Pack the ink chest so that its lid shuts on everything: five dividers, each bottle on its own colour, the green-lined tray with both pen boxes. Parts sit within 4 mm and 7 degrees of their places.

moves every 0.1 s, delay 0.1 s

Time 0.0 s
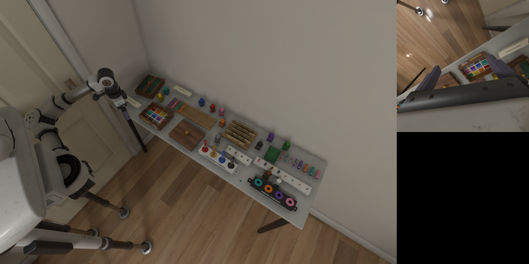C558 R399709411500600500443500582110e323680375

hold
B502498502
B509494508
B519488517
B530482525
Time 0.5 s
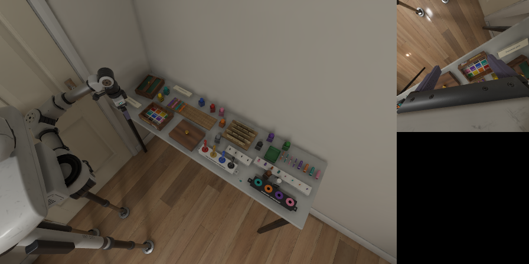C558 R399709412500600500441500581110e323680375

B538476533
B546471540
B552467546
B558465549
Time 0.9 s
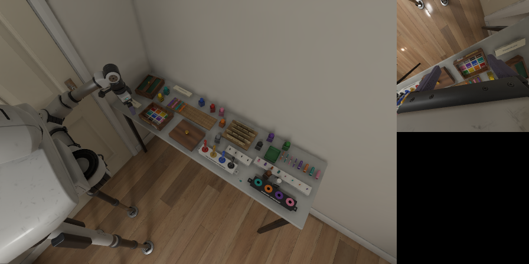C558 R404709419500600500434500575110e331680375

B561463552
B562463553
B562463554
B560464552
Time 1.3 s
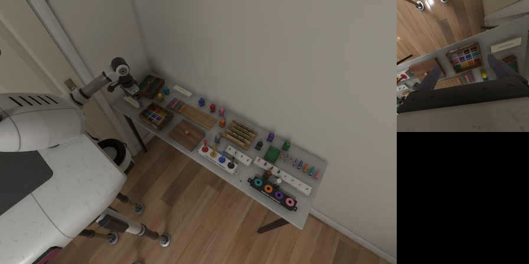C558 R411709430500600500424500565110e345680376

B556466548
B550469543
B543473538
B535478531
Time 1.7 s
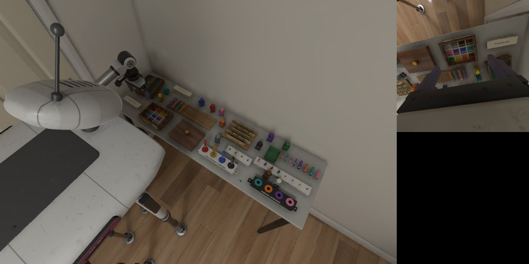C558 R416709441500600500416500554110e357680379

B526484523
B516490514
hold
hold
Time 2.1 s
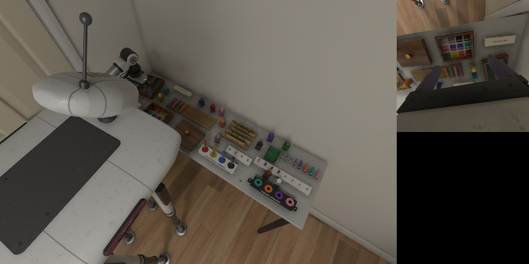C558 R417709447500600500413500549110e363680381

hold
hold
hold
hold
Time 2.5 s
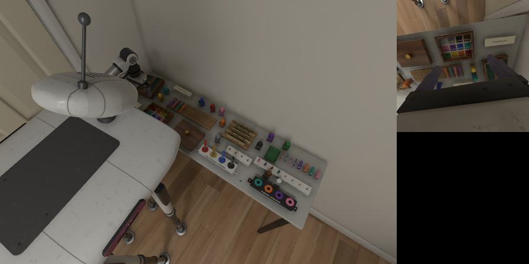C558 R417709446500600500413500549110e363680381

hold
R504496499500499500500e501491500
R510492497500497500460e502483500
R524490492500493500460e505463498
R538492488500488500460e510450499
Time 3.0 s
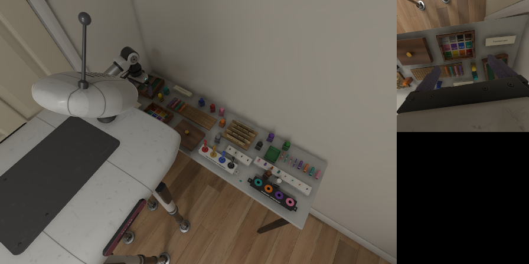C558 R419707446500600500412499547110e364677381

R549495485500485500500e515453507
R554498483500484500460e517468516
R557500482499483499460e519485526
R557500482499483499460e522488530
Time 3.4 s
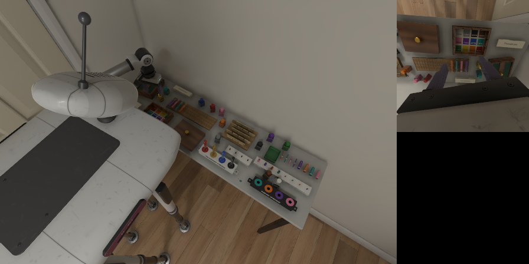C558 R439705440499600501404499528070e369660384

R557500483500483499460
R556499483500483500465e529488534
R556500482500483500500e532495537
R556500483500483500500e535499539
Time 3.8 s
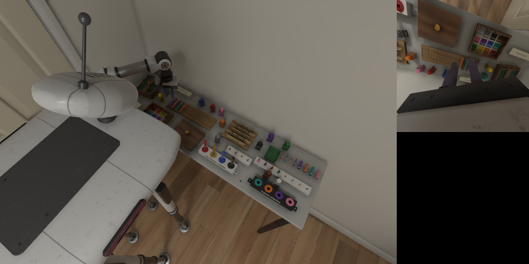C558 R462705433499600500400499505020e379655396

R556500483500483499500e539503540
R556500483500483499500e543502539
R556500483500482499500e547503537
R556500483500482500500e551501533
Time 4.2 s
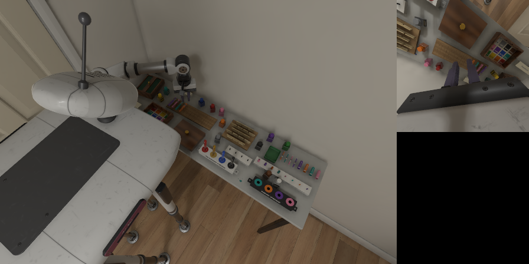C558 R484705427499600500402499482020e394655412

R557500483500483500500e554497528
R556500483500483500500e556501526
R556500483500483499500e556498520
R556500483500483499500e558504518
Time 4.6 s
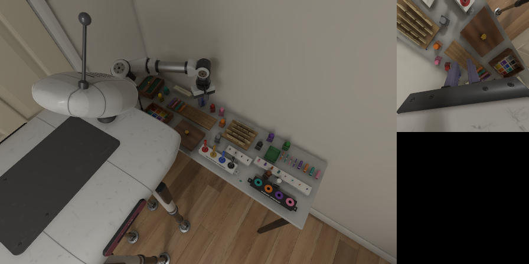C558 R507705421499600500409499459020e415654424

R556500483500483499500e560505514
R557500483500483500500e560502509
R556501483500483500500
R556500483501483499500e558500499
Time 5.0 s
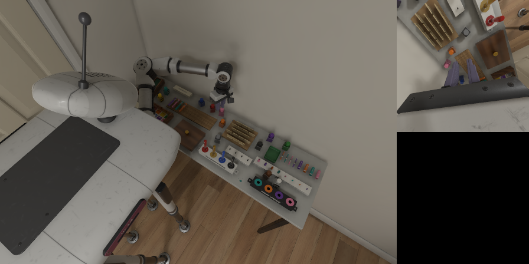C558 R530705414499600500421499439020e439655430

R555504483501483499500e557510499
R552511485500484499500
R544523487500486500500
R534534490500490500500
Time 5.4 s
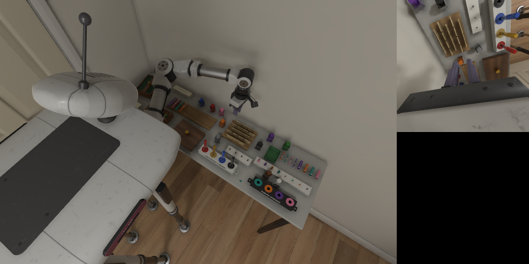C558 R551708408500600500437500422020e463657430

R520543494500494499500
R510548498500497499500
R502549500
R500549500
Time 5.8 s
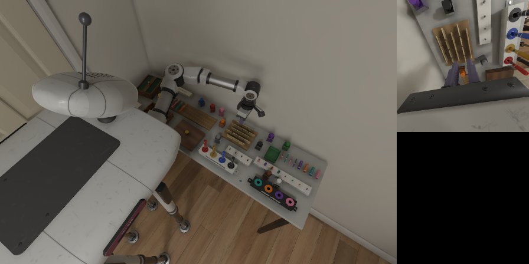C558 R559725406500600500444500417020e472663429

R500547500
R500543500
R500533500
R499522500
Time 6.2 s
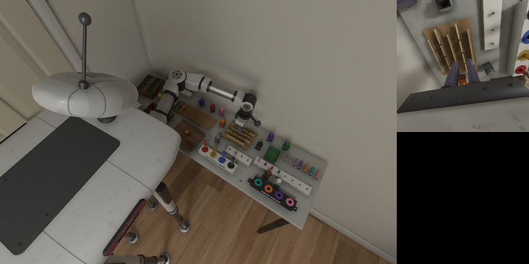C558 R559743406500600500443500418020e474672431

R500511500
hold
hold
hold
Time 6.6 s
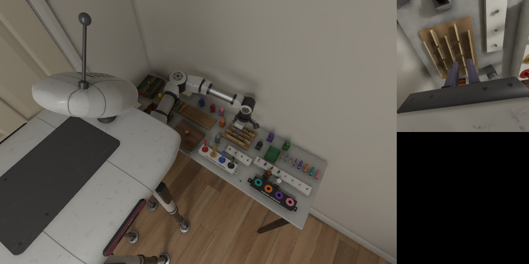C558 R559747406500600500443500418020e474675431

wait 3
R500504500
R500509500
R500519501
R501526501501501499500
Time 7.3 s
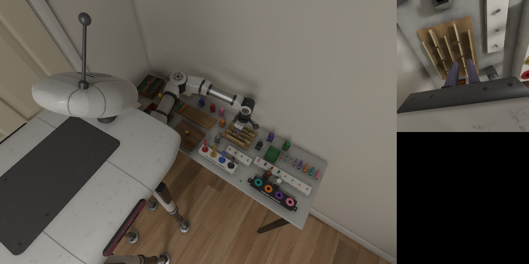C558 R559750406500600500443500418020e474676431

R501529500
R500526499
R500521500
R500516500
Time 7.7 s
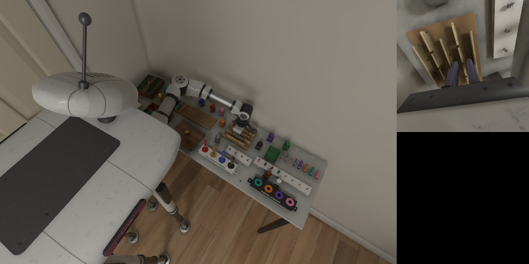C558 R559760406501600501443501418020e475681432

hold
R500503500
hold
R500500500500500500480
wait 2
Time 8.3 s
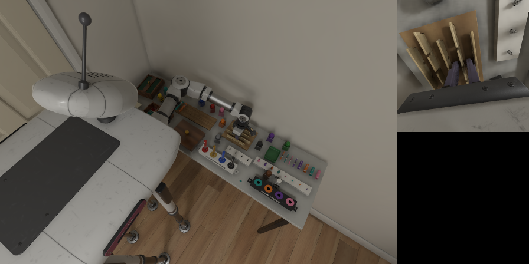C558 R559764406501600501443501418020e476683432

hold
R500500501
hold
hold
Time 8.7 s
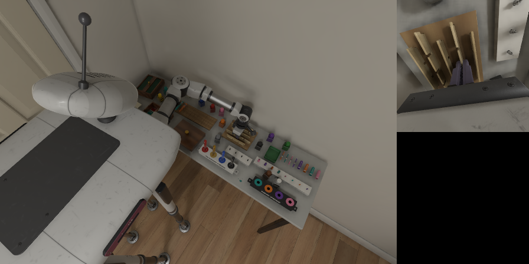C558 R559764406501600501443501418003e476683432

hold
R500493500
R499485500
R493471502
R485463505
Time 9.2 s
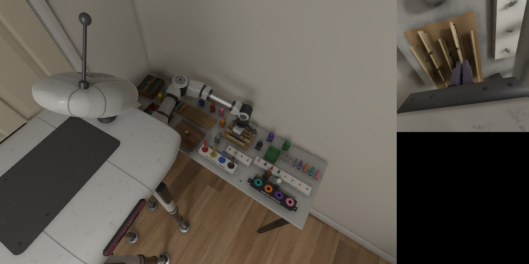C558 R559760406501600501443501418003e475682432

R469466511
R455477516
R445489520
R443495521
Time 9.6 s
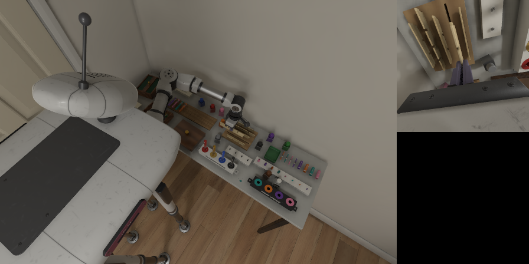C558 R545748411501600501442502418003e463674434

R443500521500499501500
R443501521e440499498
R443501520
R443500520
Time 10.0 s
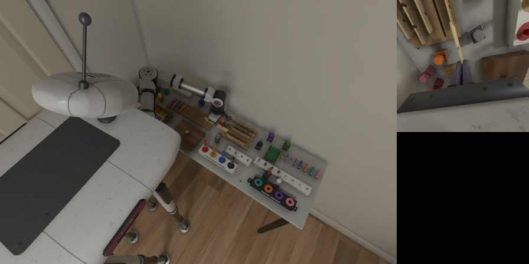C558 R522748419501600501443501418003e439672435

R443499521
R443500521
R443500521
R443500521
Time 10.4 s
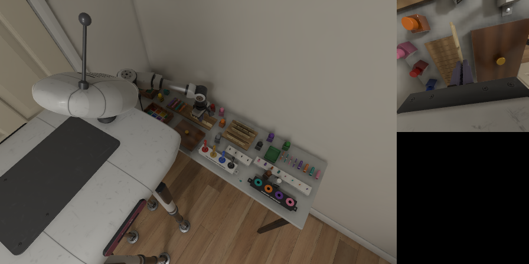C558 R499748427501600501443501418003e414671429

R443500521
R443500521
R444500521
R444500520
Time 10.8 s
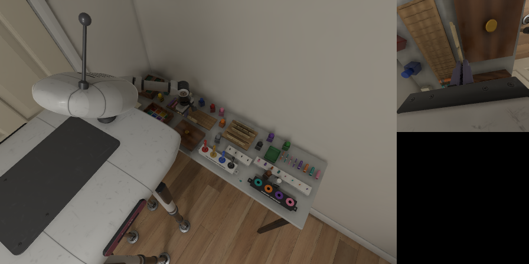C558 R476747435500600501443501418003e393670416

R443500520500500500500
R443500521
R443500521
R445501521
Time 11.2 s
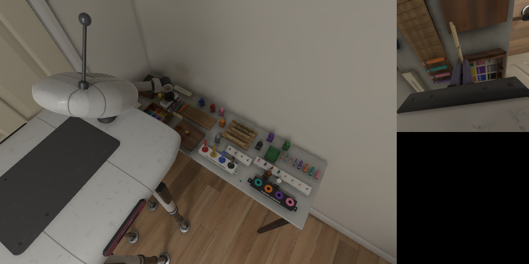C558 R453747442501600501443501418003e377670401

R448503520
R453505517
R467509511
R482510506
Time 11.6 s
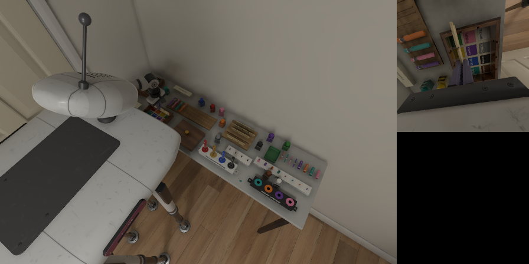C558 R433749449501600501443501418003e369671390

R494508503
hold
hold
hold
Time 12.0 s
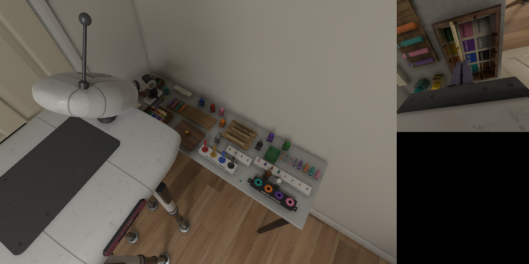C558 R430751450500600501443501418003e368673388

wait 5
R499504498
R499510497
R499515498
R500516499
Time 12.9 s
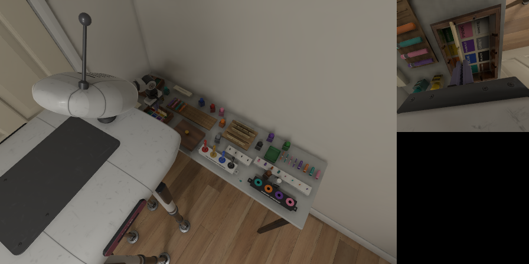C558 R430753450500600501443501418003e368673388

R500512500
R500508500
R500504501
R501503500
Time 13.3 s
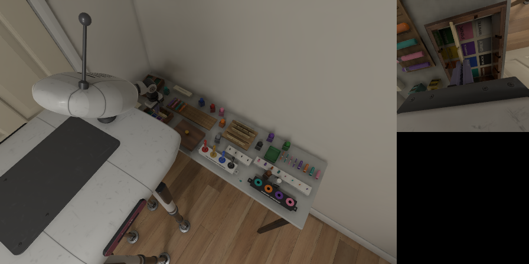C558 R430758449500600501443501418003e368676389

R500502500
R499502500
hold
R499502499
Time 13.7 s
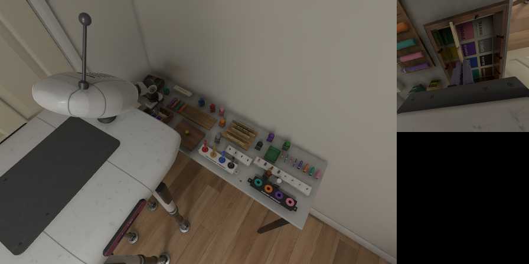C558 R430759449500600501443501418003e368676389

R500502499
R501503500
R501506500
R500508500
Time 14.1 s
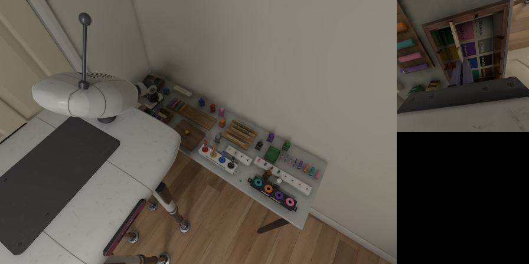C558 R430760449500600501443501418003e368677389

R500508500
R500506500
hold
hold
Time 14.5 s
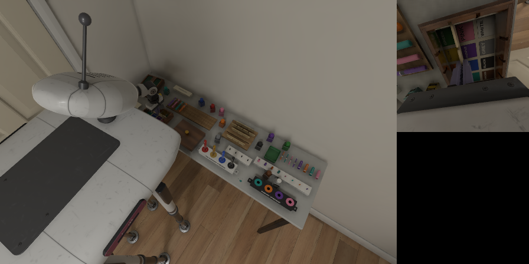C558 R430763449500600501443501418003e368678390

R500501500500500500510
hold
hold
hold
hold
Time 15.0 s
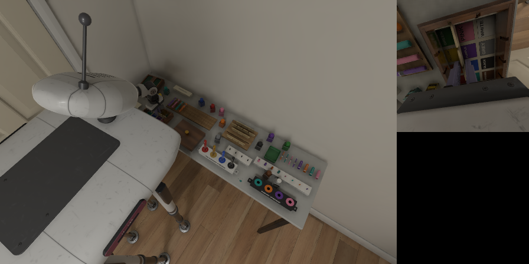C558 R430763449500600501443501418013e368678389

hold
hold
hold
hold
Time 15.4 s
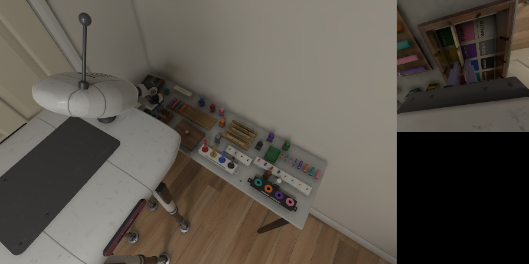C558 R430763449500600501443501418013e368678390

hold
hold
hold
hold
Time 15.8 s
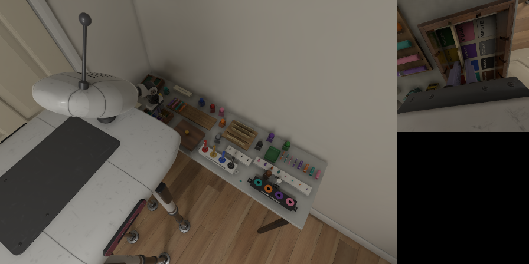C558 R430763449500600501443501418013e368678389

hold
hold
hold
R500494500e499500498
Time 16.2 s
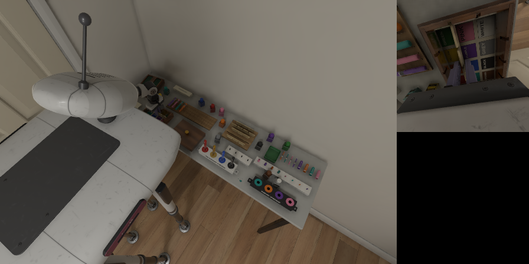C558 R430763449500600501443501418013e368678389

R500485500499500500507e499497498
R501470500e499488496
R505460499500500500500e502478497
R522464495
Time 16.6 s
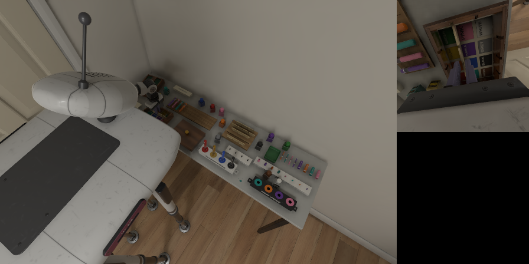C558 R430757449500600500443500418013e367677389

R540476490
R553489487
R557496486
R559499486
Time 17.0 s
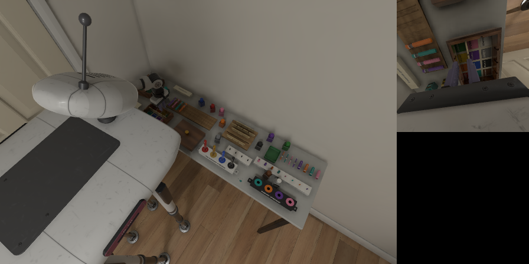C558 R443747446500600501443501418020e372670394

R559500486
R558501486
R558501485
R558500485
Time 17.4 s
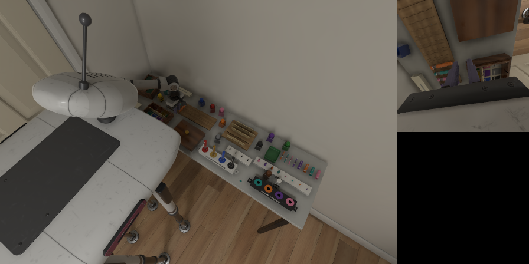C558 R467746441500600501443501418020e385669410

R558500486500500500500
R557500486
R557500486
R558500486
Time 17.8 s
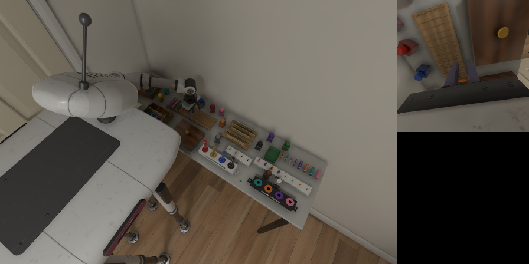C558 R490746436500600501443500418020e404669423

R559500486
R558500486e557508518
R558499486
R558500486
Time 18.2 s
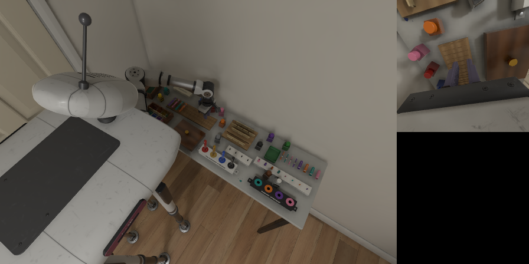C558 R514746431500600500443500418020e426671432

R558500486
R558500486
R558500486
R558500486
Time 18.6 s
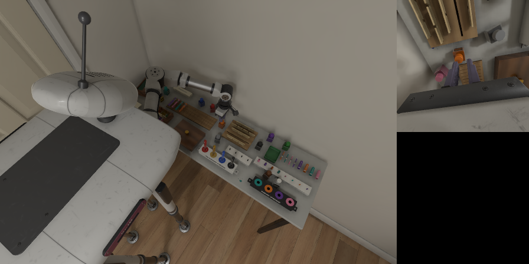C558 R537746426500600500443500418020e449673435

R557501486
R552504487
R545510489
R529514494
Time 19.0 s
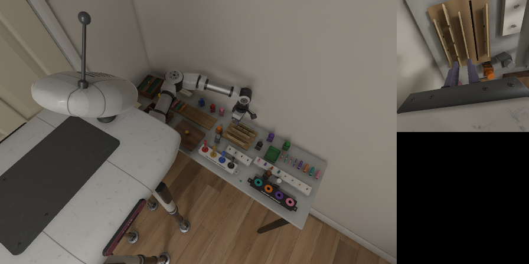C558 R560747420500600500443500418020e472675432

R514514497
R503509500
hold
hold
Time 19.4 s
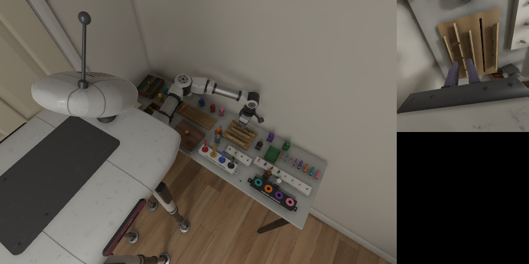C558 R568752419500600500443500418020e480679430

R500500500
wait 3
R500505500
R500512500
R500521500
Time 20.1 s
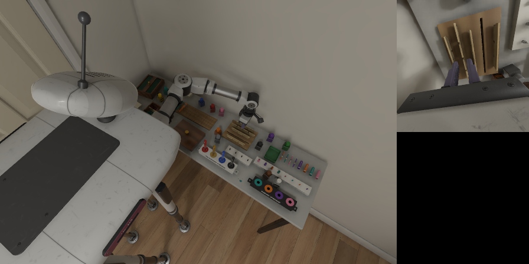C558 R568753419500600501443501418020e480679430

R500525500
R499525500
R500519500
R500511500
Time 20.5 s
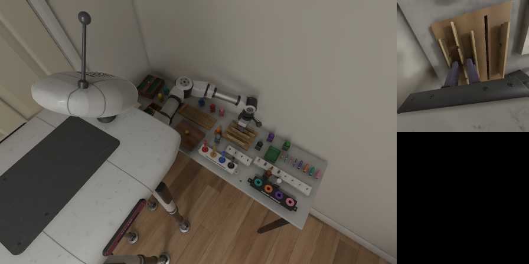C558 R568762419500600501443501418020e481684430

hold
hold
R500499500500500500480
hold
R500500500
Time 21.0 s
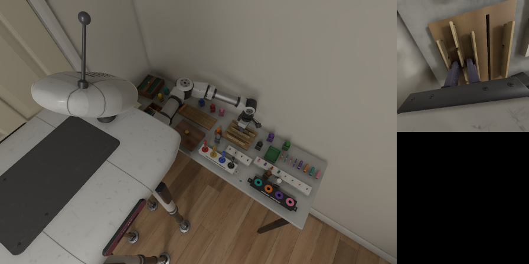C558 R568764419500600501443501418020e481685430

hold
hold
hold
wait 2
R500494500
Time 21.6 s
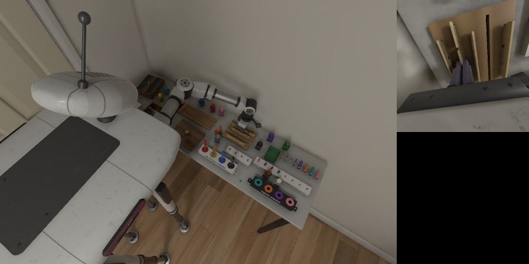C558 R568764419500600501443501418003e481685430

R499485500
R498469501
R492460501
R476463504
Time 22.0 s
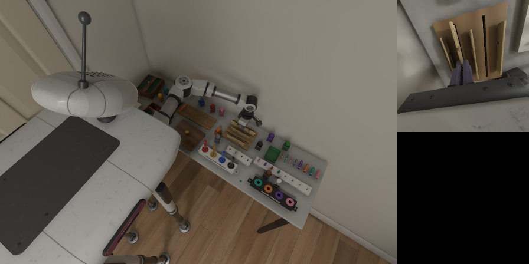C558 R567756419501600501443501418003e480682430

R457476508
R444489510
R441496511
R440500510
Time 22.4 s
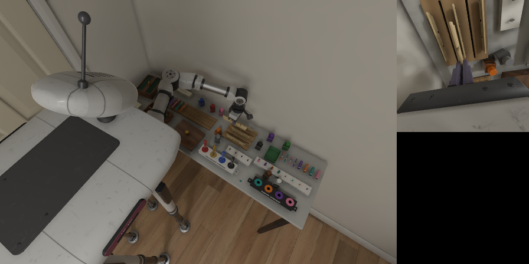C558 R550747422501600501443501418003e465674434

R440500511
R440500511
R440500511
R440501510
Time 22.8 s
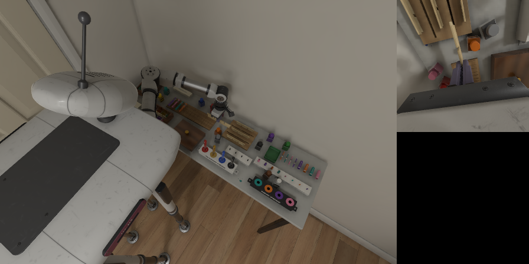C558 R526747425501600501443501418003e441672435

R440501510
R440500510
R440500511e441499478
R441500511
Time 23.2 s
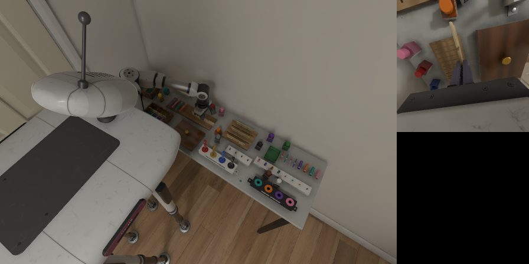C558 R502747429501600501443501418003e417670430

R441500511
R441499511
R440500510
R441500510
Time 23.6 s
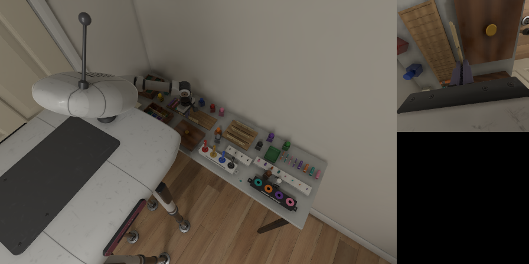C558 R478747433501600501443501418003e394669417

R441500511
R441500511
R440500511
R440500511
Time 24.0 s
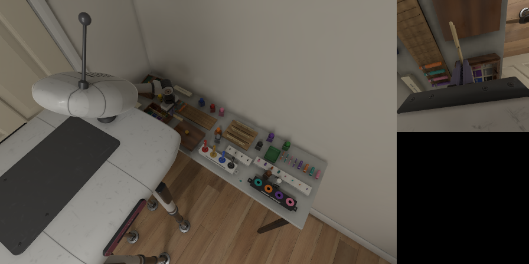C558 R454747436500600501443501418003e377668400

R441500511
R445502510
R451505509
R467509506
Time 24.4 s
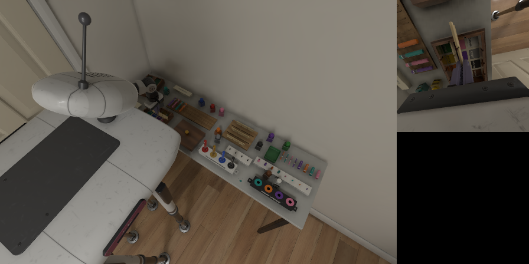C558 R431748440500600500443500418003e366669383

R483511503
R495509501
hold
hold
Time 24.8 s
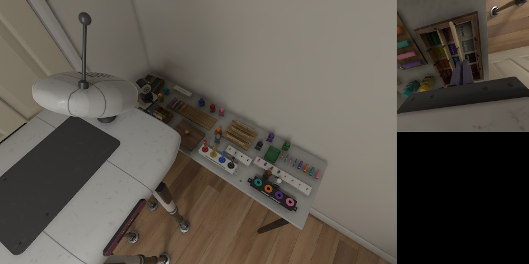C558 R424751441500600500443500418003e364671378

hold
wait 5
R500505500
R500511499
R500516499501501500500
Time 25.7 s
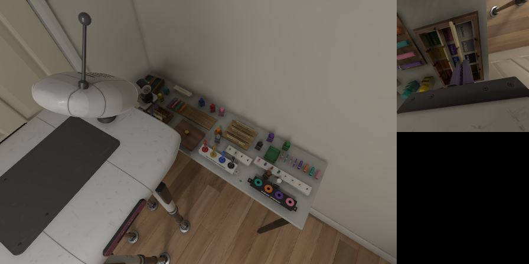C558 R424752441500600500443500418003e364671379

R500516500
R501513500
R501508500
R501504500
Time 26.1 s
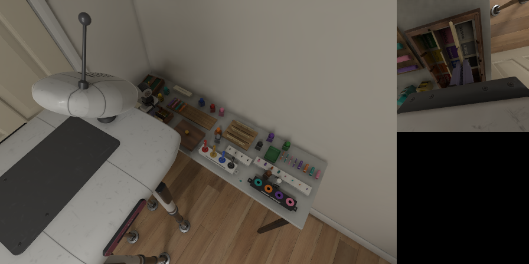C558 R424758441500600501442501418003e363674379

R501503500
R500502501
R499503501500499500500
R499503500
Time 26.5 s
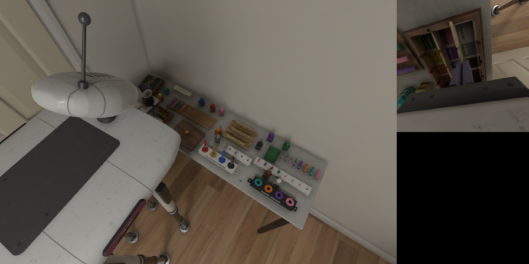C558 R424759441500600501442501418003e363675380

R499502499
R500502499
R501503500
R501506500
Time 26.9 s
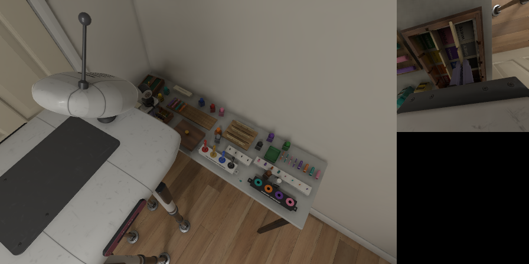C558 R424760441500600501443501418003e363675380

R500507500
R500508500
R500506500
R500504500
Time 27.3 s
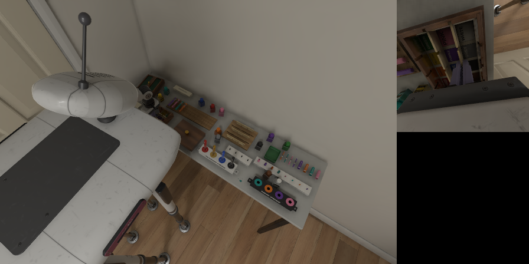C558 R424763441500600501443501418003e363676380

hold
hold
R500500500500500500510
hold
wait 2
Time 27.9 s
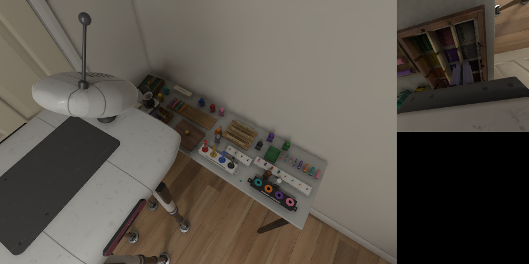C558 R424763441500600501443501418003e363677380

hold
hold
hold
hold
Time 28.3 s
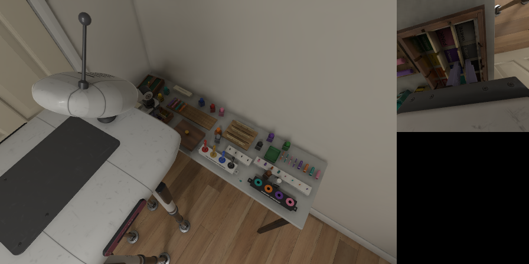C558 R424763441500600501443501418013e363677380

hold
hold
hold
hold
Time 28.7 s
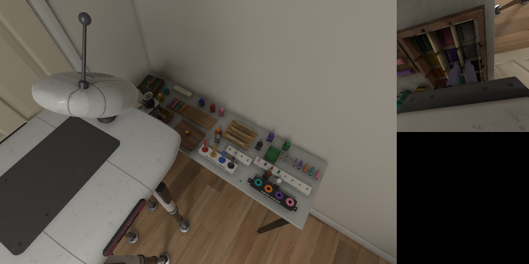C558 R424763441500600501443501418013e363677380

hold
hold
hold
hold
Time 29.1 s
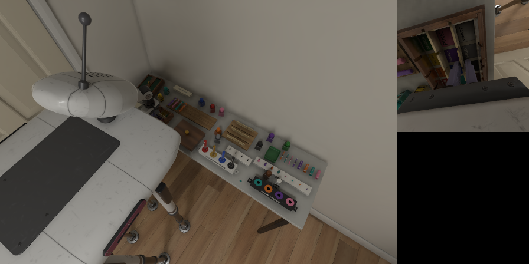C558 R424763441500600501443501418013e363677380

hold
hold
hold
hold
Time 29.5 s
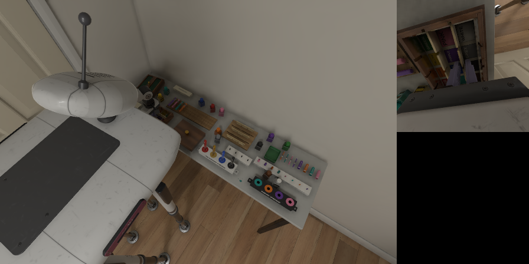C558 R424763441500600501443501418013e363677380

R499494500
R500486500
R503473499e500489496
R510465497500500500507
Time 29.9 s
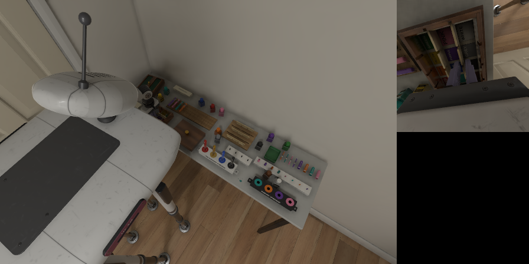C558 R424761441500600501443501418013e363676380

R524466492
R539474487
R550485483
R553494482
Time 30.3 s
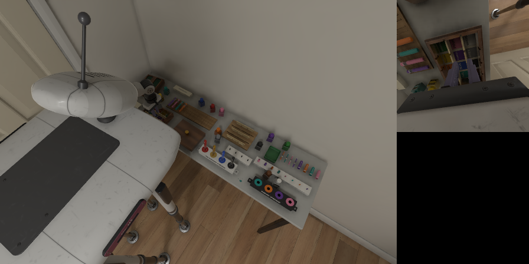C558 R433748438500600501443501418020e365669382

R554499482
R554500482
R554500481
R554500481
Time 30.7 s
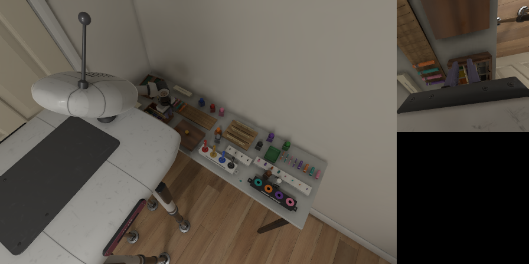C558 R454747432500600501443501418020e374667397

R554500482
R554500482
R554500482
R554500481
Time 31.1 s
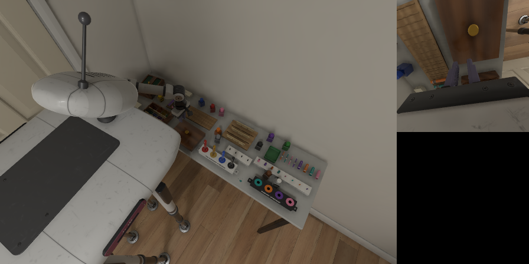C558 R476747425500600501443501418020e390667413

R555500482
R555500482
R554500482500500500500
R554500481
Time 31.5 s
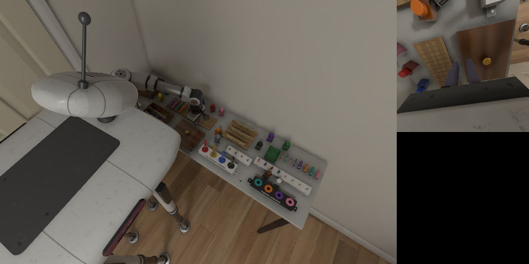C558 R498747418500600501443501418020e412667427

R554500482
R554500482
R554500482
R554500482
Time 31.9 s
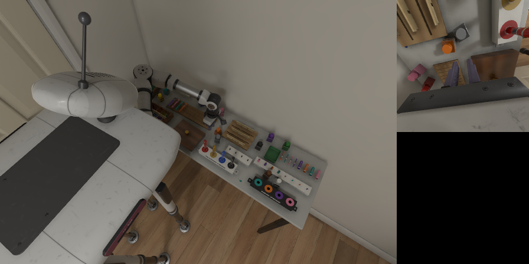C558 R520747411500600501443501418020e436668434

R554501482e558509499
R553502482
R549506483
R542510486
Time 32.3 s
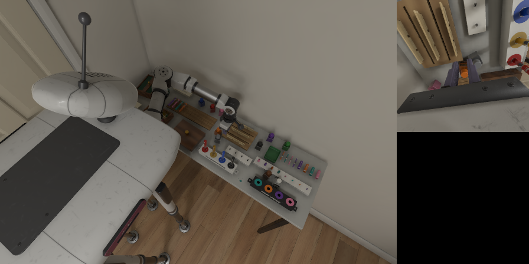C558 R542747404500600501443501418020e460671434

R527514491
R514513496
R504508499
hold
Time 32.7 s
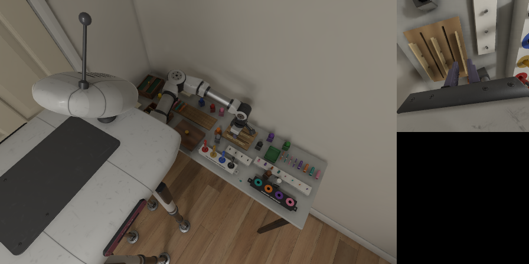C558 R554752400500600501443501418020e473675432

hold
hold
hold
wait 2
R501505500
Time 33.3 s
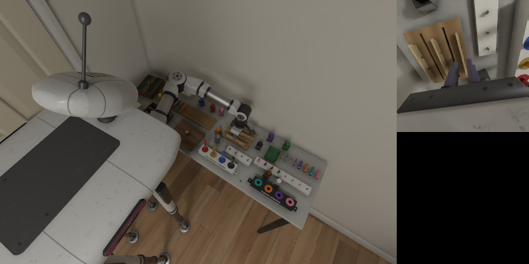C558 R554752400500600501443501418020e473675432

R501512500
R501520500
R501524500
R500523500
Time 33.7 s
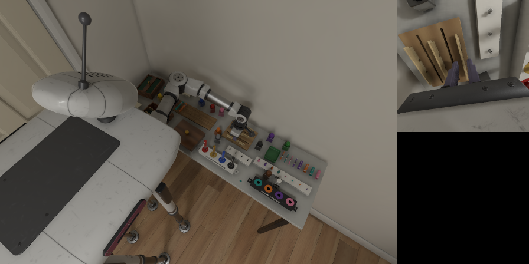C558 R555758400500600501443501418020e474678432

R500519500
R500511500
hold
hold
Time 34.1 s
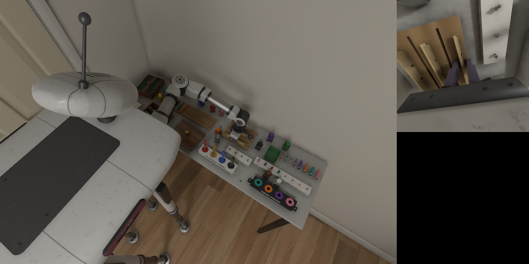C558 R555764400500600501443501418020e475682432

R500500500500500500480
hold
hold
hold
hold
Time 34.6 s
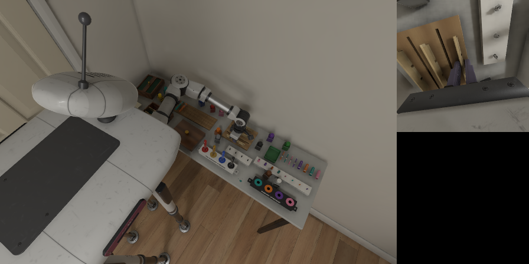C558 R555764400500600501443501418005e475682432

hold
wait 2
R500493500
R499485500500501500500
R495472502500502500500
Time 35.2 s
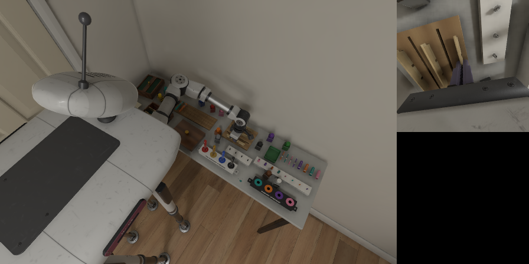C558 R555763400500600501443501418003e475681432

R488463505500505500500
R473464510500510500500
R459473514500516500500
R449486518499519501500
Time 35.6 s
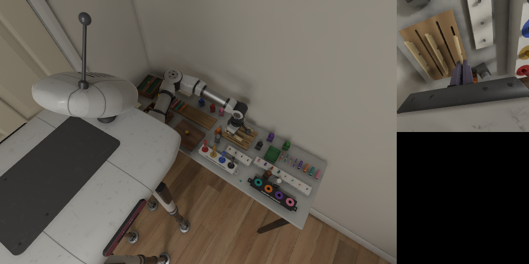C558 R548750402501600502435502424003e468674433

R447494519499520501500
R447500519500520501500
R447500519500520500500
R447500519500520501500
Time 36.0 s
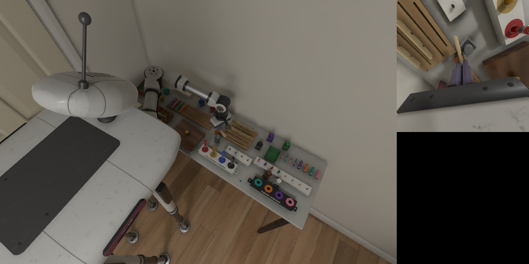C558 R527747409501600501417501445003e445671435

R446500519500520501500
R447500519500521501500
R447500519500521500500
R447500519500520500500
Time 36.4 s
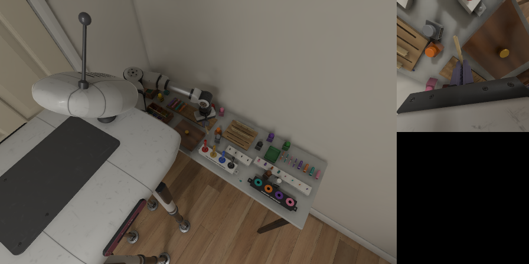C558 R505747417500600501405501470003e421670431

R446500519500520501500e443503474
R447500519500520501500
R447500519500521501500
R447500519500520500500
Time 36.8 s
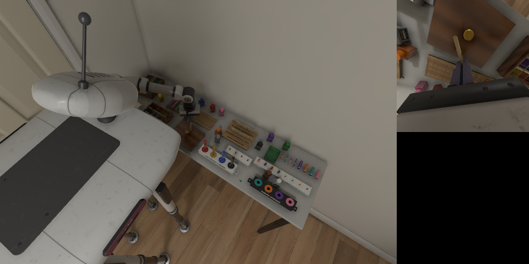C558 R484747424500600501400500497003e398671421

R447500519500520500500
R447500519500521500500
R448500519500521501500
R448500519501521501500
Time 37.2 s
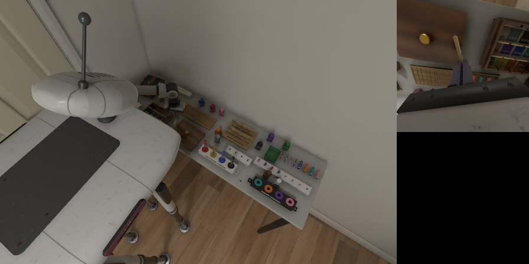C558 R462747431501600501403500526003e380671405

R448501519501520500500
R450503517500519500500
R456506515500517500500
R471509511500512501500
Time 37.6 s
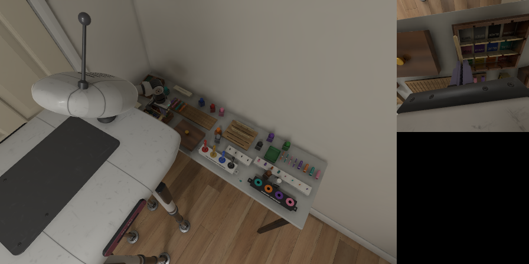C558 R442748438501600501414500550003e369672390

R484510506501506501500
R494507502
R498503500500501500500
hold
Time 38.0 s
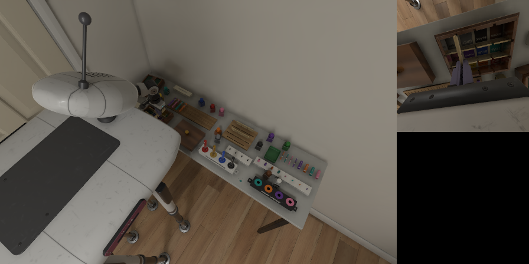C558 R435751440500600501418499557003e366674385

hold
hold
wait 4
R501505501
R501511501
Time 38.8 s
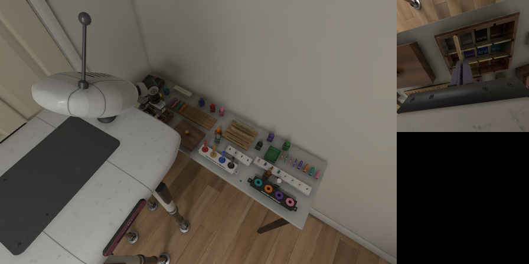C558 R435751440500600501418500557003e366674385

R501516501
R500517500
R500513500
R500508500
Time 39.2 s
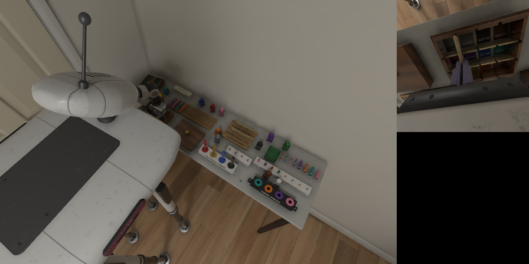C558 R436757440500600501418500557003e366677386

R500504499
R500503499
R501502500
R501502501
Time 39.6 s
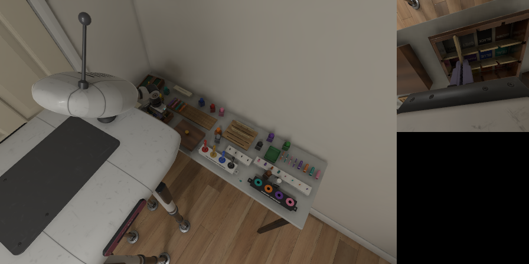C558 R436759440500600501418500557003e366678387

R500501501
R499502501
R499503501
R500504500
R500506500
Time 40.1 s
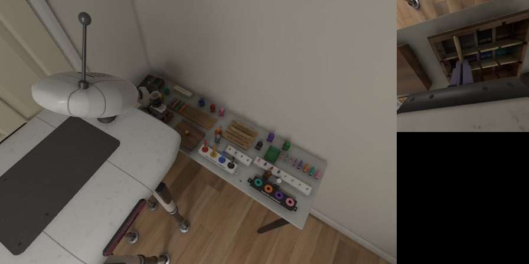C558 R435760440500600501418500557003e366679387

R500508500
R500510500
R500506500
R500503500
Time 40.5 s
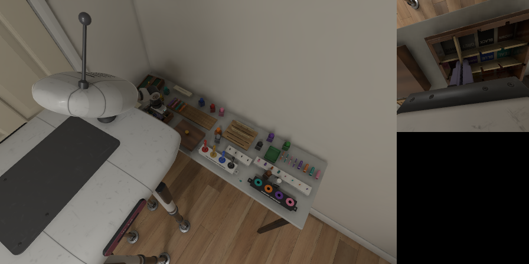C558 R436763440500600501418500557003e366680387

hold
hold
hold
R500500500499500500510
hold
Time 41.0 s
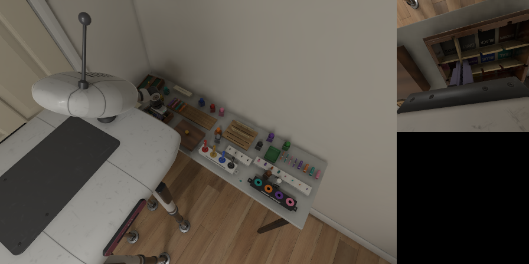C558 R435763440500600501418500557003e366681387

hold
hold
hold
hold
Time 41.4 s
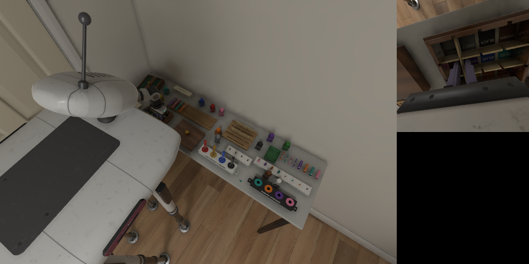C558 R436763440500600500418500557013e367681388

hold
hold
hold
hold
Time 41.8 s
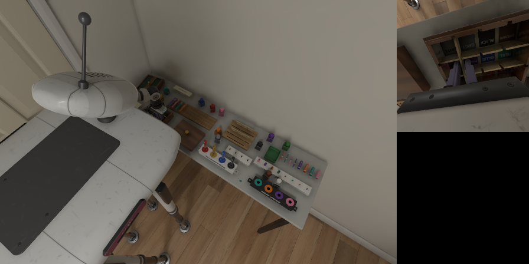C558 R436763440500600500418500557013e367681388

hold
hold
R500493500
R501484500500500500507
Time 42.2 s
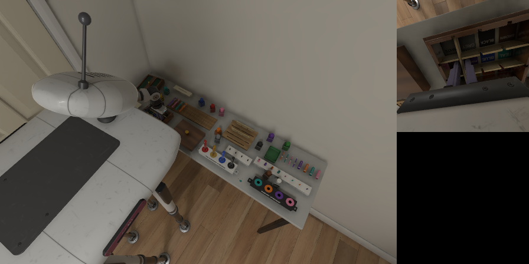C558 R436763440500600500418500557013e367681388

R502469500501499500500
R506460498500497500500
R523464494500492500500
R541477490499486500500e516490525
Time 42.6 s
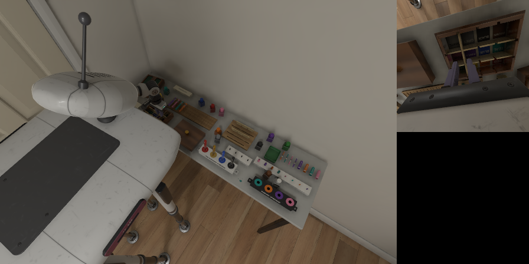C558 R437751439500600501417500555020e367675386

R555490488500481501500e525496539
R558497486500479500500e532497543
R559500486500479500500e535498544
R559500486499479500500
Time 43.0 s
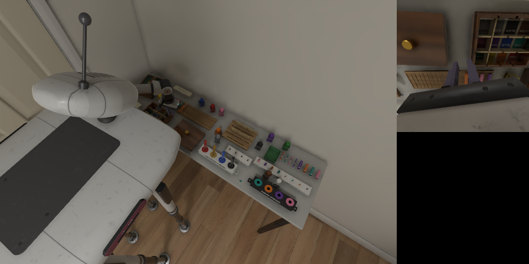C558 R459747435499600501405499532020e375671400

R559500486500479500500
R558500486500479500500
R558500486500479499500
R559500486500479499500
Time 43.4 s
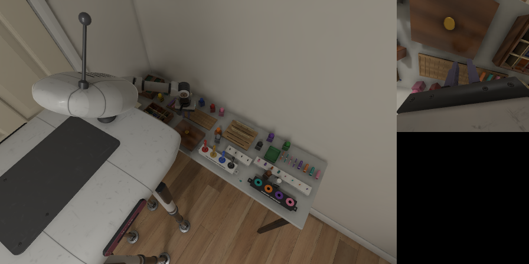C558 R482747430499600500400499504020e393670417

R559500486500479500500
R559500486500479500500
R558500486500479500500
R558500486500479499500
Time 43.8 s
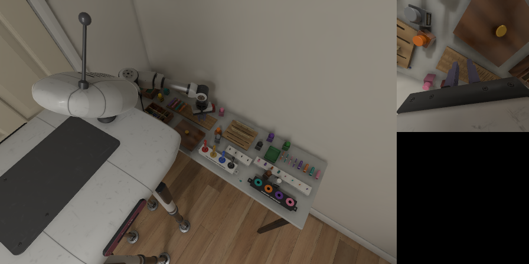C558 R506747425499600500403499475020e416670429

R559500487500479499500
R559500487501479499500
R559500486501479500500
R558500486500479500500
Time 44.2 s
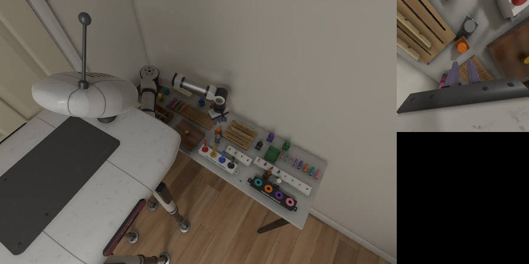C558 R530747420500600500414500449020e440671435

R558500486500479500500
R558501487500479499500
R554505487501481499500
R546510489501484499500
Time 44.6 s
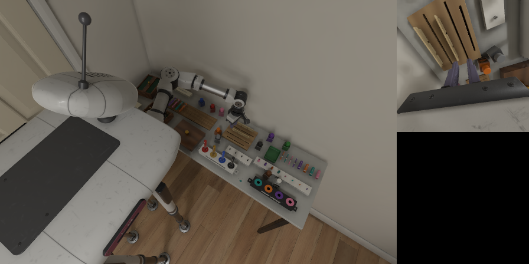C558 R553747415499600500433500426020e464672433

R530514493500490500500
R514515498500495499500
R503510500500498499500
R500504500
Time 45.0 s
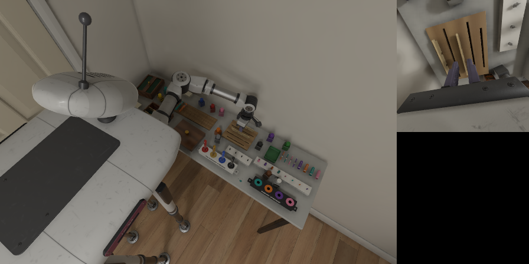C558 R564752412500600500443500418020e478676430

hold
hold
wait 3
R500505500
R499511501
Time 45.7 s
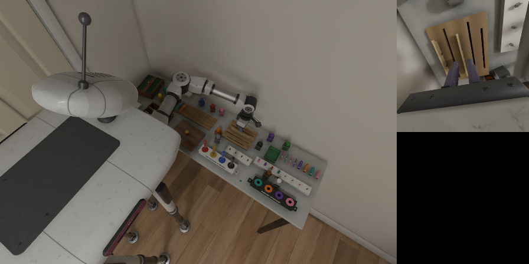C558 R564753412500600500443500418020e478676430

R499520501
R499524501
R500524500
R500519500
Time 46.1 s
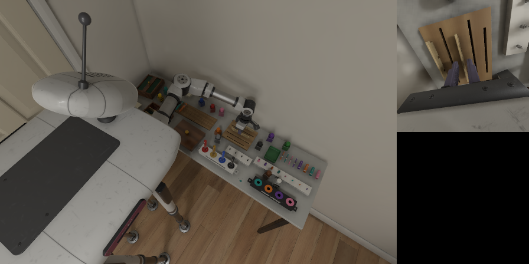C558 R563761413500600500443500418020e478679430

R500510500
hold
hold
R500500500501500500480
hold
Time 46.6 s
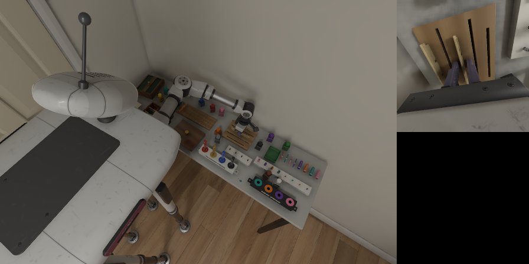C558 R563764413500600500443500418020e479682430

hold
hold
hold
hold
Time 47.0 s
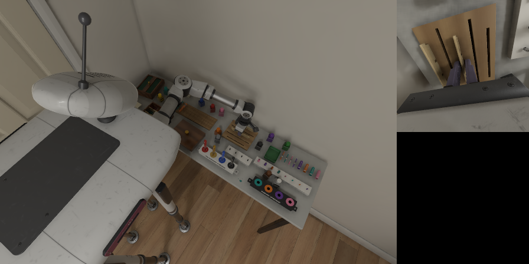C558 R563764413500600501443501418006e479682430

hold
hold
R500494500
R499486500
R495473501500502500500
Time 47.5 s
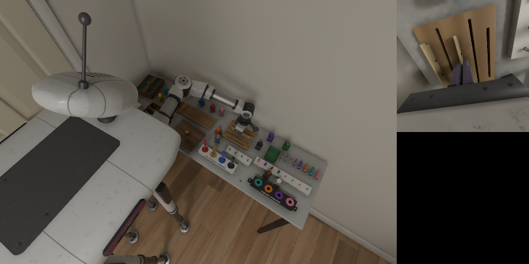C558 R563764413500600501443501418003e479682430

R488464503499504500500
R474464508499509500500
R459473512500514500500
R448485514500517500500
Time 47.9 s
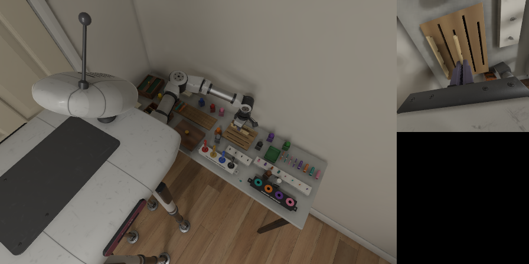C558 R559751414500600501438501422003e472675432

R445493514500518501500
R443499514499519501500e442500506
R444500515500519501500
R444500515500519500500
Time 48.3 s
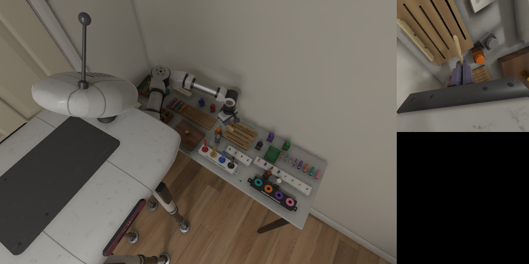C558 R537747419500600501421501439003e450671435

R444500515500519501500
R444501515499518501500
R444501515500518501500
R444500515500519500500
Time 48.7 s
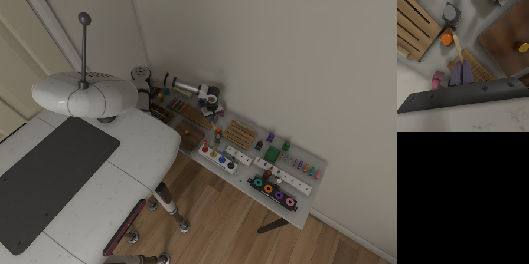C558 R514747425500600501408500462003e427671433

R444499515500519500500
R444500515500519500500
R444500515500519501500
R444500515500519501500
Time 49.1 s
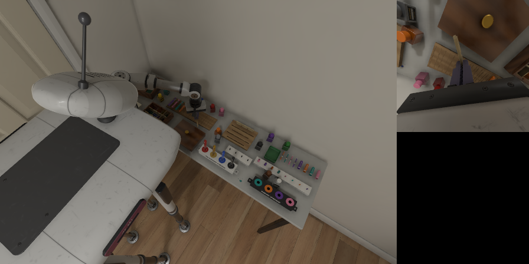C558 R492747430501600501401501487003e404670424

R444500515500518501500
R444500515500518500500
R444500515500519500500
R444500515500519500500
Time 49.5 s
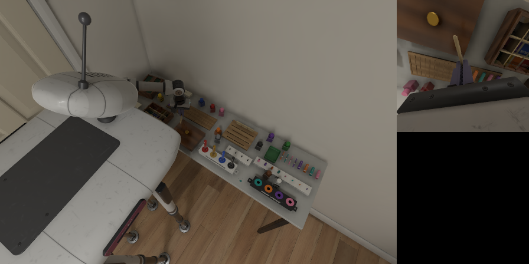C558 R469747436500600501401500512003e385670410

R444500515500519501500
R445500515500519501500
R446501515501519500500
R449503514501517500500
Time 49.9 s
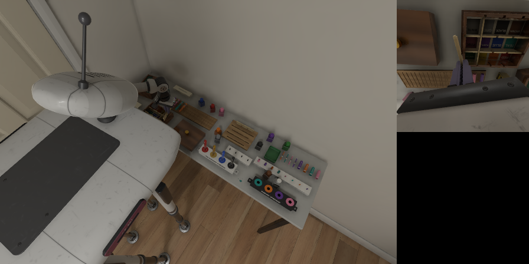C558 R447747441500600500407500537003e372671395

R455505512501515500500
R469508508500511501500
R483510505500506500500
R494507502
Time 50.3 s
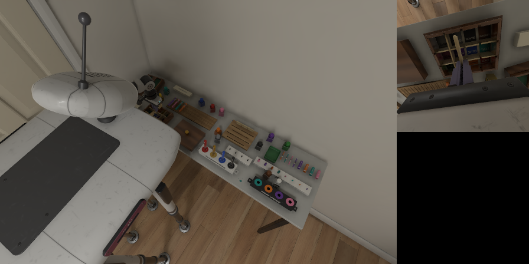C558 R429749445500600501417500555003e365673384

hold
R501500500500500501500
R501500500
hold
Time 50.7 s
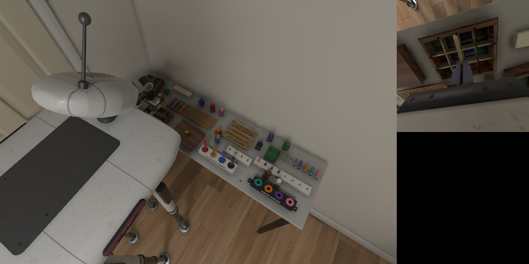C558 R427751446500600501418500557003e365674383

hold
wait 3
R499506499
R499511499
R500516499
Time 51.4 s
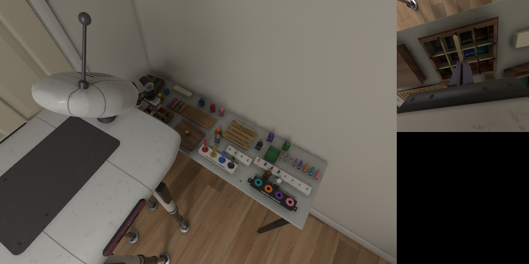C558 R427752446500600501418499557003e365674384

R500517500
R500514500
R500508500
R500504499
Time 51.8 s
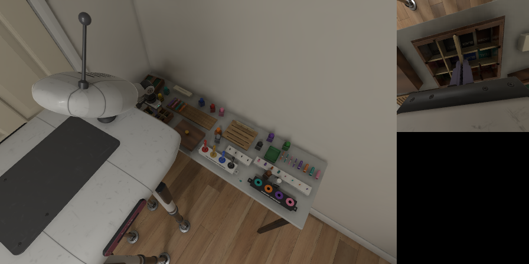C558 R427758446500600501418499557003e365677384

R500502499
R501502500
R501502501
R500502501
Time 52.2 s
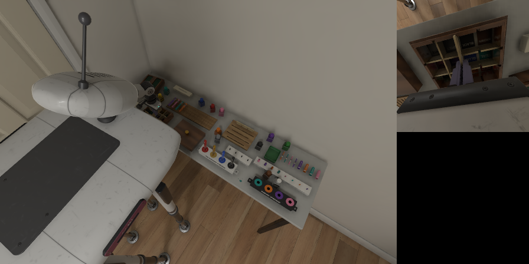C558 R427759445500600501418499557003e365678384

R499501501
R499502501
R500504500
R500506500
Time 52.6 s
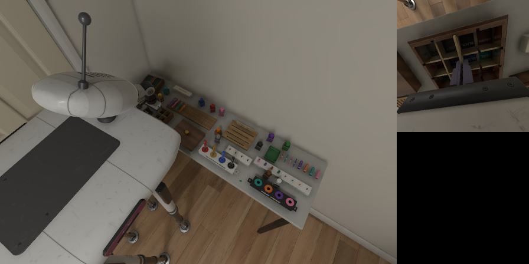C558 R427760446500600501418499557003e365678385

R500508500
R500510500499500500500
R500507500
R500503500
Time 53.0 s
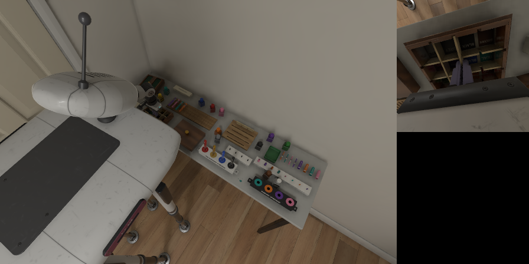C558 R427763446500600500418500557003e365680385

hold
hold
hold
R500500500500500500510
hold
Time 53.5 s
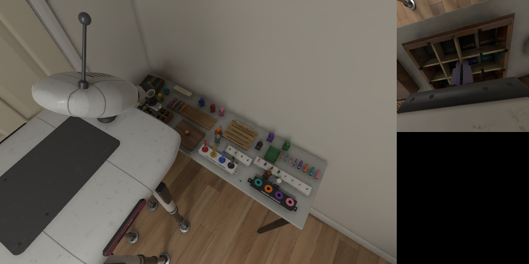C558 R427763446500600500418500557003e365680385

hold
hold
hold
hold
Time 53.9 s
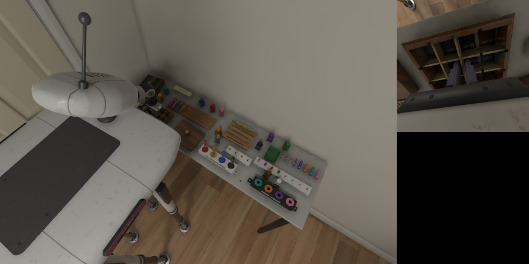C558 R427763446500600500418500557013e365680385

hold
hold
hold
hold
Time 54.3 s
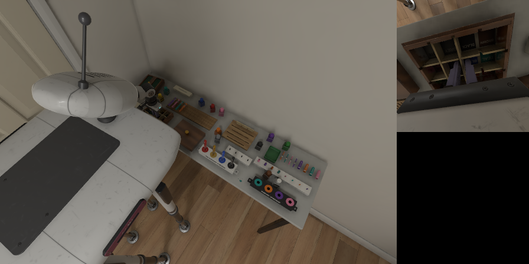C558 R427763446500600500418500557013e365680385

R500494500
R500486500
R501472500
R505463499500499500507
R520464496500494500500
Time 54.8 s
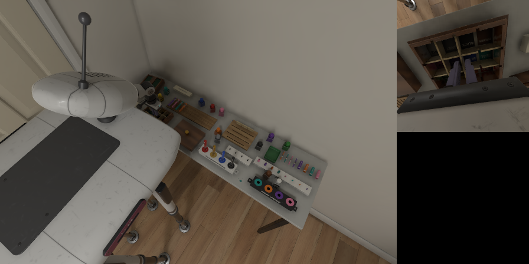C558 R427758446500600500418500557013e365677385

R536473493500489500500e511488517
R549486492500485500500
R555495491500483500500
R557500490499482500500
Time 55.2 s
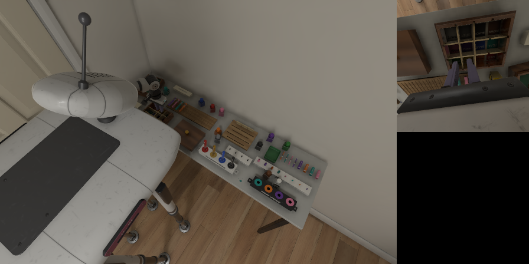C558 R439747444500600501411500546020e369671390

R557500490499482500500
R556500490500482500500
R556500490500482500500
R556500490500482499500
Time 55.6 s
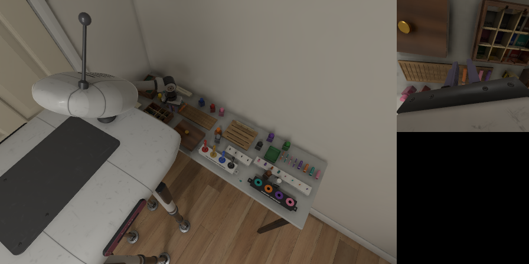C558 R462747440499600500403499523020e381670406

R557500490500482499500
R557500490500482500500
R557500490500482500500
R556500491500482500500
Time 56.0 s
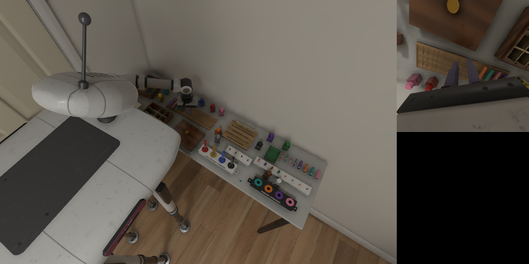C558 R485747437500600500400500498020e399669421

R556500491500482499500
R557500490500482499500
R557500490500482500500
R557500490500482500500
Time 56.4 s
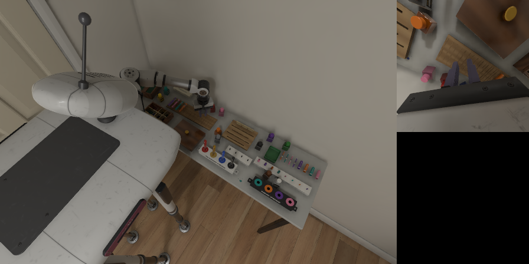C558 R508747433500600500404500474020e420670431

R556500490500482500500
R556500490501482499500
R556499491501482499500
R557499491500482500500
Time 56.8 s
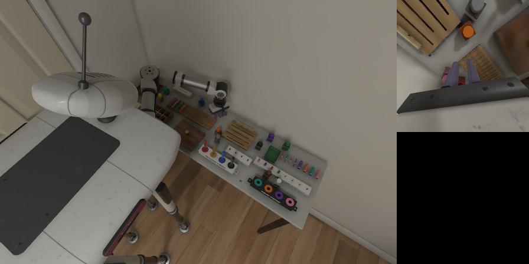C558 R530747430499600500413500451020e443670435

R557500491500482500500
R557500490500483500500
R555501490501483499500
R550505491501484499500
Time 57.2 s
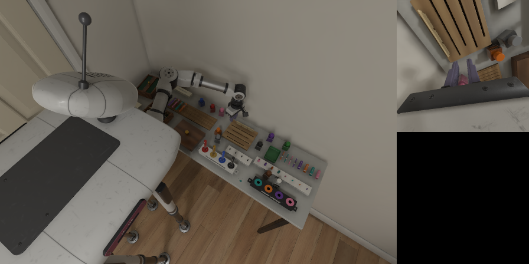C558 R553747426499600500428499431020e466672433

R543511493501487499500
R527515496500492500500
R512515499500496500500
R502509500
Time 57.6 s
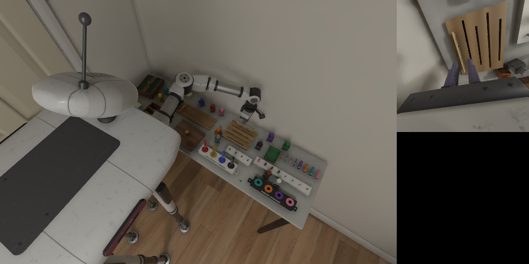C558 R571750424499600500442500419020e483676428

R500503500
R500500500
hold
hold
hold
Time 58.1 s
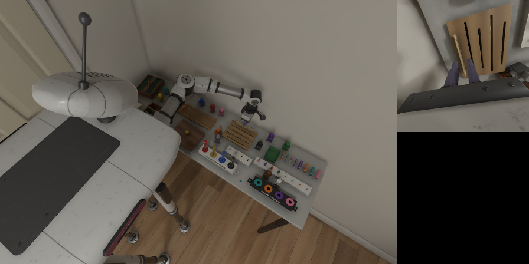C558 R571752424500600500443500418020e483677428

hold
R501505502
R501511503501500499500
R502520503
R502524502
R501524501
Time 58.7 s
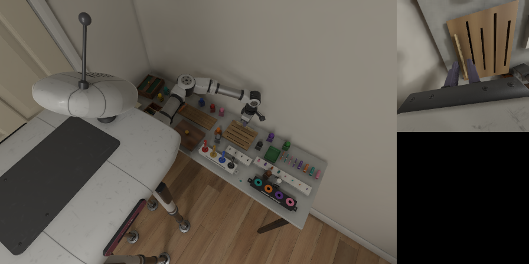C558 R572756425500600501443501418020e484679428

R500518501
R500511500
hold
R500500500
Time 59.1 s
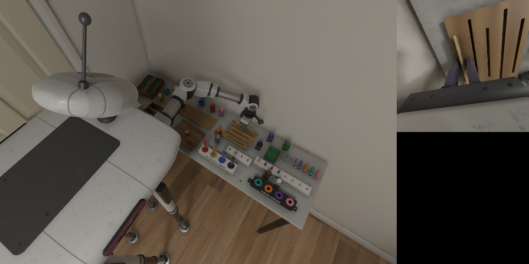C558 R572764425500600501443501418020e485683428

R500499500500500500480
hold
R500500500
hold
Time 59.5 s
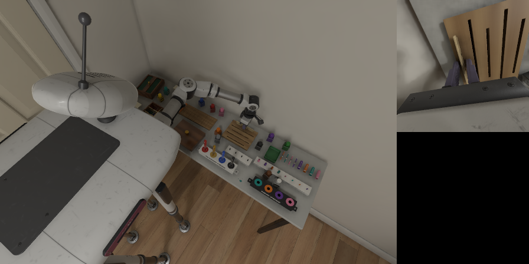C558 R572764425500600501443501418010e485683428

hold
hold
R500494500
R499486500
R495471501500498500500
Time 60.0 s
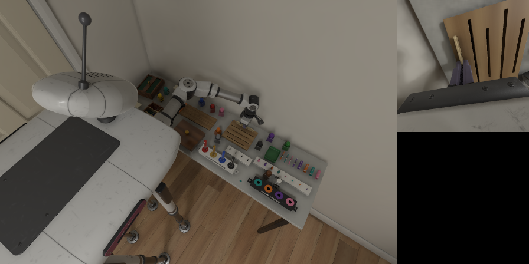C558 R572764425500600501443501418003e485683428

R487463503500496500500
R471464506500491500500
R455474508499487500500
R445486511499484500500
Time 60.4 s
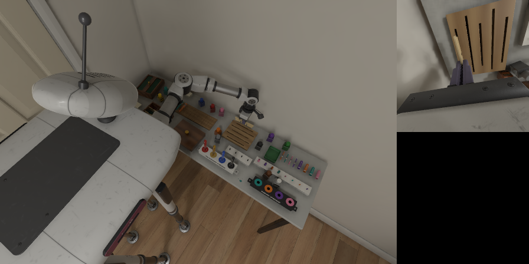C558 R567751426501600502447502415003e478675430

R443494511499483500500
R442500511500483501500e445493508
R442501511500483501500e445492504
R441501511499483501500e444493501
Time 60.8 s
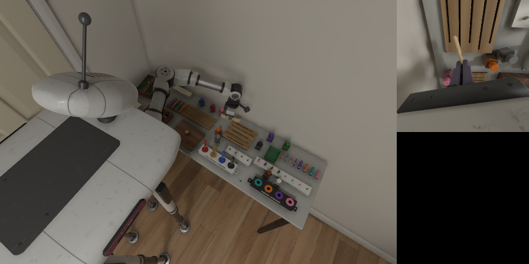C558 R544747430501600501468502405003e456670434

R441500511499482500500
R442500511499482500500
R442500511500483500500
R442500512500483501500
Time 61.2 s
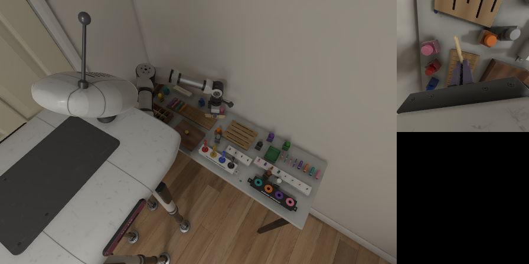C558 R521747434501600501492501400003e433666433

R442500512500483501500
R442500511500483500500
R442500511500483500500
R442500511500483500500
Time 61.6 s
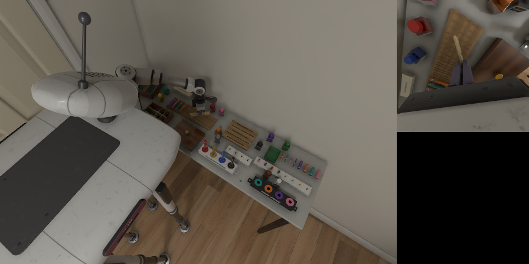C558 R497747438501600501515501401003e412663426

R442500512499483500500
R442501512499483500500
R442500511500483500500
R443500511500483501500
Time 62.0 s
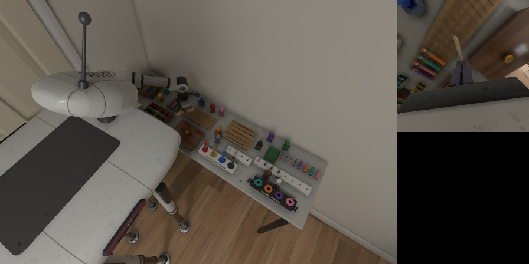C558 R474747442501600501538500408003e393661414

R442500511500482501500
R442501512500482500500
R442501511500483500500
R443500511500483500500
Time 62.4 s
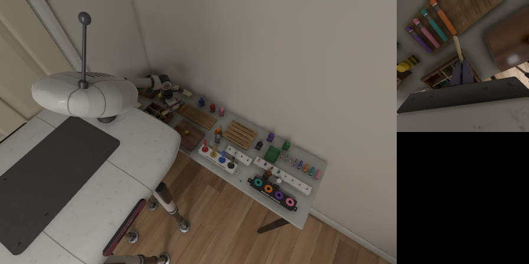C558 R451748446501600501560500420003e379659399

R443501511500483500500
R446503511500484500500
R453506510500486500500
R468508507500491501500
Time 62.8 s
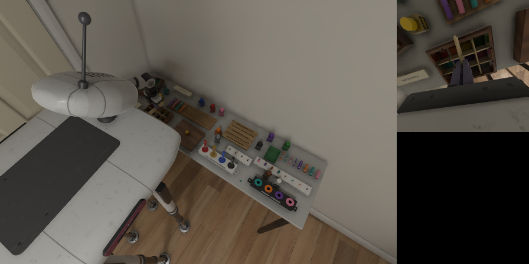C558 R428748450501600501576500435003e370659386

R483510504500495501500
R494507501
hold
hold
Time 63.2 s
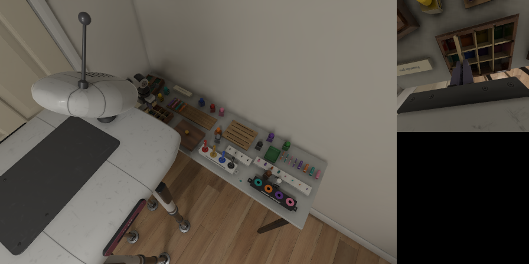C558 R419751451500600501582500443003e368661383

hold
hold
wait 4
R500505500
R500511500
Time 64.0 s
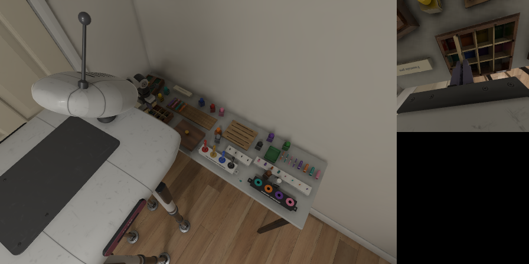C558 R419751451500600501582500443003e368661383

R500517499
R500517500
R500513500
R500508500
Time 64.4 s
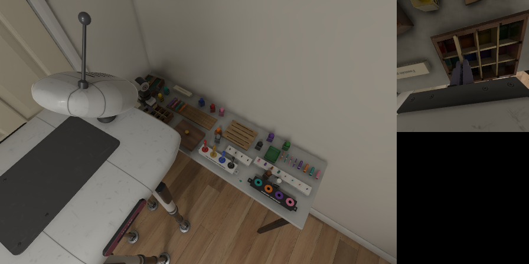C558 R419758451500600501582500443003e368664385

R500504500
R500503501
R499502501
R499502500
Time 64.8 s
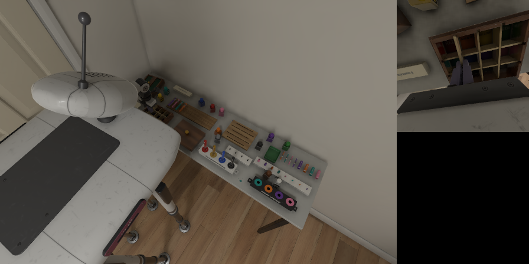C558 R419759451500600501582500443003e368665385

R500502499
R501502499
R501502500
R500503501
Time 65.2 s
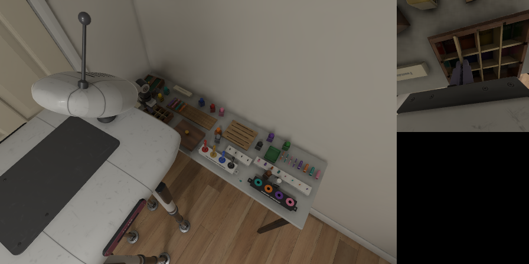C558 R419760451500600501582500443003e368666385

R500506501
R500508500
R500508500
R500506500
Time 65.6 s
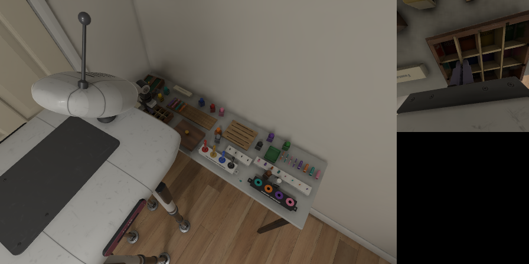C558 R419763451500600501582500443003e368667386

hold
R500502500
hold
hold
R500502500500500500510
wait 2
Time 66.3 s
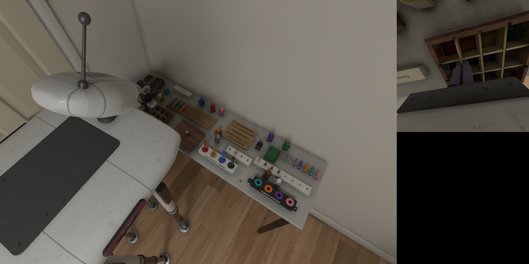C558 R419763451500600500582500443003e368667387

hold
hold
hold
hold
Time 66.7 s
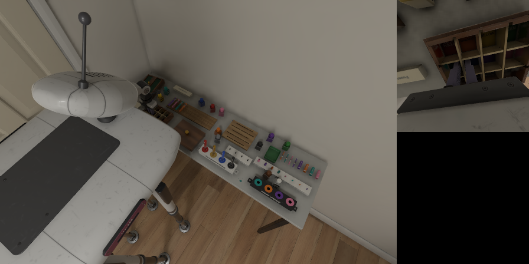C558 R419764451500600500582500443013e368668387

hold
R500493500
R500485500
R500471500
R504462498500501500527
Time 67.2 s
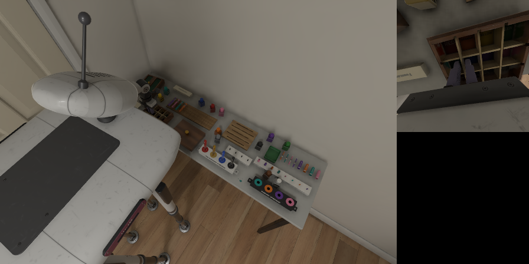C558 R419760451500600501582501443013e368666386

R518462491500505500500e502484493
R533470483500509500500e500500499
R545484478500512500500e502507508
R550494476500514500500e507504517
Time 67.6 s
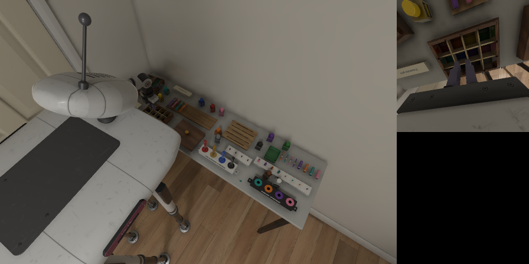C558 R427746447500600501577501436017e369661384

R552500474499515500500
R552500474499515500500
R552500474500514500500
R553500474500514499500
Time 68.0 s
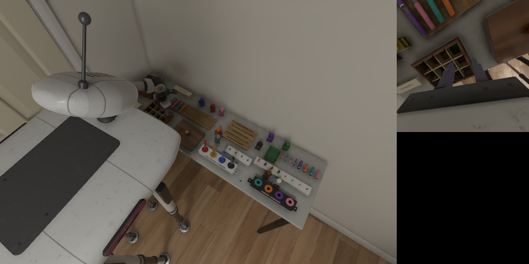C558 R448746437499600501563501422040e373661392

R552500474500514499500
R552500474499515500500
R551500473500515500500
R551500472500515500500
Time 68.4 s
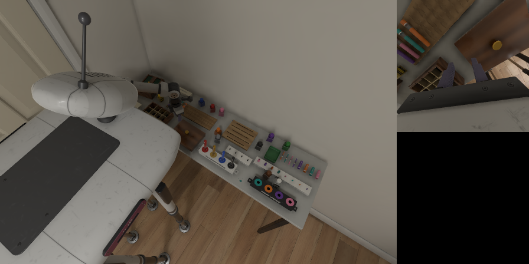C558 R469746427500600501546501411040e384661406

R551500471500514499500
R550500471500514500500
R550500470500515500500
R549499469500515500500
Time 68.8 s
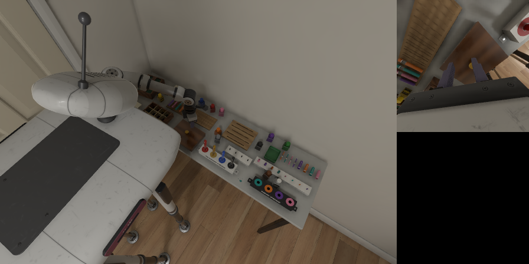C558 R490746416500600501527501404040e402661420

R549499468499515499500
R548500467499514500500
R547500466500514500500
R547500465500514500500
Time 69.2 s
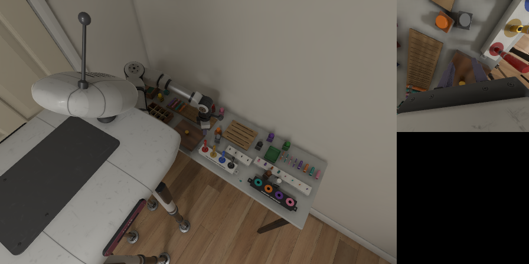C558 R510746404500600500507500400040e425662430

R546500465500515499500
R546500465500515499500
R546500465500515500500
R547500465500514500500
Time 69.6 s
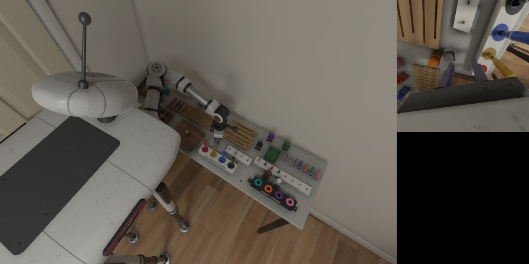C558 R529745390500600501486501401040e450663433

R546500465499514500500
R546500465500515499500
R546500465500515499500
R547500465500515500500
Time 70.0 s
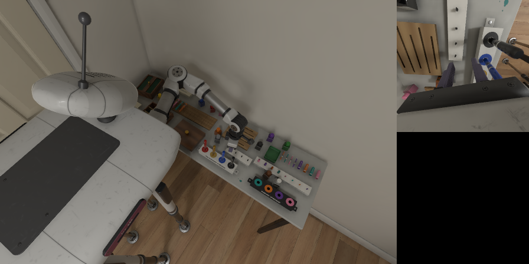C558 R547745376500600501467501406040e475666429

R547500465500514500500
R546499465500514500500
R546499465500514499500
R546500465500515499500
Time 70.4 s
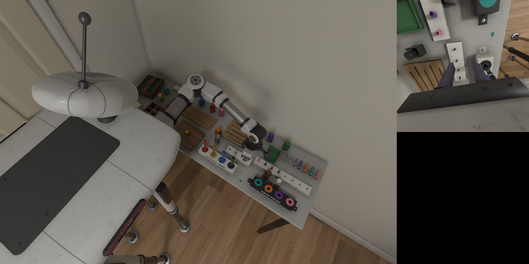C558 R566745362499600501449500414040e496669419

R547500465500515499500
R547500464500515500500
R546500464500514500500
R545500465500514499500
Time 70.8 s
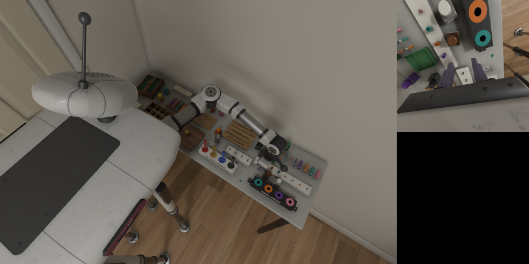C558 R585745348499600501432500427040e514673405

R543501468500513499500
R539502472500512499500
R528505480500509499500
R517506488500505499500
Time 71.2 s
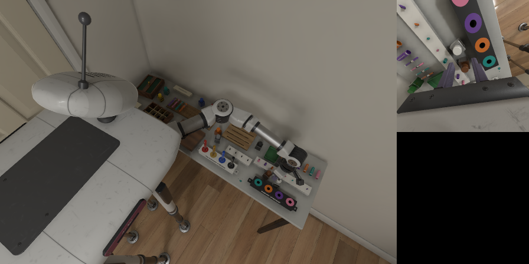C558 R602746336499600501420500440040e527677387

R507505496
hold
hold
R500500500500501500500
hold
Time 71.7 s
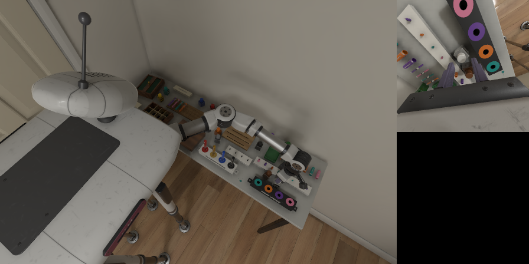C558 R605747334500600501419501442040e529679382

hold
hold
R501504501
R502509501
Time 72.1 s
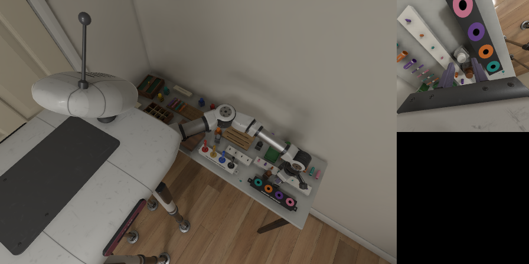C558 R605748334500600501418500442040e529679381

R502517501
R502522500
R501522501
R501517500
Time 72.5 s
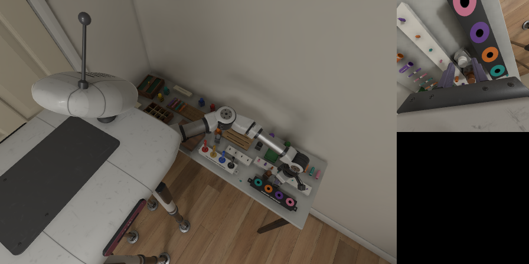C558 R605754335500600501418500442040e530683381

R500509500
R500503500
hold
R500500501500500500460
R500500500
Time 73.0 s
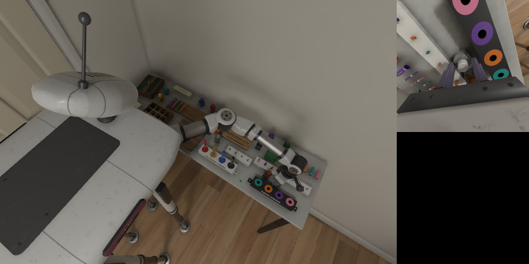C558 R606758335500600501418500442040e530685380

hold
hold
hold
hold
hold
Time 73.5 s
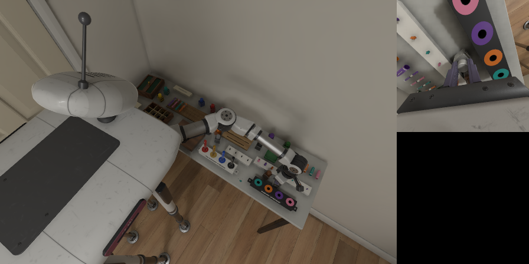C558 R606758335500600501418500442022e530685380

hold
R500494500
R500485500
R498470502
R494459505
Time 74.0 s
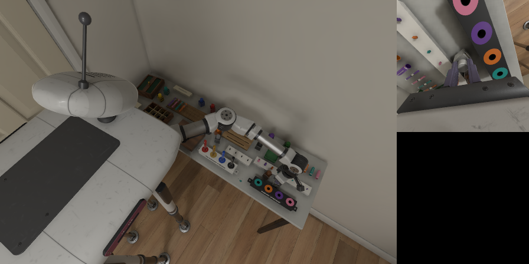C558 R606755335500600501418500442022e530684381

R484455512
R473460520
R462474529499501500500
R456486533
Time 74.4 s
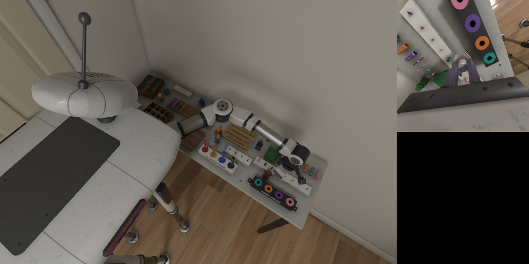C558 R600739339500600501418501442022e525674388

R452496535500501501500
R451499535500501501500
R451501536
R452501536500501501500
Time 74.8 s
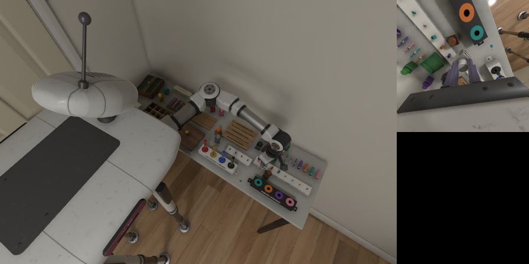C558 R581736352501600501417501444022e511669407

R452501536500501501500
R452500536
R452500536500501501500
R452500535500502500500
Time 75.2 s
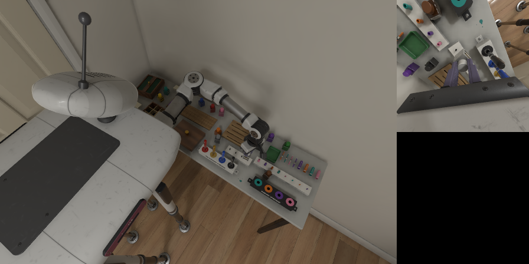C558 R562736366500600501417501445022e492667421

R452501535e444501524
R452501536
R452501536499501501500
R453500535
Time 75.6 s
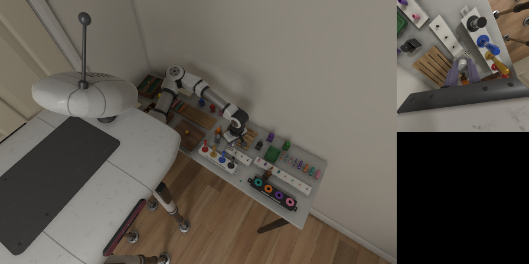C558 R543736380501600501416501446022e470666431

R453500535500501501500
R453500535501501500500
R452500535500501500500
R452500535500501500500
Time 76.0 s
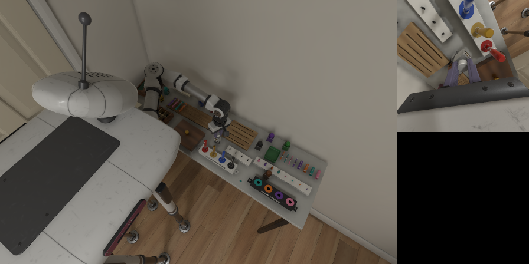C558 R523736393500600501415501447022e444666434

R452500534500501501500
R451500533500502501500
R450500530
R449500528500501500500
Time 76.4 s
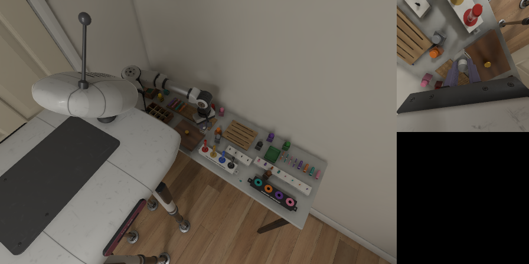C558 R504736407500600500414500449022e417668429

R448500526
R446500525500501500500
R445500522
R444500519500501501500
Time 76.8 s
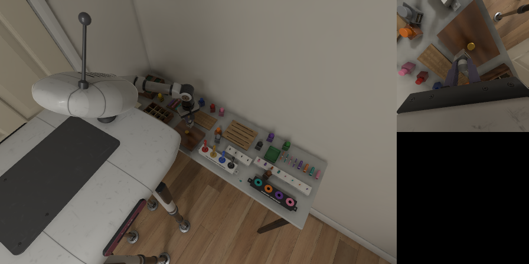C558 R483736417501600500413501450022e393670417

R444500517501501501500
R444500515
R443500513500501500500
R443500511500501500500
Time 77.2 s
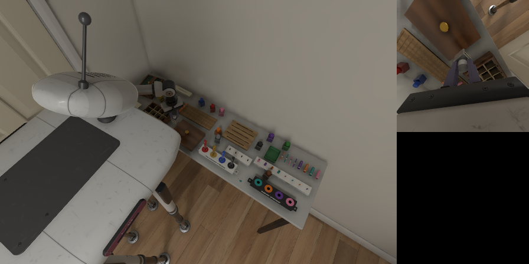C558 R460736424500600501413501452022e374673398

R446502510500501500500
R453503508
R467506506500501501500
R481507503
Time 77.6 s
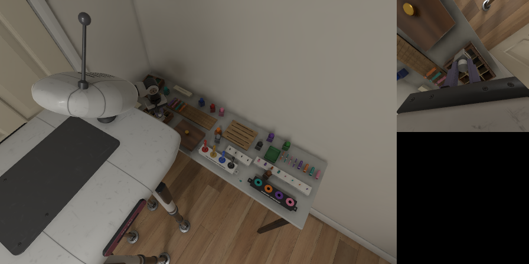C558 R438737427501600501412501453022e363676378

R493506501
hold
hold
hold
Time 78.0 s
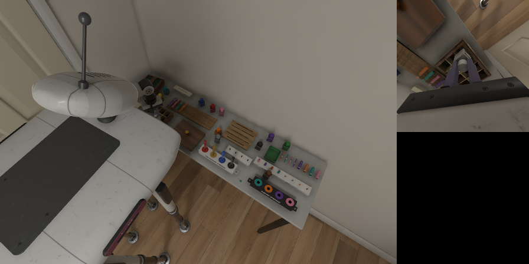C558 R433739428500600501412500453022e361677374

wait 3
R501503501500502499500
R502507502500503499500
R502515502e500511503
R501521501e500513503
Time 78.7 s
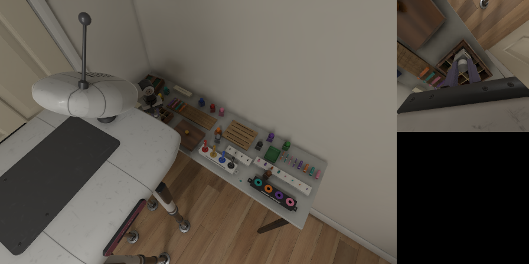C558 R434741428501600501411501455022e361678375

R500523500e500514502
R500521500e500512502
R500520500
R500519500
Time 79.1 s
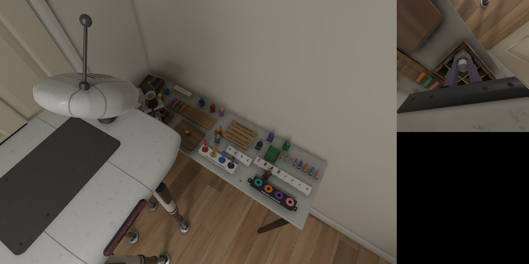C558 R434749428500600501410501456022e361683376

R500517500
R500512500
R500507500
hold
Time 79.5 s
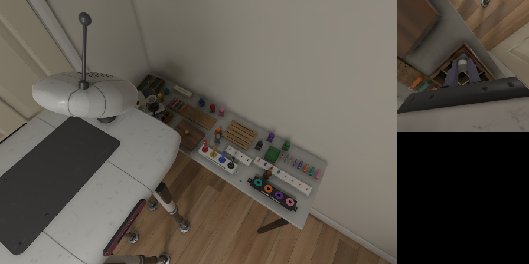C558 R434756428500600501410501456022e361687376

hold
hold
hold
R500502500500500500510
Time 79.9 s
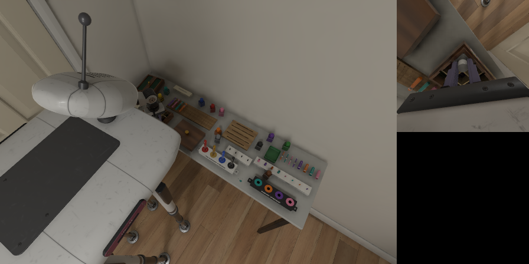C558 R434756428500600501410501456022e361686376

R500502500500500500507
hold
hold
hold
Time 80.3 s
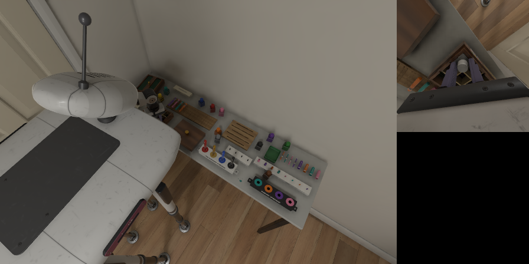C558 R434756428500600501410501456029e361687376

hold
R500493500
R500485500500500500511
R500470500
R504460499500501500500
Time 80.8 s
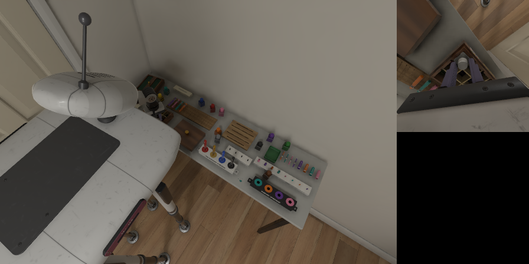C558 R434753428500600501410501456029e361685376

R520463495501504500500
R539474491501508501500
R553487488502510501500
R557495487502511501500
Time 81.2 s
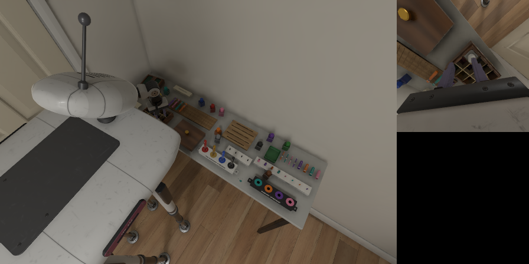C558 R444739426500600502407500462040e364678381

R558500486502511500500
R558500487502511500500e542499555
R558500487502510500500
R558500487502511500500
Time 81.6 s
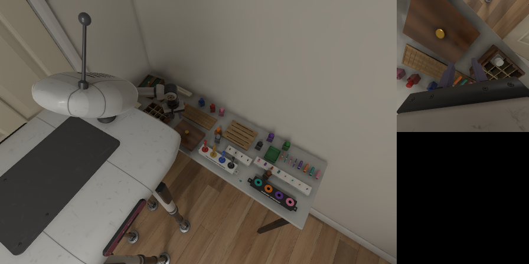C558 R468739422499600505403501476040e377675402

R558500487502511500500
R558500487503511500500
R558500487503510500500
R558500487503511500500
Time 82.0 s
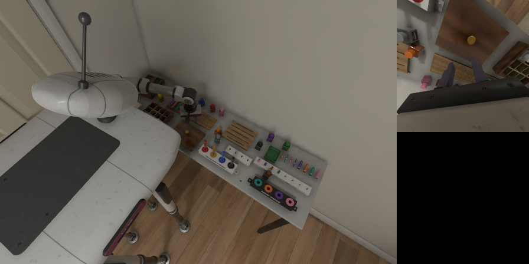C558 R491739417499600509400500491040e399673422

R559500487502511500500
R559500487502511500500
R558500487502511499500
R558499487503511499500
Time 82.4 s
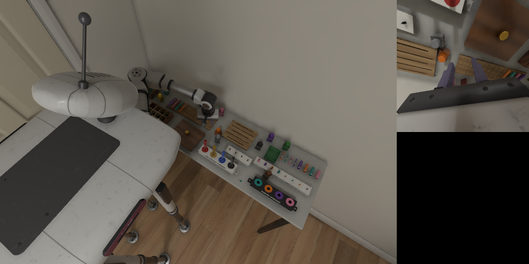C558 R515739412500599512400500506040e426671433

R558499487503511499500e562503504
R559499487503511499500
R558500487502511499500
R559500487502510499500
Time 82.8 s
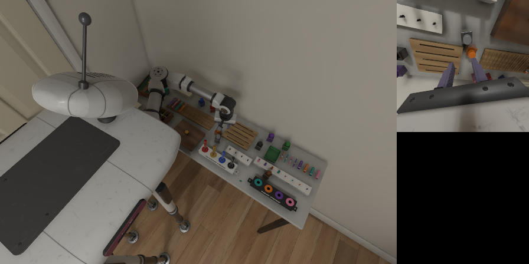C558 R538739407503599515402500521040e452672435

R559500487502510499500
R559500487503511498500
R559500487503511498500
R559499487502511498500
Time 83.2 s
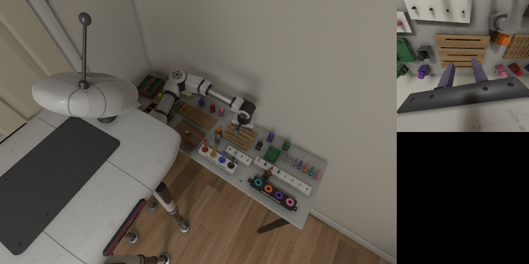C558 R562739402506598518406500535040e475673431

R559499487502511499500
R559500487502511498500
R559500487502511498500
R559499487502511498500
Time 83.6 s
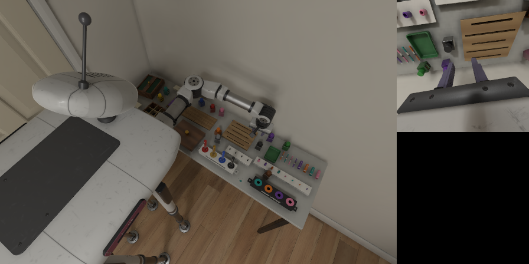C558 R585739397510598519413500549040e494674422

R559499487503511498500
R560500487503511497500
R560500487502511497500
R558502488502511498500
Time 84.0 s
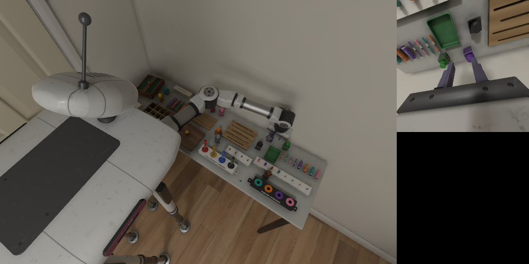C558 R609738392515597520421500561040e512677407

R549511490502509498500
R538521493501507498500
R521524497
R509520500
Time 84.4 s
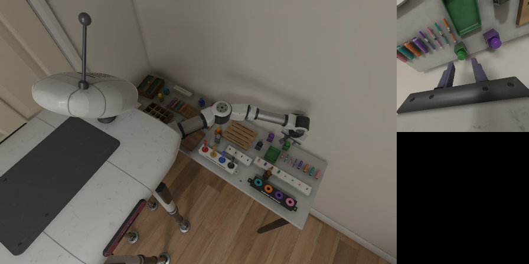C558 R627744388519596520429500570040e526683389

R501511502501500499500
R500504501
hold
hold
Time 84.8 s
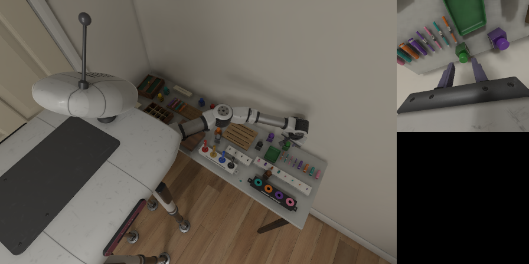C558 R628748388520596520429500570040e527686387

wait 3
R501504502
R502510503
R504518505
R505522506
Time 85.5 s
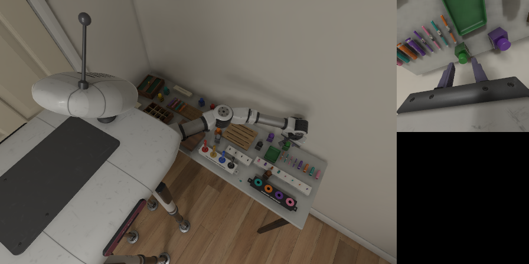C558 R628750389520596520429500570040e527687386

R505521506
R503516504
R502509502
hold
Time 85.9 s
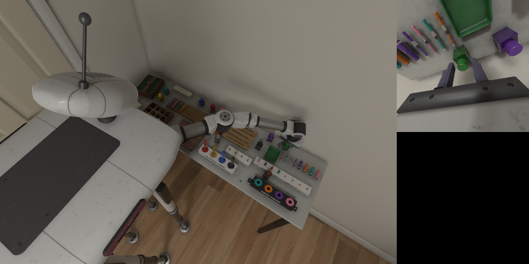C558 R630758391519596520429500570040e529691383

R500500500
R500500499500500500460
R500500500
hold
hold
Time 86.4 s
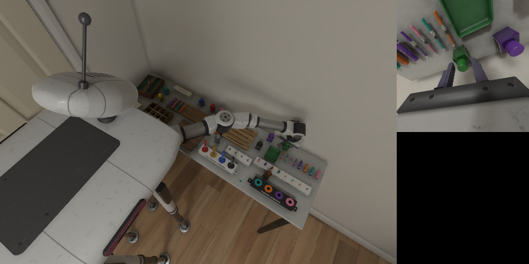C558 R630758391520596520429500570040e529692382

hold
hold
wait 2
R500493500
R499485500
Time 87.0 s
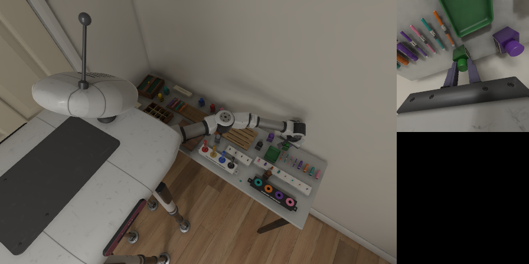C558 R630758391520596520429500570022e529692382

R497469501
R493458503500498500500
R480454507500495500500
R466460511499492500500
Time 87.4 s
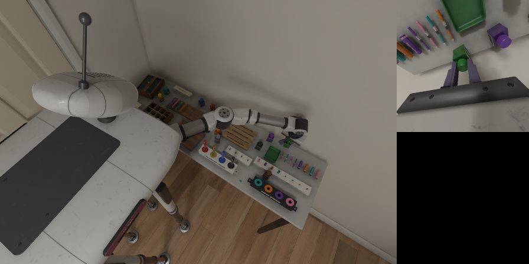C558 R629748392520596521428500570022e528686386

R452474516499490500500
R445487518499488501500e460486551
R441497519500487501500
R441500519500486501500
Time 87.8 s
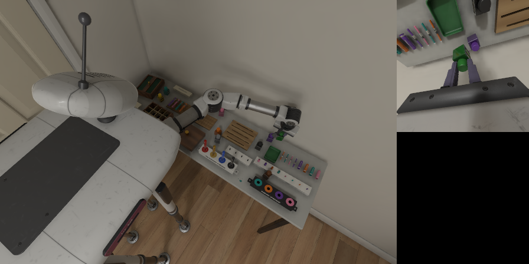C558 R612736397517596523420500560022e515677404

R441501519500486501500
R441501519499486501500
R441501518499486501500
R441501519500486501500
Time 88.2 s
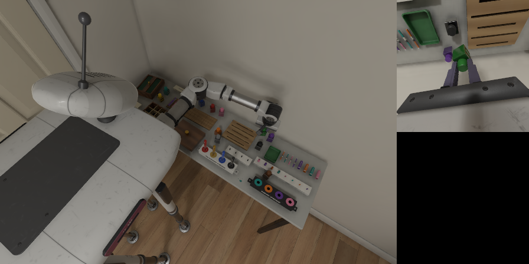C558 R589736404513596525410500544022e497673419

R441500518500487500500
R441500519500487500500
R441500519499486500500e450497518
R441501519499486501500e450498515
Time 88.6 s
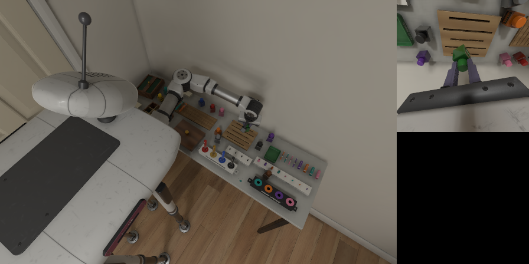C558 R565736411508596527404501527022e478669429

R441501518499486501500e449498512
R441500518500486501500
R441500518500486500500
R442500519500487500500
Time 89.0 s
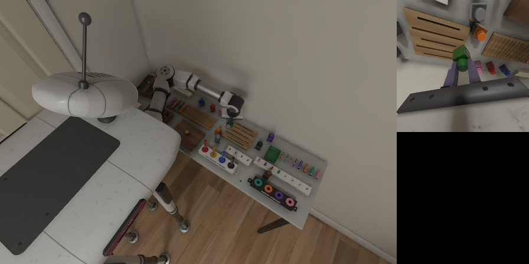C558 R542736418503596528400500508022e457668434

R442501519500487500500
R442501518500487501500
R442500518500486501500
R442499518499486501500
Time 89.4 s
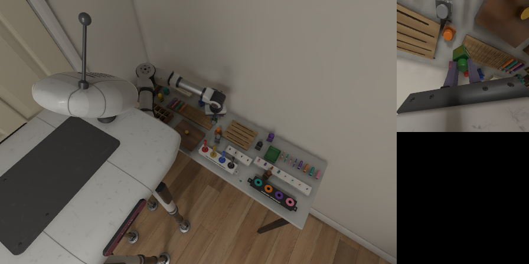C558 R518736425498596528400501490022e435666433

R442500518500487500500e441502484
R442500518500487500500
R442500518500487500500
R442500518500486501500
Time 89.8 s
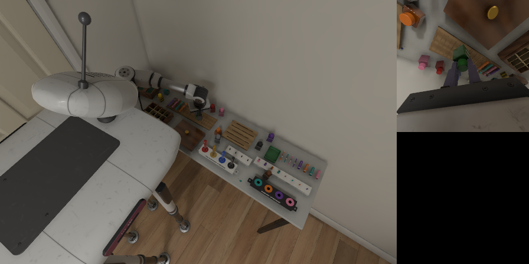C558 R495736431493596527404501472022e411666427

R442500518500487500500
R443500518500487500500
R443500517500487500500
R444500517500487501500
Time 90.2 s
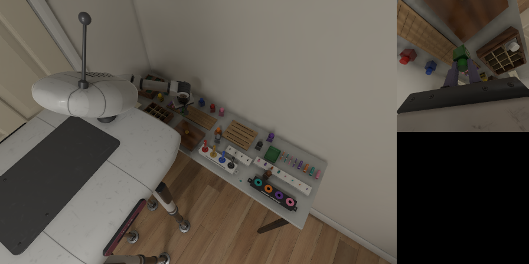C558 R472736438488596525411501455022e390666414

R446502516500487501500
R452503515500489500500
R466506510500492500500e482507479
R481507506500496500500
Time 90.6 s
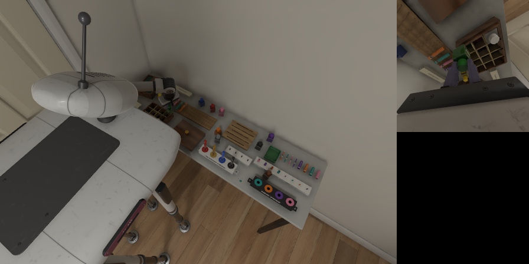C558 R450737444484596522420501440022e377666399

R493506503
hold
hold
hold
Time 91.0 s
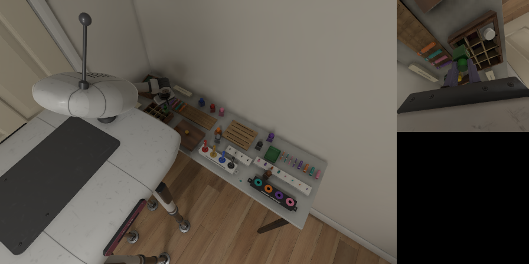C558 R445739446483596522422501437022e374668396

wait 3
R500502500500501500500
R500505501500503500500
R500513501500503500500
R499520501500502500500
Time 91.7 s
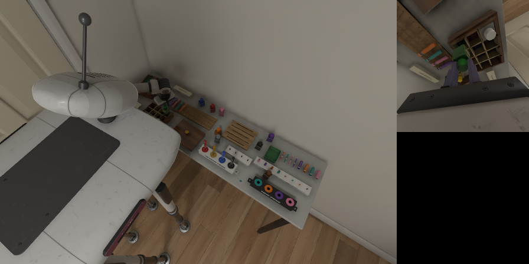C558 R445740446484596522420501439022e374668397

R500523500500501500500
R500522500
R500520499
R499520500
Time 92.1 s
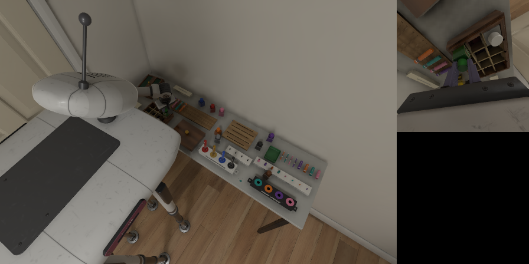C558 R445749446484596522420500440022e374672398

R500517500
R500513500
R500507499
hold
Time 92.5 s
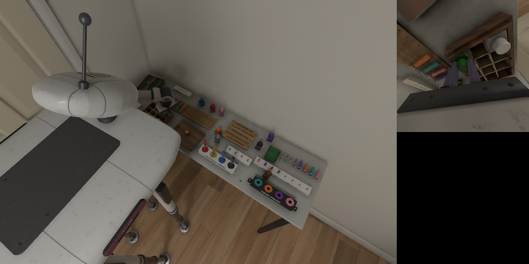C558 R445756446484596522420500440022e374676399

R500500500
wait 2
R500500500500500500510
R500500500500500500507
hold
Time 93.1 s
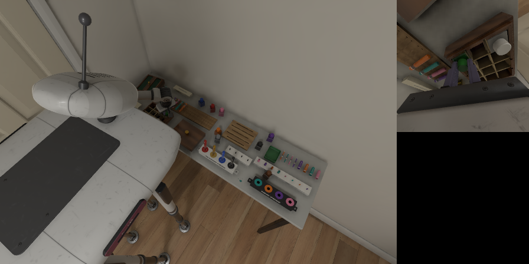C558 R445756446484596522420500440022e374676399

hold
hold
hold
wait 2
R500494500
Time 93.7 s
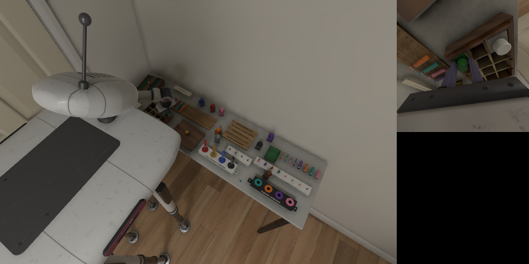C558 R445756446484596522420500440029e374676399

R500486500
R502471499
R505460496500500500511e500481495
R515455490500501500500
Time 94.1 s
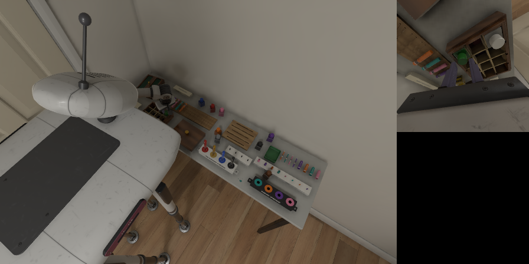C558 R445748446484596523420501440029e374673398

R526459482499501500500
R538472474498502499500
R545485469498502499500
R548495466497502498500
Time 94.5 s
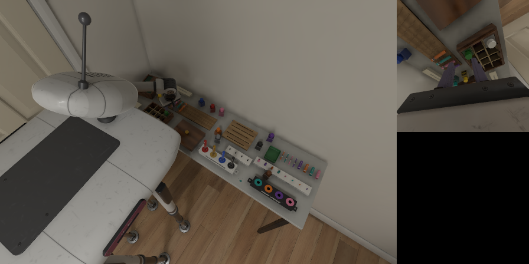C558 R457734438485597522419501442040e378665401

R548499466
R548500466497502499500
R549500466497502499500
R549500466497502498500
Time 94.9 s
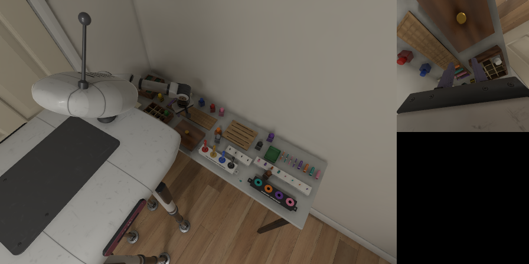C558 R476733425487597519417500444040e393662414

R549501466498502498500
R549501466498502498500e558501526
R549500466497502498500e561503522
R549500466497502498500e561503518
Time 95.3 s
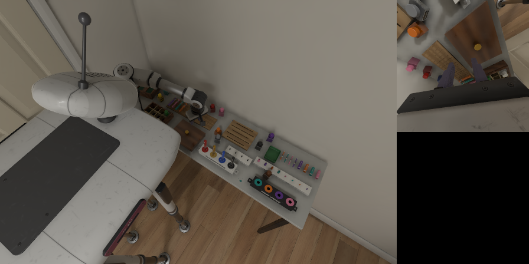C558 R496733411490598516416500446040e415661427

R549500466497502498500e563502513
R549501466e564502509
R549500466498502498500
R549500466498502498500
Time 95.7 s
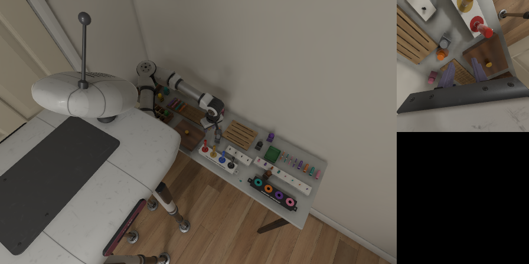C558 R516734398492599513415500448040e440662433

R549500466497502498500
R549500466497502499500
R549500466497502499500
R549500466498502498500
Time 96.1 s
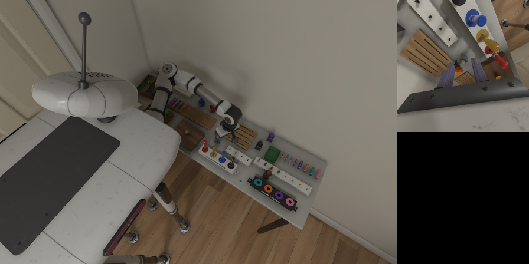C558 R536733385494599510413500450040e465663431

R548500466498502498500
R548500466498502498500
R549500466497502498500
R549500466497502498500
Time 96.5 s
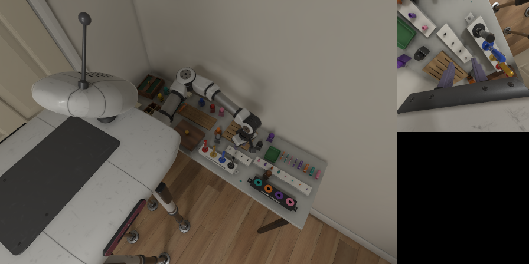C558 R556734372496600507412500453040e486665424

R549500466497502498500
R549500465498502498500
R549501466498502498500
R547506467498502498500
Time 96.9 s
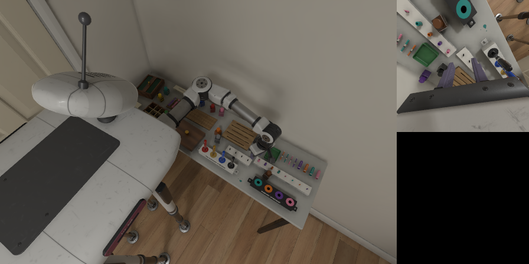C558 R576734358498600504411500455040e505668413

R544514470498502498500
R535525476498501499500
R525533484
R513530493499500499500
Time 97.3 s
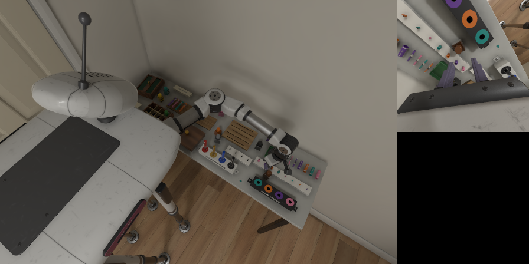C558 R592740347499600501410499457040e519674399

R505522497
R501510500
R500504500
hold
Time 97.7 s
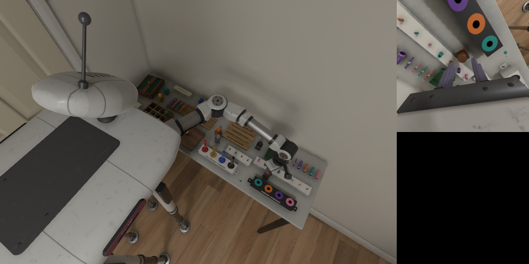C558 R594748346500600501410500457040e521679396

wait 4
R500504500
R501509500
R501517500
R501522500
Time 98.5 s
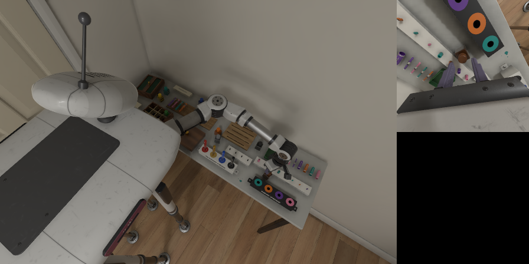C558 R594750346500600501410500457040e521680396

R500521499500501500500
R500516500
R500509500
hold
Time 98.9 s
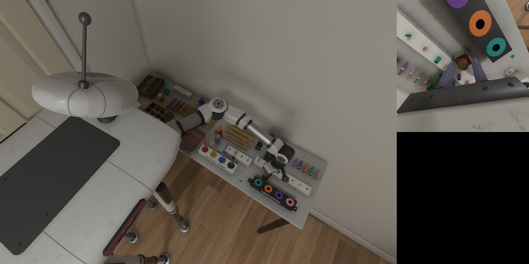C558 R595757346500600501409500458040e522684396

hold
R500499500500500500460
hold
R500500500
hold
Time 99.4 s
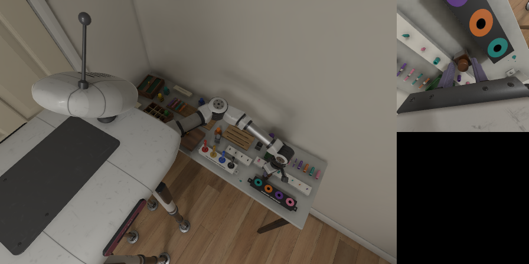C558 R595758346500600501409500457037e522684396

hold
hold
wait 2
R500494500
R500485500
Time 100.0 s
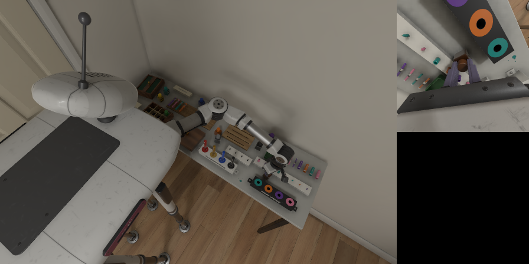C558 R595758346500600501409500457022e522684396

R498470502
R494459504500499500500
R484454512
R472459520500499500500
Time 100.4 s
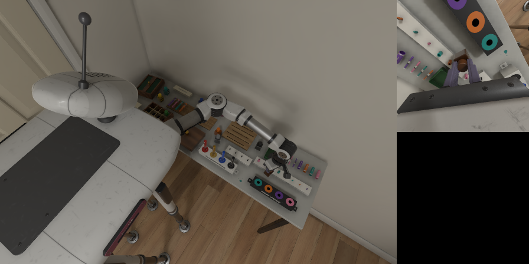C558 R593746347500600501410500457022e521679397

R461473528500498500500
R455487533
R452496535500498501500
R451499535500498501500
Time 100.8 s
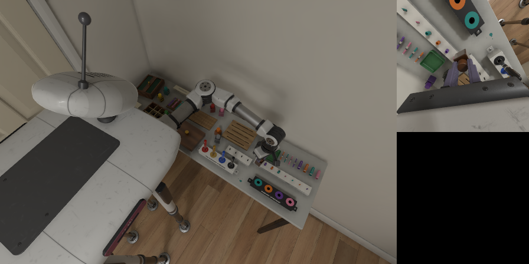C558 R577736358501600501411501455022e508671410

R450500535500497501500
R451500535
R451501535500498501500e447500529
R451501535500498501500
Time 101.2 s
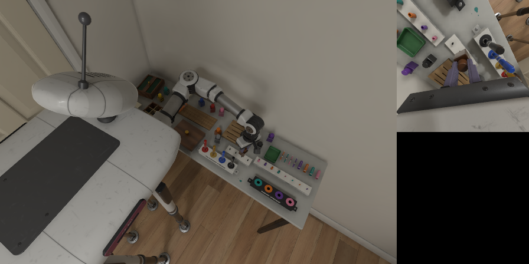C558 R558736371500600501412501452022e489668424

R451501535500497500500
R451500535
R451500535500498500500
R451500535500498501500
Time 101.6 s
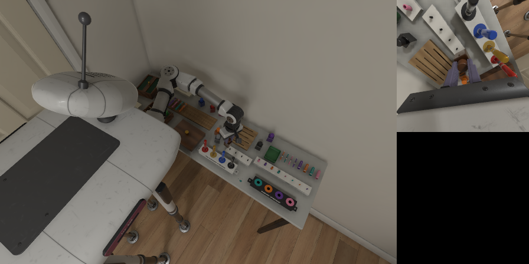C558 R538736385501600501414501450022e466668432

R452500535500498501500
R452500535500498501500
R452500534500498500500
R451500534500497500500
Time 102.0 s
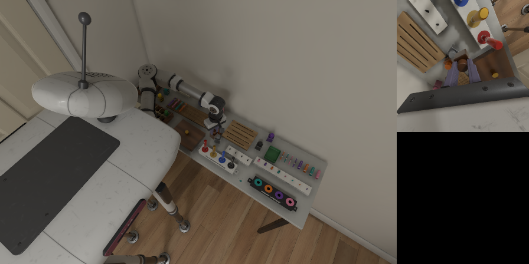C558 R518736398500600501415501447022e440668434

R451500533
R450500533500498501500
R449500531500498501500
R448499530500497500500
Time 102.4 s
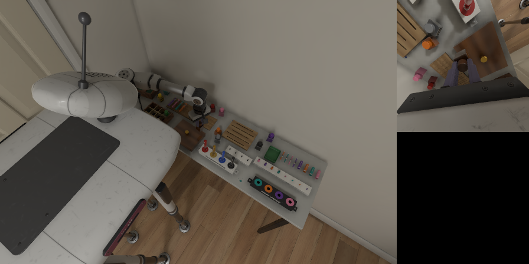C558 R498736411500600501417501445022e413670428

R448499528e443510467
R448500527500498500500e447509464
R447500526500498501500e452508462
R446500525500497501500e456504459
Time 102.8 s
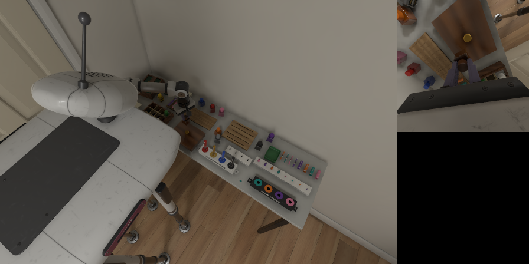C558 R477736422501600501419501442022e390673415

R445500523
R445500522500498500500
R445500522501498500500
R444500521501497500500
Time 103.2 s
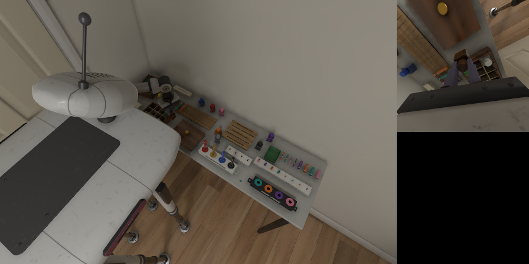C558 R454736431500600500420501440022e373675398

R444500520
R444500520500498501500
R444500520500498501500
R445500520500497500500
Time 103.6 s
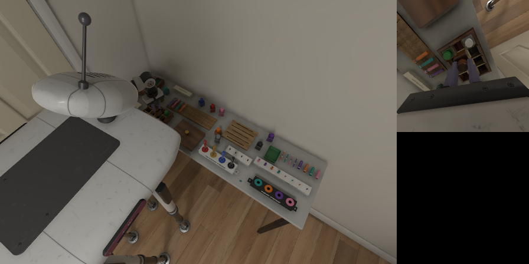C558 R432736438500600501422501437022e364677381

R448501519
R454503517500498500500
R468506512
R482507506
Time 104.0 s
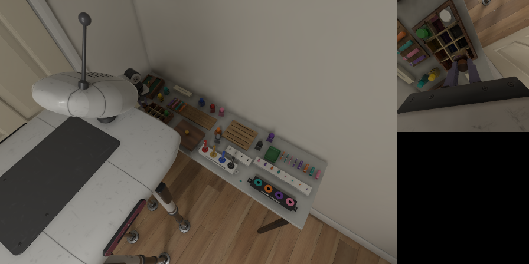C558 R412737445501600500424501435022e360679372

R493505502
R498502501
hold
hold
hold
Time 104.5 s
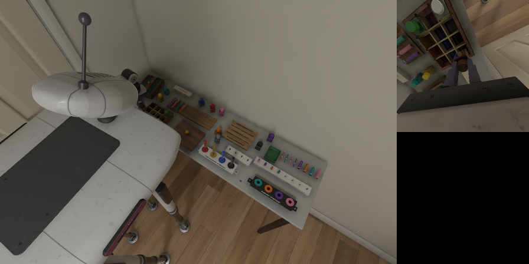C558 R409739446500600501424501435022e360680371

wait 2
R500504500
R500509499
R500517499
R500522499
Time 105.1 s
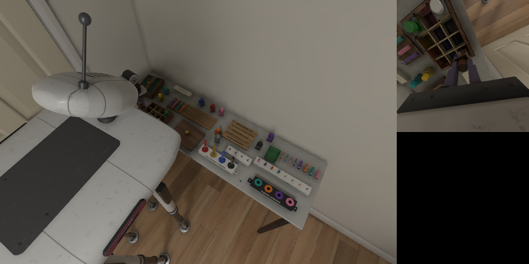C558 R409741446500600501424501435022e360681371

R500523499
R500521499
R500520500501500500500
R500519500
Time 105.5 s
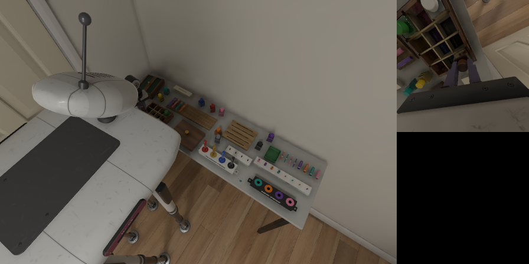C558 R409750446500600501424501435022e359685371

R500516500
R500512500
R500507500
hold
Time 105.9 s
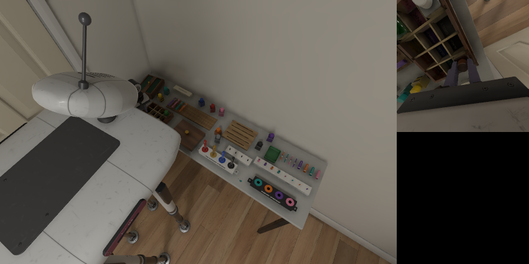C558 R409756446500600501424501435022e359688371

hold
R500501500500500500510
R500501500500500500507
hold
hold
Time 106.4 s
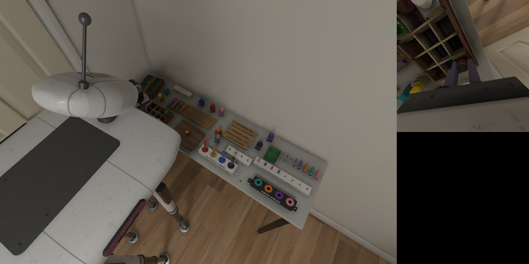C558 R409756446500600501424501435029e359688371

hold
hold
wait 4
R500494500e499501498
R500485500500500500511
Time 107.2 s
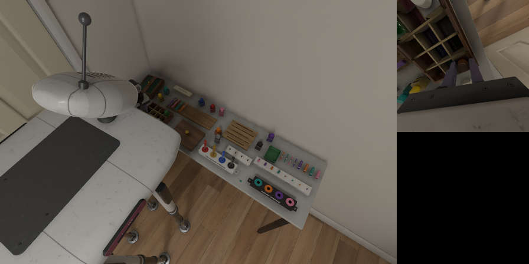C558 R409756446500600501424501435029e359688371

R500471500
R504461499500501500500
R520463495500502500500
R538474491501503501500
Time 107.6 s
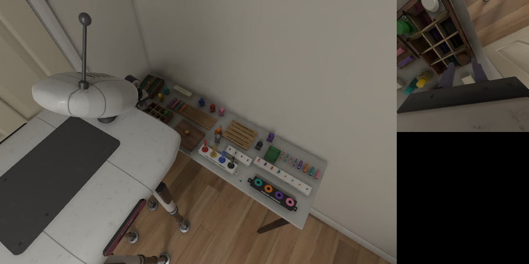C558 R409746446500600502424501435040e359684370

R551487488501504501500
R555495486501505502500
R557499486501505501500
R557500486502505501500
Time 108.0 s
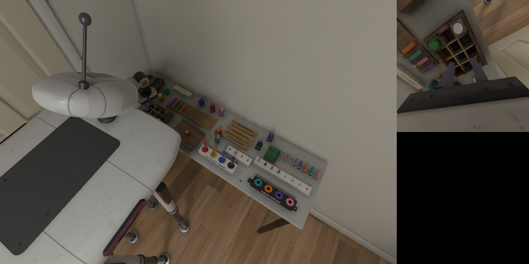C558 R427739442499600503421501439040e363679379

R557501487502505501500e522499541
R557500487502506501500
R557500486502506501500
R557500486502505501500
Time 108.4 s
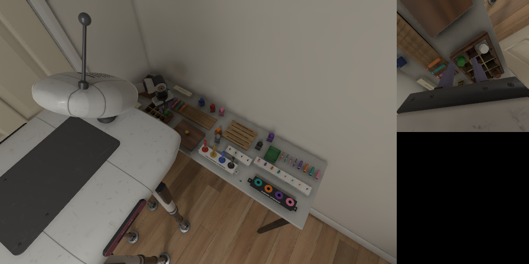C558 R450739437497600506416501445040e371678395

R557500486502505501500
R557500487502505501500
R557500487502505501500
R557500487502505501500
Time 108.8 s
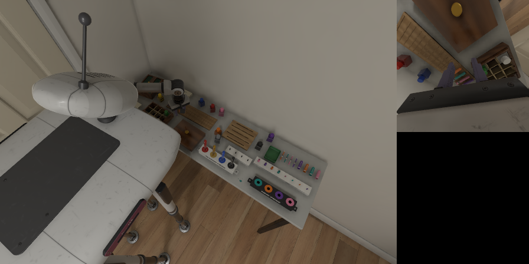C558 R473739432495599509413500451040e387675413

R557500487502505500500e557499534
R557500486502505500500e559501530
R557500486502505500500
R557500486502505501500
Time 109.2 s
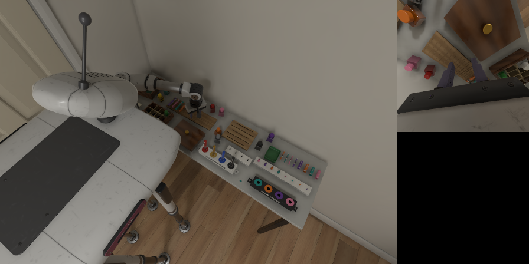C558 R496739427495599512410501457040e410674428

R557500487502505501500
R557500487502505500500
R557500487502505500500
R557500487502505500500
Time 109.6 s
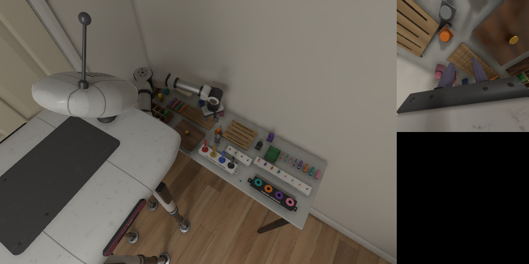C558 R519739422494599515407500464040e436673435

R558500487502506501500
R558500487503506500500
R557500486503505500500
R557500486502505500500e557506486
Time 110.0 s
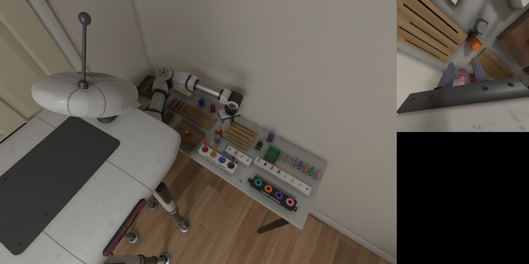C558 R542739417494598518404500471040e461672434

R558500487502505500500
R558500487502505500500
R557500487503505500500
R557500487503505500500
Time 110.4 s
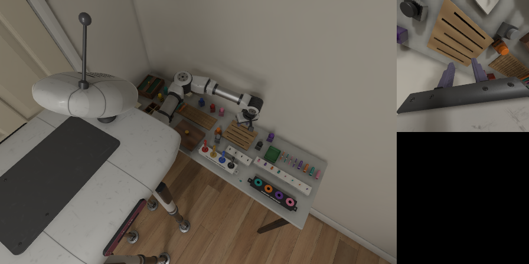C558 R565739412495598522403500477040e484674427

R558500487503506499500
R558500487502506499500
R558500487502505500500
R556502487502505500500
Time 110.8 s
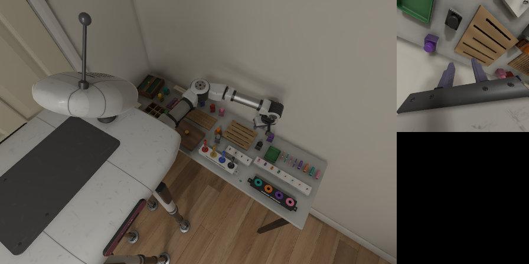C558 R588739407496597525401500484040e504676415

R548512489502504499500
R536522493502503499500
R520525498
R508520500
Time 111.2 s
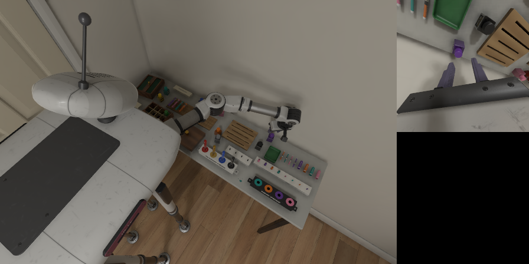C558 R608743403497596527401500489040e520681398

R501511502
R499504501
hold
R500500500500501500500
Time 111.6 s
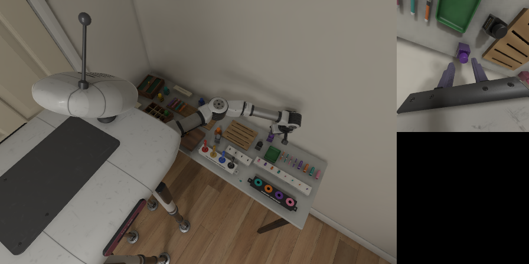C558 R609749403497596528401500490040e522684395

hold
hold
hold
R499504502
R499509503
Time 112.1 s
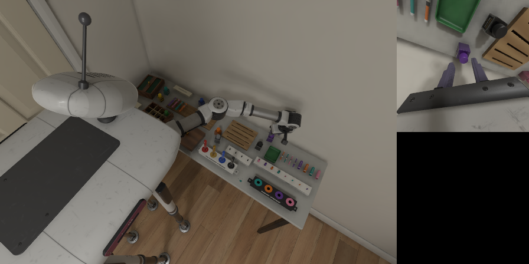C558 R610749403497596528400500491040e522684396

R499516506
R499521507
R499520507
R500516505
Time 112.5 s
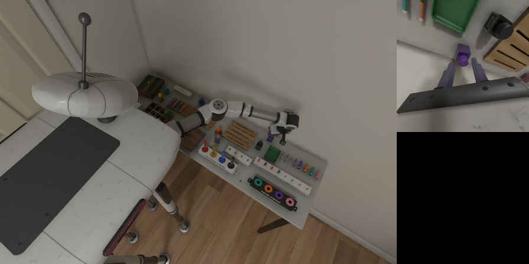C558 R609754405497596528400500491040e522687396

R500508502
hold
hold
R500500500500500500460
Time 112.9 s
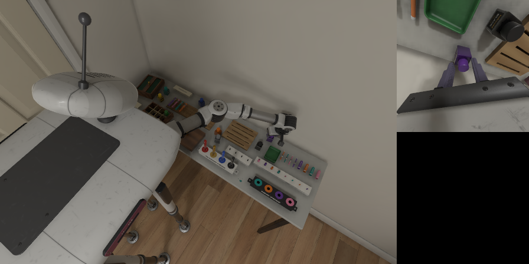C558 R609758406497596528400500491040e522689396

hold
hold
hold
hold
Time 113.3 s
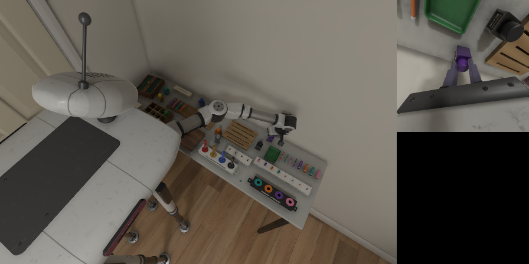C558 R609758406497596528400500491022e522689396

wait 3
R500494500
R500486500
R498472501
R493461502
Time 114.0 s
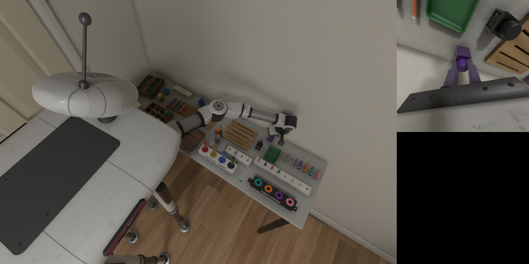C558 R609756406497596528400500491022e522688396

R481456505
R468459507500501500500
R456472511
R448485512500501500500
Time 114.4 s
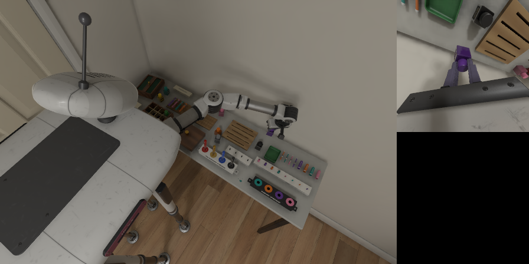C558 R602740407498596529400501491022e515678405

R444495513499501501500e451492541
R443499513499502501500
R443501513
R442501513500502501500
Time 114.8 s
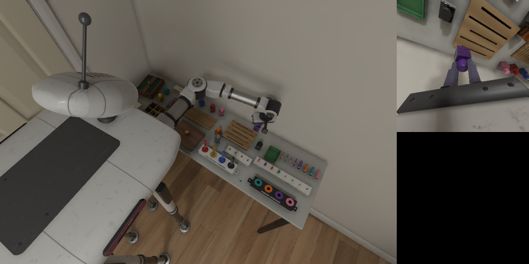C558 R581736412499596528400501494022e496673420

R442500513
R443500513500501500500
R443500513500501500500
R443501513499502501500
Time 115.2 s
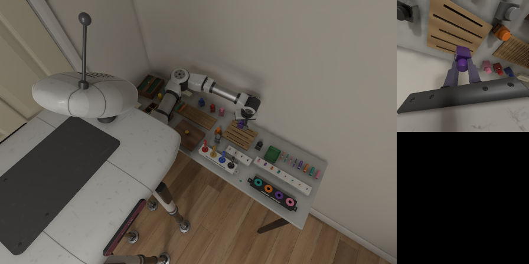C558 R558736417499596529400501496022e475670430

R443501513499502501500
R443501513
R443500513500501500500e439499503
R443500513500502500500
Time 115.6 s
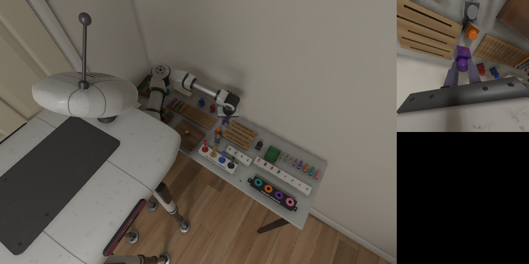C558 R536737421500596528400501498022e452667434

R444500512
R444500512500502501500
R444499513
R444500513500502501500
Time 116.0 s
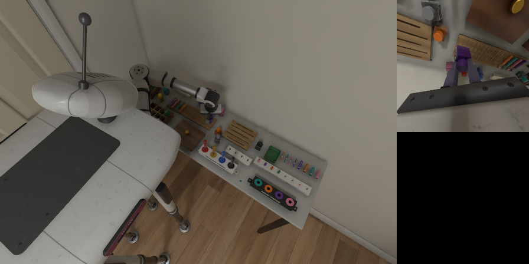C558 R513736426501596528400501501022e427667432

R444500513
R444500513500502500500
R444500513e438506464
R444500513500502500500
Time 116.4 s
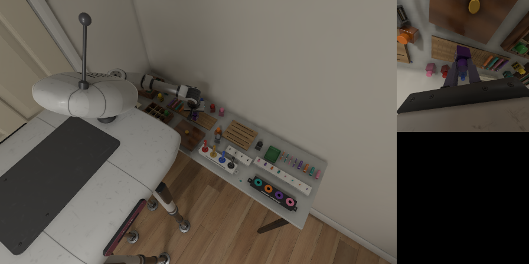C558 R490736431501596529400500503022e401667421

R444500512
R444500512500502500500
R444500513
R444500513500501500500
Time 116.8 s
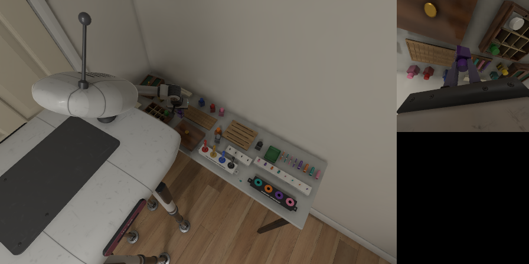C558 R468737435502596528400500506022e379669403

R444500513500501500500
R445500513500502500500
R448501512
R455503510500502501500
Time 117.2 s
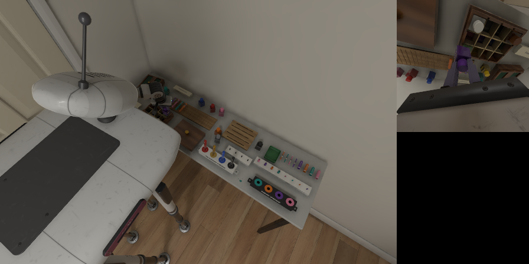C558 R445737440503596528400501508022e365672381

R469506507
R483507504
R493505502
hold
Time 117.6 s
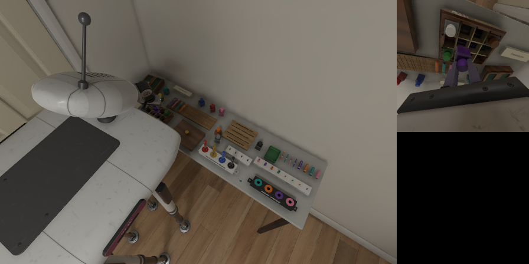C558 R432739442503596528400500510022e360674370

R500500500
hold
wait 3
R501506501e498509501
R501514502500499499500e500513504
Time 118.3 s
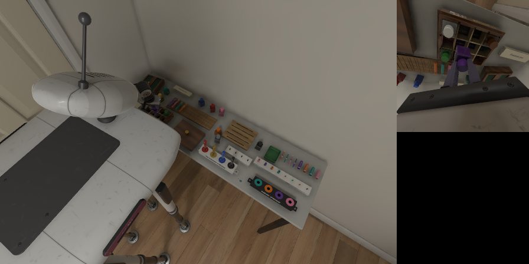C558 R431739443502596528400500510022e360674370

R501521502
R500524501500499500500
R500526500
R500525500
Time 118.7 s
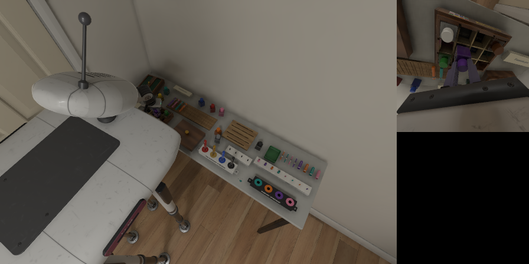C558 R431748443503596528400500509022e360679371

R501521500
R500516500
R500509500
hold
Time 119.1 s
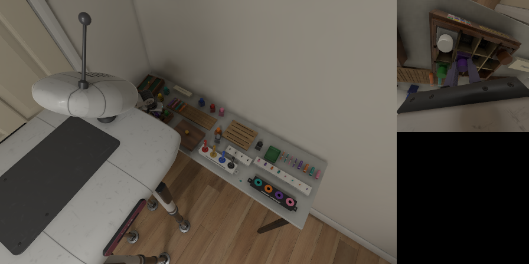C558 R431756443503596528400500509022e360683373

hold
hold
R500500500500500500510
R500500500500500500507
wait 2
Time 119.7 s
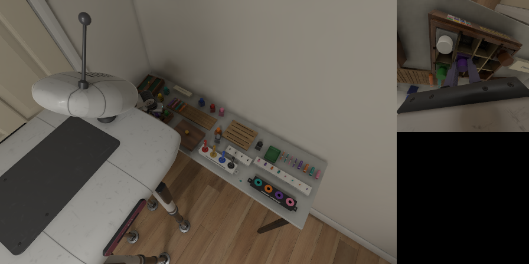C558 R431756443503596528400500509024e360684373

hold
hold
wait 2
R500494500
R500486500
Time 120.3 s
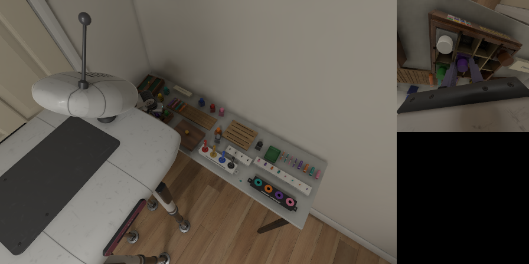C558 R431756443503596528400500509029e360684373

R500471500
R503462499500500500511
R517462494499500500500e506480509
R533471488498500500500e510486523
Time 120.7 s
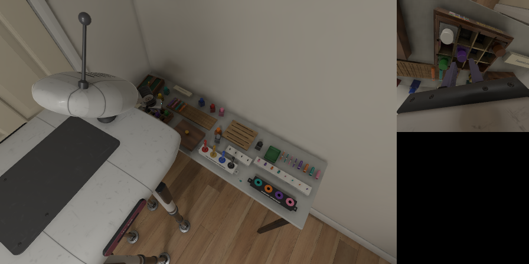C558 R432746443503596528400500508029e360678372

R547484483497500500500
R552494481497500501500
R555500480497500501500
R555501481497500500500
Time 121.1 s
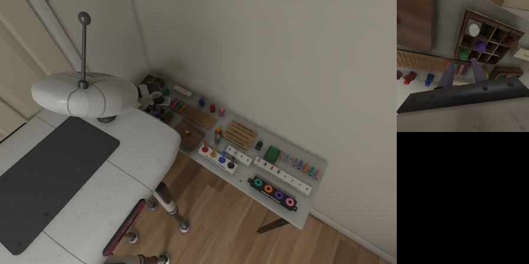C558 R448738438502597525400500508040e366672385

R555501481497500500500
R554500480497500500500
R555500480497500500500
R555500481497500500500
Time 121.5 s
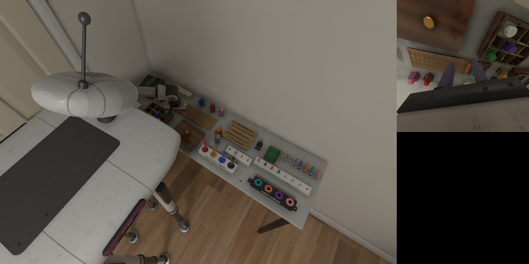C558 R470738430502598522400500508040e381670406

R555500481497501500500
R555500480497501500500
R554500481497500500500e560504532
R554500481497500500500
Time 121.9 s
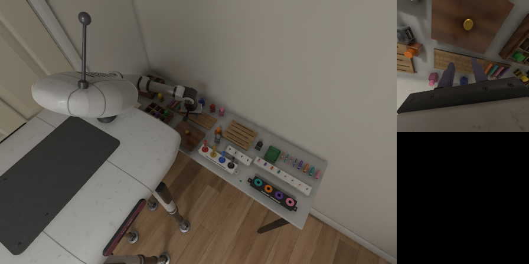C558 R492738423501598518400500509040e403668423

R555500481497500500500
R555500480497500500500
R555500480497500500500
R555500481
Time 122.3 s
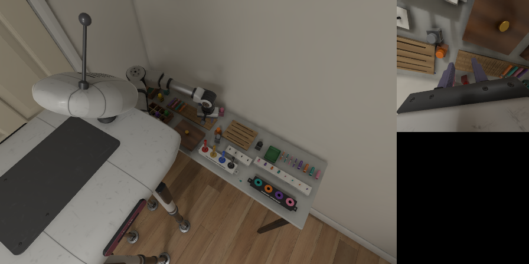C558 R514738416501599513400500508040e429669433

R555500481497500499500
R555500480497500499500
R554500481497500500500
R555500481498500500500
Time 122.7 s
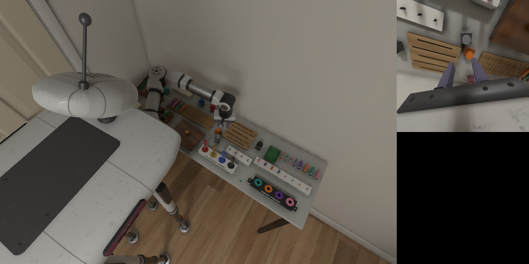C558 R537739408501600509400500508040e453671435

R555500481497500500500
R555500480
R554500481497501500500
R555500481497500499500
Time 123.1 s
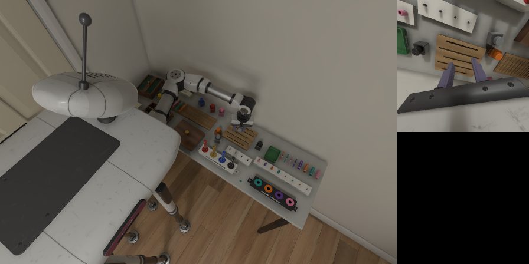C558 R559739401500600506400500508040e476673430

R555500481497500499500
R553502481498500499500
R544512484498500500500
R533522489
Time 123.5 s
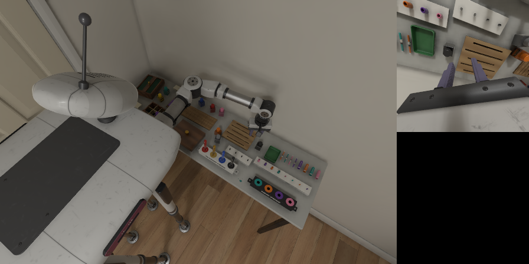C558 R580739394500600502400500508040e496676421

R518525495
R507519499
R500510501
hold
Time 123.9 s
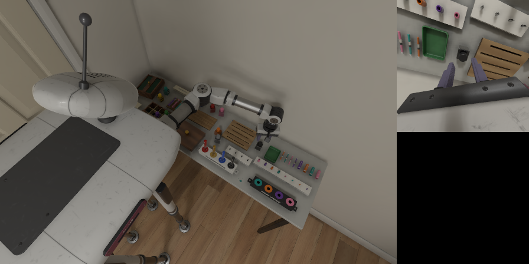C558 R590747391500600501400500508040e504681416

hold
R500500500
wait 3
R500504500
R500509500
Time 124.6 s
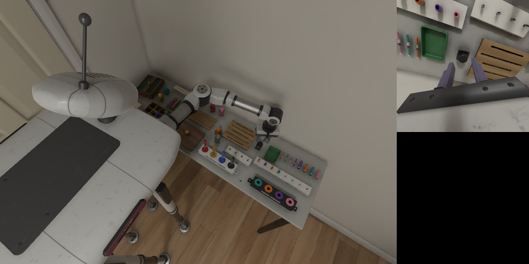C558 R589748391500600501400500508040e504682416

R500517500499500500500
R501522501
R500522501
R500517500
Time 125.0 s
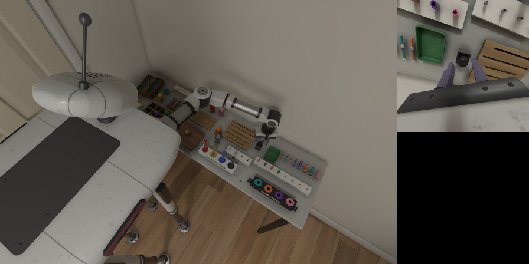C558 R590755391500600500400500508040e504685416

R500509500
hold
hold
R500500499500500500460
hold
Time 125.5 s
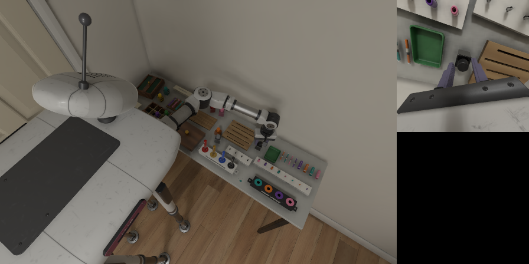C558 R589758391500600500400500508040e504687416

R500500500
hold
hold
hold
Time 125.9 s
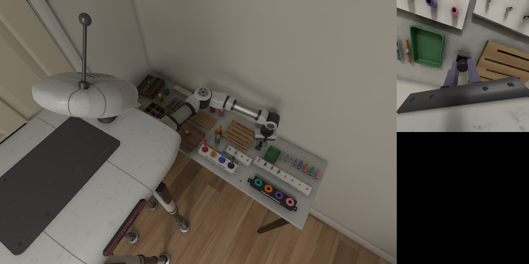C558 R589758391500600500400500508022e504687416

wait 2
R500493500
R499484500
R497469501
R492458502
R480454506
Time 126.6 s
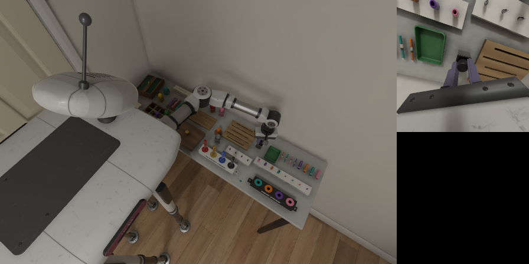C558 R589753391500600500400500508022e503684416

R467459511500501500500
R454474515
R446487517e450494528
R442496518e445498527
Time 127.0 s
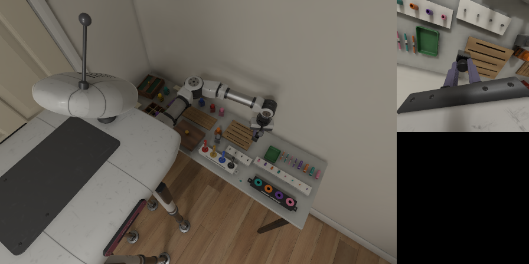C558 R577737394501600500400501509022e492675423

R441499518500501501500
R441501518
R441501517
R442501518
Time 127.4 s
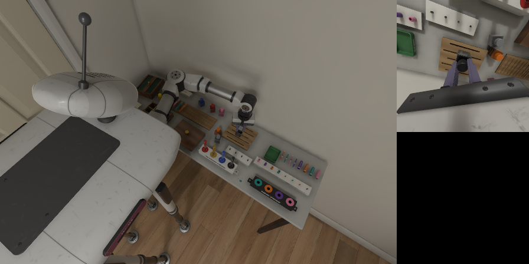C558 R554736401501600501400501510022e470674432

R442500518
R442500518499501500500
R441501518
R441501518500501501500
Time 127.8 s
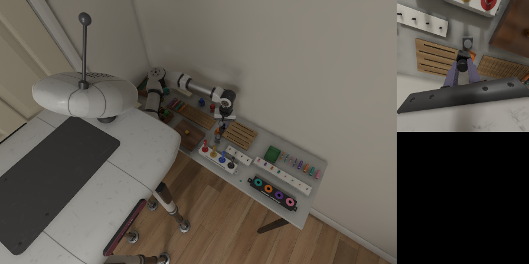C558 R531736408501600500401501510022e445673435

R442500518
R443500518
R442500518500501500500
R442500518
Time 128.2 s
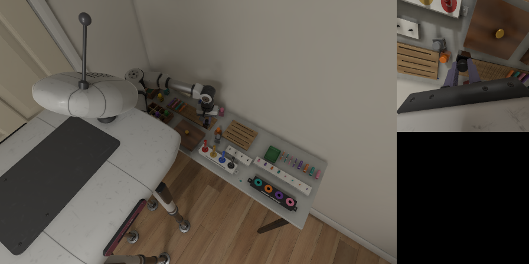C558 R508736414500600500401500511022e420673431

R442500518
R443500518
R443500518
R443500517500501500500
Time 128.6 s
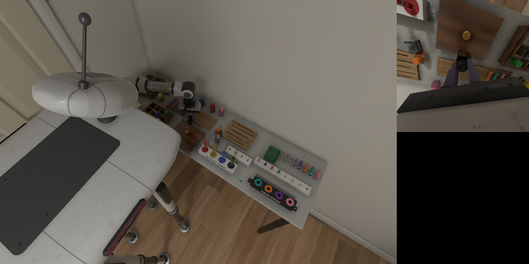C558 R484736421501600500401501512022e394675419

R442500518
R442500518
R442500518
R443500518500501501500
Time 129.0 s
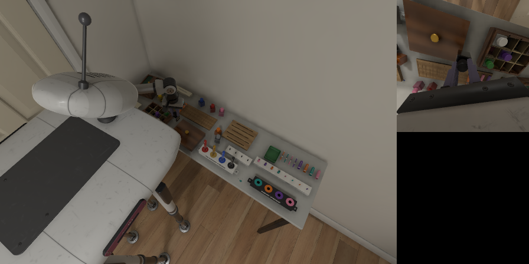C558 R461736428501600500401501513022e375678400

R443500518
R443500518
R443500518
R447502517
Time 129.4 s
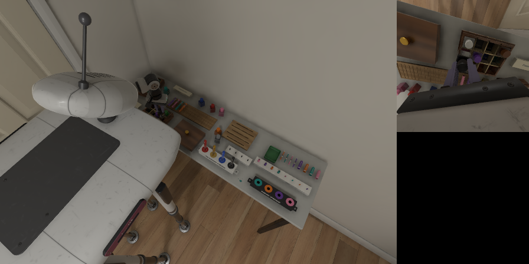C558 R438736434500600500401500514022e364680383

R453504515500501500500e491509476
R467506511
R481507506
R492505502
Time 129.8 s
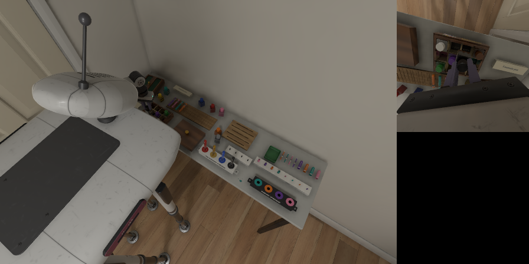C558 R419738440501600500401501515022e360683372

hold
R500500500
hold
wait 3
R501506500500499500500
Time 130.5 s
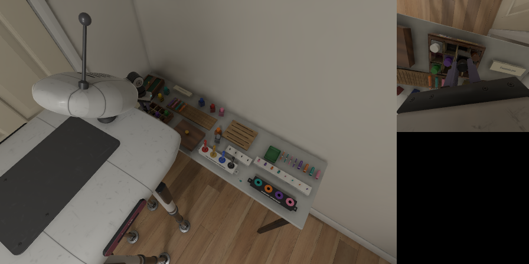C558 R417739440500600500401500515022e360684371

R501514499
R501522499500499500500
R500525500500499500500
R500526500
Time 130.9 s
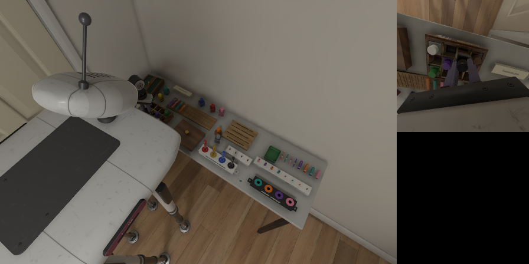C558 R417745440500600500401500514022e360686371

R500525500
R501521500
R500517500
R500510500
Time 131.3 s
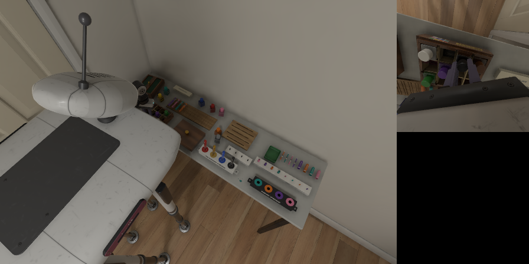C558 R417755440500600500401500513022e360691372

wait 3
R500500500500500500510
R500500500500500500507
hold
hold
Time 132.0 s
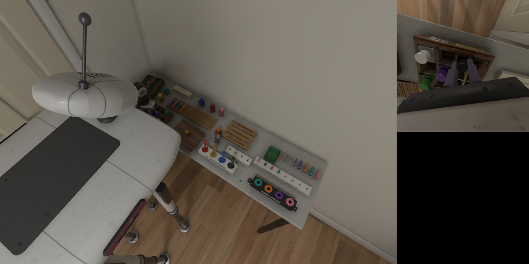C558 R417756440500600500401500513022e360692372

hold
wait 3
R500493500
R501485500500499500512
R503471499
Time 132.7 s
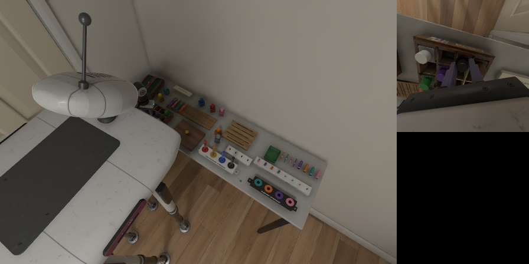C558 R417756440500600500401500513029e360691372

R509462496500499500500
R525467489500497500500e502486508
R542481482500494500500
R553494477500492500500
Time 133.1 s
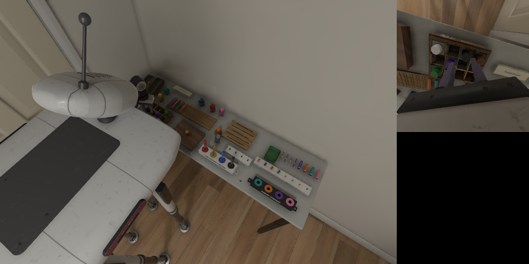C558 R422743438500600500401500511041e360685373

R555498477500492500500
R555500476500492500500
R555500477500492500500
R555500477499492500500
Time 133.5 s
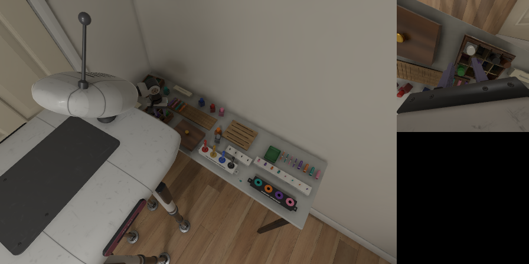C558 R443741430500600501400500500041e365683385

R555500477499492500500
R555500476500492500500e536500548
R556500476500491499500
R556500477500491499500
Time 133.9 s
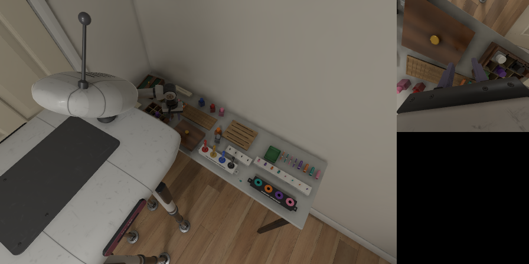C558 R465741421499600500401499489041e378681404

R555500477500492500500
R555500477500492500500
R554501477500492500500
R550505479500492499500
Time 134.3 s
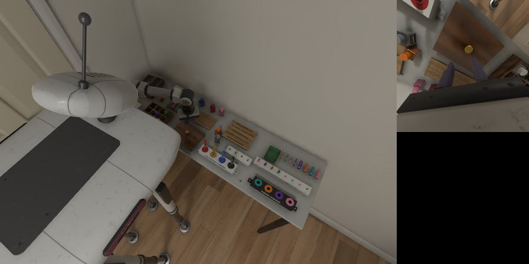C558 R488741412499600501403500478041e399679423

R543510482500494499500
R528513488499496499500
R514514494
R503510499
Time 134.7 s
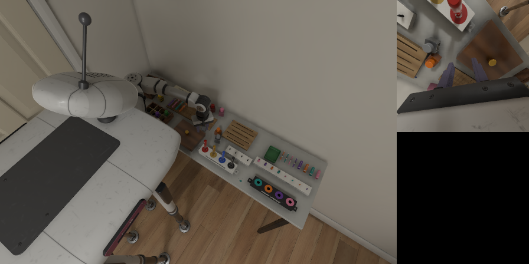C558 R505745405500600500405500469041e420680432

R500504500
hold
hold
hold
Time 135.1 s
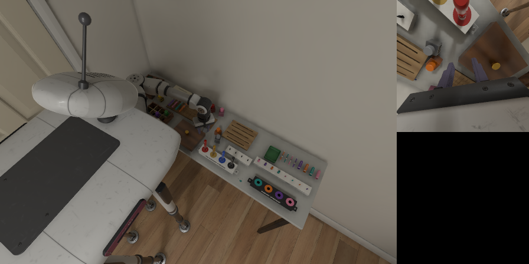C558 R506747405500600500405500469041e421681433

B498503504
B493510514
B485520529
B478528542
B475532548
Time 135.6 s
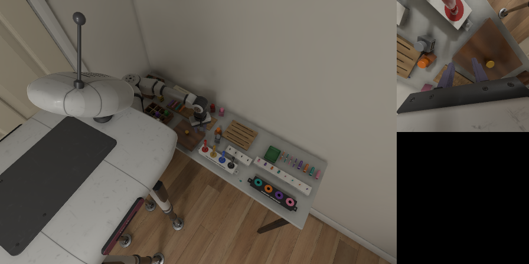C558 R498747407500600500406500466041e412681432

B477531546
B482524537
B489514522
hold
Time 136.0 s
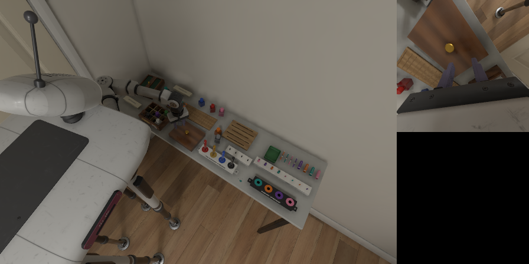C558 R468747414501600500411500454041e380681428

hold
hold
hold
hold
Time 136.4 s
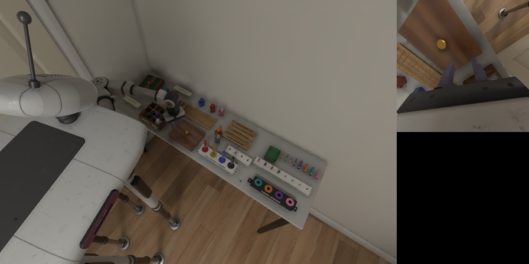C558 R466747415500600500412500453041e377681427

hold
hold
R503496499
R509492498500499500500
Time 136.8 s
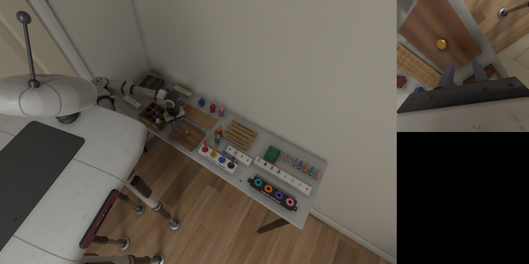C558 R465747415500600500412500453041e377681427

R522491495500497500500
R534492492500495500500
R545495490500494500500
R551497489500493500500
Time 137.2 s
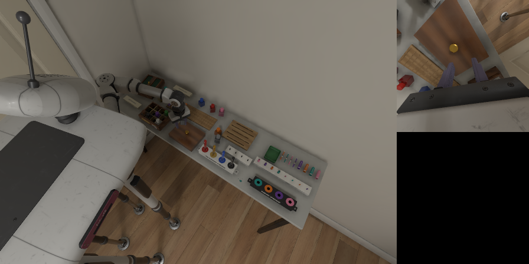C558 R475744413500600500414500449041e385680431

R553500488500492500500
R553500487500492500500
R553500488500492500500
R554500488500493500500
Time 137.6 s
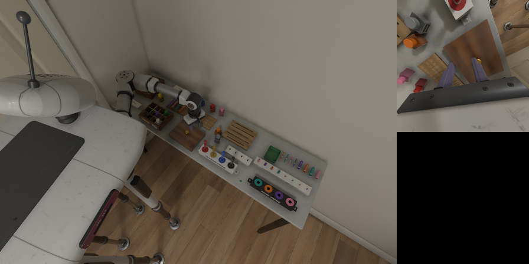C558 R496743408500600500420500440041e409679436

R554501488501493500500
R552502488501493499500e555505493
R548505489501493499500
R540508491500494499500
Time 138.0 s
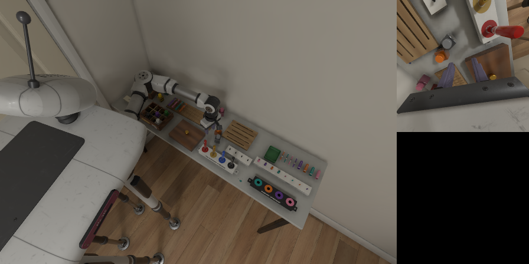C558 R518744404500600500426500432041e432679435

R527510494500496500500
R514511497
R505507499
R502503500500500499500
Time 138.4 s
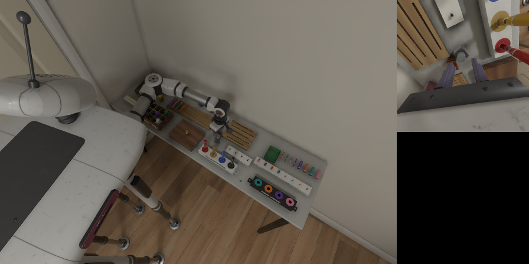C558 R527748402499600500430500429041e444682433

hold
hold
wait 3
R500504500
R501509500
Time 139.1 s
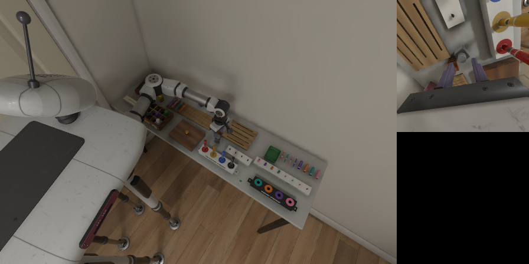C558 R528748402500600500430500429041e444682433

R501517500
R501521500
R501521501
R501516501
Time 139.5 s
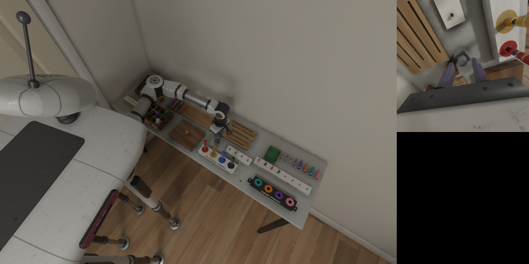C558 R528754402500600500430500429041e445685433

R500509500
hold
hold
R500500500500500500460
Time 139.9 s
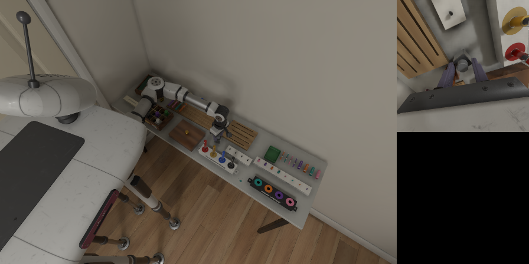C558 R528758402500600500430500429041e445687433

hold
hold
hold
hold
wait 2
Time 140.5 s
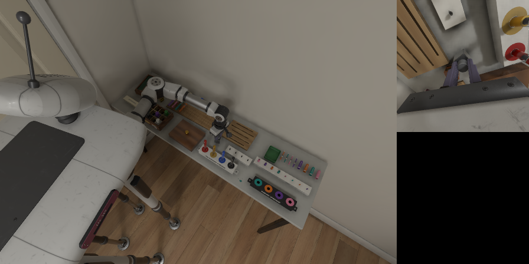C558 R528758402500600500430500429022e445687433

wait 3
R500493501
R500484501
R497469501
R492458502
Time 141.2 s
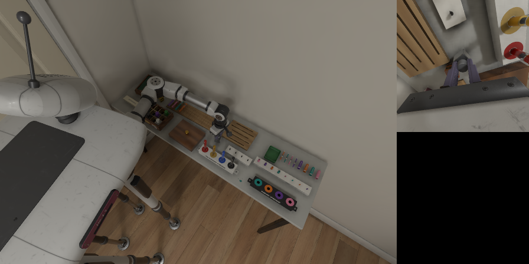C558 R528756402500600500430500429022e445686433

R479455507500501500500
R465460512500503500500
R453474516500504500500
R446487518500505501500e444497508
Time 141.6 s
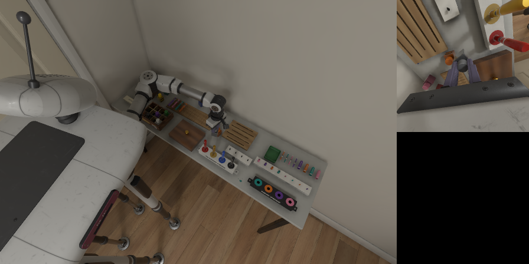C558 R520739404500600501429501430022e436677434

R443497519500505501500e438503506
R442500519499505501500e438502501
R442500519499504500500e436501496
R442500519500504500500e436502491
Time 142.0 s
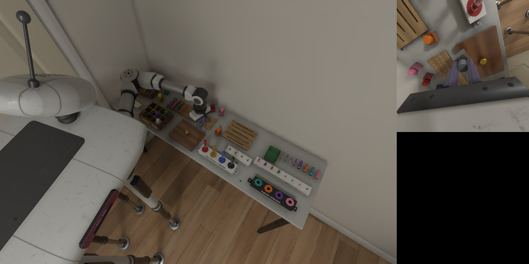C558 R498736411500600501424501435022e412676436

R442500519500504500500
R443501519500505501500
R443500520500505501500
R443500519500505501500
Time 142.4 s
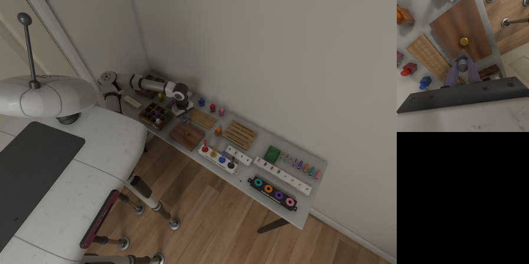C558 R475736419500600500420501440022e386677431

R442500519500504500500
R442500519500504500500
R443500520500504500500
R444500519500505501500
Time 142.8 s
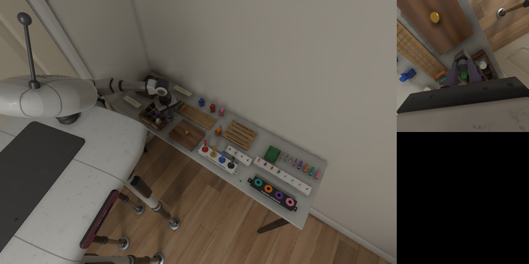C558 R452736426501600500417501445022e362679418

R447501518500504501500
R453503516500504500500
R466506512
R481508507500502500500
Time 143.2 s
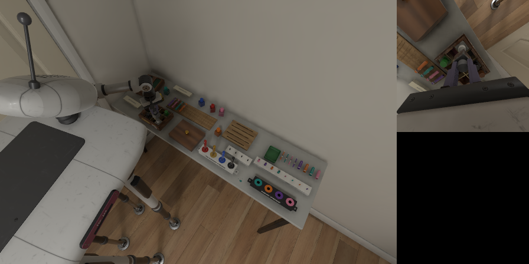C558 R430737432500600500414500450022e346681402

R493506502
hold
R500500500
hold
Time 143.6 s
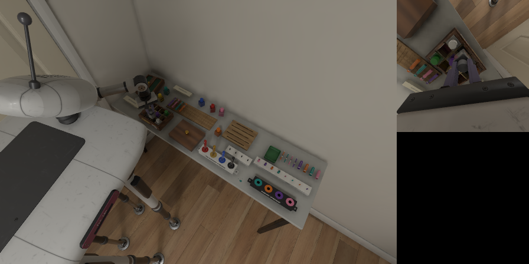C558 R425739434500600500413500451022e343683398

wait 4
R500506500
R500514501
R501521501501500500500
R501525500
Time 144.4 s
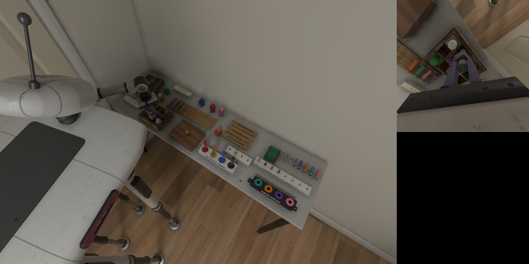C558 R425742434500600500413500451022e343684399

R500526499
R500525500
R500521500e499514499
R500516500e501513500
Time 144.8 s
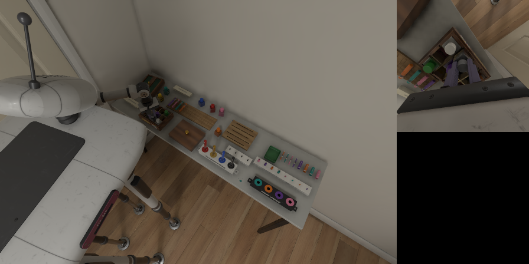C558 R425752434500600501413501451022e343689399

R500509500
R500504500
hold
hold
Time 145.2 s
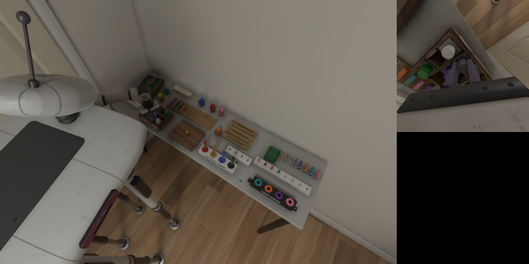C558 R425756434500600501413501451022e343692399

R500500500500500500510
R500500500500500500507
hold
hold
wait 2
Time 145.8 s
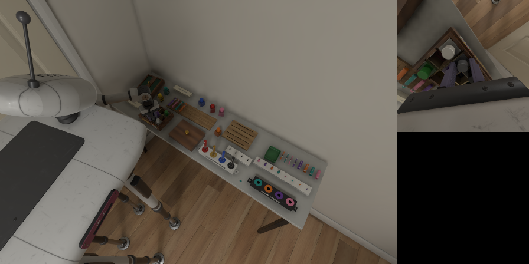C558 R425756434500600501413501451029e343692399

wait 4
R500494500
R500485500500500500511
R503472500
R509464498
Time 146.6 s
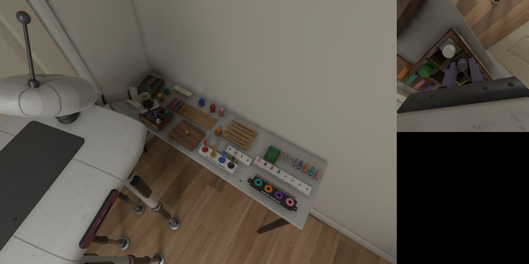C558 R425754434500600501413501451029e343691399

R526469494
R544481490
R555493488
R557498488
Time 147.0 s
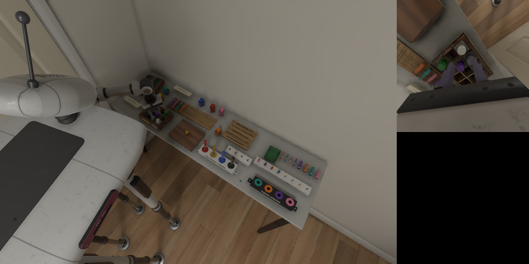C558 R435742432500600501413501451040e349685406

R557500488
R557500488e554501537
R557500488
R557500488
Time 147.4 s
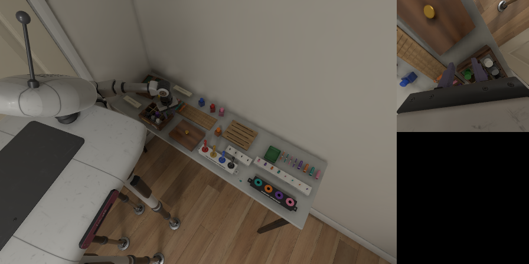C558 R458742428500600501413500451040e368683423

R557500488
R557500488
R557500488
R557500487
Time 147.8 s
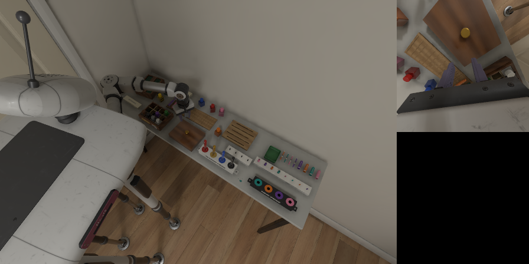C558 R481742424500600501413500451040e392683433

R557500487
R557500488e559503503
R557500488e559505499
R556501488
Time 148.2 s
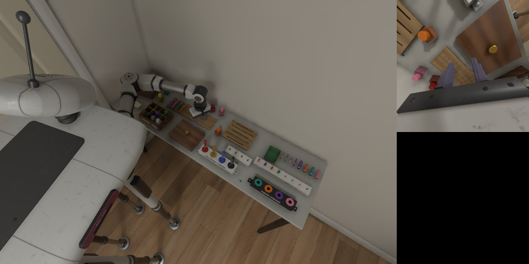C558 R504742419500600501413500451040e416682437

R551505489
R544510491
R528514494
R513514498
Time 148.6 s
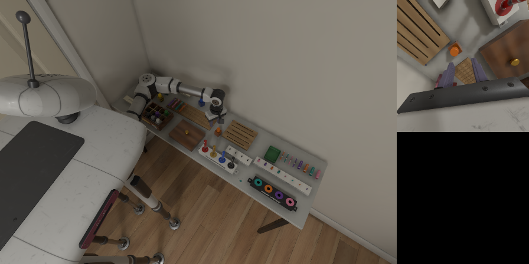C558 R525744415500600501413500451040e437684435

R503510500
hold
hold
hold
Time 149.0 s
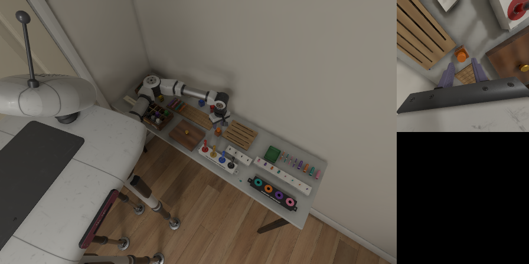C558 R528748414500600501413501451040e441686434

hold
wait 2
R501504500
R501509500
R502518500
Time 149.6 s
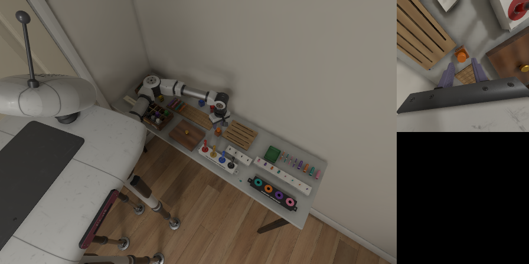C558 R528748414501600501413501451040e440686434

R502523500
R502522499
R501516500
R500509500
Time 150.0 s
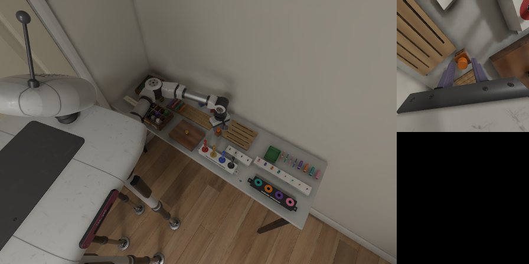C558 R529757414500600501413501451040e441690434

hold
hold
R500500500500500500460
hold
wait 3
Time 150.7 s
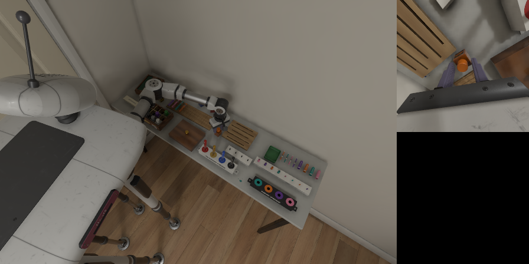C558 R529758414500600501413501451040e442691433

hold
hold
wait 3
R500494500
R500486500
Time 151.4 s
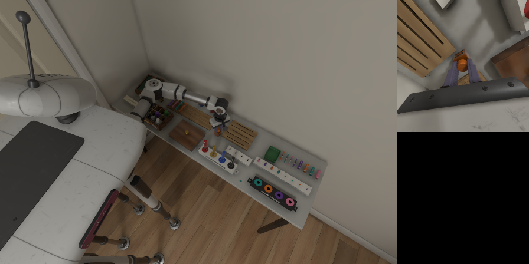C558 R529758414500600501413501451022e442691433

R499473501
R495462503
R484457507
R473459512500499500500
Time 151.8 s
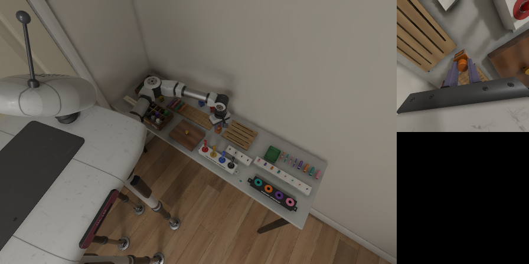C558 R528749415500600501413501451022e440686434

R461471518
R454483521500498501500
R450494523500498501500e448501505
R449498523500498500500
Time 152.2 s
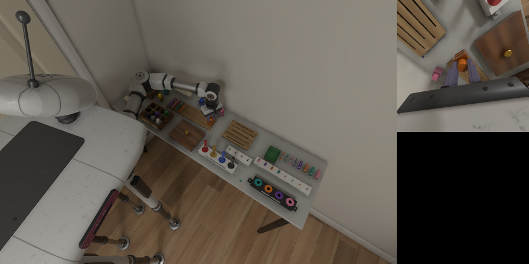C558 R514737421501600501413501450022e426680436

R448500523499498500500
R448500523
R449500523500498501500
R449500523500498501500
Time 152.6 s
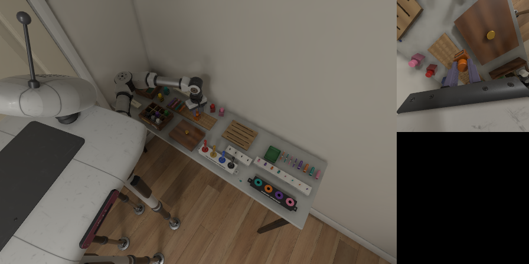C558 R493736430501600501415501448022e404681436

R449499523500498500500
R449500523500498500500
R449500523500498500500
R449500524500498501500
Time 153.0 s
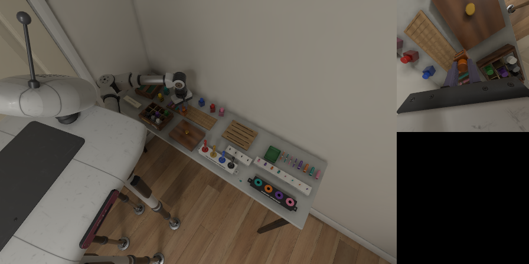C558 R473736438501600501416501445022e383681430

R448500523500498500500
R448500523500497500500
R449500523e463504475
R450500523500498501500e469506477
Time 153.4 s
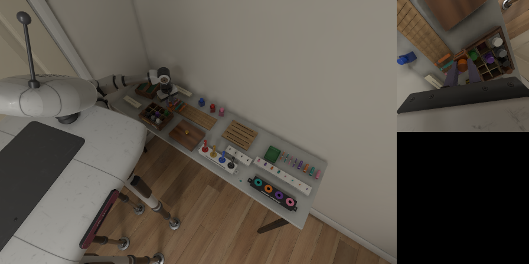C558 R452736447501600501418501443022e365682421

R454502521500498501500e474505479
R459503519
R472506513500499500500
R484507507
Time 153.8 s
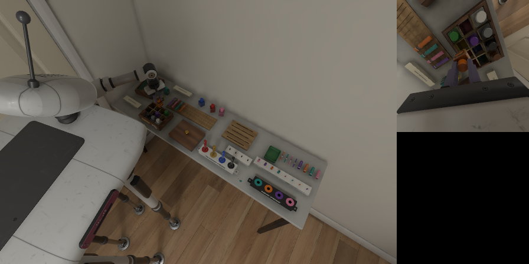C558 R433737455500600501419501441022e354684412

R494505503
R499502501
hold
hold
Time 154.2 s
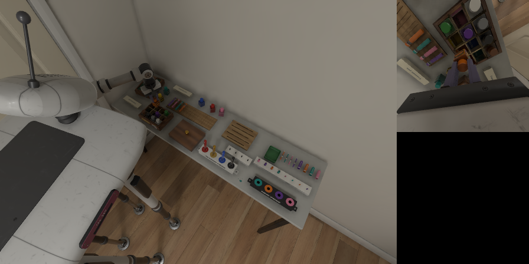C558 R429739457500600501420501440022e352685410

hold
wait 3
R499506500
R499514500
R499522500
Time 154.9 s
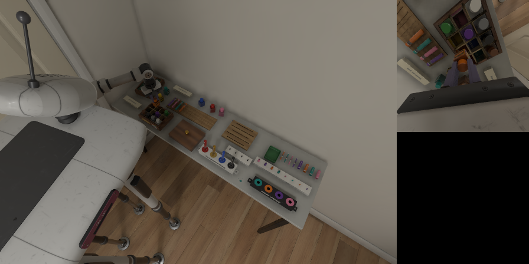C558 R429739457500600501420501440022e352685410

R499525500
R499526500
R500525500
R500521500
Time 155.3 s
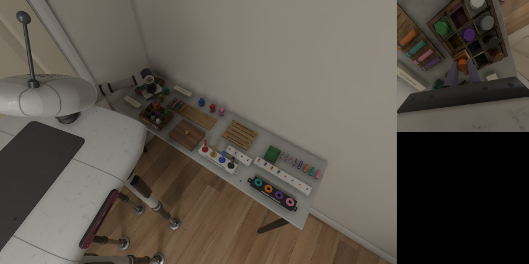C558 R428749457500600501420501440022e352690410

R500516500
R500509500
hold
hold
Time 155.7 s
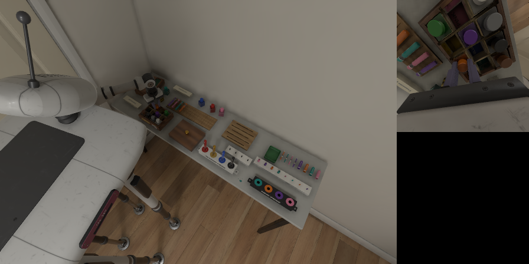C558 R428756457500600501420501440022e352693410

R500500500
hold
R500500500500500501510
R500500500500500501507
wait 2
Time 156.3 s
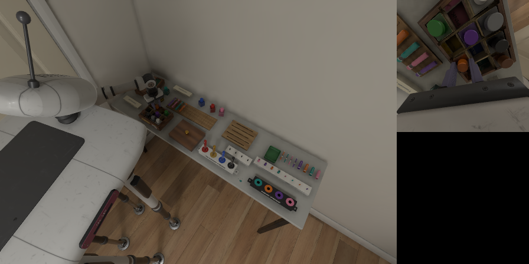C558 R428756457499600501420500440032e352693410

hold
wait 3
R500494499
R500486499
R503473500500501500500
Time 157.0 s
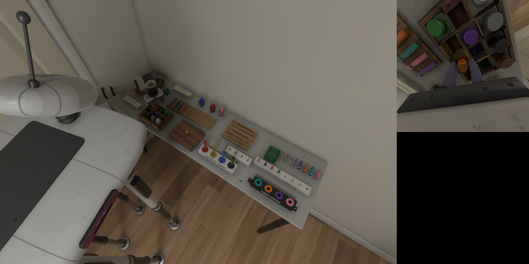C558 R428755457499600501420500440029e352693410

R508465500501502500511
R523465499501505500500
R538471497501507501500e525487522
R550482497501509501500
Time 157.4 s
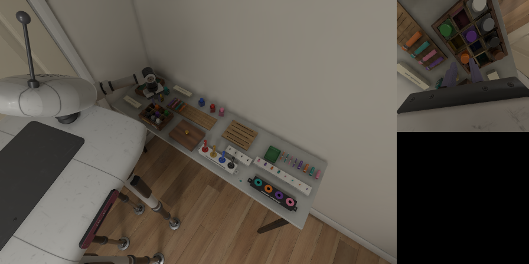C558 R432743457499600502418500443029e354686412

R554492497501510501500
R556498497502511501500
R556500496502511501500
R556500496502511500500
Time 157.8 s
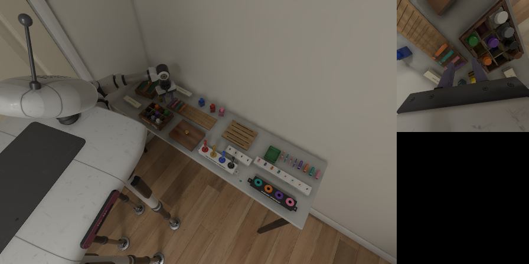C558 R453738456498600503411500454040e370683424

R556500497502511500500
R556500497502511500500
R556500496502511501500
R556500496503510500500
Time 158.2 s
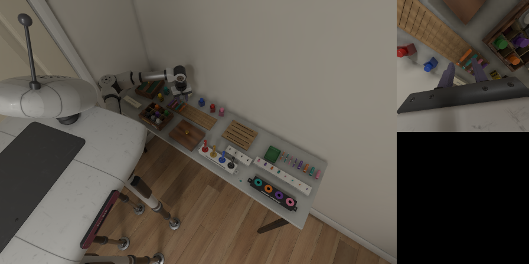C558 R475738455498600506405500469040e389682433

R556500497503510500500e551502509
R556500497502511500500
R556501497502511500500
R556501496502511500500
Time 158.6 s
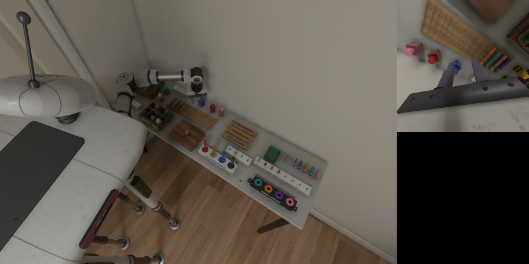C558 R498738454498600509401500483040e410682437

R556500497503510500500
R556502497503510500500
R553506497503510499500
R546514497502509499500
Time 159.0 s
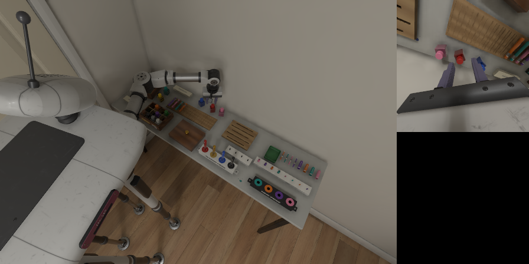C558 R520739453499599513400499497040e432682436

R536521498501507499500
R522522499501504500500
R510517500
R502509500
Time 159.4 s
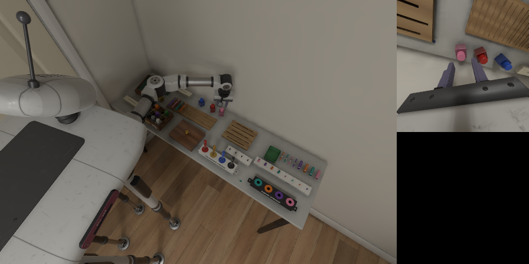C558 R536746453500599514400499507040e446685432

R500503500500500499500
hold
hold
hold
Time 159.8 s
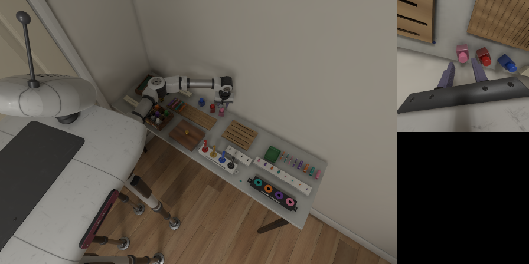C558 R536748453501599515400500508040e447686432

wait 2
R500504501
R500510501
R500518502
R500522503
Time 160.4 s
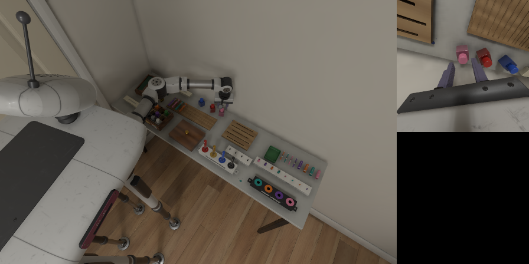C558 R536750453501599515400500508040e447687432

R500521503
R500516502
R500508501
R500503501
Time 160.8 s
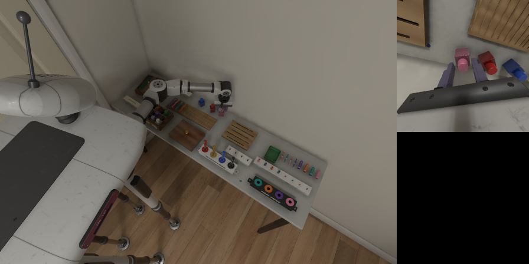C558 R536758454501599515400500508040e447691432

hold
R500500500500500500460
hold
R500500500
hold
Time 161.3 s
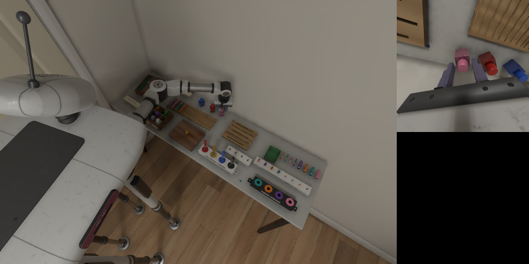C558 R536758454501599515400500508037e447691432

hold
hold
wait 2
R500494500
R500486500
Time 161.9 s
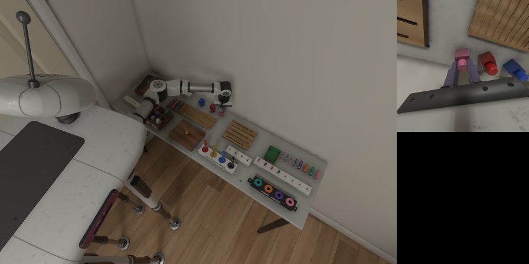C558 R536758454501599515400500508022e447691432

R498472500
R494461499500501500500
R483456497500503500500e481480506
R471459495500504500500e469483509
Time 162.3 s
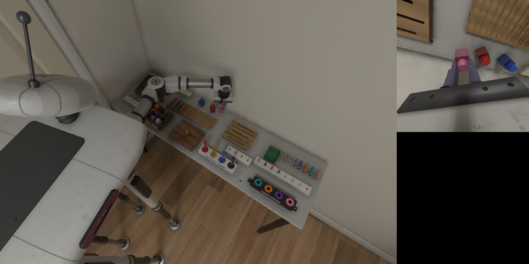C558 R535746454501599515400500509022e446686432

R457471494500505500500e455488511
R449483493499506500500e448490510
R444495492499507501500e443495507
R444498492499507501500e444499504
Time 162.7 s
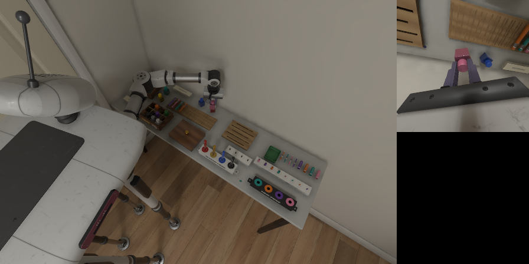C558 R518736451503599515401500516022e429681436

R443500491500507501500e443499500
R443500491500507500500e443501497
R443501491500507501500
R444500491499507500500
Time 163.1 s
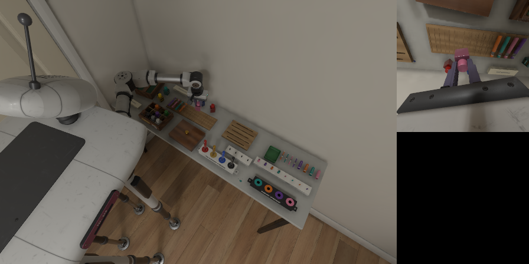C558 R495736447504599515403500525022e406680436

R443501491499507501500
R443500492499507500500
R443500492500506500500
R444500491500506500500
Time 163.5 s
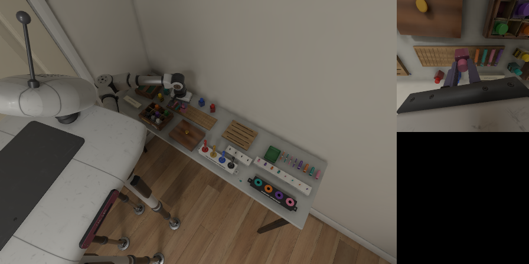C558 R473736443505599514406500535022e383680430

R444500491500507501500
R445501492499507501500
R449502493499506501500
R455504493500505500500e461508465
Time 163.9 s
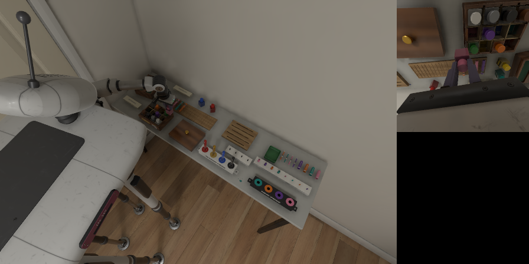C558 R451736439506599514410500543022e361681418

R469506495500504500500e472511474
R483507497e485507485
R494505499e495501495
Re499502499
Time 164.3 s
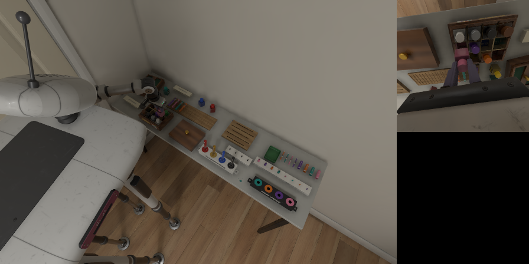C558 R440738437507599513412500547022e349685407

hold
hold
hold
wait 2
R500507501500501500500
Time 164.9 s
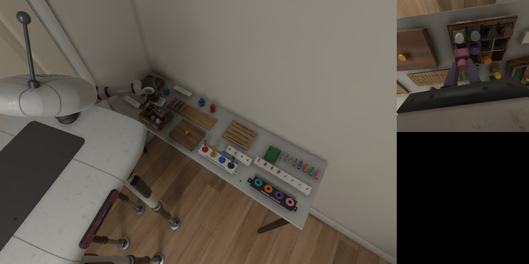C558 R439739437506599513412500547022e349685407

R501514501
R502521501
R502524501
R501526500
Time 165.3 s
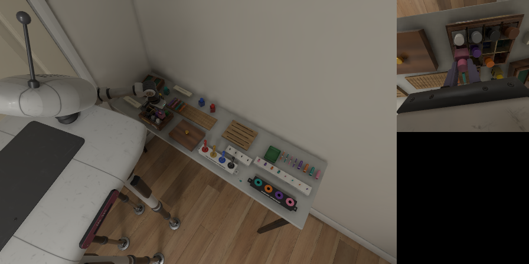C558 R440745438507599513412500548022e349687407

R500525500
R500521500
R499517500
R500510500
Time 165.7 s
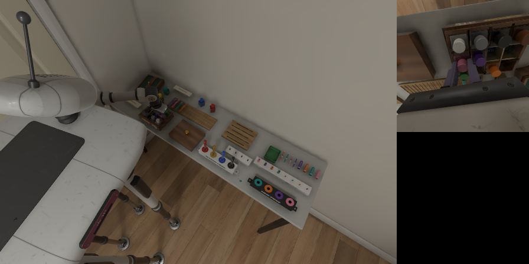C558 R440754438507599513412500548022e349692407

hold
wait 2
R500500500500500500510
R500500500500500500507
hold
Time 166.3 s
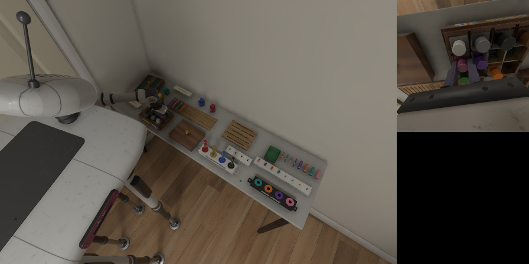C558 R440756438507599513412500548022e350693407

hold
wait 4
R500494500
R500486500
R502473501
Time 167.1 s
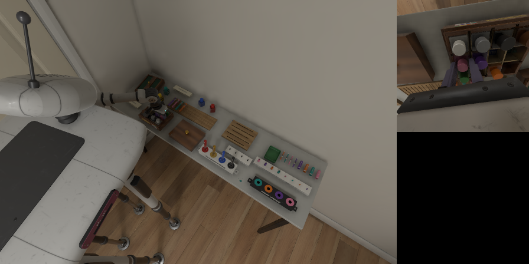C558 R440755438507599513412500548029e350693407

R508465502499500500511
R523464506
R537471510498499501500e534487532
R548483513498499501500e546491538
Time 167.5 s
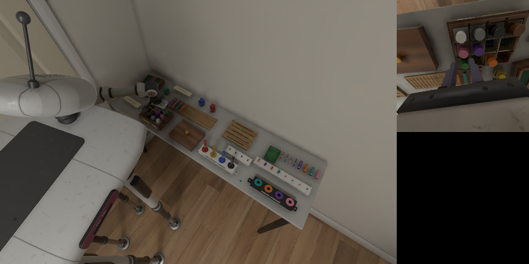C558 R443743439507599512412500548029e353686410

R552492514498499501500e552494537
R554498515498499501500e555498534
R554500514498498501500
R554501514498498501500
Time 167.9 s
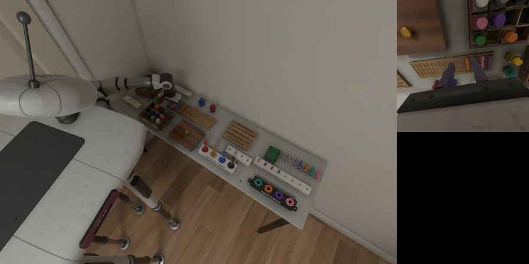C558 R463738445505599509411500546040e372683425

R554500515498499501500
R554500515498499501500
R554500515498499501500
R554500515498499501500
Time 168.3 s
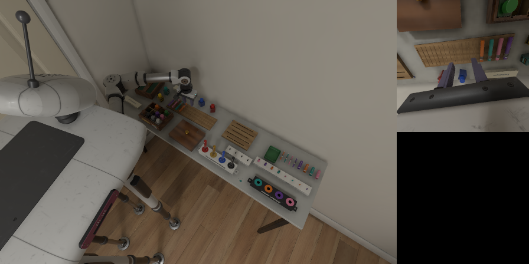C558 R485738451503600506410500545040e395683434

R554500515498499501500
R553503515498499500500
R551507515499499500500
R544515513499499500500
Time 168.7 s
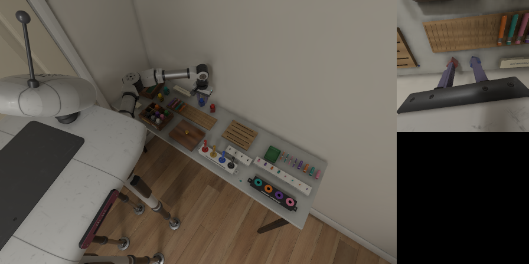C558 R506739457501600502410500543040e418683437

R535521510499499501500
R521522507
R509518504
R501510502
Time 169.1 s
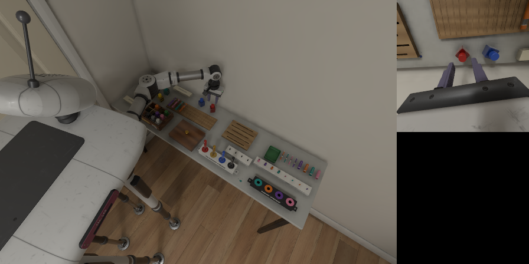C558 R521746461499600500409500542040e435686435

hold
hold
hold
hold
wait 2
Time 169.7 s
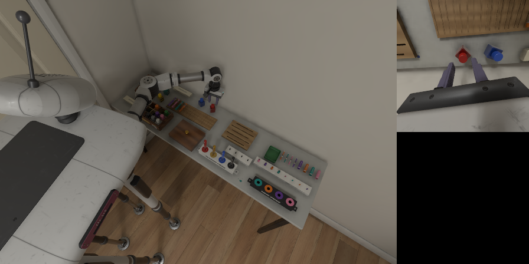C558 R521748462500600500409500542040e436688435

R500504500
R499509500
R499517500
R499522500
R500522500
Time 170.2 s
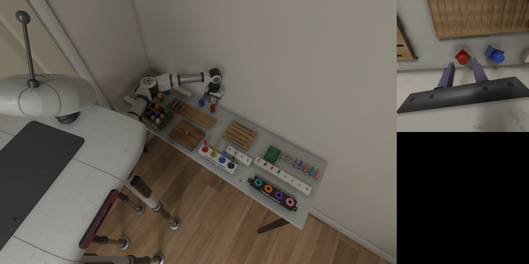C558 R521751462500600500409500542040e435689435

R500517500500500499500
R500509500
hold
hold
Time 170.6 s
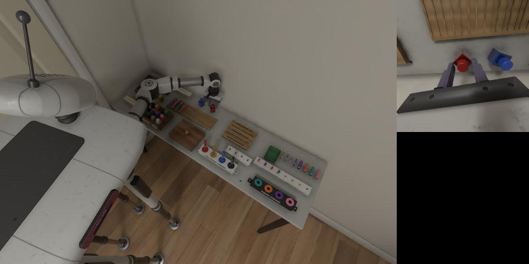C558 R521758462501600500409500542040e435693435

R500500500500500500460
hold
hold
hold
hold
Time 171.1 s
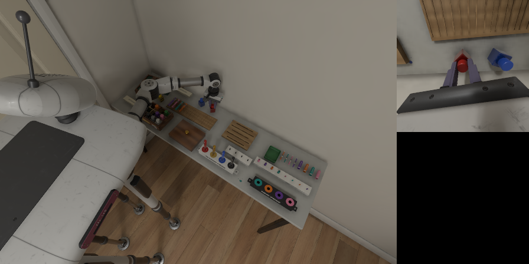C558 R521758462501600500409500542022e435693435

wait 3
R500494500
R500485500
R498471500500499500500
R494460500500498500500
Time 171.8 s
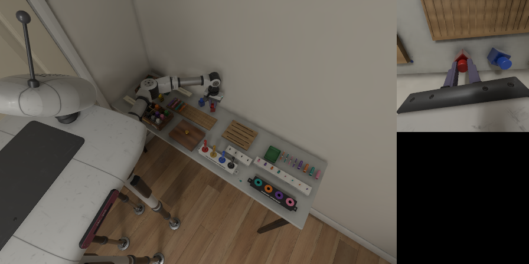C558 R521756462501600500409500542022e435692435

R482456501500496500500
R469458501500493500500e470483505
R455471502500490500500
R448484502500488500500
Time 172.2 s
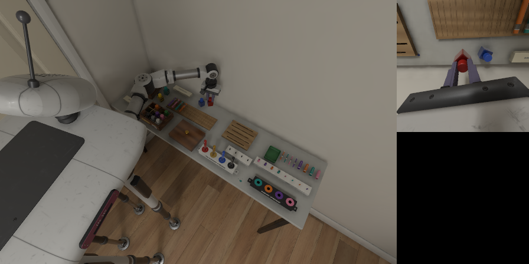C558 R515740462501600501407500537022e428684436

R443495502499487501500
R442498502499486501500
R442500502499486501500
R442500502500487500500
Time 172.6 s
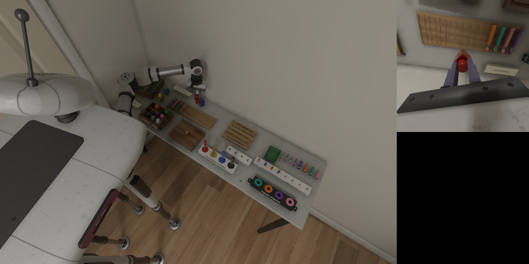C558 R493736462501600501402500520022e407682436

R442500501500487500500
R442500502499486500500
R443500502499486500500
R443500502499487500500
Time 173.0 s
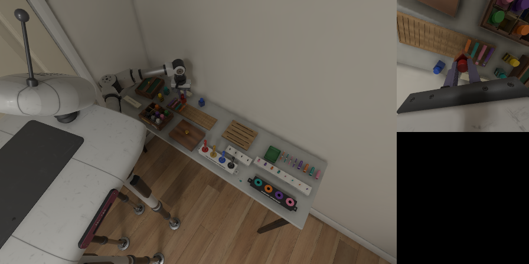C558 R470736462501600501400501502022e385682431

R442500502500487500500
R442500502500487501500
R443500502500487501500
R444500502500487500500e462503471
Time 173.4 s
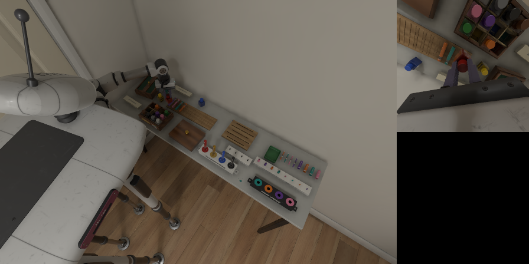C558 R447736463501600501401501483022e366682422

R447502502500487500500e465507471
R453504502499489500500e471507474
R468505501499492500500e482502482
R482507501e489502489
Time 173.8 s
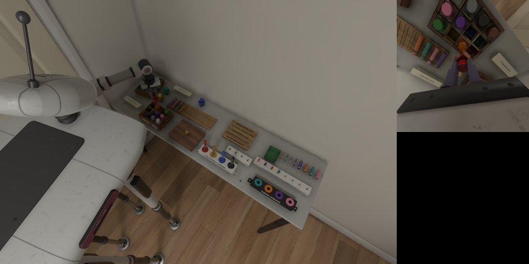C558 R425737463501600501406501466022e352684410

R493506500500498501500e496502496
hold
hold
hold
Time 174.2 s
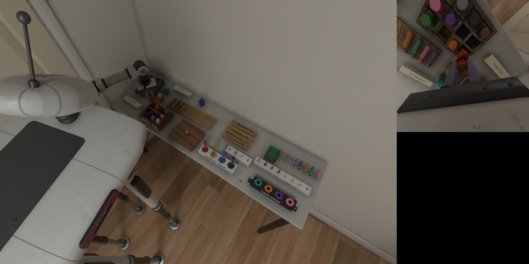C558 R420739463500600500407500462022e350684407

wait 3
R500504500
R500509500
R499517499
R499521499
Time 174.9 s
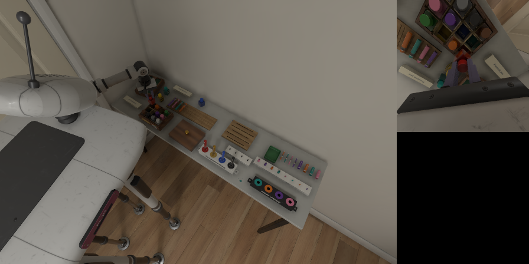C558 R421740463500600500407500462022e350685408

R499522499
R500521500
R500520500
R500520500
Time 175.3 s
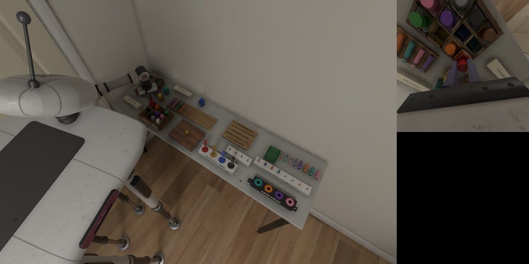C558 R420749463500600500407500462022e350689407

R500516500
R500513500
hold
R500502500
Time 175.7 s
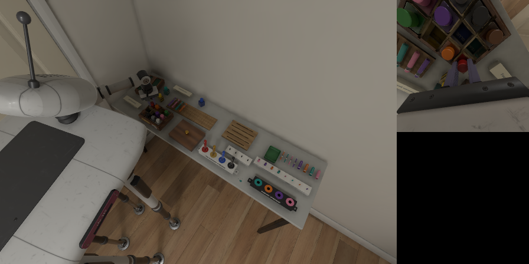C558 R420756463500600500407500462022e350692407

hold
hold
R500500500500500500510
R500500500500500500507
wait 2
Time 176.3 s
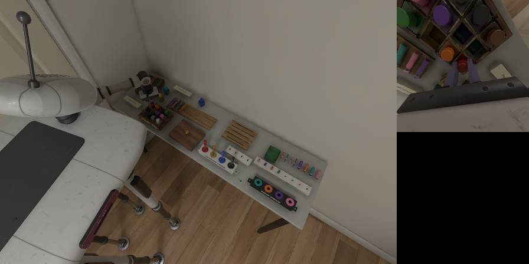C558 R420756463500600500407500462027e350693407

hold
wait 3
R500494500
R500487500
R502474500
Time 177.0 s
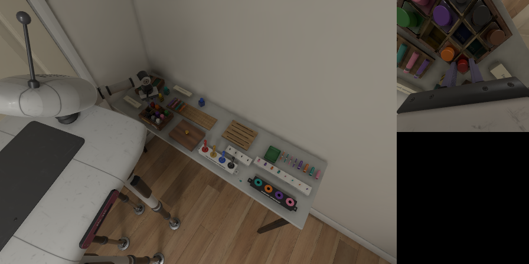C558 R420756463500600500407500462029e350692407

R507466501500502500512
R522464503500506500500
R537470504500511500500
R548481506500514500500e534493530
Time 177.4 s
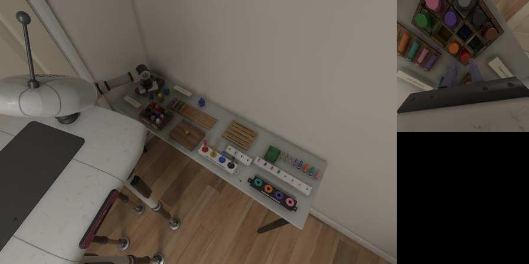C558 R424744463500600501406501465029e352686409

R552491506500515500500
R555497507500515500500
R555500507500516500500
R555500507500516500500
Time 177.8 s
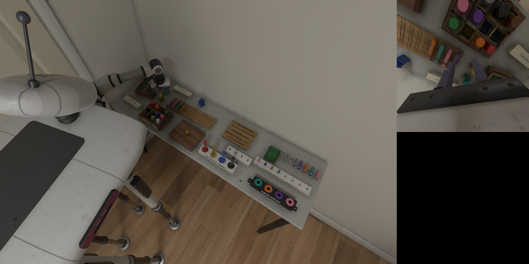C558 R444739466500600500401500485041e366684421

R555500506500516500500
R555500506501515500500
R555500507501515500500
R555500507501515499500
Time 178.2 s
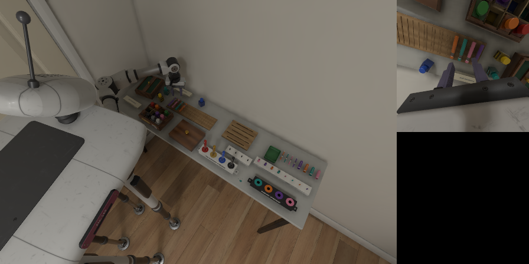C558 R466739469500600500400500507041e385683431

R555500507500516499500
R554503507500516500500
R552506506500515500500
R544514505501512500500
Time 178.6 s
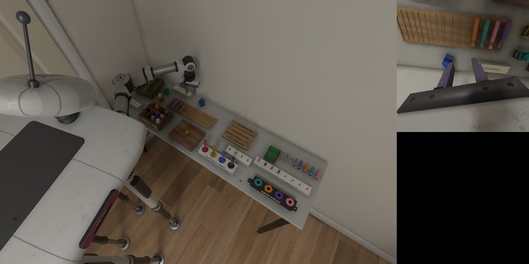C558 R488739472500600500404500528041e406683436

R534521504501509499500
R520522503501506500500
R509517502
R502509501
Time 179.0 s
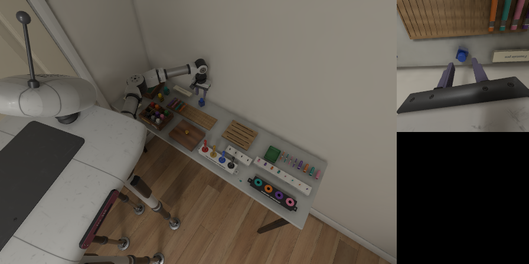C558 R502746474500600500409500541041e420687437

R500503500500500499500
hold
hold
hold
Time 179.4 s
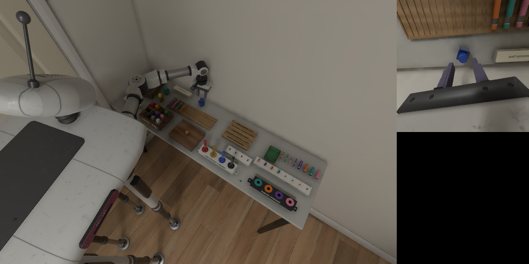C558 R503748474500600501409500542041e421688437

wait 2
R500504500
R500510500
R500518500
R500522500
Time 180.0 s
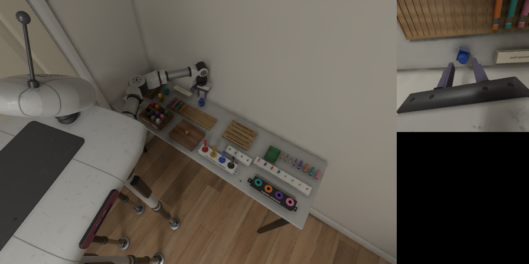C558 R503751474500600501409500542041e421689437

R500521500
R500517500
R500509500
hold
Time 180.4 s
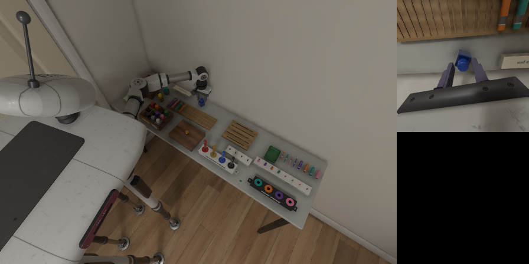C558 R503758474500600500409500542041e421693437

hold
R500500500500500500460
hold
hold
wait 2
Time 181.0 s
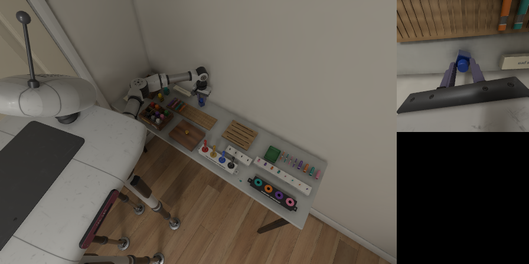C558 R503758474500600500409500542025e421693437

hold
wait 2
R500494500
R500487500
R498473500
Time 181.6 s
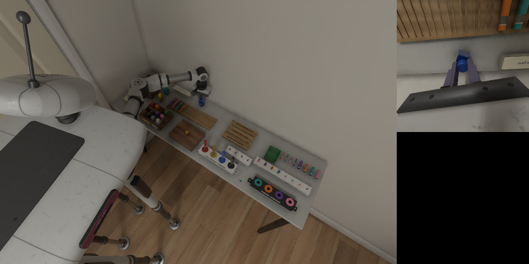C558 R503758474500600500409500542022e421693437

R495463499
R485457496500498500500e484483501
R474458492500497501500e473484500
R461469488500495500500e460487499
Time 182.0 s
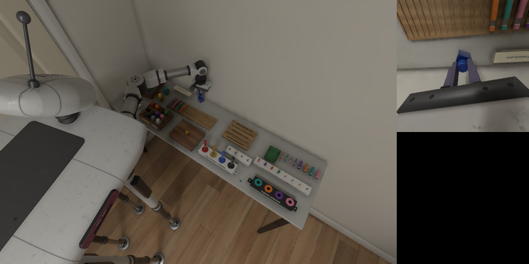C558 R500745474500600501409500541022e418687437

R453482486499494500500
R448494484499494500500
R447498484499494500500
R446500484499494501500
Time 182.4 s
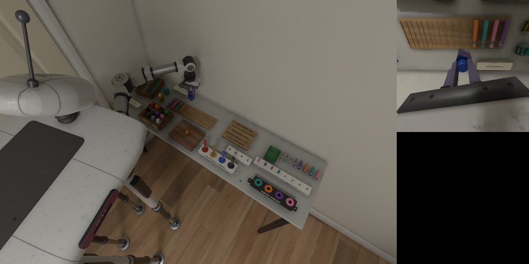C558 R483736468500600501406500534022e400683435

R446500484499493501500
R446500484500493500500
R446500484500493500500
R446500484499494500500
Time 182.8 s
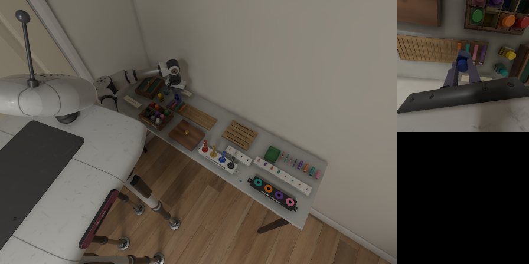C558 R462736461500600501403500525022e378683428

R447500484499494500500
R448501484500494500500
R448501484500494501500
R452502485499494501500
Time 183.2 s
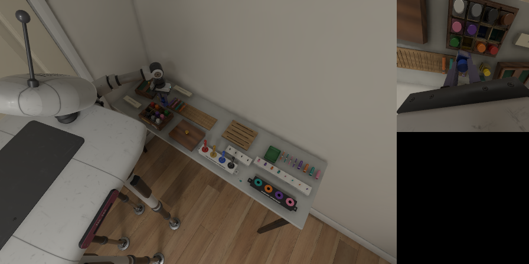C558 R441736455500600501401500517022e359683416

R458503487499495500500
R472506491500496500500
R484507495
R495506499
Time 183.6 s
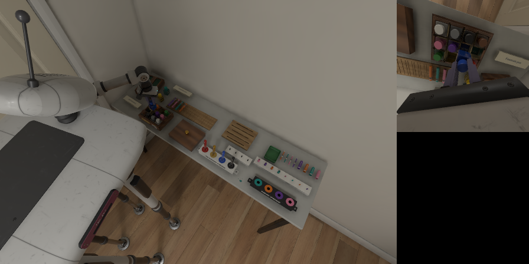C558 R424737449500600501401500510022e347684404

hold
R500500500
hold
hold
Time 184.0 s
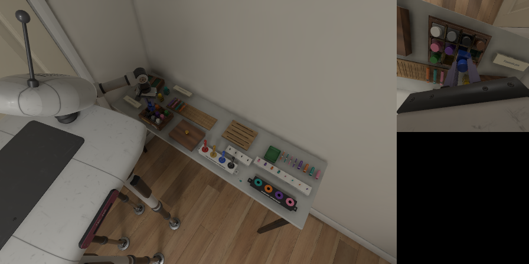C558 R423739449500600501400500510022e346685403

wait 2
R500502500500498500500
R500505500500497500500
R500514500500497499500
R500521500500498499500
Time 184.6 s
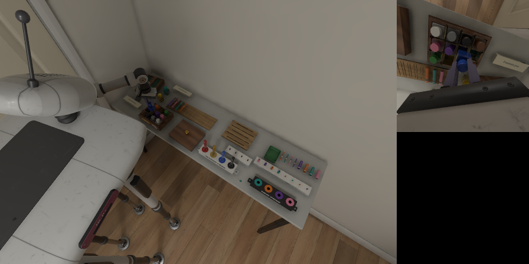C558 R423740449500600501400500508022e346685403

R500524500
R500522500500499500500e499515499
R500521500
R500520499
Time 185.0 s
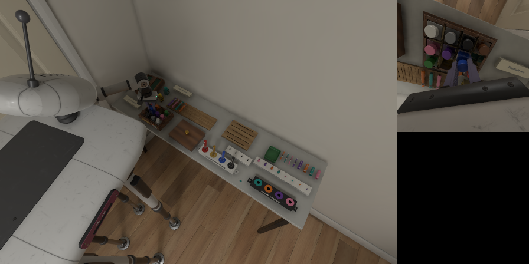C558 R423748449501600501400501505022e345690402

R500516500
R500513500
R500507500
hold
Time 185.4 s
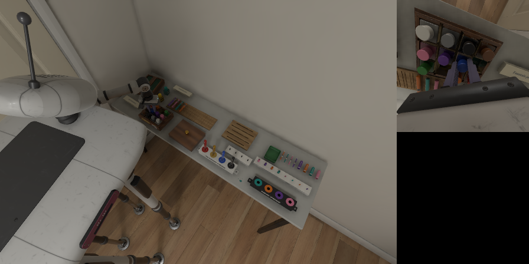C558 R423755449501600501400500505022e346694402

hold
R500500500
hold
R500500500500500500510
R500500500500500500507
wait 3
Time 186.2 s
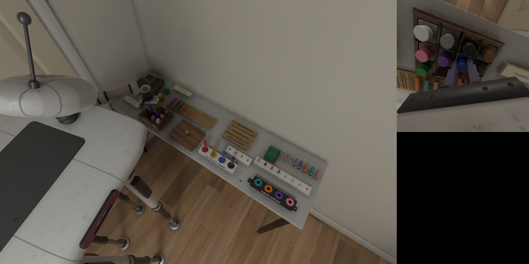C558 R423756449501600501400500505022e346694402

hold
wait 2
R500494500
R500486500500500500511
R501473502
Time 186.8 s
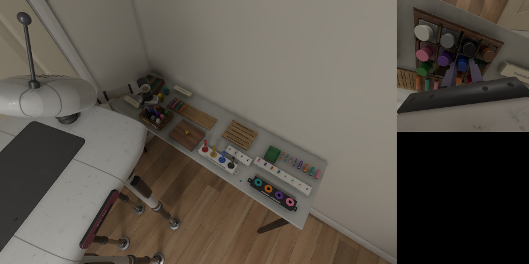C558 R423755449501600501400500505029e346694402

R503465508
R509469523
R515481539
R520492550
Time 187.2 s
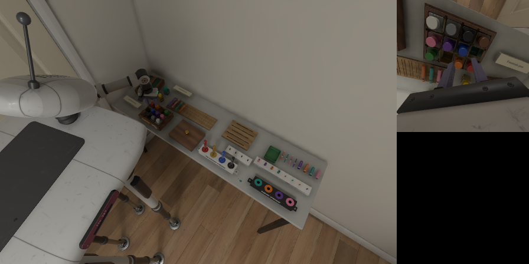C558 R425743454501600501400501505040e347688405

R520497553
R520499554
R520501554e538503529
R520501554
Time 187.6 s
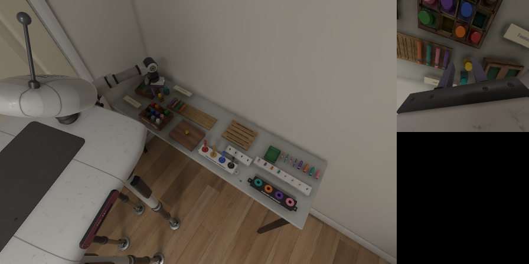C558 R432742475501600500400501505040e361686417

R520502552
R518507548
R515511541
R509515526
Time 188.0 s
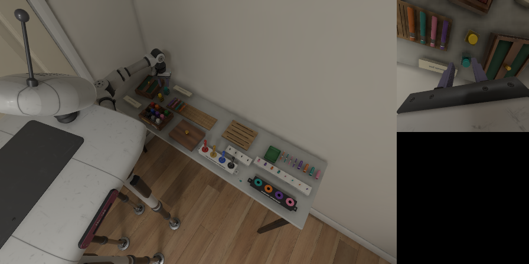C558 R440743495501600500400501505040e377686428

R504515512
R501510503
R500504501
hold
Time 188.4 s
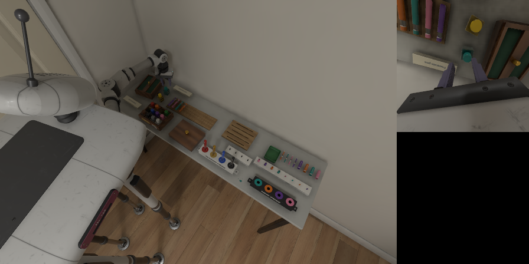C558 R441747500500600500400500505040e384689431

hold
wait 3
R496504501
R493509501
R492517502
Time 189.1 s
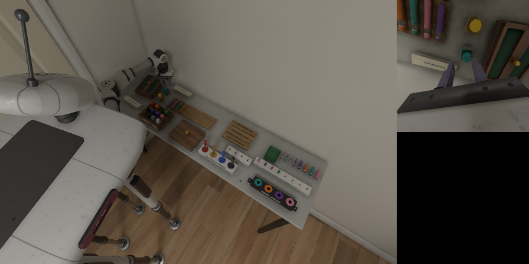C558 R440748500500600501400500505040e383689431

R494522502
R496522501
R498518500
R500510500
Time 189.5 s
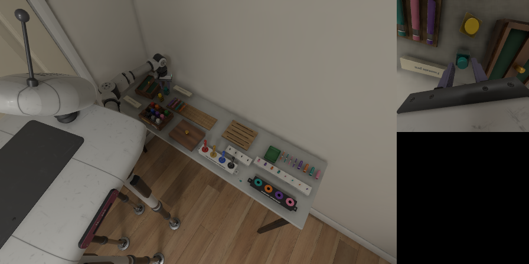C558 R438756501500600501400500505040e382693430

hold
hold
R500500500500500500460
hold
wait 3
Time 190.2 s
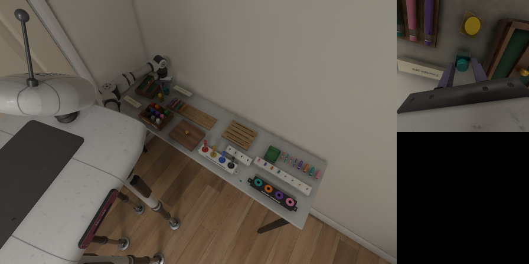C558 R438758501500600501400500505039e383694430

hold
hold
hold
R500494500
R500486499
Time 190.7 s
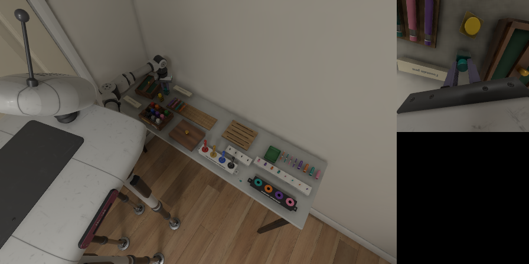C558 R438758501500600501400500505022e383694430

R499473498
R497462495500501500500
R492456486500502500500
R486459475500503500500
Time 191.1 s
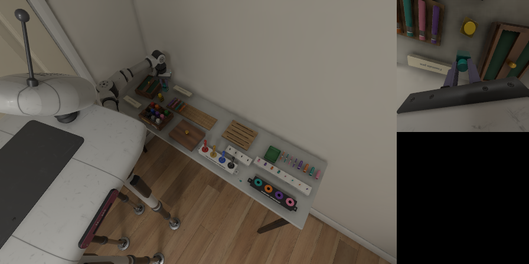C558 R437747499500600501400500506022e381689430

R480470463500504500500e462489480
R476483455499505500500e459495476
R474494451499505500500e457501472
R473498450499505500500
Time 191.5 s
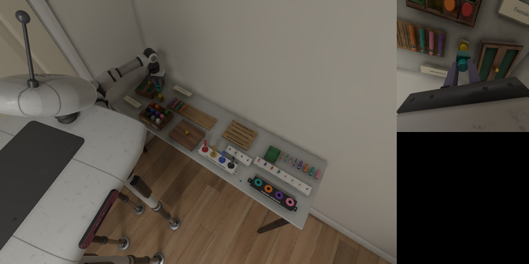C558 R430736484500600501401500512022e368684423

R473499450499506500500
R473502450499506500500
R475503454499505500500
R478504459499504500500
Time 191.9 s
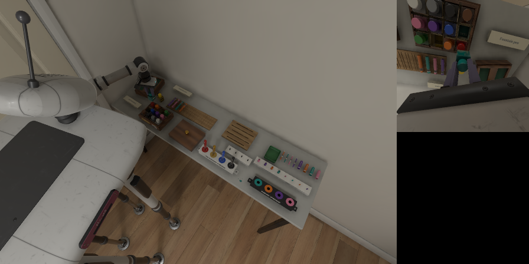C558 R420736465500600501402500519022e352684409

R485506471499503500500
R492508484
R497506494
R499503498
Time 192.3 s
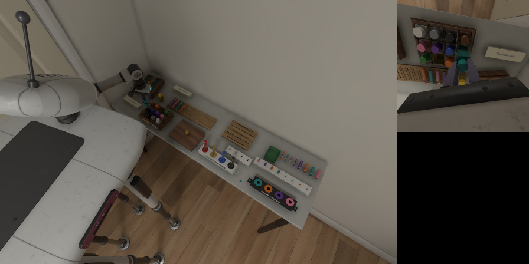C558 R414738455500600501403500523022e344685400

hold
hold
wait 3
R500506501
R501514501
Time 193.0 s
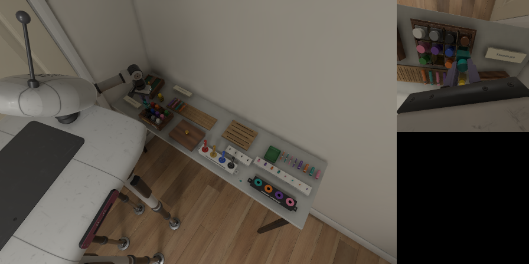C558 R414739454500600500403500522022e343686399

R501522500500501500500
R501526500
R500526500
R500525500
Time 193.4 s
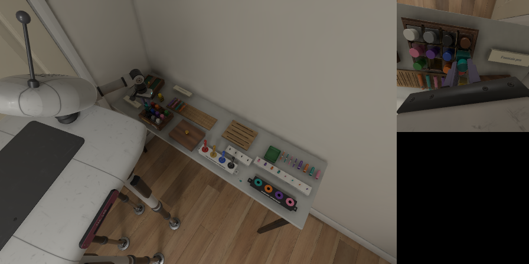C558 R415748454500600500403500523022e343689400

R500521500
R500517500e501511500
R500509500e501509500
R500504500e500503500
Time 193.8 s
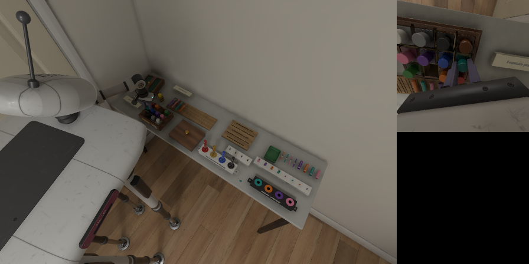C558 R415756455500600500403500523022e344694400

hold
hold
hold
R500500500500500501510
R500500500500500501507
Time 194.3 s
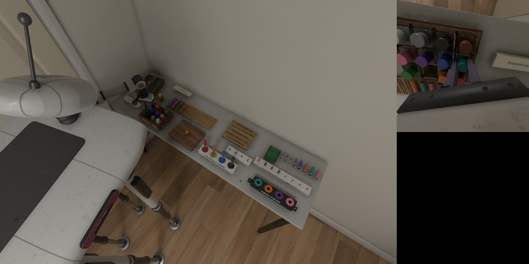C558 R415756455500600500403500523022e344694399

hold
hold
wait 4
R500494500
R500487500
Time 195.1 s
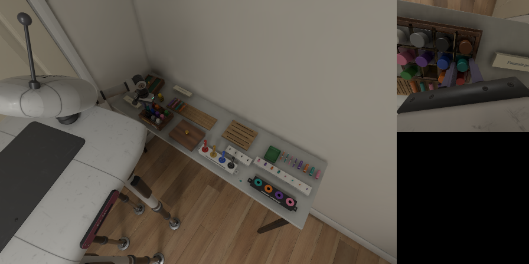C558 R415756455499600500403499523029e344694400

R500474500
R501465502500500500511
R507462512
R514468525
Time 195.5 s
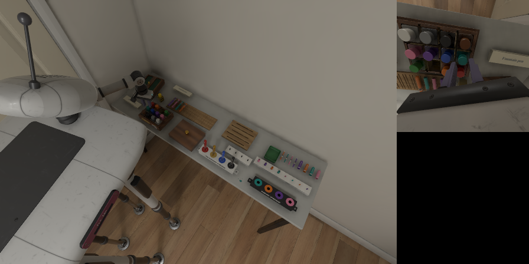C558 R415747455499600501403499523029e344689400

R520481538
R523493545e531500533
R525500548
R525504547
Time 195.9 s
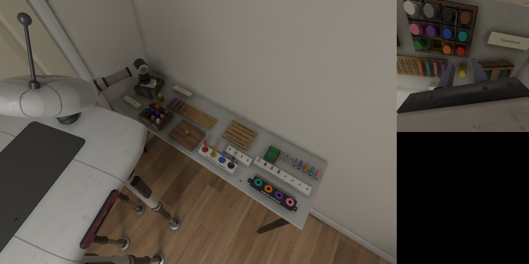C558 R421738468500600500403500523040e353685411

R520515538501500500500
R514524527
R507525514
R503518506
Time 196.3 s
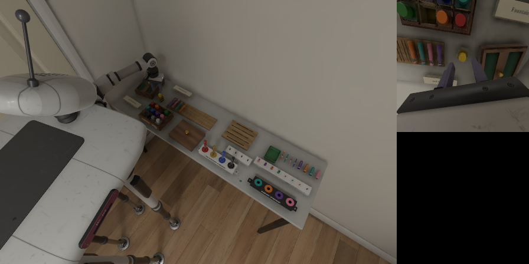C558 R429743483500600500403500523040e365687421

R500510500
hold
hold
hold
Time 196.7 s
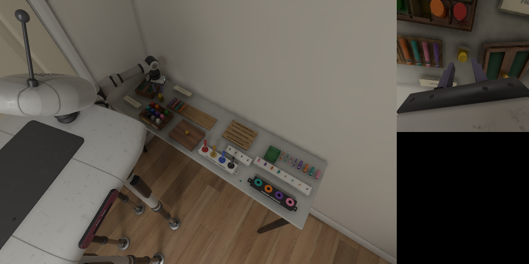C558 R430748485500600500403500523040e366690422

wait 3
R500504500
R500509499
R500517499
R499521499
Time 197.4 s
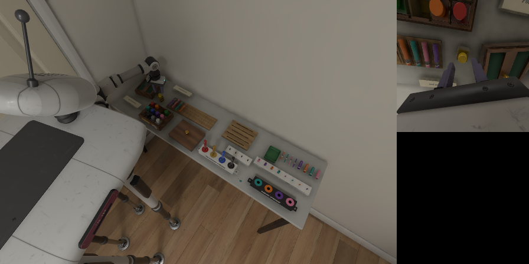C558 R430749485500600501403500523040e366690421

R499521499
R500516499
R500509499
hold
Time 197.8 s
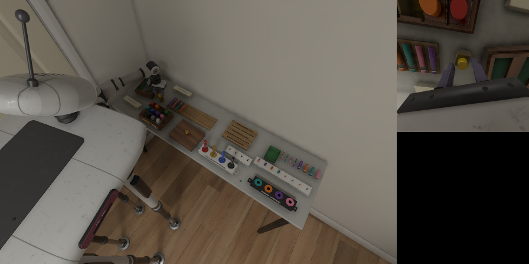C558 R430757484500600501403500523040e366694421

hold
R500500500500500500460
hold
hold
hold
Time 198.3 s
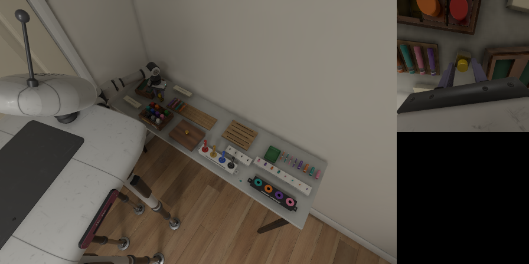C558 R430758484500600501403499523032e366694421

hold
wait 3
R500493501
R500485500
R501470498
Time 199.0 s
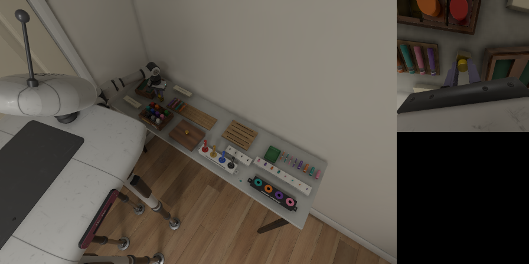C558 R430758484500600501403499523022e366694421

R502459492500499500500
R504454480500498500500
R506460465500496500500
R509474453500495500500e483490487
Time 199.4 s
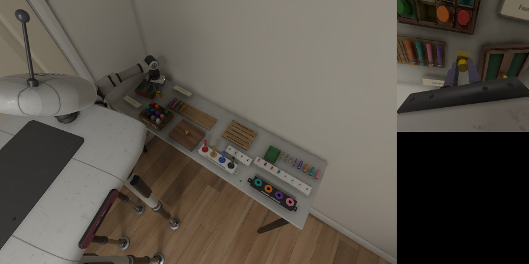C558 R431743481500600501402500522022e364687420

R511487446499495500500e485498488
R511498445499495500500
R509502451499495500500
R506506465499496500500
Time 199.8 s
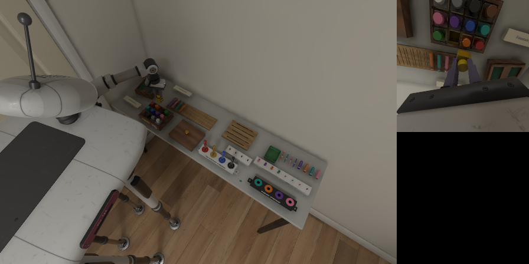C558 R435736461500600501401499515022e358684415

R504509480
R502507491
hold
hold
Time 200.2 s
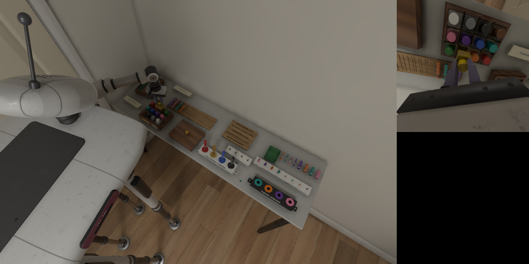C558 R437739451499600500401499512022e356685413

hold
hold
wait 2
R500507501
R501514501500499500500
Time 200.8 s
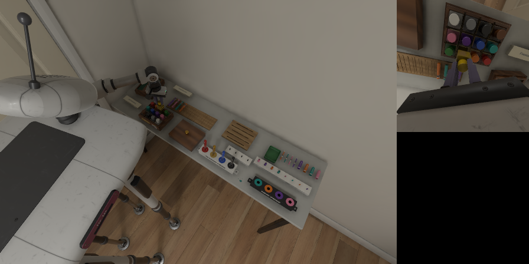C558 R437739451500600500401500512022e356685413

R501522501
R501525501
R500526501
R500525500
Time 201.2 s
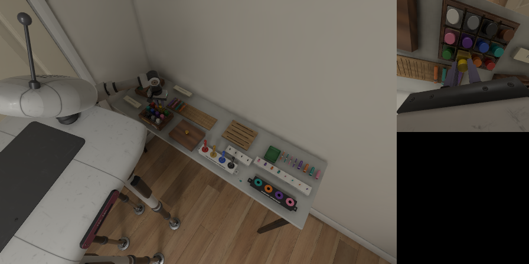C558 R437748452499600500401499511022e356689414

R500521500
R500517500
R500510500
hold
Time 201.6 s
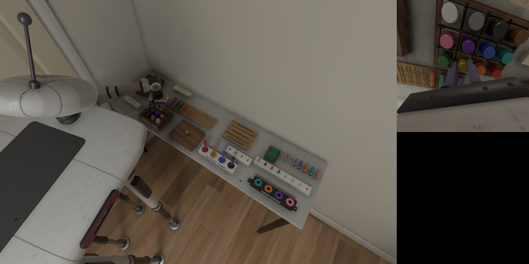C558 R437756452500600500401500511022e356693414

hold
R500500500500500500510
R500500500500500500507
hold
hold
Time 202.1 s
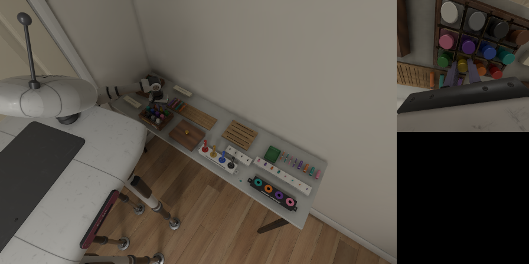C558 R437756452500600500401500511029e356693414

hold
hold
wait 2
R500494500
R499486500500500500505
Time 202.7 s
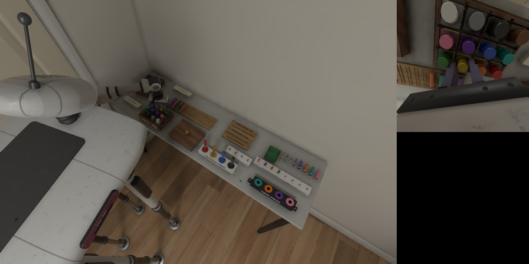C558 R437756452500600500401500511029e356693414

R498472503
R496464509500499500500
R489469525500498500500e499489500
R481482540500496500500e501496501
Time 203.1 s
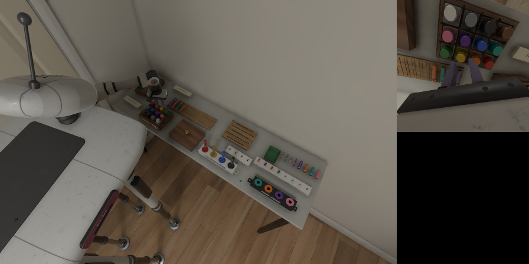C558 R436745454500600501401500510032e356688414

R477494550500495499500e504498503
R476499553500495500500e507498506
R476500553500495500500
R475500553501495500500
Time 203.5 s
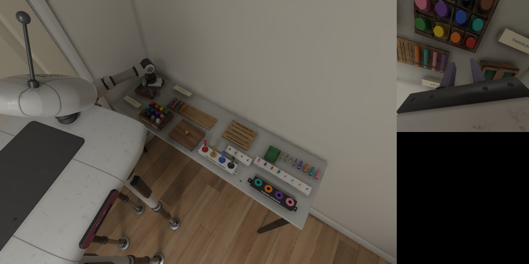C558 R426742473500600500400500504034e357687415

R475500554501495500500
R475500554501495500500
R476500554501495500500
R476501553501495500500
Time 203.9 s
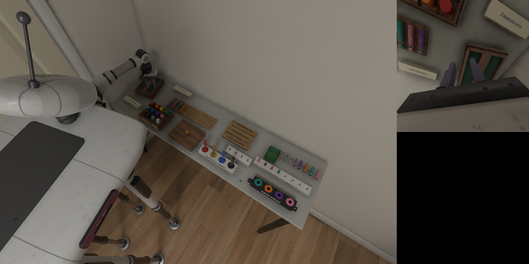C558 R416742494501600500400501497034e363687420

R477506548501495501500
R481511541501496501500
R488514527501497501500
R494514513
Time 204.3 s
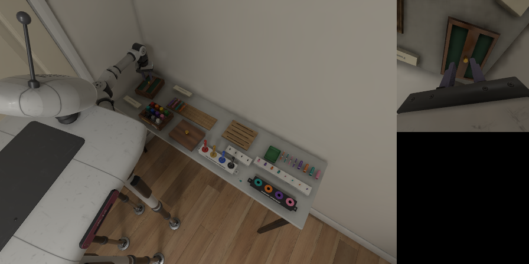C558 R407744511501600500400501491034e374687427

R498510504
hold
hold
hold
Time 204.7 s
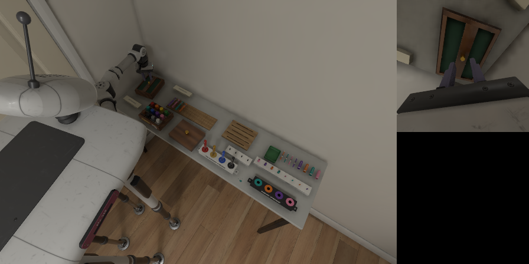C558 R406748513500600500400500490034e377689428

R500500500
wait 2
R500504500
R500509499
R500516499
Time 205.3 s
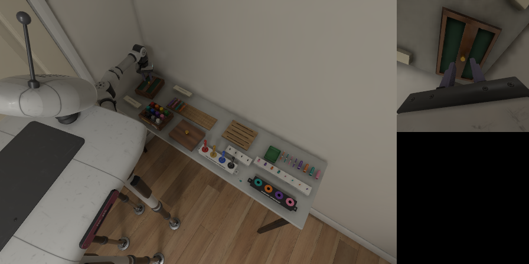C558 R406749513500600501400500490034e377689428

R500520499
R500520500
R500516499
R500508500
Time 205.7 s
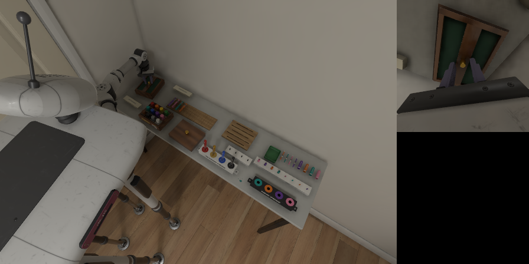C558 R406756513500600500400500490034e377692428

hold
hold
R500500500500500500466
hold
hold
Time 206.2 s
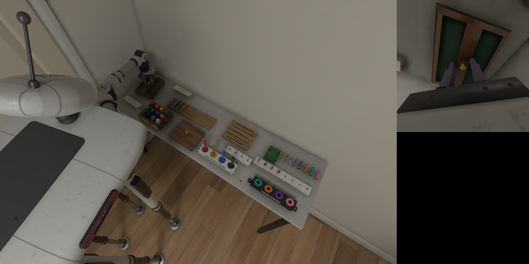C558 R406757513500600501400500490034e377693428

hold
hold
hold
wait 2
R500494500
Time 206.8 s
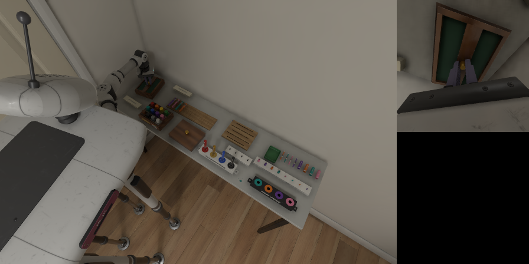C558 R406757513500600501400500490013e377693428

R500485500
R500470500500499500500
R501457498500498500500
R505452495500493500500
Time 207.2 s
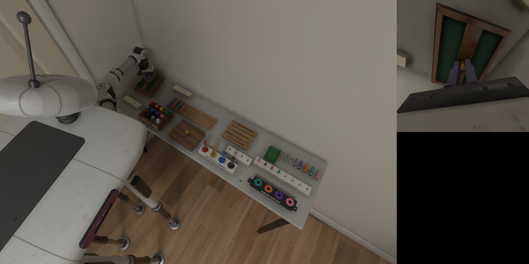C558 R406750513500600501401500489013e377691428

R510455491500487500500
R513471489500483500500
R514486487500481500500
R515496487499480500500
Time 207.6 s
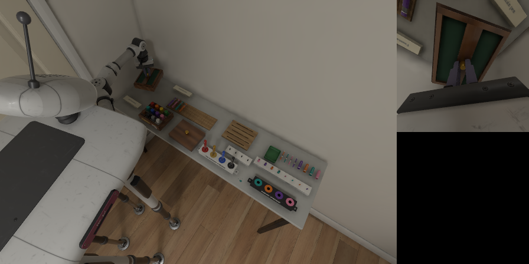C558 R411735509500600501404500472013e375682427

R515498487499480500500
R515499486500480500500
R515500486500480500500
R515500486500480499500e496505499
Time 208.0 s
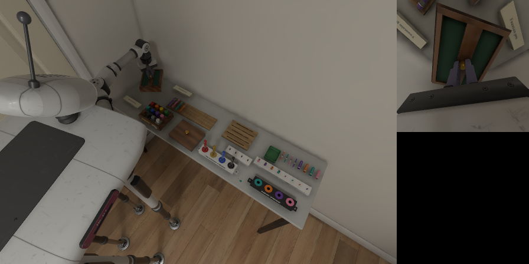C558 R417734504499600501416500446013e374681426

R515499487500480499500e497504499
R515500487500480500500
R515499487500480500500
R515499487500480500500
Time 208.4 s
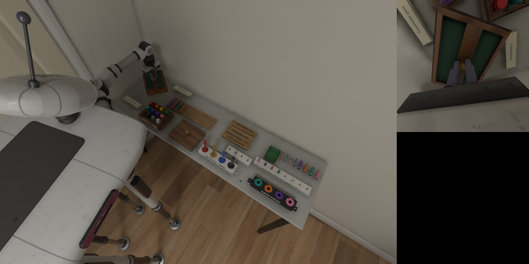C558 R423735499499600501434500425013e372682425

R514499487500480500500
R515500486499480500500
R515499486499480500500
R515499487500480500500
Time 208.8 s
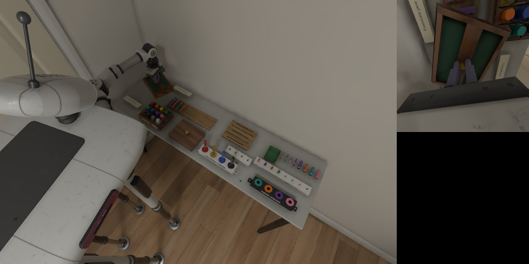C558 R429735494499600500457500410013e372682425

R514500487500481500500
R514501488500482499500
R512503489500484499500
R509505492500488500500
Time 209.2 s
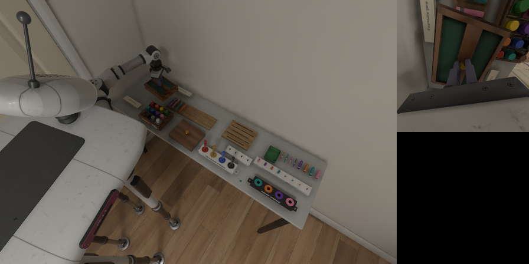C558 R435735489500600500482500402013e372682425

R505507495500493500500
R502505498500497500500
hold
hold
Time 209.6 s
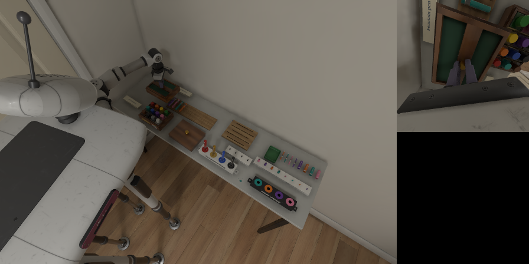C558 R436737487500600501491500400013e372683425

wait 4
R499499494
R496500486
R493500472
R490501461
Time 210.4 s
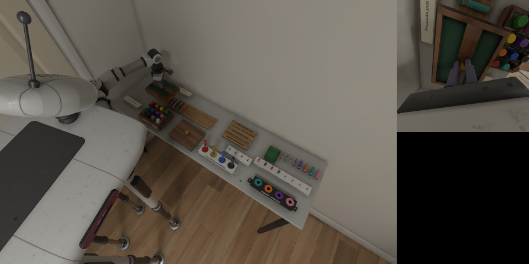C558 R436737485500600501491501400013e370683424

R488501454
R487501452e471503478
R487501451e472505477
R487502451
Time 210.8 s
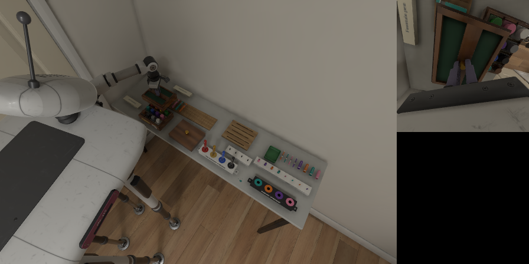C558 R432738468500600501491501400013e359683416

R488504452
R489507456
R493514470
R496519486
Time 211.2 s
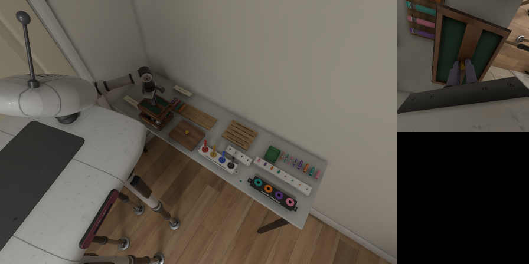C558 R428740450500600501491501400013e349684406

R499519496
R500514499
R500508500
hold
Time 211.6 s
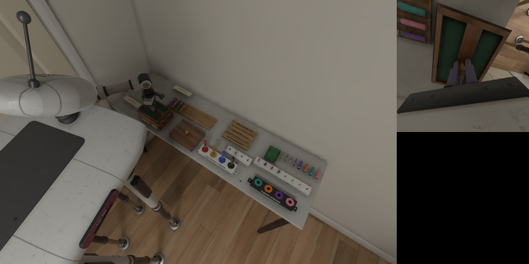C558 R427747446500600501491501400013e347688404

hold
R500501500500500500521
hold
hold
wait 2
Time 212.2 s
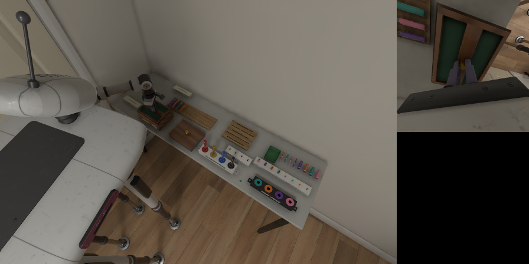C558 R427747446500600501491501400016e347688405

hold
hold
hold
R500494500
R501488502500500500514
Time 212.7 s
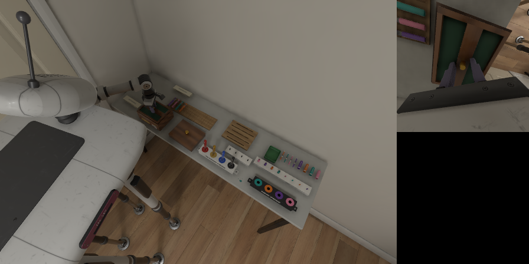C558 R427747446500600501491501400034e347688405

R506480508501502500500
R514476517502505500500
R524481529503508499500
R532490538504511499500
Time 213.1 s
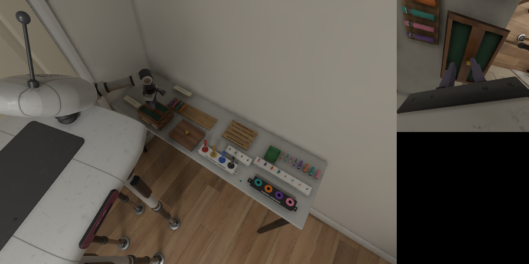C558 R430739450500600502487502401040e349684407

R536497543505512499500
R538499544506513499500
R538500544506512498500
R538500544505512498500
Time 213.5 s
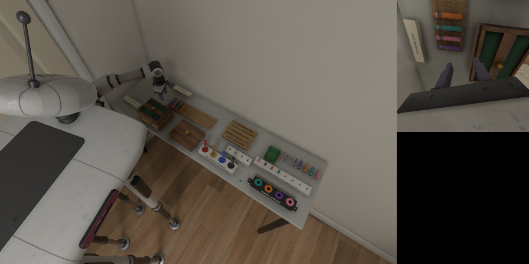C558 R444738467502600508471509405048e362683419

R538500545505512498500e539506523
R538501545505513498500
R537505543506513497500
R534511540505512497500
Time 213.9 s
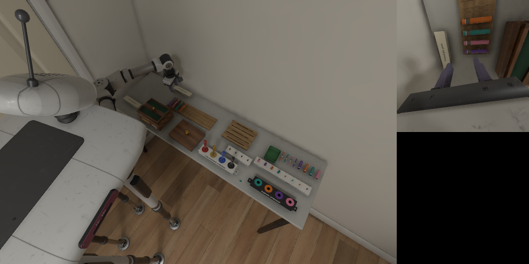C558 R459738485507599514455515412048e378684428

R528520533504509498500
R521528525503506499500
R512527514502504499500
R504520506
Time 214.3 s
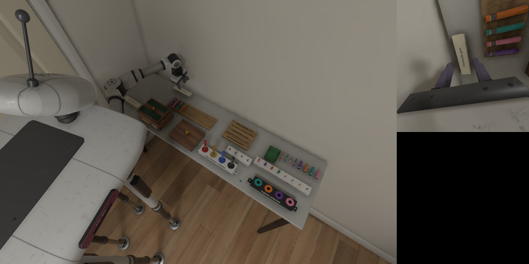C558 R469746497510598517446520418048e391689433

R500510502
hold
hold
hold
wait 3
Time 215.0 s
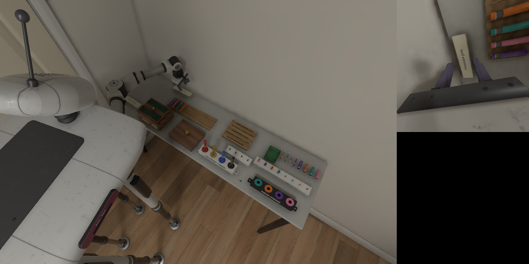C558 R470750498511598517445521419048e392691433

R501505500
R501511501
R502520502501501500500
R503525504
R504528504
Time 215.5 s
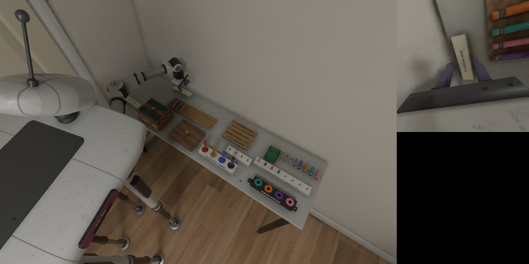C558 R470754499511598518445521419048e392693434

R503526505
R503522504
R502517503
R501509502
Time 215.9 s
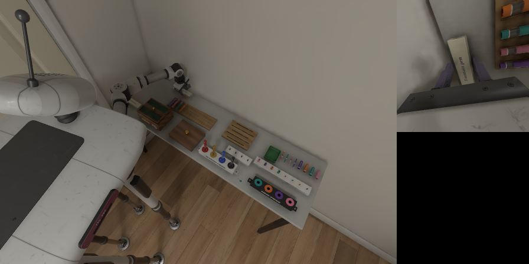C558 R471764500511598518444521420048e395698434

R500504500
hold
R500500500500500500497
R500500500
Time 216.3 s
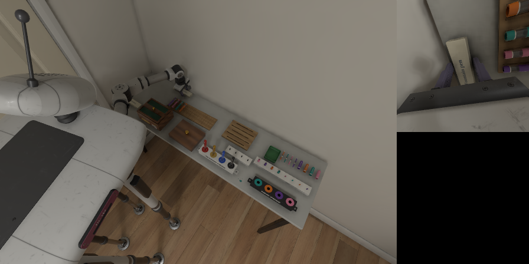C558 R472767501511598518444521420048e396699434

hold
R500500500500500500497
R500500500
R500500500500500500497
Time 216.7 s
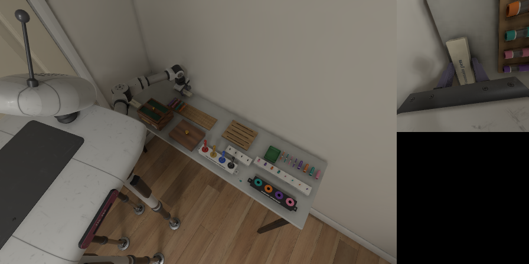C558 R471767501511598518444521420042e396699434

hold
R500500500500500500497
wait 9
R500493500
R500485500
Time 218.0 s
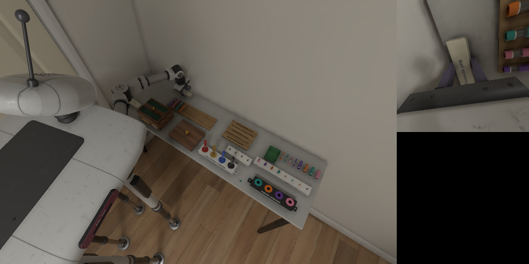C558 R472767501511598518444521420039e396699434

R500469500
R499457499
R497446496
R492446489e486476498
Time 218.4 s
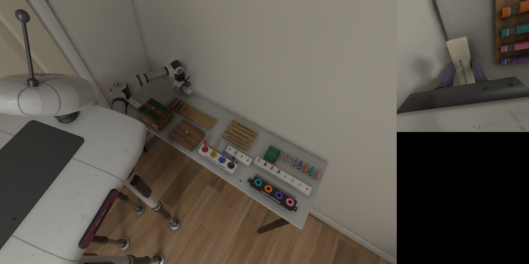C558 R472756501511598518444521420039e395694434

R483454476e472481492
R474467465
R468481457
R465493453
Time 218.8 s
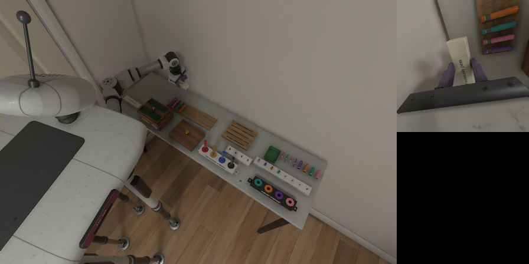C558 R466738492512598519445522420039e385686431

R464499451
R464501450
R464501450
R465502451
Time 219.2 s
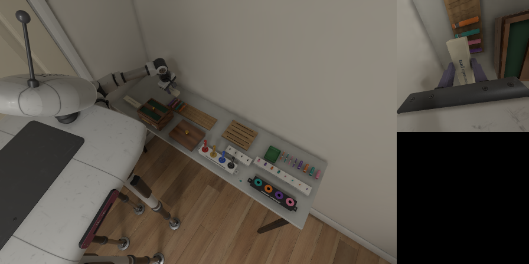C558 R452735473511598519445522420039e366684421

R467503454e462506467
R471504459
R479507471
R488508483
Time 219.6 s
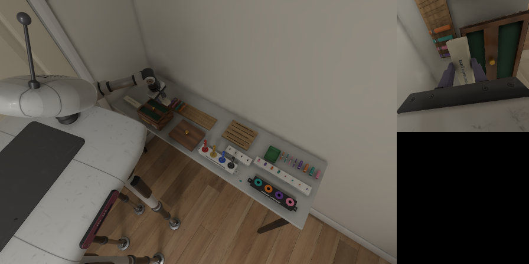C558 R439736455512598519445522420039e350686408

R496507493
hold
R500500500499500500500
hold
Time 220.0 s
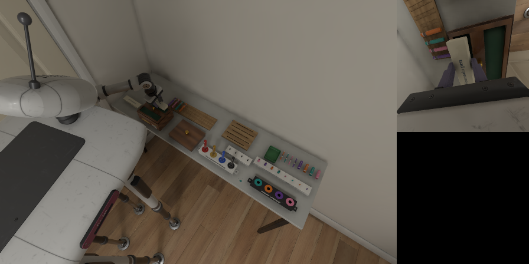C558 R436739450511598518444522420039e347687404

hold
hold
hold
R500501500499500501500
R500502501498500502500
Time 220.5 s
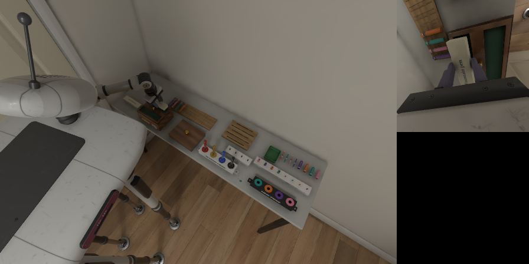C558 R436738450511598518444521420039e347687405

R500506501496500503500
R500509501494500504500
R500514501
R500516501
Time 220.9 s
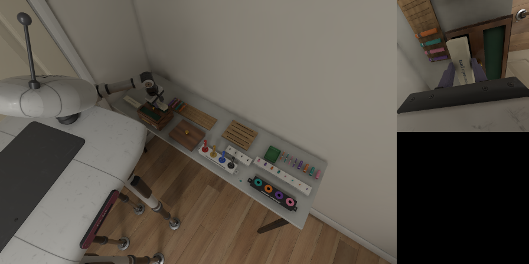C558 R436741451507599511444513418039e350686407

R500515500
R500510500
R500506500
hold
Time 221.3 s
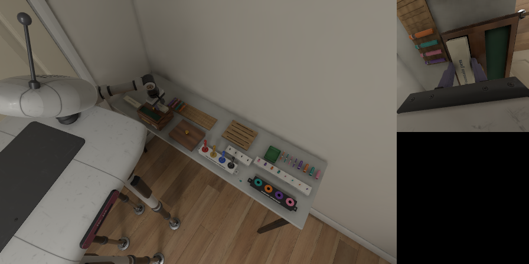C558 R436747451507599511444513418039e350689408

hold
R500501500500500500506
hold
hold
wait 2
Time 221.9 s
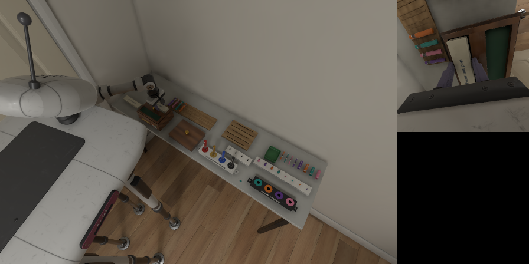C558 R436746451507599511444513418044e350689408

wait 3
R500495499
R499486499
R498470501
R493460504499500500500
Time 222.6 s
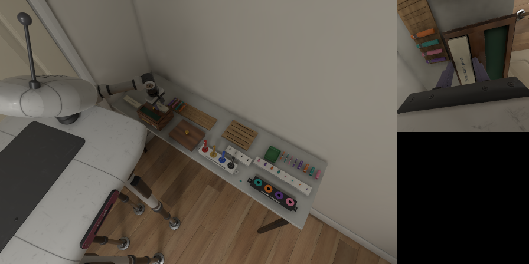C558 R436743451507599511444513418045e350688408

R478464511498500501500
R461478519498501502500
R449491525497501502500
R446497526497500502500
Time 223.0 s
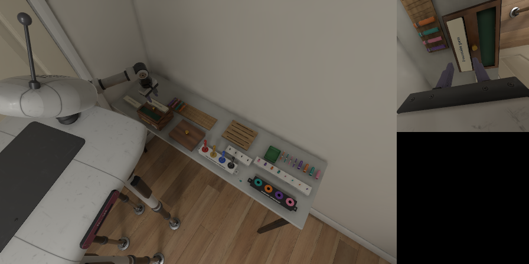C558 R425731456506599509443510419045e347681404

R445500526497500502500e487505484
R445500526498500503500
R445500527497501503500
R446503526
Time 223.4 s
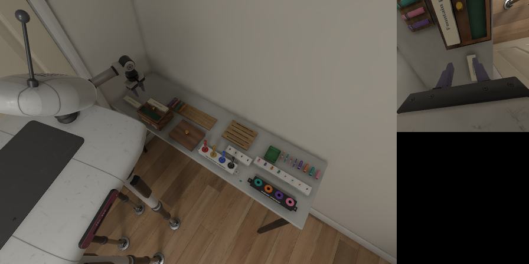C558 R403731466503600504443505418045e342682398

R453512523498500502500
R462524518498500502500
R478536511
R491541505
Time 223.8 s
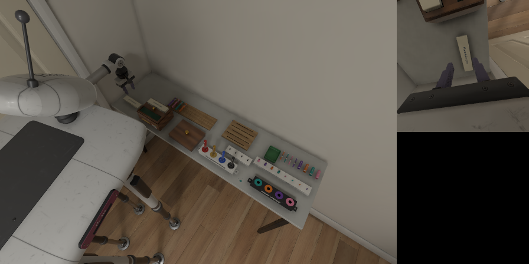C558 R385737474501600501442501419045e341683396

R499535501
R501524500
R501512500
hold
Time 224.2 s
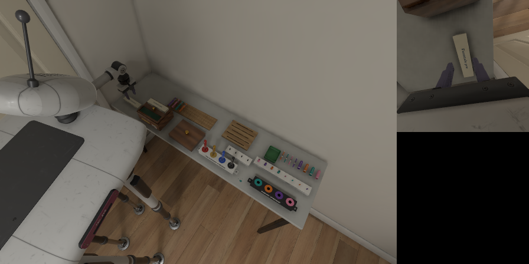C558 R385749474500600501442501419045e341690396

hold
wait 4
R499505499
R499512499
R499521499500501500500
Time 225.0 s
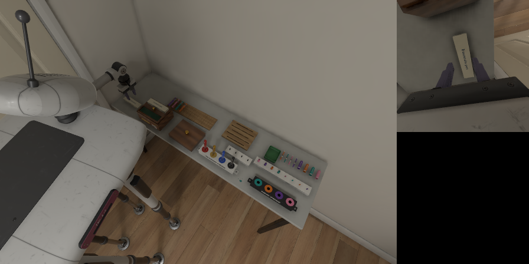C558 R385750474500600501442501419045e341690396

R499526500
R499528499
R500527500
R500522500
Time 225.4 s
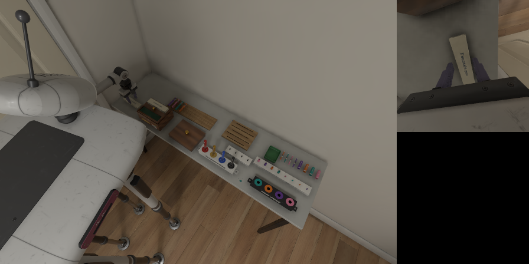C558 R384760474500600501441501419045e341695395

R500518500e502512501
R500510500
hold
hold
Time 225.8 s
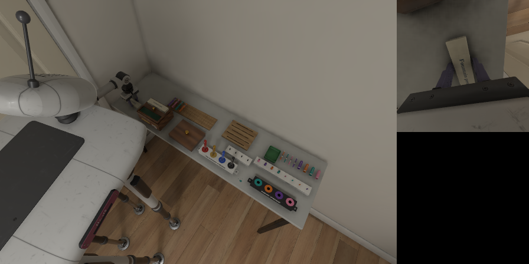C558 R384767474500600501441501419045e341699395

R500500500500500500497
hold
hold
R500500500500500500497
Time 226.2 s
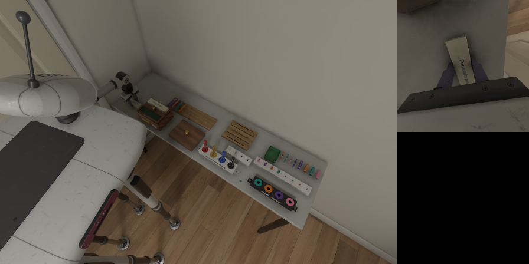C558 R384767474500600501441501419042e341699395

hold
R500500500500500500497
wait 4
R500494500
R500486499
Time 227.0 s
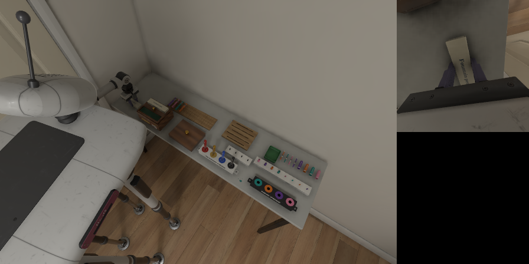C558 R384767474500600501441501419037e341699395

R500472500
R501460499
R503450497
R507447493
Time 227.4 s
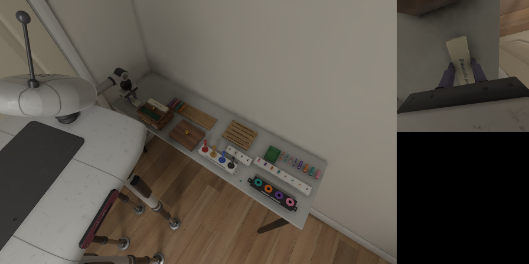C558 R384757474500600501441501419037e341694395

R517452484
R527462475e497484495
R535477466500499500500e498491496
R539490462e500496499
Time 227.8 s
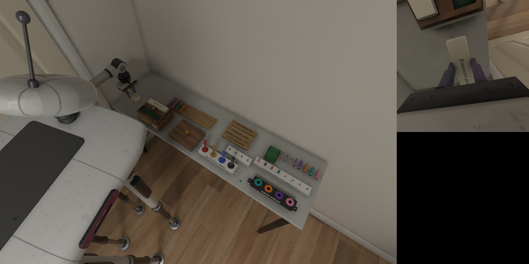C558 R391738468500600501441501419037e340685394

R541498460e501499501
R542500460499499500500
R542501460
R541501461
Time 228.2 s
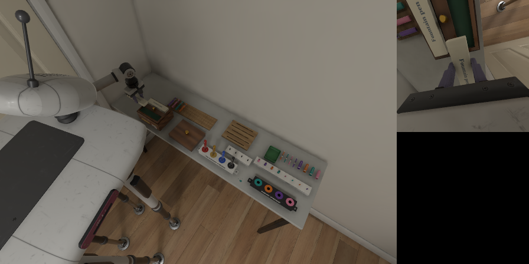C558 R407736453500600501442501418037e339684394

R539502463
R534503467
R524506478
R513508488
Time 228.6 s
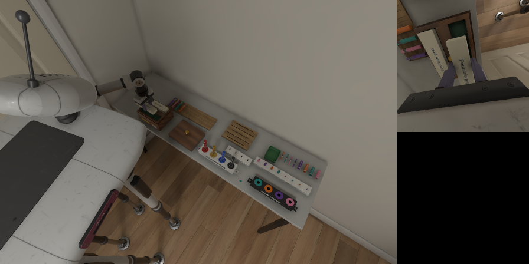C558 R423736439500600501443501418037e342683398

R505506495
hold
hold
hold
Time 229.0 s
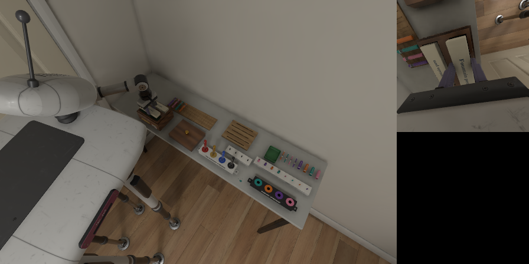C558 R426739435500600501443501418037e344683400

hold
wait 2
R500504500500499500500
R500509500
R500515500
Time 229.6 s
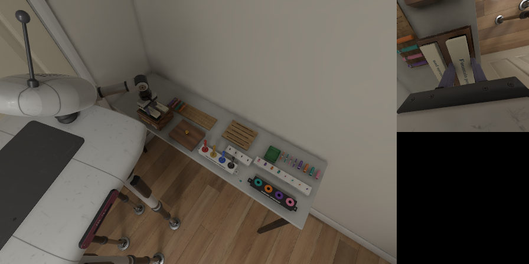C558 R426740435500600501443501418037e343684400

R500518500
R500517499
R500513500
hold
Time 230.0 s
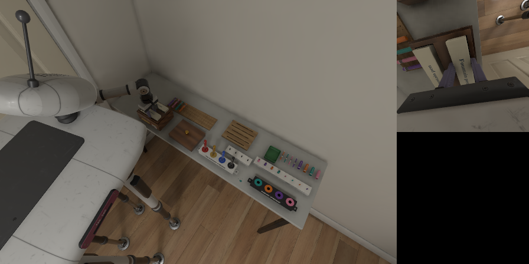C558 R426746435500600501443501418037e343687400

R500503500
hold
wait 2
R500500500500500500508
hold
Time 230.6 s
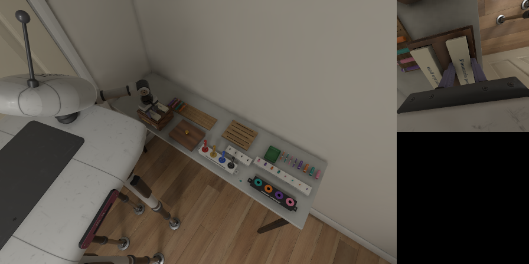C558 R426747435500600501443501418037e343687400

hold
hold
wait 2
R500494500
R501487499
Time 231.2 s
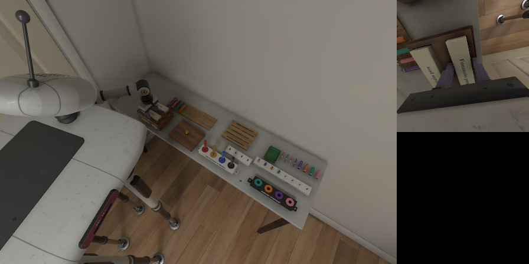C558 R426747435500600501443501418045e343687400

R505475498500502500500
R511467494500504500500
R526473487500510500500
R540486480499515500500e527494530
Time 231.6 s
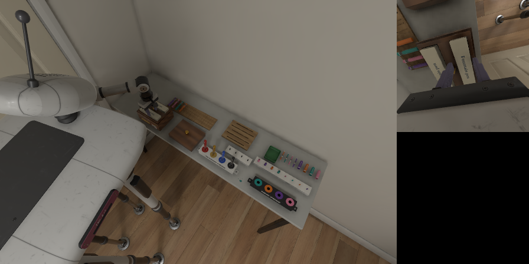C558 R428739434500600501441501419045e345683401

R550496476499519500500e537499538
R551499475500519500500e541499538
R551500474500519500500
R551500474500519500500
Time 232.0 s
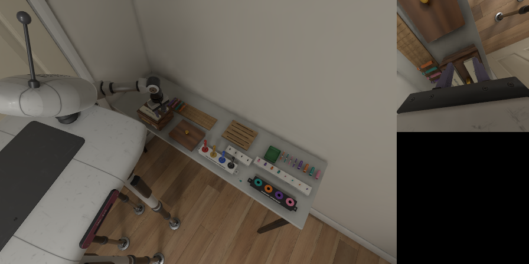C558 R446735426500600501424500435045e357681414

R551501475500519500500
R550501476500519500500
R549504476500518500500
R545510478500516500500
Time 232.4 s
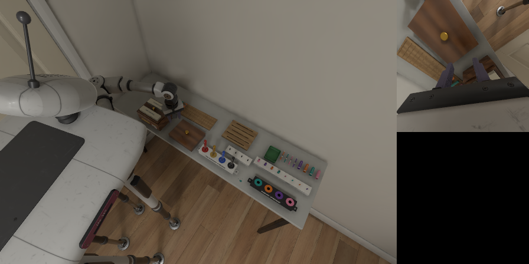C558 R466735416499600501410500457045e378679428

R532523484500512499500
R516533492
R505531498500502499500
R501521499
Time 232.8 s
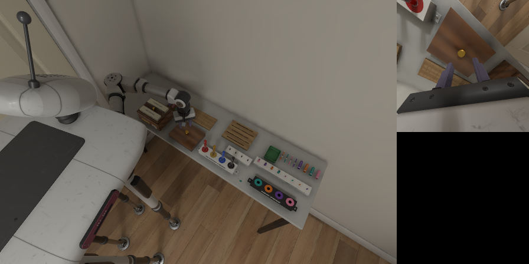C558 R480743410500600501404500473045e394682434

R500510500
hold
hold
hold
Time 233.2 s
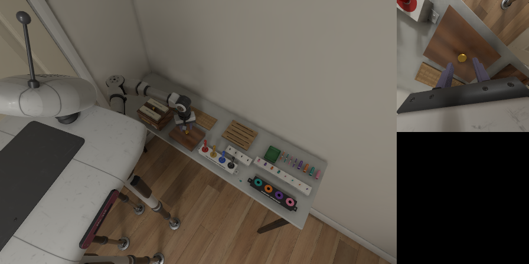C558 R480749410500600501404500473045e394685434

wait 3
R500505500
R501510500
R501518500e503513501
R501523500
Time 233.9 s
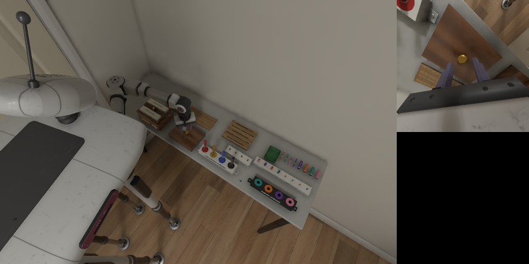C558 R481751410500600501404500473045e394686434

R500523500
R500517500
R500510500
R500504500
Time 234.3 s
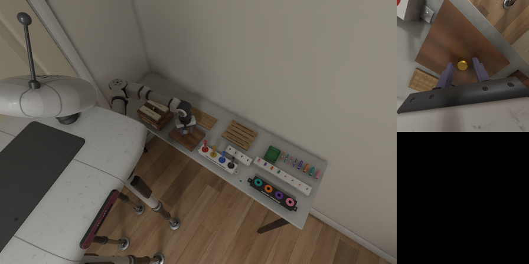C558 R481759410500600501404500473045e395691434

hold
R500499500500500500460
R500500500500500500460
R500500500500500500460
R500500500500500500460
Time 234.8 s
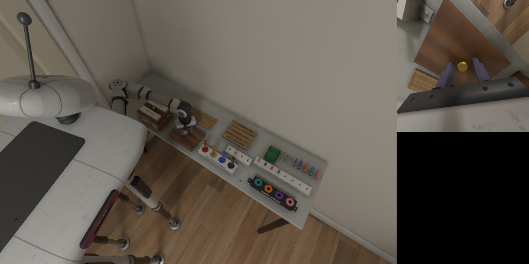C558 R481760410500600501404500473040e395691434

hold
hold
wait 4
R500494500
R500487500
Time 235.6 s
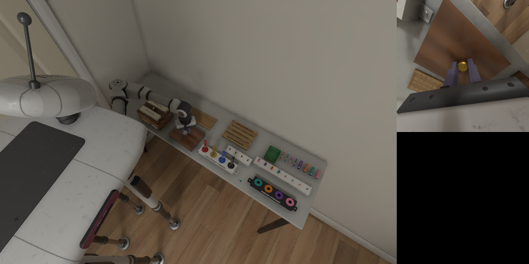C558 R481760410500600501404500473023e395691434

R500475500
R500464500
R499454502
R497450506
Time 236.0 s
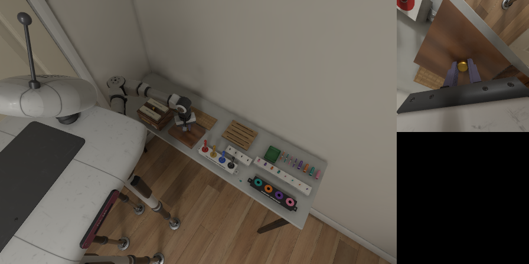C558 R481749410500600501404500473023e395687434

R493452515
R487459524500499500500e481485493
R481472535
R477484542500498500500
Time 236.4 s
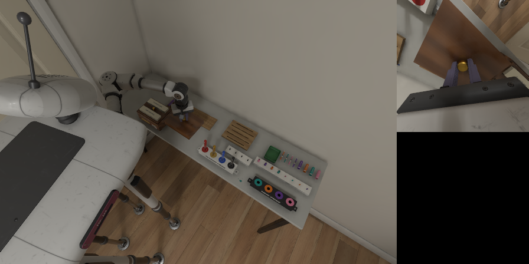C558 R477731417500600501404500472023e390678432

R476494547
R476498546
R477502542500499500500
R480504537
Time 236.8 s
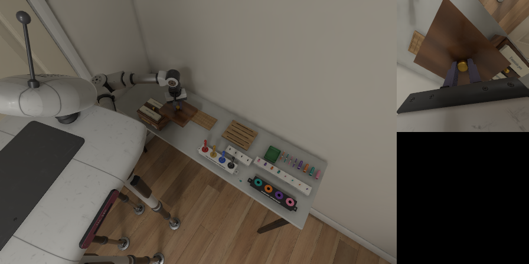C558 R467728435500600501404500471023e379678428

R487506525
R493507514501499501500
hold
hold
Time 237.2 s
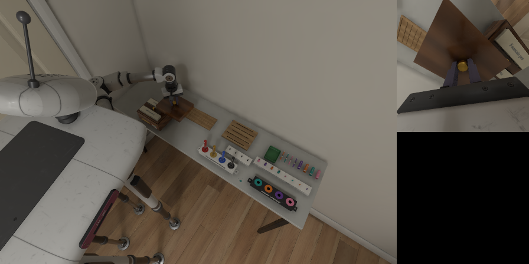C558 R462731443500600501405500470023e374680426

hold
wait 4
R495500501
R488500501
R476501502499500499500
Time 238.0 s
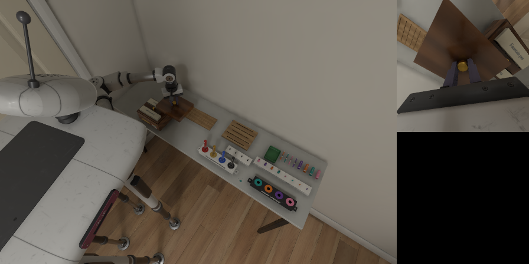C558 R461731444499600501405500469023e374680426

R467501502
R460501504
R458501504
R457501504
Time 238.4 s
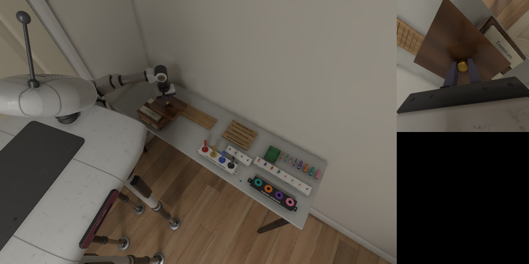C558 R449732444500600500405501469023e363681419

R457502504
R460505504
R466510503
R479514502
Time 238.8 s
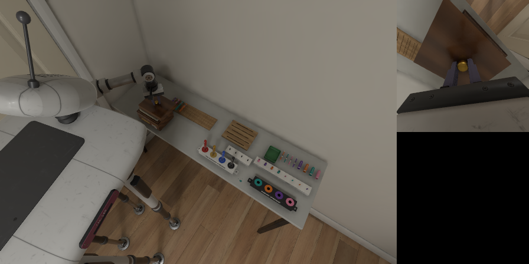C558 R432733446500600500405501470023e351683409

R491516501
R499515500
R500511500
R500506500
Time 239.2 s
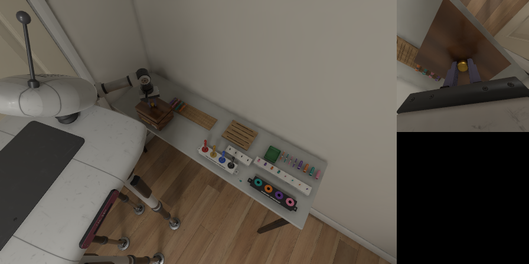C558 R427739446500600500405500469023e347686405

R500502500
hold
hold
R501502500500500500522
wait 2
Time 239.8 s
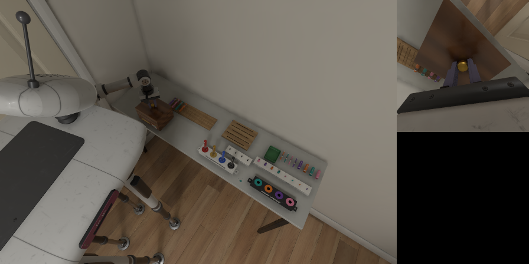C558 R427740446500600501405500469023e347687405

hold
R500500500
hold
hold
hold
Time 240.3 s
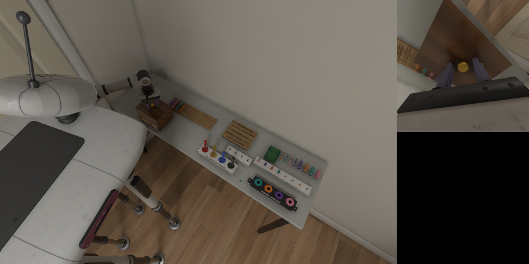C558 R427741446500600500405500470045e347687405

R500494500
R500487499500500500540e500497502
R500475498500500500540
R499466495500500500540
R498459487500500500540
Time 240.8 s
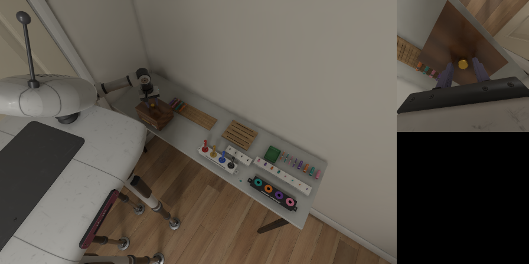C558 R427736446500600500405500469045e347686405

R497459477500500500540e495470489
R496463471499500500537e491463482
R496469471e492468482
R497478477
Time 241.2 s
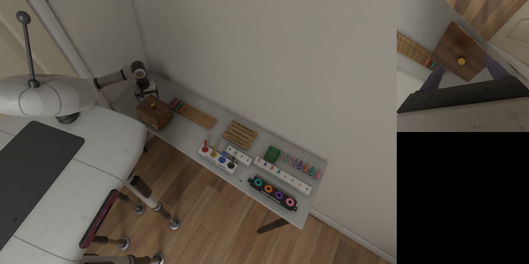C558 R426720438500600501405500469102e345674401

R498486486
R499494493
hold
R500500500
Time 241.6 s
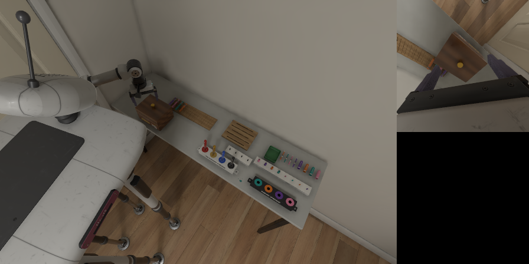C558 R425713431500600500405500469110e344669397

hold
hold
hold
hold
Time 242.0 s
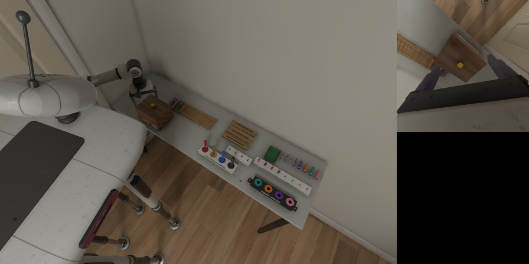C558 R425713431500600500405500469110e344669397

hold
hold
hold
hold
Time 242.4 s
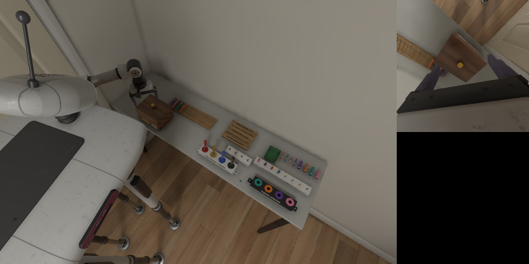C558 R425713431500600500405500469110e344669397

hold
hold
hold
hold
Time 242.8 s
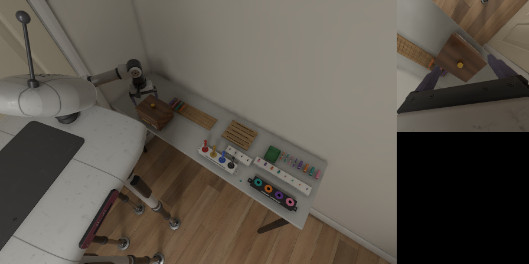C558 R425713431500600500405500469110e344669397

done
